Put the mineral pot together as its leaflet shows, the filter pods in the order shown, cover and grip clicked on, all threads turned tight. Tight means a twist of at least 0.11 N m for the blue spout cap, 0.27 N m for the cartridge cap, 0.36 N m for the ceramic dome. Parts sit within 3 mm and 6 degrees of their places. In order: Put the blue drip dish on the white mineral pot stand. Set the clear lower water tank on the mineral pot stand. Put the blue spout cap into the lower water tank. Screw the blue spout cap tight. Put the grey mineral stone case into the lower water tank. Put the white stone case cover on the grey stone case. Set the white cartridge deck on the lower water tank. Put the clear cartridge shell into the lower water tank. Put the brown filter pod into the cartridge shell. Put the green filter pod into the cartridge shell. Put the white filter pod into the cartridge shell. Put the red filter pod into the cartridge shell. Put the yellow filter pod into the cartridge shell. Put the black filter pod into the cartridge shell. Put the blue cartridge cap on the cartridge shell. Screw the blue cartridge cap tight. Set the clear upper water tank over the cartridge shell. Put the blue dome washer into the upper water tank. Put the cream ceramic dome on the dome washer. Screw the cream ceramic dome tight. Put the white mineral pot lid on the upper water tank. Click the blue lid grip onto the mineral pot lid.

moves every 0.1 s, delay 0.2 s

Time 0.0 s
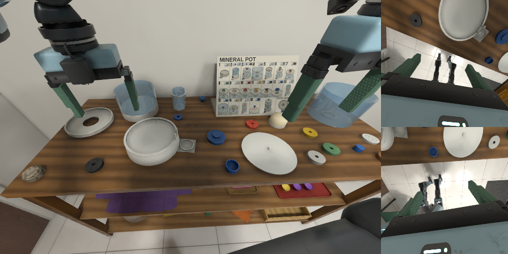C544 R553537298500600501597500523110e618487256 L450549313501600501597499524110e396508261

hold
R500496501 L496502498500499500500
R500489502 L489504494500498500500
R500487511 L477508488500497500500
R501489524500501500500 L467512482500495500500
R502497537500503500500e492504525 L459515478500493500500
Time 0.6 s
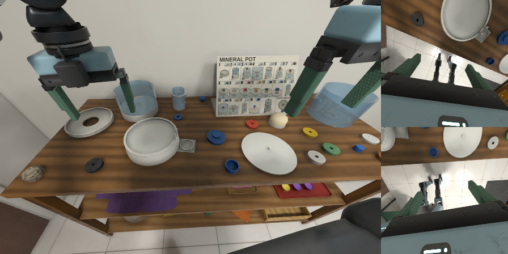C544 R553534299500600501597500523110e617487255 L447550311500600501597499526110e393508259

R504505544500503499500e491507531 L456516476500493500500
R504511545500503500500 L455516476500493500500
R503511541500503500500 L455516475499493500500e469515463
R503508533e492509523 L454517474499493500500e472516461
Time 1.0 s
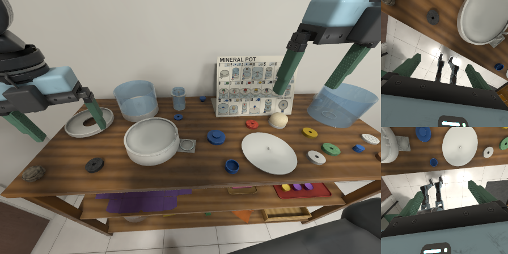C544 R555534315500600500598500520110e613487264 L430556301501600501593499535110e379514248

R502506523e497510519 L455516475500493500500e474518460
R501503514501501500500 L455516476500492500500
L455516475500492501500
L454516475499493501500
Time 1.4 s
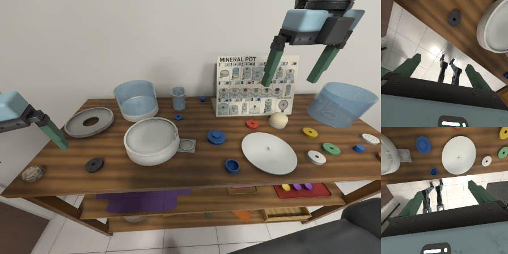C544 R555537328500600500598500517110e609491274 L408565289501600501588499547110e364524226

R500500499 L454516475499493500500
L455517476500493500500
L455517476500493501500
L456516476500493501500
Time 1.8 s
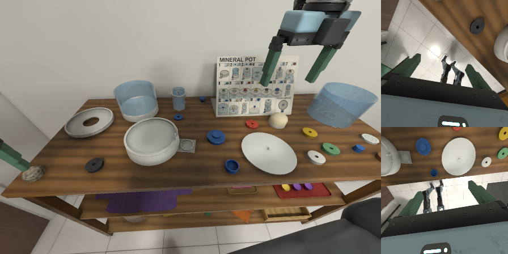C544 R555537329500600500599500517110e609491274 L388572278501600501583499556110e359534208

L459515477500493500500
L466512482500494500500
L476508487500496500500
L486505493
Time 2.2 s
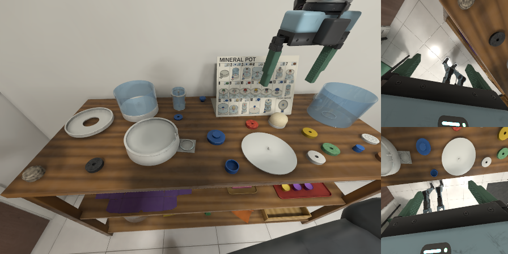C544 R555537329500600500599500517110e609491275 L372578269501600501577499564110e358541196

L495502497500499501500
L499500500
hold
hold
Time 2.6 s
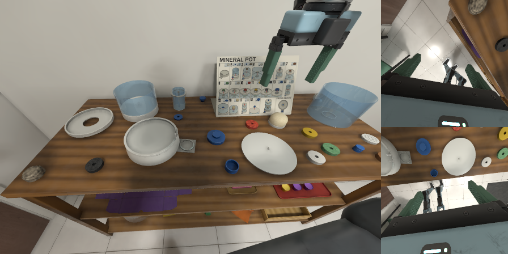C544 R555537329500600500599500517110e609491274 L367580266500600501575499566110e358543191

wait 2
R502500500
R506500501500501500500
R511499501501503499500
R516499501502505499500
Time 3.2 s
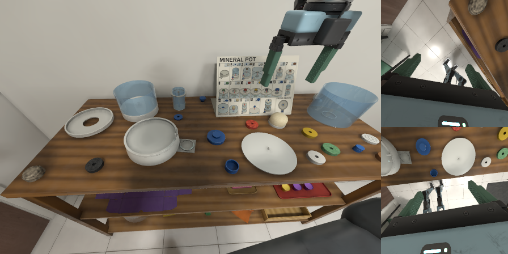C544 R556537329500600500599500517110e609491274 L367580266500600501575499566110e358543191

R521499500502506499500e510501489
R527500500502507499500e512501486
R531500500502508500500e514503484
R534501499502509500500e517506483
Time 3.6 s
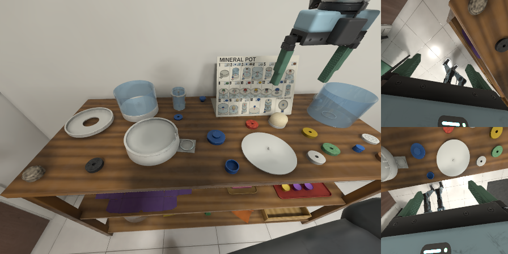C544 R565537329502600503600498508110e614492270 L367580266500600501575499566110e358543191

R537503497502509500500e518508482
R540505495502510500500e520510480
R542508494501511500500e521513480
R541511492501511500500e521516480
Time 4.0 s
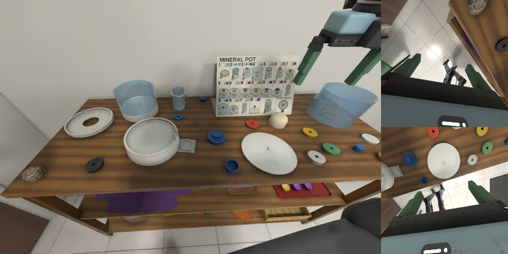C544 R581538328501600506600499493110e623495262 L367580266500600501575499566110e358543191

R540516491501511501500e521519480
R537519490500510502500e521522481
R534523490499509502500e520525484
R530527490498508503500e518527487
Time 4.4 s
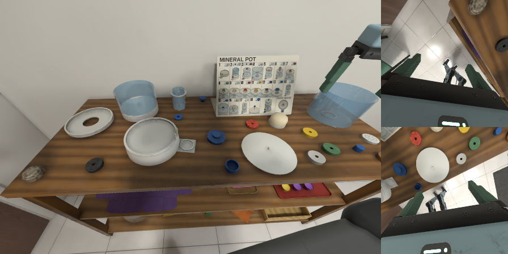C544 R599544325500600507597502477110e632504253 L367580266500600501575499566110e358543191

R524530490498507503500
R518532491498506503500
R512534493498505503500e513533495
R505535496497503503500e511534500
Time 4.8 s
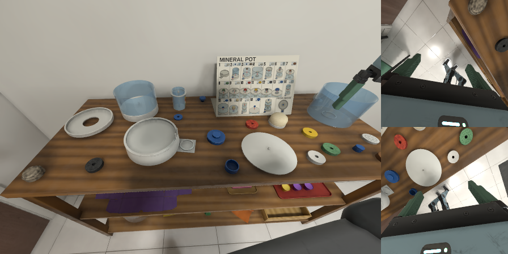C544 R609555321496600505595505468110e638513249 L367580266500600501575499566110e358543191

R499535498497501503500e508533505
R493534500497499503500e506533507
R488533501498498502500e504532509
R483530503498497501500e501529514
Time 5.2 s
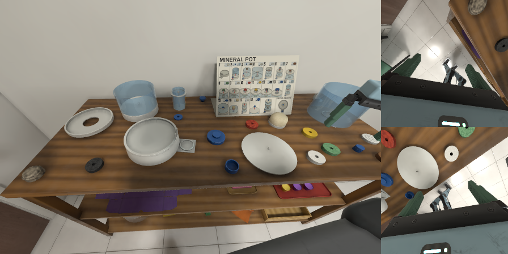C544 R611571320491600501593509464110e643528249 L367580266500600501575499566110e358543191

R480526505498496501500e499526517
R477524505499494500500e497523519
R476520506500494499500e495520519
R476517506500494499500e494518520
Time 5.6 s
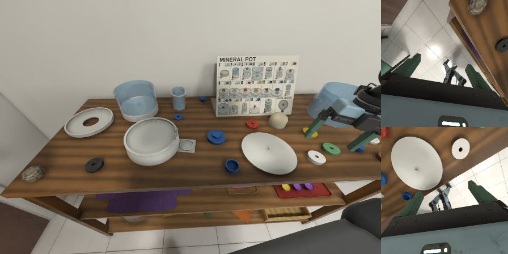C544 R603583321489599497595509469110e644540254 L367580266500600501575499566110e358543191

R476514507500493499500e493515521
R477511507501493498500e492510521
R478508506501494497500e493505518
R480506505501494497500e492502518
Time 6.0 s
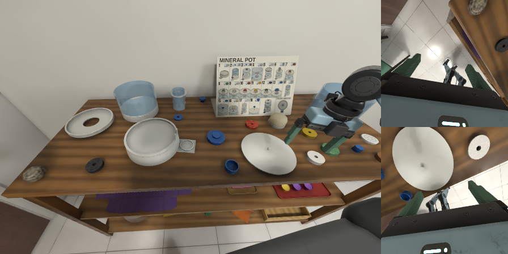C544 R592591324492600496597507478110e641549263 L367580266500600501575499566110e358543191

R482505505502495497500
R485504505502495498500
R487502504501496498500
R489501503501497498500e494499511
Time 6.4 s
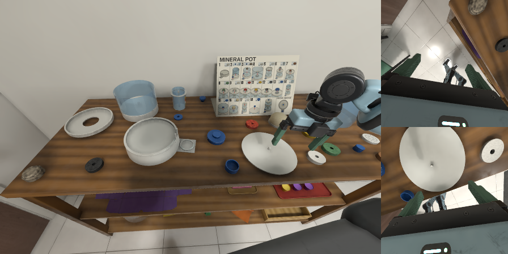C544 R584593326497600498599503487110e637550270 L367580266500600501575499566110e358543191

R492501502501497498500e496497507
R495501501501498499500e498499503
Re499500501
R499501500
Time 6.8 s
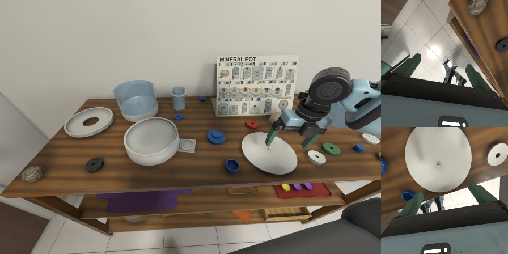C544 R580594328500600500600500492110e635551275 L367580266500600501575499566110e358544191

hold
hold
hold
R494501499500499500466
R485504498500498500500
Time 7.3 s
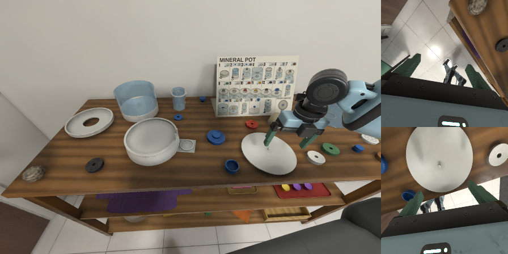C544 R579594328500600500600500492110e635551275 L367580266500600501575499566110e358543191

R474507496500497499500 L500500500
R465509494500496500500
R457510492500496500500e481507525
R454511492500496500500
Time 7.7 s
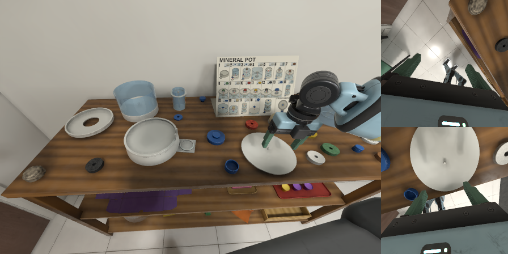C544 R573596327500600500600500494082e632553279 L367580266500600501575499566110e358543191

R453511492500495500500
R453512492500495500500
R456513492500496500500
R463513494500497501500
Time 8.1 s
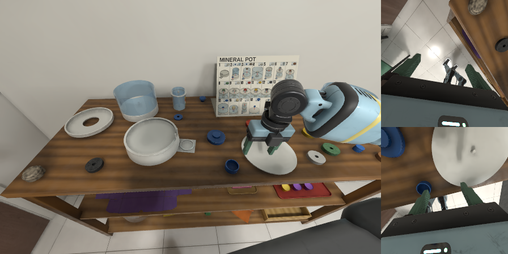C544 R554600323501600500600499501076e622557290 L367580266500600501575499566110e358543191

R475514496500497501500
R487513498
R496508499
hold
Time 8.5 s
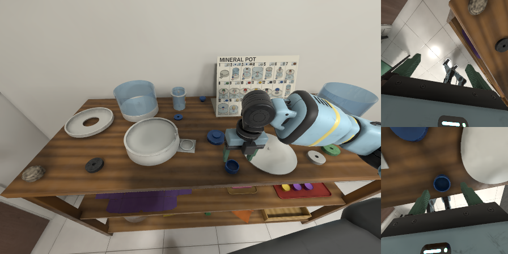C544 R538607320501600500600499507076e610563299 L367580266500600501575499566110e358543191

R500500500
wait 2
R500504500
R501509500
R501515500e502502498
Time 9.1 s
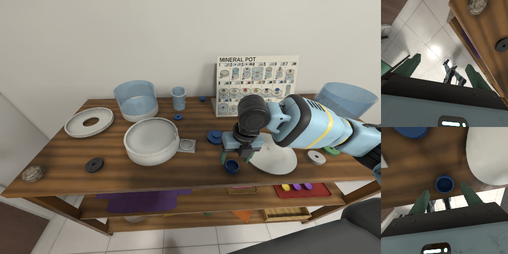C544 R537608320500600500600500507076e610563299 L367580266500600501575499566110e358543191

R501517501
R500515501
R500512500
R500506500
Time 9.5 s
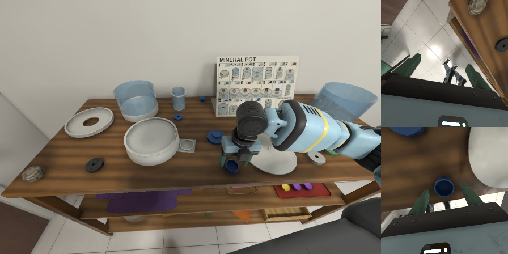C544 R537614320500600500600500507076e611564298 L367580266500600501575499566110e358543191

hold
R500500500
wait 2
R500500500500500500469
hold
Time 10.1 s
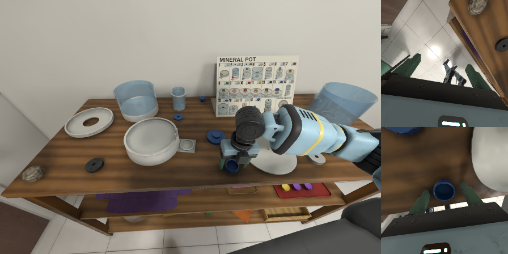C544 R537617321500600500600500507076e611566298 L367580266500600501575499566110e358543191

hold
hold
hold
hold
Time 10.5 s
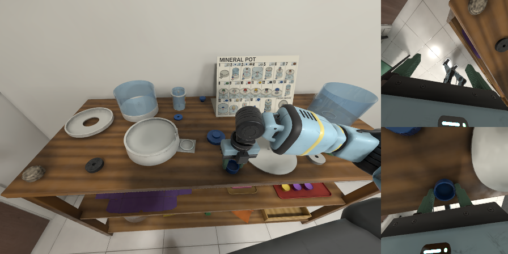C544 R537617321500600500600500507049e611566298 L367580266500600501575499566110e358543191

R499496500500500500494
R498489501
R495482503500496500500
R491479506500491500500
R485480510500486500500
R479483513500484500500
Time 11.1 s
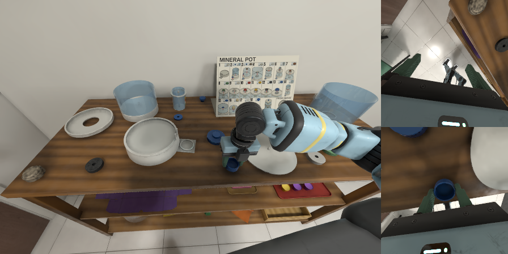C544 R536611321500600500599500511049e608564300 L367580266500600501575499566110e358543191

R475485515500483500500
R475486516500482500500
R475487516501482500500
R475488516501483500500
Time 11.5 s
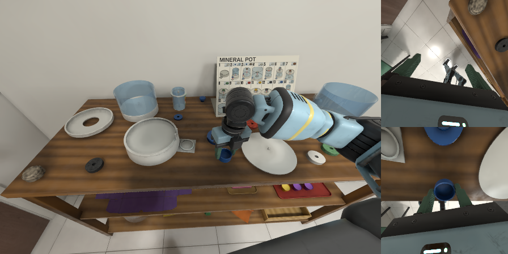C544 R527604327500600500594500535049e598561306 L367580266500600501575499566110e358543191

R474487516501483500500
R474487516500482500500
R474487516500482500500
R474488516501482500500e473487509
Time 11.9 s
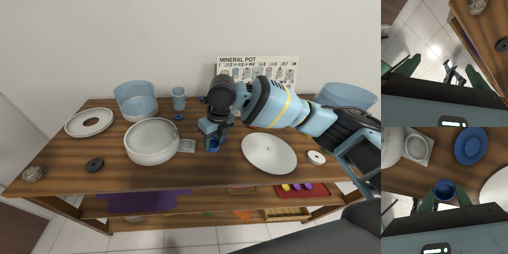C544 R517599333500600500583500555049e589559310 L367580266500600501575499566110e358543191

R474488516501483500500
R475488516500483500500
R474488517500483500500
R474491517501484500500
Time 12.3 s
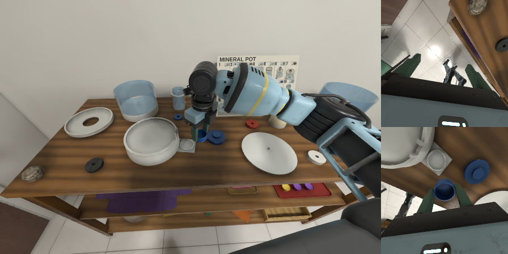C544 R504592340500600500563500578049e573553314 L367579266500600501575499566110e358543191

R478498514501487500500
R487508508501491501500
R495511503
R499506501500498500500
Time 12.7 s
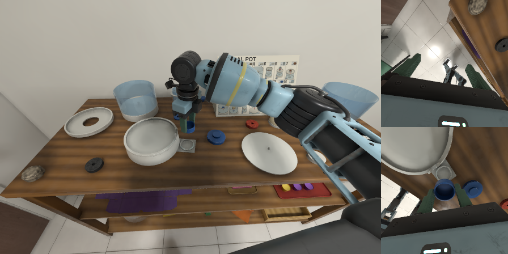C544 R495590346501600500546500589049e563550315 L367579266500600501575499566110e358543191

R500501500
R500500499500500500500
hold
hold
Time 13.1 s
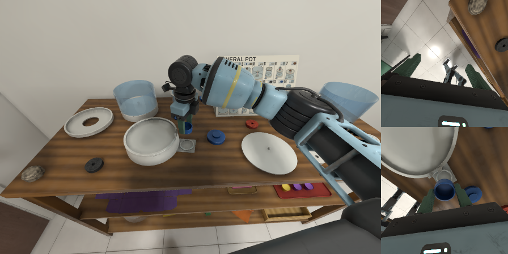C544 R493592347500600500542500591049e562552315 L367579266500600501575499566110e358543191

hold
hold
R501505500
R502512500
R502521499
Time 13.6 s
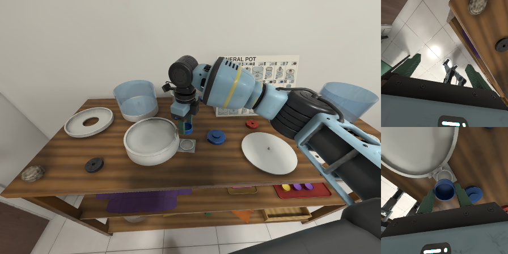C544 R493592346500600500542500591049e562552315 L367579266500600501575499566110e358543191

R501528499
R500532500
R500530500
R500523500e501508498
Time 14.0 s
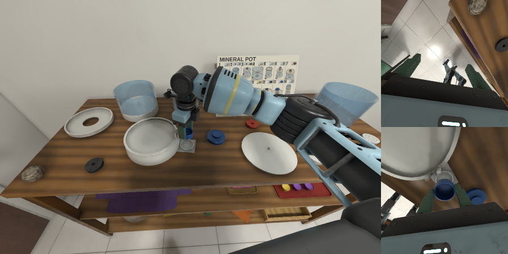C544 R494603346500600500542500591049e563558314 L367579266500600501575499566110e358543191

R500516500
R500507500
hold
hold
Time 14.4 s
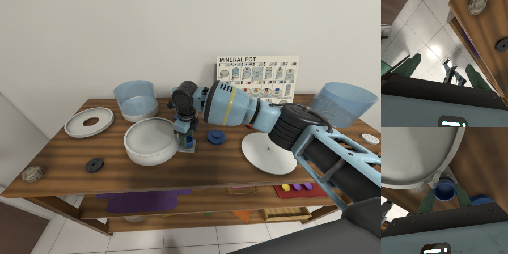C544 R494611347500600500542500591049e564561314 L367580266500600501575499566110e358543191

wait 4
R500501500
R500503499
R500505499
R501506500
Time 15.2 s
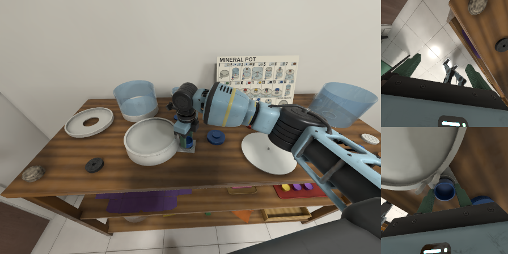C544 R494612347500600500542500591049e564562314 L367580266500600501575499566110e358543191

R501506500
R500505500499500500500
R500503500
hold
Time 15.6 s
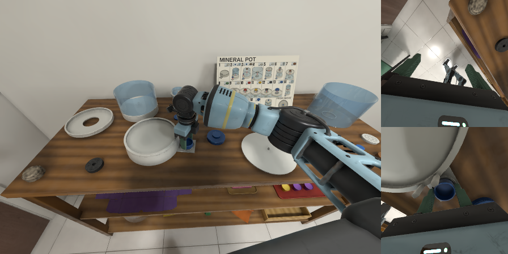C544 R494615346500600500542500591049e564563313 L367580266500600501575499566110e358543191

hold
R500501500500500500515
hold
hold
hold
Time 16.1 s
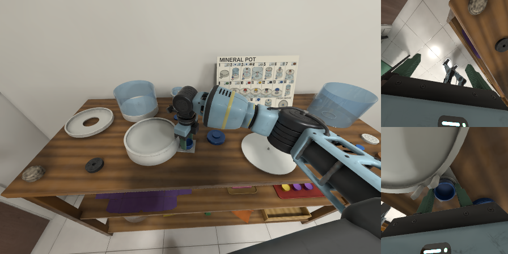C544 R494616346500600500542500591064e564563313 L367580266500600501575499566110e358543191

R500496500
R500488500
R500475501
R500463500
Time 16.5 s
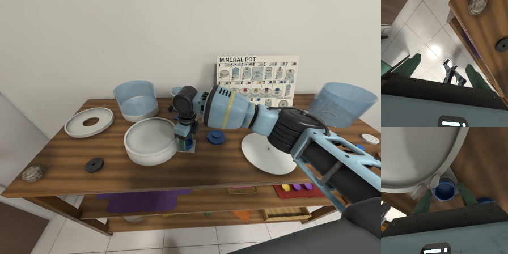C544 R494614346500600499542500591064e564563313 L367580266500600501575499566110e358543191

R506457501
R516457503500499500500
R529465505500497500476e523480501
R542478506500496500500
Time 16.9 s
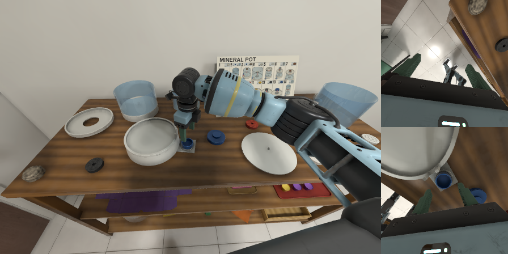C544 R497596347500600500542500591064e566555315 L367580266500600501575499566110e358543191

R550488508500496500500
R552492509500495500500
R552492508500495499500
R552492508500495499500
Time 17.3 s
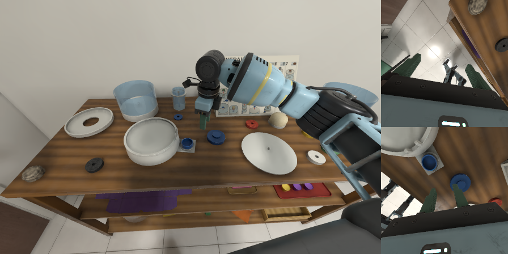C544 R514589350499600500537500593040e578551314 L367580266500600501575499566110e358543191

R552492508500496500500e536494487
R552493508499496500500e534493486
R552492509500495499500
R552492509500495499500
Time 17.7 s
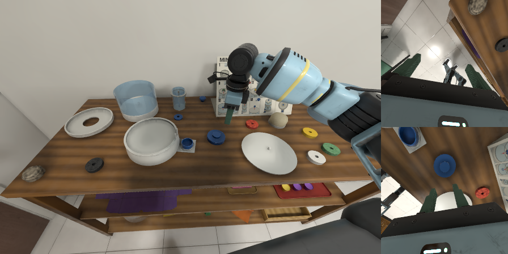C544 R537586354500600500530500595040e595550309 L367580266500600501575499566110e358543191

R552491508500496500500
R552493508500496500500
R552493509500495499500
R552492509500495499500
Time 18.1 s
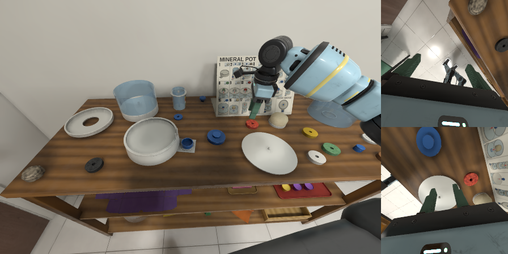C544 R562582358500600500522500597040e610548301 L367579266500600501575499566110e358543191

R552492508500496500500e518492485
R552492508500496500500
R552492509500496499500
R552492509501496499500
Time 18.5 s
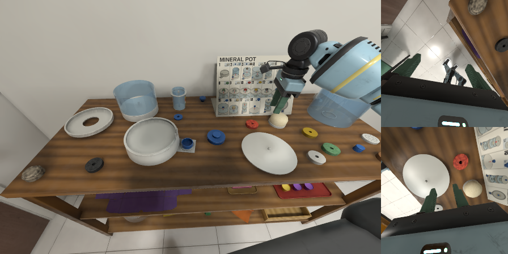C544 R585579362499600500516500599040e617545295 L367580266500600501575499566110e358543191

R550492508501495500500
R547493507500496499500
R539494506500497499500
R528495505500497499500
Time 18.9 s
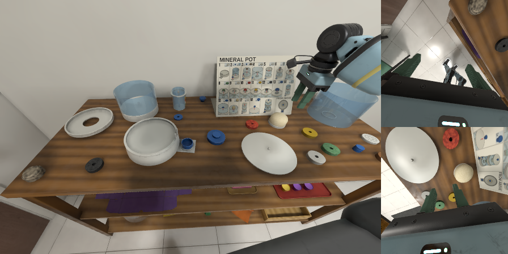C544 R604576365499600500510500600040e620544293 L367580266500600501575499566110e358543191

R517498503
R507499502
hold
hold
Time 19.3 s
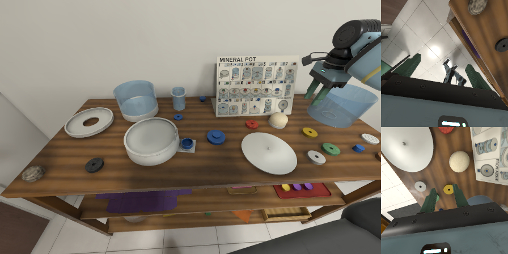C544 R615574367500600500506500600040e619542294 L367580266500600501575499566110e358543191

hold
hold
B500497501
B500494502
B499491503
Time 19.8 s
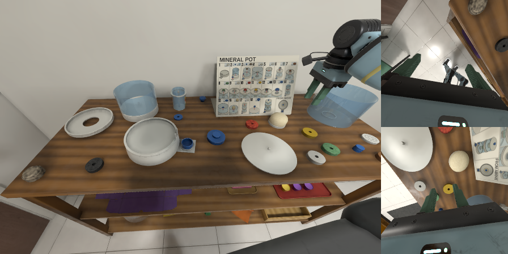C544 R615574367500600500506500600040e620542294 L367580266500600501575499566110e359543191

R501501500 B499488504
B499485505
B499482506
B499480507
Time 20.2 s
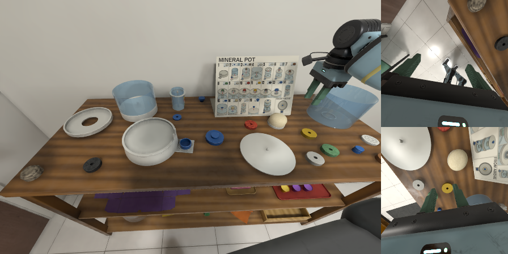C544 R615574367500600500507500600040e619542294 L367580266500600501575499566110e358543191

B499477508
B499475508
B499473509
B498470510
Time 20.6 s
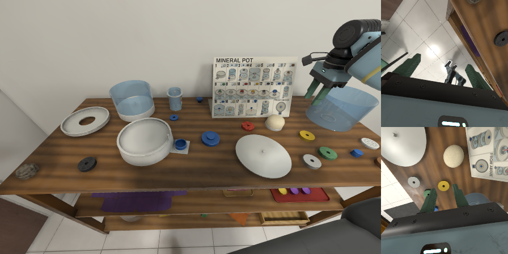C544 R615574367500600500507500600040e620542294 L367580266500600501575499566110e358543191

B498468511
B498467511
B498465511
B498463512
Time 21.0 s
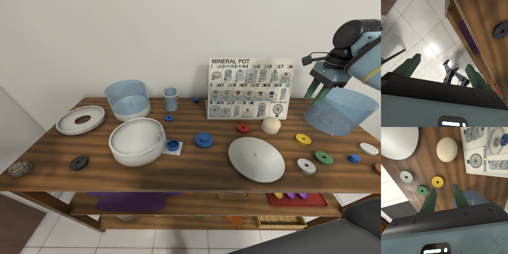C544 R615574367500600500507500600040e620542294 L367580266500600501575499566110e358543191

B498462513
B498462513
B498461513
B499461513
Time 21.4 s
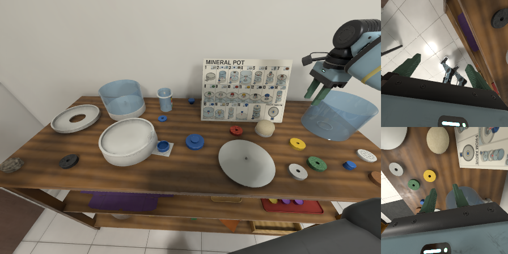C544 R615574367500600500507500600040e621542295 L367580266500600501575499566110e360543191

B499460513
B498460513
B498461513
B498461513
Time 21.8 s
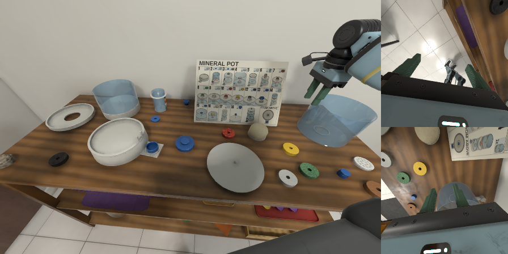C544 R615574367500600500507500600040e621542294 L367580266500600501575499566110e361543191

B498462513
B498463513
B498464512
B498465512
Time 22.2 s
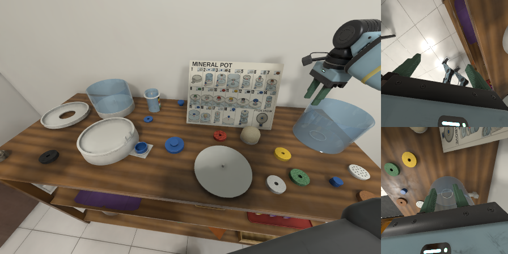C544 R615574367500600500507500600040e619542294 L367580266500600501575499566110e358543191

B498467511
B498469510
B499471510
B499473509
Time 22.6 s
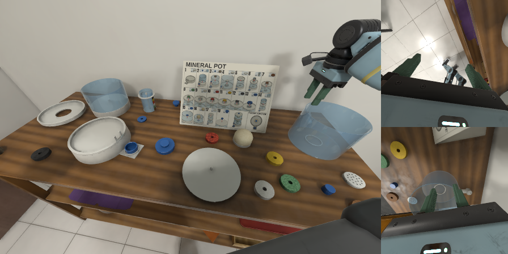C544 R615574367500600500507500600040e619542294 L367580266500600501575499566110e358543191

B499475508
B499477507
B499480507
B499483506
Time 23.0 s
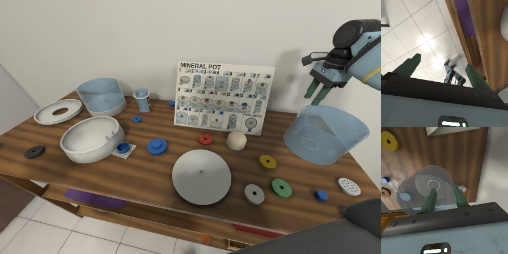C544 R615574367500600500507500600040e619542294 L367580266500600501575499566110e358543191

B499486505
B499489504
B499492503
B500495502
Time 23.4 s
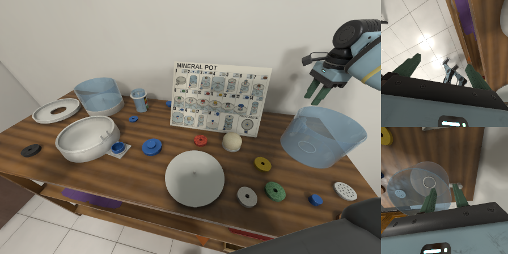C544 R615574367500600500506500600040e619542294 L367580266500600501575499566110e358543191

hold
hold
hold
hold
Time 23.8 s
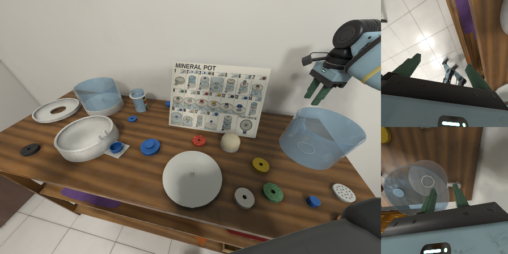C544 R615574367500600500506500600040e619542294 L367580266500600501575499566110e358543191

hold
hold
hold
R507498502500497500500
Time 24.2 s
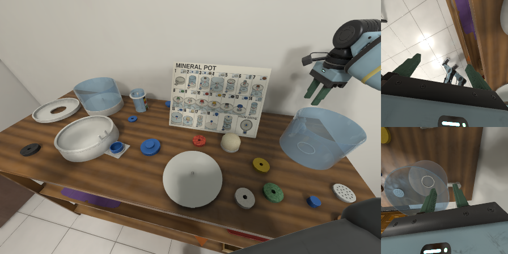C544 R615574367500600500506500600040e619542294 L367580266500600501575499566110e358543191

R514498504500494500500
R514503504500494500500
R510508503500494500500
R506507502
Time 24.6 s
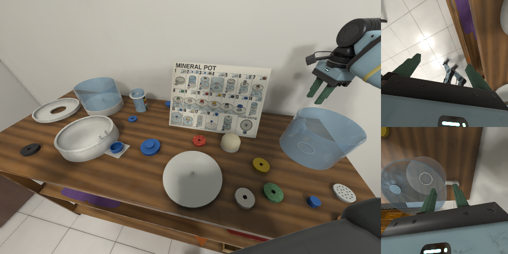C544 R619574368500600500501500600040e619542294 L367580266500600501575499566110e358543191

hold
hold
hold
hold
R499505499
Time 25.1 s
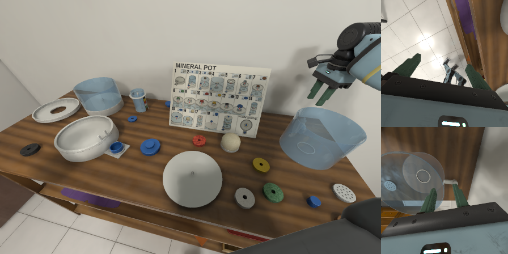C544 R621576369500600500497500600040e618542295 L367580266500600501575499566110e358543191

R497510498
R497518498
R499524499
R500526499
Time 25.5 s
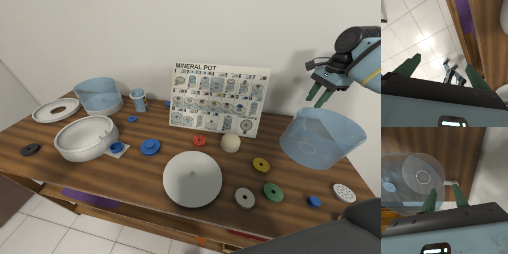C544 R620579369500600500497500600040e619543294 L367580266500600501575499566110e358543191

R500525499
R500520500
R500514500
R500507500
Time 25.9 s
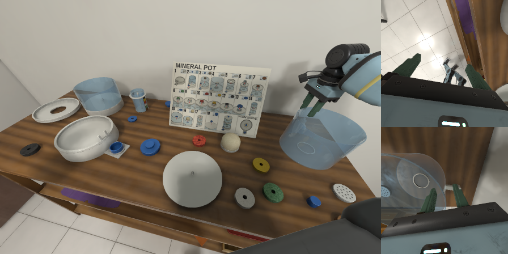C544 R620591368500600500497500600040e621549292 L367580266500600501575499566110e358543191

hold
hold
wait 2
R500500500499500500460
hold
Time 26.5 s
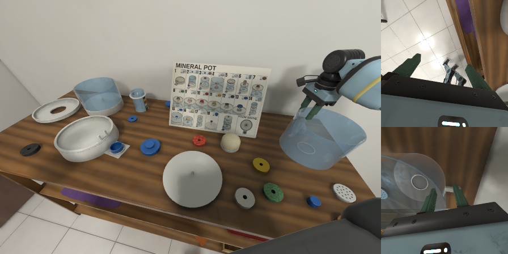C544 R620592368500600500497500600040e621549292 L367580266500600501575499566110e358543191

R500500500500500500500
hold
hold
hold
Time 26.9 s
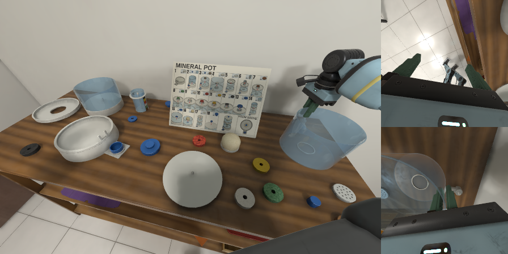C544 R620592368500600500497500600003e621549292 L367580266500600501575499566110e358543191

R499495500
R499487500
R496477499500504500500
R491467497499510500500
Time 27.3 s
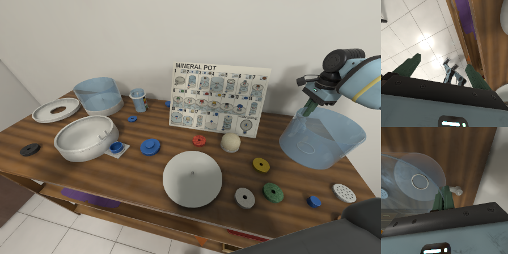C544 R619590368500600501497499600002e621549292 L367580266500600501575499566110e358543191

R484463497499515500500
R479463496499517500500e495484504
R475464495499517500500
R474464495499517500500
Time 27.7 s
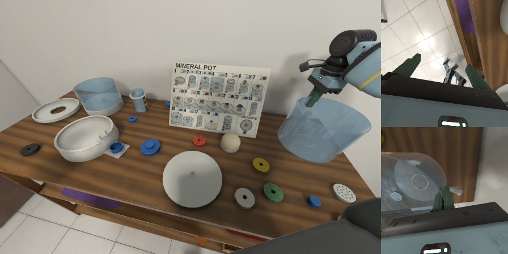C544 R615578367500600501514499599002e620546293 L367580266500600501575499566110e358543191

R472466495499518500500
R471468495499518500500e491484505
R473472495499518500500e493481504
R477477495499518500500e492484503
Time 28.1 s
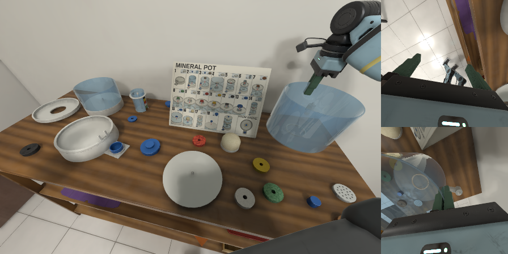C544 R603563365500600501541499591002e617540295 L367580266500600501575499566110e358543191

R479482495499518500500e494486503 Le500500500
R479483496499518501500e493485502
R479484495499518501500e493485502
R478483495499517501500e492485502
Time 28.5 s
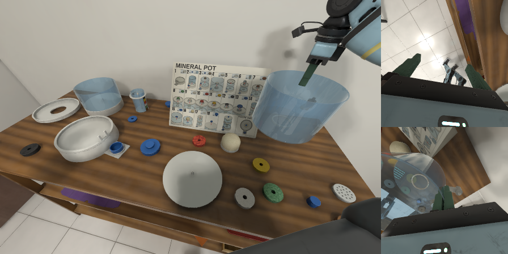C544 R593555363501600501565499576002e615533296 L367580266500600501575499566110e358543191

R477485495499517501500e492488502
R477485495499518501500e491488503
R477485495499518501500e491487502
R478486495499518501500e490488503
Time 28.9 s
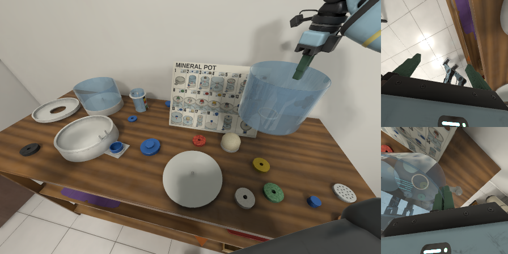C544 R583547361501600501585499553002e611526297 L367580266500600501575499566110e358543191

R477485496499518501500e488488504
R477485496499518501500e488487503
R477485495500518501500e489488503
R477486495500518501500e489489502
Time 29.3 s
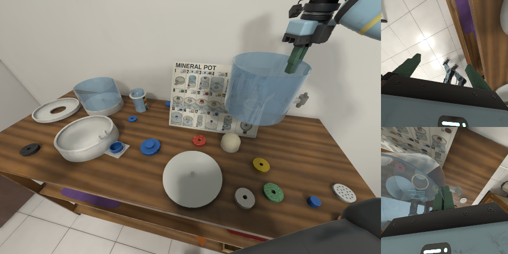C544 R574542359501600500595499531002e608522298 L367580266500600501575499566110e358543191

R478486495499517501500e488487501
R479486496499516501500
R482488497500513501500
R487492498500509502500
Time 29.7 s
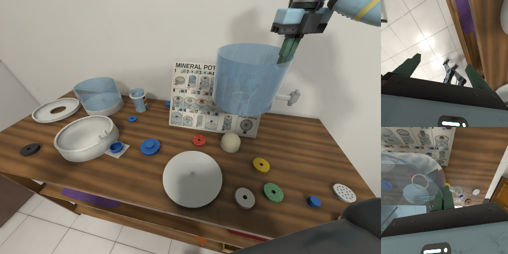C544 R565537357501600499600499504002e602516299 L367580266500600501575499566110e358543191

R493494498500506502500
R497496499
hold
hold
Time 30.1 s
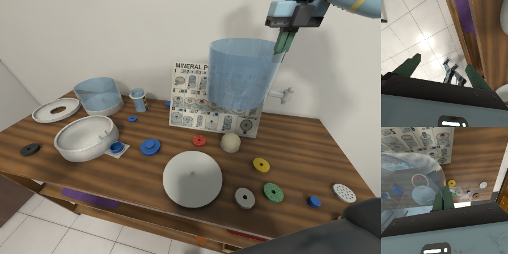C544 R560534356501600499600499491002e599514300 L367580266500600501575499566110e358543191

R500499500501500502500
hold
R500498499500500502500
B500501502
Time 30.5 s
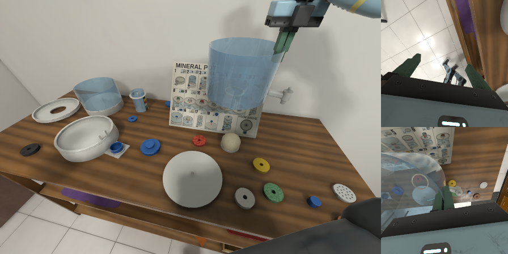C544 R560534356500600500600500491002e599514300 L367580266500600501575499566110e358543191

B502505506
B504510512
B506515519
B508520526
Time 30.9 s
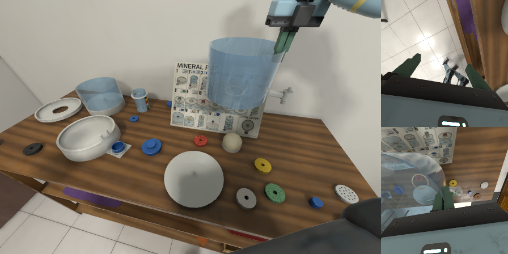C544 R560534356500600500600500491002e598514300 L367579266500600501575500566110e358543191

B510524532
B511528537
B511531541
B512534545
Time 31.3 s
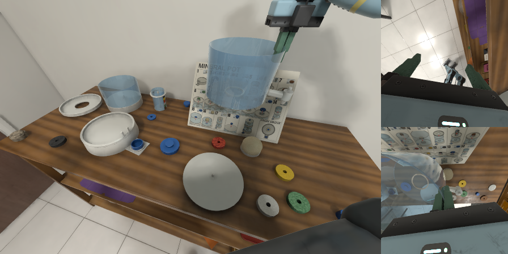C544 R560534356500600500600500491002e602514298 L367580266500600501575499566110e360543193

B513536547
B514537549
B514537550
B514537549
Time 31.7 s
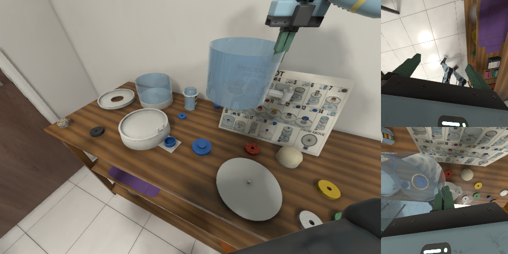C544 R560534356500600499600500491002e599514300 L367580266500600501575499566110e358543191

B513537548
B513535546
B512532543
B511529539
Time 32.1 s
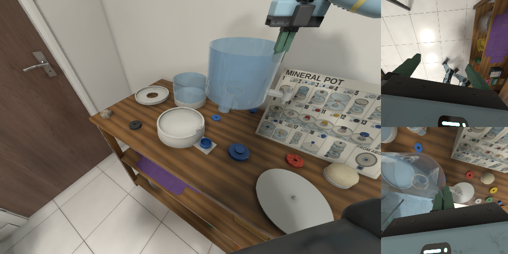C544 R560534356500600499600500491002e603514298 L367580266500600501575499566110e360543193

B510526534
B509522529
B507517523
B505512516
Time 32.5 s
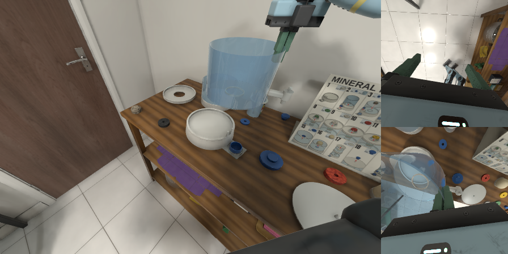C544 R560534356500600499600500491002e602514299 L367580266500600501575499566110e360543192

B503507509
hold
hold
R500505499500502501500e503500498
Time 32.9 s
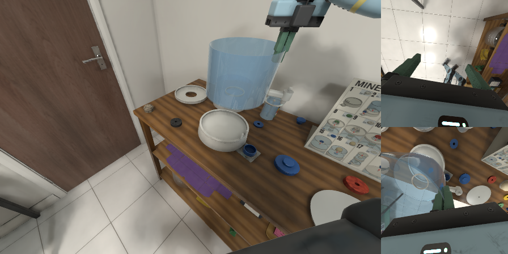C544 R560534356500600500600500491002e599514300 L367580266500600501575499566110e359543191

R499514499500506501500e507500496
R498525499500510501500e511506497
R497533498500512502500e513513499
R497541498500515502500e514517499
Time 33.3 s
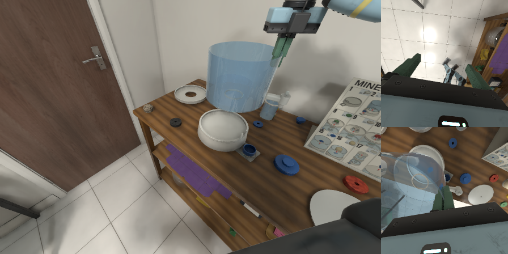C544 R560538356501600500599499484002e600514299 L367580266500600501575499566110e358543191

R497544498500516502500
R497542497500515502500
R497537497500513502500
R498527499500510501500
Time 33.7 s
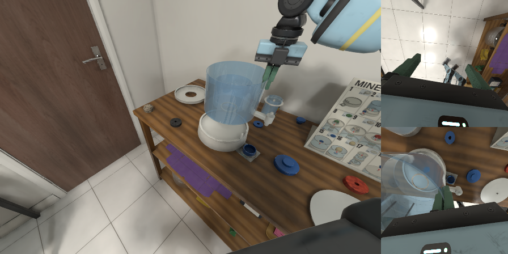C544 R559557356500600500593500462002e606521299 L367580266500600501575499566110e358543191

R499517500500506501500
R499508499
hold
hold
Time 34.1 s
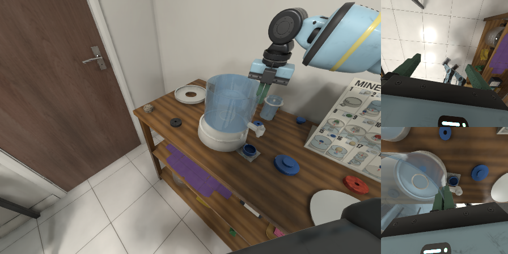C544 R558568355500600500587500450002e609526299 L367580266500600501575499566110e358543191

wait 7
R499498500
R498498500
hold
hold
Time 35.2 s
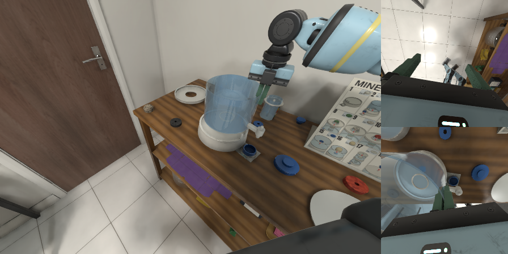C544 R558568355500600500587500451002e609527299 L367580266500600501575499566110e358543191

hold
R497503501
R494507501
R495509501501500501500
R497508501e500499500
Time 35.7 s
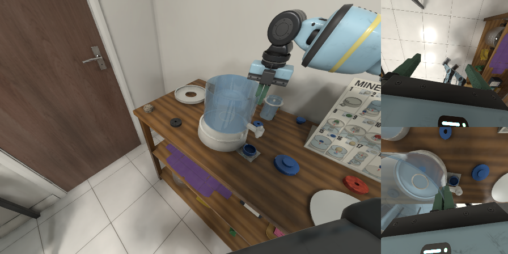C544 R557570355500600500587500450002e608527300 L367580266500600501575499566110e358543191

R499504500e500498500
hold
R499498500
hold
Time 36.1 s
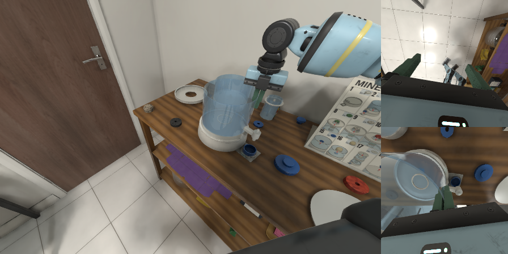C544 R556573356500600500587500450002e608527300 L367580266500600501575499566110e358543191

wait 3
R500499500
R501501500
R501502499
R500503499501499501500
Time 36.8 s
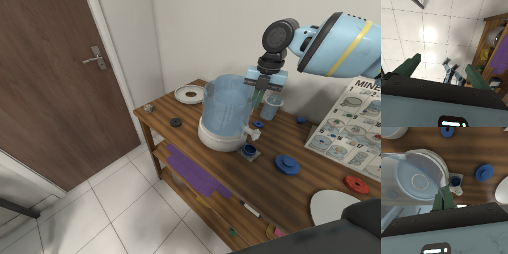C544 R556573356500600500587500450002e608528300 L367580266500600501575499566110e358543191

R500503500
R500503500
R499503500
R499503500
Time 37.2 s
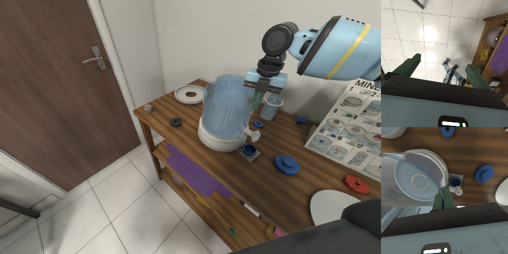C544 R556575356500600500587500451002e608528300 L367580266500600501575499566110e358543191

R500503500
R500504500
R500504500
R499503500
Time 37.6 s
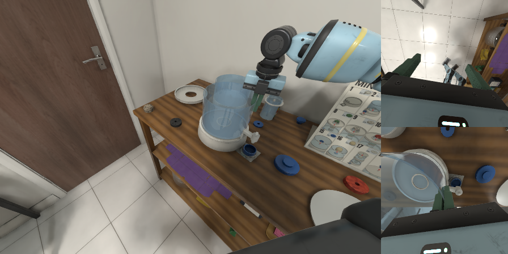C544 R556577356500600500587500451002e609529300 L367580266500600501575499566110e358543191

R499503500
R499503499501499502500
R500502499
R500501500
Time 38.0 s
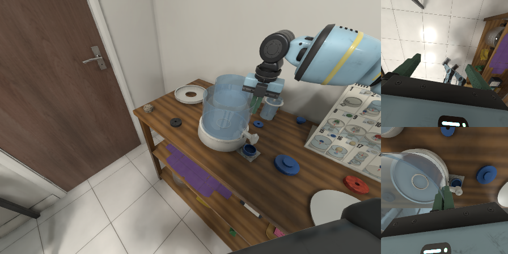C544 R556579356499600500587501451002e609530300 L367580266500600501575499566110e358543191

hold
hold
R500501499
R501501497
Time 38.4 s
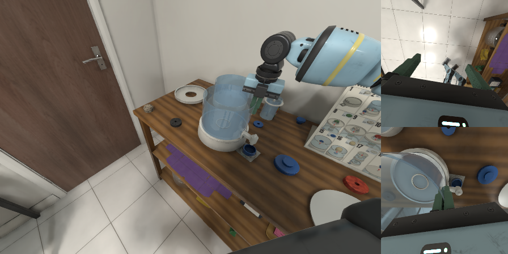C544 R556579356499600500587501452002e609531300 L367580266500600501575499566110e358543191

hold
hold
hold
hold
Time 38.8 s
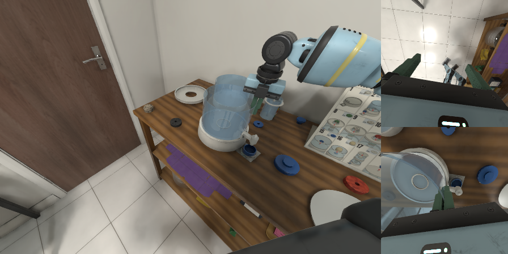C544 R556579355498600501587502452002e610531299 L367580266500600501575499566110e358543191

hold
R500501498
R501501497
hold
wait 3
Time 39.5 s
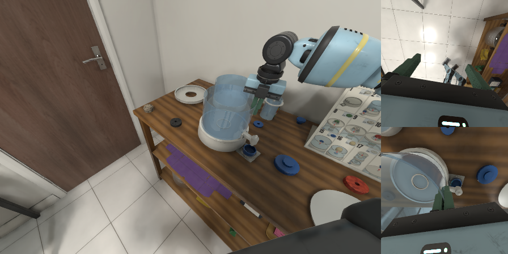C544 R557579355498600501587502451002e611531299 L367580266500600501575499566110e358543191

hold
R500498500501500501500
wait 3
R500500500500500500515
hold
hold
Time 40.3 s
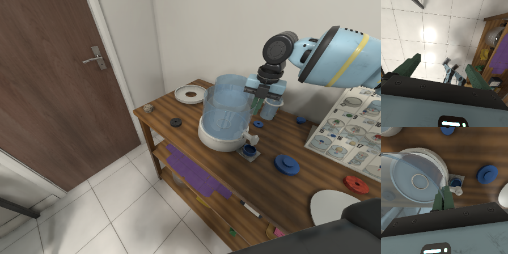C544 R557579355498600501587502451002e611531299 L367580266500600501575499566110e358543191

hold
R500498500500500500500
R499491500499500499500
R499480500500500498500
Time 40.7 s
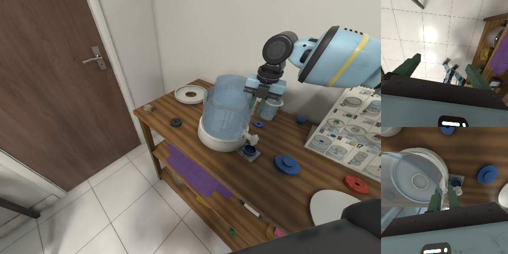C544 R557579355498600501587502451017e611531299 L367580266500600501575499566110e358543191

R501468500503502496500
R504464500506503495537
R508472499506503495500
R509483499504503496500
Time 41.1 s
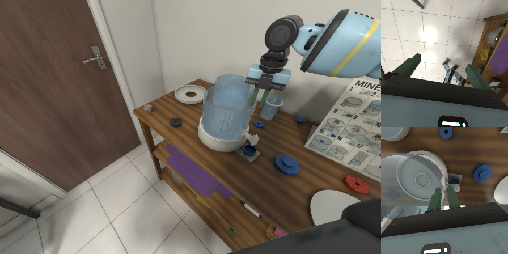C544 R557567355503600505586500449018e609526299 L367580266500600501575499566110e358543191

hold
R501498501501500499500
hold
hold
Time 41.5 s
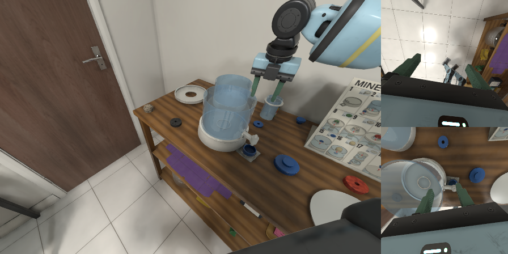C544 R560563354507599509585499447054e610524297 L367580266500600501575499566110e358543191

hold
hold
hold
R501501500
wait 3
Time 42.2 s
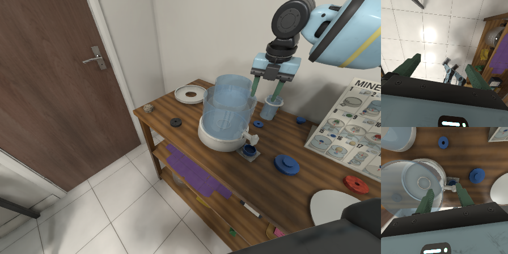C544 R560563354507599509585499447054e610524297 L367580266500600501575499566110e358543191

B499500498
B497499491
R501500499 B492498479
B487496465
B483495454
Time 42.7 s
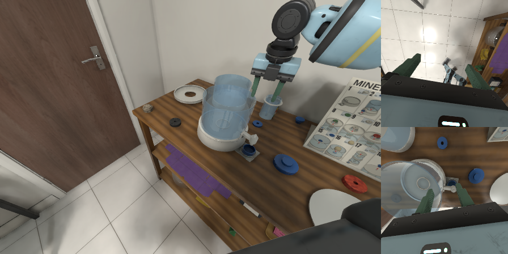C544 R560563354508599509585498447054e610524297 L367580266500600501575499566110e359543191

R501499499 B479494444
B476494436
B474494429
B472494426
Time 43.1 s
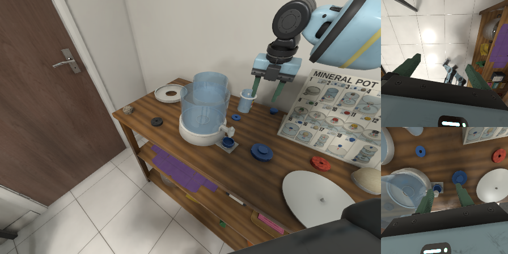C544 R560563354507599509585498447054e610524297 L367580266500600501575499566110e358543191

B472493424
B472493424
B473493427
B475494432
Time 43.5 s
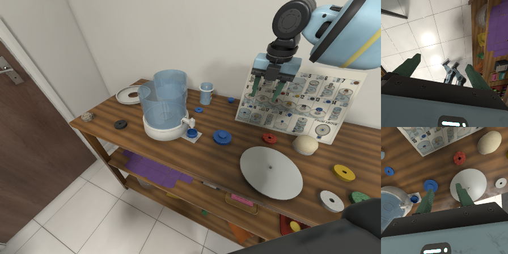C544 R560563354507599509585499447054e610524297 L367580266500600501575499566110e358543191

B478495439
B481495448
B485496459
B489497470
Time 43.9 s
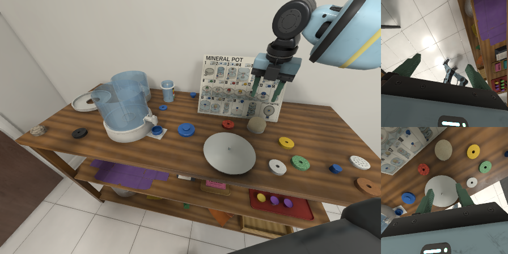C544 R560563354507599509585499447054e610524298 L367579266500600501575499566110e358543191

B494498483
hold
hold
R507504499500501500500 B500500500
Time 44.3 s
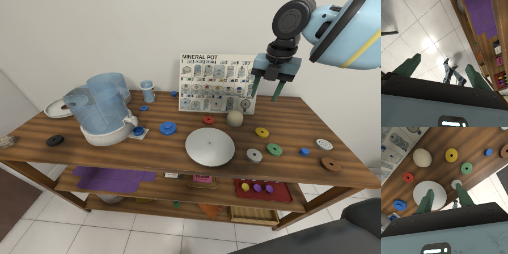C544 R560563354507599509585499447054e610524298 L367579266500600501575499566110e358543191

R517509495500502500500
R529515490500503500500
R537519488500504501500
R543523488500505501500
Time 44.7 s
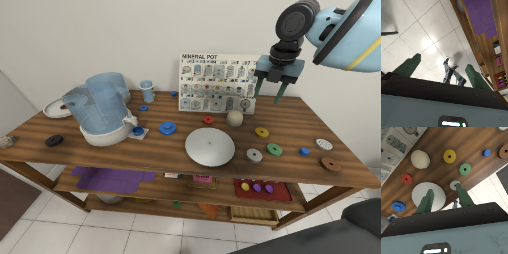C544 R565565353508599509584499446054e616527294 L367580266500600501575499566110e358543191

R546525486500505500500
R547525485500505500500
R547524485500505500500
R547525486500505500500
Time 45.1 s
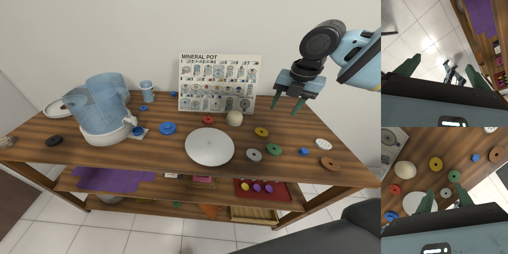C544 R584575348507599509580499440054e629535282 L367580266500600501575499566110e358543191

R547525486500505500500
R545528487500505500500
R540532488500504500500
R527539491500503500500
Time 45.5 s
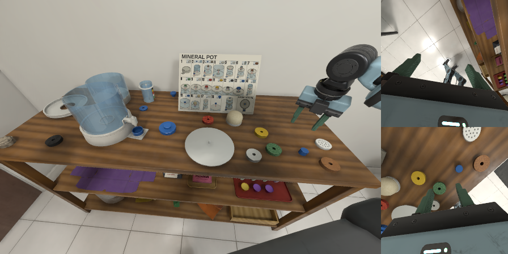C544 R602585342508599509576500435054e636540272 L367580266500600501575499566110e358543191

R514542495500502500500
R505535498
R502524500
R500511500
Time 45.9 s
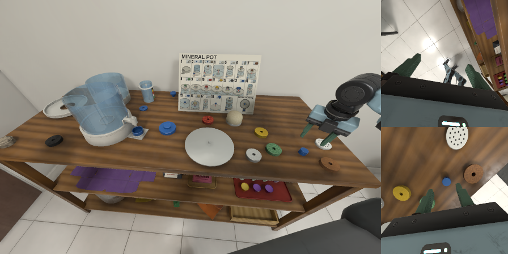C544 R614601339508599508573500431054e640545264 L367580266500600501575499566110e358543191

hold
R500500500
hold
hold
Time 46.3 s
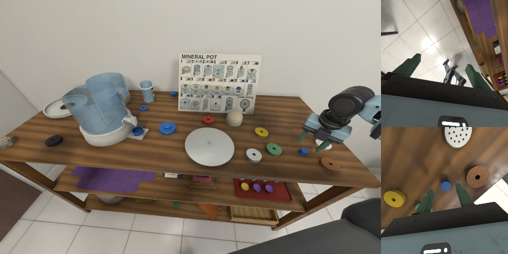C544 R615608339508599508572500431054e641546264 L367580266500600501575499566110e358543191

hold
R500504499
R501508498
R501512498
R501515499
R501514499
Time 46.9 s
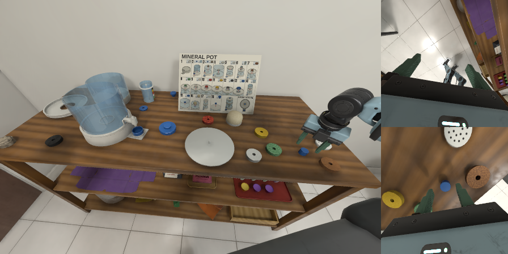C544 R615609338508599508572500431054e641546264 L367580266500600501575499566110e358543191

R500510500500500501500
R500505500
hold
hold
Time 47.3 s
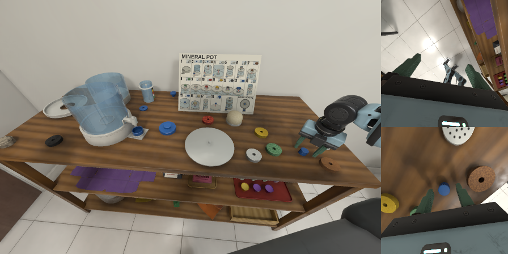C544 R615615338507599508572500431054e641547264 L367580266500600501575499566110e358543191

hold
hold
R500500500500500500470
hold
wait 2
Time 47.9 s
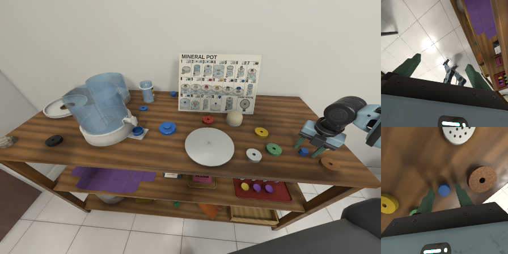C544 R615615338507599508572500431037e641547264 L367580266500600501575499566110e358543191

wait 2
R499495501500500500497
R498487501
R491480504500496500500
R481475507500489500500
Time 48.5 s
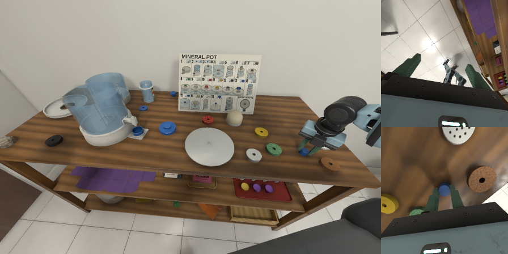C544 R615615338507599508572500431027e641547264 L367580266500600501575499566110e358543191

R471475512500484500500
R464478515500482500500
R460481517500481500500
R459482517500480500500
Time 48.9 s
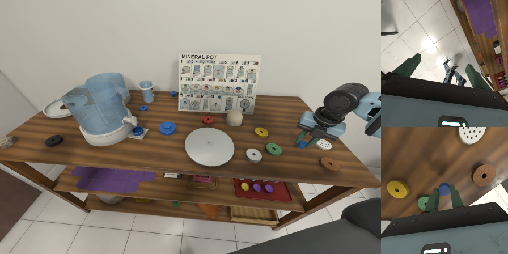C544 R605604342506599509583501445027e638545270 L367580266500600501575499566110e358543191

R460482516500481500500
R462483515500482500500e483490525
R468486513500485500500
R477490510500489500500
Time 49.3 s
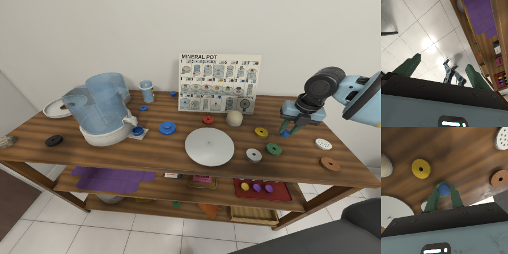C544 R588596349503599510596500471027e630542282 L367580266500600501575499566110e358543191

R486495505500494500500
hold
hold
hold
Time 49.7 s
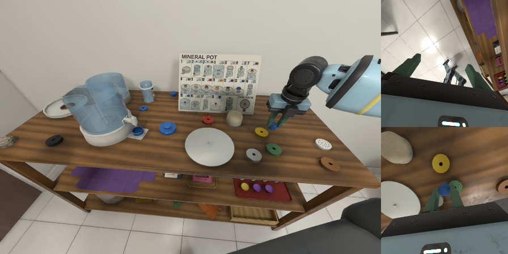C544 R579592352502599511599500484027e627540286 L367580266500600501575499566110e358543191

R500500500
hold
B501502507
R500500500500499500500 B503505520
B506508536
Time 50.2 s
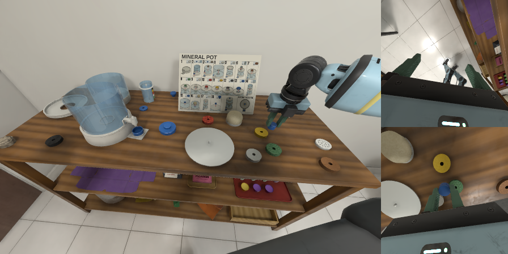C544 R579592352502599511599500484027e626540287 L367580266500600501575499566110e358543190

B508511548
B509513559
B510515566
B510516571
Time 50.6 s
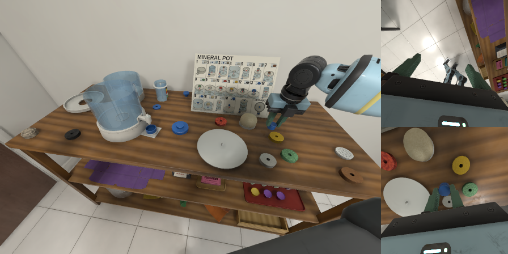C544 R579592352501599511599500485027e623540290 L367580266500600501575499566110e358543188

B510517573
B510517572
B510515567
B509513559
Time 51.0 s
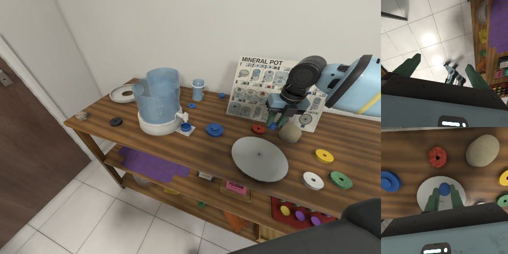C544 R579592352501599511599500485027e626540286 L367580266500600501575499566110e358543191

B508511549
B506508537
B503505523
hold
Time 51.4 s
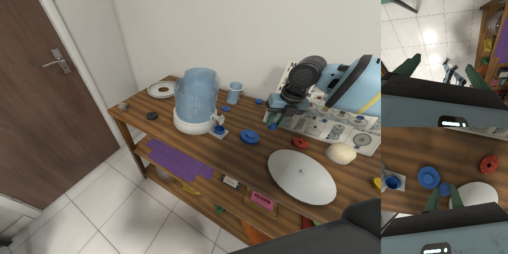C544 R579592352502599511599500485027e625540288 L367580266500600501575499566110e358543189

hold
hold
hold
hold
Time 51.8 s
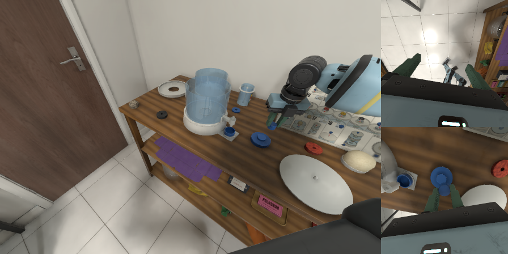C544 R579592352502599511599500485027e626540286 L367580266500600501575499566110e358543191

hold
hold
R499500500
R495497502500497500500
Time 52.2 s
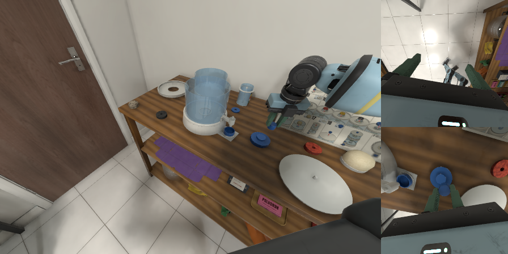C544 R579592352502599511599500485027e627540286 L367580266500600501575499566110e358543191

R488494505500494500500
R479489509500490500500
R472485511500486500500
R467483513500483500500
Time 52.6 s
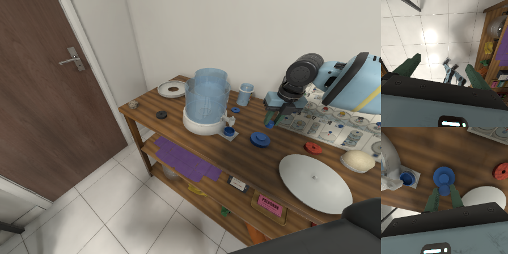C544 R575590353501599511600500491027e625540288 L367580266500600501575499566110e358543191

R465483514500482500500
R463483515500482500500
R461483515501482500500e471488521
R461486515501483500500
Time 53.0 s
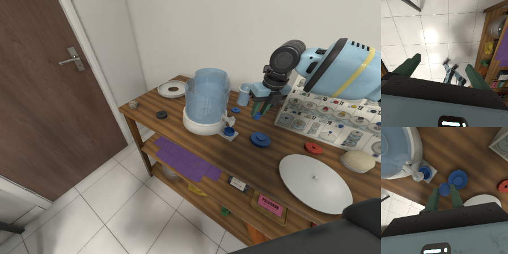C544 R561583359498599511599500517027e616537296 L367580266500600501575499566110e358543191

R465491514500484500500
R475500510500488500500
R486508505500493500500
R494506502
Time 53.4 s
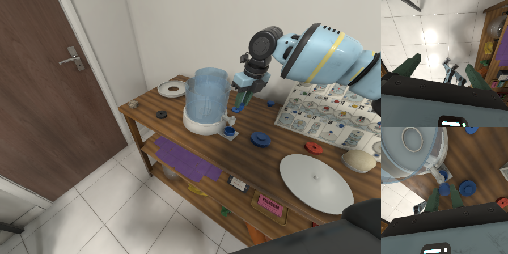C544 R544578365495599510591500542027e601533305 L367579265500600501575499566110e359543191

hold
R500500500
hold
hold
hold
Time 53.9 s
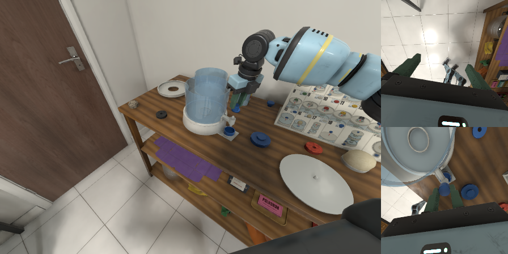C544 R543579365495599510590500544027e600534306 L367579265500600501575499566110e358543191

hold
R501507499
R501514498
R501517498
R500515499
R499510500500499500500
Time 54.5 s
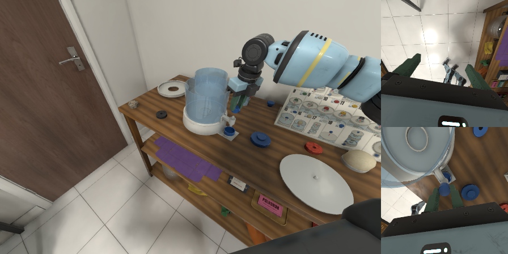C544 R543582365495599510590500544027e600535306 L367579265500600501575499566110e358543191

hold
hold
hold
hold
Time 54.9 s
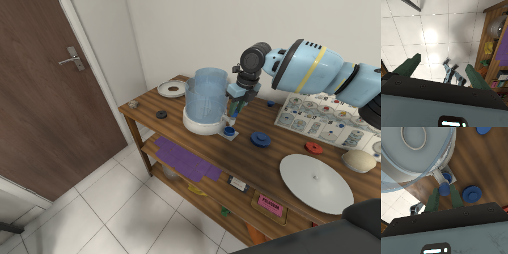C544 R543587365495599510590500544027e601537306 L367579265500600501575499566110e358543191

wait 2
R500501499
R500502499
R500503500
R500504500
R500505500
R500505500
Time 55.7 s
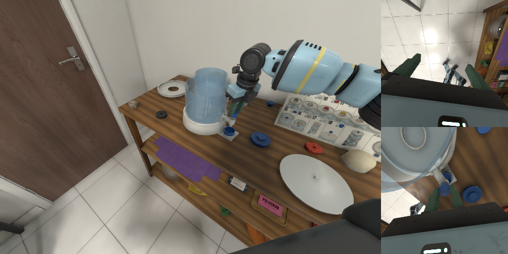C544 R543587365495599510590500544027e601538306 L367579265500600501575499566110e358543191

R500504500
R500504500
R500503500
R500500500
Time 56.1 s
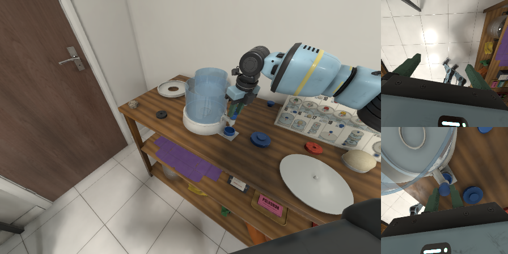C544 R543589365495599510590500544027e601539306 L367579265500600501575499566110e358543191

hold
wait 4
R500501500499522502500
R500501500498544505500
R500501500498552506500e502500499
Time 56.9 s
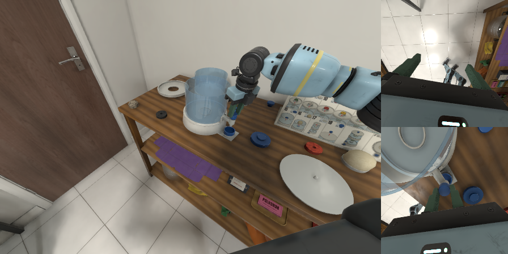C544 R543589365495599510590500544027e601539306 L367579265500600501575499566110e358543191

R500501500498552506500
R500500500497552506500
R500500500497552506500e501499499
R500500500498552506500
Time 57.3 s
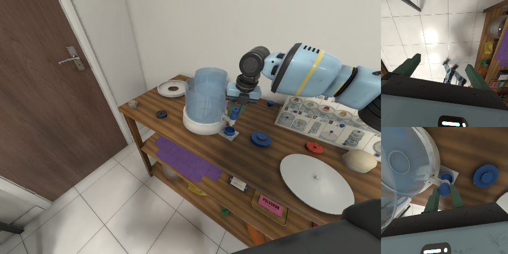C544 R543589364495599511597507476027e601538306 L367579265500600501575499566110e358543191

R500500500498552506500
R500500500498552506500e500498500
R500500500498552506500
R500500500498552506500
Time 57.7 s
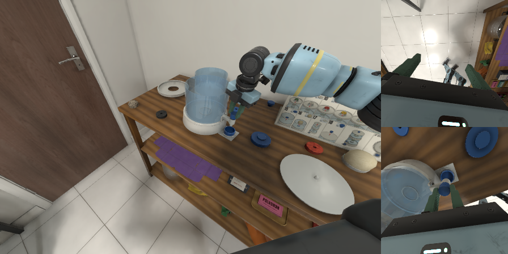C544 R543589364495599510551511415027e601539306 L367579265500600501575499566110e358543191

R500500500498549505510e500499500
R500500500498531503509
R500500500499511501500
hold
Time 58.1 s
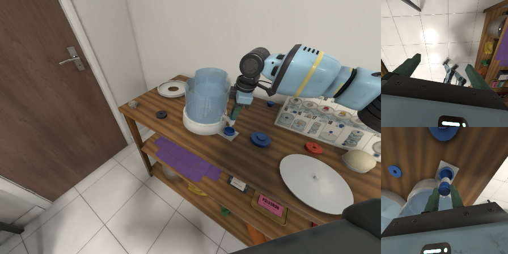C544 R543590365495599511477509403033e601538306 L367579265500600501575499566110e358543191

R500500500500496500500
R500500500501478498500
R501499501502459496500
R501499501502450495500e498498501
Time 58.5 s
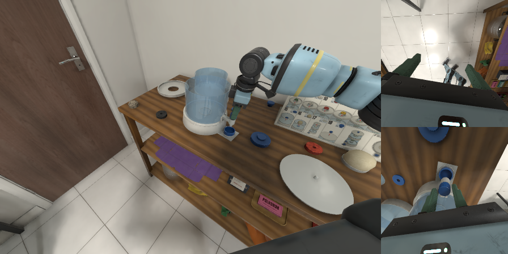C544 R543590365495599510470508405036e601538306 L367579265500600501575499566110e358543191

R500499501503448494500
R499499501503448495500
R500501500502448494500
R500499500503448494500e499499501
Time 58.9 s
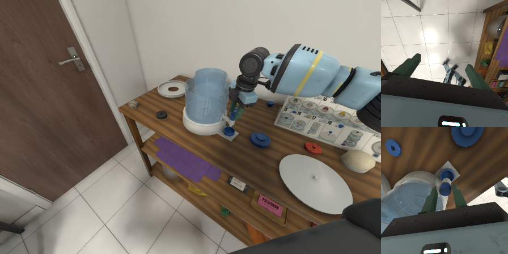C544 R543590365495599511546512412036e601539306 L367580266500600501575499566110e358543191

R500500500503448495500
R500500500502448495500
R500500500502448495500e501499499
R500500500502447494500
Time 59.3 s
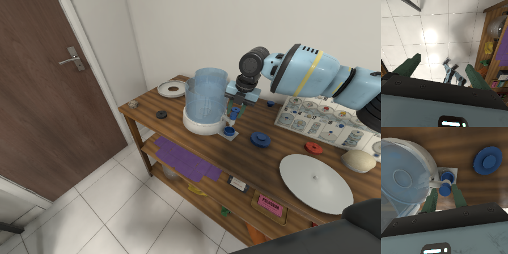C544 R543589365495599511592509461036e601539306 L367579265500600501575499566110e358543191

R500499500503447494500
R500500500503448495500e499500501
R500500500502448495500
R500500500502448495500
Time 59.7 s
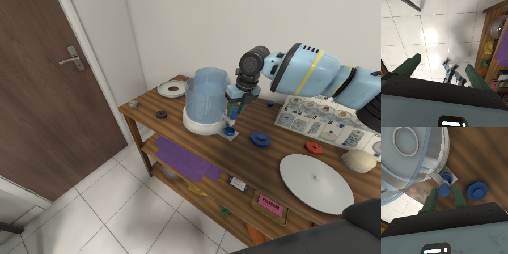C544 R543589365495599510589500546036e601539306 L367579265500600501575499566110e358543191

R500501500503448494500e499500501
R500500500503448494500
R500500500503448495500
R500500500502448495500e501499499
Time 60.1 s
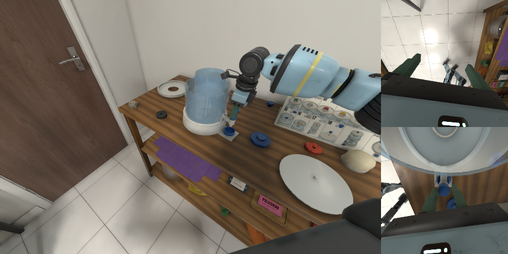C544 R543589365495599510530492595036e601539306 L367579265500600501575499566110e358543191

R501501500502448494500
R500500500503448495500
R499500500503448495500
R500500500503448495500e500498500
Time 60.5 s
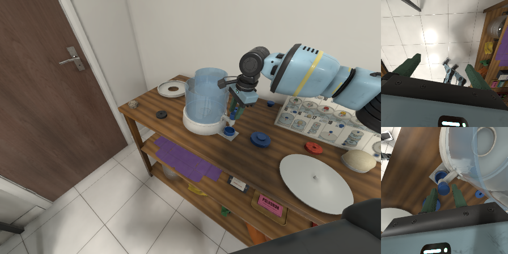C544 R543589365495599510463489592036e601539306 L367579265500600501575499566110e358543191

R500500500502448494500
R500500500503448494500
R500502500503448495500
R501501500502448495500e500498500
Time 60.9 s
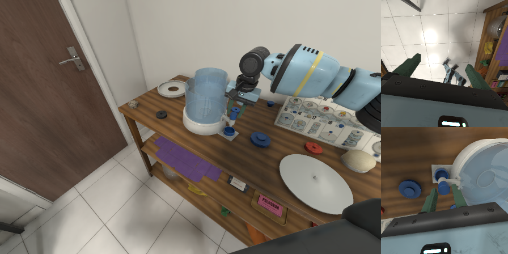C544 R543589365495599510408491539036e601540306 L367579266500600501575499566110e358543191

R500500500502451495500
R499499500502469497500
hold
hold
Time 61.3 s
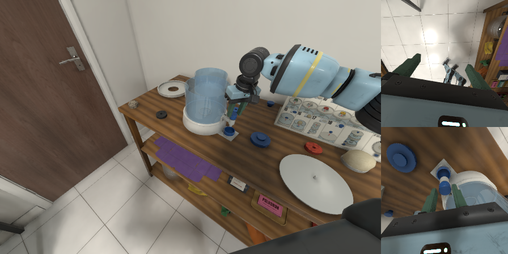C544 R543590365495599510407499465036e601540306 L367579266500600501575499566110e358543191

R501500500500500500489
hold
R500500500
hold
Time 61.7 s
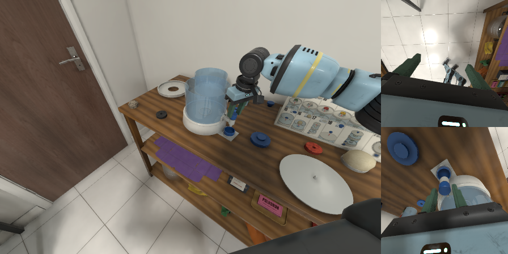C544 R543590365495599510410500456035e601540306 L367579266500600501575499566110e358543191

hold
R500500500500500500497
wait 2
R500501500499522502500
R500502500498544505500
R500502500497552506500e500499500
R499501500497552506500
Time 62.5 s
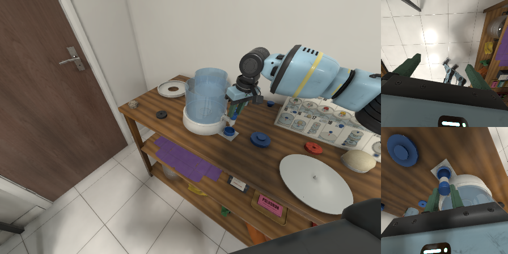C544 R543590365495599511406499467027e601540306 L367579266500600501575499566110e358543191

R499501500497552505500
R499501500497552506500
R500501500498552506500e500497500
R500500501498552506500
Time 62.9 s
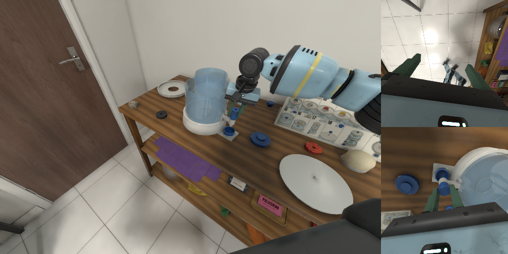C544 R543590365496599510410492543027e601540306 L367579266500600501575499566110e358543191

R500500501498552506500
R500500500498552506500
R500500500498552505500e499499501
R500500500497552505500
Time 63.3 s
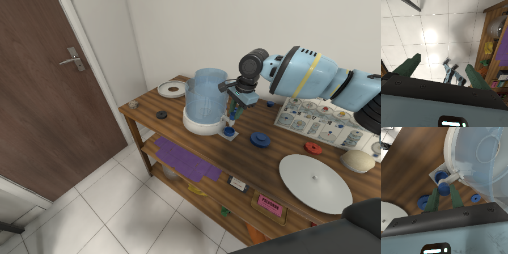C544 R543591365495599510476489596027e601541306 L367580266500600501575499566110e358543191

R500500500497552506500
R500500500497553506500e500498500
R500501500497553506500
R500501500497552506500
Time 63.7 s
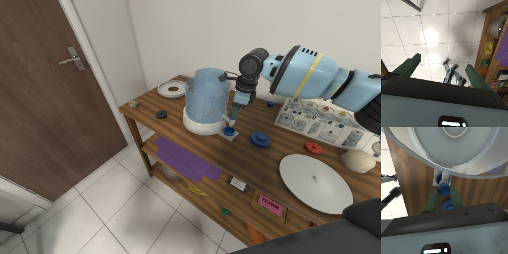C544 R543590365495599511552493585027e601540306 L367579266500600501575499566110e358543191

R500501500497552506500e500499500
R500500500497552506500
R500500500497552506500
R500500500497552506500e500499500
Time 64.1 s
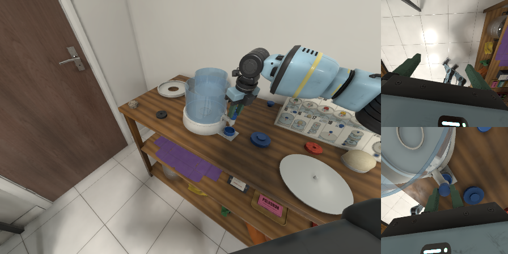C544 R543590365495599510597502524027e601539306 L367579265500600501575499566110e358543191

R500500500498552505500
R500500500498552505500
R500500500498552506500e502499499
R500500500498553506500
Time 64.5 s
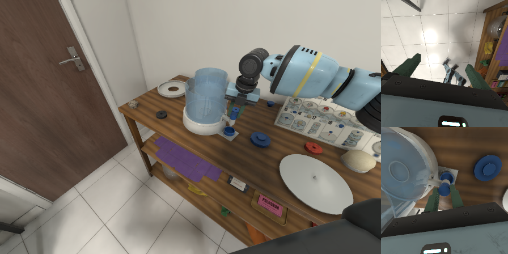C544 R543591365496599510590508458027e601539306 L367579266500600501575499566110e358543191

R500500500498553506500
R500500501498552506500e501499499
R500500500498552506500
R500500500498549505510
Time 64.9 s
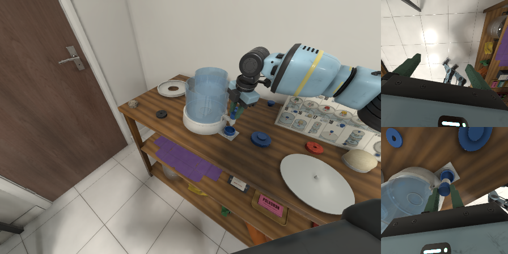C544 R543590365495599510533511406027e601539306 L367578265500600501575499566110e358543191

R500500500498531503509
hold
hold
R500500500500496500500
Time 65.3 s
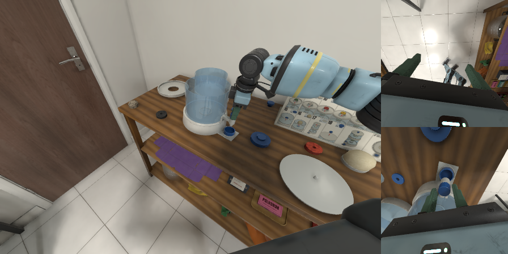C544 R543590365495599510469508405036e601539306 L367579265500600501575499566110e358543191

R499499500501478498500e499496500
R499498500502459496500
R499498500503450495500
R500500500503448495500
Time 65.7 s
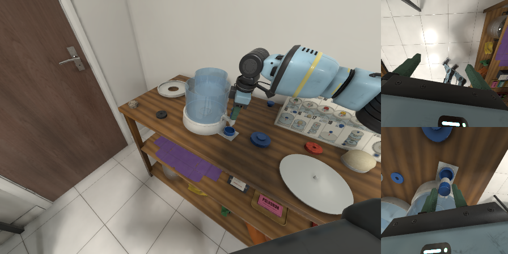C544 R543591365495599510480509402036e601539306 L367579266500600501575499566110e358543191

R501499500503448495500e501500500
R501500500502448494500
R500500500502448494500
R499499500503448495500e500499500
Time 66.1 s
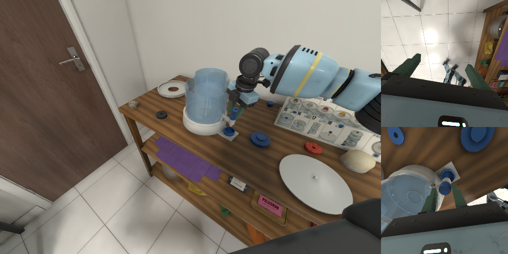C544 R543590365494599510554512417036e601539306 L367579266500600501575499566110e358543191

R500500500503448495500
R500500500502447494500
R500501500502448494500e498499501
R500500500503448495500
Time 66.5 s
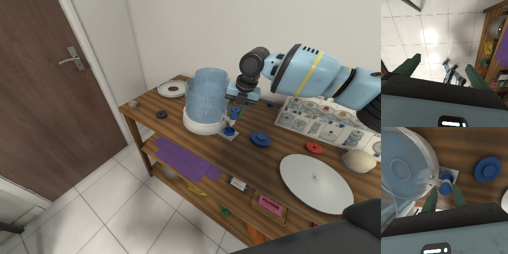C544 R543589365495599511598507479036e601539306 L367579265500600501575499566110e358543191

R500500500503448495500
R500501500502448494500e501500499
R500500500502448494500
R500499500502448495500
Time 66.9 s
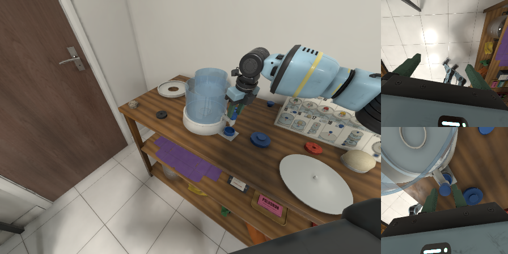C544 R543590365495599510584499554036e601540306 L367579266500600501575499566110e358543191

R500499500503448495500e500499500
R500501500503448495500
R500500500503448495500
R501501500502448494500e501500499
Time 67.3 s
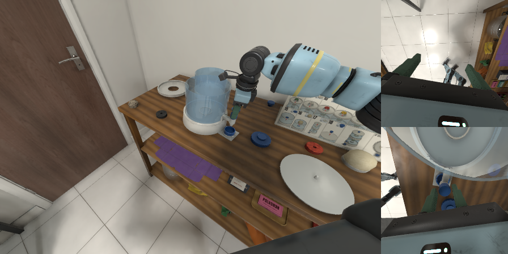C544 R543589365495599510521491597036e601539306 L367579265500600501575499566110e358543191

R500500500503448494500
R499500500503448495500
R500500500502448495500e501500499
R501500500502448494500
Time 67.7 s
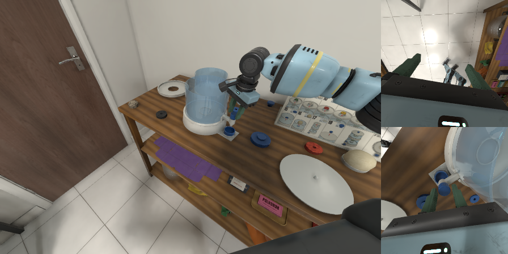C544 R543590365495599510438489578036e601540306 L367579265500600501575499566110e358543191

R500500500503447494500
R499502500503447495500e500500500
R500501500502448495500
R500500501502452495500
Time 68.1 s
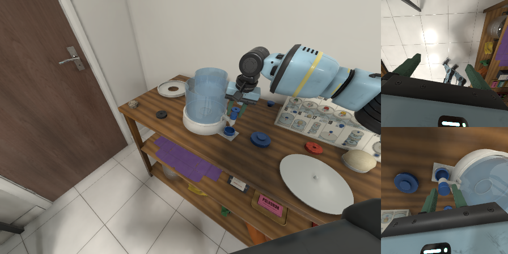C544 R543590365495599510401494510036e601540306 L367579265500600501575499566110e358543191

R500501500502470497500
R500500500501489499500
hold
R500500500500500500489
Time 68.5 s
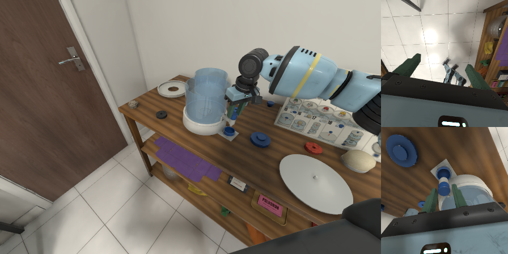C544 R543591365495599510410500457036e601541306 L367579266500600501575499566110e358543191

hold
hold
hold
hold
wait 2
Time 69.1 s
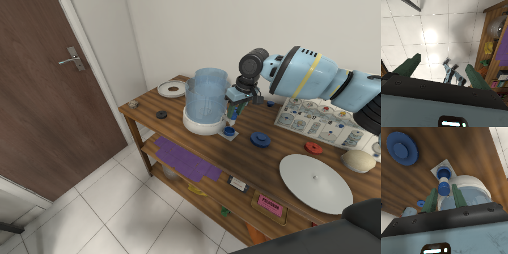C544 R543590365495599510410500456028e601541306 L367579266500600501575499566110e358543191

hold
R500500500500500500497
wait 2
R500500500499522502500
R500501500498543505500e499498501
R500501500497551506500
R500501500497552506500
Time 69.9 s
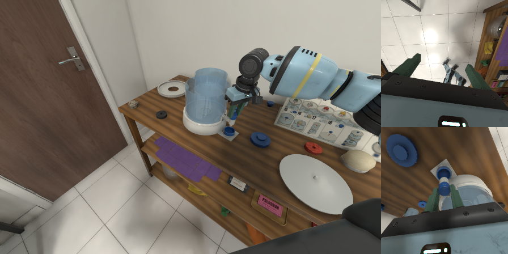C544 R543590365495599510405499467027e601541306 L367579266500600501575499566110e358543191

R500501500497553505500e501499499
R499501500498552505500
R499501500498552506500
R499500500498552506500e500499500
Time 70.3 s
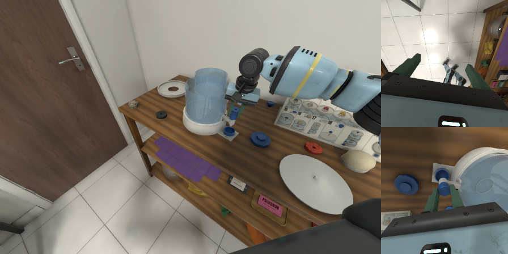C544 R543590365495599510410491543027e601540306 L367579265500600501575499566110e358543191

R500500501498552506500
R500500501498552506500
R500500500497553506500e500499500
R500500500497553505500
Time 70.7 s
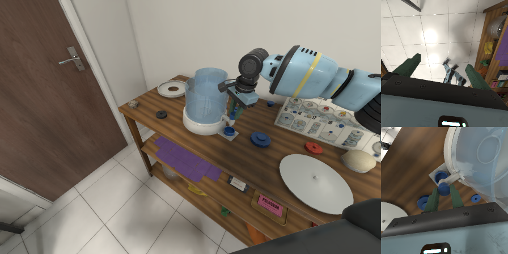C544 R543591365495599510476489596027e601540306 L367579265500600501575499566110e358543191

R500500500497552505500
R500501500498552506500e502499499
R500501500498552506500
R501501500497552506500
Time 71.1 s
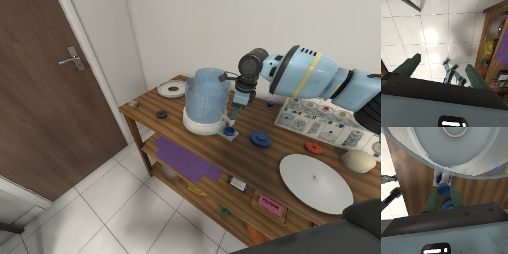C544 R543590365495599510552494585027e601540306 L367579265500600501575499566110e358543191

R501501500496552506500
R501501500497553506500e500499500
R500502500497553505500
R500502500497552506500
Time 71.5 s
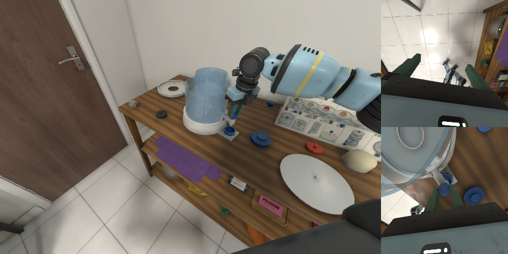C544 R543590365495599510594501533027e601540306 L367578265500600501575499566110e358543191

R500502500497552506500e500499500
R500502500497552506500
R500502501498552506500
R500502501498552506500e500500500
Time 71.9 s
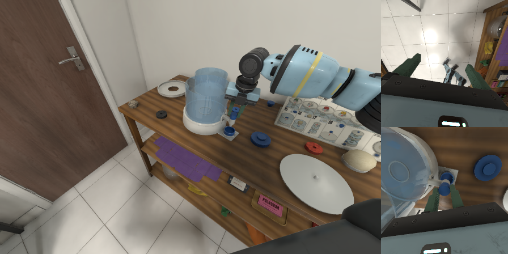C544 R543590365495599510585509448027e601539306 L367579265500600501575499566110e358543191

R500502501498552506500
R500502501498552506500
R500503500498552506500e501500500
R500503500498549505509
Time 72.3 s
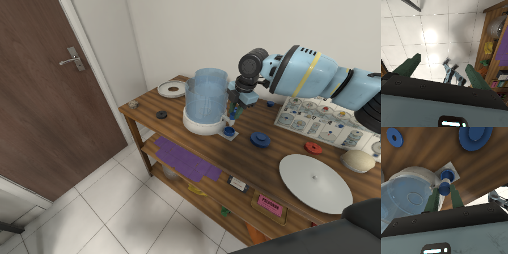C544 R543591365495599510533511406027e600540306 L367580266500600501575499566110e358543191

R500503500498531503500
R500503500499511501500
hold
R500499499500496500500
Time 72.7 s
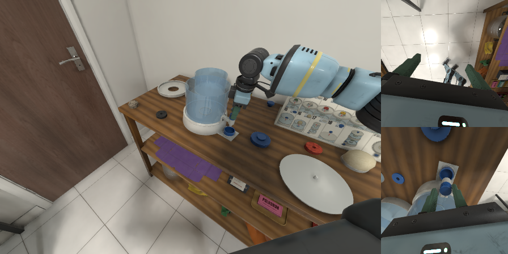C544 R543591365495599510467508406036e601539306 L367579265500600501575499566110e358543191

R500498500501477498500
R500498500502457496500e500498500
R500499500503448495500
R500499500503446494500
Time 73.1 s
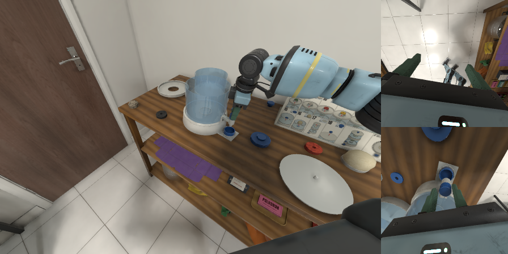C544 R543590365495599510490509401036e601539306 L367579265500600501575499566110e358543191

R500499500503446494500e500500500
R500500500502446494500
R500500500502446494500
R500500500502445495500e501499499
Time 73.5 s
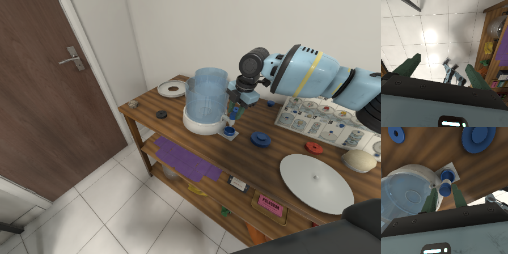C544 R543590365495599510557511418036e601539306 L367579265500600501575499566110e358543191

R500500500503445495500
R500499500503446494500
R500500500503446494500e500500500
R500500500502446495500
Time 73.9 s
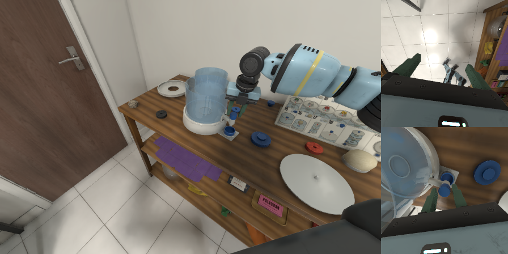C544 R543589365495599510600506496036e601539306 L367578265500600501575499566110e358543191

R500500500502446494500
R500501500503446494500e500500500
R500500500503446495500
R500500500503446495500
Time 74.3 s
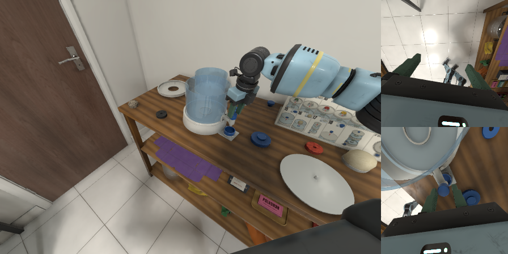C544 R543589365495599510578498562036e601540306 L367579265500600501575499566110e358543191

R500500500503446494500e500500500
R500501500503445494500
R500501500502445494500e499498500
R500502500502446494500
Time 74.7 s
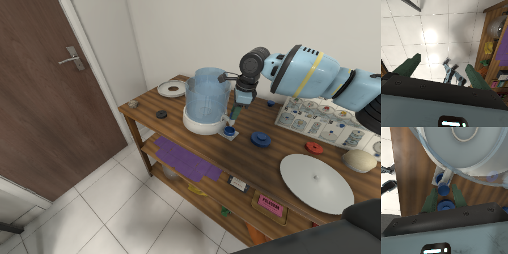C544 R543590365495599510509490599036e601540306 L367579265500600501575499566110e358543191

R500500500503446495500
R500501500503449495500
R500500500502468497500e500498500
hold
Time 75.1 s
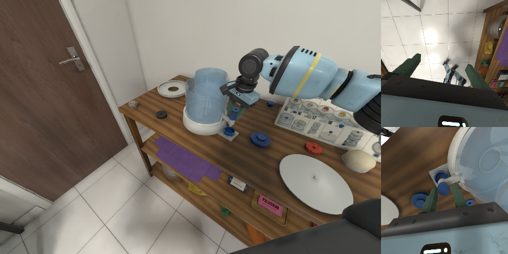C544 R543591365495599510433489574036e601541306 L367579265500600501575499566110e358543191

hold
R500500500500500500489
hold
hold
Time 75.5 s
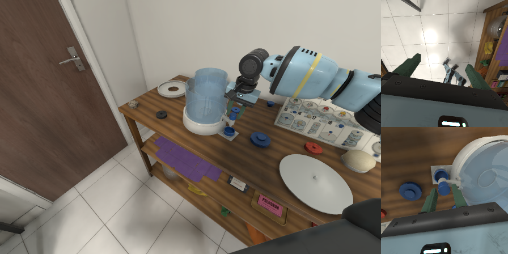C544 R543591365495599510415490552036e601540306 L367579266500600501575499566110e358543191

hold
hold
R500500500500500500497
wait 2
R500501500499523502500
R500501500498545504500
R500501500497554505500e501499499
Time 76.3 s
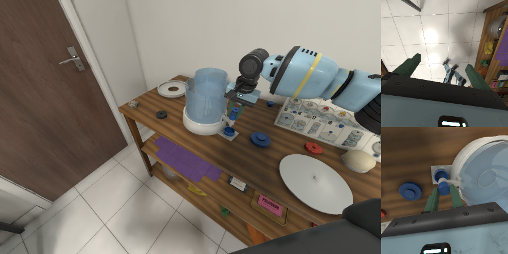C544 R543591365495599510417490555027e601540306 L367579266500600501575499566110e358543191

R500501501497554506500
R500501501498554506500
R500501501498554506500e500499500
R500501501498555506500
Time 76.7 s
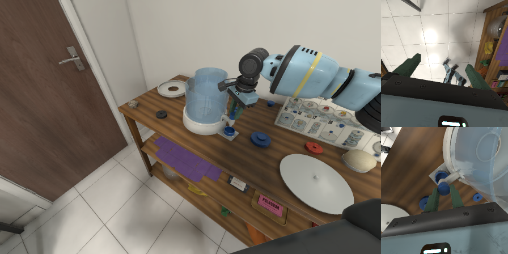C544 R543590365495599510472489595027e601540306 L367579265500600501575499566110e358543191

R500501501497555506500
R499501501497554506500e501500499
R500501501497554506500
R500501501497554506500
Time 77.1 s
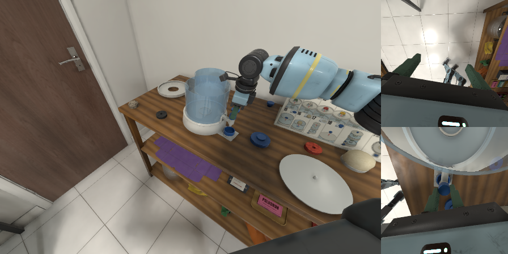C544 R543591365495599510559495580027e601540306 L367579266500600501575499566110e358543191

R500501501497555506500e500499500
R500502501497555505500
R500502500497554505500
R500502500497554506500e500499500
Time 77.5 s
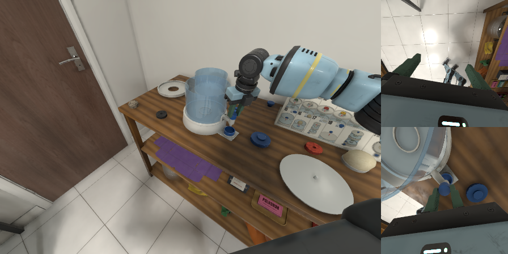C544 R543590365495599510597503522027e601540306 L367579265500600501575499566110e358543191

R500502500498554506500
R501501500498554506500
R501501500497555506500e500500500
R501501500497555506500
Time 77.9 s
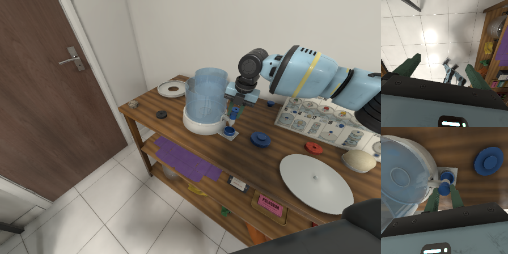C544 R543591365496599510583509445027e600539306 L367579265500600501575499566110e358543191

R500501500498554506500
R500501500498554506500e502500499
R500501499498551505509
R500501499498532503500
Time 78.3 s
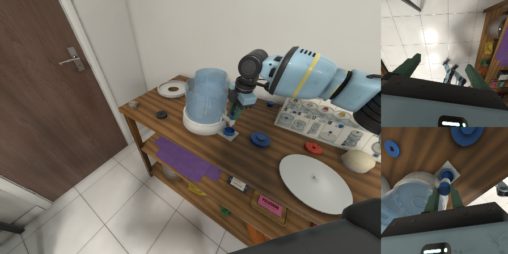C544 R543591365495599510516511402027e601540306 L367580266500600501575499566110e358543191

hold
hold
R500500500500496500500
R500499500501479498500
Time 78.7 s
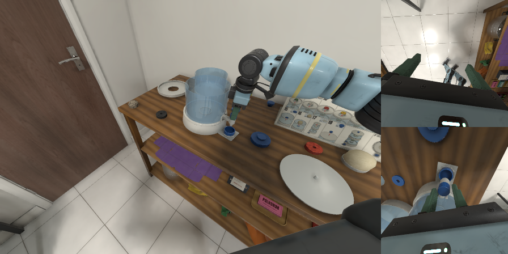C544 R543591365495599510467508406036e601540306 L367579265500600501575499566110e358543191

R501498500502460496500e501497499
R501499500503451495500
R500499500503449495500
R500500500502449495500e500500500
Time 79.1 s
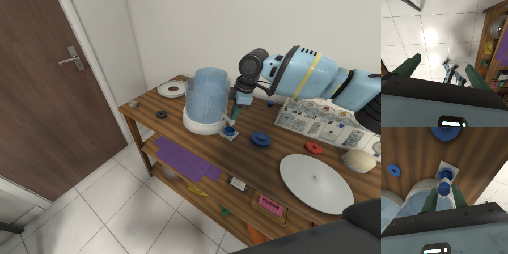C544 R543591365495599510507511401036e601539306 L367579265500600501575499566110e358543191

R500500500502449495500
R500500500502449495500
R500500500503449494500e500499500
R500500500503449494500
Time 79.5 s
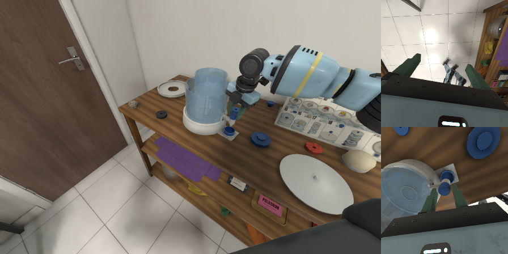C544 R543590365495599510568511427036e601540306 L367579265500600501575499566110e358543191

R500500500502449495500
R500500500502449495500e500500500
R500501500502449495500
R500501500503449495500
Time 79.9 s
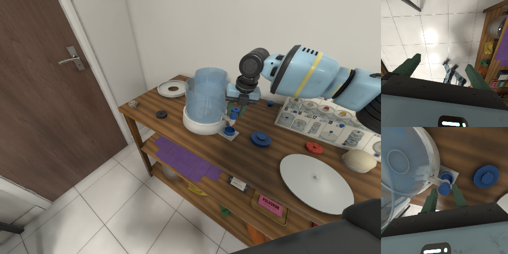C544 R543590365495599510600506495036e601540306 L367579265500600501575499566110e358543191

R500501500503452495500e499500501
R500500500501470496500
R500500500500489499500
R500501500500498500500
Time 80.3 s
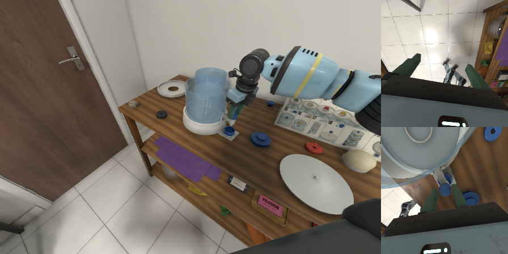C544 R543591365495599510577497564036e601540306 L367579265500600501575499566110e358543191

R500500500500500500484
hold
R500500500
hold
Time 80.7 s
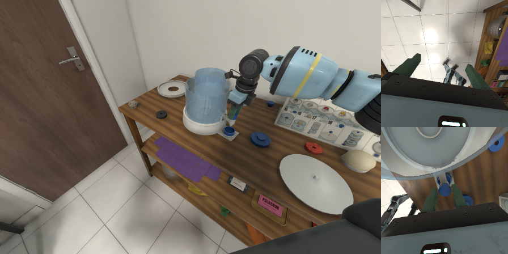C544 R543591365495599510570497571028e601540306 L367579265500600501575499566110e358543191

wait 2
R500500500499522502490
R500500500498543504500
R500500500498550506500e500497500
R500500500497551507500
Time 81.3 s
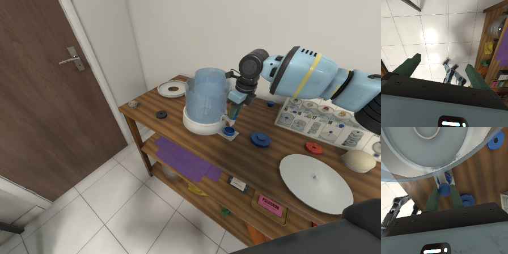C544 R543591365495599510578497562027e601540306 L367579265500600501575499566110e358543191

R500500500497552507500
R499501500497551507500
R499500500498551507500e501499500
R500500500500500500500
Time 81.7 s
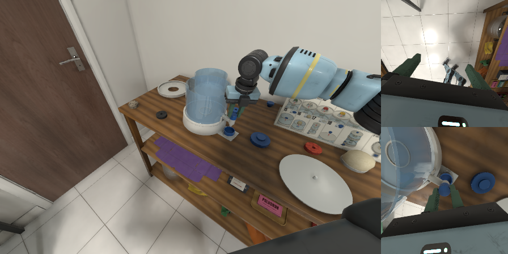C544 R543591365496599510599505491027e601540306 L367580266500600501575499566110e358543191

hold
hold
hold
hold
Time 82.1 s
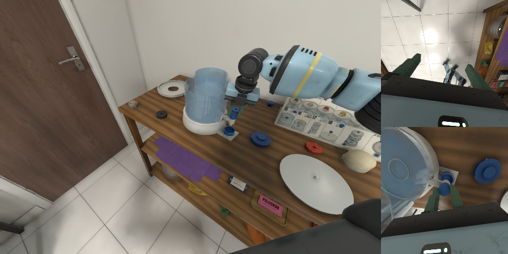C544 R543591365495599511596507473027e601540306 L367579265500600501575499566110e358543191

R500499500500501500500
R500499500500504500500
R500499500500508501500
R500499500500510501500
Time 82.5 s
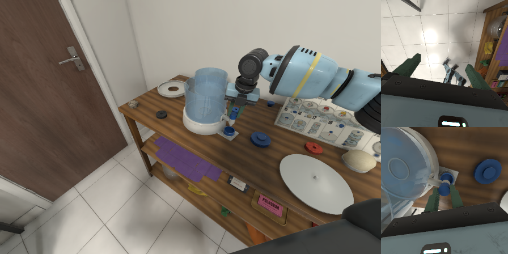C544 R543591365495599511596507472027e601540306 L367579265500600501575499566110e358543191

R500499500500511501500
R500499500500509502500
R500500500499506502500
hold
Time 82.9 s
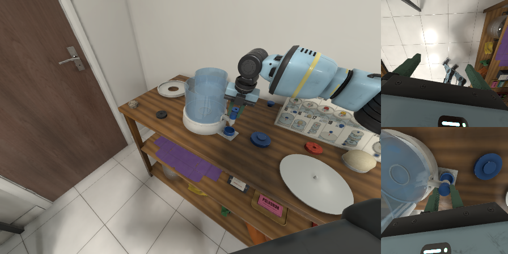C544 R543591365496599511591508460027e600540306 L367579265500600501575499566110e358543191

R500499500500502501500
R500499500
hold
hold
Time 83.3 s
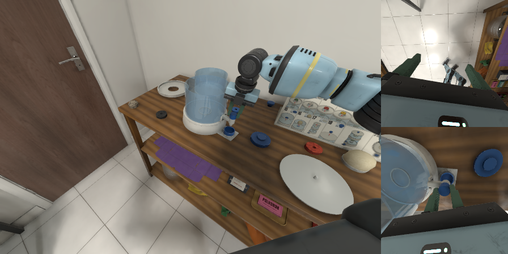C544 R543591365496599511589508455027e600540306 L367579265500600501575499566110e358543191

R499499500500503501500
R499499500500505502500
R500500500500507502500
R501500500500507501500
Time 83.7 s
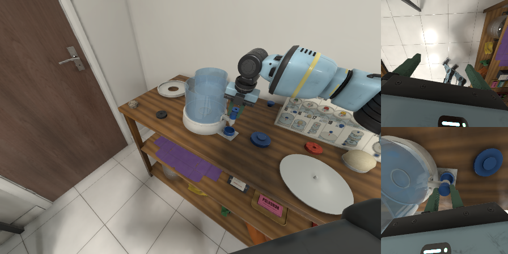C544 R543590365496599511587508452027e600540306 L367579265500600501575499566110e358543191

R500499500500506501500
R500499500500504502500
R500499500500502502500
R500499500
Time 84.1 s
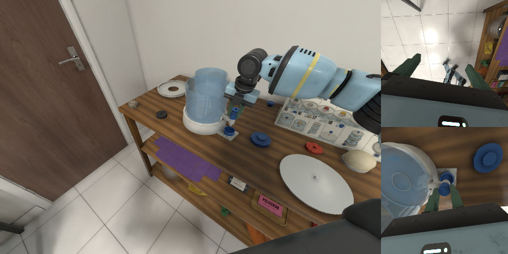C544 R543591365497599511583508445027e600540306 L367579265500600501575499566110e358543191

hold
hold
R500499500501504501500
R500499500501506501500
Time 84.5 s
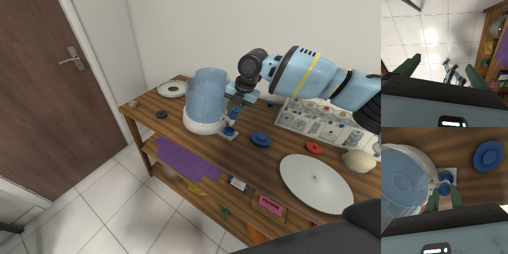C544 R543591365496599510582509444027e600540306 L367579265500600501575499566110e358543191

R500499500500507502500
R500499500500507502500
R500499500500506502500
R500499500501504501500
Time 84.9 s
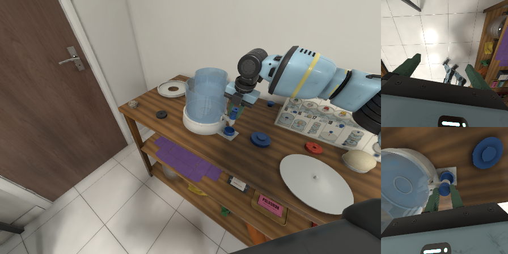C544 R543591365496599510577509437027e600540306 L367579265500600501575499566110e358543191

R500498500501503501500
hold
hold
R501499500
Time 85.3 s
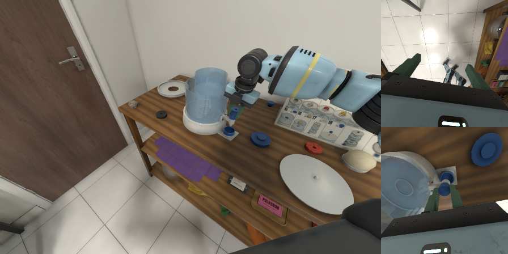C544 R543591365496599510574509433027e600540306 L367579265500600501575499566110e358543191

hold
R501499500
R501499500501500501510
hold
hold
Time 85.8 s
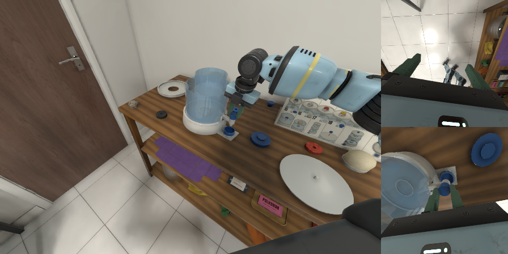C544 R543591365496599510574510433027e600540306 L367579265500600501575499566110e358543191

hold
R499499500
R499492500
R499482500
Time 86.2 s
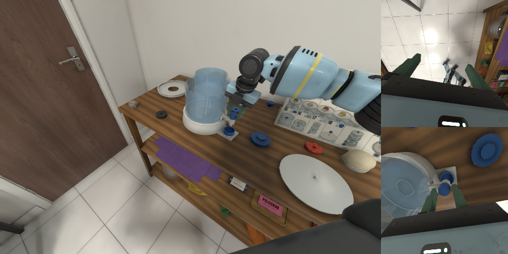C544 R543590365496599511574511434037e601540306 L367579265500600501575499566110e358543191

R499468500499500500500e495484501
R500458500497499500500e492478501
R499453499493496501500
R499455498489493501540
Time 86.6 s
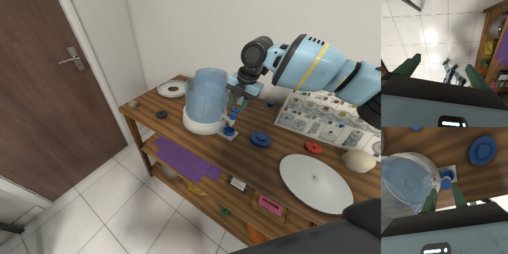C544 R543578366495599509574510434037e599535306 L367580266500600501575499566110e358543191

R498465498489494501540
R497476499492496501537
R498488499496498500500
hold
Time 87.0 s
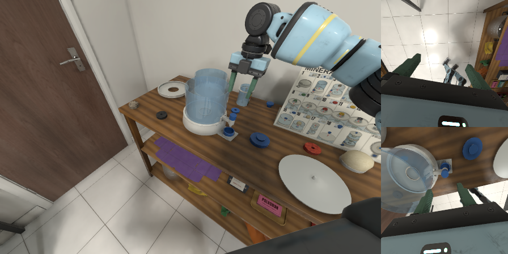C544 R542564365493600496579503439067e593530308 L367581266500600501575499566110e358543191

hold
hold
B503501502
B511503509
B522506518
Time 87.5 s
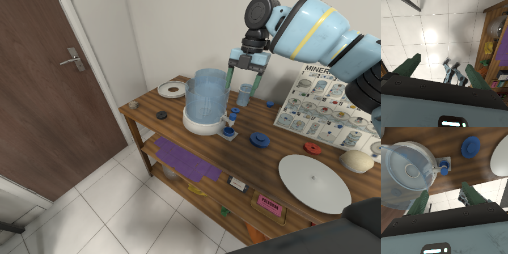C544 R542562365493600494580501440082e590529309 L367581266500600501575499566110e358543191

B533510527
R498502504 B543514535
B552517542
B557518546
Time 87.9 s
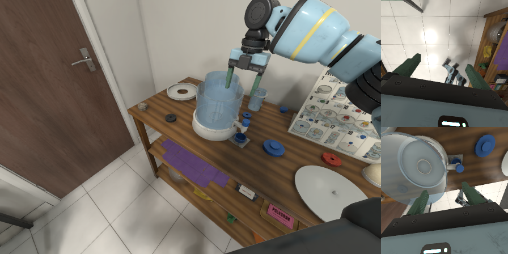C544 R542563365493600494580502440082e589529309 L367580266500600501575499566110e358544191

B560519549
B562520550
B561520550
B557519547
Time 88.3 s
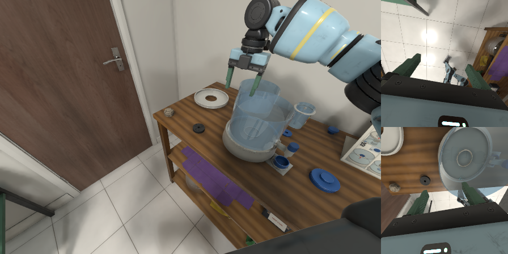C544 R542563365493600493580501440082e589529309 L367580266500600501575499566110e358543191

B551517543
B544514536
B535511529
B525507520
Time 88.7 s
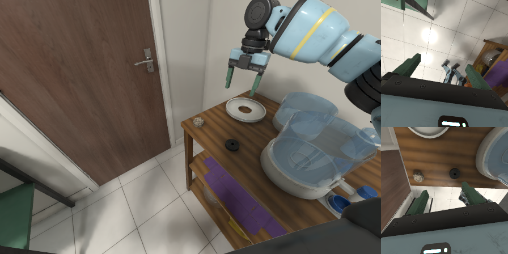C544 R542563365494600493580501440082e593529305 L367581266500600501575499566110e360543191

B513504511
hold
hold
hold
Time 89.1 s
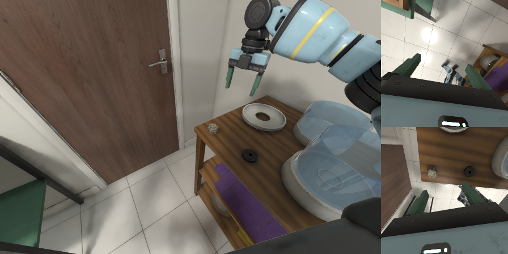C544 R542563365494600493580501440082e590529308 L367581266500600501575499566110e359543191

hold
hold
hold
hold
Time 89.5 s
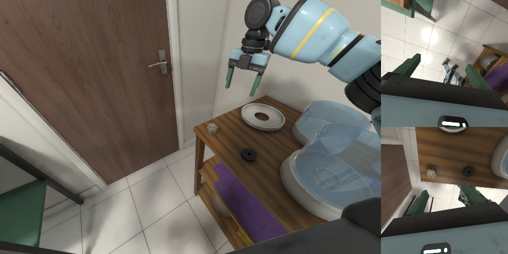C544 R542563365494600494580501440082e590529309 L367581266500600501575499566110e358543191

R498505501500497500500
R495513503500494500500
R491522505500490500500
R488528506500487500500
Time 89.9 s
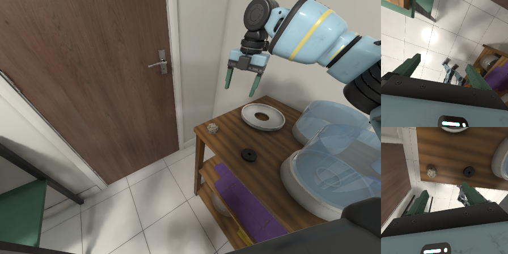C544 R541564365494600493582501442082e589529309 L367581266500600501575499566110e358543191

R486534506500485500500
R485536507500483499500
R484537508500482499500
R484537508500482500500
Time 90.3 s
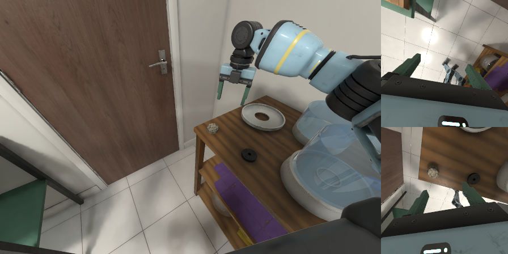C544 R536577368495600492591501460082e585535312 L367581266500600501575499566110e358543191

R485538508500483500500e481514505
R485537508500483500500
R486535507501483500500
R488532505501485500500
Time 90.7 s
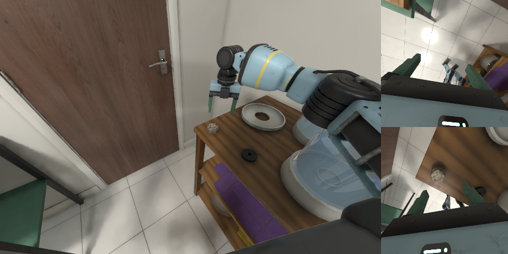C544 R528595371499600491599500489082e574543314 L367580266500600501575499566110e358543191

R493525504500490500500
R497517502500494500500
R499509501
hold
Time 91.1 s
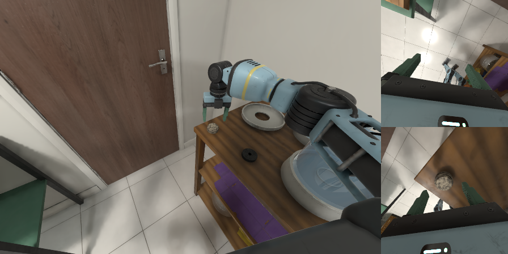C544 R525605373500600491600500504082e569548315 L367580266500600501575499566110e358543191

R500500500500500500500
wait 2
R501504499
R501509498
R501516498
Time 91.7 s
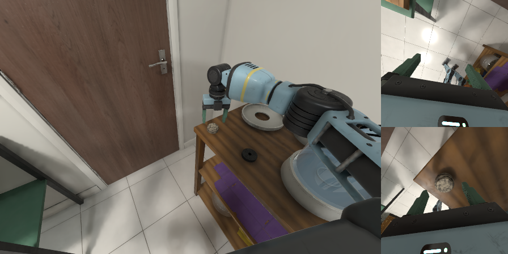C544 R525607373500600491600500506082e569550315 L367580266500600501575499566110e358543191

R500519499
R500517500
R500512500500499499500
R500506500
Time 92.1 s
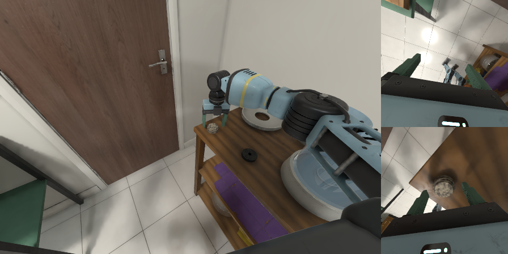C544 R525614373500600491600500506082e569553315 L367580266500600501575499566110e358543191

hold
R500500500
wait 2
R500500500500500500469
hold
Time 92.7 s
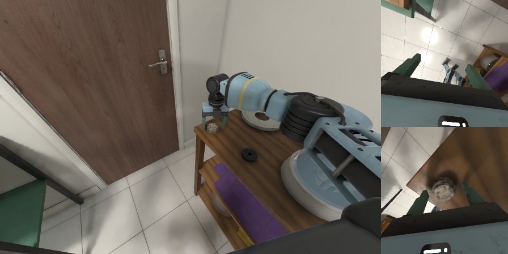C544 R525616373501600491600499507082e568554315 L367580266500600501575499566110e358543191

hold
hold
hold
hold
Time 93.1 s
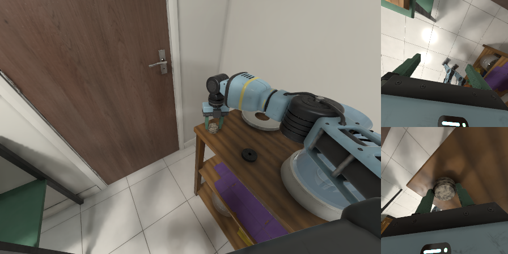C544 R525616373501600491600499507054e568554315 L367580266500600501575499566110e358543191

R500496500500500500495
R500488500
R500477498e505485500
R501466495
R501458491
R502454487
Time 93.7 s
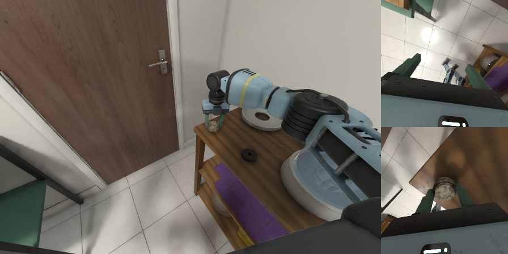C544 R525610372501600491600499507054e571549315 L367580266500600501575499566110e358543191

R503451486
R503451485e514475496
R502451485499499500500e511474495
R502451485e508477495
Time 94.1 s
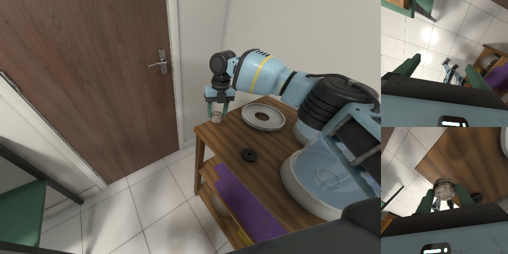C544 R526589367501600491600500507054e577540314 L367581266500600501575499566110e358544191

R502452486e504477496
R502456487e504477495
R502465489500499500500e503477494
R502475492e502480495
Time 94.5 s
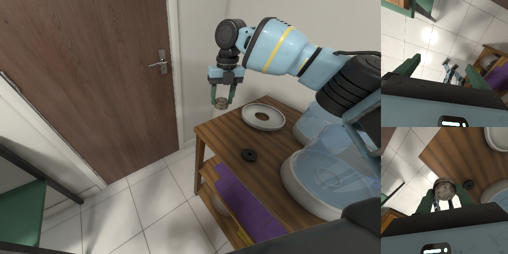C544 R527571361501600491600500508054e580532312 L367580266500600501575499566110e358543191

R501484496e500488497
hold
hold
hold
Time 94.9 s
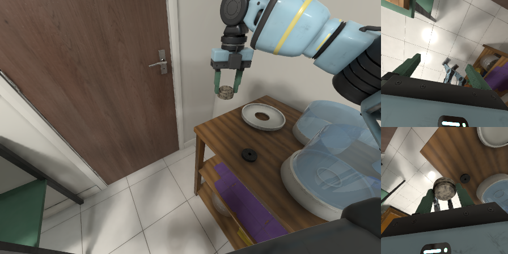C544 R528559357501600491600500509054e581524310 L367580266500600501575499566110e358543191

hold
hold
B498498496
B495493485
B489486469
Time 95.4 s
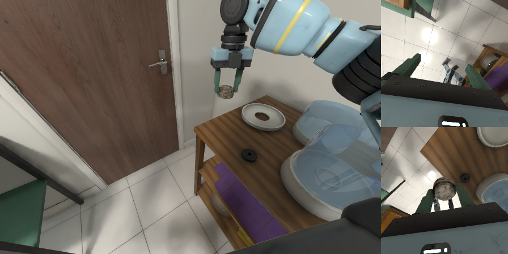C544 R528559357501600491600500509054e581524310 L367580266500600501575499566110e358543191

B484479453
R504499499 B480473442
B477470435
B476469432
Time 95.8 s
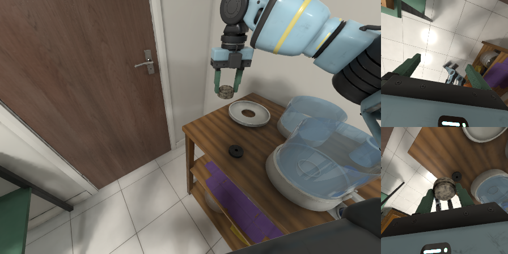C544 R528559357501600491600499509054e586524308 L367580266500600501575499566110e360543194

B476470434
B479473440
B483478451
B488485465
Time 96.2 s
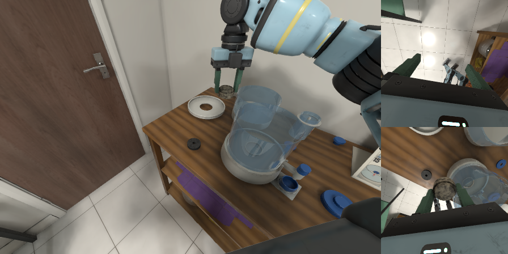C544 R528559357501600491600500509054e581524310 L367580266500600501575499566110e358543191

B493492481
hold
hold
hold
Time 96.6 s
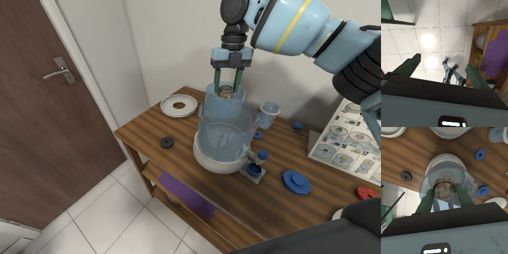C544 R527559357501600491600500509054e580524311 L367580266499600501575500566110e358543191

hold
hold
hold
hold
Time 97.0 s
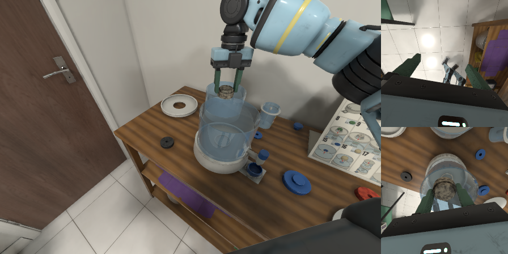C544 R528559357501600491600500509054e581524310 L367580266500600501575499566110e358543191

hold
R501501492
R502502482
R504507471500499500500
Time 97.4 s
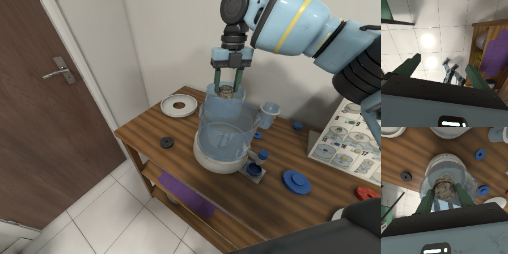C544 R528559357501600491600500509054e581524310 L367580266500600501575499566110e358543191

R505515466
R504530473499499501500
R502544484499499501500e517518498
R501552493499499500500e510521500
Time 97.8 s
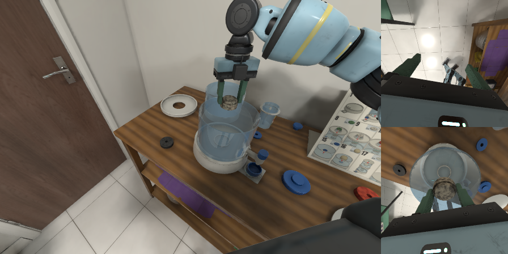C544 R530564345501600492600499510054e590526309 L367580266500600501575499566110e358543191

R500552498e506521501
R500549499
R500543499
R500534499
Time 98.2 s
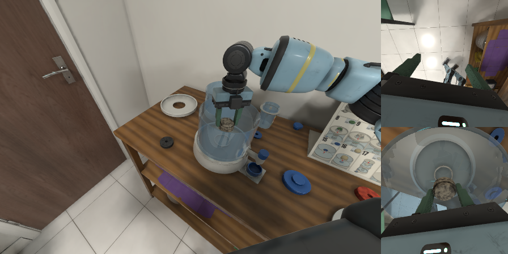C544 R530586342501600491599500511054e595535308 L367580266500600501575499566110e358543191

R500522500
R500510500
R500503500
hold
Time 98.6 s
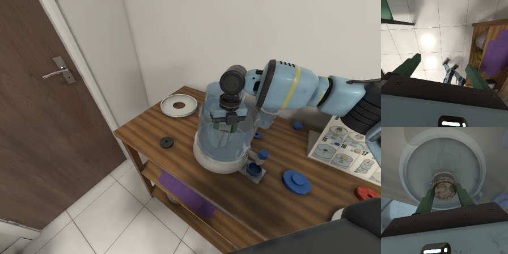C544 R530599342501600491599500511054e596542309 L367580266500600501575499566110e358543191

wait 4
R499500501
R499502502
R499504502
R500505501
R500505500500500501500
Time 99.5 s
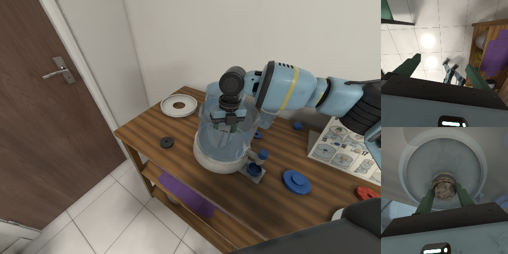C544 R530599343501600491599500511054e595543309 L367580266500600501575499566110e358543191

R500505500
R500505500
R500505500
R500504500
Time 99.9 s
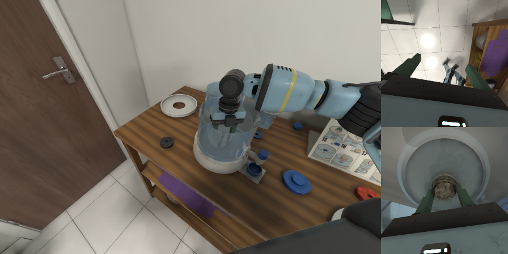C544 R529602343500600491599501511054e595544309 L367580266500600501575499566110e358543191

R500500500
hold
hold
hold
hold
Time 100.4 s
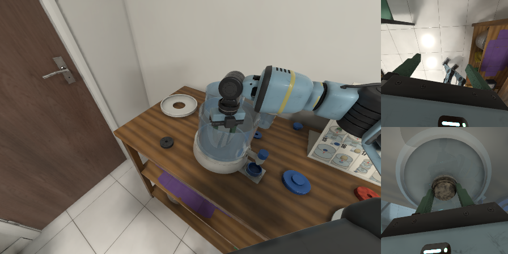C544 R530603343501600491599500511054e595544309 L367580266500600501575499566110e358543191

hold
R500500500500500500516
hold
hold
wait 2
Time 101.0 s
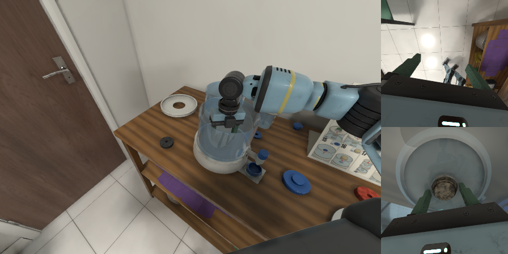C544 R530603343501600491599500511070e595544309 L367580266500600501575499566110e358543191

R500494500
R500484500
R500470500
R500459500
R500450501501501500500
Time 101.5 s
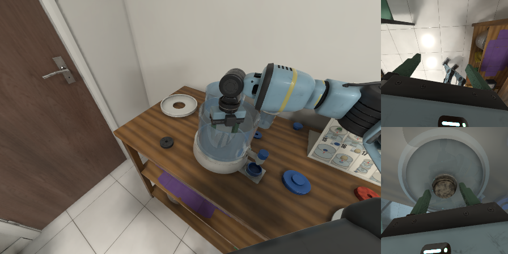C544 R530600343500600491599501511070e596543309 L367580266500600501575499566110e358543191

R500446502503503500500e499473497
R502447502504505500500
R507451502505506499514
R513465501504505499500
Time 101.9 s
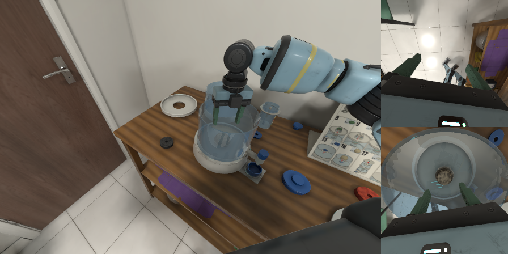C544 R530579343500600493600501509070e595535308 L367580266500600501575499566110e358543191

R516479501503504500500
R512492501502502500500
R506497501
hold
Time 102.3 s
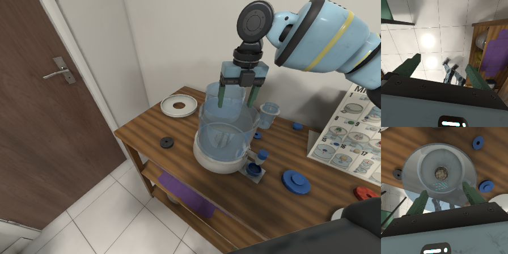C544 R535563344500600500600500501084e599528305 L367581266500600501575499566110e358543191

hold
hold
hold
B496498495
B488495484
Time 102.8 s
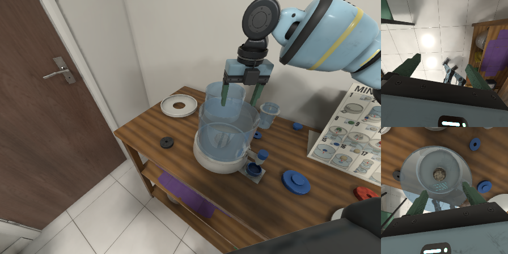C544 R536563344500600500600500501084e599528305 L367581266500600501575499566110e358543191

B477490469
B467486455
B458483444
B451481435
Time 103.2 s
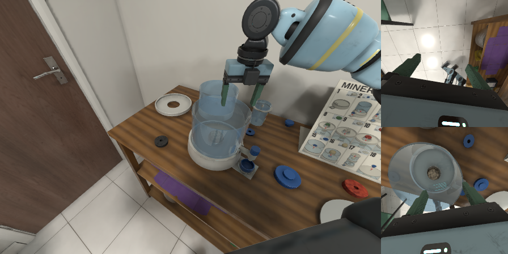C544 R536563344500600500600500501084e600528304 L367581266500600501575499566110e359543191

B447479430
B446479427
B447480428
B450481432
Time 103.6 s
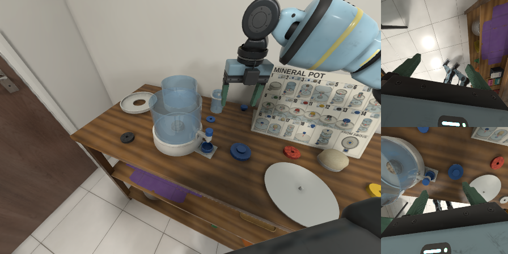C544 R536563344500600500600500501084e599528305 L367581266500600501575499566110e358543191

B455482440
B462485450
B472489462
B483493475
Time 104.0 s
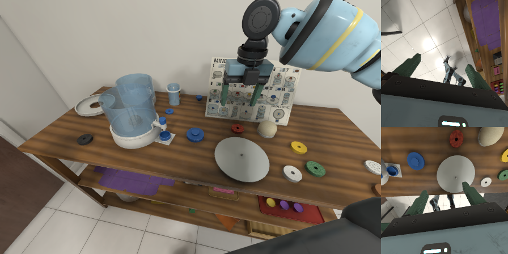C544 R536563344500600500600500501084e602528302 L367580266500600501575500566110e359543192

B493497490
hold
hold
hold
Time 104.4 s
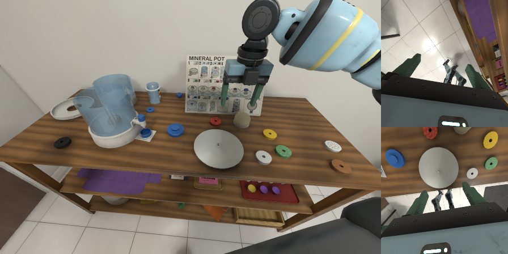C544 R536563344500600501600500501084e599528306 L367580266500600501575499566110e358544192

hold
hold
hold
hold
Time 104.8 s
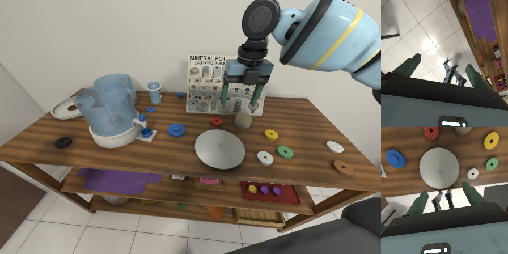C544 R536563344500600500600500501084e599528305 L367581266500600501575499566110e358543191

R509502500500501500500
R519505500500502500500
R533508500500503500500
R543511501500504500500
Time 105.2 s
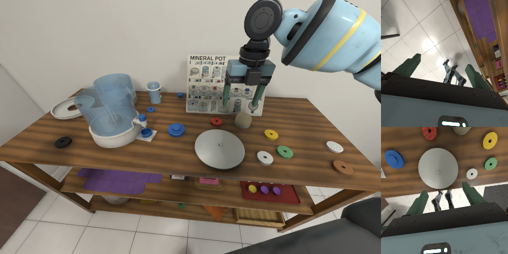C544 R538564344500600500600500500084e600528305 L367581266500600501575499566110e358543191

R550512501500505500500
R552513500500505500500e533510476
R554513501500506500500e531508475
R554513501500506500500e528509475
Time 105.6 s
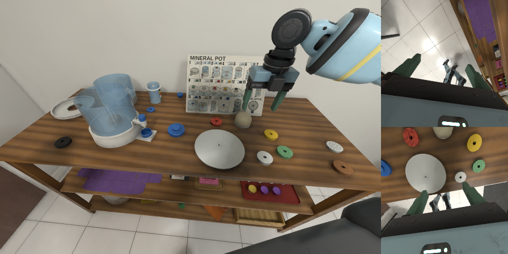C544 R560569345500600501600500493084e616533295 L367581266500600501575499566110e358543191

R554513501500506499500e525509475
R554514500499505499500
R553513500499505500500
R554513501500506500500
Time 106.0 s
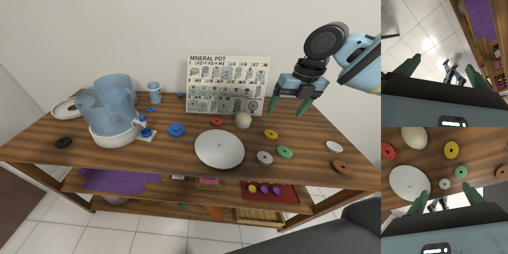C544 R583575345500600500599500484084e627538285 L367581266500600501575499566110e358543191

R554512501501506499500
R554513501500506499500
R553513501500505500500
R554513501500505500500
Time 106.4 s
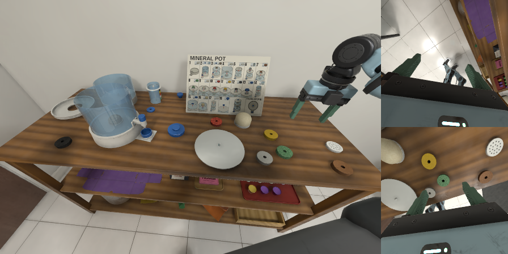C544 R604580346500600500597500477084e633541278 L367581266500600501575499566110e358543191

R554513501500506499500
R554513501500506499500
R553513501500505499500
R553514501500505499500
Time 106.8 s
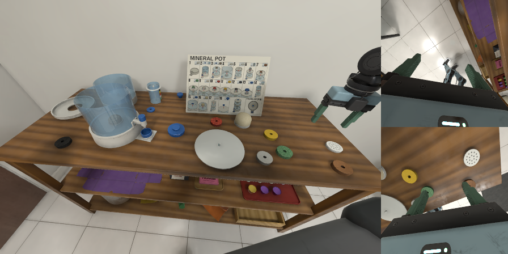C544 R627586347500600499595500469084e637543272 L367581266500600501575499566110e358543191

R550520501501506500500e500501502
R543528501501505500500e499500504
R528537501500503499500e497504505
R512542500500501499500
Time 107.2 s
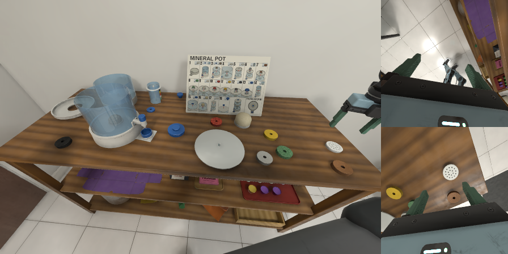C544 R649594347499600500592501461084e637544272 L367581266500600501575499566110e358544191

R503536500
R500525500
R499513501
hold
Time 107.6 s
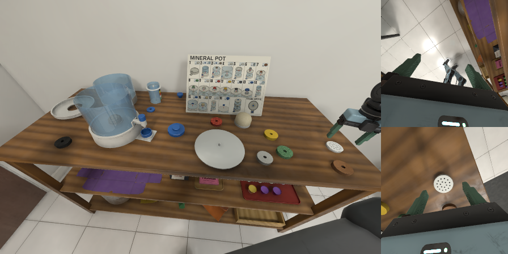C544 R655610347500600500591500459084e636547273 L367580266500600501575499566110e358543191

hold
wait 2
R499504499
R498508498
R498513498
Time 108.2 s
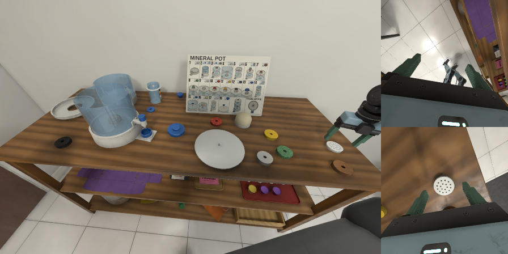C544 R655611348500600500591500459084e636548273 L367581266500600501575499566110e358543191

R499516500
R499514500
R499510500
R500505500
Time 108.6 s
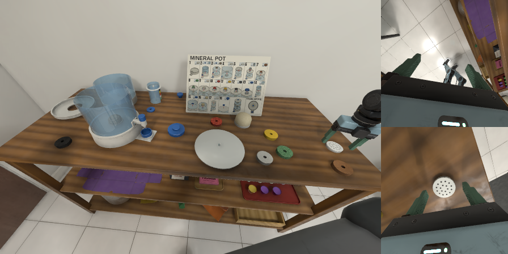C544 R654617347500600500591500459084e636549273 L367581266500600501575499566110e358543191

R500502500
hold
hold
hold
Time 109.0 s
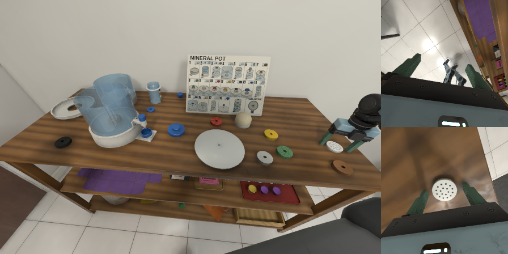C544 R654619347500600500591500459084e636549274 L367581266500600501575499566110e358543191

R500500500500500500464
hold
hold
hold
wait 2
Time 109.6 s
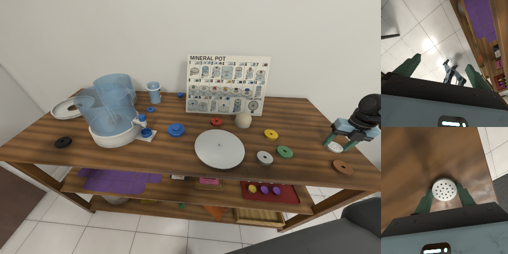C544 R654619347500600500591500459057e636549274 L367581266500600501575499566110e358543191

R499495500
R498487500
R490478501
R476472502500499501500
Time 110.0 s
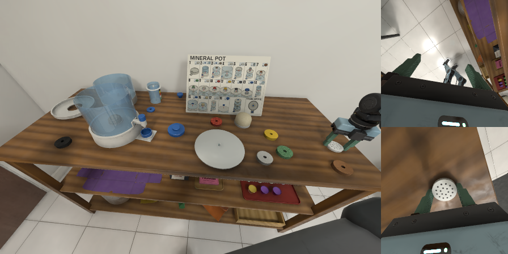C544 R654618347500600500591500459057e636549273 L367581266500600501575499566110e358543191

R462471503500498500500
R454474503500498500500
R450477503
R449478503499498501500
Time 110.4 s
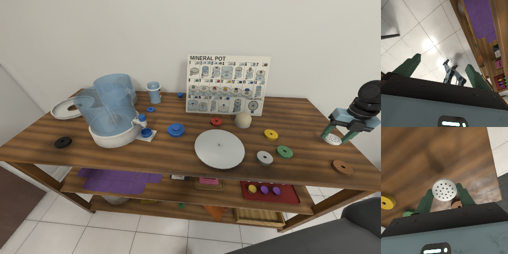C544 R642606348500600500592500461057e637547271 L367581266500600501575499566110e358543191

R449478503
R449478503500498501500e494492513
R449477503500498500500
R449477503500498500500
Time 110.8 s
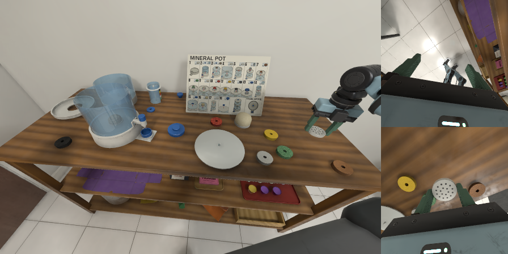C544 R620596349500600500593500463057e636545273 L367581266500600501575499566110e358543191

R449478503
R449478504500498501500
R449478504e482489524
R449478503499498500500e479487525
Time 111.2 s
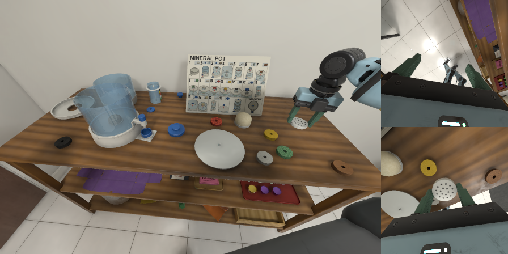C544 R595585350500600500594500466057e630541282 L367581266500600501575499566110e358543191

R449477503500498500500e477487525
R449477503500498500500
R449477503500498501500
R450478504500498501500
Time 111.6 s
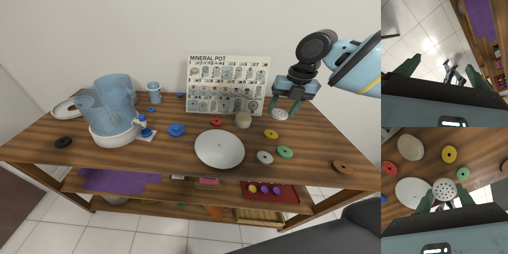C544 R573575351500600500595500469057e620536292 L367581266500600501575499566110e358543191

R451478504500498500500
R453480503e467486520
R460483503500499500500e471485515
R472487502
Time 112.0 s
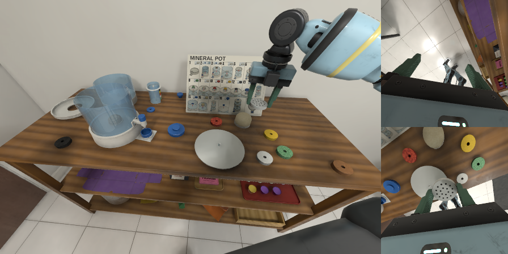C544 R552566352500600500596500471057e606531302 L367581266500600501575499566110e358543191

R484492501
hold
R499500500
hold
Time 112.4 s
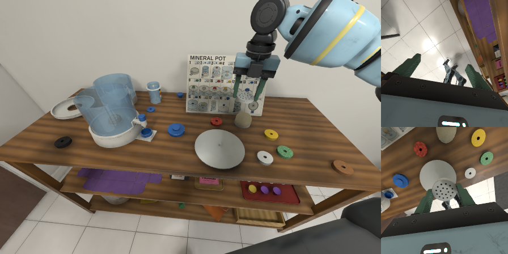C544 R543562352500600500596500472057e600527305 L367580266500600501575499566110e358543191

R500500500500499500500
hold
hold
B502502504
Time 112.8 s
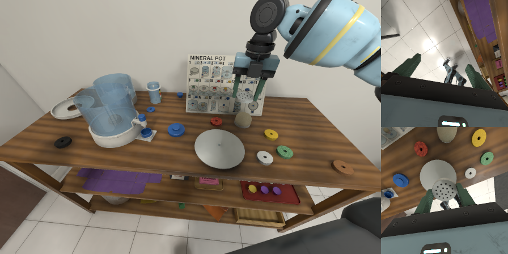C544 R543562352500600500596500473057e600528305 L367580266500600501575499566110e358543191

B508506514
B517512528
B525519542
B532525554
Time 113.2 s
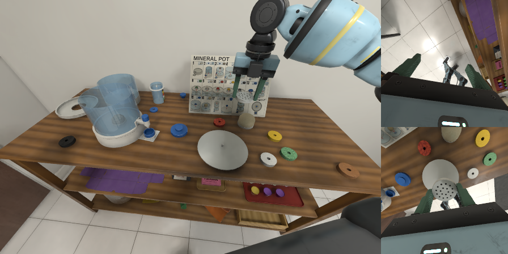C544 R543562352500600500596500473057e599528305 L367580266499600501575499566110e357544192

B537529563
B540532570
B541533573
B541533573
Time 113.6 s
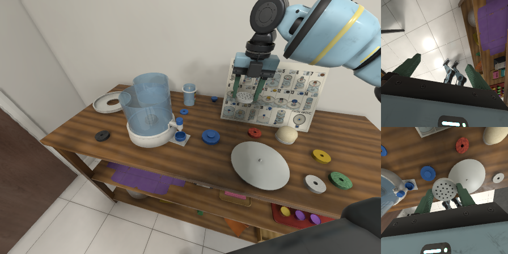C544 R543562352500600500596500473057e604528300 L367580266500600501575499566110e360543193

B539532569
B535529562
B530524553
B523518541
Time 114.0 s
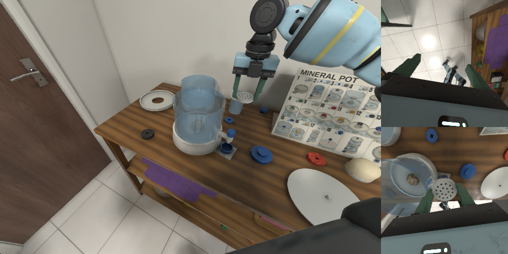C544 R543562352500600499596500473057e604527300 L367580266500600501575499566110e360543193

B516511527
B507505513
hold
hold
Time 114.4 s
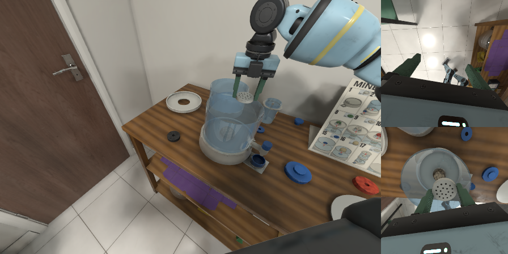C544 R543562352501600500596499473057e601527303 L367581266500600501575499566110e359543191

hold
hold
hold
hold
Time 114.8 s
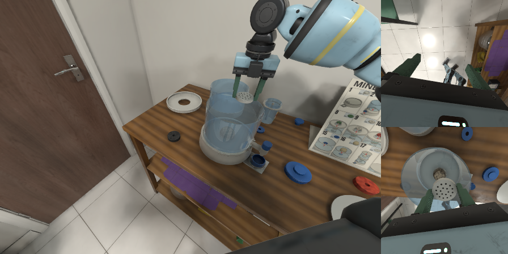C544 R543562352500600500596500473057e600528305 L367580266500600501575499566110e358543191

hold
R494503500
R487509501500499500500
R485522501500498500500
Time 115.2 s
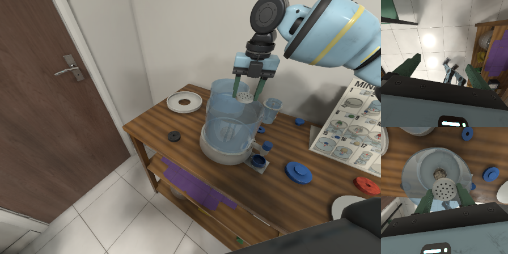C544 R543562352500600500596500473057e600528305 L367580266500600501575499566110e358543191

R487535500
R493545500500498500500
R498548500e504519501
R500547499e505518500
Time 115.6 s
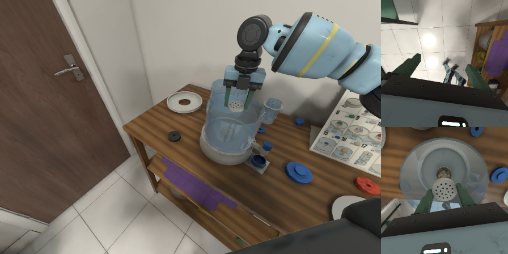C544 R537576352501600500597499475057e598534307 L367580266500600501575499566110e358543191

R500542499e504518500
R500533499e504514499
R500521500
R500510500
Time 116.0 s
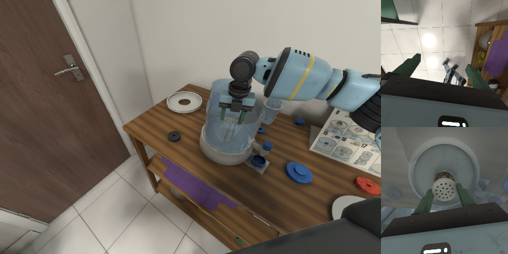C544 R537594352500600500597499476057e599541307 L367580266500600501575499566110e358543191

hold
hold
hold
hold
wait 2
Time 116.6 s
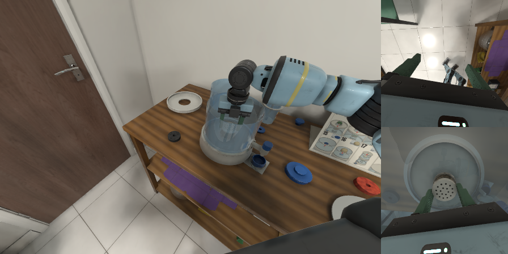C544 R537597352500600500597500476057e599542307 L367580266500600501575499566110e358543191

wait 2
R500501500
R500503499
R500504499
R500505500
R500505500500499501500
R500506500
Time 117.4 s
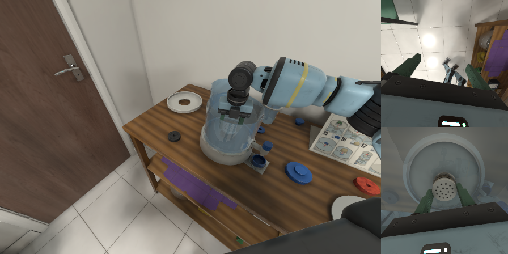C544 R537598352500600500597500476057e599543307 L367580266500600501575499566110e358543191

R500505500
R500505500
R500505500
R500507500
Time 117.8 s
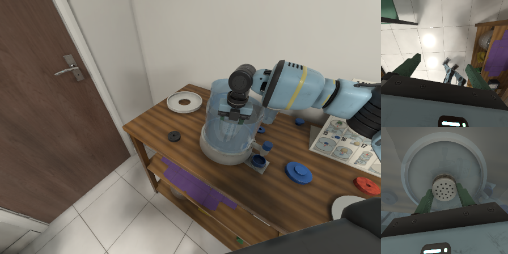C544 R537600352500600500597500476057e600544307 L367580266500600501575499566110e358543191

R500509500
R500512500
R500513500
R500515500500500500500
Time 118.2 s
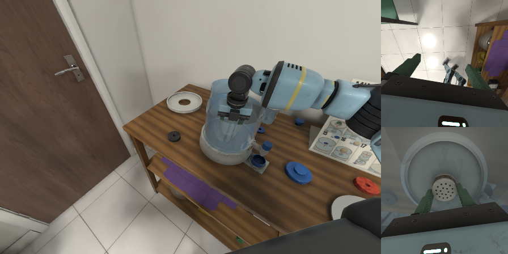C544 R537600353500600500597500476057e599544307 L367581266500600501575499566110e358543192

hold
R500501501
hold
hold
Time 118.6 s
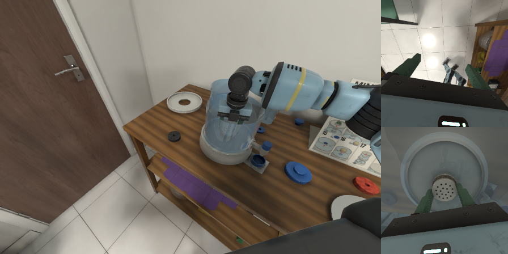C544 R537601353499600501597501477057e600545308 L367581266500600501575499566110e358544192

hold
L500500500
hold
R501501499
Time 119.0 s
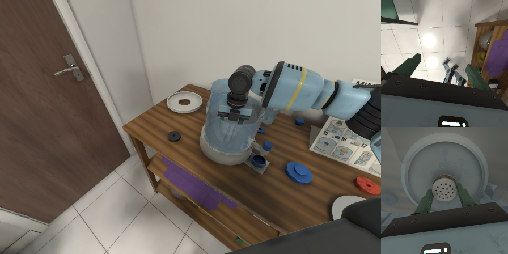C544 R537600353499600501597501476057e600544307 L367580266500600501575499566110e358543191

R501499498499501500500
R501497498
R501497499499501499500
hold
hold
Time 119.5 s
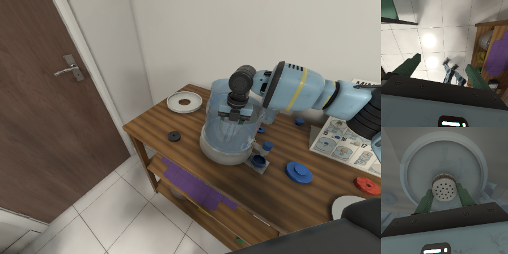C544 R537600352499600500597501476057e600544307 L367580266500600501575499566110e358543191

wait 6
R500500500
R500501500
R500502500
hold
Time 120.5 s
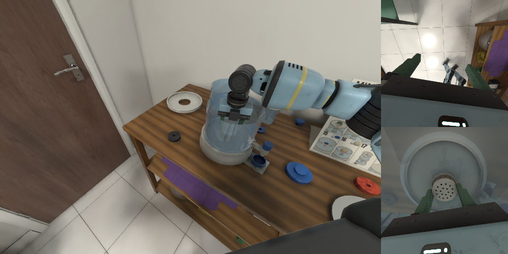C544 R537600352500600500597500475057e600544307 L367580266500600501575499566110e358543191

R500501500
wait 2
R499500500
R498500500
R498500500
hold
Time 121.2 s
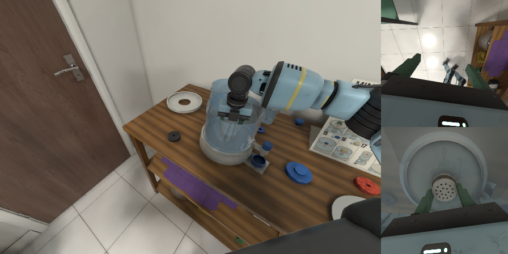C544 R537600352500600500597500475057e599544307 L367581266500600501575499566110e358543191

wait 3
R498500499
R497500499
hold
hold
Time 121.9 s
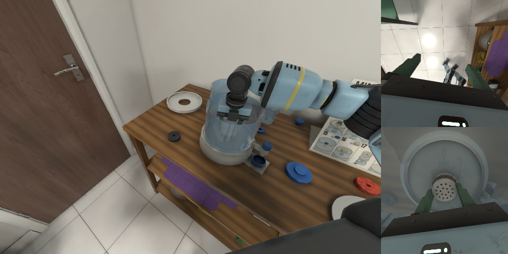C544 R536600352500600500597499475057e599544307 L367580266500600501575499566110e358543191

hold
hold
hold
R499500500500500500515
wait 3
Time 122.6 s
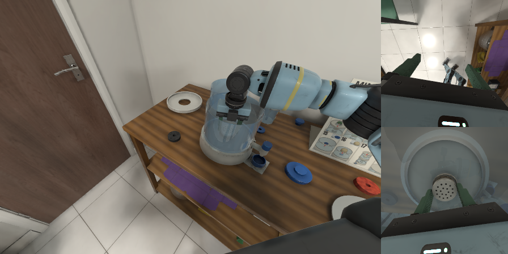C544 R536600352501600500597499475065e598544308 L367580266500600501575499566110e358543191

R501496500
R501488500
R500475500
R500463500
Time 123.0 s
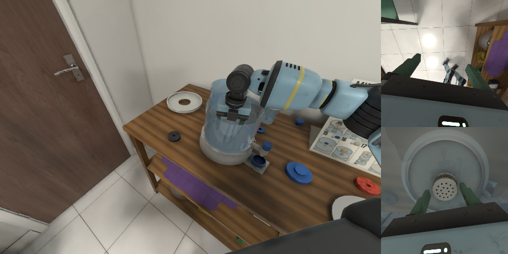C544 R536598352500600500597500475072e599544307 L367580266500600501575499566110e358543191

R500455501e498479499
R500452500500498500500e497478499
R500458500500493500500e495481500
R501470501500487500500e496487500
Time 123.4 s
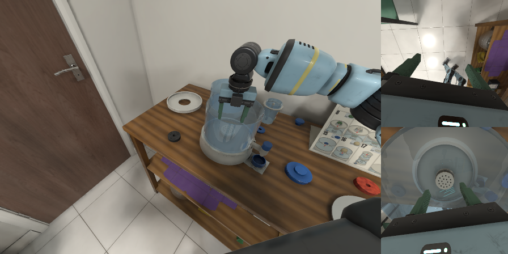C544 R536583352500600500597500475072e598538307 L367581266500600501575499566110e358543191

R502477503500483500500e495490501
R504481506500481500500e496493501
R505483509500481500500e496493500
R507486512500482500500
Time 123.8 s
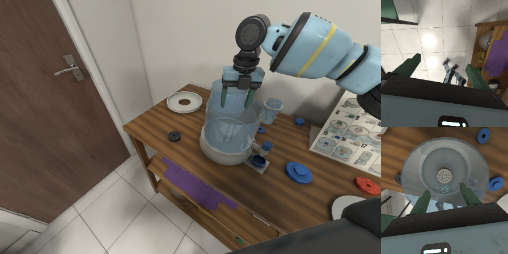C544 R537569353500600500600500496072e597532307 L367581266500600501575499566110e358543191

R510490515500482500526
R511494517501481500500
R512497518501481499500
R511499518500481499500
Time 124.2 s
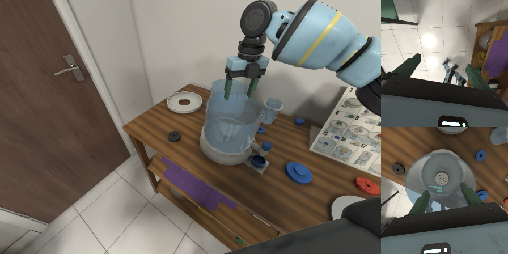C544 R540564358499600500597501524083e595530308 L367581266500600501575499566110e358543191

R511499517500482500500
R510499517500483500500
R509499514500486500500
R506499510501489500500
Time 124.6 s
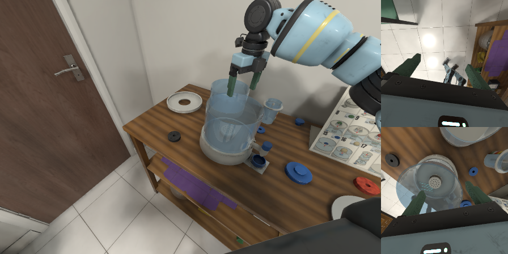C544 R545563366500600500587500550098e592530308 L367581266500600501575499566110e358543191

R504499506501494500500
hold
hold
R500500500500500500500
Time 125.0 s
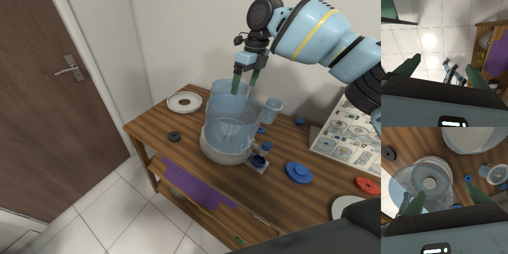C544 R547563370500600500579500561098e590530309 L367581266500600501575499566110e358543191

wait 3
B508501507
B521503518
B536506531
B548508541
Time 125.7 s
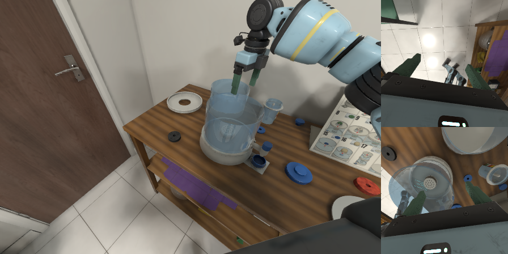C544 R547563370499600500579500561098e590530310 L367580266500600501575499566110e358544192

B556510547
B558511549
B556510548
B550509543
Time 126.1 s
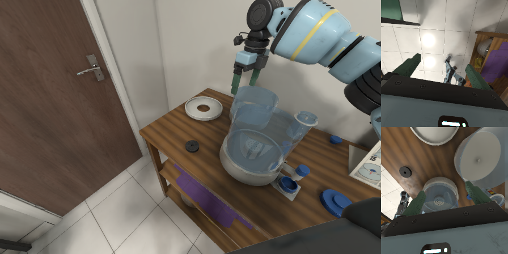C544 R547563370499600500579500561098e590530309 L367581266500600501575499566110e358543191

B539507534
B526504523
B511502510
hold
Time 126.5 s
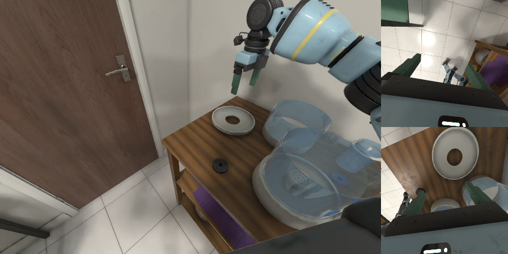C545 R547563369500600500579500561098e589530310 L367581266500600501575499566110e358543190

hold
hold
hold
hold
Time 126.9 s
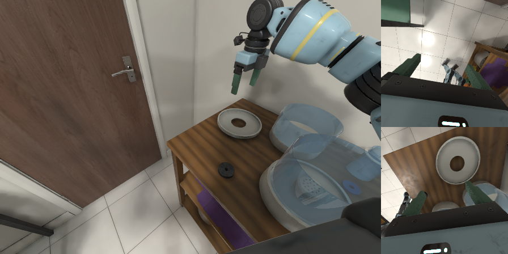C544 R547563370499600500579500561098e590530310 L367581266500600501575499566110e358544192

hold
hold
R501502500500499500500
R501504500500497500500
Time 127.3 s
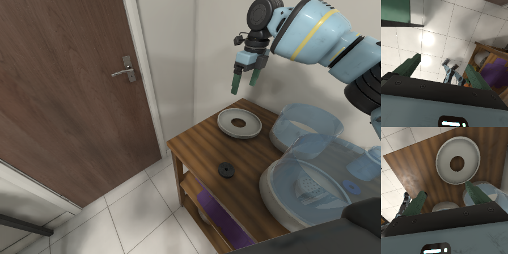C544 R547563370499600500579500561098e590530309 L367581266500600501575499566110e358543191

R501505499500497500500
R501504499500497500500
hold
R500501500
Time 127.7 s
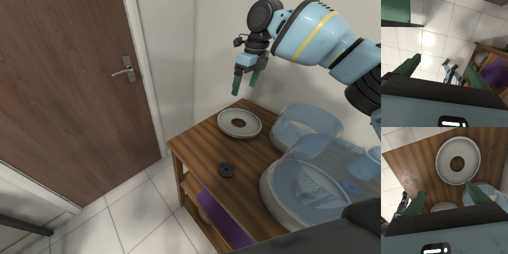C544 R548565369500600500577500564098e591531309 L367581266500600501575499566110e358543191

hold
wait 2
B502502500
B507509499
B514516498
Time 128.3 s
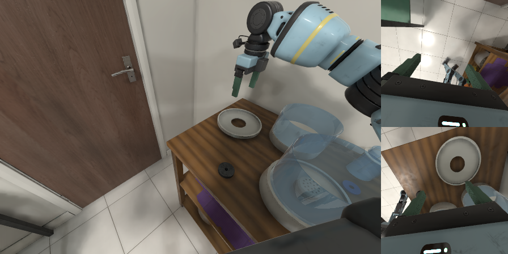C544 R548565369499600500576500565098e591531309 L367581266500600501575499566110e358543191

B517519498
B515517498
B508509499
hold
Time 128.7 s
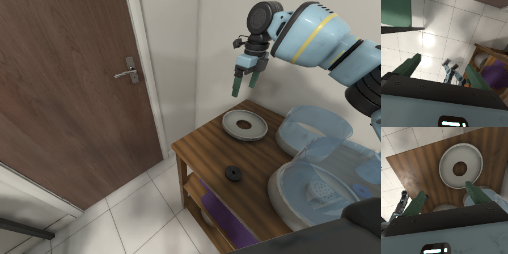C544 R548565369500600500576500565098e593531308 L367581266500600501575499566110e360543190

hold
hold
hold
hold
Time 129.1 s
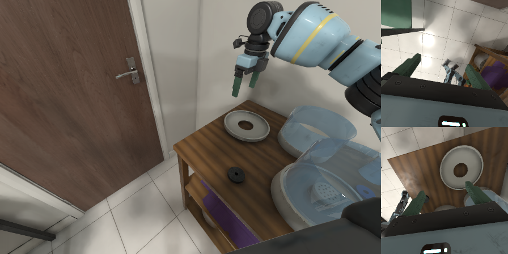C544 R548565369499600500576500564098e590531309 L367580266500600501575499566110e358544192

hold
hold
R500501500500502500500
R500501500500504500500
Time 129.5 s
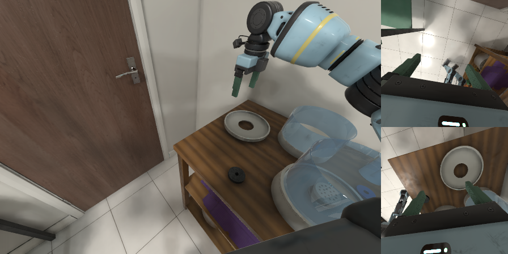C544 R548565369500600500576500565098e591531309 L367581266500600501575499566110e358543191

R501502500500507500500
R502503500500510500500
R502504500500511500500
R501503501500511500500
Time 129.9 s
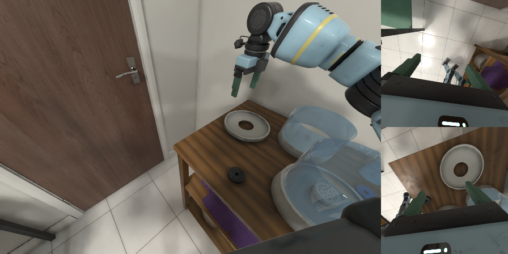C544 R548566369500600500583500556098e592531309 L367581266500600501575499566110e358543191

R501502501500509500500
R501501500500506500500
hold
R500501500
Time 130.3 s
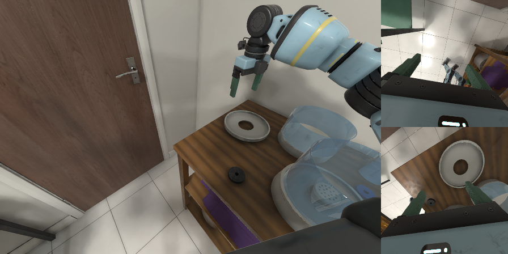C544 R548567370500600500589500546098e592532309 L367581266500600501575499566110e358543191

hold
R500500500
hold
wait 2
B501500500
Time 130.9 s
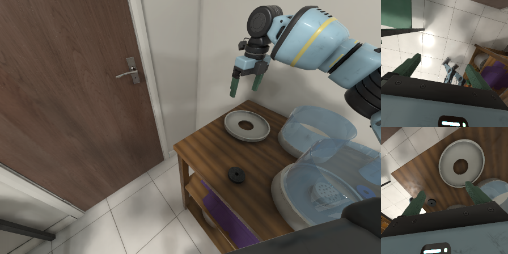C544 R548567369500600500589500545098e592532309 L367581266500600501575499566110e358543191

B509504500
B523510500
B536515500
B541516500
B536514500
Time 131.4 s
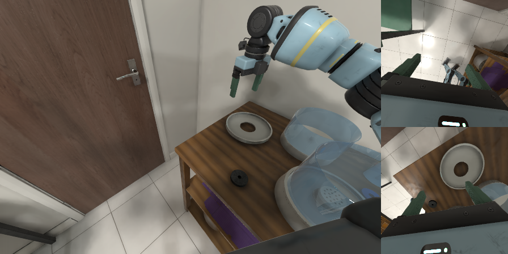C544 R548566370499600501589500545098e592532309 L367580266499600502575499566110e359544191

B522509500
hold
hold
hold
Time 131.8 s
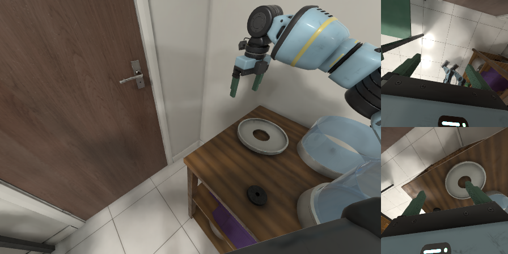C545 R549567369500600500589500545098e593532308 L367581266500600501575499566110e359543191

hold
hold
hold
hold
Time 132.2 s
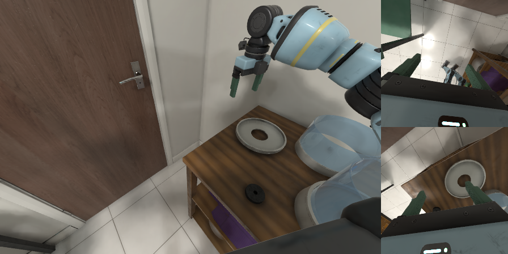C544 R548567369500600500589500545098e592532309 L367581266500600501575499566110e358543191

R502502500500503500500
R503505502500506500500
R506508503500511500500
R508510503500515500500
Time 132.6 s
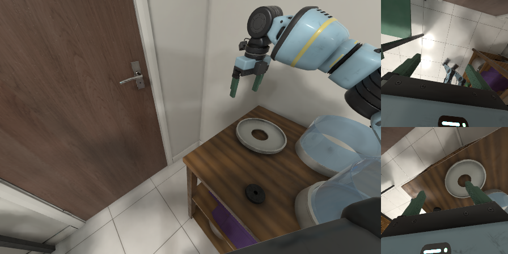C544 R549568370500600500591500542098e592532309 L367581266500600501575499566110e358543191

R510512503500517500500
R510513504500518500500
R510514504500518500500
R510513504500518500500
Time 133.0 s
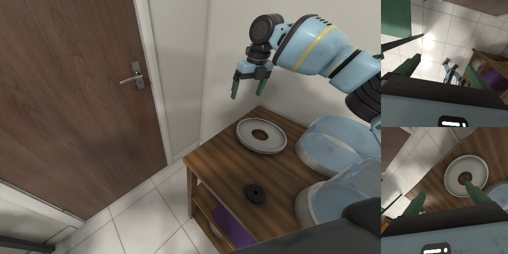C544 R552572371500600500598500521098e594535309 L367581266500600501575499566110e358543191

R510513504500518500500
R510513504500518500500
R510514504500518500500e505502497
R510514503500518500500e505503498
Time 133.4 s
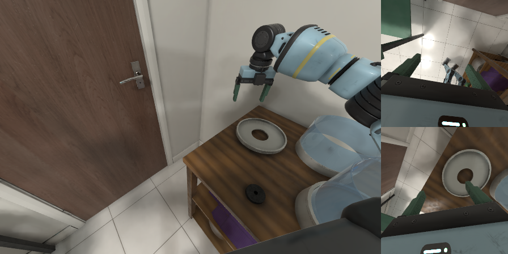C544 R557578373500600500600500493098e596538308 L367581266500600501575499566110e358543191

R510513504501519500500e505505498
R510514504500519500500
R509512504500518500500
R509515503500518500500
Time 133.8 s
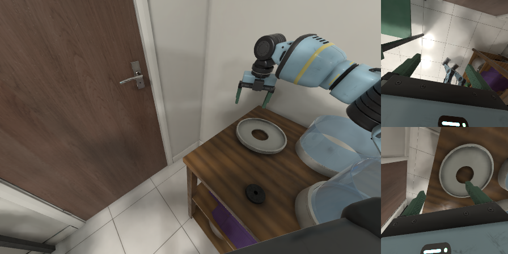C544 R562585375500600500593500462098e598540308 L367581266500600501575499566110e358543191

R508514503500518500500
R507514503500518500500
R506516503500518500500
R506518502500517500500
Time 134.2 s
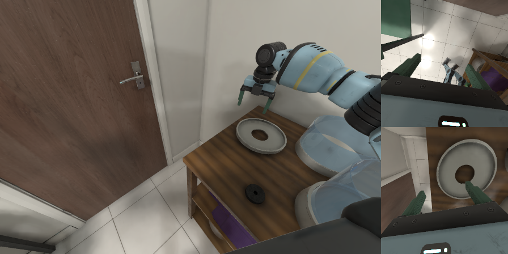C544 R565590376500600500581500441098e598543308 L367581266500600501575499566110e358544191

R505525501500512500500
R504533501500507500500
R502530501e501510499
R500521500
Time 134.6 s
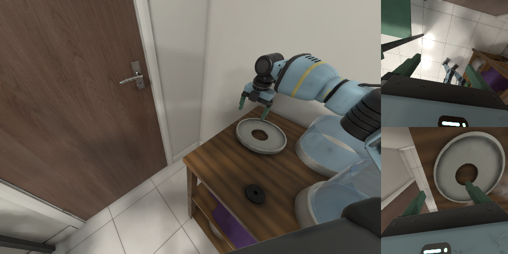C544 R567600377500600499567500425098e599547307 L367581266500600501575499566110e358543191

R500510500
R500504500
hold
hold
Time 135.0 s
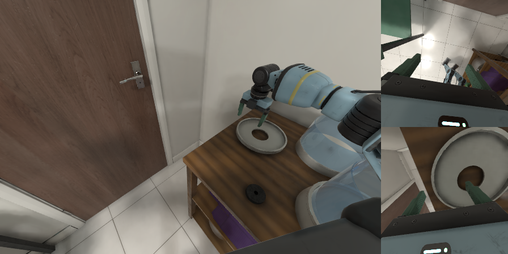C544 R567607377500600500566500425098e599550307 L367580266500600501575499566110e358543191

hold
R499505498
R499511496
R499518496
R499523498501500500500
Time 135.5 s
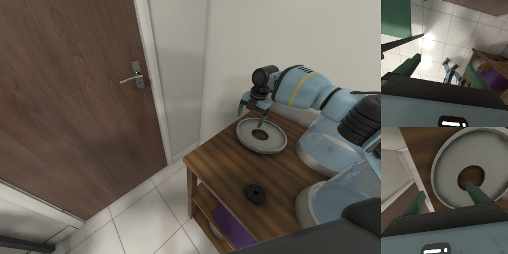C544 R567610376500600500566500425098e600551307 L367581266500600501575499566110e358543191

R500522499
R500515500
R500507500
hold
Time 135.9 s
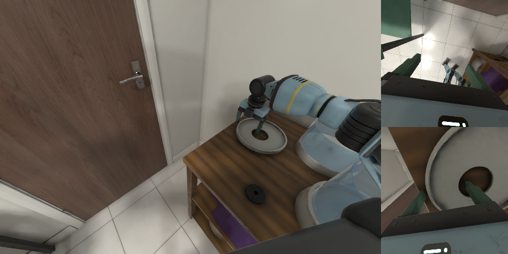C544 R567618376500600500566500425098e600554306 L367581266500600501575499566110e358543191

hold
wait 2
R500500500500500500464
hold
hold
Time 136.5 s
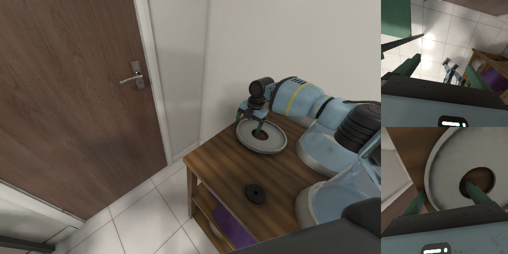C544 R567619376500600500566500425098e600555306 L367580266500600501575499566110e358543191

hold
hold
hold
R500496500
R499487499
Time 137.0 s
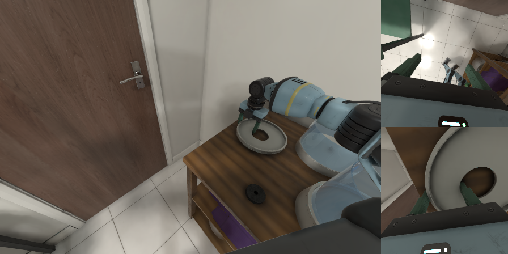C544 R567619376500600501566500425071e600555306 L367581266500600501575499566110e358543191

R495475494500496500500
R488464486499489499500e508482496
R481460478499484499500e510480495
R476460472499482500500e510482495
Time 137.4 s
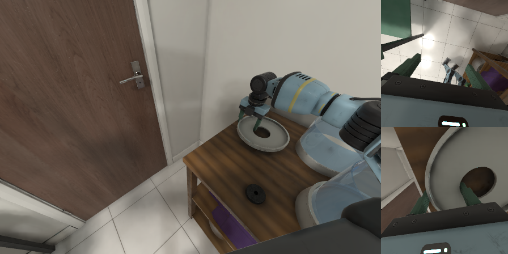C544 R564609373500600501571501430071e602551305 L367581266500600501575499566110e358543191

R474462468499481500500e509485495
R473460468499481500500e505484497
R473461468499481500500e501485499
R473461468499481500500e498484500
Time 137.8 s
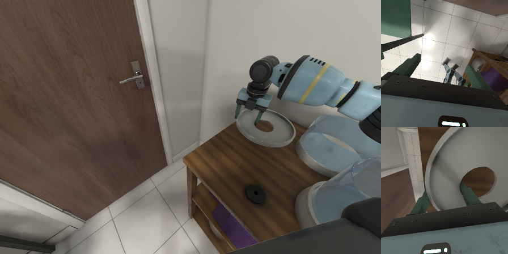C544 R555594362500600501586500449071e606545304 L367581266500600501575499566110e358543191

R473461468499482500500
R473462468499481499500
R473462469499481499500
R474463471500482500500
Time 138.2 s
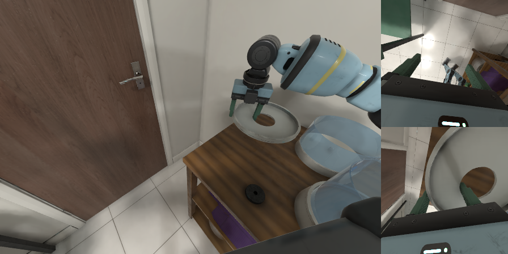C544 R544579348500600501597500474071e606539303 L367581266500600501575499566110e358543191

R479470475500486500500e491482503
R485478482499490500500e492480500 Le500501500
R491487490499494500500e495484499
R496494496
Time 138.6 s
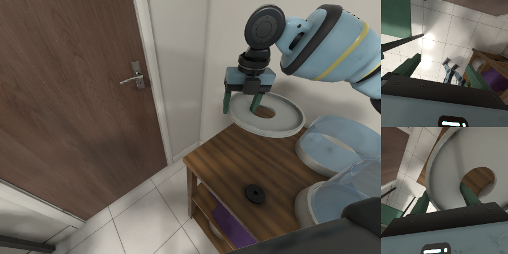C544 R534564336500600501600500500071e601530305 L367581266500600501575499566110e358543191

R499498499500499499500
hold
hold
hold
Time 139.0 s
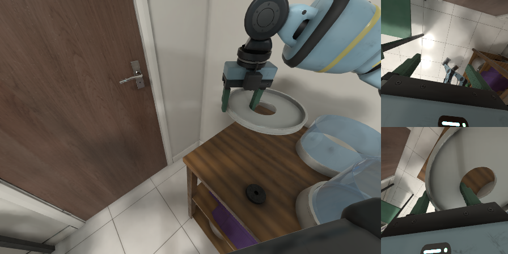C544 R533561334500600500600500502071e601527304 L367580266500600501575499566110e358543191

B497498497
B491493488
B482487474
B472480461
B464475451
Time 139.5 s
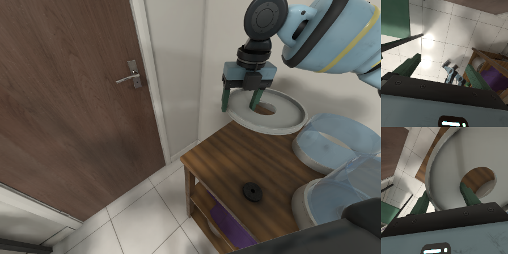C544 R533562334501600500600499502071e601527303 L368581266500600501575499566110e359543191

B458471444
B455470440
B454469439
B456471441
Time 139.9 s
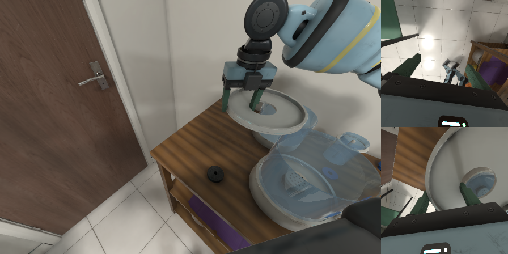C544 R533562334500600500600500502071e596527308 L367580266500600501575499566110e356543189

B461473447
B468478456
B476483466
B485489479
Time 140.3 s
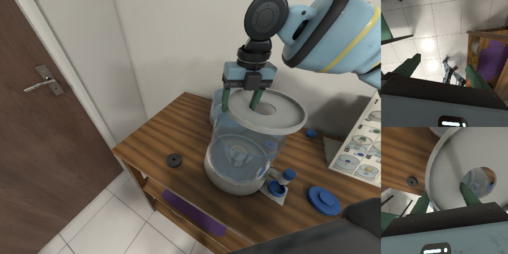C544 R533561334500600501600500502071e597528307 L367580266500600501575500566110e356543190

B494496492
hold
hold
hold
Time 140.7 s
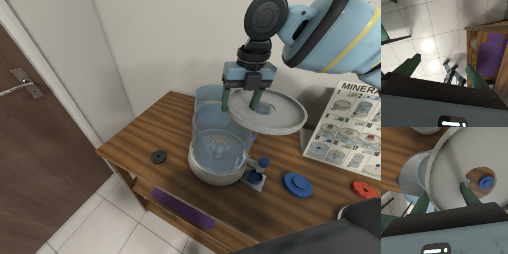C544 R533561334500600501600500502071e600528304 L367580266500600501575500566110e358543191

R502499499
hold
hold
hold
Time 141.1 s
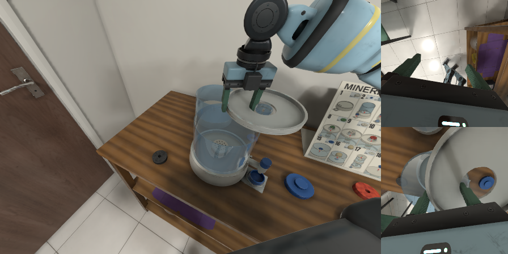C544 R533561334500600500600500502071e600527304 L367580266500600501575499566110e358543191

R498498498500502499500
R497497496500504500500
R495498493500506500500
R494501492500507500500
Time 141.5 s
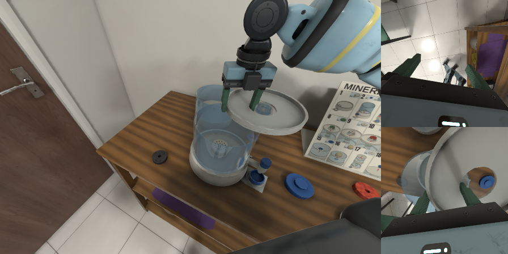C544 R532561333500600500600500499071e600527304 L367580266500600501575499566110e358543191

R496504494500506499500
R498506498499504499500
hold
R500501500500501500500
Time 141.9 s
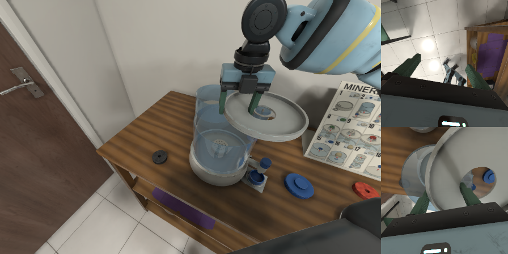C544 R531562331500600500600500491071e600527304 L367580266500600501575499566110e358543191

hold
hold
hold
hold
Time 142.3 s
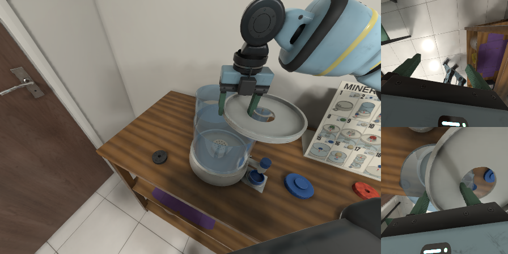C544 R530563331500600500599500490071e600528304 L367580266500600501575499566110e358543191

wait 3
R493500501
R484500501
R473501502
R464502503
R460503503
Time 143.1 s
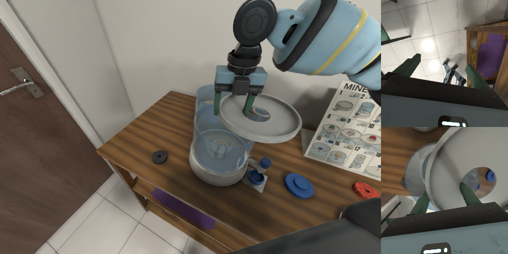C544 R526563331500600500599500490071e597527306 L367580266500600501575499566110e358543191

R462504503e467495509
R474507502
R486509501
R495507500
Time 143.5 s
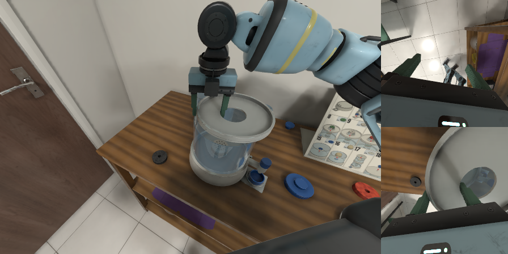C544 R510565332500600500599500490071e583526310 L367580266500600501575499566110e358543191

hold
hold
hold
hold
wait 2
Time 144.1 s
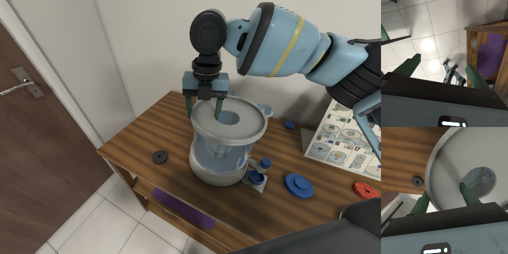C544 R507567332500600500599500490071e580527311 L367580266500600501575499566110e358543191

R500500500
R501502500
R501504500
R500504500
R500504500
R500504500
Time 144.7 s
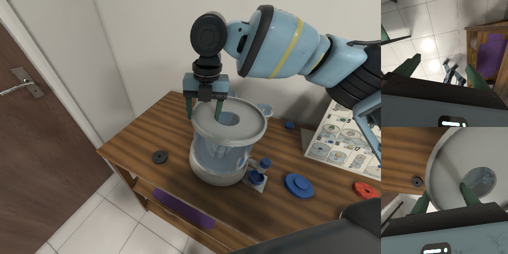C544 R507569333500600500599500490071e580528311 L367580266500600501575499566110e358543191

R500504500
R500504500
R500503500
R500499500
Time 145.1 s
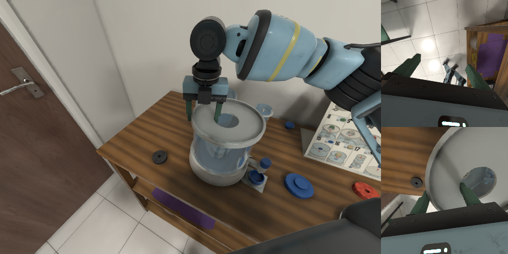C544 R507570333500600500599500490071e580529312 L367580266500600501575499566110e358543191

hold
hold
hold
hold
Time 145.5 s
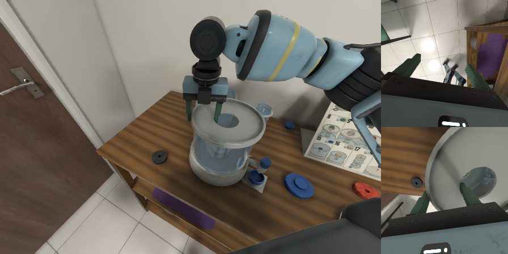C544 R507570333500600500599500490071e580529312 L367580266500600501575499566110e358543191

hold
R500500500500500500514
hold
hold
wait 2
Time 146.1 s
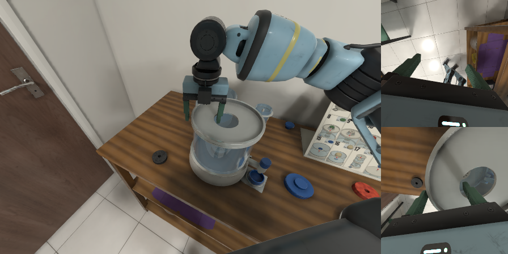C544 R507570333500600500599500490085e580529312 L367580266500600501575499566110e358543191

R501495500
R501486500500500500513
R509478506
R520474514
R533479521
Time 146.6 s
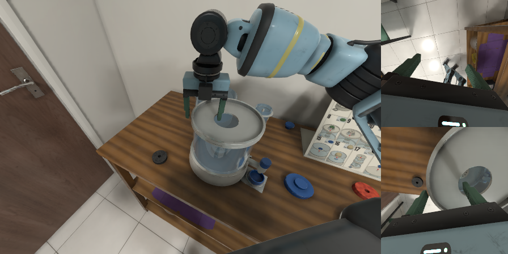C544 R508566333500600500599500490085e580527311 L367580266500600501575499566110e358543191

R542491526
R547499530e526503492
R548500531e523501492
R547500530
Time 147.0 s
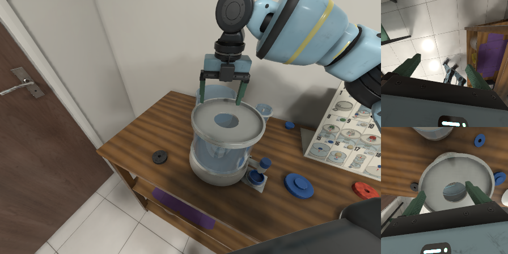C544 R526560344500600500599500490098e590526308 L367580266500600501575499566110e358543191

R547503529
R547508530
R546511530
R545516528
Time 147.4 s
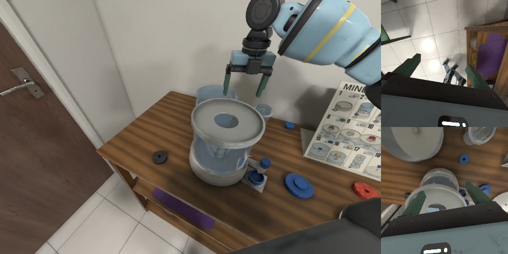C544 R546561358499600500599501490098e598529306 L367581266500600501575499566110e358543191

R544520528e508507498
R543524527e506507498
R541526526501500499500
R538529525
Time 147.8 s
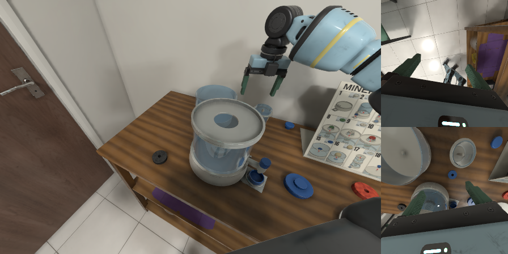C544 R563568369499600499599501490098e601532305 L367580266500600501575499566110e358543191

R535528523
R527526517
R515522511
R506515505
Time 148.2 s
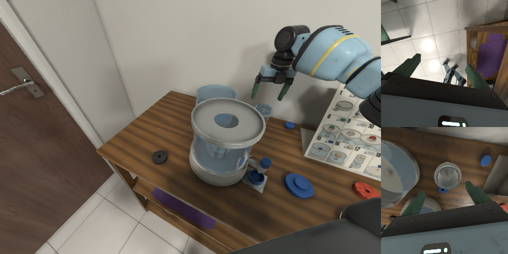C544 R580581380500600500599500490098e600538306 L367580266500600501575499566110e358543191

hold
hold
hold
hold
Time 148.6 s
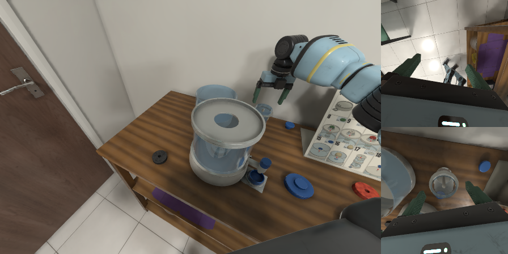C544 R581585381500600500599500490098e600539307 L367580266500600501575499566110e358543191

R499504499
R498509497
R498515496
R498517497
R499516499
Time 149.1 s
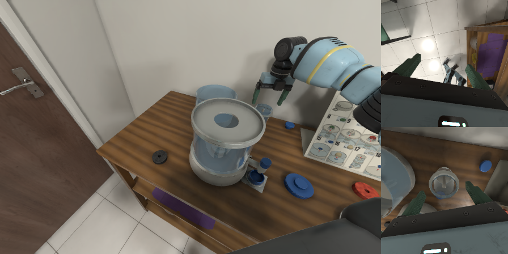C544 R581587380500600500599500490098e601540306 L367580266500600501575499566110e358543191

R499512500
R500506500
hold
hold
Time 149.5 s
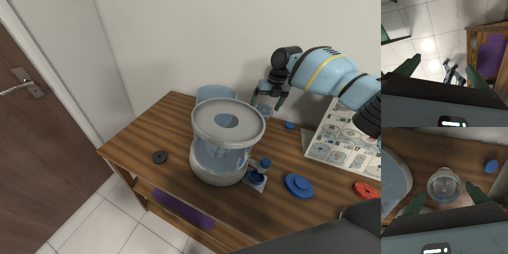C544 R580593380500600500599500490098e602543306 L367580266500600501575499566110e358543191

hold
hold
R500500500500501500468
hold
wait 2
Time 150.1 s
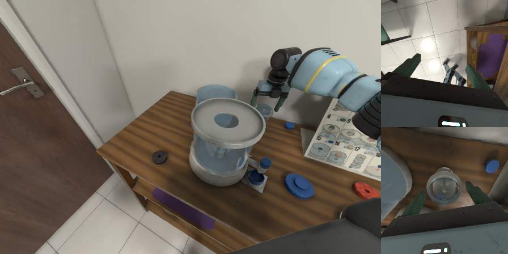C544 R581594380500600500599500489093e602544306 L367580266500600501575499566110e358543191

hold
hold
R500496500500500500494e499494501
R499488499
R496475497
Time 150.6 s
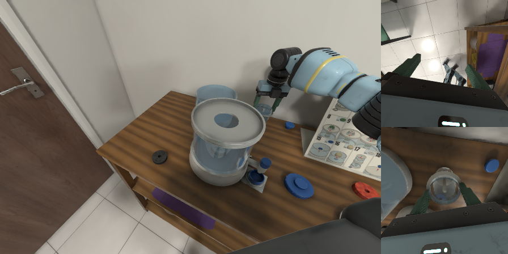C544 R581594380500600500599500489071e602544306 L367580266500600501575499566110e358543191

R492464493
R486457489
R481455485
R479454483
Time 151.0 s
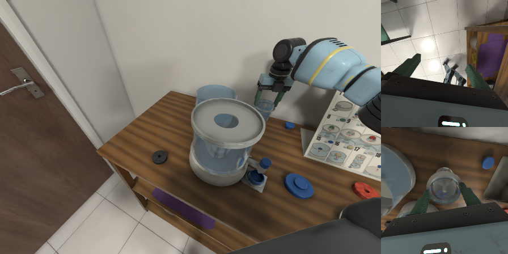C544 R578582378500600500599500489071e603537305 L367580266500600501575499566110e358543191

R478454482e497478497 Le500501500
R478454482e495477498
R478454482e493478498
R477455481e491471497
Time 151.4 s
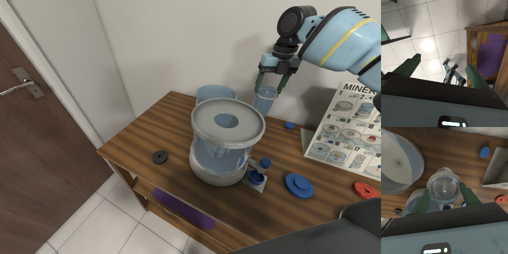C544 R569562370500600500599500489071e602528304 L367580266500600501575499566110e358543191

R475458479e491467494
R472462476e491469493
R468468473e491473493
R465477470e492480495
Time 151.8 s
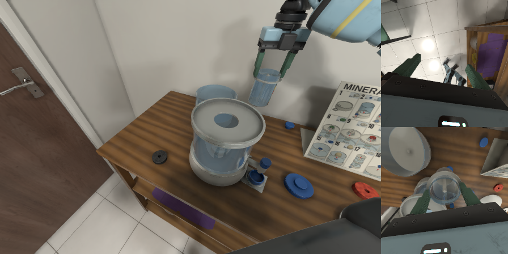C544 R561545362500600500599500489071e599519302 L367580266500600501575499566110e358543191

R461484468e493486496
R460492466e492490499
R459497466e491492500
R460502467e490494501
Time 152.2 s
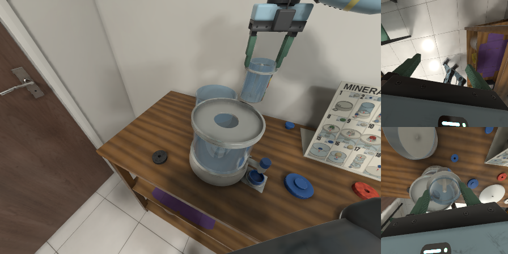C544 R546535349500600501599500489071e596510299 L367580266500600501575499566110e358543191

R464507469e490496502
R473511476e493499503
R485515487e498503503
R494514496
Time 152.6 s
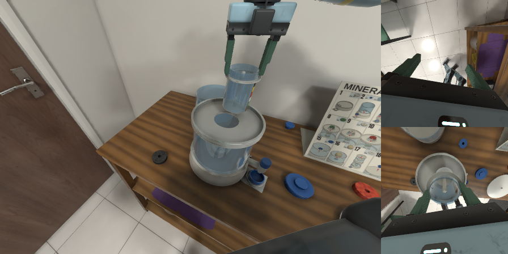C544 R529535335501600501599499489071e592506299 L367580266500600501575499566110e358543191

R499508499
hold
hold
hold
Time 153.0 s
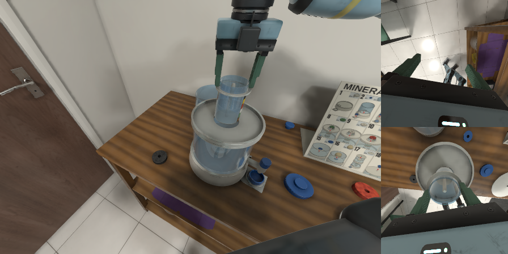C544 R525540331500600500599500489071e592508300 L367580266500600501575499566110e358543191

hold
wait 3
R501501500
R502502500
R502504500
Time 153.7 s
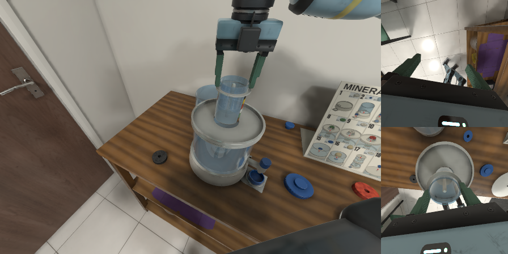C544 R525541331500600500599500489071e592508300 L367580266500600501575499566110e358543191

R501505500
R500505500499500500500
R499504500
R499504500
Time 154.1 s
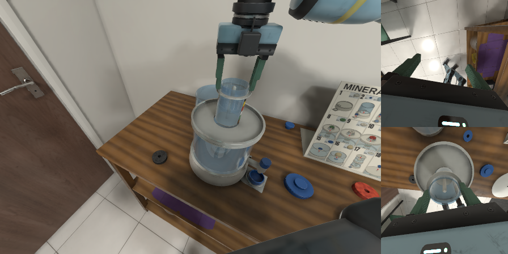C544 R526543331500600500599500489071e593509301 L367580266500600501575499566110e358543191

R500504500
R500504500
R500504500
R500503500
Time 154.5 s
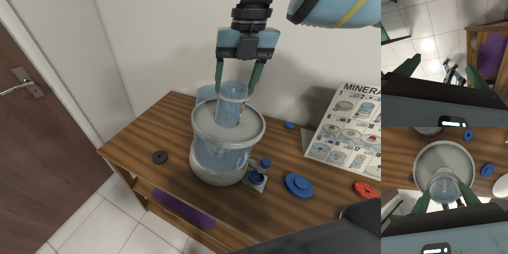C544 R526544331500600500599500489071e593510301 L367580266500600501575499566110e358543191

hold
hold
hold
R500508499
R500518499
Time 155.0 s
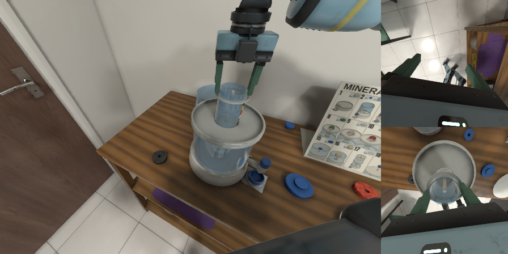C544 R526545331500600500599500489071e593510301 L367580266500600501575499566110e358543191

R500527500
R500531500e507511502
R501532499e506511502
R500529499e504512503
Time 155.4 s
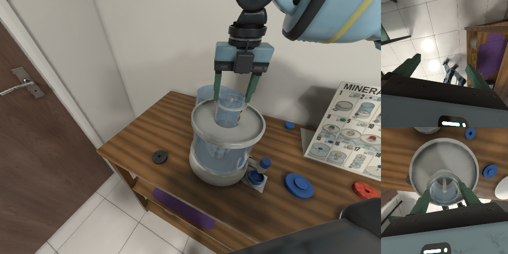C544 R525552331500600500599500489071e595514302 L367580266500600501575499566110e358543191

R500522500e502510503
R500512500e502505501
R500505500500500501500e502502500
hold
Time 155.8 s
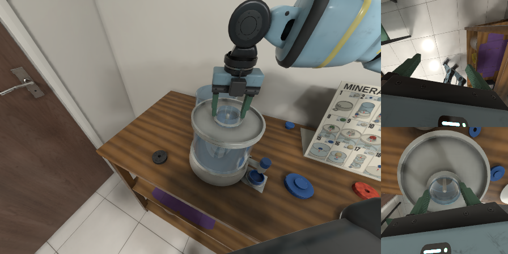C544 R526565331500600500599499489071e597519303 L367580266500600501575499566110e358543191

R500500500
hold
R500500500500500500515
hold
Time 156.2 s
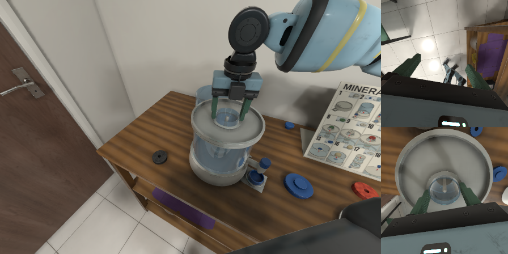C544 R526566331500600500599500489071e597519303 L367581266500600501575499566110e358543191

hold
hold
hold
hold
hold
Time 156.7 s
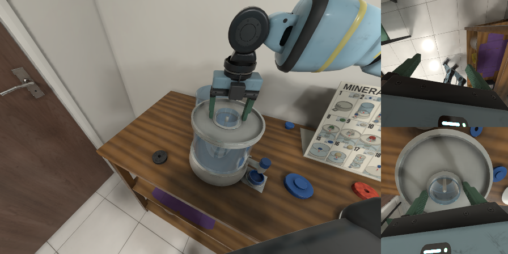C544 R525566331500600500599500489086e597519303 L367580266500600501575499566110e358543191

R500494500
R502487500
R506480501500502499500
R512477502500503499500
R514483502500503500500
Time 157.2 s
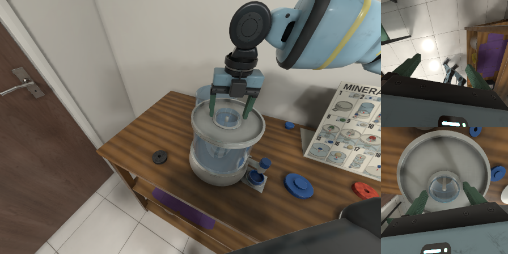C544 R526564331500600500599500489086e597518303 L367580266500600501575499566110e358543191

R513491502500503500500
R508497502
R503499501
hold
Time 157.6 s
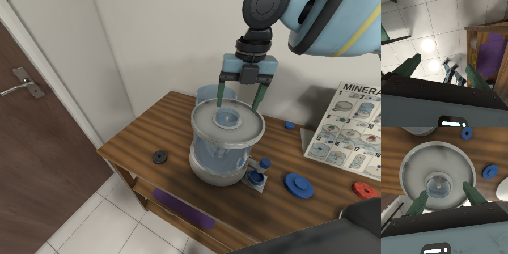C544 R531556332500600500599500485086e600516301 L367580266500600501575499566110e358543191

hold
hold
B500500497
B499499490
B499498478
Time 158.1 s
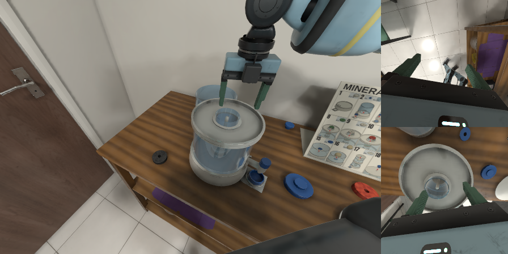C544 R532556332500600500599500484086e600516301 L367580266500600501575499566110e358543191

B498498466
B497497455
B496497447
B496496439
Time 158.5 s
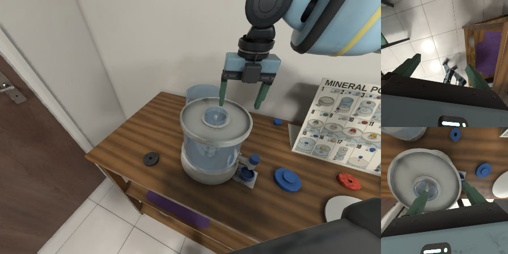C544 R532556332500600500599500484086e598516302 L367580266500600501575499566110e358543189

B495496432
B495495426
B495495423
B495495422
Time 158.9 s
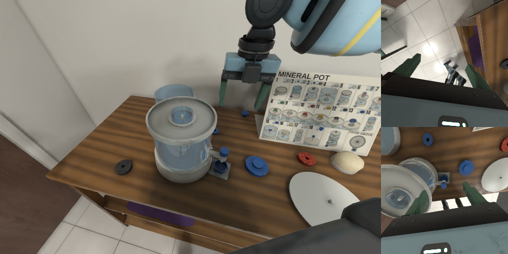C544 R532556332500600500599500484086e597516303 L367581266500600501575499566110e358543187

B495495422
B495495424
B495496429
B495496435
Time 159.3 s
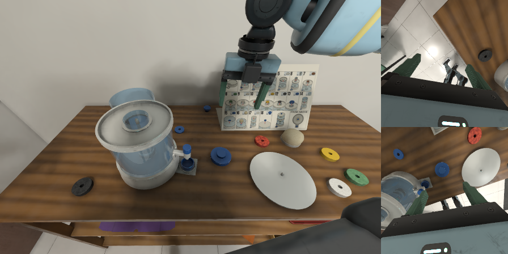C544 R532556332500600500599500484086e597516303 L367581266500600501575499566110e358543187

B496496441
B497497450
B497498460
B498498471
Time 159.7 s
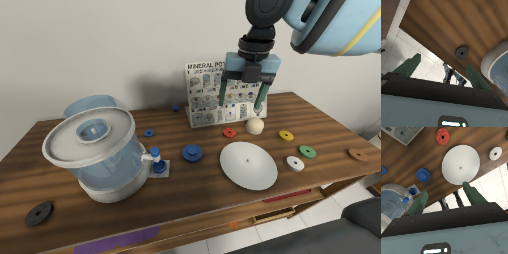C544 R532556332500600500599500484086e598516303 L367580266500600501575499566110e358543189

B499499482
hold
hold
hold
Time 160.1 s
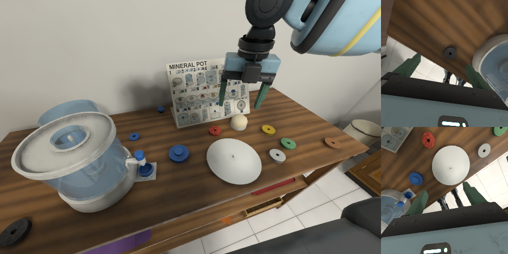C544 R532556332500600500599500484086e600516301 L367580266500600501575500566110e358543191

hold
hold
R508503501
R517507502500501500500
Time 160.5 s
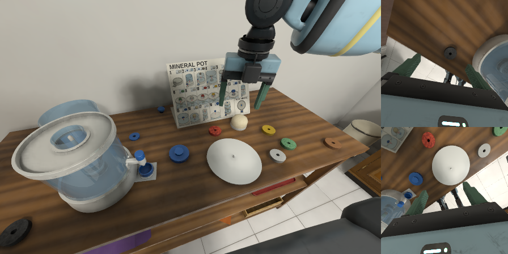C544 R532556332500600500599500484086e600516301 L367580266500600501575499566110e358543191

R530513504500502500500
R540516506500502500500
R547519507500502500500
R549520507500502500500e532517480
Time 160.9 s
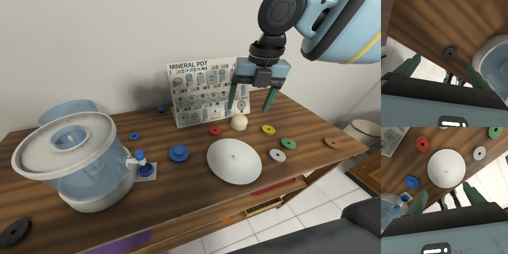C544 R541560334500600500598500482086e606519299 L367581266500600501575499566110e358543191

R550520507500503500500e530515478
R550519507500503500500e527515478
R550520507e525517478
R550521507500502499500e522517479
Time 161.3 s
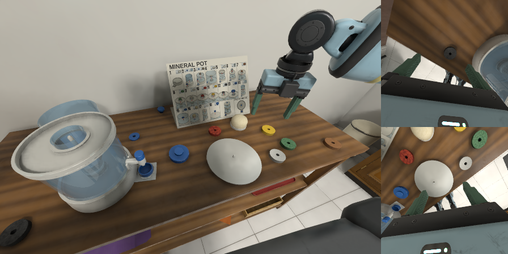C544 R563569337500600500598500479086e620527290 L367581266500600501575499566110e358543191

R550521507500503499500e520515478
R550520507500503500500e517514480
R550520507500503500500e514511481
R550520507e512510484
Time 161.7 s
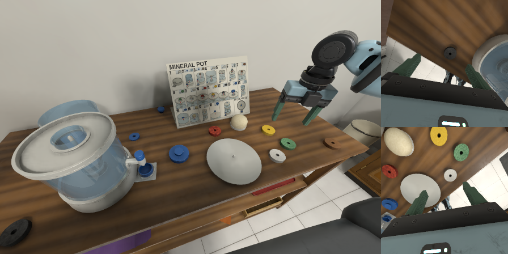C544 R584578340500600499597500475086e630534281 L367581266500600501575499566110e358543191

R550520507501502499500
R550520508501503499500
R550520508500503500500
R550520507500503500500
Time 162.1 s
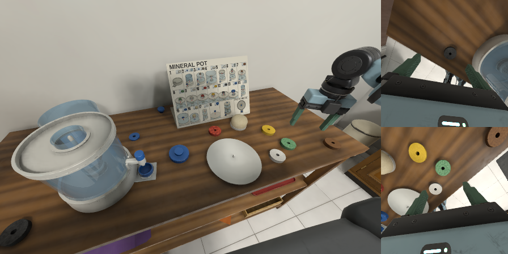C544 R606587344500600500596500472086e635539274 L367581266500600501575499566110e358543191

R550520507
R550520507500502499500
R550520507500503499500
R549521508501503499500
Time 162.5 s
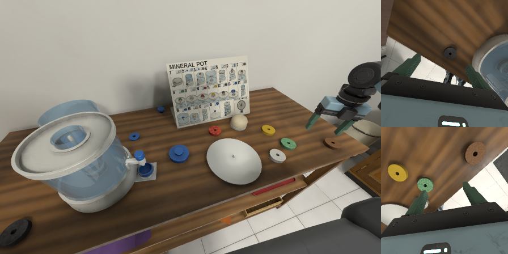C544 R628596347499600499595500468086e637542271 L367581266500600501575499566110e358543191

R546521507501503499500e495500512
R541520506
R529518505501502500500
R515517503500501500500
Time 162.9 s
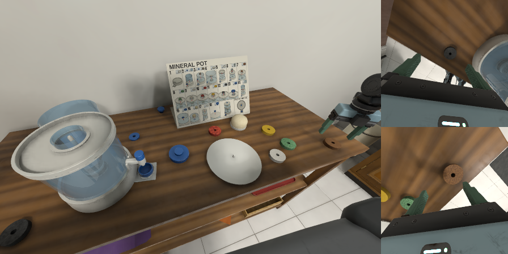C544 R648605350500600500593500464086e635543274 L367580266500600501575499566110e358543191

R505510502
R501503501
hold
hold
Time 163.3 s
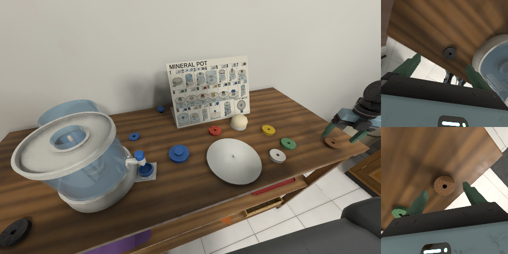C544 R655610352500600500593500463086e633545279 L367580266500600501575499566110e358543191

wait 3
R500504499
R499508499
R499512499
R500514499500501500500
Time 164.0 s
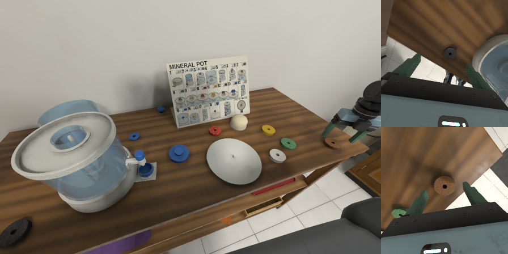C544 R655611352500600500593500463086e633545279 L367580266500600501575499566110e358543191

R500513499
R500510499
R500505500
hold
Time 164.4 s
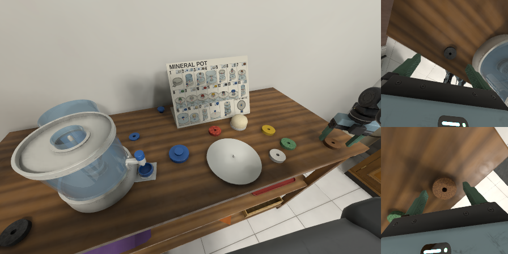C544 R654616351500600500593500462086e632547279 L367580266500600501575499566110e358543191

hold
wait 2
R500500500500500499468
hold
hold
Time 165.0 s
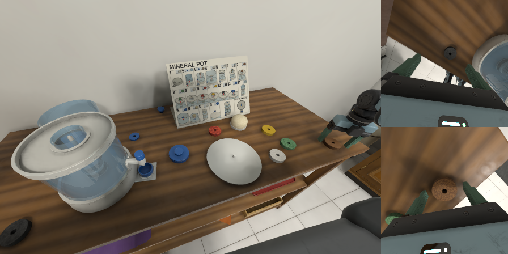C544 R654617351500600500593500463086e632547279 L367580266500600501575499566110e358543191

hold
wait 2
R499496500500500500495
R498488500
R490480499500499500500
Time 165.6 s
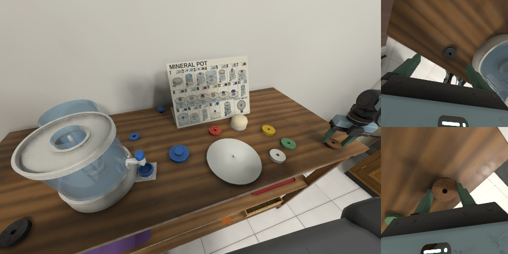C544 R654617351501600500593499463059e632547279 L367580266500600501575499566110e358543191

R478476498500496500500
R465476496500494501500
R456480495500494501500
R451484495500494500500
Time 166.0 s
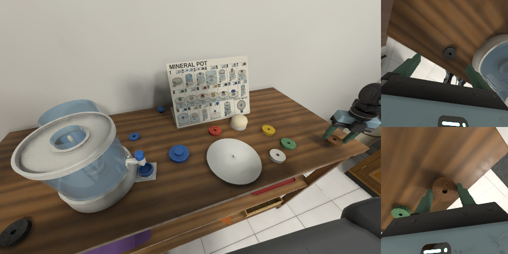C544 R648609350501600500594499466058e636545274 L367580266500600501575499566110e358543191

R450485494499493500500
R450485494500493501500e501495499
R450485494500493501500e500494502
R450485494499493501500e497494506
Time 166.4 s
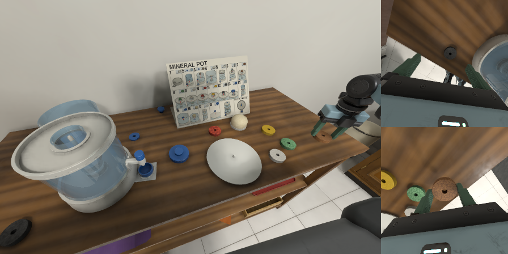C544 R627602348501600500597499476058e637543271 L367581266500600501575499566110e358543191

R450485494499493501500e495494509
R450485495500494501500e494493512
R450485495500494500500e491492514
R450485495499493500500e489491516
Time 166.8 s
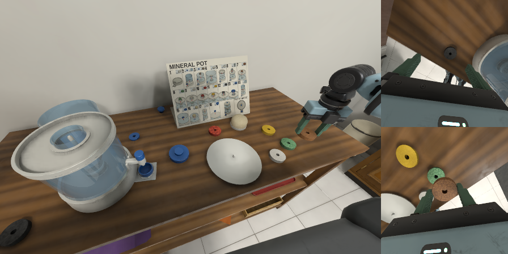C544 R608596345501600500599499484058e636541273 L367580266500600501575499566110e358543191

R450485495499493501500e487490518
R451485494500493501500e486490518
R451485494500493500500
R452485495500494500500
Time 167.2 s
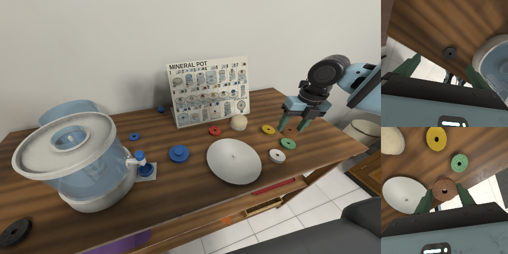C544 R587590343501600500600499494058e631538280 L367581266500600501575499566110e358543191

R455486495500494501500
R463489496500495501500
R474492497500496500500
R484495498
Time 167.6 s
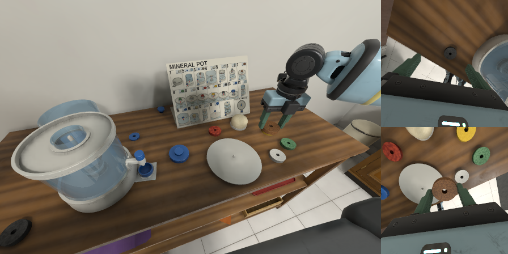C544 R566583340501600500600499504058e623533289 L367580266500600501575499566110e358543191

Re497496502
hold
hold
hold
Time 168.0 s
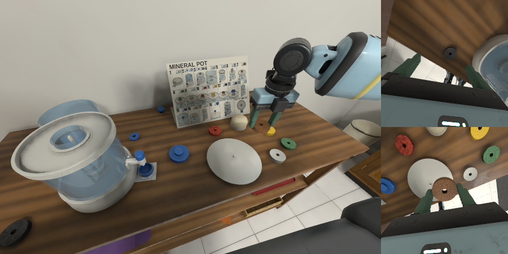C544 R558581339501600500600499508058e619531292 L367580266500600501575499566110e358543191

B500502501
B500507504
B499514509
B499521513
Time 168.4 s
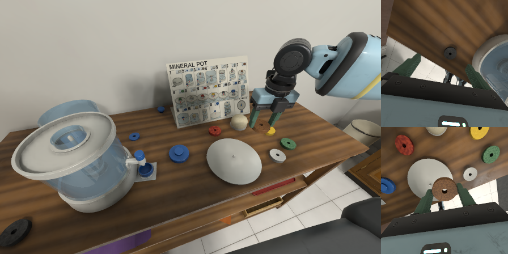C544 R558581339500600500600500508058e618531292 L367580266500600501575499566110e357543191

B498527517
B498531519
B498533520
B498532520
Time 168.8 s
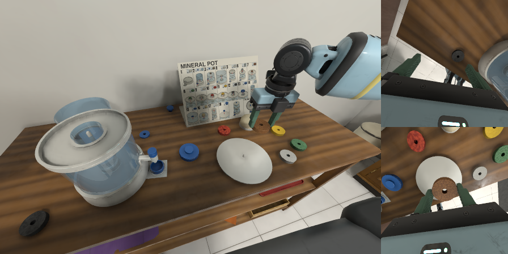C544 R558581339500600500600500508058e619531292 L367580266500600501575499566110e358543191

B498530519
B498527516
B499522513
B499515509
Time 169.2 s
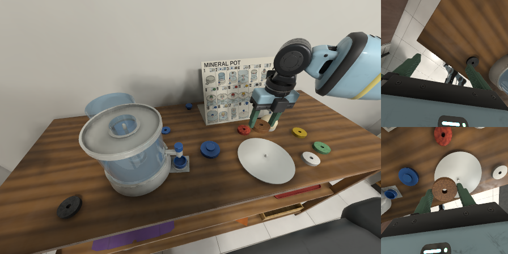C544 R558581339501600500600499508058e618531292 L367581266500600501575499566110e357543190

B499507505
hold
hold
hold
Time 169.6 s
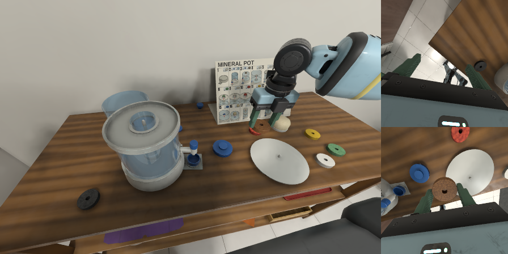C544 R559580339501600501600499507058e620531292 L367581266500600501575499566110e359543191

hold
hold
hold
hold
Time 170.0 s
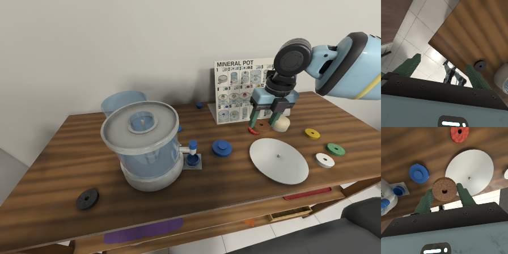C544 R558581339501600500600499508058e619531292 L367581266500600501575499566110e358543191

R492497499500499500500
R482493498500497500500
R469488496500495500500
R459484495500494500500
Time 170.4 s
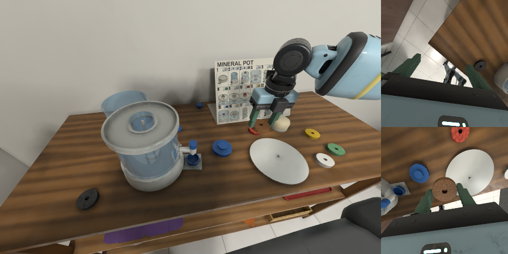C544 R557580339500600500600500508058e618531293 L367580266500600501575499566110e358543191

R452482495500494500500e467484520
R449480494500493500500e463482519
R449480494500493501500e461485518
R449480494500493501500e460487516
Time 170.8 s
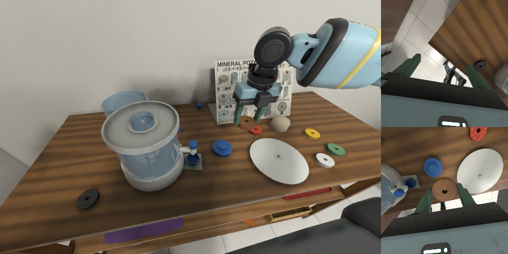C544 R541574336501600501599499516058e608526300 L367581266500600501575499566110e358543191

R448480494500493501500e457486514
R448481494500492500500e455485511
R448482494500492500500e453485508
R448483494500493500500
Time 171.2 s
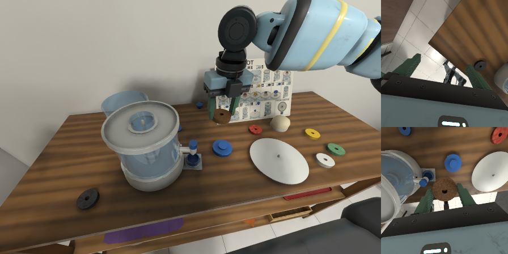C544 R518565333500600500596500527058e590519306 L367580266500600501575499566110e358543191

R448484494500493501500
R447486494500493501500
R447488494500493500500
R446489494500493500500e446494493
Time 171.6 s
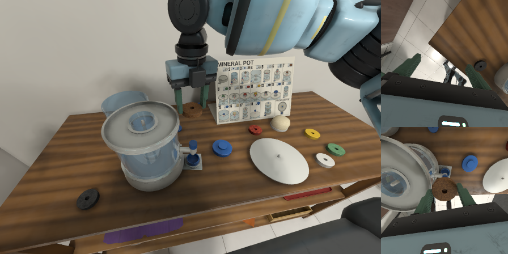C544 R496557330500600500593500538058e569514309 L367581266500600501575499566110e358543191

R448491494501493501500e447494490
R454494494501494501500e452498489
R467501496501495500500
R481507498500497500500
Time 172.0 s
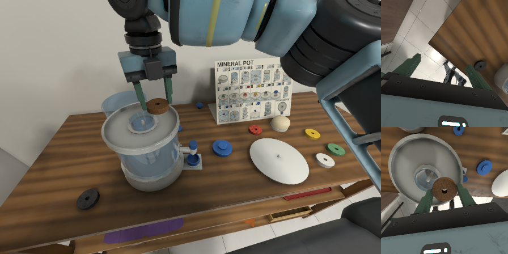C544 R470552327500600500588500548058e540512305 L367581266500600501575499566110e358543191

R492507500
hold
hold
hold
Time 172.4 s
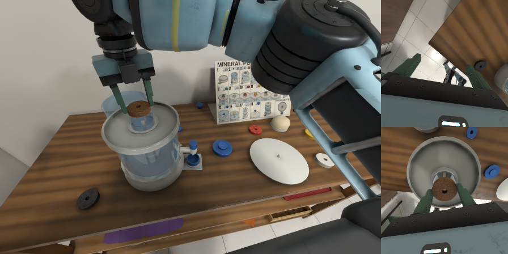C544 R463554326500600499586500551058e535514303 L367581266500600501575499566110e358543191

hold
R500504500
R500509500
R500514500501499500500
R500516500
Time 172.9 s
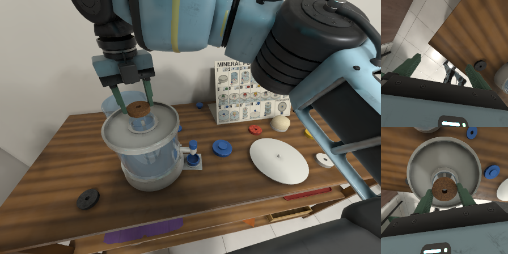C544 R463555326500600500586500551058e535514304 L367581266500600501575499566110e358543191

R500514499
R500510499
R500506500
R501502500500500500518
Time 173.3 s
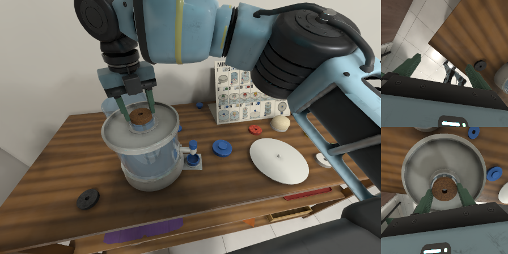C544 R463561326500600501585500552058e536517305 L367581266500600501575499566110e358543191

hold
hold
hold
hold
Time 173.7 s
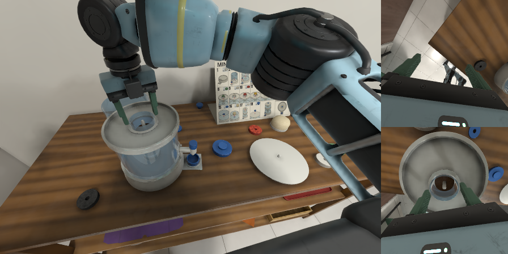C544 R463563326500600501585500552076e537518306 L367581266500600501575499566110e358543191

hold
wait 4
R501492501
R506484501500501500510
R520484501500503500500e520488501
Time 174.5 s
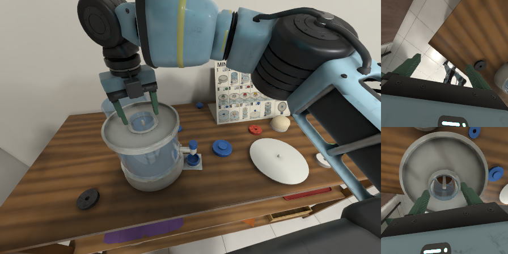C544 R463561326500600501585500552076e537517305 L367581266500600501575499566110e358543191

R536490502500506500500e538489505
R548496504500507500500e548494508
R552502504499508500500e552499507
R553505504499508500500e553502504
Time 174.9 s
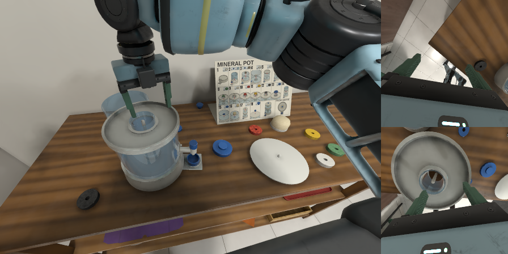C544 R477557327500600501589500546086e550514308 L367581266500600501575499566110e358543191

R553507504499508499500e551504501
R553508503500508499500e550505498
R553509503500509500500e550506495
R552512504499509500500e549508492
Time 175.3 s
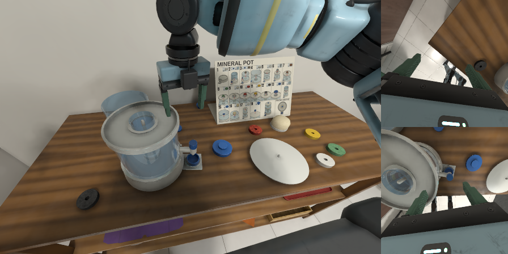C544 R500559329500600501594500534086e573515309 L367580266500600501575499566110e358543191

R551514504499508500500
R551515504500508499500
R551515503500508499500
R551516503500508500500
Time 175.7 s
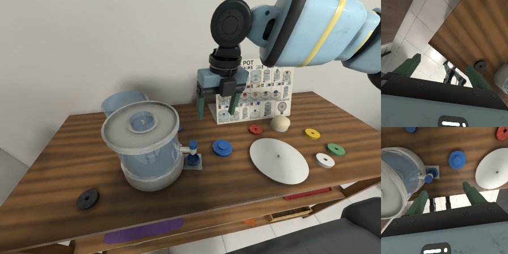C544 R519564331500600500597500524086e589518306 L367581266500600501575499566110e358543191

R551516504499508500500e538512481
R551516504499508499500
R550516503500508499500
R550516503500508500500
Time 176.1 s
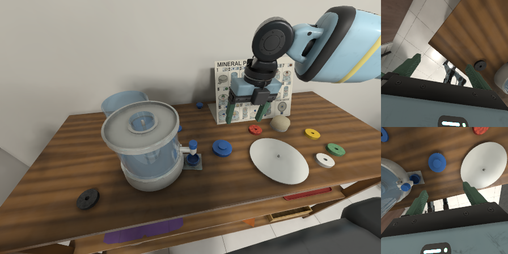C544 R542571333500600500599500511086e608524299 L367581266500600501575499566110e358543191

R551516504500508500500
R551516504500508499500e527512474
R551516504500508499500
R550515504500508500500
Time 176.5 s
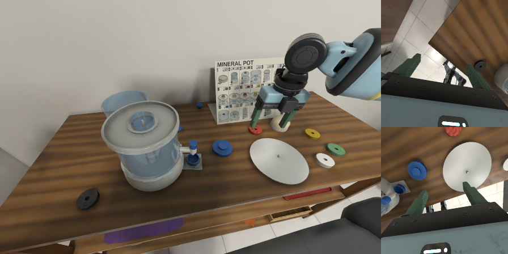C544 R566579335500600500600500498086e625532286 L367580266500600501575499566110e358543191

R551516504500508500500
R551516504500508500500
R551516504500509499500
R550516504500509499500
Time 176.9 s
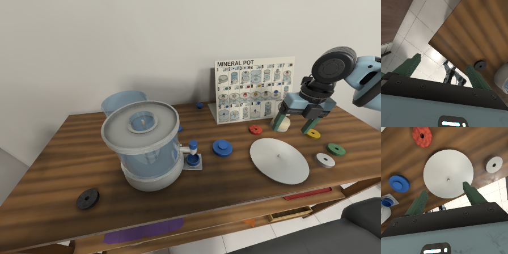C544 R589586337499600500599500486086e634538275 L367580266500600501575499566110e358543191

R550516504500508499500
R551516504501508500500
R551516504501508500500
R551516503500508499500
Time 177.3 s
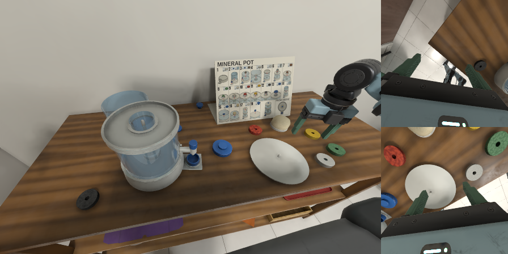C544 R608592339500600499597500475086e638542269 L367580266500600501575499566110e358543191

R550516503500508499500
R551515504500508499500
R551516504500508500500
R547517504500508500500e500499503
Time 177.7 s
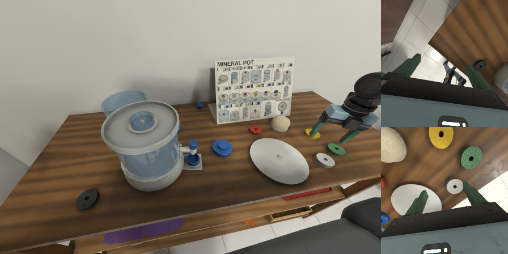C544 R630599340500600500593500463086e640545264 L367580266500600501575499566110e358543191

R542517503501507499500e499499506
R529516503501505499500e498499506
R516515501500503499500
R505509501
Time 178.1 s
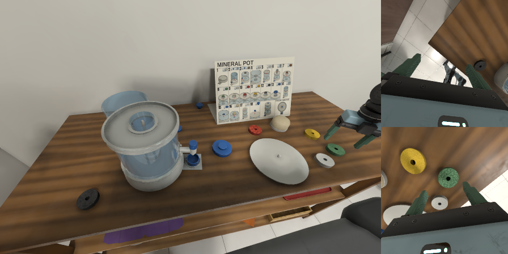C544 R650608342500600500588500452086e639545266 L367581266500600501575499566110e358543191

hold
R500500500
hold
hold
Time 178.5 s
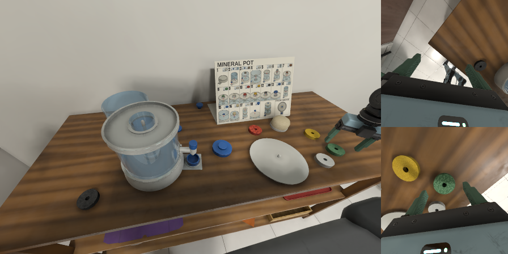C544 R652610342500600500587500451086e639545267 L367581266500600501575499566110e358543191

hold
R500504501
R500508501
R500512501
R500514501500500501500
R500513500
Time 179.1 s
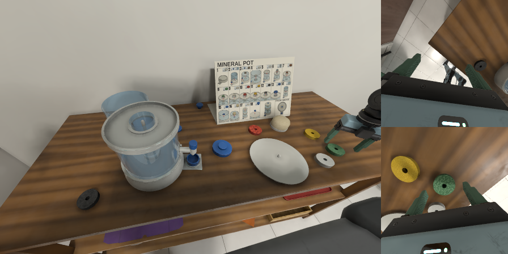C544 R652613343500600500587500451086e639546268 L367581266500600501575499566110e358543191

R501510500
R500506500
hold
hold
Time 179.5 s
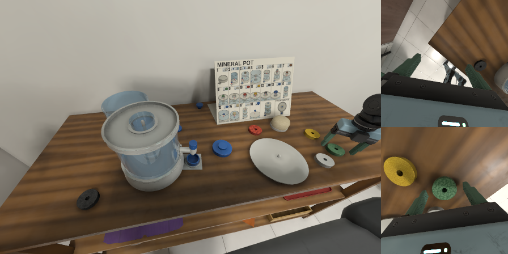C544 R652617343500600500587500451086e638547269 L367581266500600501575499566110e358543191

hold
hold
R500500499500500500468
hold
hold
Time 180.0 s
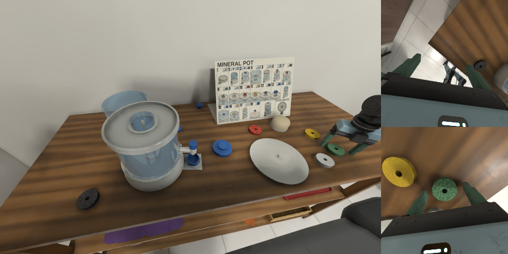C544 R652618343500600500587500451084e638547269 L367581266500600501575499566110e358543191

hold
hold
hold
R500495500500500500494
R498487500
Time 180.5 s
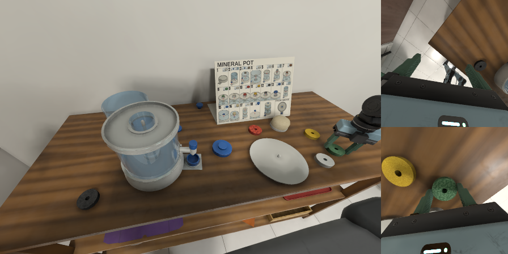C544 R652618343500600500587500451059e638547269 L367581266500600501575499566110e358543191

R489479500500499500500
R476474499500496500500
R463474498500493500500
R454478497500492500500
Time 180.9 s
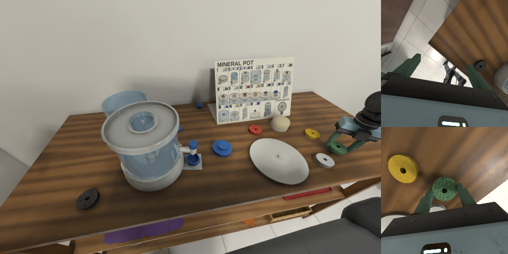C544 R650613343500600500588500452059e639546267 L367581266500600501575499566110e358543191

R450481497500492500500
R449483496500492501500
R448482496500492501500
R448482496499492501500
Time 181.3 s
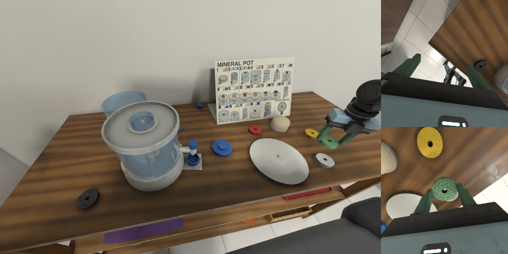C544 R632603341501600500592500462059e640545265 L367581266500600501575499566110e358543191

R448482497499492500500e494492514
R449483497500492500500e492489515 Le500499499
R449483496500491501500
R449483496499491501500
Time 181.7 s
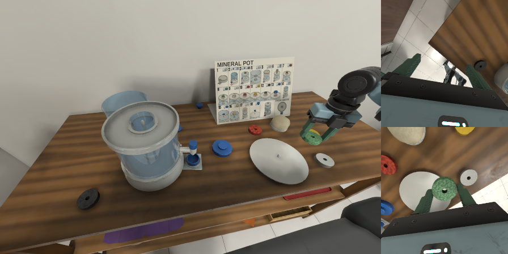C544 R609595339500600500596500473059e639543268 L367581266500600501575499566110e358543191

R449482497499492501500
R449482497500492500500
R449482496500492500500e481485524
R449482496500492500500e479483525
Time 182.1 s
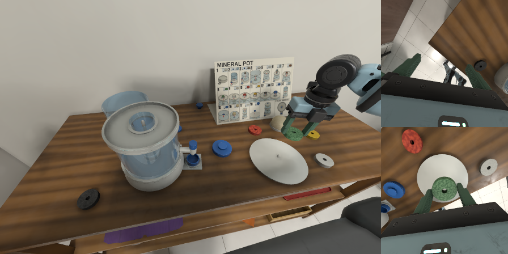C544 R587588338500600500599500486059e634539277 L367581266500600501575499566110e358544191

R449482497500492501500e476482525
R449482497500492501500
R449482497500492501500
R449482496500492500500
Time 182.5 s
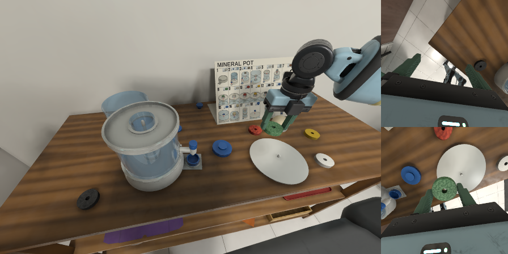C544 R562578335500600500600500499059e621530290 L367581266500600501575499566110e358544191

R449483496500492500500
R449482497500492500500e462483522
R450482497500492501500e461482519
R450482497500492501500e460485517
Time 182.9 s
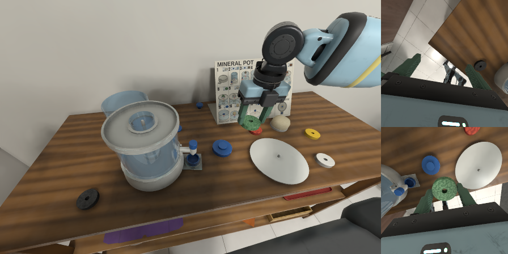C544 R540570333500600500599500512059e606523300 L367580266500600501575499566110e358543191

R449483497500492500500e457485515
R449483497500492500500
R448483496500492501500
R448485496500491501500
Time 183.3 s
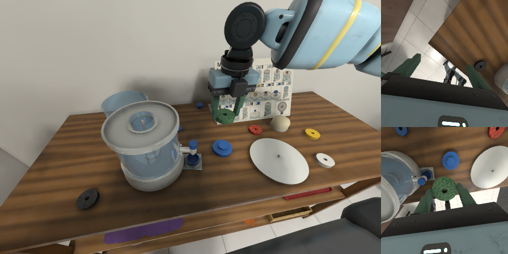C544 R518563331500600500597500524059e587517306 L367581266500600501575499566110e358543191

R448487497500492500500
R448488497501492500500e449491502
R448489496501492500500e449491498
R447489496501492501500e448493495
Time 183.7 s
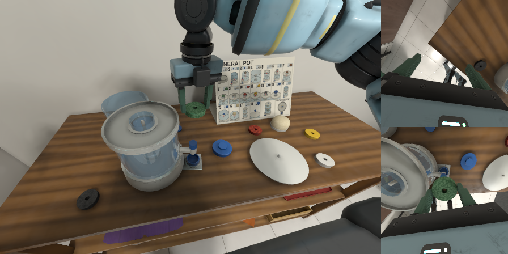C544 R498557330500600499594500534059e571515309 L367581266500600501575499566110e358543191

R448491497500492501500
R451493497500492500500
R460499498501494500500
R474506499501496500500
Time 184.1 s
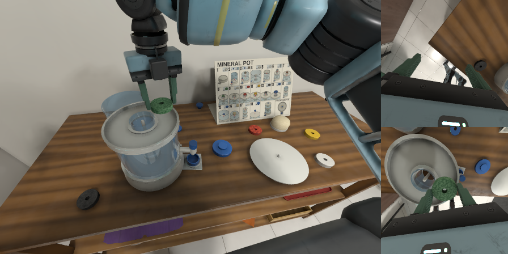C544 R475552328500600500589500545059e548512306 L367581266500600501575499566110e358543191

R488508500
R496504500500499501500
hold
hold
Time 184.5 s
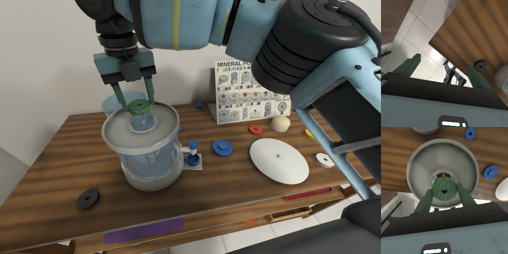C544 R463554327500600500586500551059e535514303 L367581266500600501575499566110e358543191

hold
hold
R501504498
R500509497
R500515497
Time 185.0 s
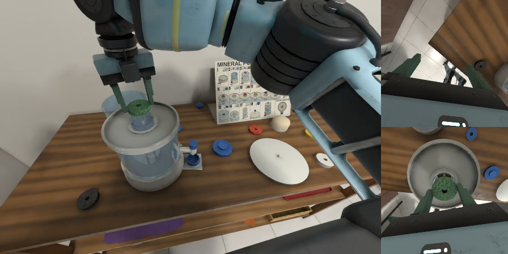C544 R463554327500600500586500551059e535514304 L367581266500600501575499566110e358543191

R500517498500500499500e503504502
R500515499
R500511499
R500507499
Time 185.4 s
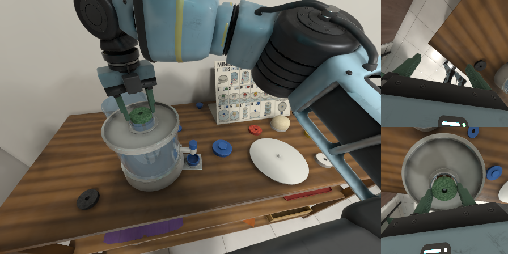C544 R463560326500600500586500551059e536516305 L367581266500600501575499566110e358543191

R500502500500500500517
hold
hold
hold
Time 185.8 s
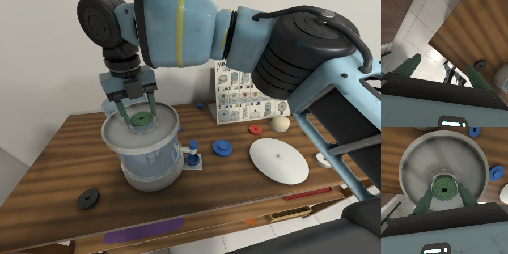C544 R463563325500600500586500551076e536517305 L367581266500600501575499566110e358543191

hold
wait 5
R502492500
R507484500500501500510
R522483501500503500500
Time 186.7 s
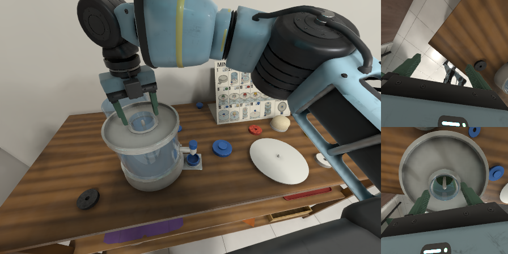C544 R463563325501600500586500551076e536517305 L367581266500600501575499566110e358543191

R537489501500506500500
R549496501500508500500e550492507
R553502500500509500500e555495505
R554505500499509500500e556501503
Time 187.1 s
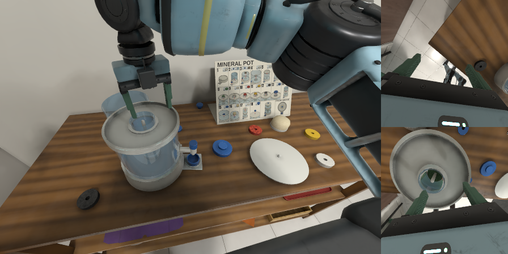C544 R474557326500600500589500546086e545514307 L367581266500600501575499566110e358543191

R554506500499510500500e554503500
R554508500500510500500e553503496
R554509500500510500500e551505493
R553512501499509499500e549509491
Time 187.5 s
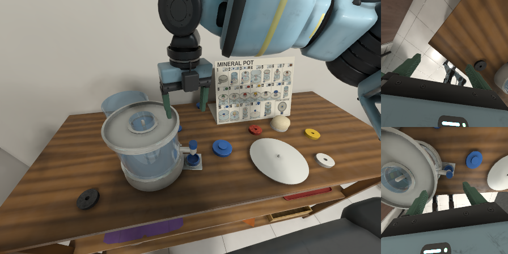C544 R498559326500600500595500533086e569514308 L367581266500600501575499566110e358544191

R552515501499509499500e547511489
R551517500500509500500
R551518500500509500500
R551520500499509499500
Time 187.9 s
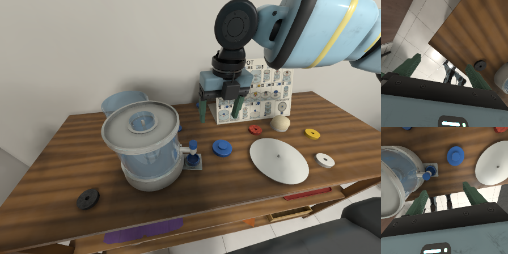C544 R523566327500600501598500517086e597519303 L367581266500600501575499566110e358543191

R551519501499509499500
R550519501500509500500e540516475
R550519500500509500500e537515473
R551519500500509500500e533515472
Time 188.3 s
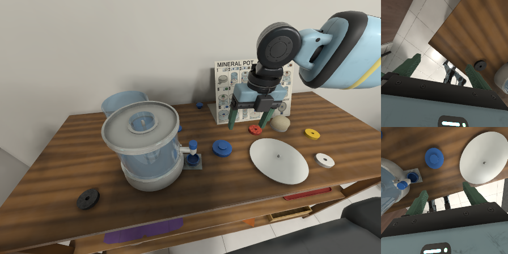C544 R543573328500600500600500506086e610525298 L367581266500600501575499566110e358543191

R551519500500509500500
R550519501500509499500
R550519501500509499500
R551519501500509500500
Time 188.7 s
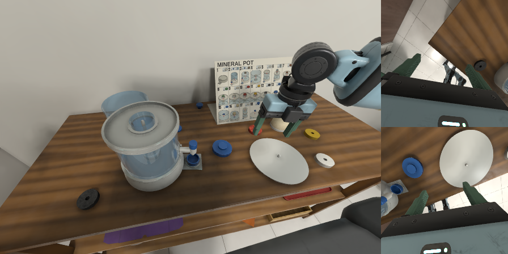C544 R568583328500600500600500490086e629534282 L367581266500600501575499566110e358543191

R551519500500509500500
R551519501500509499500
R550519501500509499500
R550519501500509500500
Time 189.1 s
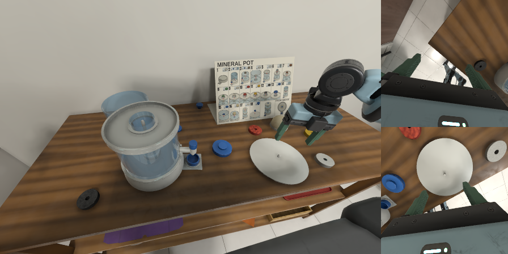C544 R590591329500600500597500477086e638542269 L367581266500600501575499566110e358543191

R551519501500509500500
R551519501501509499500
R550519501501509499500
R547520500500509500500
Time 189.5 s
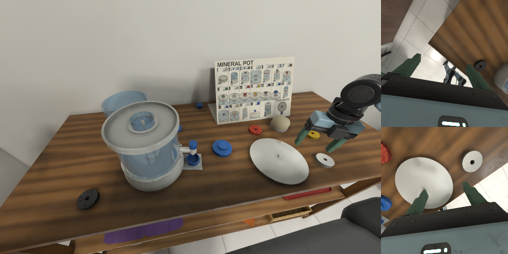C544 R612599330500600500593500464086e642546259 L367581266500600501575499566110e358543191

R542520500500508500500
R529518501500506499500
R516516500500504499500
R506510500
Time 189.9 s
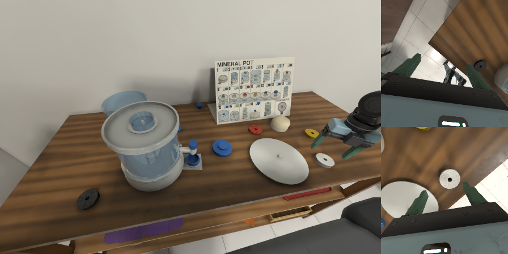C544 R629608330500600500588500453086e644547255 L367581266500600501575499566110e358543191

hold
hold
hold
hold
R500503499
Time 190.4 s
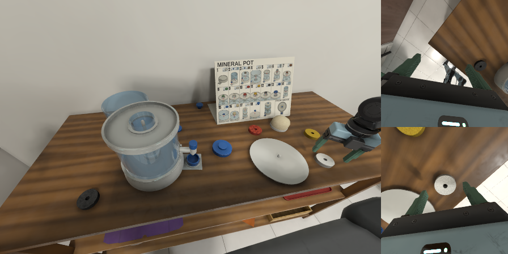C544 R631610330500600500588500452086e644548254 L367581266500600501575499566110e358543191

R501507499
R501512499
R500515499
R500513499
R500509499
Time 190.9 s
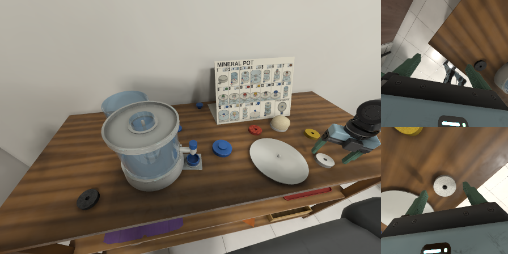C544 R631614330500600500588500452086e644548255 L367581266500600501575499566110e358543191

R500505500
R500502500
hold
hold
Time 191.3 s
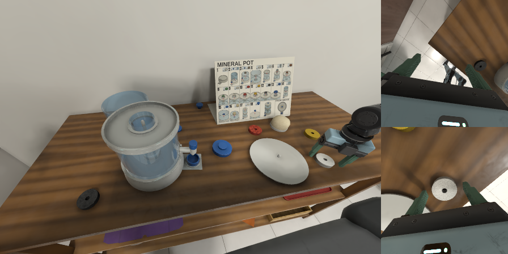C544 R631618329500600500588500452086e644548255 L367581266500600501575499566110e358543191

hold
R500500500500500500469
hold
hold
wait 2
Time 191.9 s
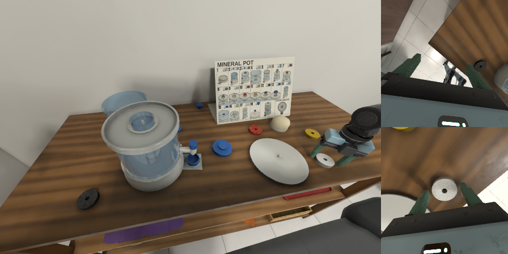C544 R631618329500600500588500452068e644548255 L367581266500600501575499566110e358543191

hold
R500495500500500500494
R499486500
R490478500500499500500
R476474500500496500500
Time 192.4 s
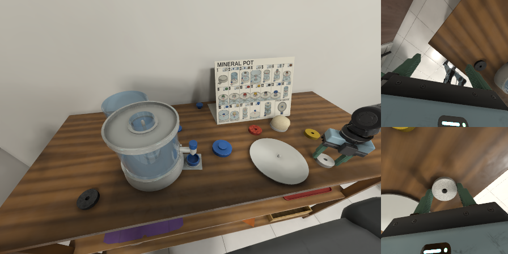C544 R631616329500600500588500452059e644548254 L367581266500600501575499566110e358543191

R463474500500493500500
R454476500500492500500
R450478500500491500500
R448479500499491501500
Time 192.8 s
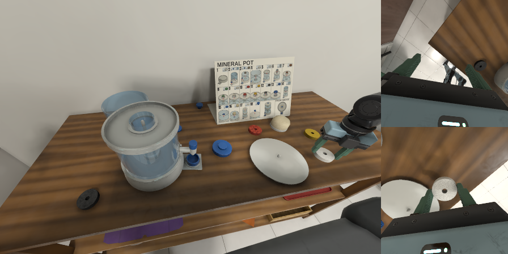C544 R619605329500600501591500458059e643547257 L367581266500600501575499566110e358543191

R448480499499491501500
R449480499500491500500
R449480500500491500500e487489528 Le499500500
R449480500500490501500e485486530
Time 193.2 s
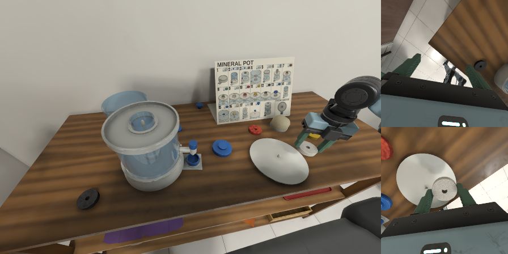C544 R600597329500600500595500469059e641545264 L367581266500600501575499566110e358543191

R449479500500490501500
R449480499499491500500
R449479500499491500500
R449479500500491501500
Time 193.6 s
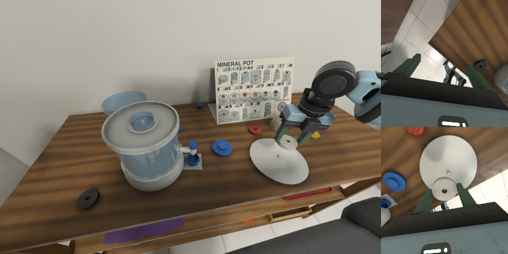C544 R578589328500600501599500483059e634540276 L367581266500600501575499566110e358544191

R449479500500491501500e469483531
R449480500500490500500e465481531
R448479500500490500500e463482529
R448479500500491501500e462483526
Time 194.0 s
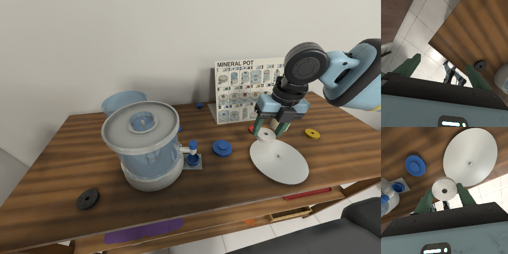C544 R553578328500600500600500499059e618531293 L367580266500600501575500566110e358543191

R449480500500491501500e460483523
R449480500500491500500
R449480500500491500500
R449479500501490500500
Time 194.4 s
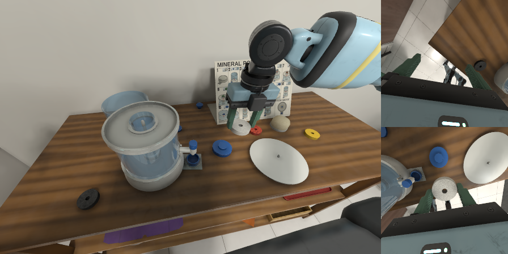C544 R530569327500600500599500513059e600524304 L367581266500600501575499566110e358544191

R449481500501490500500
R448483500500491501500e451487509
R447484500500491501500e449488506
R447485500501491500500e448490503
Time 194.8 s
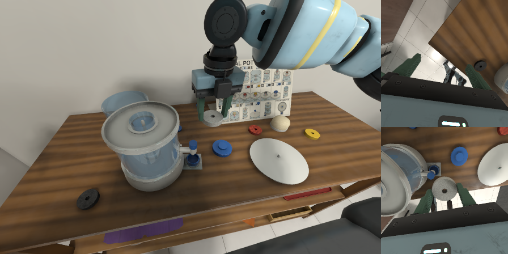C544 R508561327500600500596500527059e578519309 L367581266500600501575499566110e358544191

R446487500501491500500e445492500
R446489500500491501500e445493496
R447491500500491501500
R450492500501491500500
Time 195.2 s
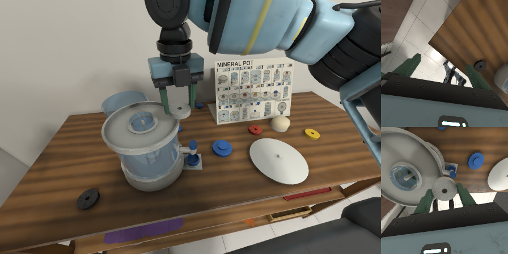C544 R487555326501600500592499538059e561516310 L367581266500600501575499566110e358544191

R459498500501493500500
R473506500501495501500
R487508501
R496504501
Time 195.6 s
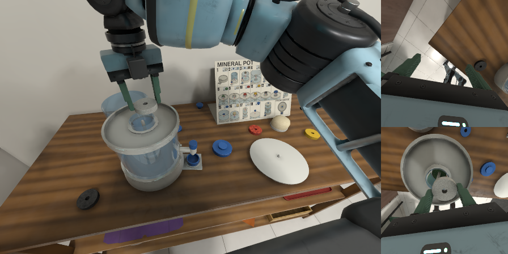C544 R465552326501600500586500550059e536516305 L367581266500600501575499566110e359543191

R499501500500500500500
R500500500
hold
hold
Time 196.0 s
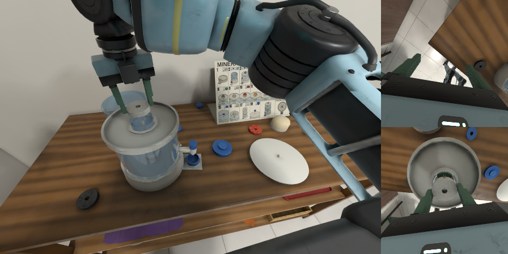C544 R463554326500600500586500551059e535516304 L367581266500600501575499566110e358543191

hold
hold
R500504500
R500509499
R501514499
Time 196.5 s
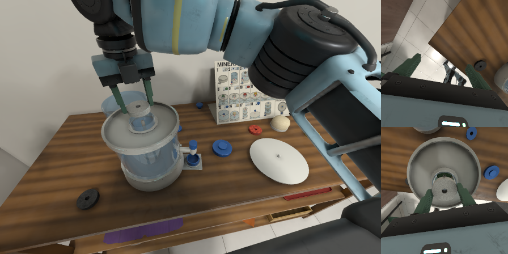C544 R463554326500600500586500551059e535516304 L367581266500600501575499566110e358543191

R501517500
R500515500499500500500
R500511500e501502501
R500505500
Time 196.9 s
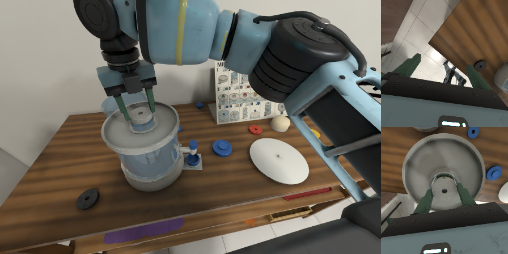C544 R463561325500600500586500551059e536520306 L367581266500600501575499566110e358543191

R500501500500500500517
hold
hold
hold
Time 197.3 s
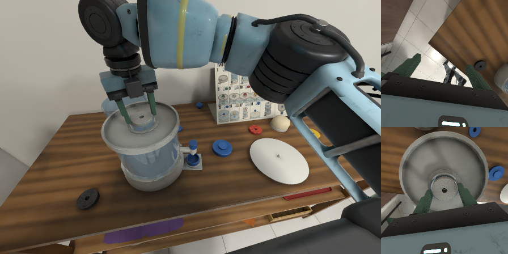C544 R463562326500600499586500551069e536520306 L367580266500600501575499566110e358543191

hold
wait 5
R501492501
R505485502501500500510
R518484507501501500500
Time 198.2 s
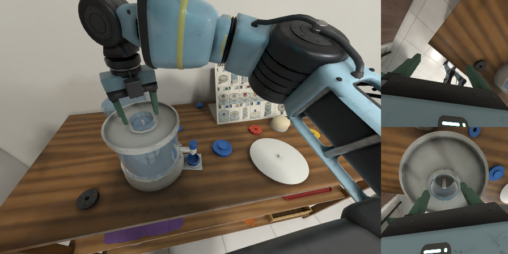C544 R463562326500600499586500551076e536520306 L367580266500600501575499566110e358543191

R533488513500503500500
R543495517499504500500
R547502519500504500500e544501508
R548507519500504500500e545502506
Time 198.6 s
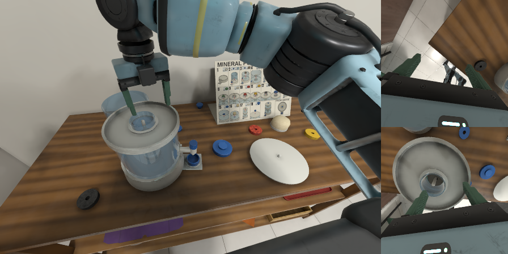C544 R473556330500600500587500549086e543517308 L367581266500600501575499566110e358543191

R548507519500504500500
R548510519500504500500
R548511519500504499500
R547515519499504499500
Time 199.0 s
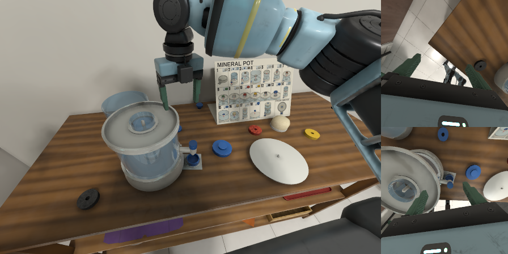C544 R494559338500600500590500544086e562519311 L367581266500600501575499566110e358544191

R545518518500504500500e536510497
R544522517500504500500e534511496
R543523517500503500500e531511495
R542526517500503500500
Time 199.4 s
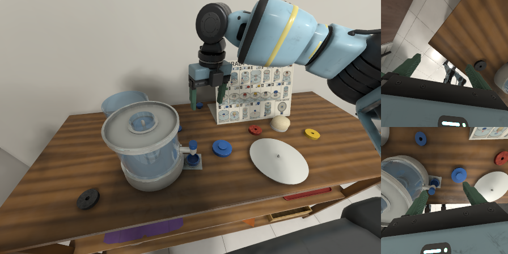C544 R514566347500600500592500538086e579524311 L367581266500600501575499566110e358543191

R542526517500504500500
R542527517500504500500
R542527516500504499500
R541527516500504499500
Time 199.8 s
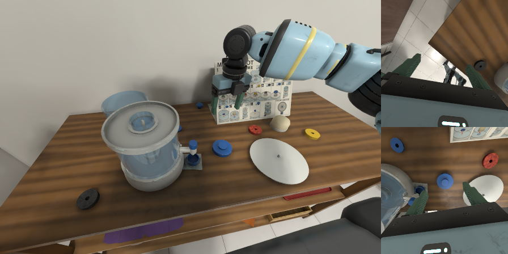C544 R532577354499600500594501533086e592530309 L367581266500600501575499566110e358544191

R541527517501504500500e519510492
R542527517501503500500
R542527517500503500500
R542528516500504500500
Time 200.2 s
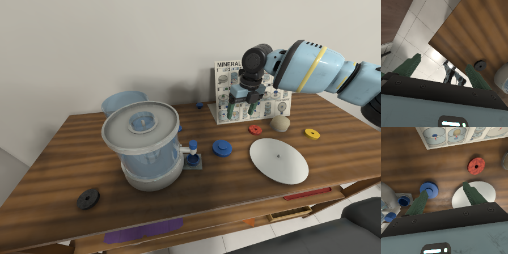C544 R550589362500600500596500528086e601536306 L367581266500600501575499566110e358544191

R541527516500504500500
R538526515500503499500
R533525514501503499500
R522522509501502500500
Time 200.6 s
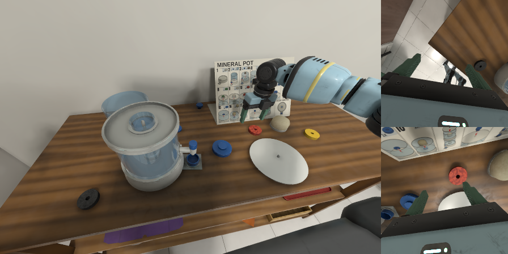C544 R570603370500600500598500522086e607544303 L367581266500600501575499566110e358544191

R512518505500502500500
R504510502
hold
hold
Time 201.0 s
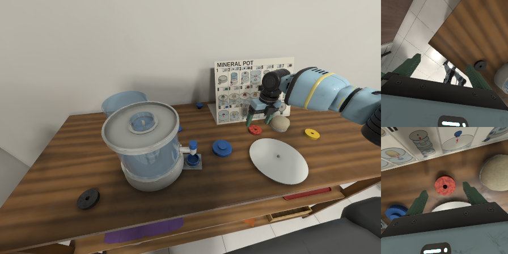C544 R576610373500600500598500519086e607547303 L367581266500600501575499566110e358544191

hold
hold
R500504498e501497500
R501507497
R501511497
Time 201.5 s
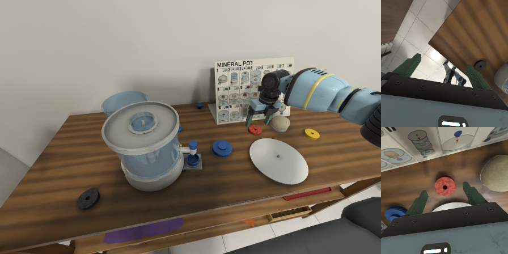C544 R576611373500600500598500519086e607547303 L367581266500600501575499566110e358544191

R500514498
R500514498
R500510499
R500505500
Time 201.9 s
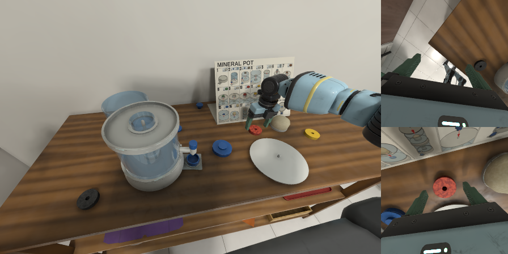C544 R576615372500600500598500519086e608548303 L367581266500600501575499566110e358543191

hold
hold
hold
hold
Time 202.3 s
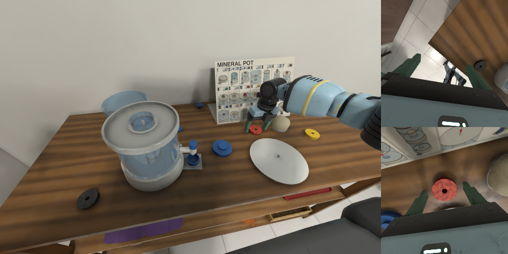C544 R576617372500600500598500519086e608549303 L367581266500600501575499566110e358543191

R500500500500499500469
hold
hold
hold
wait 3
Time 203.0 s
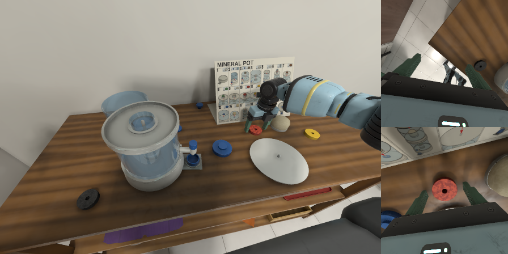C544 R576617372500600500598500520086e608549303 L367581266500600501575499566110e358543191

hold
hold
hold
R499496500500501500496
R498488499
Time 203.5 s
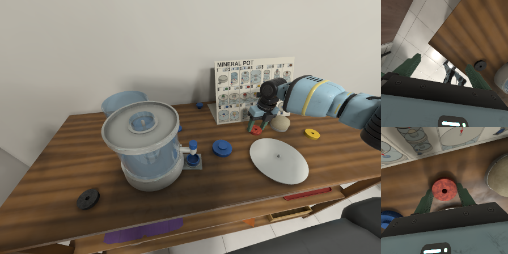C544 R576617372500600500598500520058e608549303 L367581266500600501575499566110e358543191

R492478497500499500500
R482470493500498500500
R472467489500497500500
R463469485500496500500e495484503
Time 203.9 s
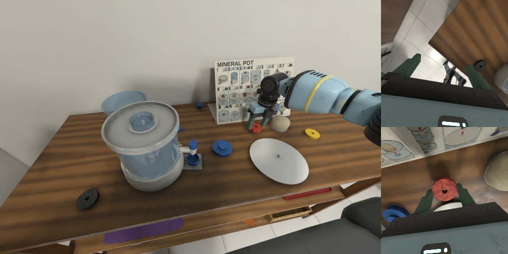C544 R572609370500600500598500521058e608546302 L367581266500600501575499566110e358543191

R459471484500496500500e492484504
R457472483500496501500e489485506
R457472483499496501500e486486507
R458472483499497500500
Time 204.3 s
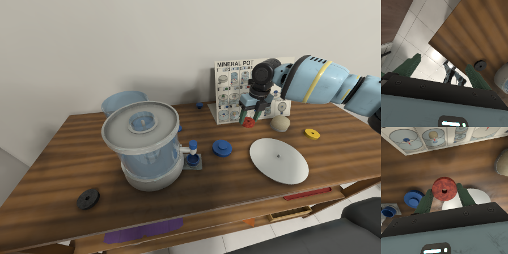C544 R558597364500600501597499526058e606541303 L367581266500600501575499566110e358544191

R458471484500497500500
R458472484500496500500
R457472483500496500500
R457472483500496500500
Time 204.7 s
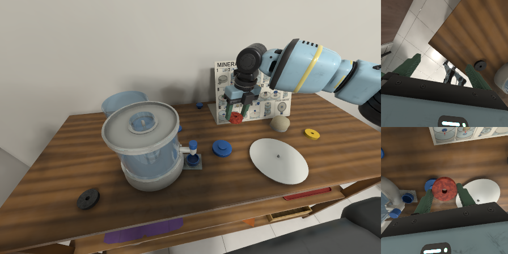C544 R540585357500600501595500531058e600535306 L367581266500600501575499566110e358544191

R458472483499496500500e473483507
R458472484499496500500e471482505
R458471484500497501500e468481505
R458473484500497500500
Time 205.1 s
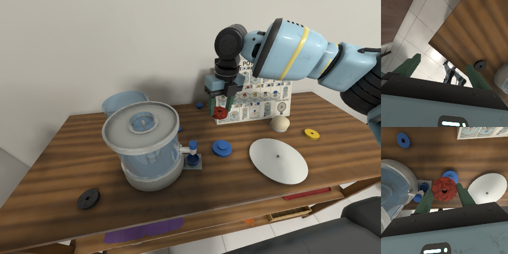C544 R521574349500600500593500536058e588530310 L367581266500600501575499566110e358544191

R457470484501496500500
R456476483500496500500
R455480482500496500500
R453485482500496501500e461487497
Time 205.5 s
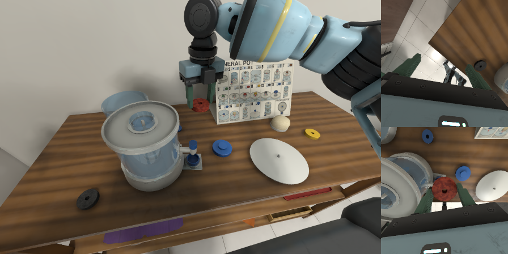C544 R500559340500600501591500542058e570520311 L367580266500600501575499566110e358543191

R452489481500496501500
R451490481500496500500
R452492481500496500500
R455493483500496500500
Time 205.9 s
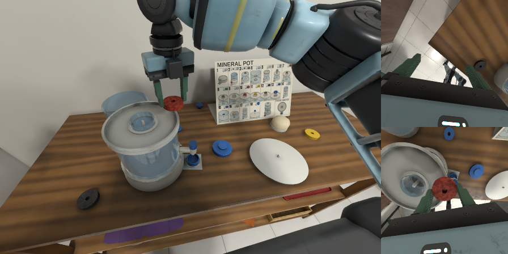C544 R482555333500600500588500547058e556517310 L367581266500600501575499566110e358544191

R464499486500497500500
R477506491500498501500
R489508496501499501500
R496504499
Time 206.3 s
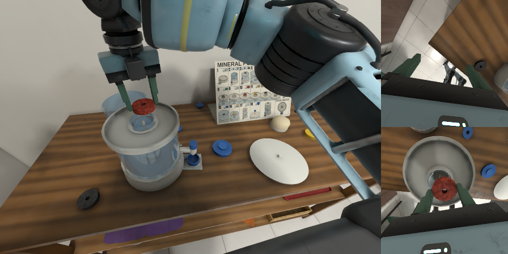C544 R465553326500600500586500551058e538516306 L367581266500600501575499566110e358544191

hold
hold
hold
hold
R500504501e499499500
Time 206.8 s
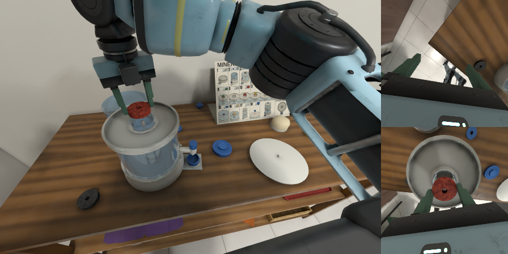C544 R463555325500600501586500552058e536517305 L367581266500600501575499566110e358544191

R499509501e501500500
R499514501499500500500
R499516501
R500515500
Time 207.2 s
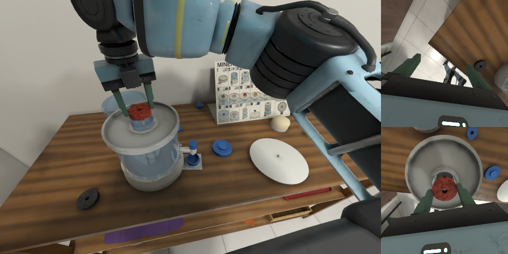C544 R463558325500600500586500552058e536518305 L367581266500600501575499566110e358544191

R500510500
R500506500
R500502500500500500519
hold
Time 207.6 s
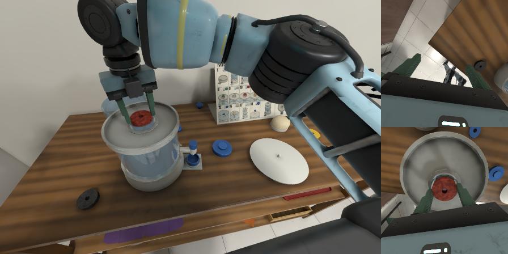C544 R463563326500600500586500552058e536520306 L367581266500600501575499566110e358543191

hold
hold
hold
hold
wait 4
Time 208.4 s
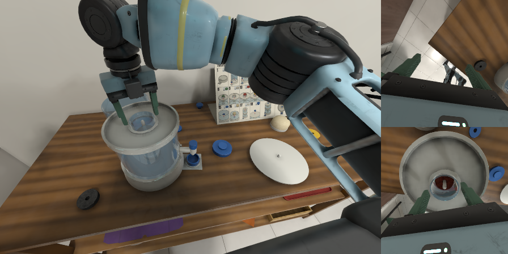C544 R463563326500600500586500552077e537520306 L367581266500600501575499566110e358543191

R502492501
R507484502500500500510
R522483505500502500500
R537489507500504499500
R548497510500505500500e547495508
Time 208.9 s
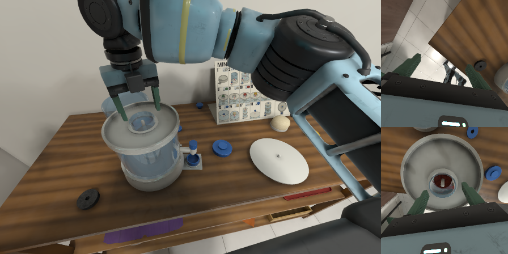C544 R465558326500600500586500551087e538519306 L367581266500600501575499566110e358544191

R552503511499505500500
R554506511499506500500
R553507511500506499500
R553508512500506499500
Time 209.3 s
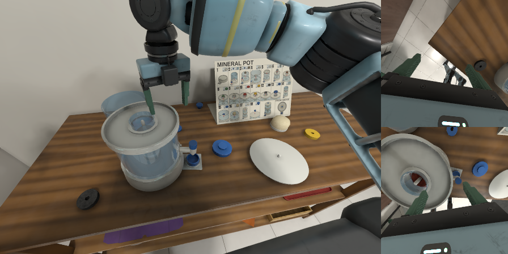C544 R486558331500600500589500545087e556517310 L367581266500600501575499566110e358543191

R553509511500506500500e547506496
R553511511500506500500e546506493
R552512511499506500500e543508491
R551515511499506499500
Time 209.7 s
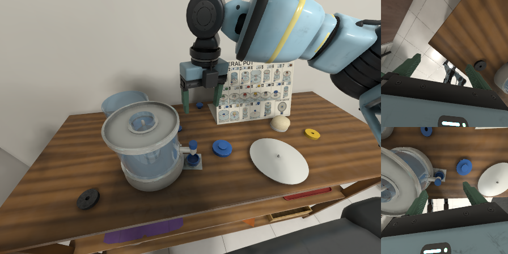C544 R512562337500600501594500535087e582521309 L367581266500600501575499566110e358544191

R551516511500505499500
R551516511500505500500
R552516511500506500500
R551516511500506499500e533511483
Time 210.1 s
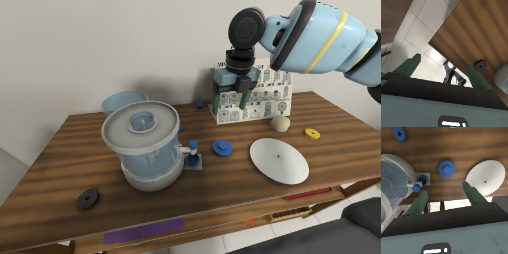C544 R531568341500600500596500528087e596525306 L367581266500600501575499566110e358543191

R551517511500506499500e529509483
R551517511500506500500e528511482
R551517511500506500500e526512482
R551516511500506500500e522510483
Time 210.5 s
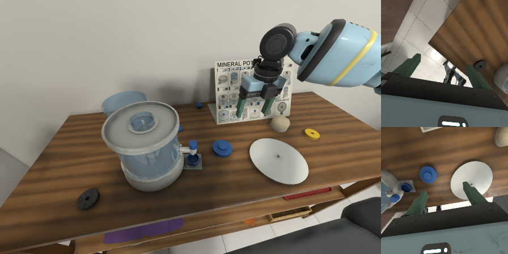C544 R556576347500600500598500519087e614532297 L367581266500600501575499566110e358544191

R551516511500506499500e520509483
R551518511500506499500e517510484
R550516511501506500500e514509487
R551516511501506500500e513508487
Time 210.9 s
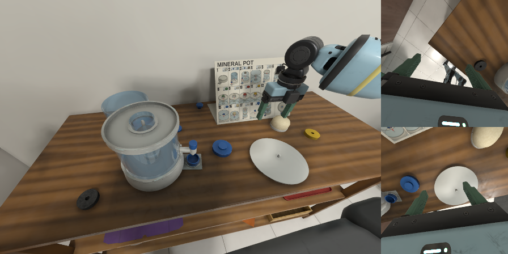C544 R576582352500600499599500511087e621535292 L367581266500600501575499566110e358543191

R551517511500506499500e510506489
R551517512500506499500
R551516512500506500500
R552517511500506500500
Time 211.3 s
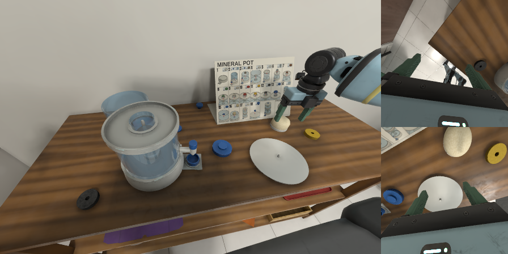C544 R598590357500600500600500502087e626539286 L367581266500600501575499566110e358543191

R551517511501505499500
R551518511501505499500
R550518511500506499500
R546519511500505499500e488504513
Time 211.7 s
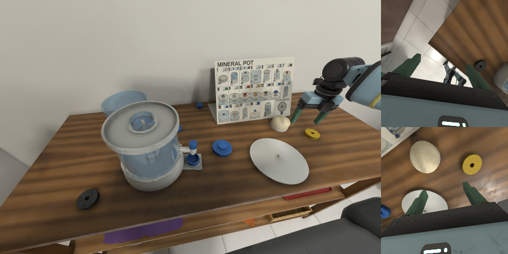C544 R623598363500600500600500492087e627543286 L367581266500600501575499566110e358543191

R541520510501504499500
R528520507501503500500
R515518504500502500500
R505510502
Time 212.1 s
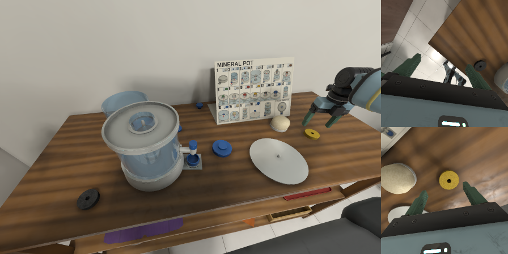C544 R639606366500600500599500486087e623545291 L367581266500600501575499566110e358544191

R501503501
hold
hold
hold
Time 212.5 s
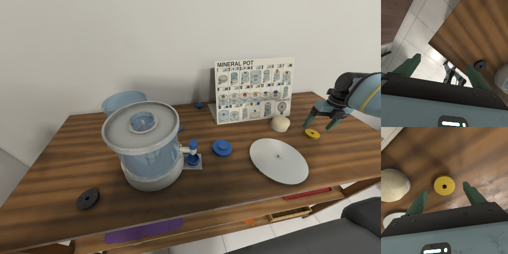C544 R642610367500600500599500485087e620548293 L367581266500600501575499566110e358544191

R499504499
R499508497
R500513497
R500516498501501500500
R500515499
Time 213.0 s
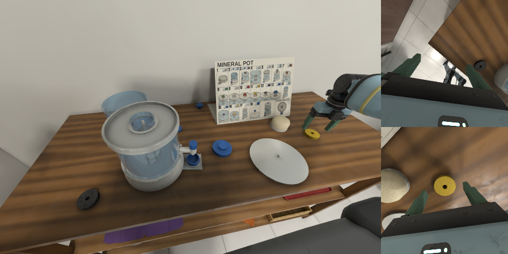C544 R641611366500600500599500485087e621549293 L367581266500600501575499566110e358544191

R500511500
R500505500
hold
R500500500
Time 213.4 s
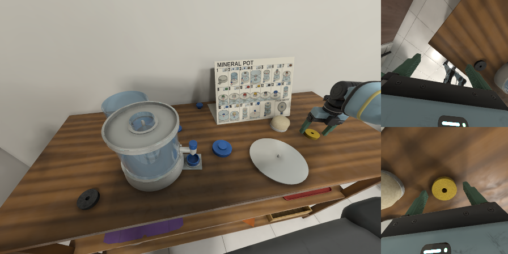C544 R641617366500600500599500484087e621551292 L367581266500600501575499566110e358544191

hold
hold
R500500500500500500468
hold
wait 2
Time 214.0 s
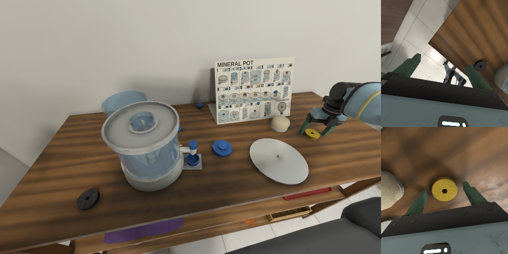C544 R641618366500600500599500484078e621551292 L367581266500600501575499566110e358544191

hold
hold
R500495500500500500494
R499487500
R491477500
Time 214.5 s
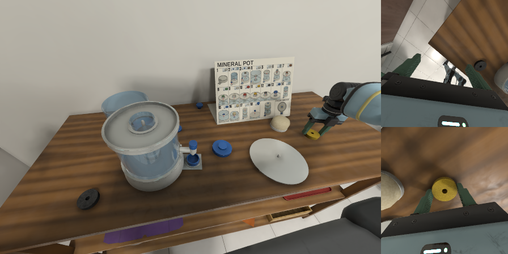C544 R641618366500600500599500484059e621551292 L367581266500600501575499566110e358544191

R480469499
R468466498
R459469497e507484493
R453473497500501501500
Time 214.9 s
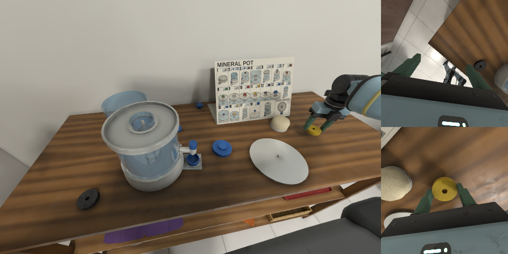C544 R635607366501600501599499484059e625546288 L367581266500600501575499566110e358544191

R450477497
R449480496
R448482497499501500500
R448483497e491492510
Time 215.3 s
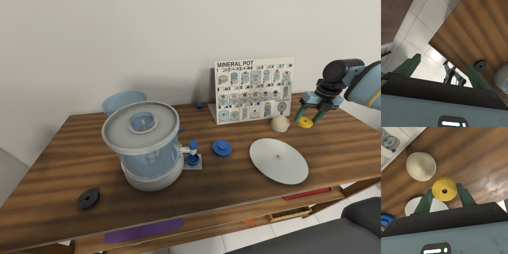C544 R618597364500600501599500483059e626542287 L367581266500600501575499566110e358544191

R447484497e489490510
R448484497500500501500
R448484497500501501500
R448486496
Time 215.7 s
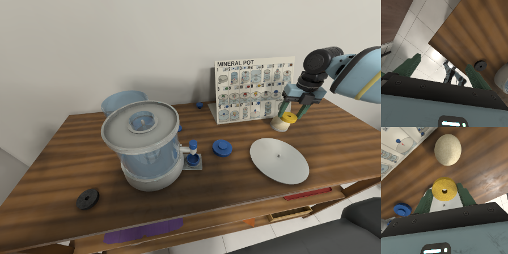C544 R593588362501600501598499482059e621538292 L367581266500600501575499566110e358543191

R447484497e480489516
R449484497
R452485497
R460488497500501501500
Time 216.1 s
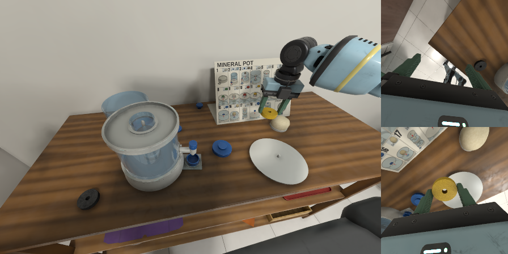C544 R570582360501600500598499481059e612534298 L367581266500600501575499566110e358544191

R471491498
R483495499
R493498500500500500500
hold
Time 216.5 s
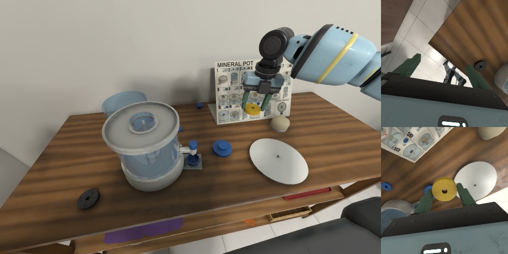C544 R556577359500600500598500481059e607533302 L367581266500600501575499566110e358544191

R501500500
hold
hold
hold
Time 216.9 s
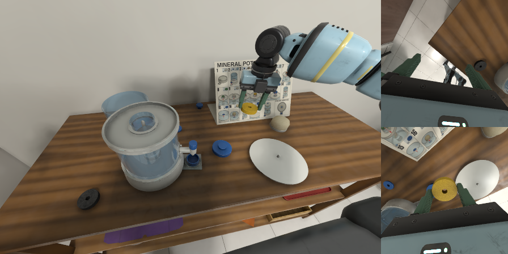C544 R554577359500600500598500480059e605533303 L367581266500600501575499566110e358544191

R500497500 L500497500
R500489500501500500500e499503501 L500490500501500500500e500494500
R499479500e497504502 L500481500e501485499
R500472500501500500500e495501501 L500474500501500500500e501479499
R500474500e494496500 L501476500e501479500
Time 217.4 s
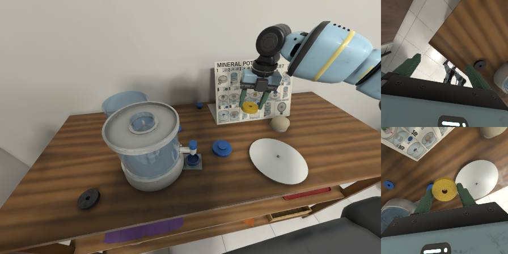C544 R554575360500600501598500481059e605535304 L367580267500600502575499566110e358542192

R500481500e495493499 L501482500e501481499
R500483500501500500500e495492498 L500484500501500500500e501482498
R500482500e495491497 L499483500e501482498
R500482500e494489496 L500483500e501483499
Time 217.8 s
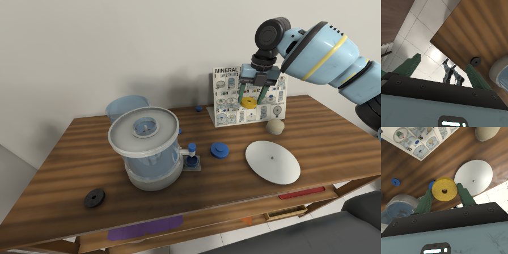C544 R553573363500600502598500481059e602541307 L366578270500600503575498566110e358543195

R500483500e492489496 L500483500e501485501
R500484500e490490495 L500484500e502489502
R500487500e487491494 L500487500499500500500e502490502
R499494500499500500500e485494493 L500498500497500500500e503493504
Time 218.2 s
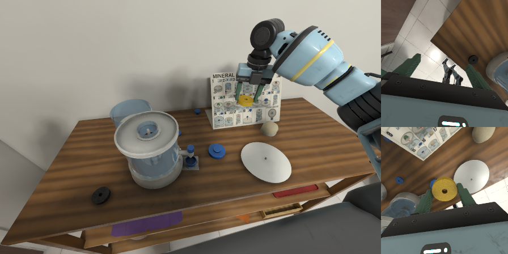C544 R552574369500600503598501481059e598546312 L365579276500600504575498566110e357545201

R499505501498500499500e487505497 L500510501496500499500e502502506
R500508501e493509501 Le501505504
L500503500
hold
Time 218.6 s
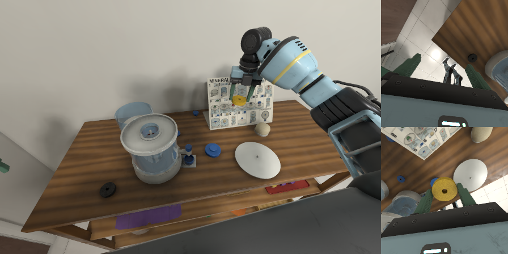C544 R549582378500600500598500481059e590555319 L362587285500600501575499566110e356552211

hold
R499499500
B498503505
B494509514
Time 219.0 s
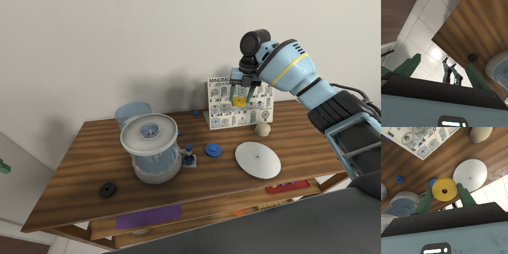C544 R549581378501600501598499481059e590554318 L363586285500600502575499566110e356552211

R499498499500500500500 B489516525
B485522534
B481527541
B479530546
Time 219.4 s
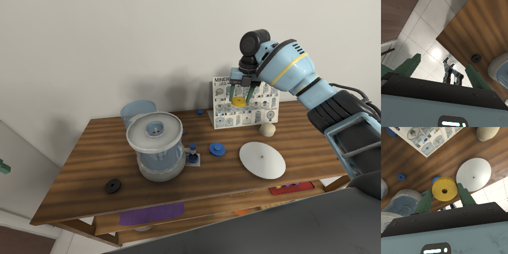C544 R549582378500600500598500481059e589554317 L362586285499600501575500566110e355552209

B477532550
B476533552
B476533552
B478531549
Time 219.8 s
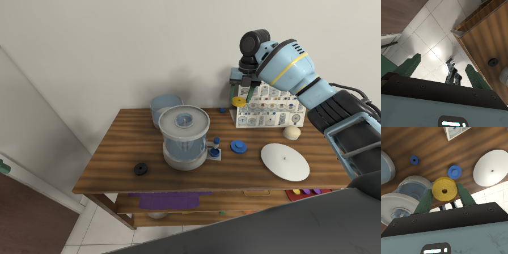C544 R549582378501600500598499481059e590554318 L363586285500600501575499566110e356552210

B480528545
B483524539
L502499501 B486520531
B490514521
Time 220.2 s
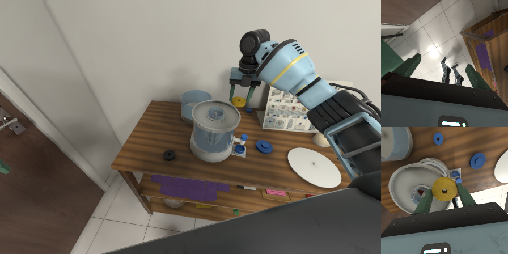C544 R549581378501600500598499481059e588554318 L363586285500600502575499566110e355552207

R501500501500500501500 B495507511
hold
hold
hold
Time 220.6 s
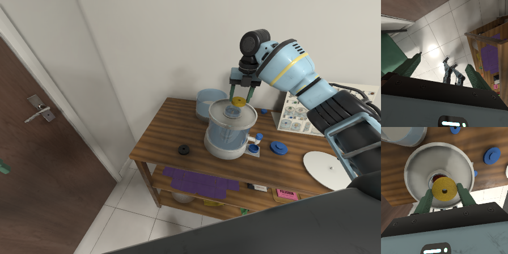C544 R550581378501600501598499481059e591554319 L363586285500600502576499566110e356552211

hold
hold
hold
hold
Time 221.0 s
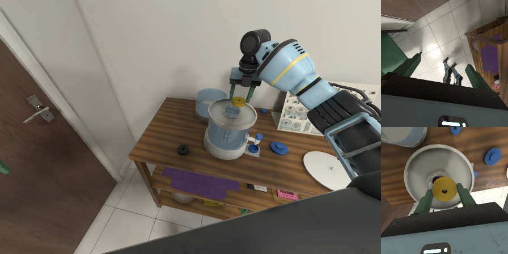C544 R549581378500600500598500481059e590554318 L363586285500600501575499566110e356552210

hold
hold
hold
R494498499e498495501
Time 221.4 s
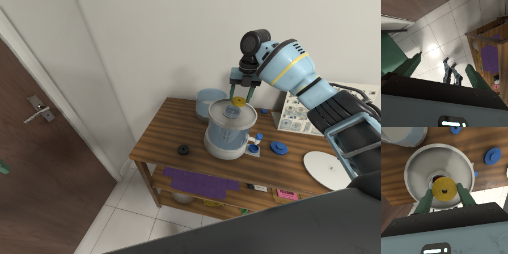C544 R549581378500600500598500481059e590554318 L363586285500600502575499566110e356552210

R489497498e497491502
R489501498e498493501
R492507498e499499501
R496506499
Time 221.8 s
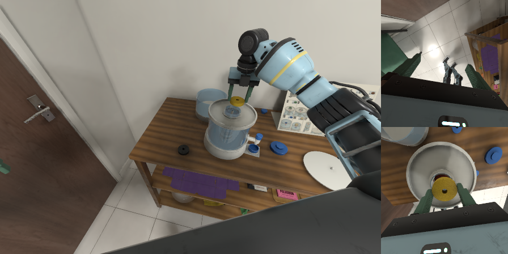C544 R547581378500600500598500481059e589552318 L363586285500600502575499566110e356552210

hold
R500500500
hold
hold
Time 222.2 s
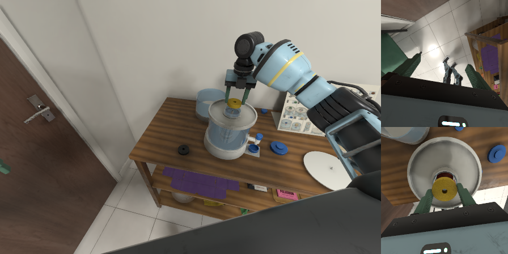C544 R545583377500600500598500480059e589552318 L363586285500600502575499566110e356552210

R500504500
R501509500e503498499
R501514500e505497499
R501515500499501500500e504501499
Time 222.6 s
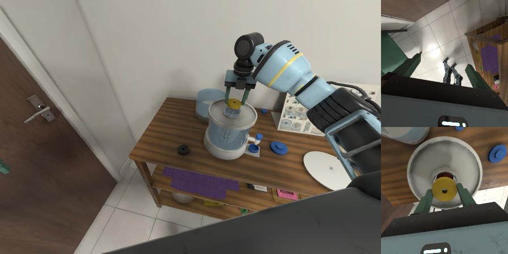C544 R545584377500600500598500481059e589553319 L363586285500600502575499566110e356552210

R501515499
R500510500500500500500
R500505500
R500502499500500500517
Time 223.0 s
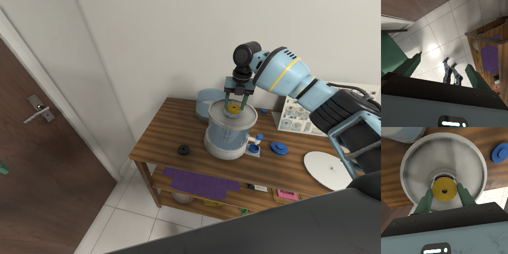C544 R545590377500600499598500480059e591553318 L363586285500600502575499566110e356552210

R500500500
hold
hold
hold
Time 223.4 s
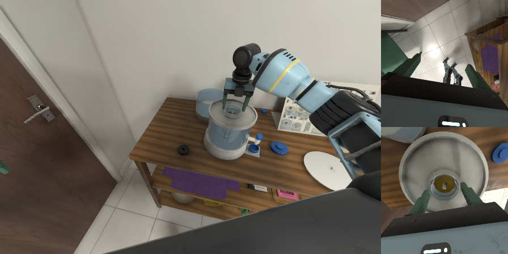C544 R545591377500600500598500480076e591554318 L363586285500600502575499566110e356552210

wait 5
R498491499
R494484498500499500510
R479483495500493500500
R463489491500487500500e481489507
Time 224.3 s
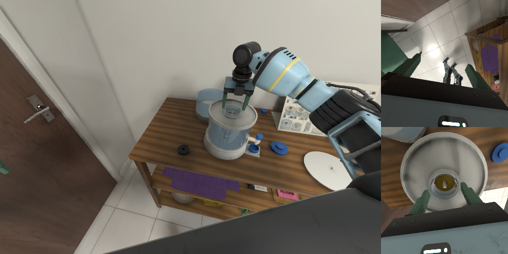C544 R544588376500600500598500480076e591553318 L363586285500600502575499566110e356552210

R452496489500484500500e476488507
R448502488500483500500e472494508
R447505487500482500500e468500508
R447507487500482500500e467503507
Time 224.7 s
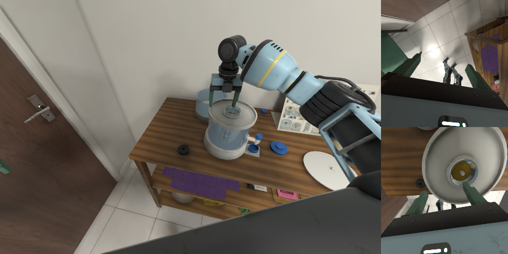C544 R525585372500600500600500503086e580549321 L363586285500600502575499566110e356552211

R450511488500482501500e467504505
R454521488500482501500e468509503
R460531490500485501500e473514501
R466540492500489500500
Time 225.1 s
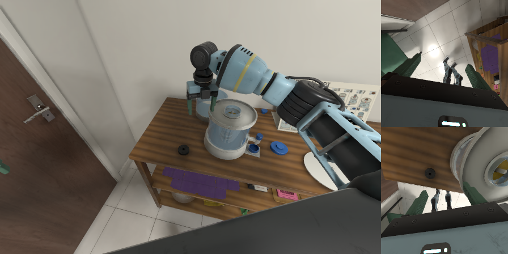C544 R504591366500600500596500529086e566551323 L363586285500600502575499566110e356552210

R472547493500491500500
R475547494501492501500
R483551495500493500500
R489552497500495500500
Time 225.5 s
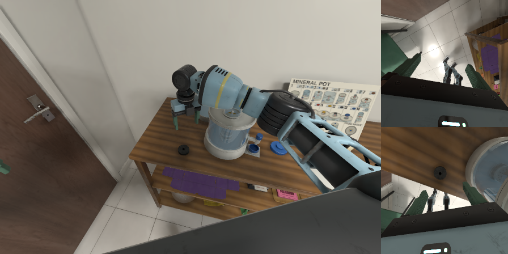C544 R491610363500600500590500543086e556560322 L363586285500600502575499566110e356552210

R495551499
R499547499501499501500
R500536500
R500524500
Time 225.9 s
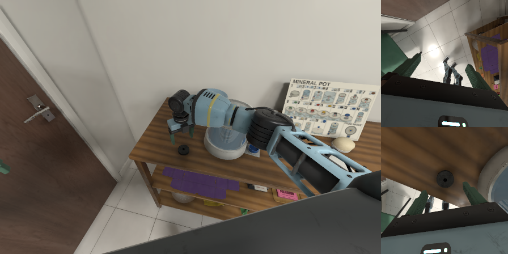C544 R488632362500600500588500548086e552571319 L363586285500600502575499566110e356552210

R500512500500500500500
hold
hold
hold
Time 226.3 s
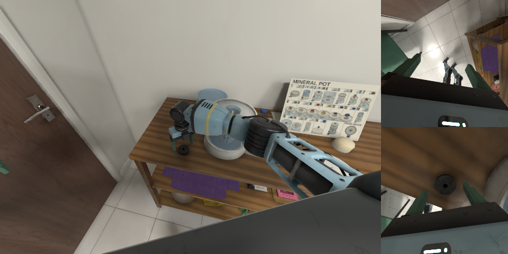C544 R488638362500600500588500548086e551574318 L363586285500600502575499566110e356552210

hold
R501504500
R502508500
R502512500
R502514500
R501514500
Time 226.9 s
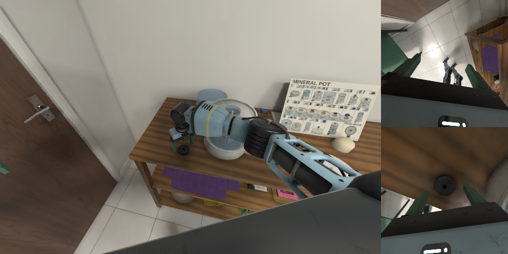C544 R488641362500600500588500548086e551575318 L363586285500600502575499566110e356552210

R500510500
R500505500
hold
R500500500
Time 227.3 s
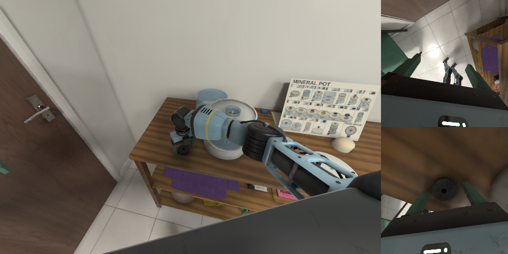C544 R489646362500600500588500548086e550578317 L363586285500600502575499566110e356552210

hold
hold
R500500500500500500469
hold
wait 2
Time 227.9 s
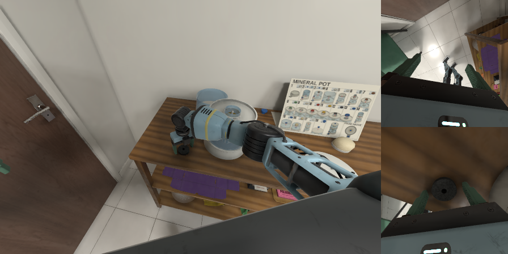C544 R489646362500600500588500548069e550578317 L363586285500600502575499566110e356552210

hold
hold
R500495500500500500495
R500486500
R500473501
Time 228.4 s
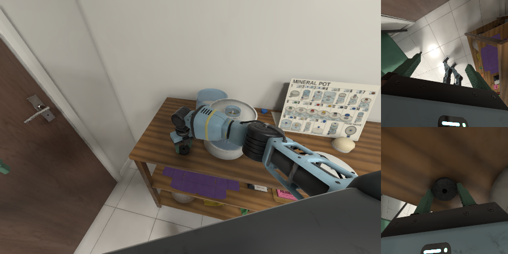C544 R489645362500600500588500548059e550578317 L363586285500600502575499566110e356552210

R500460500
R500451500e507475508
R502446501
R507445502
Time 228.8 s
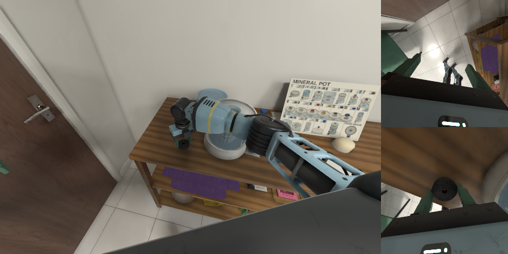C544 R488632362500600500588500548059e552574319 L363586285500600502575499566110e356552210

R514447503
R521449506
R527452507
R533456508499500499500e523476502
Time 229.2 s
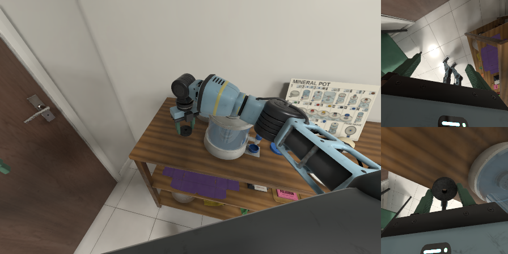C544 R493609363500600500588500548059e557563322 L363586285500600502575499566110e356552210

R538460510e526477501
R543466511e529482498
R547473512
R551478513
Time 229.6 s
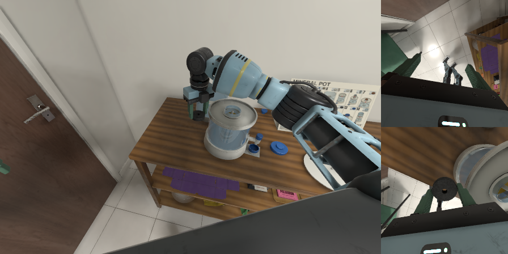C544 R510589368500600500588500548059e570551323 L363586285500600502575499566110e356552210

R553486513
R552490513
R550492512
R541497510
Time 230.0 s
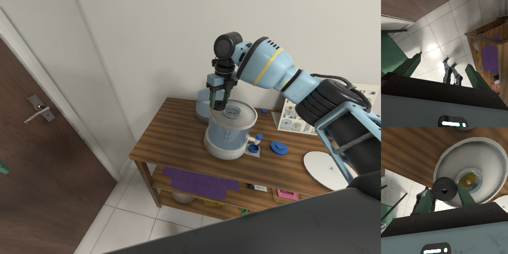C544 R532581374500600499588500548059e584548320 L363586285500600502575499566110e356552210

R527505506
R513508503
R504505502
hold
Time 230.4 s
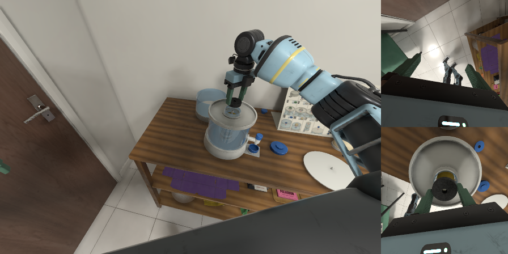C544 R545582377500600499588501548059e590548318 L363586285500600502575499566110e356552210

R500500500
hold
hold
R499504499e502499499
R499509499e503501499
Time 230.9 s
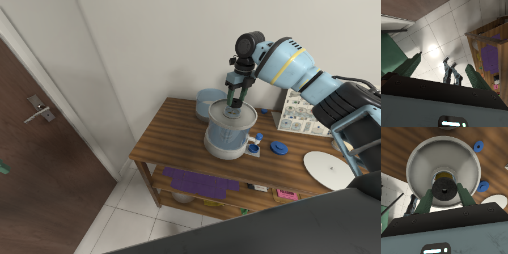C544 R545583377500600500588500548059e590549318 L363586285500600502575499566110e356552210

R499514500501500500500
R499517500
R499514500
R500510500
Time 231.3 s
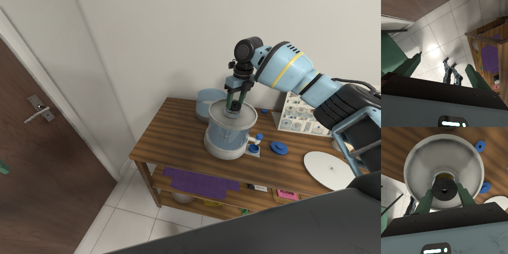C544 R545588377500600500588500548059e592551318 L363586285500600502575499566110e356552210

R500506500
R500502500500500500518
hold
hold
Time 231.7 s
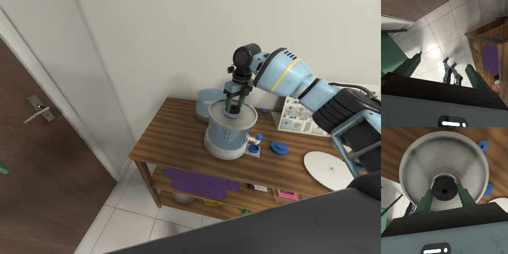C544 R545591377500600500588500548063e592552317 L363586285500600502575499566110e356552210

hold
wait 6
R502492499
R506484499500501500486
R521484497500503500500
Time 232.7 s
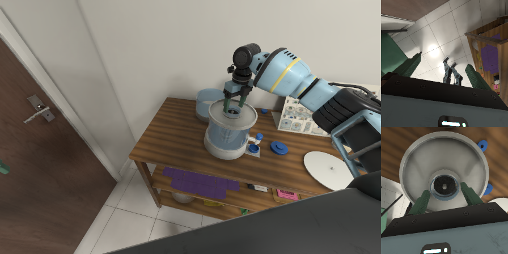C544 R545591377500600500588500548077e592552317 L363586285500600502575499566110e356552210

R537490494500505500500
R549496492500507500500
R553502492500508500500
R554506491499508500500e533500478
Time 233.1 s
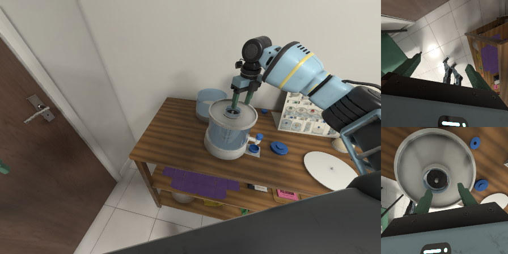C544 R554585375500600501590500544063e598550315 L363586285500600502575499566110e356552210

R553507491500507500500e531499477
R551512492500507500500e528502477
R549522492499508500500
R543532493499507500500
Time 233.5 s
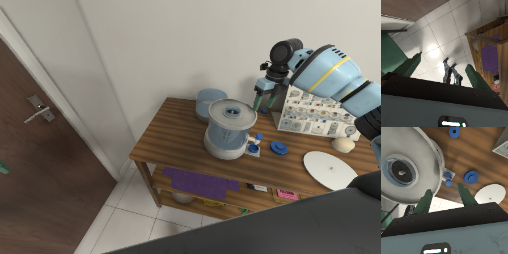C544 R577587372500600501594500534063e612551306 L363586285500600502575499566110e356552210

R537538495500505500500
R532544495500504499500
R529546495500504499500
R528546495501504500500
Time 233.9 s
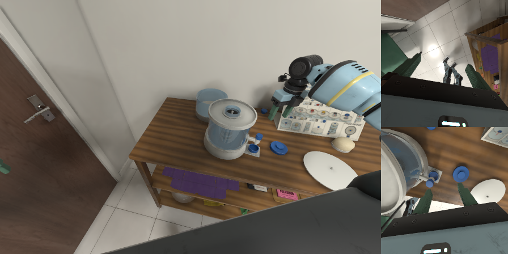C544 R595600370500600500597500524063e621555298 L363586285500600502575499566110e356552210

R528546495501504500500
R525545495500503500500
R522542496500503500500
R514533498500503500500e499506499
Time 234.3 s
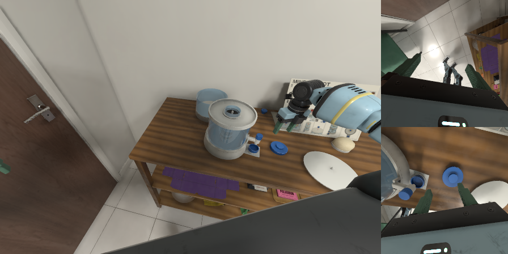C544 R608620368500600500598500518063e625560293 L363586285500600502575499566110e356552210

R507522499
R502510500
R500504499
hold
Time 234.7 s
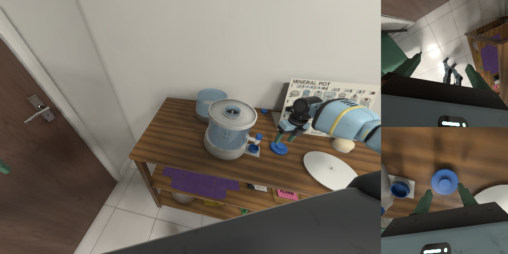C544 R615635367500600500599500515063e625564292 L363586285500600502575499566110e356552210

hold
hold
R500504500
R501508500
R501513500
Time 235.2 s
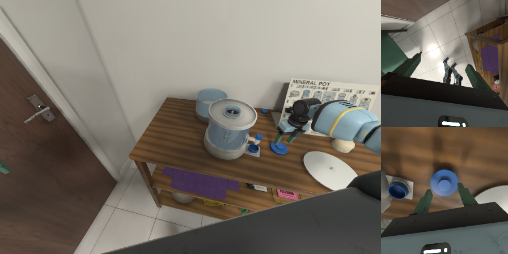C544 R615635367500600500599500515063e625564292 L363586285500600502575499566110e356552210

R500515500
R499514500
R500510500
hold
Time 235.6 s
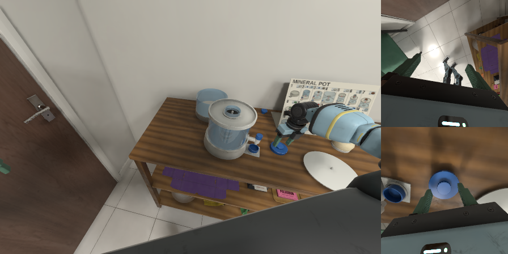C544 R615640367500600500599500515063e624566293 L363586285500600502575499566110e356552210

hold
R500500500
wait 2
R500500500500500500468
hold
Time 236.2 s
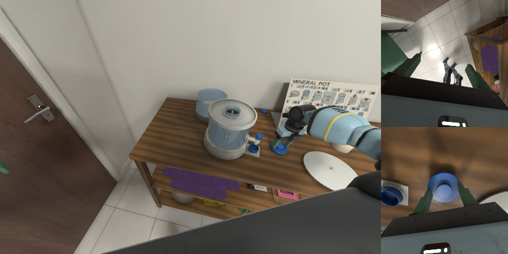C544 R615643367500600500599500515063e623567293 L363586285500600502575499566110e356552210

hold
hold
hold
hold
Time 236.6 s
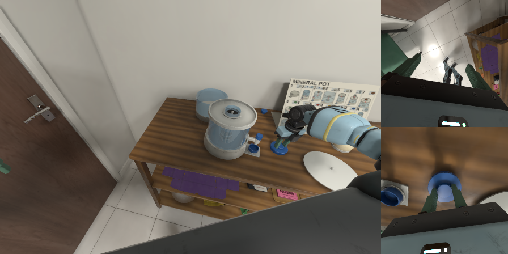C544 R615643367500600500599500515035e623567293 L363586285500600502575499566110e356552210

R500496500500500500495
R499488500
R496476501501498500500
R492464502500494500500
R487457503500490500500
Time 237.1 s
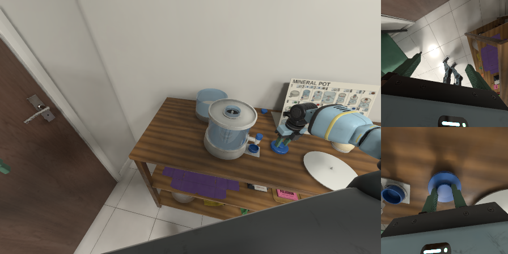C544 R615640367500600500599500515034e624566293 L363586285500600502575499566110e356552210

R481454503500488500500
R478452503499488500500
R476452504499488500500
R474454505500486500500e494486510
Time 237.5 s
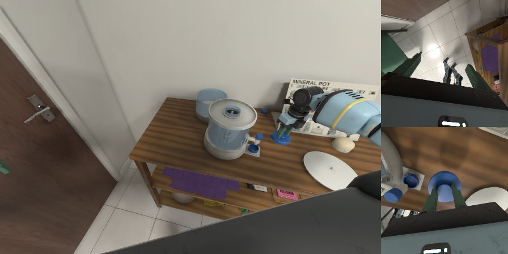C544 R608621368500600501595499530034e625561292 L363586285500600502575499566110e356552210

R473455505500484500500e492485512
R471456505499483500500
R469458506499482500500
R467463506500481500500
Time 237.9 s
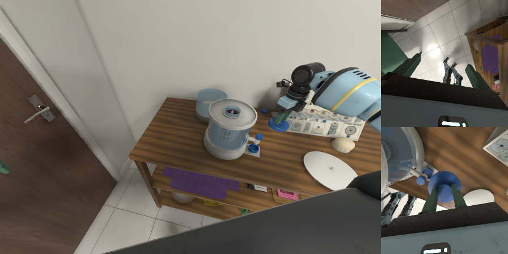C544 R597600369500600501587499550034e623555296 L363586285500600501575499566110e356552210

R466469506500482500500
R466476506500482500500
R467482506500482500500
R468487505500482500500
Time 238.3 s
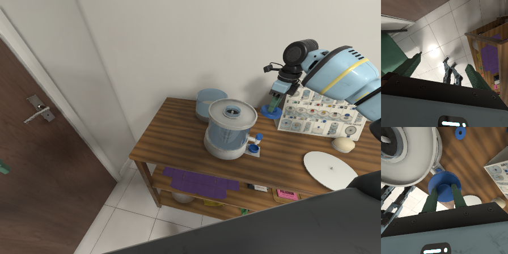C544 R581584372500600500567500574034e614550305 L363586285500600502575499566110e356552210

R469490505500482500500
R468491506500482500500e481492513
R467492506500482500500
R467493505500482500500
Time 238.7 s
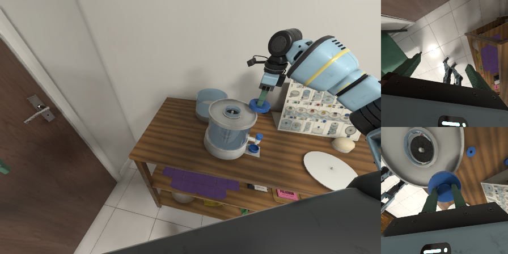C544 R569580373500600500547500588034e607548309 L363586285500600502575499566110e356552210

R467493505500481500500
R468494505500482500500
R470497505500484500500
R476502504500487500500
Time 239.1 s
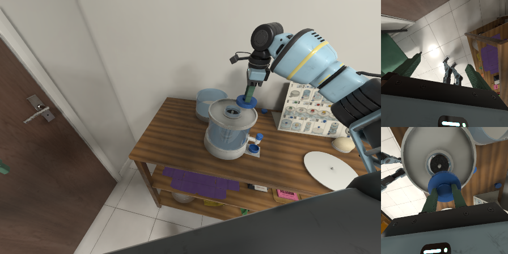C544 R554576375500600500521500598034e598546315 L363585285500600502575499566110e356552210

R485507503500491500500
R493508502500494501500
hold
hold
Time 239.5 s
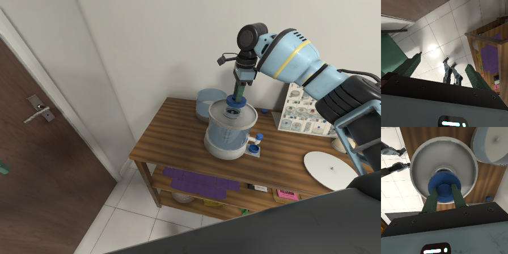C544 R545578377500600500503500600034e590546318 L363586285500600502575499566110e356552210

hold
hold
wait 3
R499507499
R499514498500500499500
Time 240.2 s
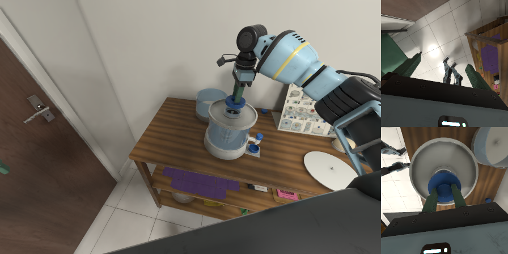C544 R545578377499600500503500600034e590546318 L363586285500600502575499566110e356552210

R499517499
R500515499
R500509499
R500503500
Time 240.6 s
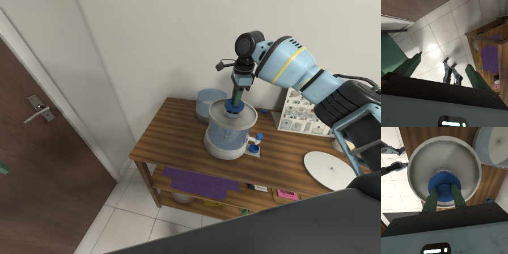C544 R545583377500600500503500600034e591548318 L363586285500600502575499566110e356552210

hold
hold
hold
hold
hold
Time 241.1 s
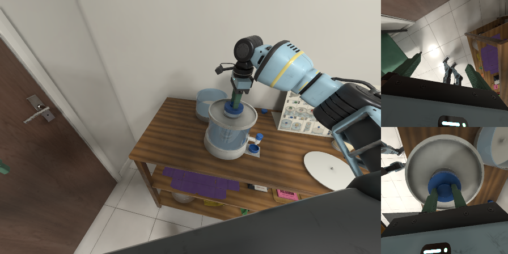C544 R545585376500600500503500600034e591549318 L363586285500600502575499566110e356552210

R500501500
R500503500
R500504500
R500504500
R500504500
R500505500
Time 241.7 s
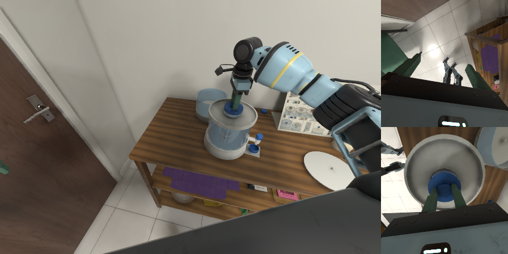C544 R545587376500600500503500600034e591550318 L363586285500600502575499566110e356552210

R500500500
hold
hold
hold
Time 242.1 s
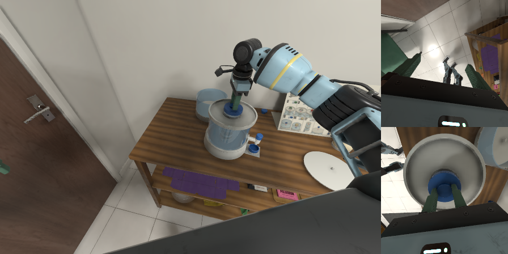C544 R545587377500600500503500600034e591550318 L363586285500600502575499566110e356552210

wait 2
R500501500500522500500
R500502500500544500500
R500503500500553500500
R500503500501553500500
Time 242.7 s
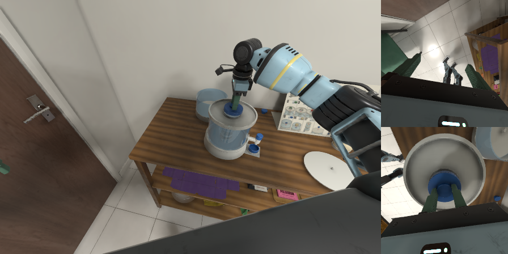C544 R545587377500600500524500597034e591551318 L363585285500600502575499566110e356552210

R500504500501553500500e502502499
R500504500501554500500e502501499
R500504500500554500500
R499504500500553500500
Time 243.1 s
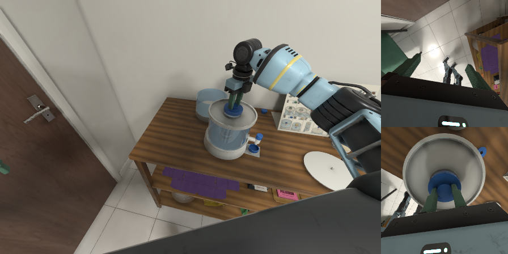C544 R545587377500600500586499551034e591552318 L363586285500600502575499566110e356552210

R499504500500553501500
R499504500500553501500
R499504500500553501500e501503500
R499504500501554501500e501502500
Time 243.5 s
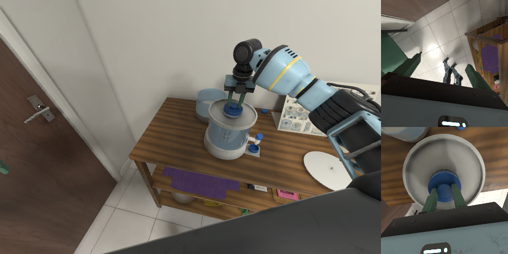C544 R545588377501600500594499465034e590554318 L363586285500600502575499566110e356552210

R499504500501554501500e501504499
R499504500501553501500e500505499
R498504500500553501500e502498500
R498503501501553501500e503496500
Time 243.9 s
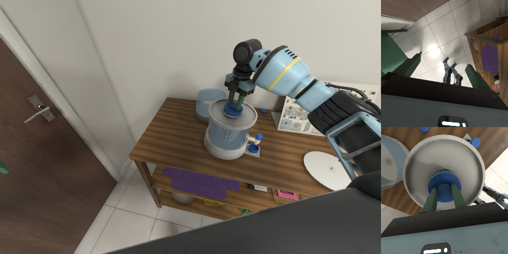C544 R545588377501600500549500413034e590554318 L363586285500600502575499566110e356552210

R499502501501553501500
R499501501501550501510
R499501501501532500500
hold
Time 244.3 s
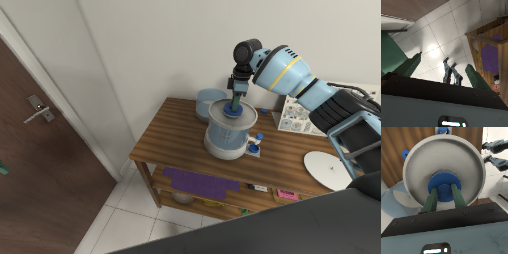C544 R545588376500600500465500406035e590554318 L363585284500600502575499566110e356552210

hold
R500499500500496501500
R501499500500478500500
R501499501500459500500e501495499
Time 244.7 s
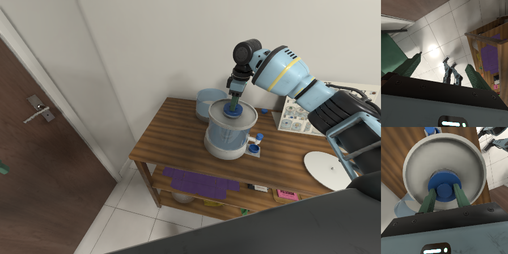C544 R545588376501600500456501410044e590554318 L363585284500600502575499566110e356552210

R500499501500450500500
R500499500500448500500
R500502499499447499500
R501500500499447499500
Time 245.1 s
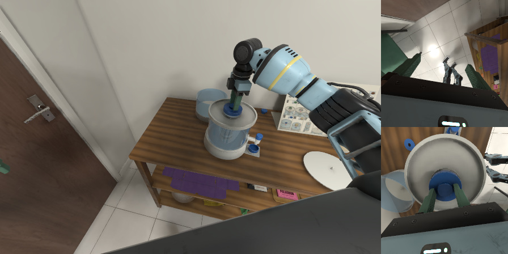C544 R545587377500600501515501401044e590553318 L363586285500600502575499566110e356552210

R500500501500448500500e502495500
R500500500500448500500
R500500500500447500500
R500500500499447500500
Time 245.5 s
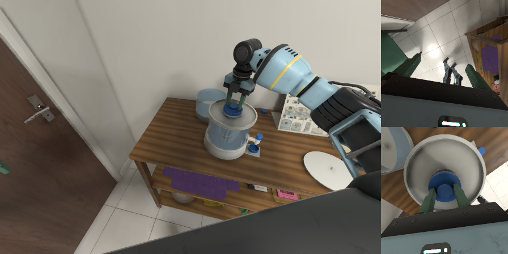C544 R545588377500600501586500449044e591551318 L363586285500600501575499566110e356552210

R500501500499448499500
R500501500500448499500e501496500
R500500500500447500500
R500499500500447500500
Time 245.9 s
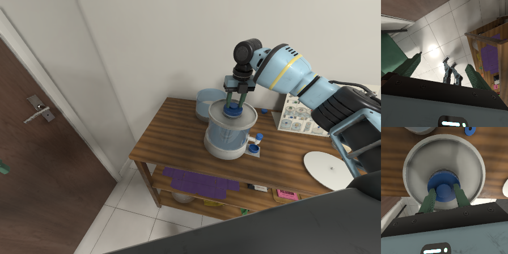C544 R545588377500600500599500515044e591551318 L363585285500600502575499566110e356552210

R500500500500448500500
R500500500500448499500
R500500500499448499500e500496500
R500500500499447500500
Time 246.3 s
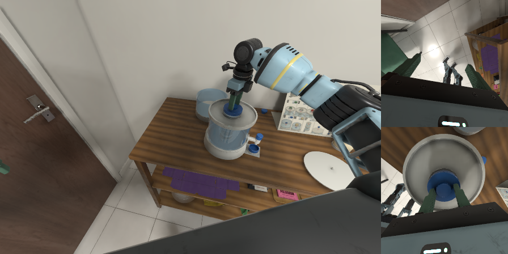C544 R545587377500600500559500580044e592550318 L363585285500600502575499566110e356552210

R500500500500447500500
R500501500500448500500
R500500500500448500500
R500500500500448500500e500496500
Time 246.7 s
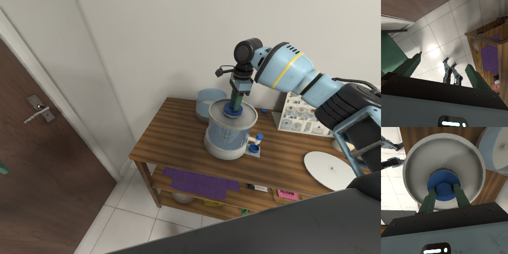C544 R545587377500600500485500599044e592549318 L363585284500600502575499566110e356552210

R500500500500447499500
R500500500500447499500
R500502500499448500500
R500501500499448500500
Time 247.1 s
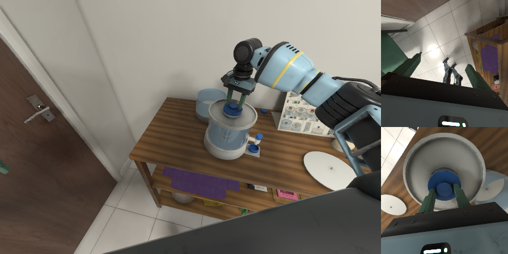C544 R545587377500600501419500559044e592549318 L363586285500600502575499566110e356552210

R500501500500447500500e502497500
R500501500500451500500
R500500500500470500500
R500499500500489500500
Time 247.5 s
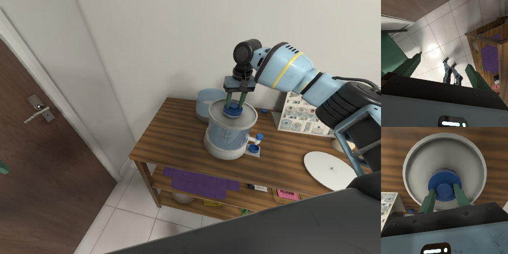C544 R545588376500600500403500477044e592548317 L363585284500600501575499566110e356552210

R500500500
R500500500500500500486
hold
R500500500
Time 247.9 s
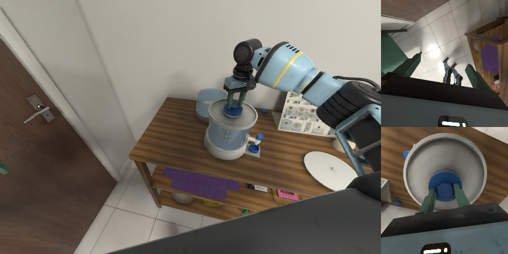C544 R545588377500600500405500467044e592548317 L363585284500600502575499566110e356552210

hold
hold
R500500500500500500495
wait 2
R500501500500522500500
R500502500500544500500
R500503500500552500500e501501499
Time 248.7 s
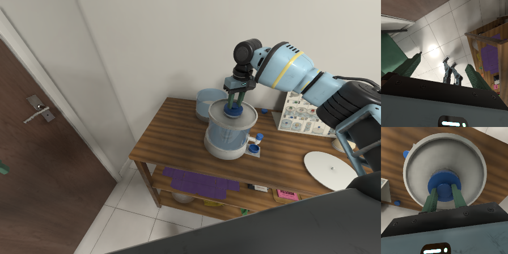C544 R545588377500600500404501471034e592548317 L363585284500600502575499566110e356552210

R500504500501553500500
R500504500501553500500
R500505500500553501500
R500505500500553501500
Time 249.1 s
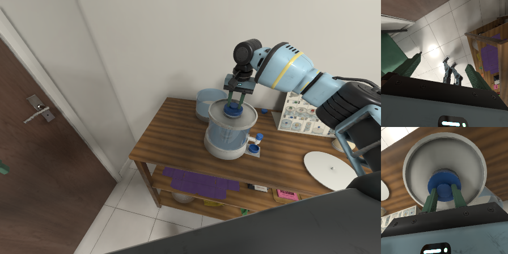C544 R545588377501600501416500554034e592549318 L363585284500600502575499566110e356552210

R500505500500553501500e501501499
R500505500500553501500
R500505500500553500500
R499505500500553500500
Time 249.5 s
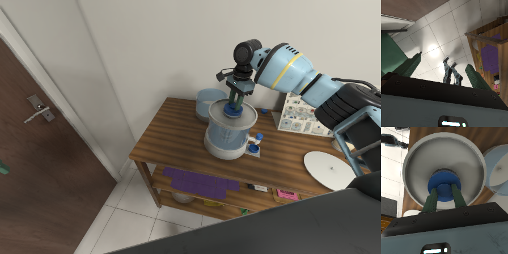C544 R545588377500600500470500595034e592549318 L363586285500600502575499566110e356552210

R499505501501553500500
R500505501501552500500e501502500
R500505501501552500500e501501500
R500505501501553500500e501503500
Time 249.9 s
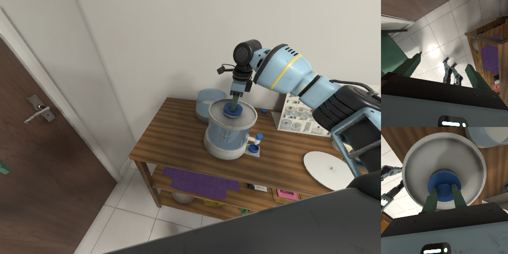C544 R545588377500600500554500584034e591550318 L363586285500600502575499566110e356552210

R500505501501553500500e500504500
R500505501501553500500e500504500
R500505501500553500500e500503500
R500505501500553500500
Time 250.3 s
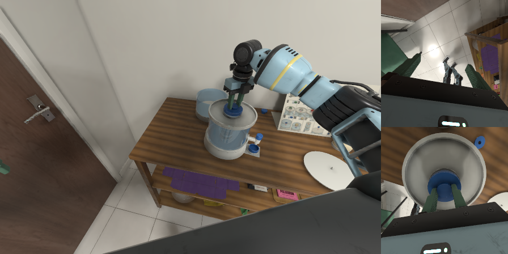C544 R545588377500600500598500521034e591551318 L363585285500600502575499566110e356552210

R500505501500553500500
R500505501500553500500
R500505501500553500500
R500505501501553500500e501503499
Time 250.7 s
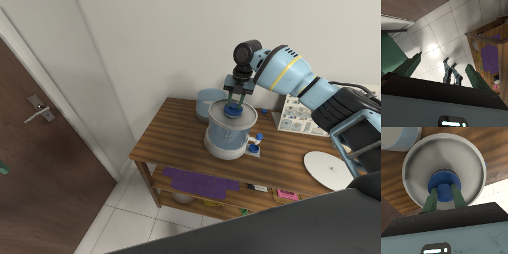C544 R545588377500600500584500446034e591552318 L363585285500600502575499566110e356552210

R500505501501553500500e501502499
R500504501501553501500e501503499
R500503501501553501500e501504500
R500502501501553501500
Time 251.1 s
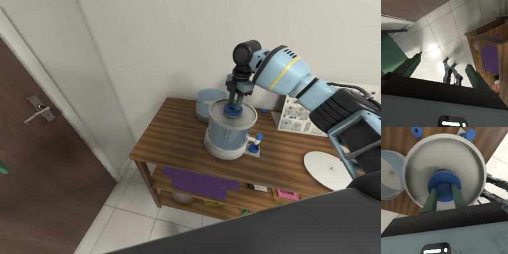C544 R545589377501600500521500402034e590553318 L363586285500600502575499566110e356552210

R500502501501549500510
R500501501501531500500
R500501500501512500500
hold
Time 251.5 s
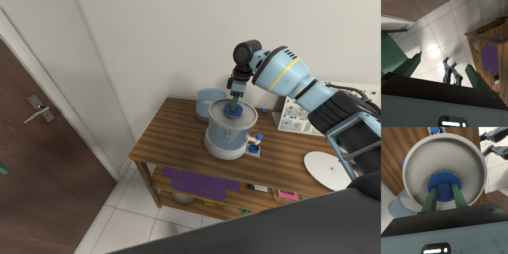C544 R545589377501600500460500408044e590554318 L363585284500600502575499566110e356552210

R500500500500496500500
R500500500500478500500
R500499500500459500500
R500499500500449500500e501494500
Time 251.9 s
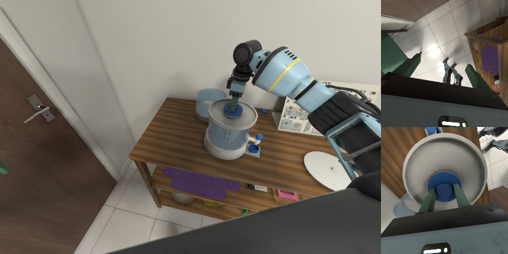C544 R545588377500600500461500408044e590554318 L363585284500600502575499566110e356552210

R500499500499447500500
R500500500499448499500
R500502500500448499500
R500500500500447500500
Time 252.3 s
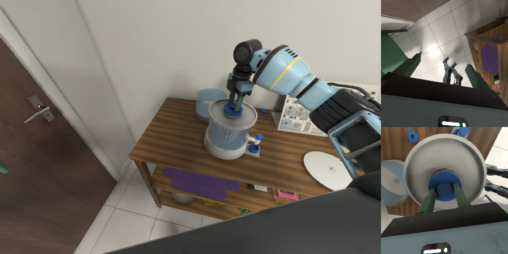C544 R545588377500600500534500406044e591553318 L363585285500600502575499566110e356552210

R500500500499447500500e502495500
R500501500499448500500
R500500500500448500500
R500499500500447500500
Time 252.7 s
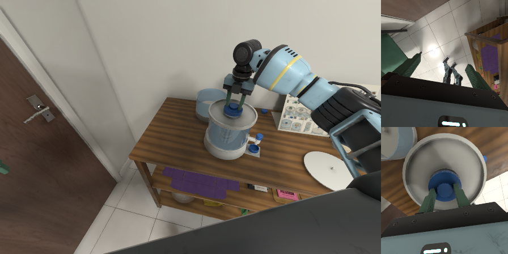C544 R545588376500600500594500467044e591551318 L363585284500600501575499566110e356552210

R500500500500447499500
R500501500500448499500e500496500
R500500500499448500500
R500500500499448500500
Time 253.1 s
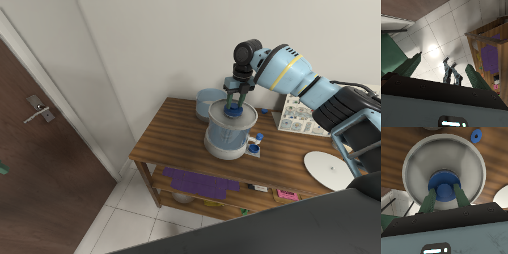C544 R545588376500600501590499543044e591551318 L363585284500600502575499566110e356552210

R500501500500447500500
R500500500500447500500
R500500500500448500500e501496500
R499500500500448499500
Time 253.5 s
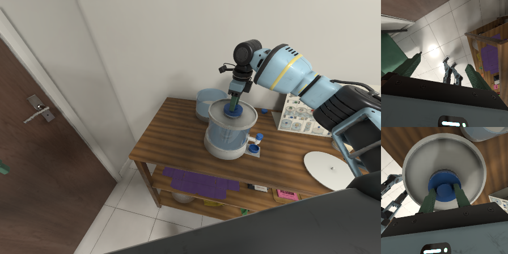C544 R545588377500600500533500594044e592551318 L363585284500600502575499566110e356552210

R500500500500447499500
R500501500500447500500
R500501500499448500500
R500500500500448500500e500496500
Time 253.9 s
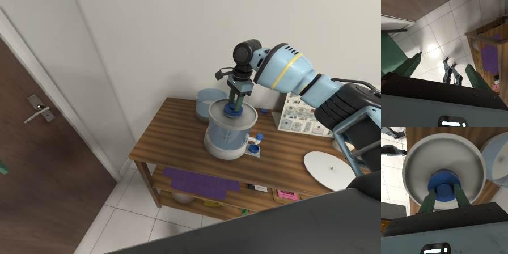C544 R545588377500600500456500590044e592550318 L363585284500600502575499566110e356552210

R500500500500447500500
R501500500500447500500
R500503500500448499500
R500501501500448499500
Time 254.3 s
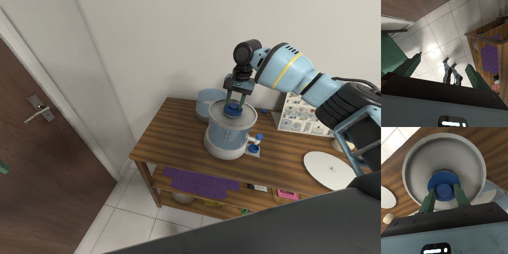C544 R545588377500600500409500542044e592549318 L363586285500600502575499566110e356552210

R500500500499451500500e501497500
R500500500500469500500
R500500500500489500500
R500499500
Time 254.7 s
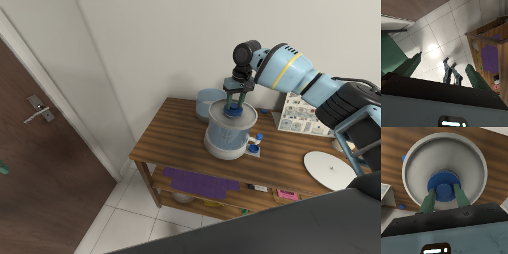C544 R545589377500600500404500471044e592548317 L363586284500600501575499566110e356551210

R500500500500500500486
hold
hold
hold
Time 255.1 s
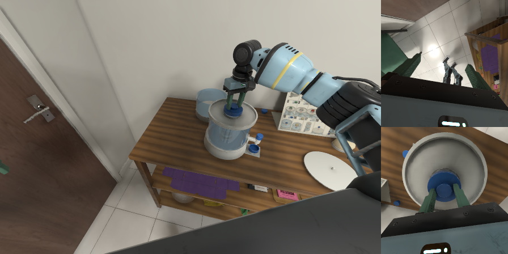C544 R545588377501600500406501467037e592548317 L363585284500600502575499566110e356552210

hold
R500500500500500500495
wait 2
R500501500500522500500
R500502500500544500500
R500503500500552500500
R500504500500553501500e501501499
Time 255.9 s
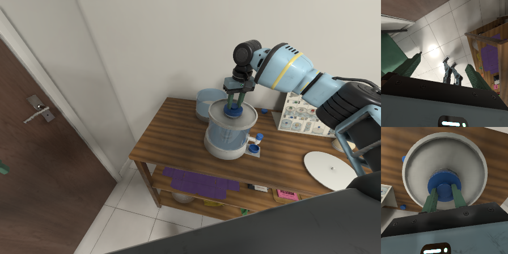C544 R545588377501600500400501498035e592549318 L363585284500600502575499566110e356552210

R500504500501553501500
R499505500501553500500
R499505500500553501500
R499505500500553501500
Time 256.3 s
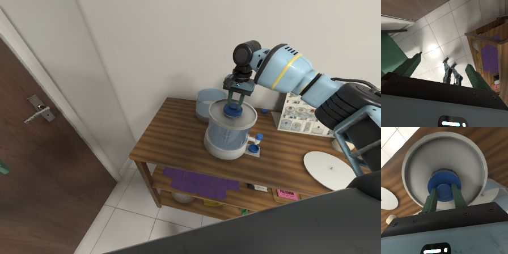C544 R545589377501600501421500562035e592549318 L363586285500600502575499566110e356552210

R499505500500553501500e502502500
R499505500501553501500e502501499
R499505500501553500500e501503499
R499505501501553500500e501504500
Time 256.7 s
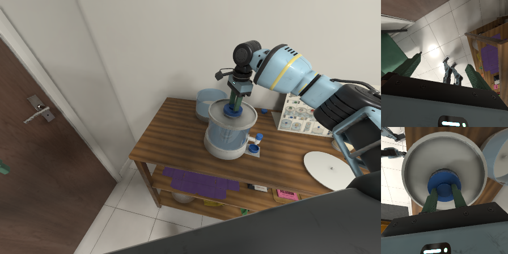C544 R545589377500600500498500600035e592550318 L363586285500600501575499566110e356552210

R499505501501553500500e501504500
R499505501501553500500
R499505501501553500500
R499505501501553500500
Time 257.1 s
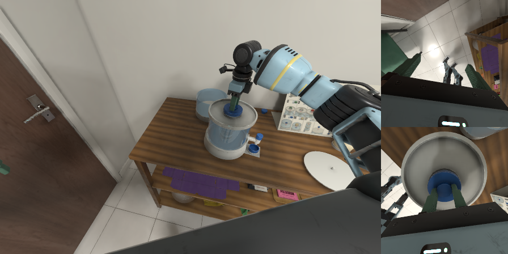C544 R545589377501600500562500578035e592550318 L363585284500600502575499566110e356552210

R499505501501552500500
R499505501501552500500e501502499
R500505501500553500500e501501500
R500505501500553500500e500503500
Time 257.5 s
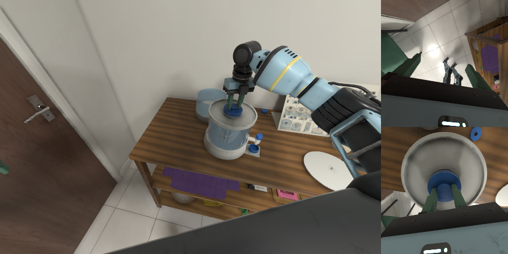C544 R545589377500600500600500502035e591552318 L363585285500600502575499566110e356552210

R500505501500553500500e499505500
R500505501501553500500e500504499
R500505501501553500500e500504500
R500505501501553501500e500505500
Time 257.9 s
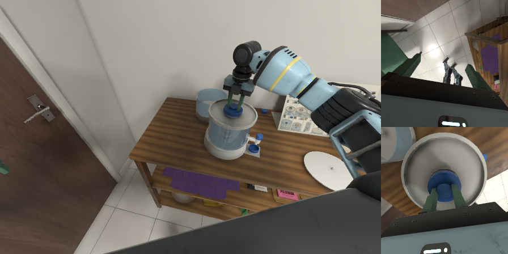C544 R545589377501600500579500438035e591552318 L363585285500600502575499566110e356552210

R500504501501553501500e500505500
R500503501501553501500e500504500
R500502501501553501500
R500501501501550500510
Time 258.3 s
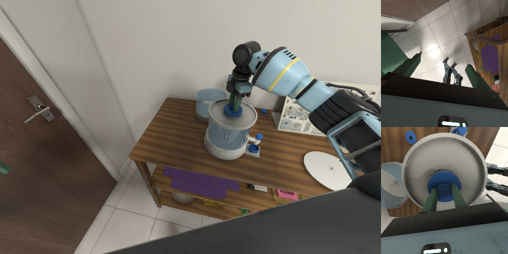C544 R545589377501600500512500401035e590553318 L363586285500600502575499566110e356552210

R500501501501532500500
R500501500
hold
R500500500500496500500
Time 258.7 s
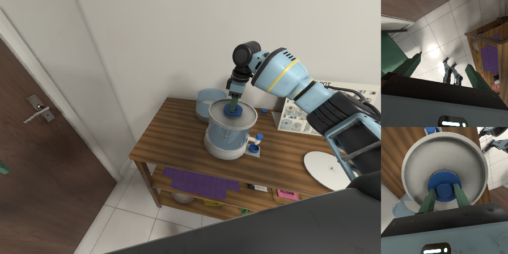C544 R545589377500600500456500410045e590555318 L363585285500600502575499566110e356552210

R500500500500478500500
R500499500500458500500e502495500
R501498500500448499500
R501498500500447499500
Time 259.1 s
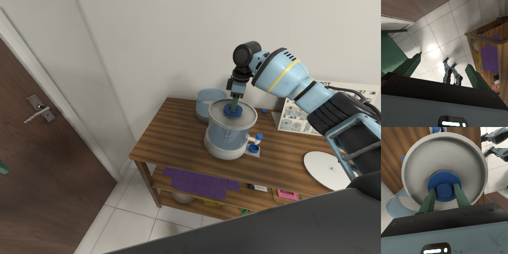C544 R545589377500600500486500401045e591554318 L363585285500600502575499566110e356552210

R500500500499447500500
R500501500499446500500
R500501500500446500500e501495500
R500500500500447500500
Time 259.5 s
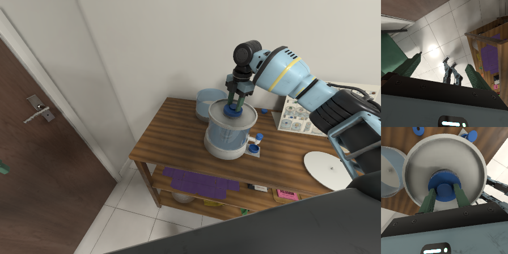C544 R545589377500600500562500421045e591553318 L363585285500600502575499566110e356552210

R500500500500447500500
R500501500499446499500
R500500500499446499500
R499500500500447500500e501496500
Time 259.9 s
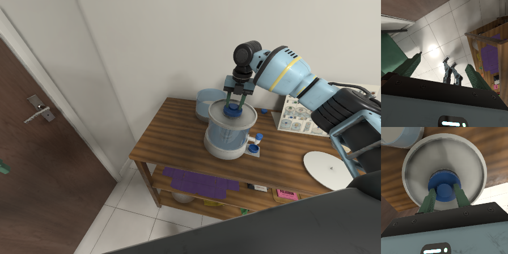C544 R545589377500600500598500479045e591552318 L363586285500600502575499566110e356552210

R500501500500447500500
R501500500500447500500
R500500500500447499500
R500500500500446499500
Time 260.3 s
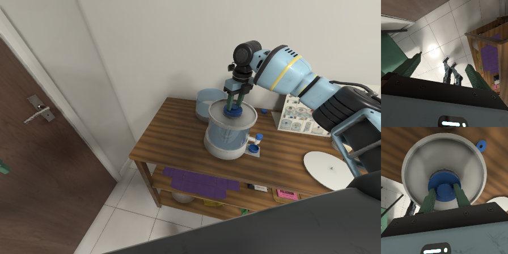C544 R545589377500600500583500556045e591551318 L363586285500600502575499566110e356552210

R499500500499446500500e500496500
R500501500499447500500
R500500500500447500500
R500500500500447500500
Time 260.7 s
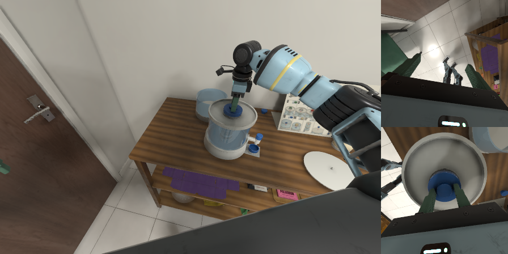C544 R545589377500600500518500598045e592551318 L363586285500600502575499566110e356552210

R500500500500447500500
R500500500500446499500e501496500
R500500500500446499500
R500500500500447500500
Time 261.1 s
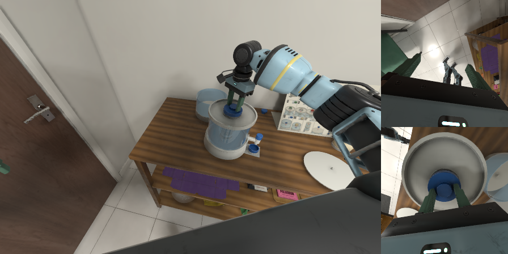C544 R545589377500600500434500575045e592550318 L363586285500600502575499566110e356552210

R500501500500447500500
R500502500500447500500
R500501500499446500500e500497500
R500501500499450500500
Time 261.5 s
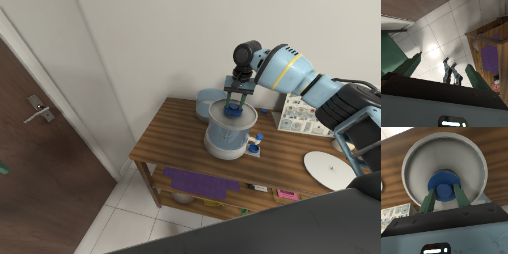C544 R545589377500600501400500505045e592550317 L363585285500600502575499566110e356552210

R500500500500469500500
R500500500500489500500
hold
R500500500500500500481
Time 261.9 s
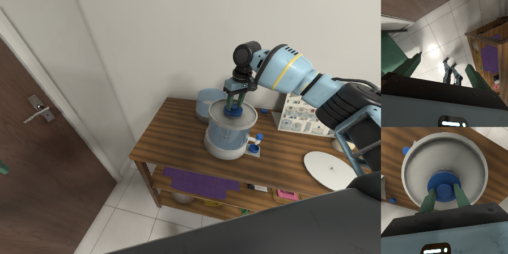C544 R545589377500600500409500459045e592549317 L363585284500600502575499566110e356552210

hold
hold
hold
hold
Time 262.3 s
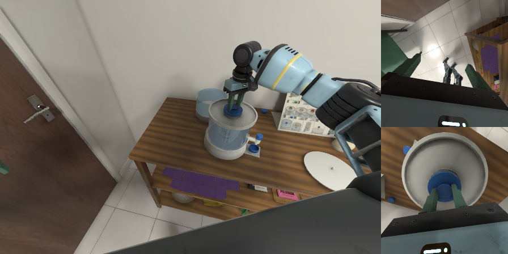C544 R545589377500600500409500458034e592549317 L363585284500600502575499566110e356552210

hold
R500501500500509500500
R500504500500525500500
R500507500501536500500
R500510500500539500500
R500513500500540500500
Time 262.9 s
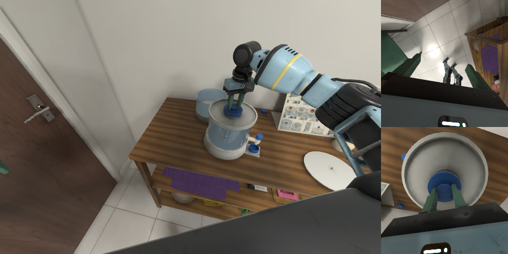C544 R545589377500600500402500481034e592549318 L363585285500600502575499566110e356552210

R500516500500540500500
R500517500499540501500
R500518500499540501500
R500519500499540500500
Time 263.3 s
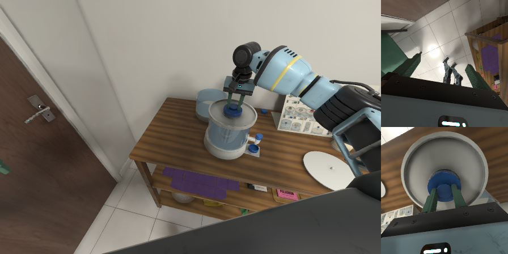C544 R545590378501600502408500539034e592551318 L363586285500600502575499566110e356552211

R500518500499540500500
R500518500498540500500
R500518500498539500500
R500518500498539500500
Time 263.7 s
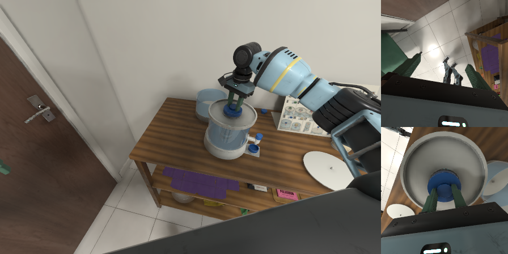C544 R545590377500600502452498588034e592552318 L363586285500600501575499566110e356552211

R500518500498540500500
R500518500499540500500
R500519501499540500500
R500519501498540500500
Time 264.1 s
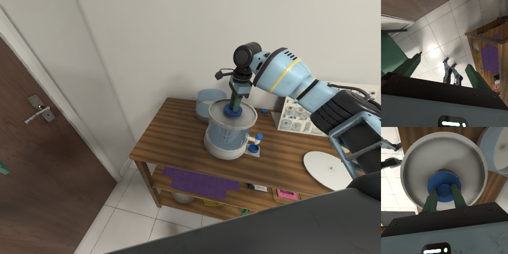C544 R545590377500600502509498600034e592554318 L363586285500600502575499566110e356552211

R500518501498540500500
R500518501499540500500
R500518501499540500500
R500519501499540501500
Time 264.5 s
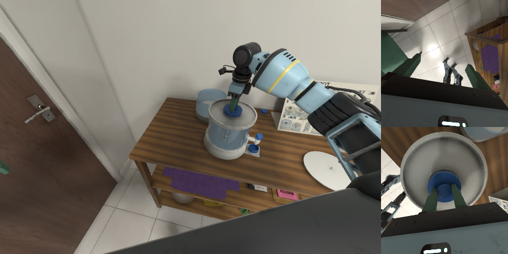C544 R545590377500600501557499582034e591555319 L363586285500600502575499566110e356552211

R500519501499540501500
R500518501499540500500
R500519501499540500500
R500519501499540500500
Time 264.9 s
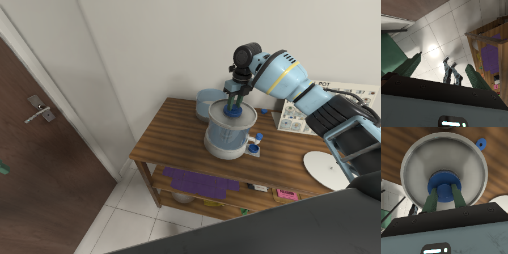C544 R545590377500600501593500536034e590557319 L363586285500600502575499566110e356552211

R500519501499540500500
R500519501499540500500
R500519501499540500500
R500519501499540500500
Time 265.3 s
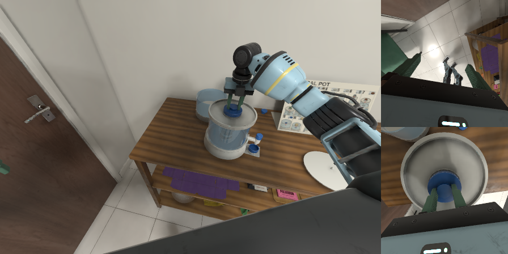C544 R545590377500600501598500478034e589559319 L363586285500600502575499566110e356552211

R500519501499540500500
R500520501500540501500
R500519501500540501500
R500519501500540501500
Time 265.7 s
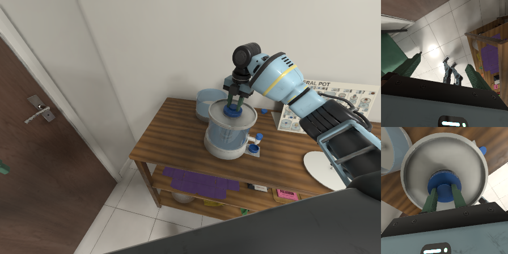C544 R545590377501600501569500427034e588561319 L363586285500600502575499566110e356552211

R500520501500540501500
R500501502500497500500
hold
hold
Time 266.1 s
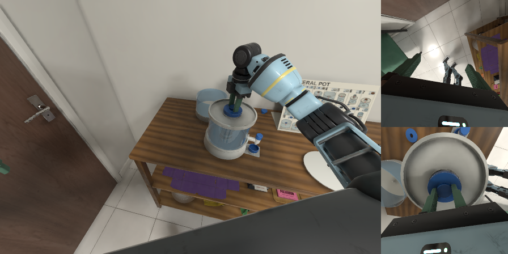C544 R545590377500600500534500406034e587563318 L363586284500600502575499566110e356552211

hold
hold
hold
hold
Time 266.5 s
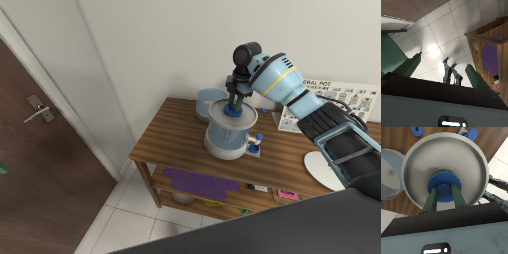C544 R545590377500600500541500409034e587562318 L363585284500600502575499566110e356551210

R500504500
R500507500
R500510500
R500513500
R500516500500503500500
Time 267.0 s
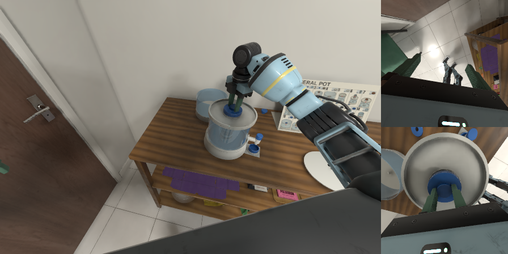C544 R545590377500600500541500409034e587562318 L363585285500600502575499566110e356552210

R500518500500508500500
R500519500500511500500
R500520501500512500500
R500520501500510500500
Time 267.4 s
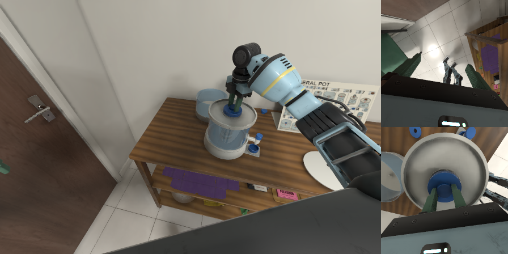C544 R545591378500600500535500406034e587563319 L363586285500600502575499566110e356552211

R500520501500508500500
R500519501500506500500
hold
hold
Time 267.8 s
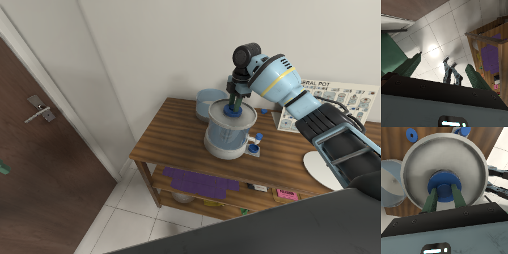C544 R545590377500600500525500403034e586563319 L363586285500600502575499566110e356552211

R500506502500501500500
R500510502500502500500e504501498
R500509501e505498498
R500506501e504497499
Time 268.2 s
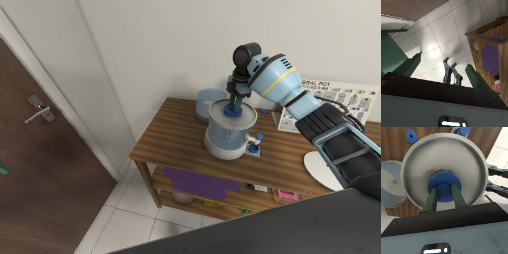C544 R545590377500600500524500403034e586563318 L363586284500600501575499566110e356552210

Re502499499
hold
hold
hold
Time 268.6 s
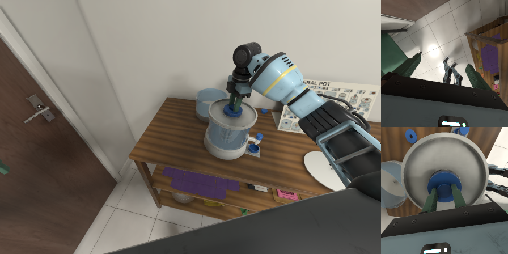C544 R545590377500600500523500403034e588561318 L363585285500600502575499566110e356552210

hold
R500505500
Re503499499
hold
hold
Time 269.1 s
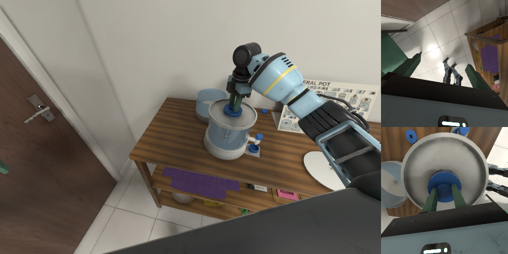C544 R545590377500600500523500403034e588561318 L363585285500600502575499566110e356552210

hold
hold
hold
R500500500500500500500
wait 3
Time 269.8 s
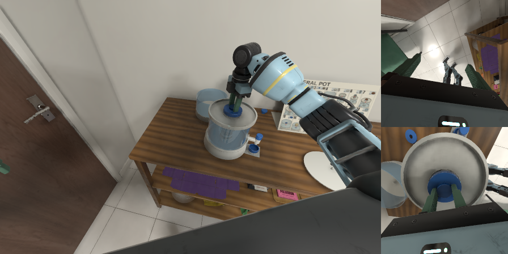C544 R545590377500600500523500403034e588560318 L363586285500600502575499566110e356552210

R500500500500500500516
hold
hold
hold
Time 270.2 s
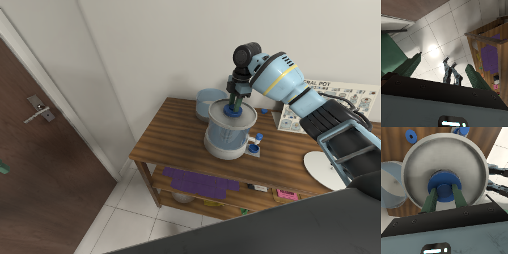C544 R545590377500600500523500403050e588560318 L363585285500600502575499566110e356552210

R500500500
R500494500e501491501
R500490500500498499500e503485501 L500501500
R501491501500492499500e504484500
R501496501500485500500e504486500
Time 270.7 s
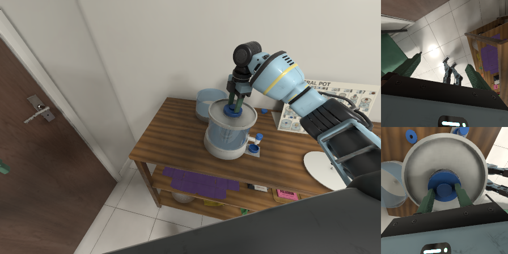C544 R545589377500600500523500403050e588559318 L363586285500600502575499566110e356552210

R502495501500482500500e505485499
R502496501500481500500e503489499
R502496501500481500500
R501496502499481500500
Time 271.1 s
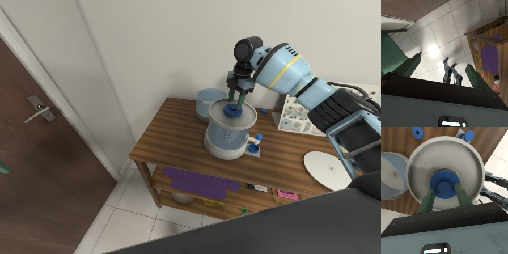C544 R546585377501600500544500410050e590551318 L363586285500600502575499566110e356552210

R502497502499480500500
R502497502500480500500
R503496502500481500500
R503497503500482500500
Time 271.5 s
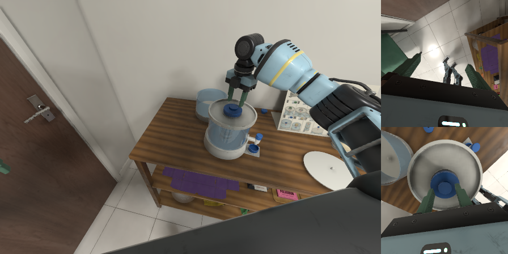C544 R546584378500600500566500425050e590550318 L363586285500600502575499566110e356552210

R502498503500482500500
R502499503500484500490
R502499502500488500500
R501500501500493500500
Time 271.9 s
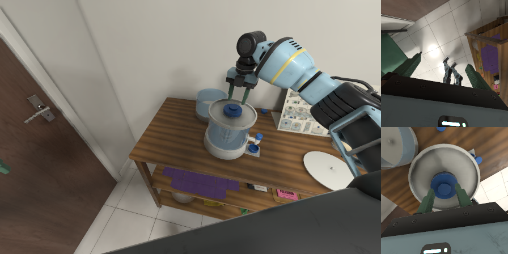C544 R547583379500600500584500446050e590549319 L363586285500600502575499566110e356552210

R501500500500497500500
hold
hold
hold
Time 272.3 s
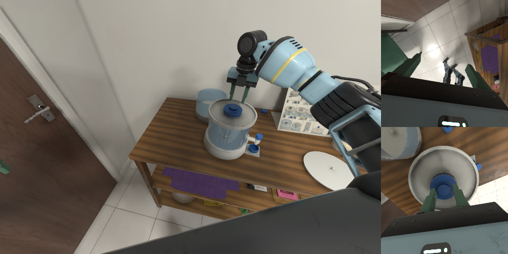C544 R548582380500600500590500457040e590549318 L363586285500600502575499566110e356552210

B501498503
B504493510
B508486518
B511480526
B513475533
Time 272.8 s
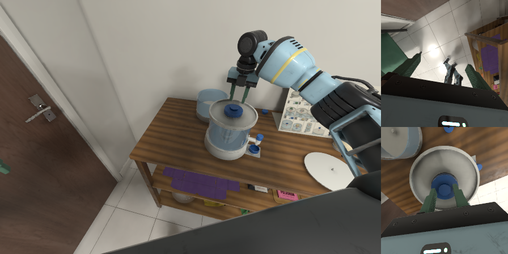C544 R548582380500600500590500457040e590549319 L363586285500600502575499566110e356552211

R501501501 B516471538
B518469542
B519467545
B520466547
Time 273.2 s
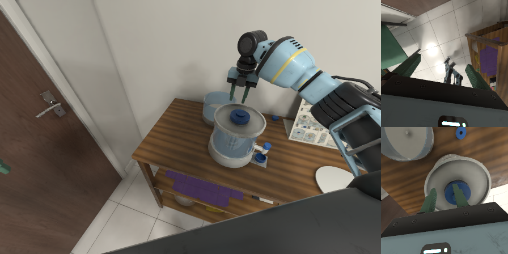C544 R548582380500600500590500457040e590549319 L363586285500600502575499566110e356552211

B520466546
B519467544
B517470541
B515474536
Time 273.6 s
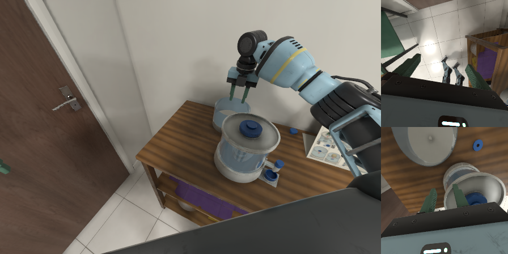C544 R548582380500600500590500457040e589549321 L363586285500600502575499566110e357552209

B512478530
B509483523
B506489515
B503495507
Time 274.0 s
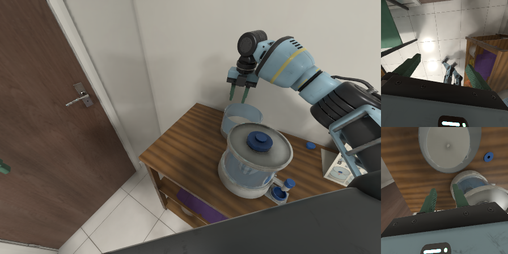C544 R548582380500600500590500457040e589549318 L363586285500600502575499566110e355552210

hold
hold
hold
hold
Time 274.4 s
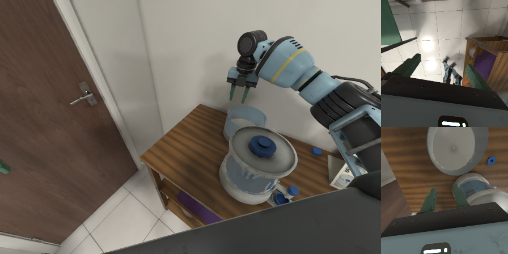C544 R548582380500600500590500457040e589549318 L363586285500600502575499566110e356552210

hold
hold
hold
R500504502500497500500
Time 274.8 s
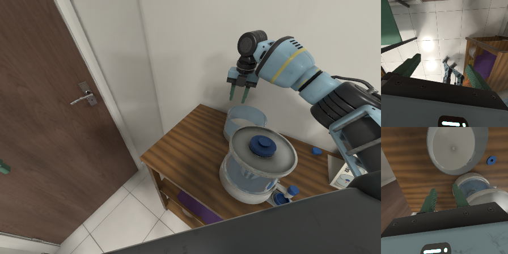C544 R548582380500600500590500457040e589549318 L363586285500600502575499566110e356552210

R500508505500494500500
R500514508500491500500
R499519510500488500500
R499523512500485500500
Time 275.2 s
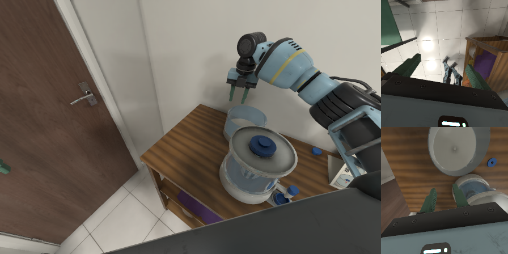C544 R548584381500600500592500461040e589550319 L363586285500600502575499566110e356552210

R500525513500483500500
R499525514500482500500
R499526513500483500500
R499525511500484499500
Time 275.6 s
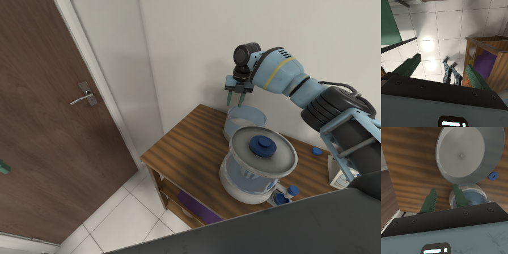C544 R548595386500600500599500485040e583554320 L363586285500600502575499566110e356552210

R500522509501486499500
R500517506501490500500
R500513502500493500500
R500506501
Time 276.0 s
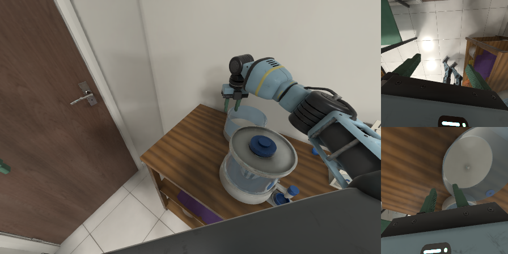C544 R547604391500600500600500505040e579556321 L363586285500600502575499566110e356552210

hold
hold
R500500500
hold
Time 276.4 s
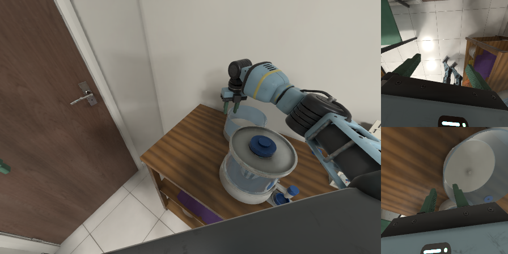C544 R547607391500600500599500512040e578558321 L363586285500600502575499566110e356552210

hold
R500505498
R500510496
R500518496
R499524498
R499527499500500501500
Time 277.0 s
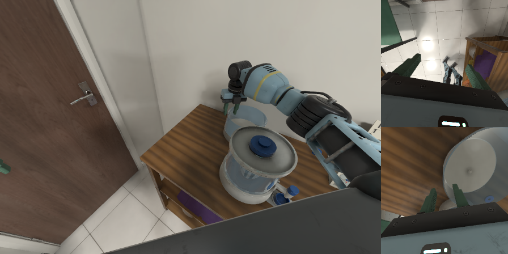C544 R547610390500600500599500511040e580560320 L363586285500600502575499566110e356552210

R499525500
R500520500
R500514500e499503500
R500507500
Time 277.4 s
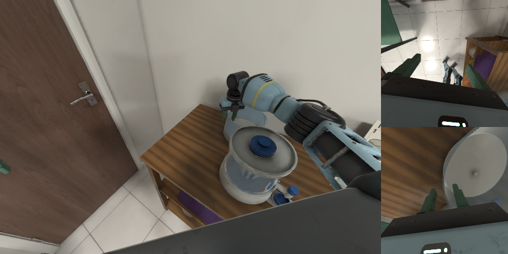C544 R547620390500600500599500511040e579564320 L363586285500600502575499566110e356552210

hold
hold
hold
hold
R500500500500500500460
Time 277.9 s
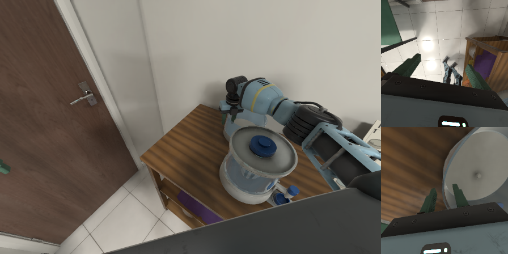C544 R547624390500600500599500511040e579565320 L363586285500600502575499566110e356552210

hold
hold
hold
hold
R500500500
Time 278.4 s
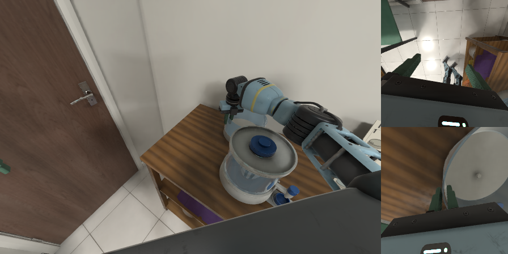C544 R547624390500600500599500511006e579565320 L363586285500600502575499566110e356552210

R500495500
R500487499
R498473498
R496460496500499499500
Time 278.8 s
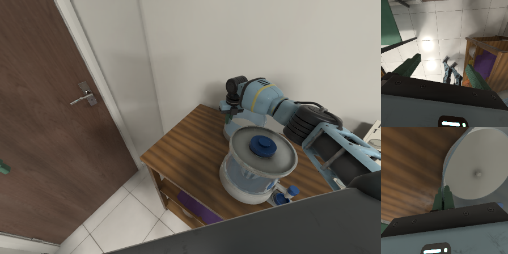C544 R547623390499600500599501511003e580564319 L363586285500600501575499566110e356552210

R494451493
R492447491500498499500
R491447489e504476501
R490447488501498498500e502474501
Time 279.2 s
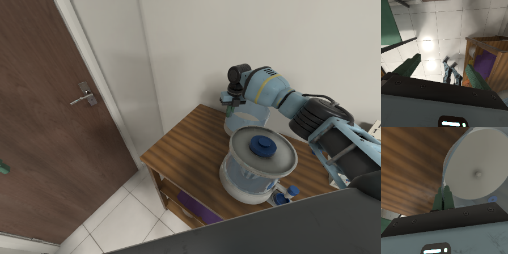C544 R545605387499600500599501512003e582557320 L363586285500600502575499566110e356552210

R490447488e499475501
R488447487500498499500e497475501
R485450483e498470500
R481454478500497499500e500465497
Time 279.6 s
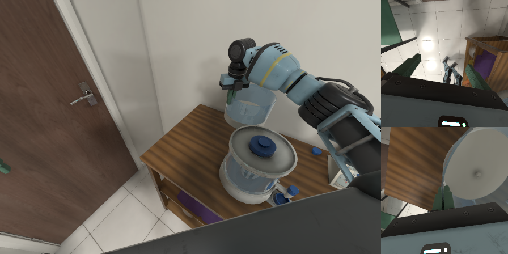C544 R541583382499600500599501514003e583546321 L363586285500600502575499566110e356552210

R477459473500496499500e501463494
R472467467500495499500e500465494
R470476464500495498500e498469494
R469483464500494498500e495478496
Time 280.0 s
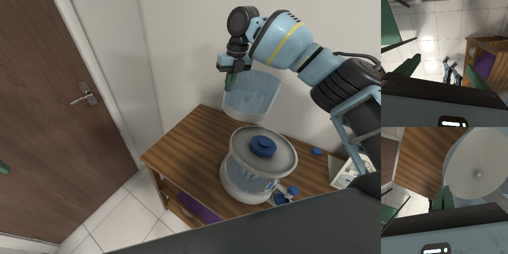C544 R532564372498600500598502519003e583532319 L363586285500600502575499566110e356552210

R473487470500495499500e495487497
R480492478500496499500
R488495487
R495498494
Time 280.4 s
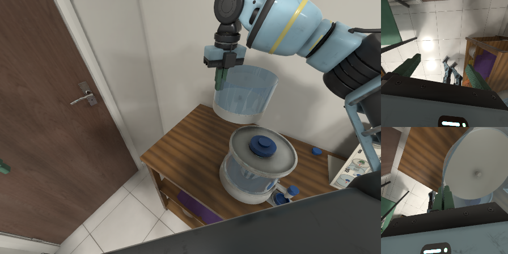C544 R521558359499600500597501526003e582526318 L363586285500600502575499566110e356552210

hold
hold
hold
R501499500501500498500 B495496502
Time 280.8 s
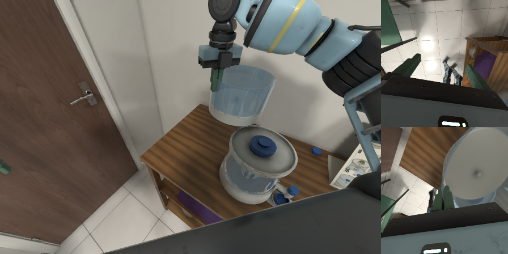C544 R518557355499600499596501528003e581525318 L363586285500600502575499566110e356552210

B485490506
R502498498 B474483510
B466476514
B459471517
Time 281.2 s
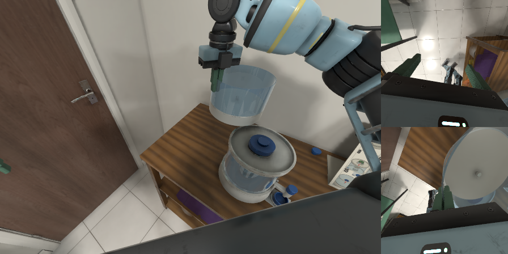C545 R518557355500600499596500528003e582525317 L363586285500600501576499566110e356552211

B454467519
B451466520
B451466520
B454467519
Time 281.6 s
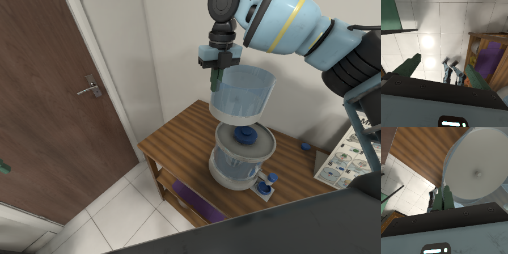C544 R518557355500600500596500528003e581525317 L363586285500600501575499566110e356552210

B459470517
B465475514
B474482511
B483489507
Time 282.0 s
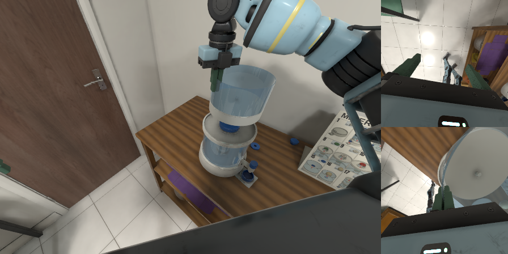C544 R518557356499600500596501528003e579525319 L362586285500600502575499566110e353552213

hold
hold
hold
hold
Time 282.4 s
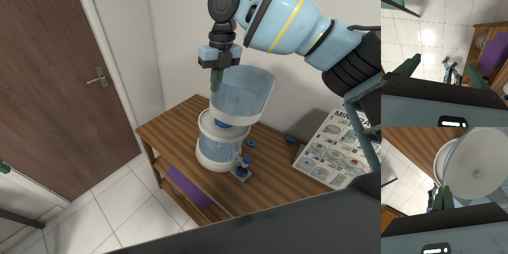C544 R518557356499600500596501528003e581525318 L362586285500600502575499566110e355552211

hold
hold
hold
hold
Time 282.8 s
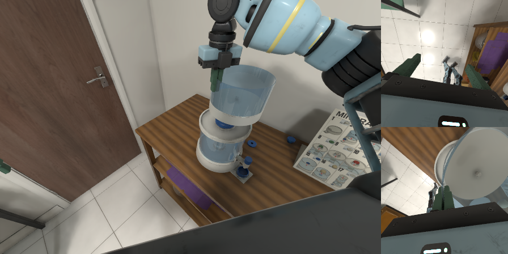C544 R518557355499600500596501528003e581525318 L363586285500600502575499566110e355552210

R496500497500499498500
R494501493500497498500e499496498
R495505493501496499500e501495498
R498507496501497499500e503497498
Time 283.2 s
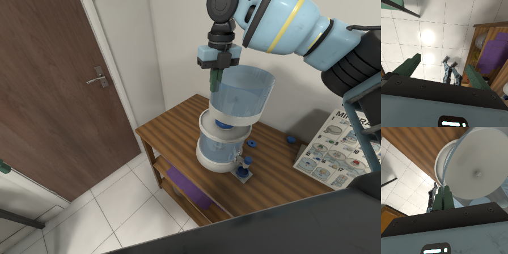C544 R517557354500600500596500529003e581525318 L363586285500600501575499566110e356552210

R500505499500499498500e500498499
Re500498499
R500499500
hold
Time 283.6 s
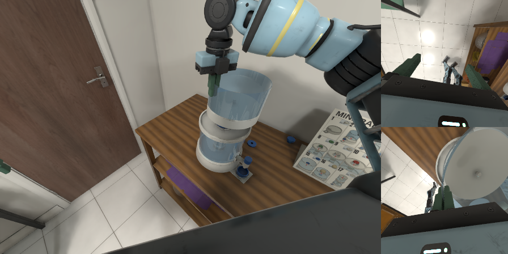C544 R516560353500600500595500532003e581524317 L363586285500600502575499566110e356552210

hold
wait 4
R495500498
R490502495
R487509494
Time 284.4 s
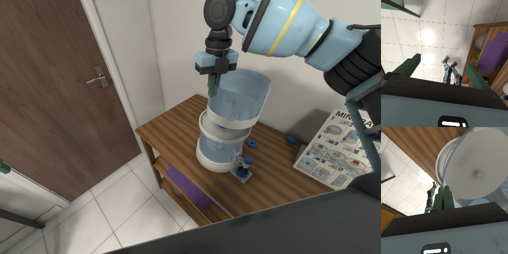C544 R516560353500600500595500532003e581524317 L363586285500600502575499566110e356552210

R488516495
R492517496
R498513498
R501506500
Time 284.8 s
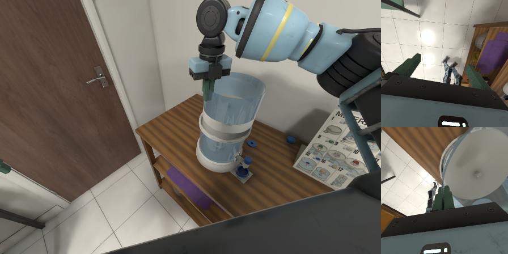C544 R511564351500600500595500532003e579526318 L363586285500600502575499566110e356552210

hold
hold
hold
hold
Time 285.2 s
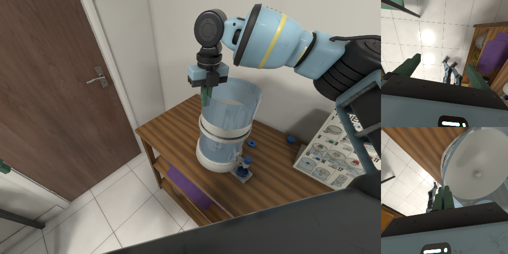C544 R510568351500600500595500532003e579528319 L363586285500600502575499566110e356552210

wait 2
R500500500
R500501500
R500503500
R500503500
R501503500e502499499
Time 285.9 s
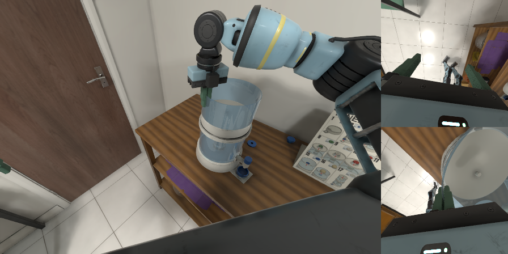C544 R510569351500600500595500532003e579528319 L363586285500600502575499566110e356552210

R501503500e502499499
R500503499e502500499
R500503499e501501499
R500503500e501501499
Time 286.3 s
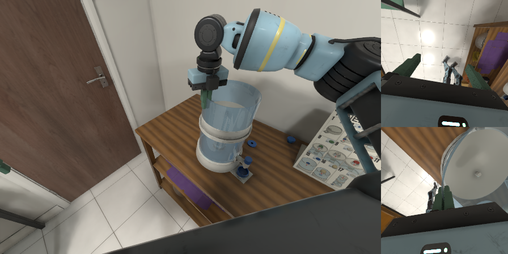C544 R510571351500600500595500532003e579528319 L363586285500600502575499566110e356552210

R500503500e501500499
R500503500500500499500e502500499
R500499500500500499500e500501500
Re500501500
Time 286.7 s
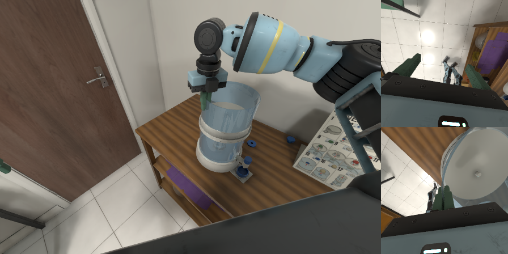C544 R510572351500600500595500532003e580529319 L363586285500600502575499566110e356552210

L500499500
hold
hold
hold
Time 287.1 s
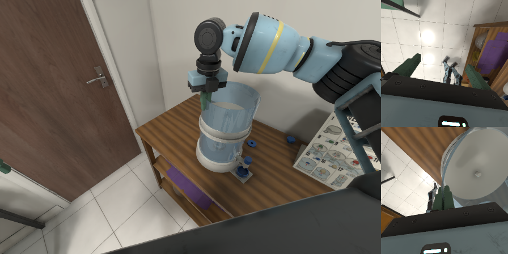C544 R510572351500600500595500532003e579530319 L363586285500600502575499566110e356552210

R500500500500500500515
hold
hold
hold
R500498500
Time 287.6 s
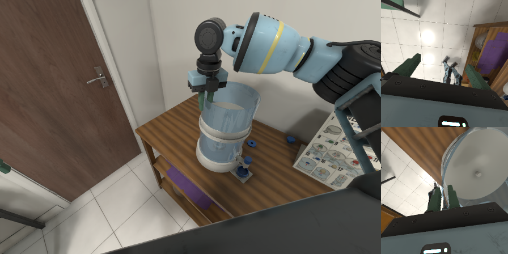C544 R510572351500600500595500532018e580530319 L363586285500600502575499566110e356552210

R500490500
R501479501
R502465501
R508460503499500500540
R527472509500500500540e513487493
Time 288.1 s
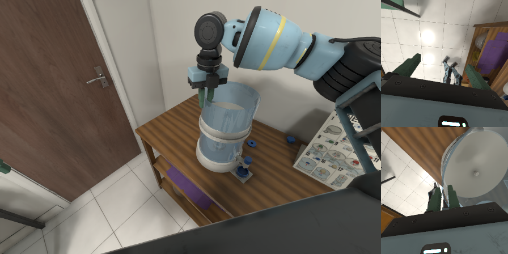C544 R511566351500600500595500532018e578526318 L363586285500600502575499566110e356552210

R545490514500500500540e528497491
R554499517500500500537e534504490
R555500518e531505490
R553501517e529507490
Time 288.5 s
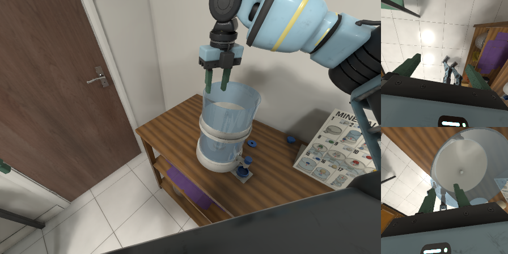C544 R521556355500600500595500532052e585523316 L363586285500600502575499566110e356552211

R552499517e525505490
R553500517e522506491
R554500517e520502490
R554502517
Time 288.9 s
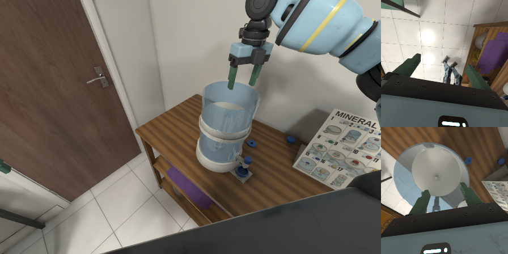C544 R544556363499600500595501532074e597526312 L363586285500600502575499566110e356552211

R552504517500500499500
R546517515
R537532512
R524545507
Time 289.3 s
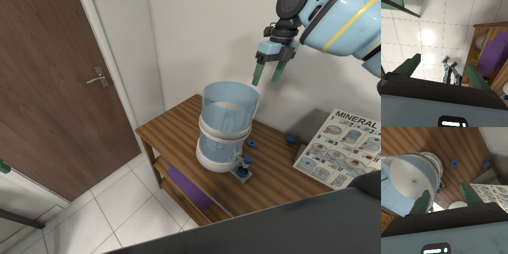C544 R567557370499600500595501532074e605528308 L363586285500600502575499566110e356552210

R513552504
R507555502e510519496
R505555501e508518496
R504555500e506519497
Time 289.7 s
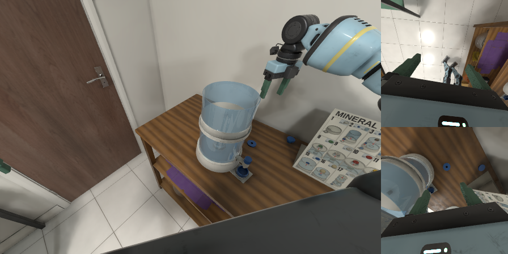C544 R579575374500600499595500532074e611536306 L363586285500600502575499566110e356552210

R503556500e504520499
R503556500e502520500
R503556500e500521501
R503554501500500501500e498520501
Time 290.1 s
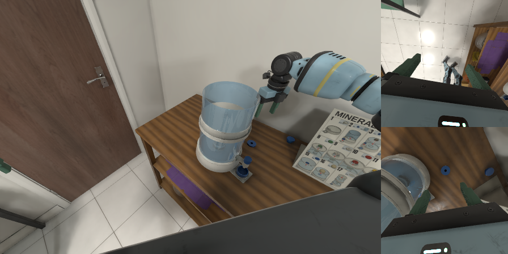C544 R581602375500600499595500532074e613547305 L363586285500600501575499566110e356552210

R503556500e495521503
R503553500
R502547501
R501536500
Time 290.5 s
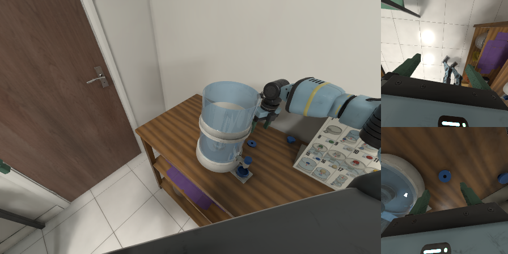C544 R582624375500600499595500532074e612553306 L363586285500600502575499566110e356552210

R501524500
R500511500
hold
hold
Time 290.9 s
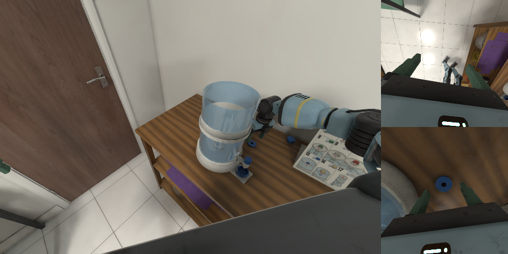C544 R583640375500600499595501532074e609561307 L363586285500600502575499566110e356552210

hold
hold
R500506501
R500513501501499500500
R499516500
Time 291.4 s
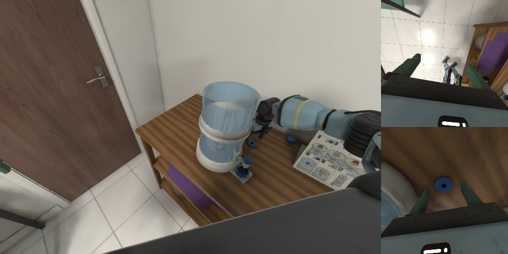C544 R583641375500600499595500532074e609562307 L363586285500600502575499566110e356552210

R499514500
R499509500
hold
hold
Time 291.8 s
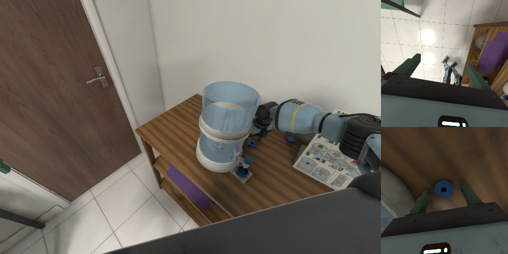C544 R582647375500600500595500533074e607564308 L363586285500600502575499566110e356552210

hold
hold
R500500500500500500468
hold
hold
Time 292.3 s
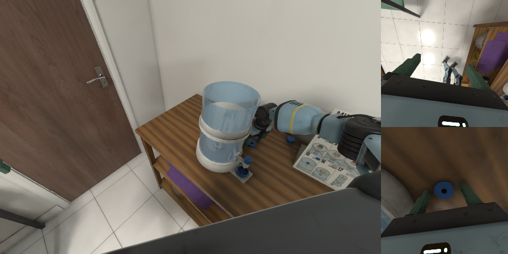C544 R582647375500600500595500533069e607564308 L363586285500600502575499566110e356552210

hold
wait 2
R500495500
R500487500
R500474500e506485498
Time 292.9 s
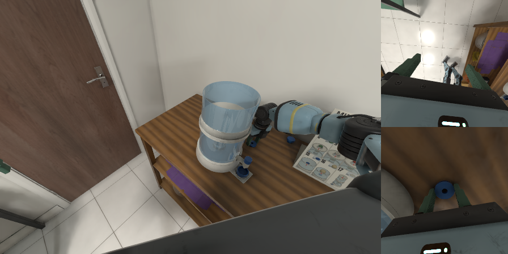C544 R582647375500600500595500533045e607564308 L363586285500600502575499566110e356552210

R499462500e509480497
R498452500e510478496
R497450498e509479496
R496445500
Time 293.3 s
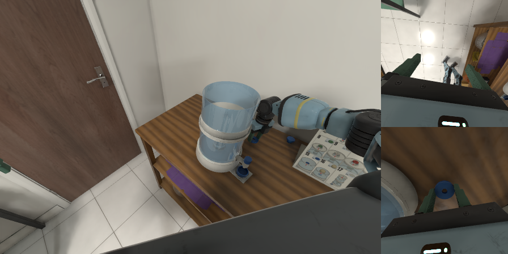C544 R582634375500600500595500533045e611557306 L363586285500600502575499566110e356552210

R496446500
R497446499
R497445499
R496446499e498478501
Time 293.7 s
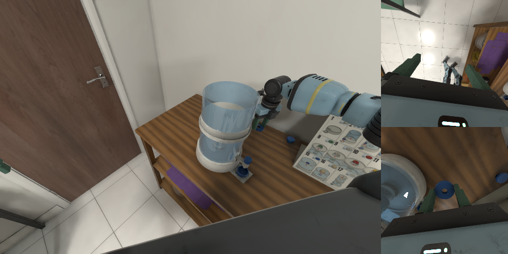C544 R581614375500600501594500533045e613550305 L363586285500600502575499566110e356552210

R495446499
R494446499
R492446498
R489447497500501499500
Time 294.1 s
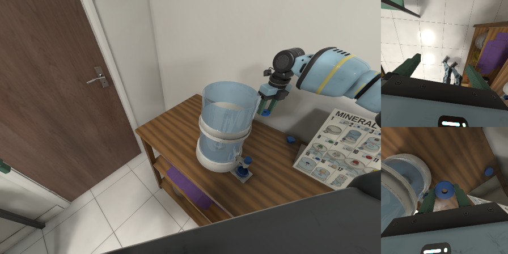C544 R579590374499600500594500533045e613541305 L363586285500600502575499566110e356552210

R484449496e487477505
R475455493e485479506
R464465490e483482507
R456477487e483486507
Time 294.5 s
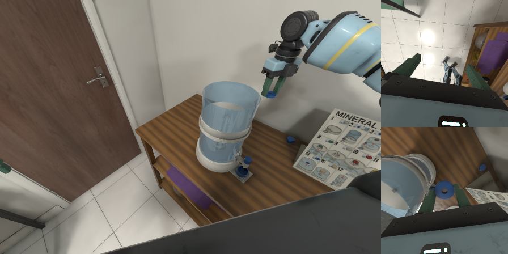C544 R574567372500600501595500532045e609533307 L363586285500600502575499566110e356552210

R451487485
R448494484
R447499484
R452510486
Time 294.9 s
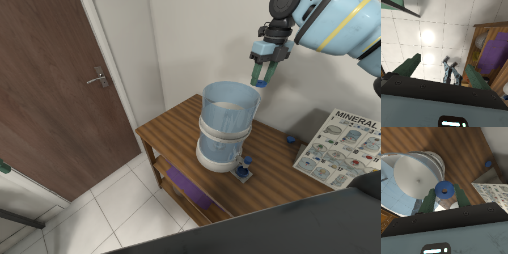C544 R554555366500600501595499532045e599526311 L363586285500600501575499566110e356552210

R462525488e488506508
R475538492500500501500e496512505
R489544497e503518503
R499540500e506517501
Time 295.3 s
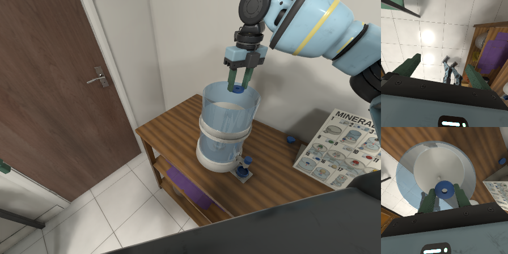C544 R535562360501600500595499532045e594528314 L363586285500600501575499566110e356552210

R501533500
R500517500
R500507499
hold
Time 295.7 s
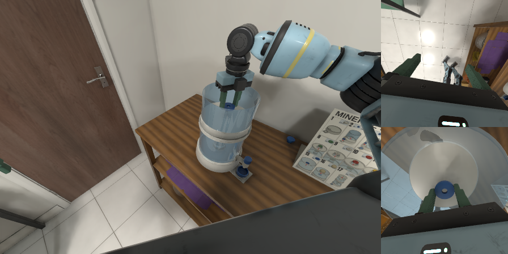C544 R533578360500600501595500532045e595534315 L363586285500600502575499566110e356552210

hold
hold
hold
hold
hold
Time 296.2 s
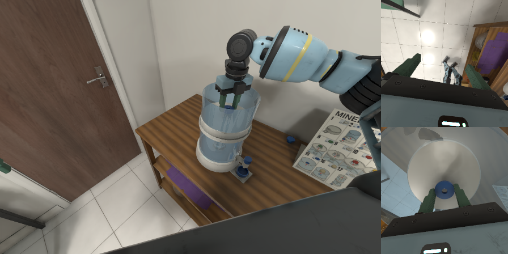C544 R534579360500600501595500532045e596535315 L363586285500600502575499566110e356552211

R500501501
R499502502
R498504502
R499505501
R500505500
R500505500
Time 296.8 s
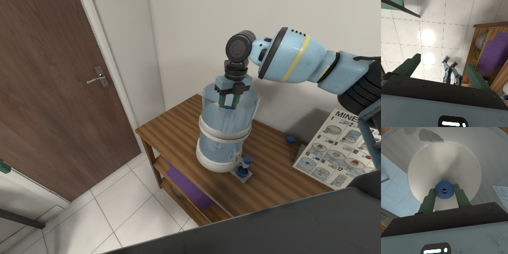C544 R533580360500600501595500532045e595535315 L363586285500600502575499566110e356552210

R500505500
R500505500499500500500
R500505500
R500506500
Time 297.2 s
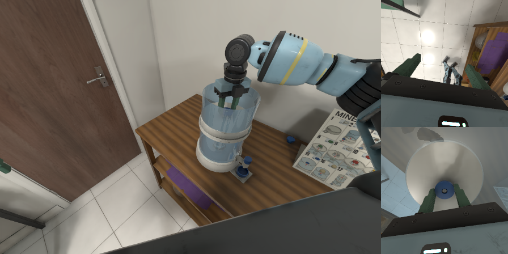C544 R533582360500600501595500532045e595536315 L363586285500600502575499566110e356552211

R500506499
R500505499
R500505500
R500505500
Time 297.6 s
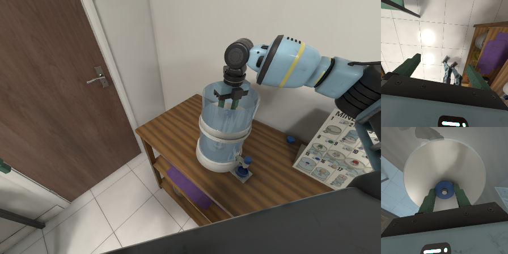C544 R533585360500600500595500532045e595538316 L363586285500600502575499566110e356552211

R500504500
R500500500
hold
hold
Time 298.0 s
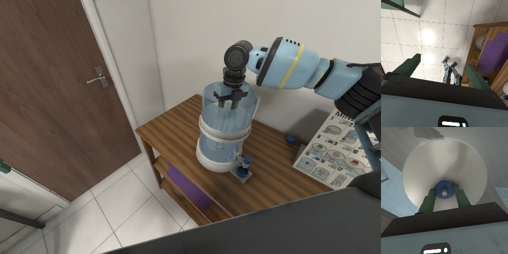C544 R533586360500600500595500532045e595538316 L363586285500600502575499566110e356552211

hold
hold
hold
R500500500500500500517
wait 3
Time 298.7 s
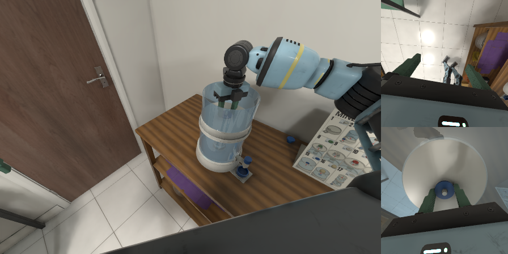C544 R533586360500600500595500532046e595538316 L363586285500600502575499566110e356552211

R500498500
R500492501
R500484501
R500474500
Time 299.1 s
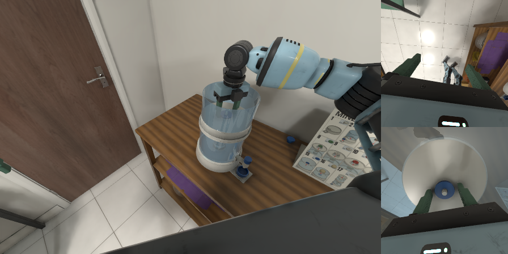C544 R533586360500600500595500532062e595538316 L363586285500600502575499566110e356552210

R500465500
R500458500500502500500
R501456500500503500500
R504459501500504500500e495479497
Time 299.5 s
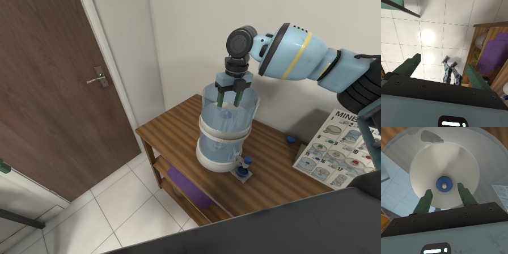C544 R533575360500600500595500532062e594534315 L363586285500600502575499566110e356552210

R508467501500504500540
R511479500500504499540
R511489500500503500540e505491495
R507496501500501500526
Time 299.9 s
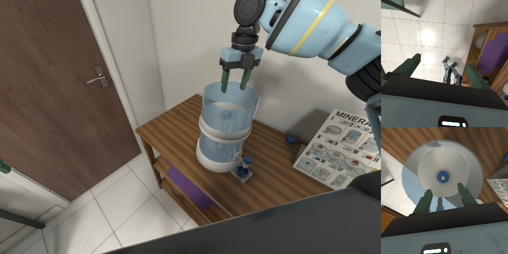C544 R535558360500600500596500527063e593526314 L363586285500600502575499566110e356552211

hold
hold
hold
hold
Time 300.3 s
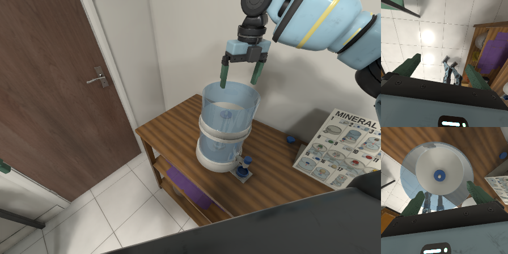C544 R538555360500600500597500525104e594523313 L363586285500600502575499566110e356552210

hold
B501501496
B503504486
B505507473
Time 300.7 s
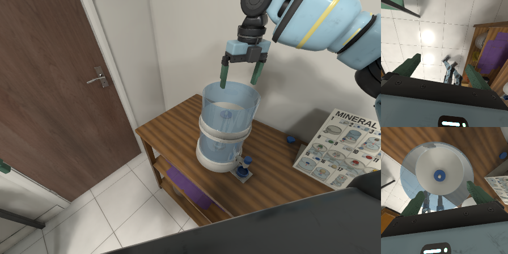C544 R538555360500600500597500525104e594523313 L363586285500600502575499566110e356552210

B508510460
B511512449
B513514439
B514516432
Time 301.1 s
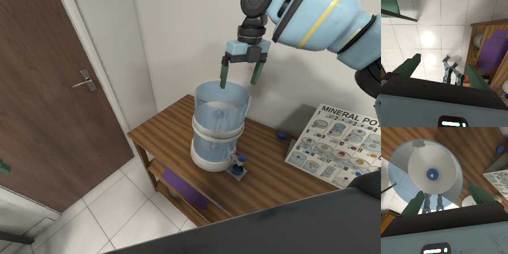C544 R538555360500600500597500525104e593524315 L363586285500600502575499566110e357552207

B515517427
B515518425
B516518424
B516518426
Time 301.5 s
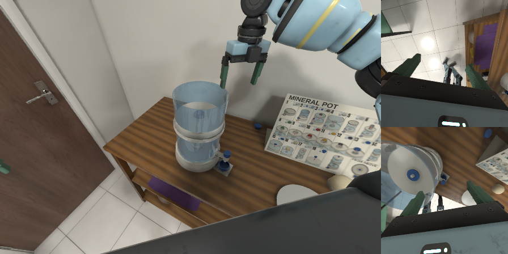C544 R538555360500600500597500525104e592523315 L363586285500600502575499566110e357552206

B515517430
B513515437
R500500499 B511512446
B509510456
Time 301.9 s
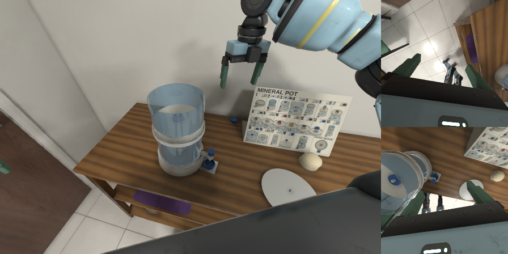C544 R538555360500600500597500525104e593523314 L363586285500600501575499566110e357552206

B506508467
B504505480
B501502492
hold
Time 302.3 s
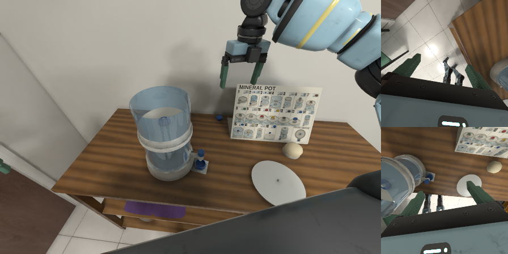C544 R538555360500600500597500525104e593523313 L363586285500600501575499566110e356552209

hold
hold
hold
R501501501
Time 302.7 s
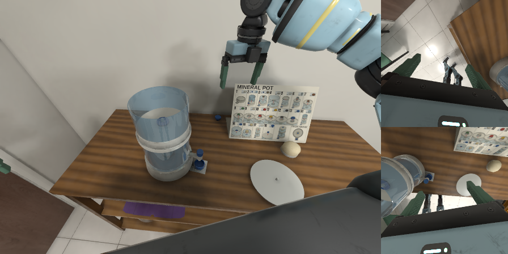C544 R538555360500600500597500525104e594523313 L363586285500600502575499566110e355552211

R507505500500501500500
R516512499
R527521500500502500500
R536527501500504500500
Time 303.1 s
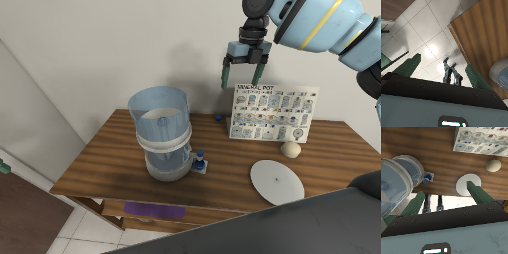C544 R541557360500600500597500524104e597525312 L363586285500600502575499566110e356552210

R541531501500505500500
R543533500500504500500
R544534500500504500500e529516482
R544534500500504500500e527514481
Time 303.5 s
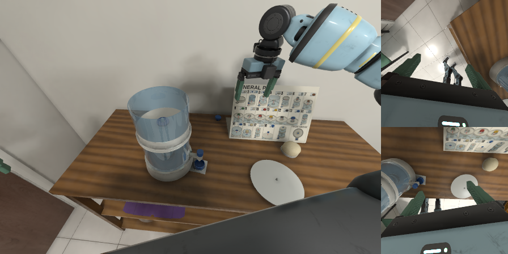C544 R556568361500600500598500518104e606531308 L363586285500600502575499566110e356552210

R544534501500504500500e524515481
R545535501500505500500e522515481
R545534501500505500500
R544535500500504500500
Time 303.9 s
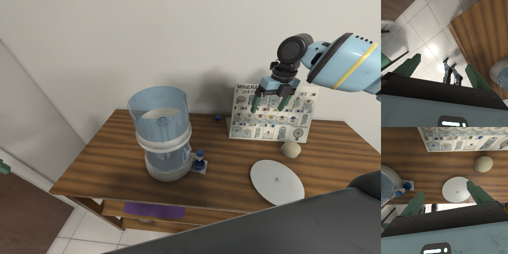C544 R577585362500600500599500511104e620539298 L363586285500600502575499566110e356552210

R544533501500504500500
R544534501500505500500
R544534500500505499500
R545534500500505499500
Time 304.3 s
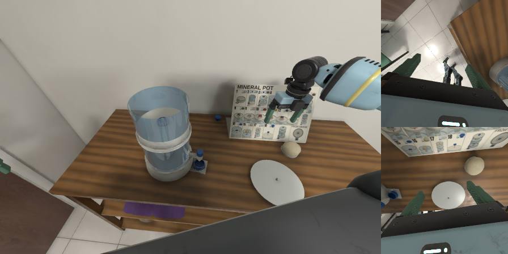C544 R594598362500600499600501506104e626544293 L363586285500600502575499566110e356552210

R544534500500504500500
R544534501501504500500
R541534501501504500500e502506497
R536532500500504500500
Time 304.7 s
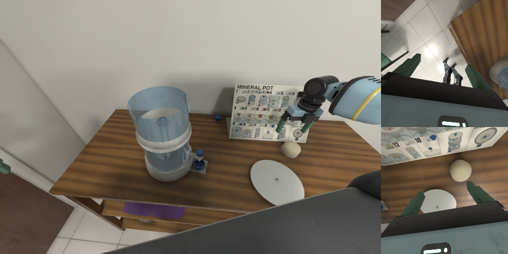C544 R613613363500600499600500499104e629549289 L363586285500600502575499566110e356552210

R525526501500503499500
R513521500500502499500
R505511500
hold
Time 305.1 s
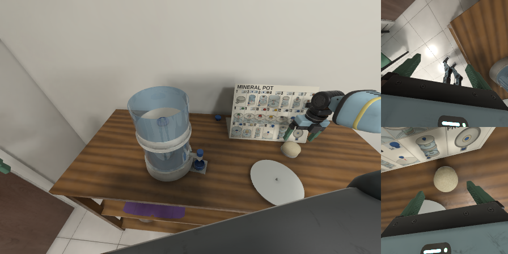C544 R627627363500600499600500493104e629553289 L363586285500600502575499566110e356552210

hold
hold
hold
R499505500
R499511499
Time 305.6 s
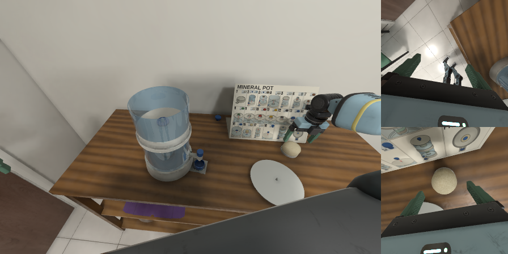C544 R627628363500600500600500493104e629553289 L363586285500600502575499566110e356552210

R500519499
R500524499
R499527500
R500525500501500500500
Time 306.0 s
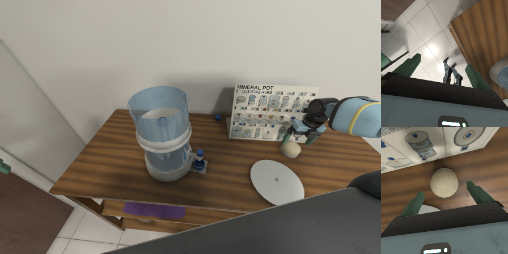C544 R627634363500600500600500493104e628554290 L363586285500600502575499566110e356552210

R500520500
R500514500
R500507500
hold
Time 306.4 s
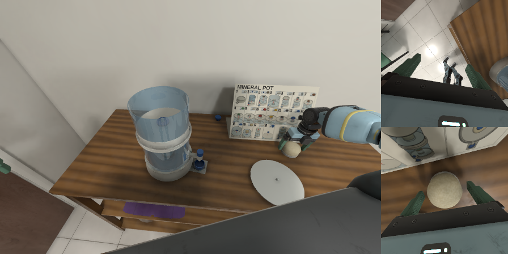C544 R627644363500600500600500493104e626558292 L363586285500600502575499566110e356552210

hold
hold
hold
R500500500500500500469
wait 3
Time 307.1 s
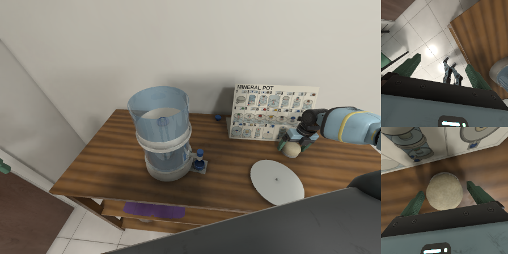C544 R627645363500600500600500493094e626559292 L363586285500600502575499566110e356552210

hold
hold
R499495500500500500494
R498486500
R491476500500497500500
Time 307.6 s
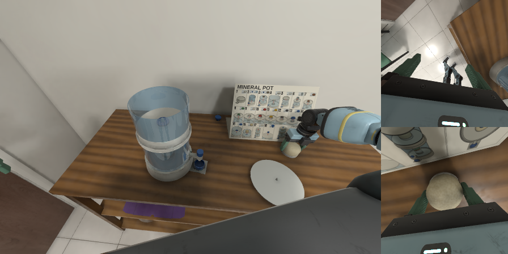C544 R627645363500600500600500493078e626559292 L363586285500600502575499566110e356552210

R480467498500490500500e507484493
R468464497500485501500
R460464497500484501500
R456467497499483500500
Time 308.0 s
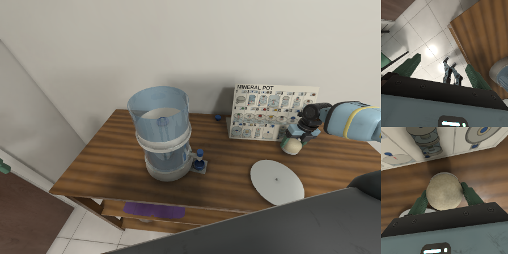C544 R623636362500600501600500500078e628555290 L363586285500600502575499566110e355552210

R455467497499483500500
R454468497500482500500
R455468497500482500500
R455467497500483500500e492489511
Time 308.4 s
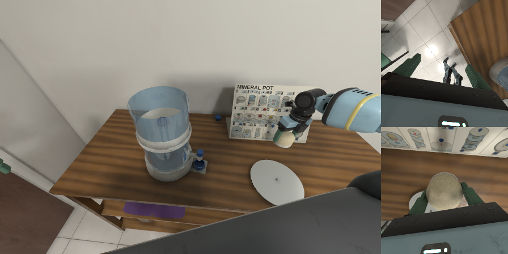C544 R605621361500600500597500525078e629551289 L363586285500600502575499566110e356552210

R455467497499483500500e489487514
R454467497499483500500e487488515
R455468497500483500500e485489517
R455468496500482501500e484488517
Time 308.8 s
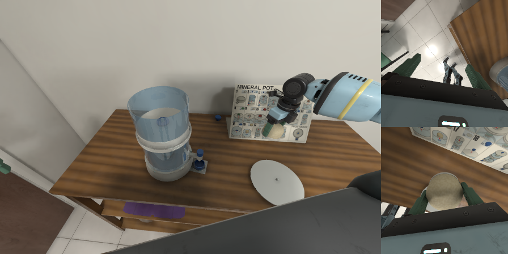C544 R585607359500600501587499549078e626546293 L363586285500600501575499566110e356552210

R455468496500482501500
R455466497500483500500
R455467497500483500500
R455468497500483500500
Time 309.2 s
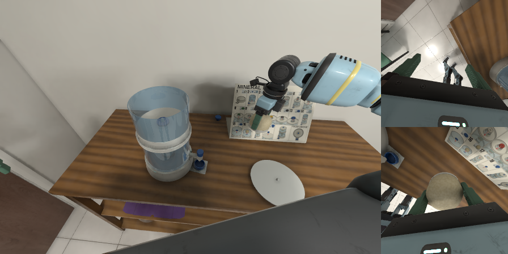C544 R566592357500600501571500571078e619541300 L363586285500600502575499566110e356552210

R455467497500483500500
R455468497499483500500e468481517
R455467497500483500500e466480516
R455468497500483500500e465481514
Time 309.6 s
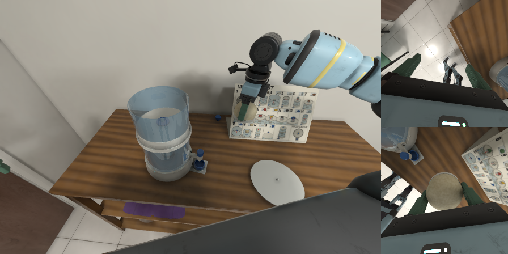C544 R544577355500600500547500588078e603533310 L363586285500600501575499566110e356552210

R455470496500483500500
R454468497501482500500
R452472497500482500500
R450478496500482500500
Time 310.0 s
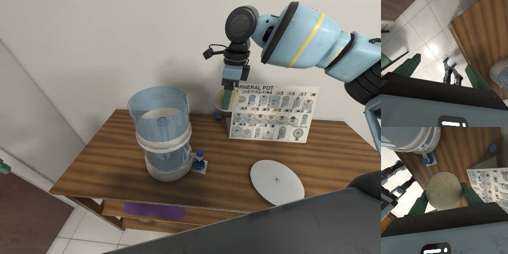C544 R527565353500600500526500596078e591527315 L363586285500600501575499566110e356552210

R450483496500482500500e454487505
R450487497501482500500e453490503
R449492497501481501500e452493501
R448497496500481500500e450497499
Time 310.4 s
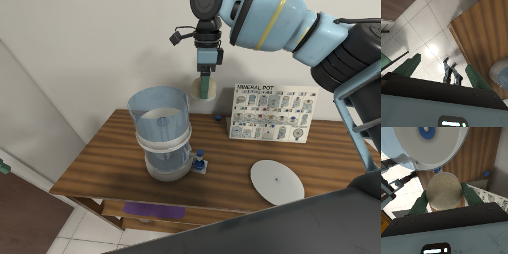C544 R505555351500600500499500600078e571522318 L363586285500600501575499566110e356552210

R448499496500481500500e449497495
R452509497501483500500
R460521497501486501500
R474537498500490501500
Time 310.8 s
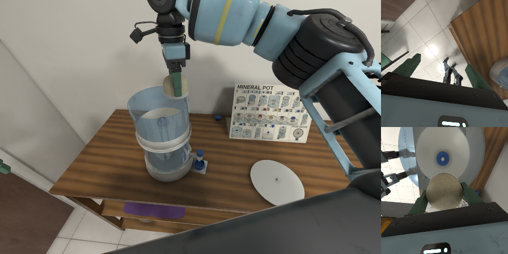C544 R483553349500600499471501596078e549520317 L363586285500600501575499566110e356552210

R489544500
R498541500500499500500
R501531500
R501518499
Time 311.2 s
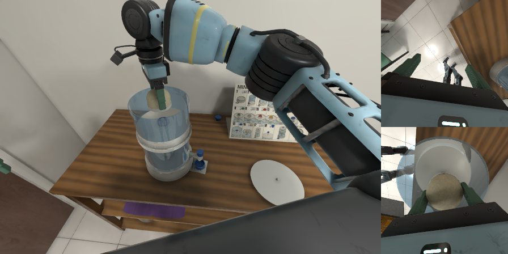C544 R471567349500600500456500590078e540527318 L363586285500600501575499566110e356552210

hold
R500501500
hold
hold
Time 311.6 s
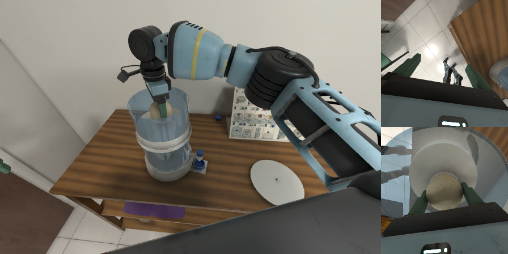C544 R471576348500600500456500590078e541532319 L363586285500600502575499566110e356552210

hold
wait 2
R501500499
R501501497e503497500
R501502497
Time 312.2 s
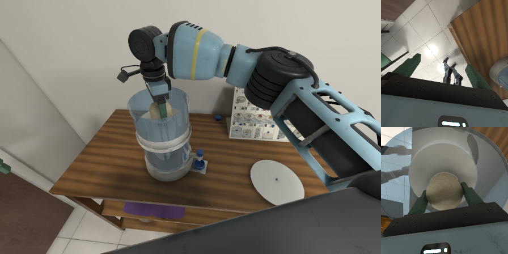C544 R471576348500600500456500590078e541532319 L363586285500600502575499566110e356552210

R500503498
R500505499
R500506500
R500505500
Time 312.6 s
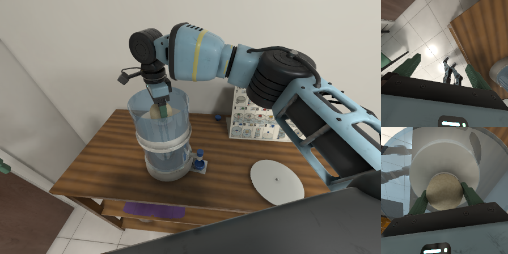C544 R471578348500600500456500590078e542532320 L363586285500600502575499566110e356552210

R500505500
R500503500
R500499500
hold
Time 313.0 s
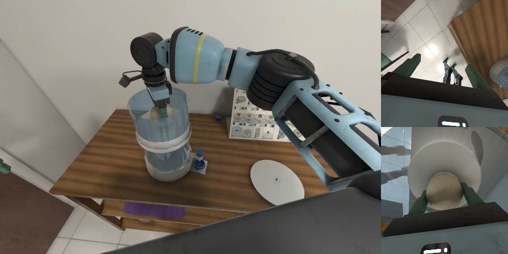C544 R471579348500600500457499590078e543533320 L363586285500600502575499566110e356552211

hold
hold
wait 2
R500500499500521500500
R500501499500543500500
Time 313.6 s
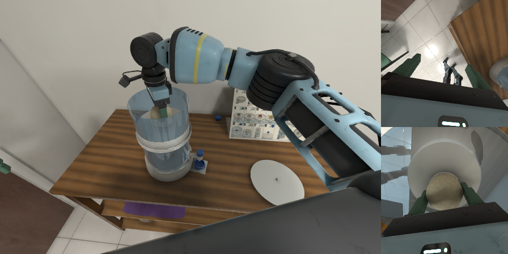C544 R471579348500600500457500590078e543533320 L363586285500600502575499566110e356552210

R500502499500552500500e500498500
R500503499500552500500
R500503499500552500500e501497499
R500503499500552500500
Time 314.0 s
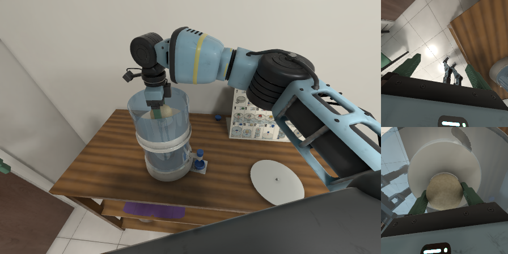C544 R471579348500600501506499600078e543533320 L363586285500600502575499566110e356552210

R500504499500552500500
R500504499500552500500e501497500
R500504499500552500500e502495499
R500504499500552500500e502497499
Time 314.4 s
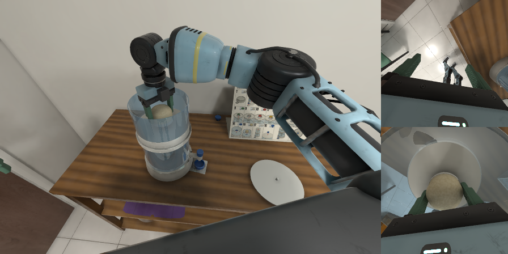C544 R471580348500600500581500559078e542531319 L363586285500600501575499566110e356552211

R500504499500553500500e501498500
R499504499500553500500e500497499
R499504499501552500500e501497499
R499504499501552500500e501497499
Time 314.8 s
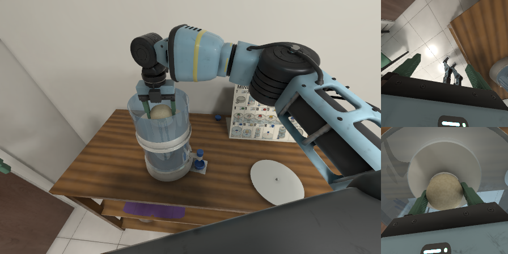C544 R471579348500600500600500495078e542530319 L363586285500600502575499566110e356552210

R499504499500552501500e501497500
R499504499501552501500e501496499
R499503499501552500500e500496499
R498503500501549500510
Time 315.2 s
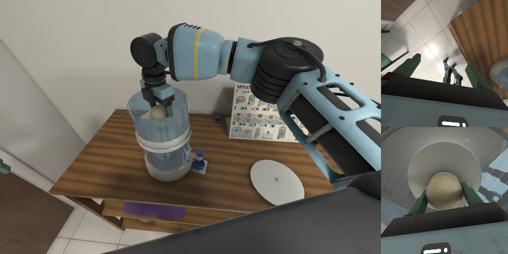C544 R471579348500600500567500426078e542528319 L363586285500600502575499566110e355552210

R499503500501530500509
R499501500501511500500
hold
R500500500500496501500
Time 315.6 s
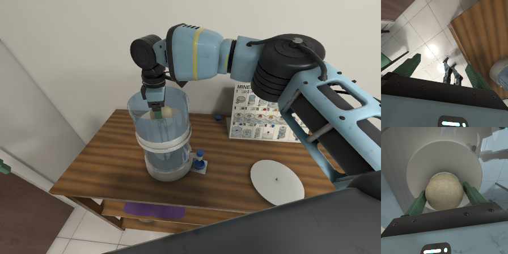C544 R471580347501600500509500400087e542527318 L363586285500600501575499566110e356552210

R500499501500478500500
R501498501500458500500e500502501
R500499500500449500500
R500499500500448500500
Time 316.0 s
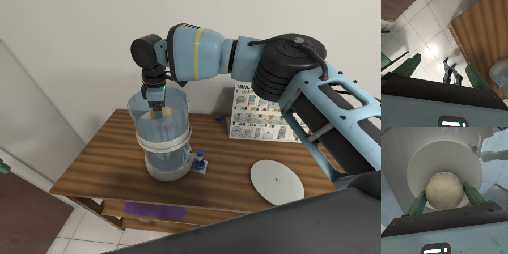C544 R471580348500600500520500402087e542527318 L363586285500600502575499566110e356552210

R500499500500448500500e499503501
R500499501500448500500
R500500500500447500500
R500501500500447499500e500504501
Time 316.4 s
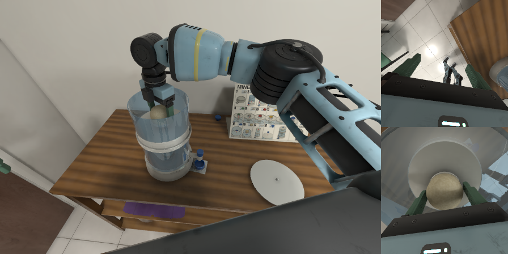C544 R471579348500600500583500444087e543529319 L363586285500600502575499566110e356552210

R500500500500448499500
R500500500500448500500
R500500500500448500500e500503500
R500500500500447499500
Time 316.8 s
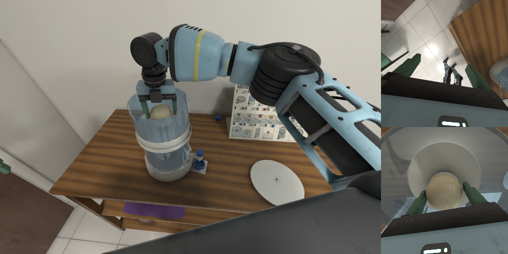C544 R471579348500600500598500519087e543530319 L363586285500600501575499566110e356552210

R500500500500447499500
R500502500500448500500e500504502
R500500500500448500500
R500500500500448500500
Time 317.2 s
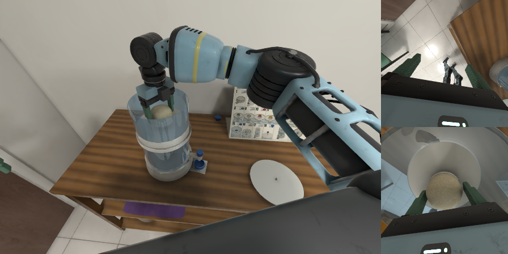C544 R471580348500600500556499583087e542533320 L362586285500600502575499566110e356552211

R500500500500448500500e499501500
R500500500500447499500
R500499500500447500500
R500501500500448500500
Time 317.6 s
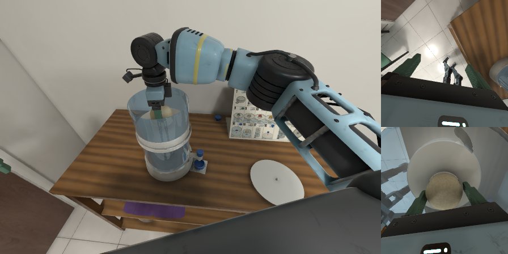C544 R471580348500600500481500598087e543534320 L363586285500600502575499566110e356552211

R500500501500448500500e500501501
R500500500500448499500
R500500500500448500500
R499500500500447500500e500501500
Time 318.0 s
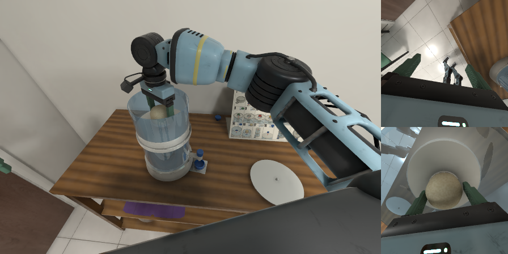C544 R471579348500600500417500556087e543535320 L363586285500600502575499566110e356552211

R500501500500447500500
R500501500500448500500
R500501500500448500500
R500501500500451500500e500500500
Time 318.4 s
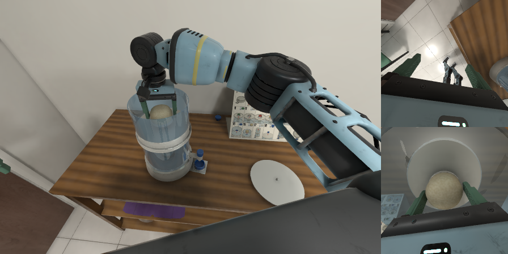C544 R471579348500600500402500481087e542535320 L363586285500600502575499566110e356552210

R500500500500469500500
hold
R500501500500499500500
R500500500500500500487
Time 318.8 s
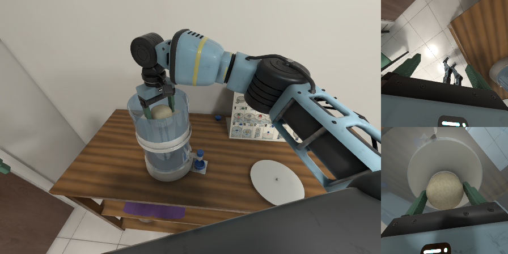C544 R471579348500600500435500424087e542536320 L363586285500600502575499566110e356552210

hold
hold
R500500500
hold
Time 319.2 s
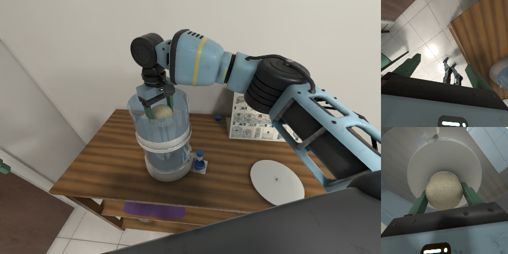C544 R471580348500600500435500424078e542536320 L363586285500600502575499566110e356552210

R500500500500500500495
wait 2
R500501500500522500500
R500502500500544500500
R500502500500552500500e501498500
R500503500500552500500
R500503500500553500500
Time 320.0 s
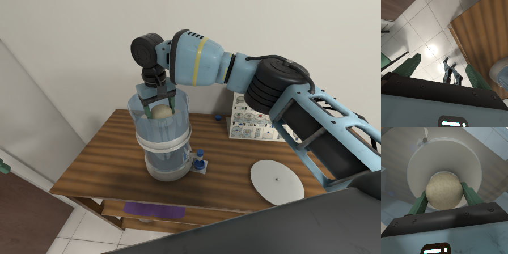C544 R471580348500600500410500457078e542536320 L363586285500600502575499566110e356552210

R500503500500553500500e501499500
R499503500501553500500
R499503500501552500500
R499503500500552500500e501498499
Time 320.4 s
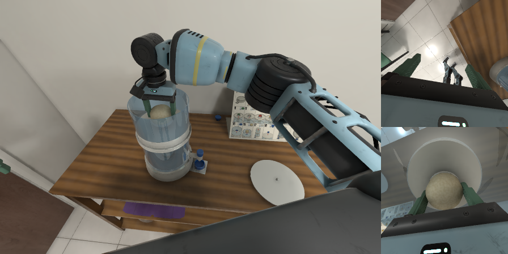C544 R472580348500600500403500524078e542535320 L363586285500600502575499566110e356552210

R499503500500553500500
R499503500500553500500
R499503500501553500500e501498500
R499503500501553500500
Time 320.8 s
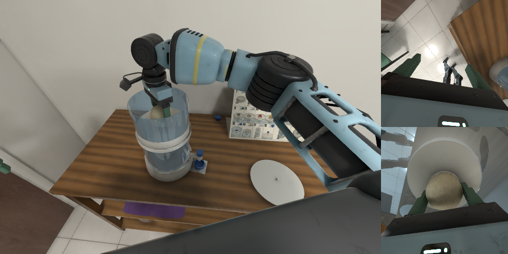C544 R472580348500600500457500590078e542534320 L362586285500600502575499566110e355552211

R499503501501552500500
R499503501501552500500e500496499
R499503501501553500500
R499503501501553500500
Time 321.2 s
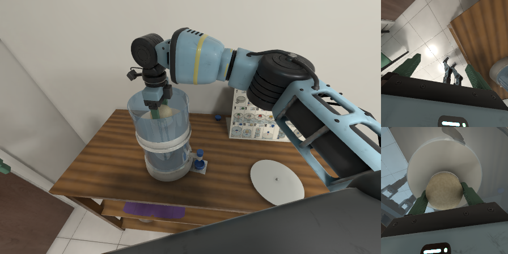C544 R472580348500600500524500597078e543534320 L363586285500600502575499566110e355552210

R499503501501553500500e500497499
R499503501501553500500
R499503501501552500500
R500503501501552500500e500496500
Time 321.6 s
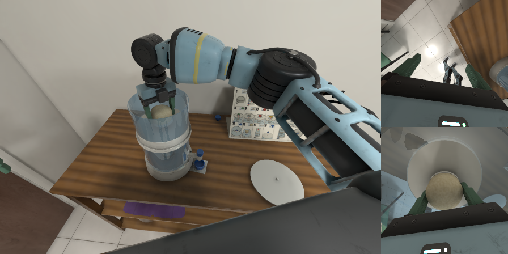C544 R471580348500600500590500543078e543532320 L362586285500600502575499566110e356552211

R500503501501553500500
R500503501501553500500
R500503501500553500500e499495499
R500503501500553500500
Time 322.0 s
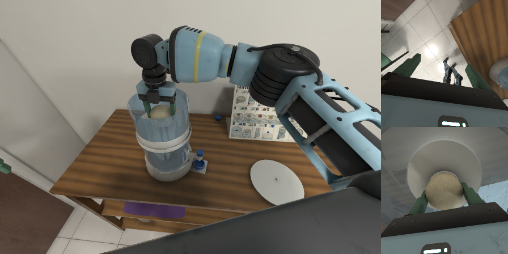C544 R471580348500600500594500467078e543530319 L363586285500600502575499566110e356552211

R500503501500553500500
R501503501500552500500e500495499
R501502501500549500510
R501502501500531500509
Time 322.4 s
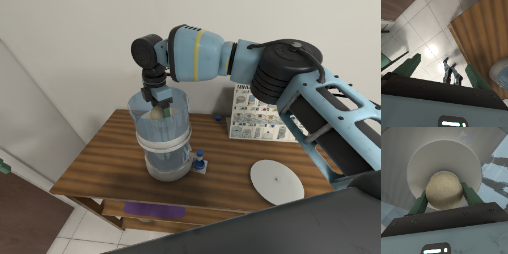C544 R471580348500600500551500414078e543529319 L363586285500600502575499566110e356552211

R501501501500511500500
hold
R500500500500497500500
R499500500500478500500
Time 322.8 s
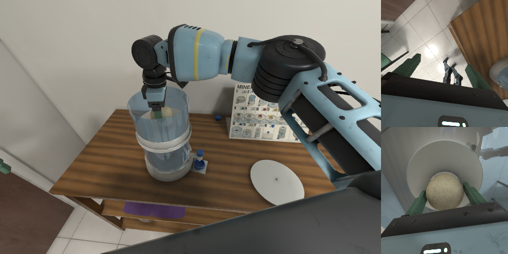C544 R471581348500600500507500400087e543527318 L363586285500600502575499566110e356552210

R499499500500458500500
R500498500500449500500e499502501
R500498500500448500500
R500499500500448500500
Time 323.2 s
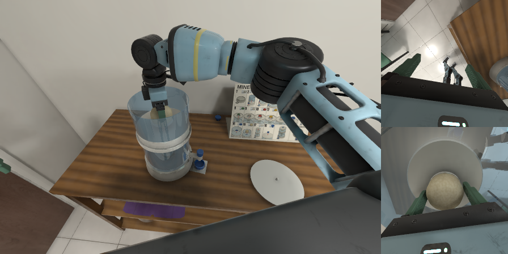C544 R471580348500600500538500407087e543528319 L363586285500600502575499566110e356552211

R500500501500448500500e499503501
R500500501500448499500
R500500500501447499500
R500501499500447500500
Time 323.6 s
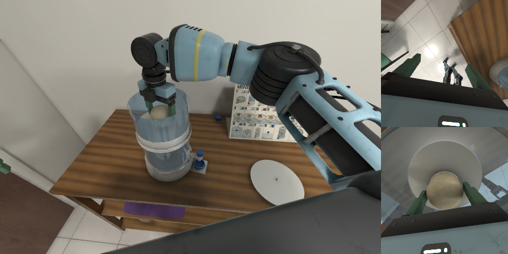C544 R471580348500600500592500461087e543530319 L363586285500600502575499566110e356552210

R500500500500448500500e500503501
R500500500500448500500
R500500500500448500500
R500501500500448499500e499502500
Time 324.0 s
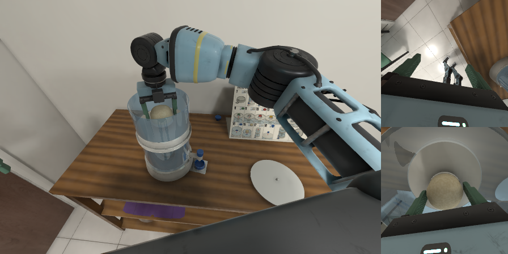C544 R471579348500600501593500538087e543531319 L363586285500600502575499566110e356552210

R500500500500447499500
R499500500500447500500
R500501500500448500500
R500500500500448500500e500501500
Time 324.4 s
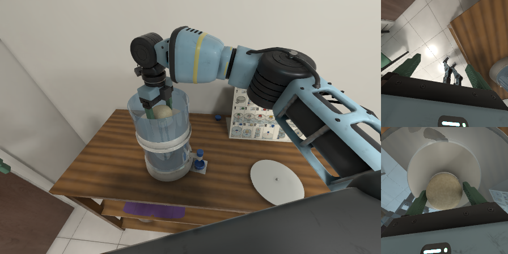C544 R471579348500600501529499596087e542533320 L363586285500600502575499566110e356552210

R500500500500448500500
R500500500500448499500
R500501500500447499500e499502501
R499500500500447500500
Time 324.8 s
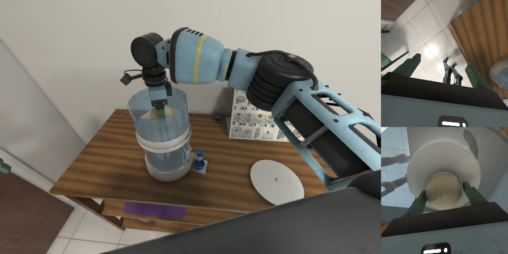C544 R471580348500600500463499593087e543534320 L362586285500600502575499566110e356552211

R500500500500448500500
R500499500500448500500e500500500
R500500500500448500500
R500501500500448500500
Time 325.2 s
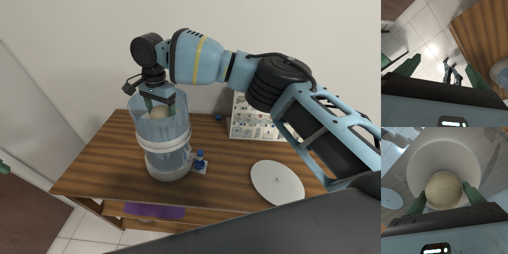C544 R471579348500600500405500530087e542535320 L363586285500600502575499566110e356552210

R500501500500447500500
R500502500500447500500e500501500
R500501500500451500500
R500499500500470500500
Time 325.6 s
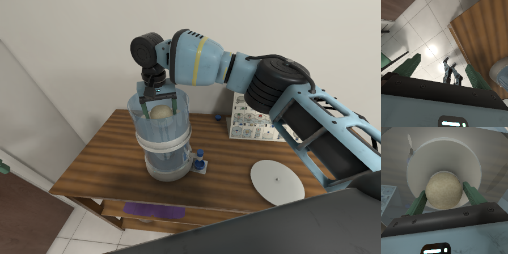C544 R471580348500600500412500453087e542536320 L363586285500600502575499566110e356552210

R500500500500489500500
hold
R500500500500500500487
hold
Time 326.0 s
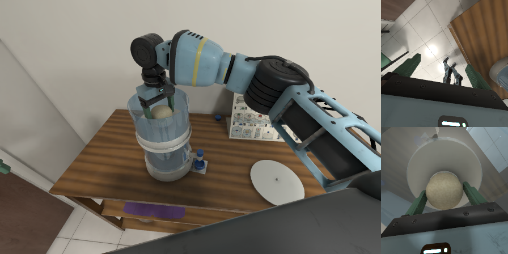C544 R471580348500600500435500424087e542537320 L363586285500600502575499566110e356552210

hold
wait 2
R500500500500501500495
hold
hold
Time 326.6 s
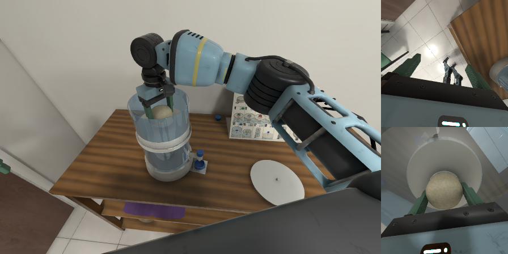C544 R471580348500600500435500424078e542537320 L363586285500600502575499566110e356552210

R500501500500522500500
R500502500500543500500e501498500
R500503500500552500500
R500503500500552500500
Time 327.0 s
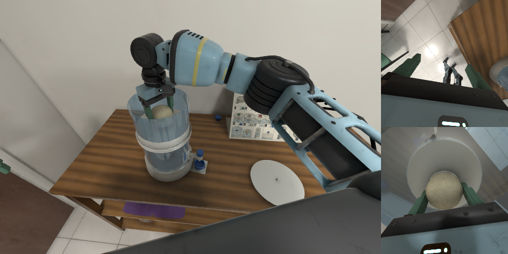C544 R471580348500600500419500441078e542536320 L363586285500600502575499566110e356552210

R500503500500552500500e501499499
R499503500500553500500
R499503500500553500500
R499503500500552500500e501498500
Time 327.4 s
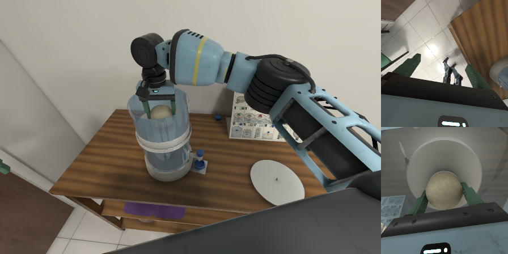C544 R471580348500600500401500514078e542536320 L363586285500600502575499566110e356552210

R499503500500552500500
R499503500501553500500
R499503500501553500500
R499503500501552500500e501497499
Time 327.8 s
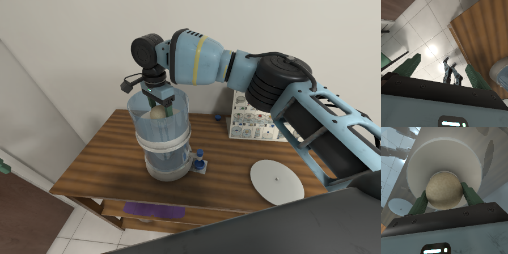C544 R471580348500600500433500574078e542535320 L363586285500600501575499566110e355552211

R498503501501552500500
R498503501501553500500
R499503501501553500500e501497500
R499503501501552500500
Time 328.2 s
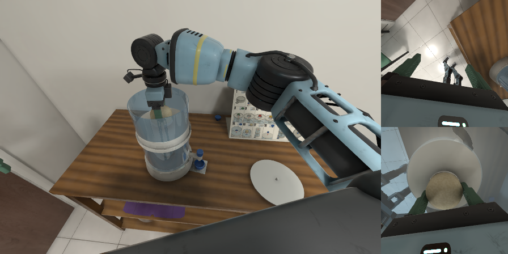C544 R471580348500600500505500600078e542534320 L362586285500600502575499566110e355552211

R500503501501552500500
R500503501501553500500e501496499
R500503502501553500500
R500503502501553500500
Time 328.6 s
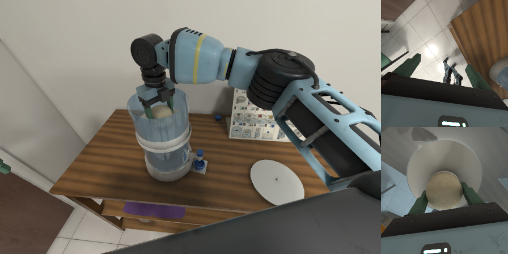C544 R471580348500600500580500560078e543532320 L363586285500600502575499566110e356552210

R500503502501552500500e500496500
R501503502501552500500
R501503502501553500500
R501503502501553500500e500496499
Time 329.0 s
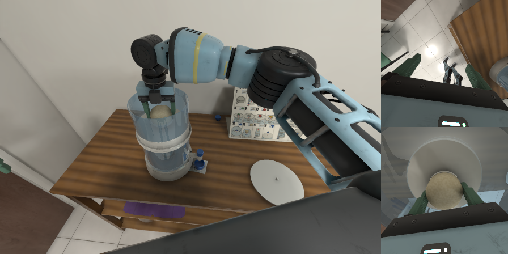C544 R471580348500600500600500495078e542531320 L363586285500600502575499566110e356552211

R502503502500553500500
R502503501500553500500
R502503501500552500500e500494499
R502502501500549500510
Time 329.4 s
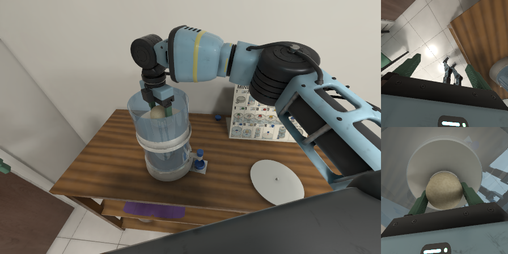C544 R471580348500600500559500420078e542529319 L363586285500600502575499566110e356552211

R502502501500531500509
R501501500500511500500
hold
R499499500501496500500
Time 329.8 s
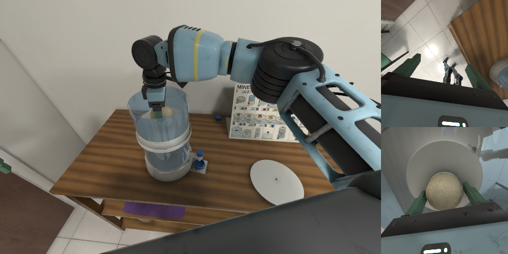C544 R471581348500600500508500400087e542528319 L362586285500600502575499566110e356552211

R499499500501478500500
R500498500500458500500
R501499500499448499500e499503501
R500500501500446499500
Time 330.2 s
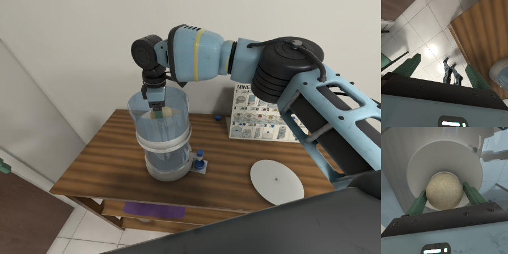C544 R471580348500600501520501402087e543528319 L363586285500600502575499566110e356552211

R499500500500447500500
R500500500500447500500
R501500500500447500500e500502501
R500500500500446500500
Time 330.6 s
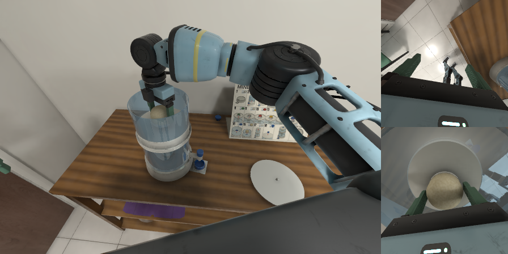C544 R471580348500600500584500445087e543530319 L363586285500600502575499566110e356552210

R500500500500446500500
R500501500500447499500e499503500
R500500500500447499500
R499500500500447500500
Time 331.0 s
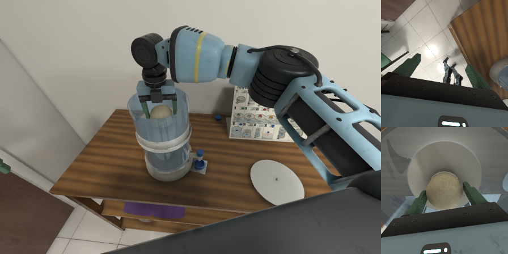C544 R471580348500600501598500522087e543532320 L363586285500600502575499566110e356552210

R500501500500447500500
R500500500500446500500e500501500
R500500500500446499500
R500500500500447499500
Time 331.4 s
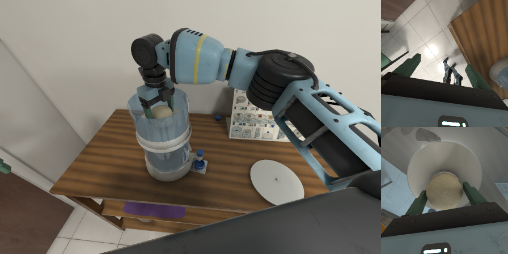C544 R471580348500600500544500590087e543534320 L363586285500600502575499566110e356552211

R500501500500447500500
R500500500500446500500e501501501
R500500500500446500500
R499500500500447500500
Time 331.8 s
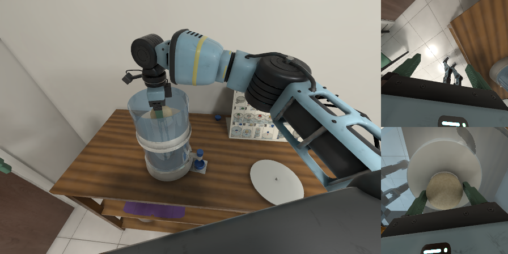C544 R471580348500600500476500597087e542535320 L362586285500600502575499566110e356552211

R500500500500447500500e500501500
R500501500500447500500
R500500500500447500500
R500500500500447500500
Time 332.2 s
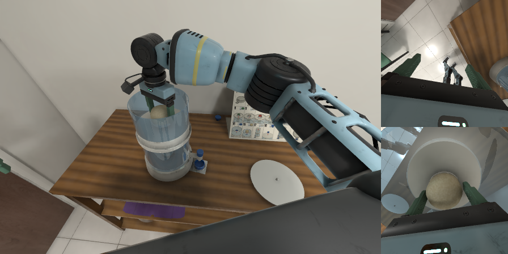C544 R471580348500600500413500550087e542535320 L363586285500600502575499566110e356552210

R500501500501446500500e500500501
R500501500501446500500
R500500500500447500500
R500500500500451500500
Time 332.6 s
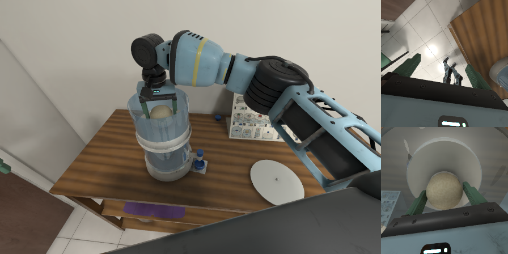C544 R471580348500600500404500472087e542537320 L363586285500600502575499566110e356552210

R500501500500469500500e499499500
R500501500500488499500
hold
R500500500500501500482
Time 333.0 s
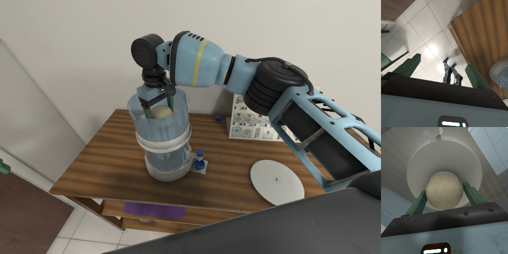C544 R471580348500600500442500418087e542537320 L363586285500600502575499566110e356552210

hold
hold
hold
hold
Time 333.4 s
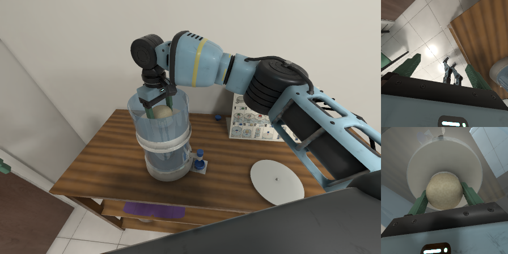C544 R471580348500600500442500418078e542537320 L363586285500600502575499566110e356552210

hold
R500501500500509501500
R500504500500524501500
R500507500500535501500
R500509500500539501500
R500510500500540501500
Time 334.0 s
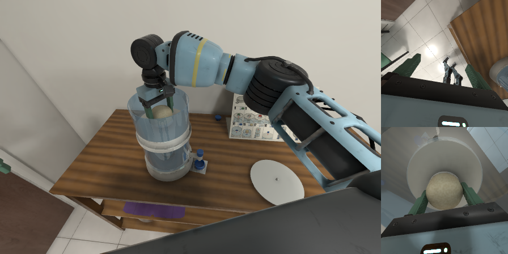C544 R471580348500600500425501434077e542537320 L363586285500600502575499566110e356552211

R500510500500540501500
R500511500500540501500
R500510500500540501500
R500510500500540501500
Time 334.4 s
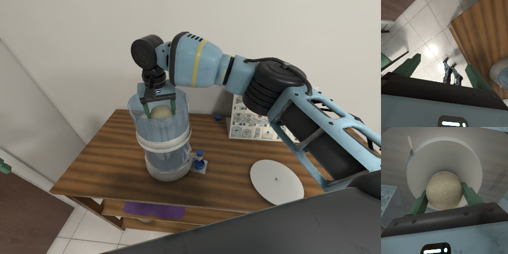C544 R471581348500600500402501479077e542538321 L362586285500600502575499566110e356552211

R500510500500540501500
R499510500500540501500
R499510500500540501500
R499509500501540501500
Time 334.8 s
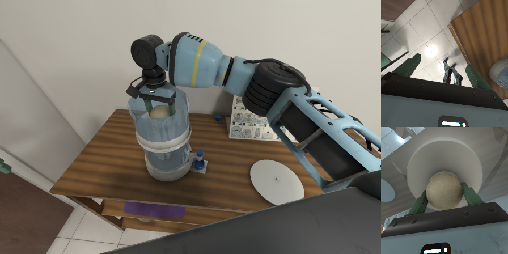C544 R471581348501600500407501538077e542538321 L363586285500600501575499566110e356552211

R499509500501540501500
R499510500501539501500
R499509500501539501500
R499509501501540501500
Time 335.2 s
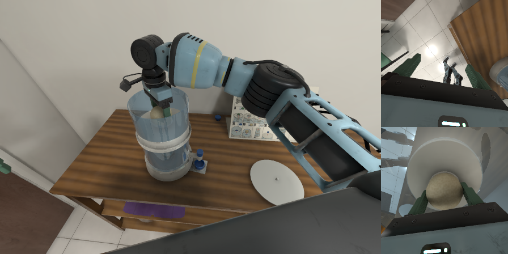C544 R471581348501600500451501587077e541539321 L363586285500600502575499566110e356552211

R499510501501540501500
R499510501501540501500
R499510501501540500500
R499510501501540500500
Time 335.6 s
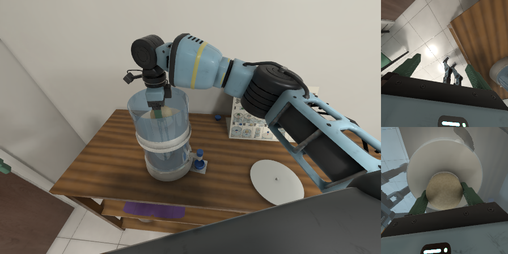C544 R471581348500600499500501600077e541540321 L363586285500600502575499566110e355552211

R499510501501540500500
R499510501501540500500
R499510501501540500500
R499510501501540500500
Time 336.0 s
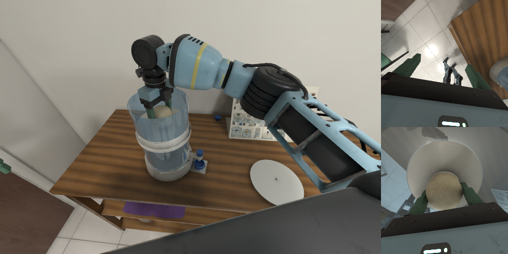C544 R471581348500600499556501583077e541541321 L362586285500600502575499566110e355552211

R499510501501540500500
R499510501501540500500
R500510501501540500500
R500510501501540500500
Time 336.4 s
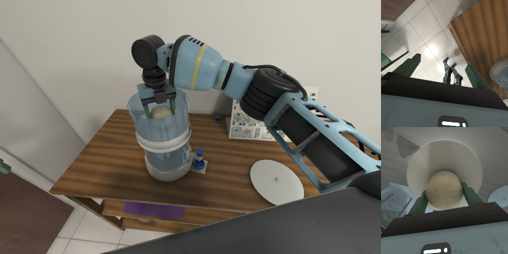C544 R471581348500600500593500537077e541542321 L362586285500600502575499566110e355552211

R500511501500540500500
R500511501500540500500
R500511501500540500500
R500510501500540500500
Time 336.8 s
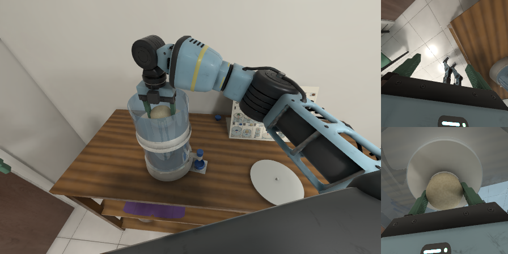C544 R471581348500600500598500479077e541543321 L363586285500600502575499566110e356552211

R500510501500540500500
R500511501500540500500
R500511501500540500500
R500510501500541500500
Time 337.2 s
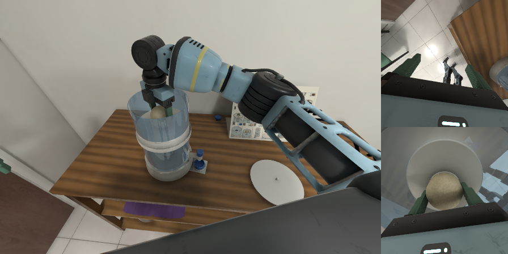C544 R471581348500600500570500428077e541544321 L363586285500600502575499566110e356552211

R500500501500487500500
hold
hold
hold
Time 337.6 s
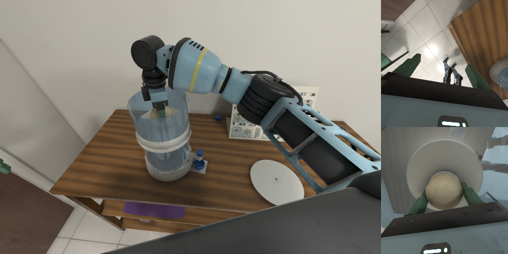C544 R471581348500600500552500414077e541545321 L363586285500600502575499566110e356552210

hold
R500502500
R500504500
R500507500
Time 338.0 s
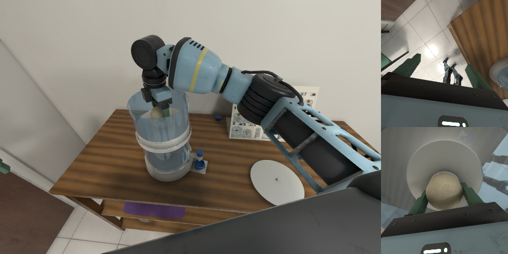C544 R471581348500600500557500418077e541545321 L363585285500600502575499566110e356552210

R500510500
R500511500500502500500
R500512500500506500500
R500512500500511500500
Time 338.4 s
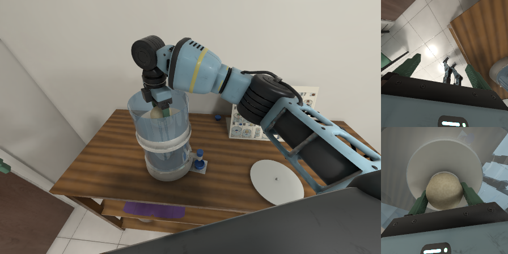C544 R471581349500600500557500418077e541545321 L362586285500600502575499566110e356552211

R500511501500513500500
R500511502500512500500
R500511502500510500500
R500511501500508500500
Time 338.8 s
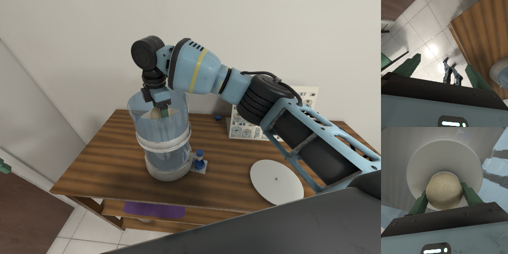C544 R471581348500600500547500412077e540546321 L363586285500600502575499566110e355552211

R500510501
hold
hold
R500502501500501500500
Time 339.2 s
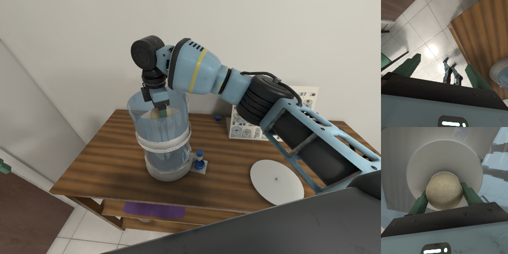C544 R471581348500600500542500409077e540546321 L363586285500600502575499566110e356552211

R500503501500503500500
hold
hold
hold
hold
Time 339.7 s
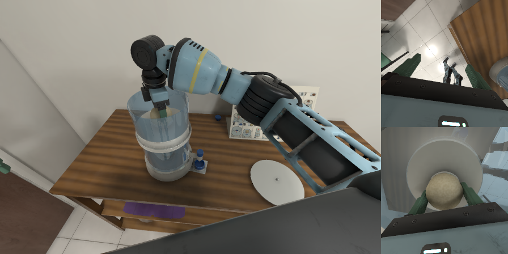C544 R471581348500600500540500408077e541546321 L363586285500600502575499566110e356552210

R501503501
R502503501
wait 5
R500500500500500500500
hold
hold
hold
R501500500500500500515
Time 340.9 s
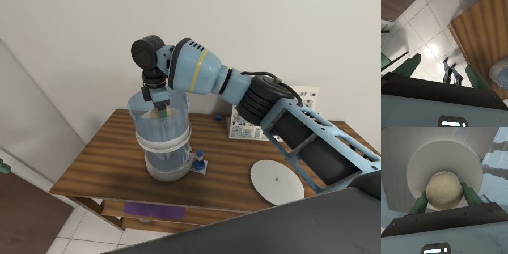C544 R471581348500600500540500408077e541546321 L363586285500600502575499566110e356552210

hold
hold
hold
R500498501
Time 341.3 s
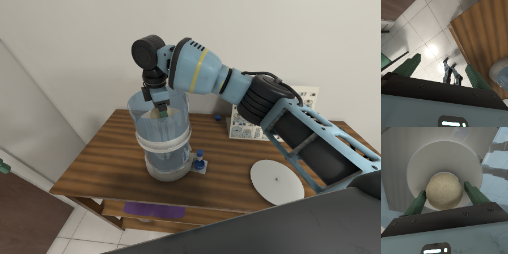C544 R472581348500600501540500408092e541546321 L363586285500600502575499566110e356552210

R500491501e500488499
R500479500e499478498
R501465500e498468496
R504457499e499463495
R512455498e508459495
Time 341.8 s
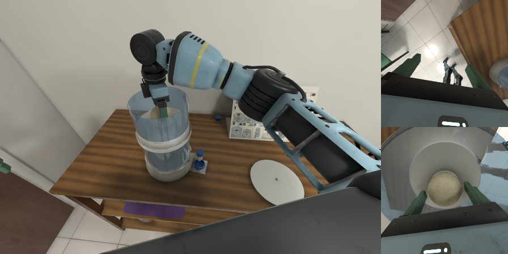C544 R472574348500600501540501408092e541537320 L362586285500600502575499566110e356552211

R524464495500498500460e524465497
R540480491500496500460e544475500
R552495488499496500460e557487501
R556501487499495500468e560497500
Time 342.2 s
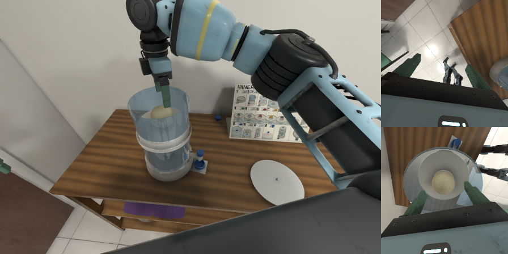C544 R477558347500600501541501409087e546525318 L363586285500600502575499566110e356552210

R555502486499495500500
R553506486499495499500
R552512487499495499500
R549521488499495500500
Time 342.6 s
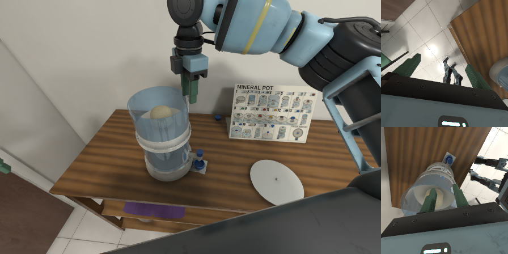C544 R500557342500600501547501412040e570522319 L362586285500600502575499566110e355552210

R547530488499496500500
R544535489499496500500
R541537490500496500500e543519482
R540537490500496500500
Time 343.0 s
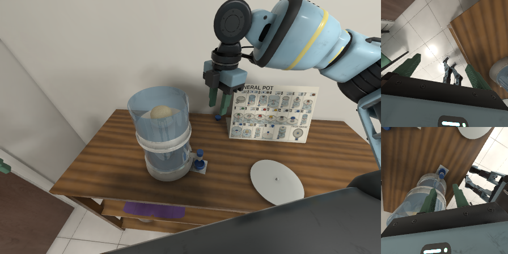C544 R521566337500600500553501415040e593529315 L363586285500600502575499566110e356552210

R540537489499496499500
R540538489499496499500
R539538490500496500500
R539537490500496500500
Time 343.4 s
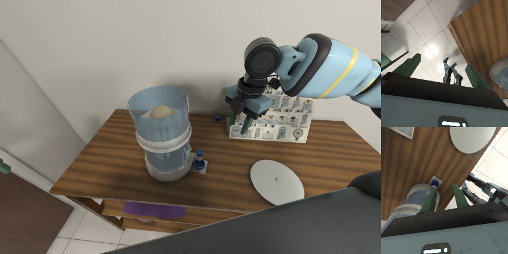C544 R539582333500600500558500419040e611538307 L363586285500600502575499566110e356552210

R540537490500497500500
R540537490500497500500
R540537490500496500500
R539537490500496500500
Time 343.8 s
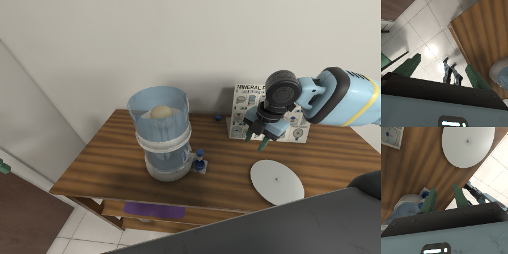C544 R558600328500600500563500422040e628548290 L363586285500600502575499566110e356552210

R539538490500496500500
R540537490500496500500
R539537490500497500500
R536536491500497500500
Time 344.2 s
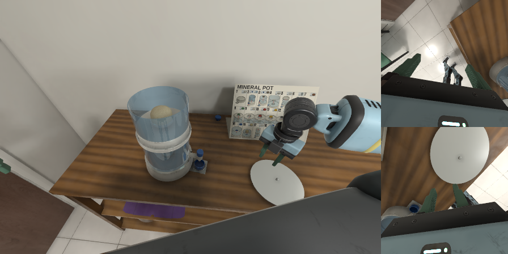C544 R576617324500600500568500427040e637551276 L363586285500600502575499566110e356552210

R530533492500497500500
R519526495500498500500
R509518498
R503509499
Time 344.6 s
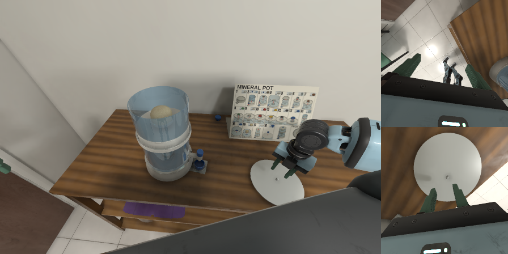C544 R589630321500600500571500429040e640551269 L363586285500600502575499566110e356552210

hold
R500500500500499500500
hold
hold
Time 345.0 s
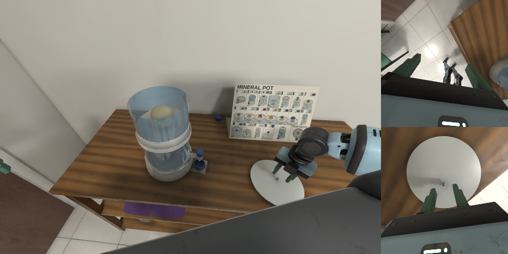C544 R592635321500600500571500430040e640552268 L363586285500600502575499566110e356552210

R500504501
R500508501
R500513501
R500515502
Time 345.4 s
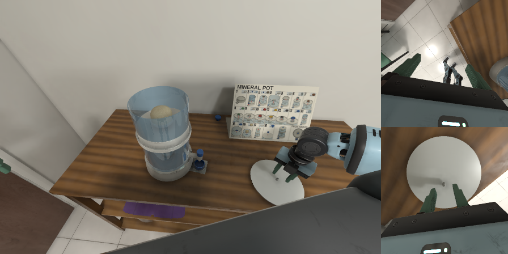C544 R592636321500600500572500430040e640552268 L363586285500600502575499566110e356552210

R501514501
R500510500
R500505500501500499500
hold
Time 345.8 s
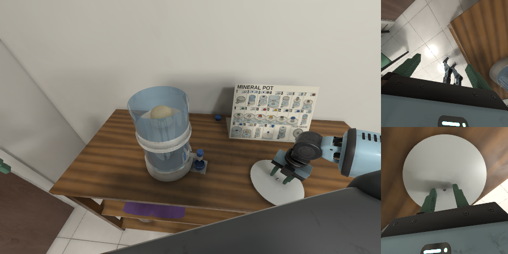C544 R592642321500600500572500430040e639554271 L363586285500600502575499566110e356552210

hold
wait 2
R500500500500500500460
hold
hold
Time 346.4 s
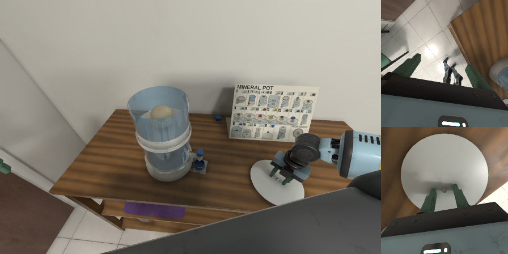C544 R592643322501600500572500430040e639554271 L363586285500600502575499566110e356552210

hold
hold
hold
R500495500
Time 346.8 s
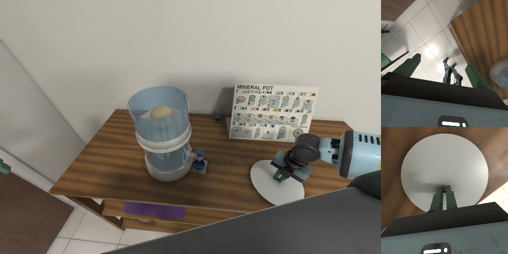C544 R592643322501600501572500430010e639554271 L363586285500600502575499566110e356552210

R499487500
R495476502
R489465505500499500500
R483458508500498500500
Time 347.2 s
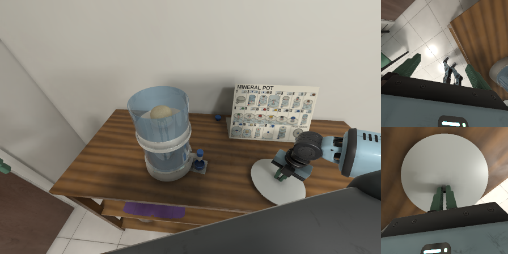C544 R591639321501600500572500430009e639553270 L363586285500600502575499566110e356552210

R477456511
R473455512499498500500
R472455512499498500500e490494523
R472456512500498500500e488491525
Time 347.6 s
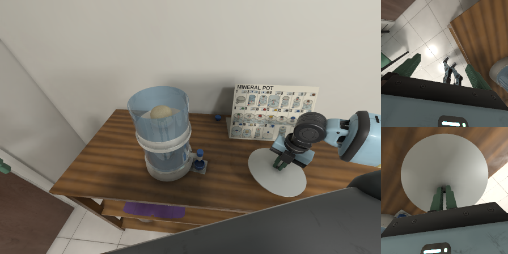C544 R582619326500600500574500432009e638551274 L363586285500600502575499566110e356552210

R472456513500498500500
R473456512500498500500
R473455513500498500500
R473456512500498500500
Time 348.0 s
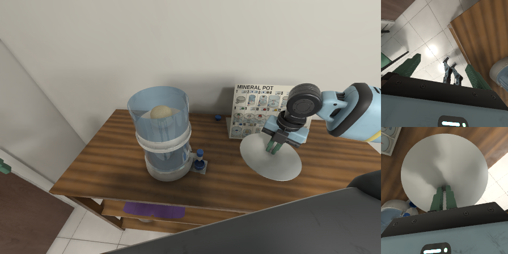C544 R569599330500600500576500435009e632547285 L363586285500600502575499566110e356552210

R472456513500498500500
R472455513500498500500e477481526
R472455512500498500500e474478525
R472455512501498500500
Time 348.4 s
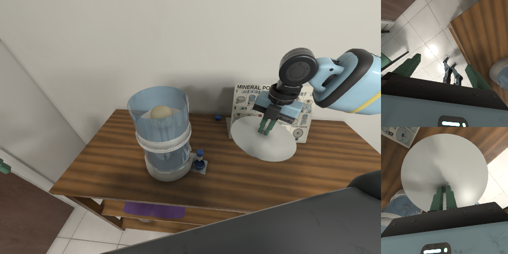C544 R559582335500600500577500437009e625543294 L363586285500600502575499566110e356552210

R472456512501498500500
R473458512500498500500e471469516
R475460511500498500500e473461509
R479465509e477466505
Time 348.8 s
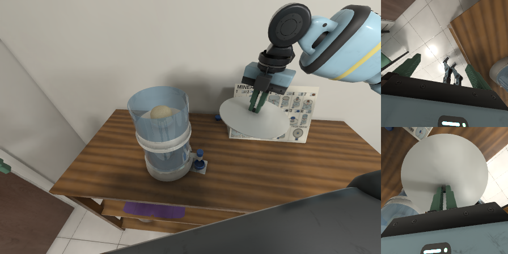C544 R545561340500600500580500440009e609531306 L363586285500600501575499566110e356552210

R485476507500499500500e483475502
R492486504e490484500
R497493502
hold
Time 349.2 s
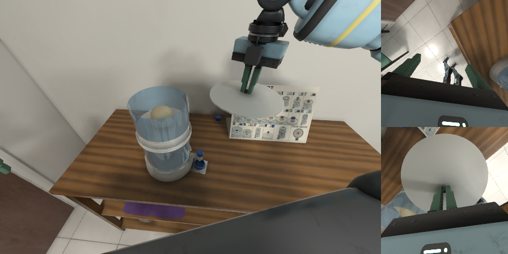C544 R538549343500600500581500441009e602519307 L363586285500600502575499566110e356552210

hold
hold
B500500501
B501502508
B504505520
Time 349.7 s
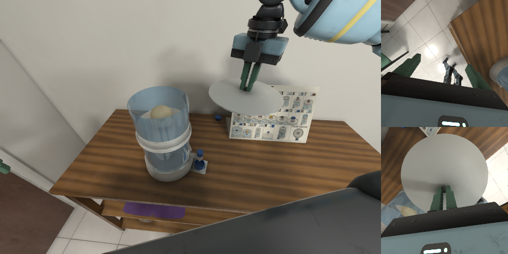C544 R538549343500600500581500441009e601518307 L363586285500600502575499566110e356552210

B507508535
B509510548
B511513559
B512515567
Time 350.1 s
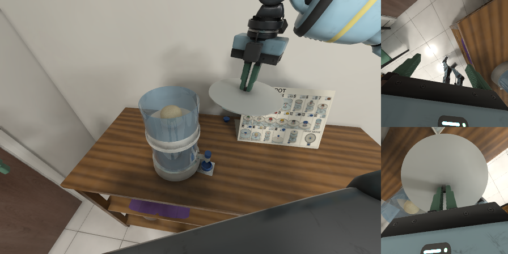C544 R538549343500600500581500441009e601518307 L363586285500600502575499566110e356552210

B512516572
B512516573
B513516571
B512515567
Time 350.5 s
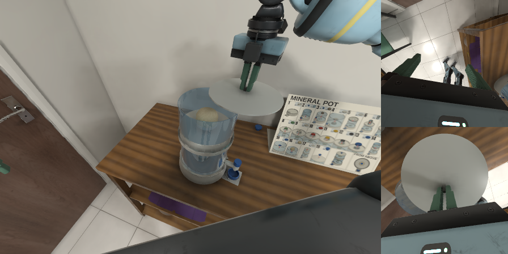C544 R538549343500600500581500441009e605518303 L363586285500600502575499566110e356552214

B510513559
B508510548
R501499498501500500500 B507508535
R502499499 B504505522
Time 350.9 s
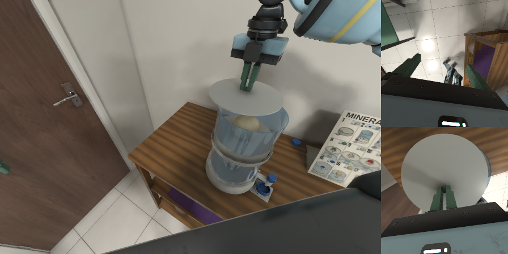C544 R538549343500600500581499441009e604518304 L363586285500600502576499566110e357552212

hold
hold
hold
hold
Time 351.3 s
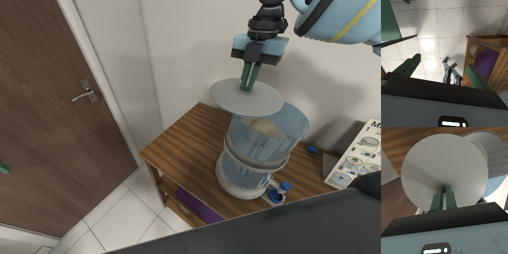C544 R538549343501600500581500441009e602518307 L363586285500600502576499566110e356552210

hold
R495500502500499500500
R493502503500498500500
R494506502500498500500
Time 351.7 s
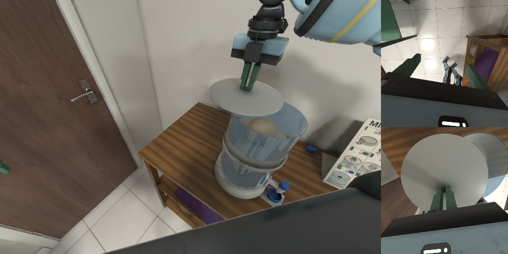C544 R538549343500600500581500441009e602518307 L363586285500600502575499566110e356552210

R497508501499498500500
R499505500
R500501500
hold
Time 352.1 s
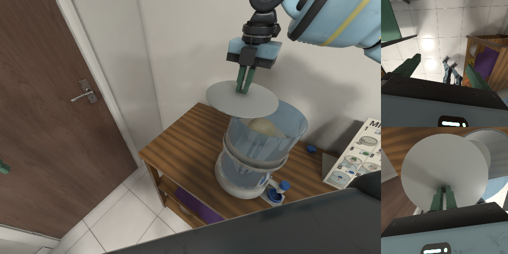C544 R536552344500600499583499444009e600519308 L363586285500600502575499566110e356552210

hold
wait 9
R506500496
R512500491
R521501485
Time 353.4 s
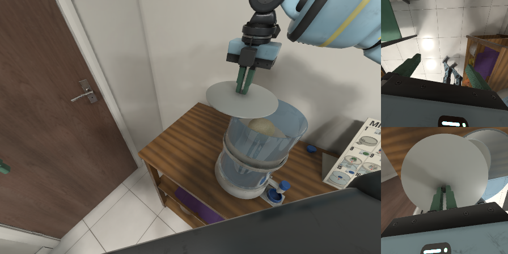C544 R536552344500600500583499444009e600519308 L363586285500600502575499566110e356552210

R528502480
R531502478
R529502479500500500500
R522504485
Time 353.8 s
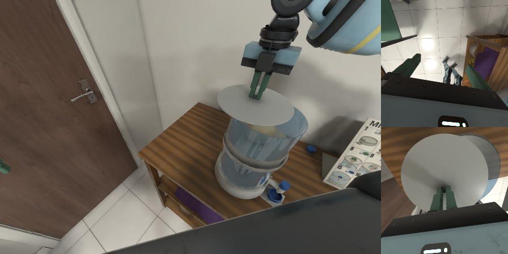C544 R546553337500600500583500444009e609522303 L363586285500600502575499566110e356552210

R513505491
R506503496
hold
R500500500
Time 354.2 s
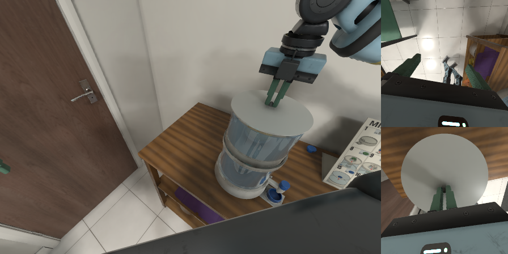C544 R555555331500600500583500444009e618526297 L363586285500600502575499566110e356552210

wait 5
R500501500
R500503499
R500504499500500501500
R499504500
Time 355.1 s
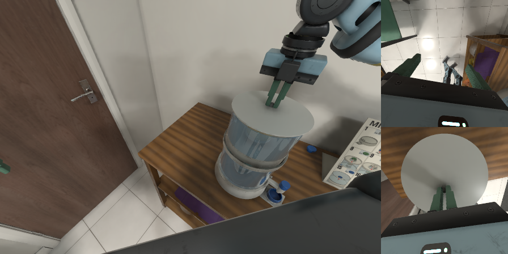C544 R555556331500600500583500444009e619526297 L363586285500600502575499566110e356552210

R499504500
R500504500
R500503500
R500502500
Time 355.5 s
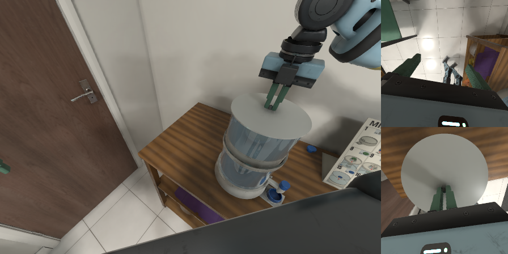C544 R554557331499600500583501443009e619527297 L363586285500600502575499566110e356552210

R500499500
hold
hold
hold
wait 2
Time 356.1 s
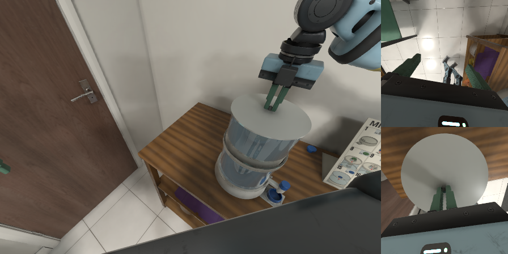C544 R555558331499600500583501443009e619527297 L363586285500600502575499566110e356552210

R501500500500500500515
hold
R500500499
hold
R500496500
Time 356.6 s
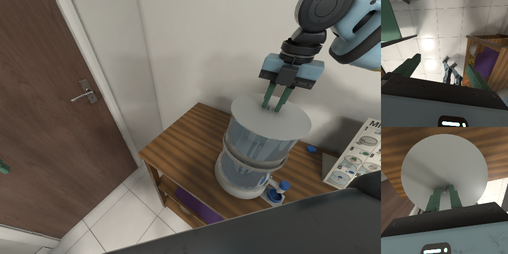C544 R555558331499600500583501443024e619527296 L363586285500600502575499566110e356552210

R501488501
R509483503501501500540
R523483508501504499540
R538488512501507498535
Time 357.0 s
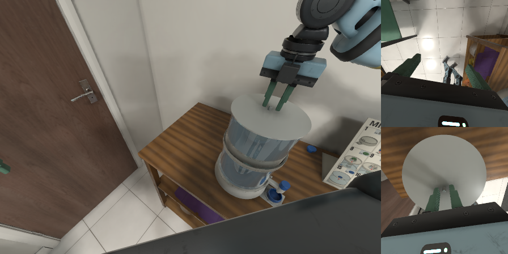C544 R555555331499600500583501444024e619526296 L363586285500600502575499566110e356552210

R547496515502509498500
R551504517503510498500
R552510517503510497500
R552513516503510497500e515511483
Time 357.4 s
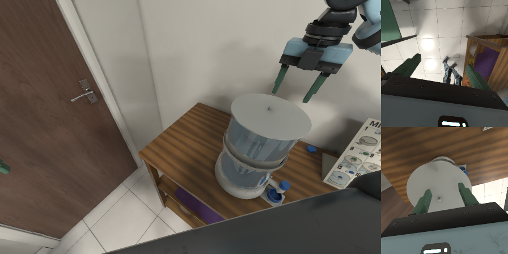C544 R569550336501600502577500436066e624528292 L363586285500600502575499566110e356552210

R551514516502510497500e512509485
R551514517502510497500e510510487
R551515517502510497500e509510488
R551516516502510496500e507509491
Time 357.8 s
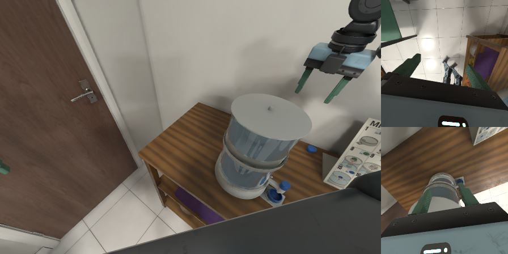C544 R592555343505600505567500425066e630533285 L363586285500600502575499566110e356552210

R551515516502510496500e505508493
R550514516503510497500e504506494
R551515516503510497500e502503498
R551516517502509496500
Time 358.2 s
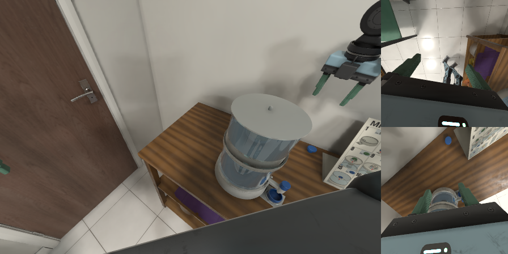C544 R614562351510599506554500416066e633537281 L363586285500600501575499566110e356552210

R551515517502509496500
R550515517502510496500
R550517516501510496500
R544524514501509497500
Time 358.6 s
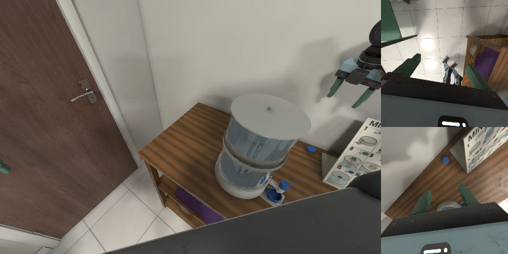C544 R636569358515599507542500409066e633539281 L363586285500600502575499566110e356552210

R532536511501507497500
R518546507501504498500
R507552503501502499500
R502555501e503512496
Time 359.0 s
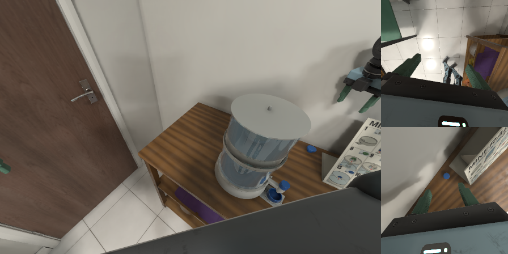C544 R654580364520598506529499404066e631540286 L363586285500600502575499566110e356552210

R500555500e502512498
R499554500e500513501
R499554500e497513504
R499553500
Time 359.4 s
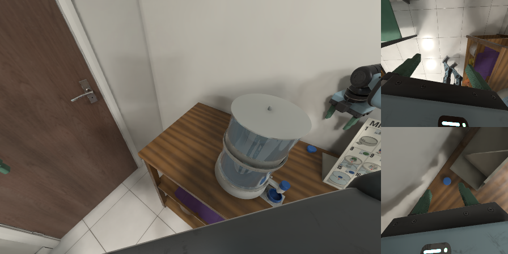C544 R656602364521598506527500404066e631546286 L363586285500600502575499566110e356552210

R499551500
R500544500
R500531500
R500519500
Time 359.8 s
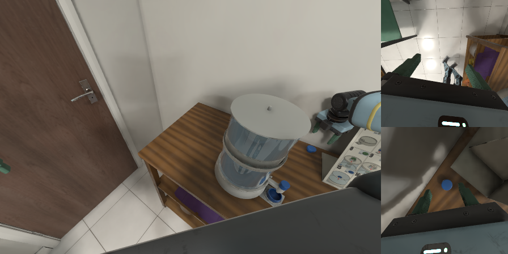C544 R656628365521598506527500404066e628554290 L363586285500600501575499566110e356552210

R500508499
hold
hold
hold
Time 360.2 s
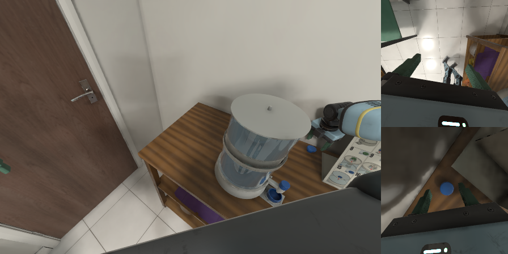C544 R656635365521598506527500404066e627556291 L363586285500600502575499566110e356552210

hold
R498504499
R497509497
R497515496
R498518498
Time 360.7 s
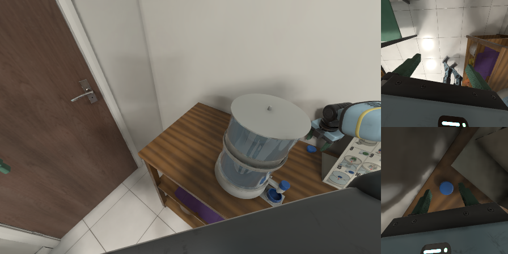C544 R655637364521598506527500404066e627557291 L363586285500600502575499566110e356552210

R499517499
R500512500
R500506499
R499502500
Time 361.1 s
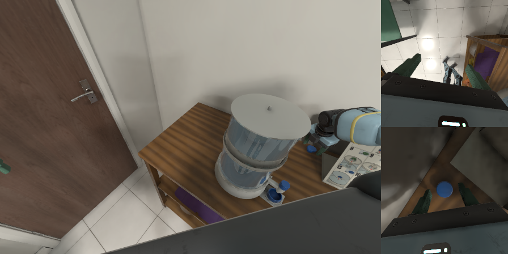C544 R655643364521597506527500404066e626559291 L363586285500600502575499566110e356552210

hold
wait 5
R500500501
hold
hold
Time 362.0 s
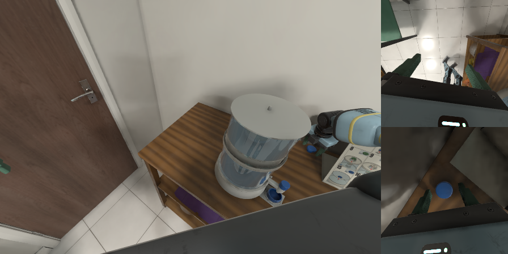C544 R655644364521597506527500404066e626560292 L363586285500600502575499566110e356552210

hold
R500500500500500500464
hold
hold
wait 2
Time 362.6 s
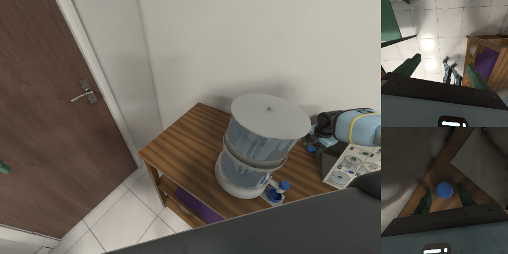C544 R655644364521597506527500404045e626560292 L363586285500600502575499566110e356552210

hold
R500495500
R500486500
R500473500e507485494
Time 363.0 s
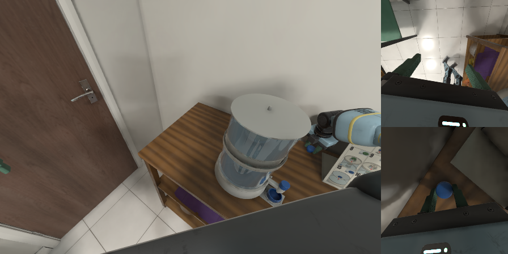C544 R655644364521597506527500404038e626560292 L363586285500600502575499566110e356552210

R500460500
R500451500
R501446500
R501444501
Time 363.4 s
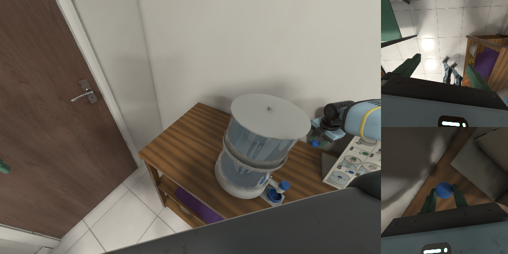C544 R654631364521597506527500404038e629554289 L363586285500600502575499566110e356552210

R500444501
R496445501499498500500
R489447502499496500500
R478452504500493500500
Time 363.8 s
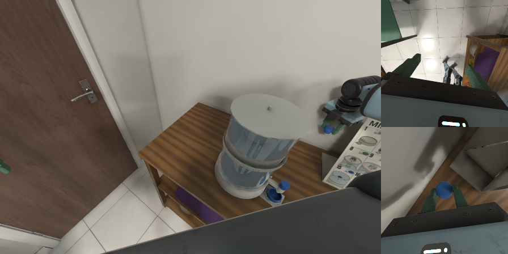C544 R654606364521598506528500404038e632548285 L363586285500600502575499566110e356552210

R466460505500490500500e499487502
R457466506500488500500
R453468507500488500500
R453470508499488500500
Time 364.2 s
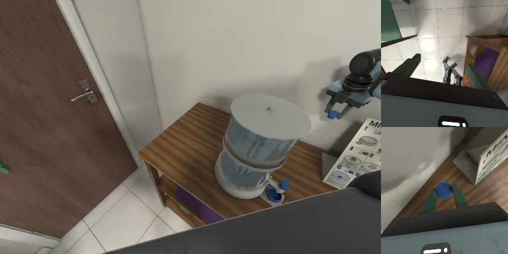C544 R641585366520598510542500409038e632542284 L363586285500600502575499566110e356552210

R452470508499488500500
R452470507500487500500
R453470507500487501500e488485513
R453470507499488501500
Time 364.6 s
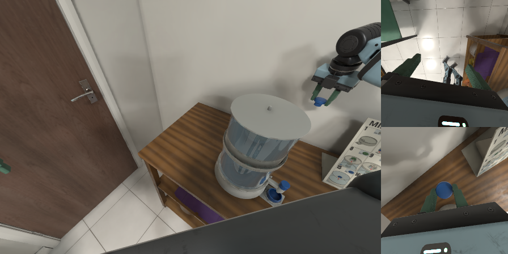C544 R622574368519598512556500417038e629539288 L363586285500600501575499566110e356552210

R453469507500488500500
R453470507500487500500
R453470508500487500500
R454470507500488500500e476481518
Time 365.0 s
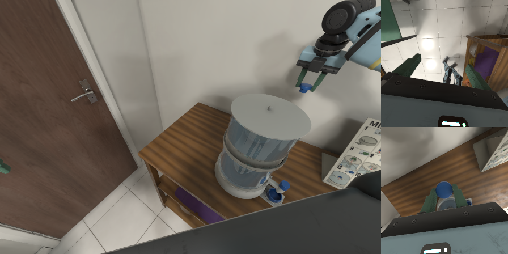C544 R602560371516598516570500429038e623532294 L363586285500600502575499566110e356552210

R456472506500489500500e476481515
R463477505500490500500e478484513
R473482505500493501500
R484491503500496501500
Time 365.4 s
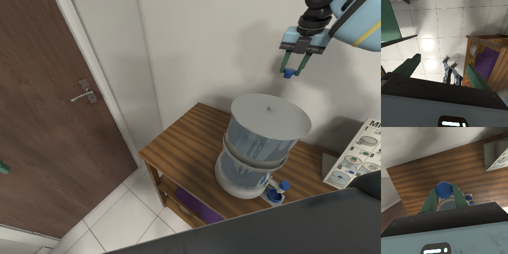C544 R581546373513597518583500444038e611523303 L363586285500600502575499566110e356552210

R494496501500498500500
hold
hold
hold
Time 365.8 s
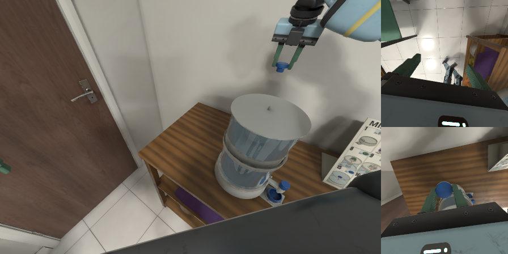C544 R577544374511598518585500448038e608522304 L363586285500600502575499566110e356552210

hold
B497501501
B487503505
B473507510
B460510514
B450513517
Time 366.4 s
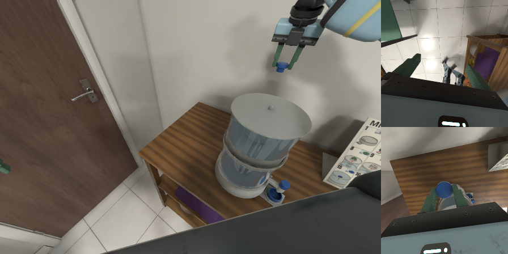C545 R577545374511598518585500448038e608522303 L363586285500600501575499566110e356552209

B444514520
B442514521
B443514521
R501500501 B448513519
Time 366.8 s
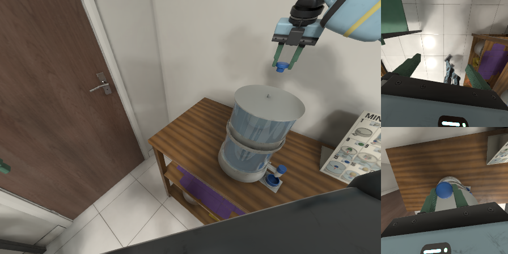C544 R577544374512598518585500448038e608522305 L363586285500600502575499566110e356552211

B457511516
B468508511
B481505506
hold
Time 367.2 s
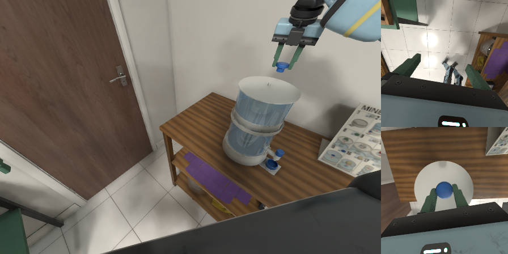C544 R577543374512598519585500448038e608522306 L363586285500600502575499566110e356552212

hold
hold
hold
hold
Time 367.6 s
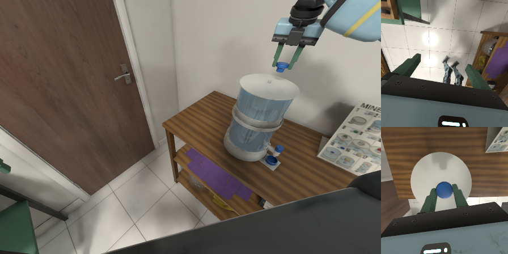C544 R577544374511598518585500448038e607522304 L363586285500600502576499566110e356552210

hold
hold
hold
R497502501500497500500
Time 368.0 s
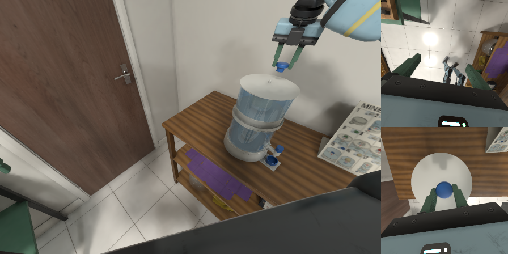C544 R577544374511598519585500448038e607522305 L363586285500600502575499566110e356552211

R493503501500494500500
R490507502500491500500
R490512502500489500500
R493514502500491500500
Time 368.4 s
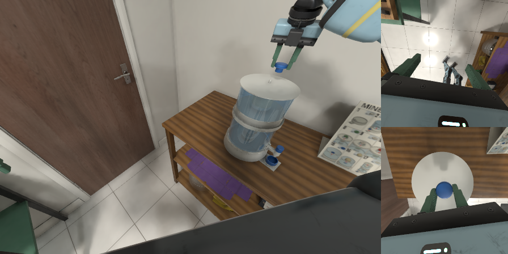C544 R575544374511598519587500451038e607522305 L363586285500600502575499566110e356552210

R497512501500494500500
hold
R500502500
hold
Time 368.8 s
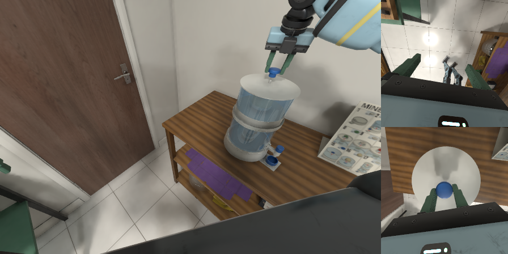C544 R572550375508598520593500464038e608525305 L363586285500600502575499566110e356552210

hold
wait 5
R500501499
R500502498
R500504498
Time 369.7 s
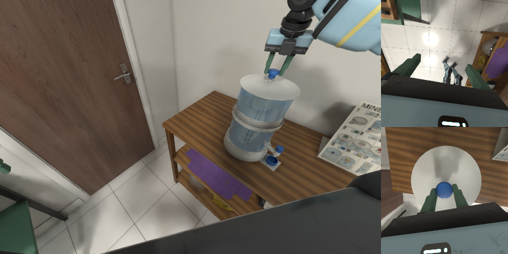C544 R572550375508598520593500463038e608525305 L363586285500600502575499566110e356552210

R500505499
R500505500
R500505500
R500505500
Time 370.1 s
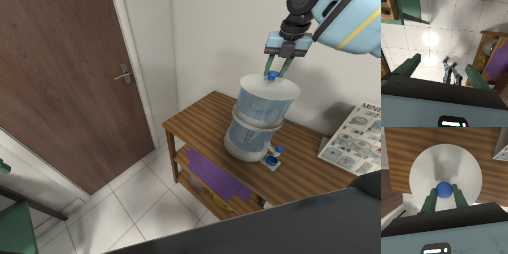C544 R572552375508598520593500463038e609526305 L363586285500600502575499566110e356552210

R500505500
R500505500
R501505500
R501505500
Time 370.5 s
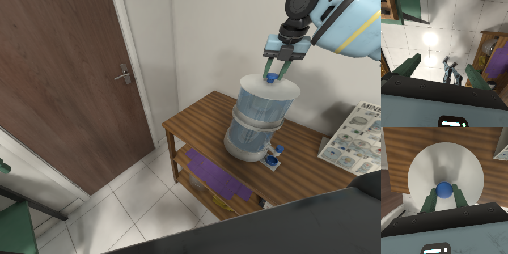C544 R572554375508598520593500463038e610527305 L363586285500600502575499566110e356552210

R500507500
R500509500499500500500
R500511500
R501513500
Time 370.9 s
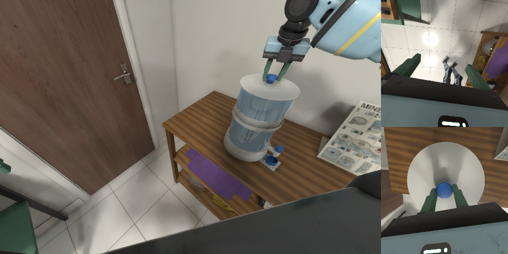C544 R572555375508597522593500463038e610527305 L363586285500600502575499566110e356552211

R501514500
R500515500
R501501502500500500500 L501500502
R501501501498500501500
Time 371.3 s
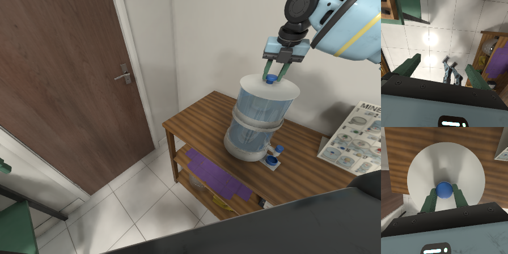C544 R572555375508597522593500463038e611528305 L363586285500600502575499566110e356552211

hold
hold
hold
hold
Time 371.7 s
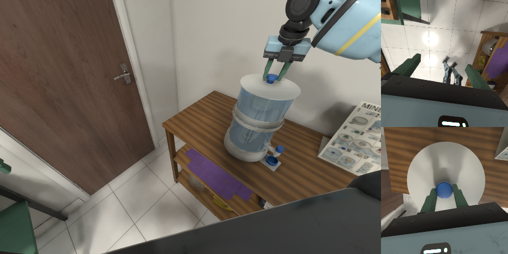C544 R572555375508597521593501463038e610528304 L363586285500600502575499566110e356552210

R500499499498499500500
R500498499
hold
hold
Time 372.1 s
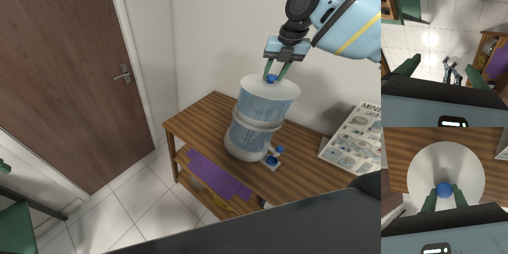C544 R572555374507598520593500464038e610528305 L363586285500600502575499566110e356552210

hold
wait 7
R500501500
R500502499
R500502499
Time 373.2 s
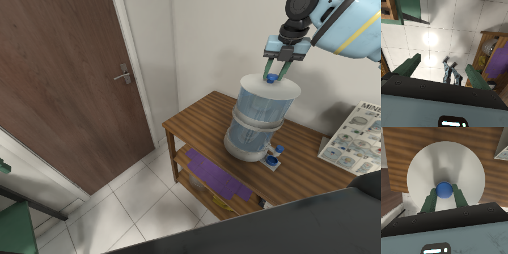C544 R572554375507598519593500464038e610527305 L363586285500600502575499566110e356552210

hold
R500501500499500499500
hold
hold
R501501500
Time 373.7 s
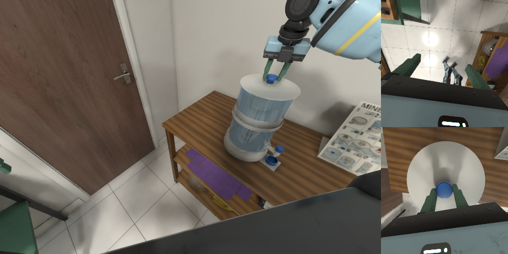C544 R572555374507598520593500464038e610528305 L363586285500600502575499566110e356552211

hold
hold
R501501500
hold
hold
hold
R501501500500500499516
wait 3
R500495500
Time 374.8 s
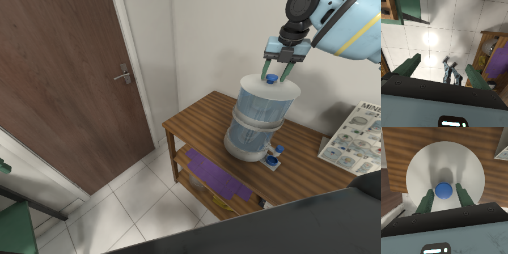C544 R573555374508598520593500464054e610528305 L363586285500600502575499566110e356552210

R500487500
R496476498
R490467494
R478470487e488482502
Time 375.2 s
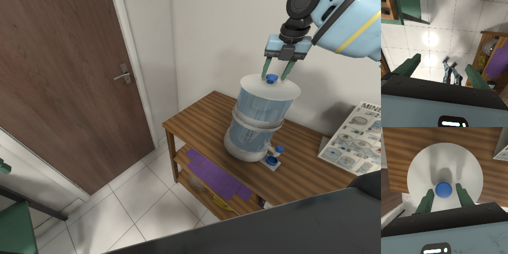C544 R573553374508598520593500464054e609527305 L363586285500600502575499566110e356552210

R465484478e491481499
R456496472e493484498
R454500470e492485498
R455500470e488484500
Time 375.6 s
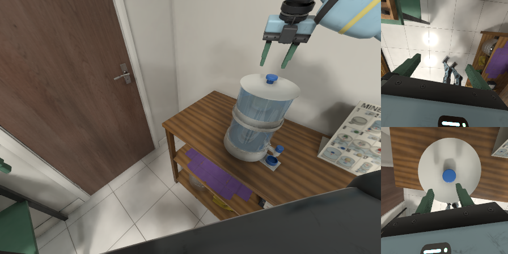C544 R564542369508598520593500464054e605520305 L363586285500600502575499566110e356552211

R458500472
R465503477
R474501484 L500500500
R485500490
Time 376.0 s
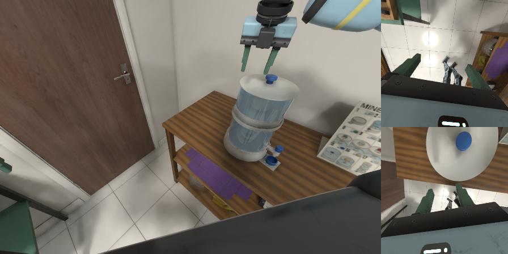C544 R545542356509598520593499464054e601514306 L362586286500600502575499566110e356552211

hold
hold
hold
hold
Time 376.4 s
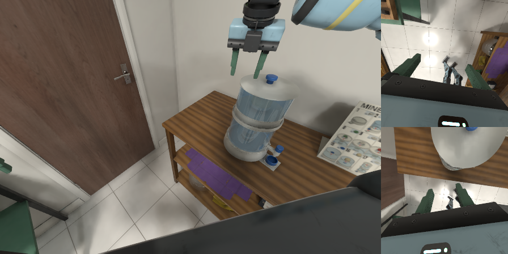C544 R537542351508598520593499464054e597513307 L363586285500600502575499566110e356552211

hold
hold
hold
hold
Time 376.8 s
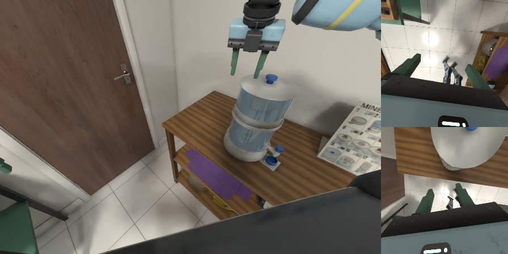C544 R537542351508598520593499464054e597513307 L363586285500600502575499566110e356552211

hold
hold
hold
hold
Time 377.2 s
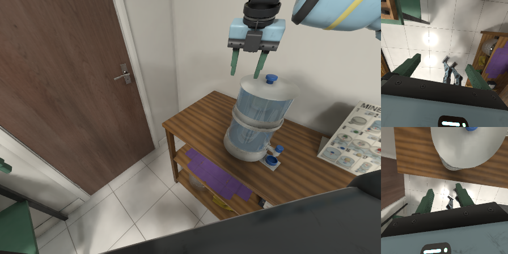C544 R537542351508598520593499464054e597513307 L362586285500600502575499566110e356552211

hold
hold
hold
hold
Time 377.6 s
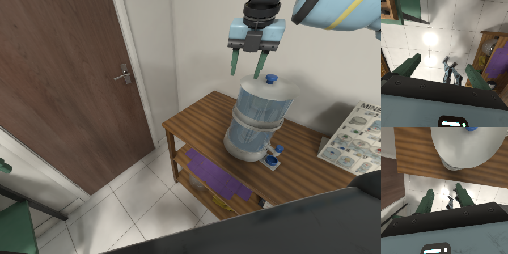C544 R537542351508598520593499464054e598513307 L362586285500600502575499566110e356552211

done
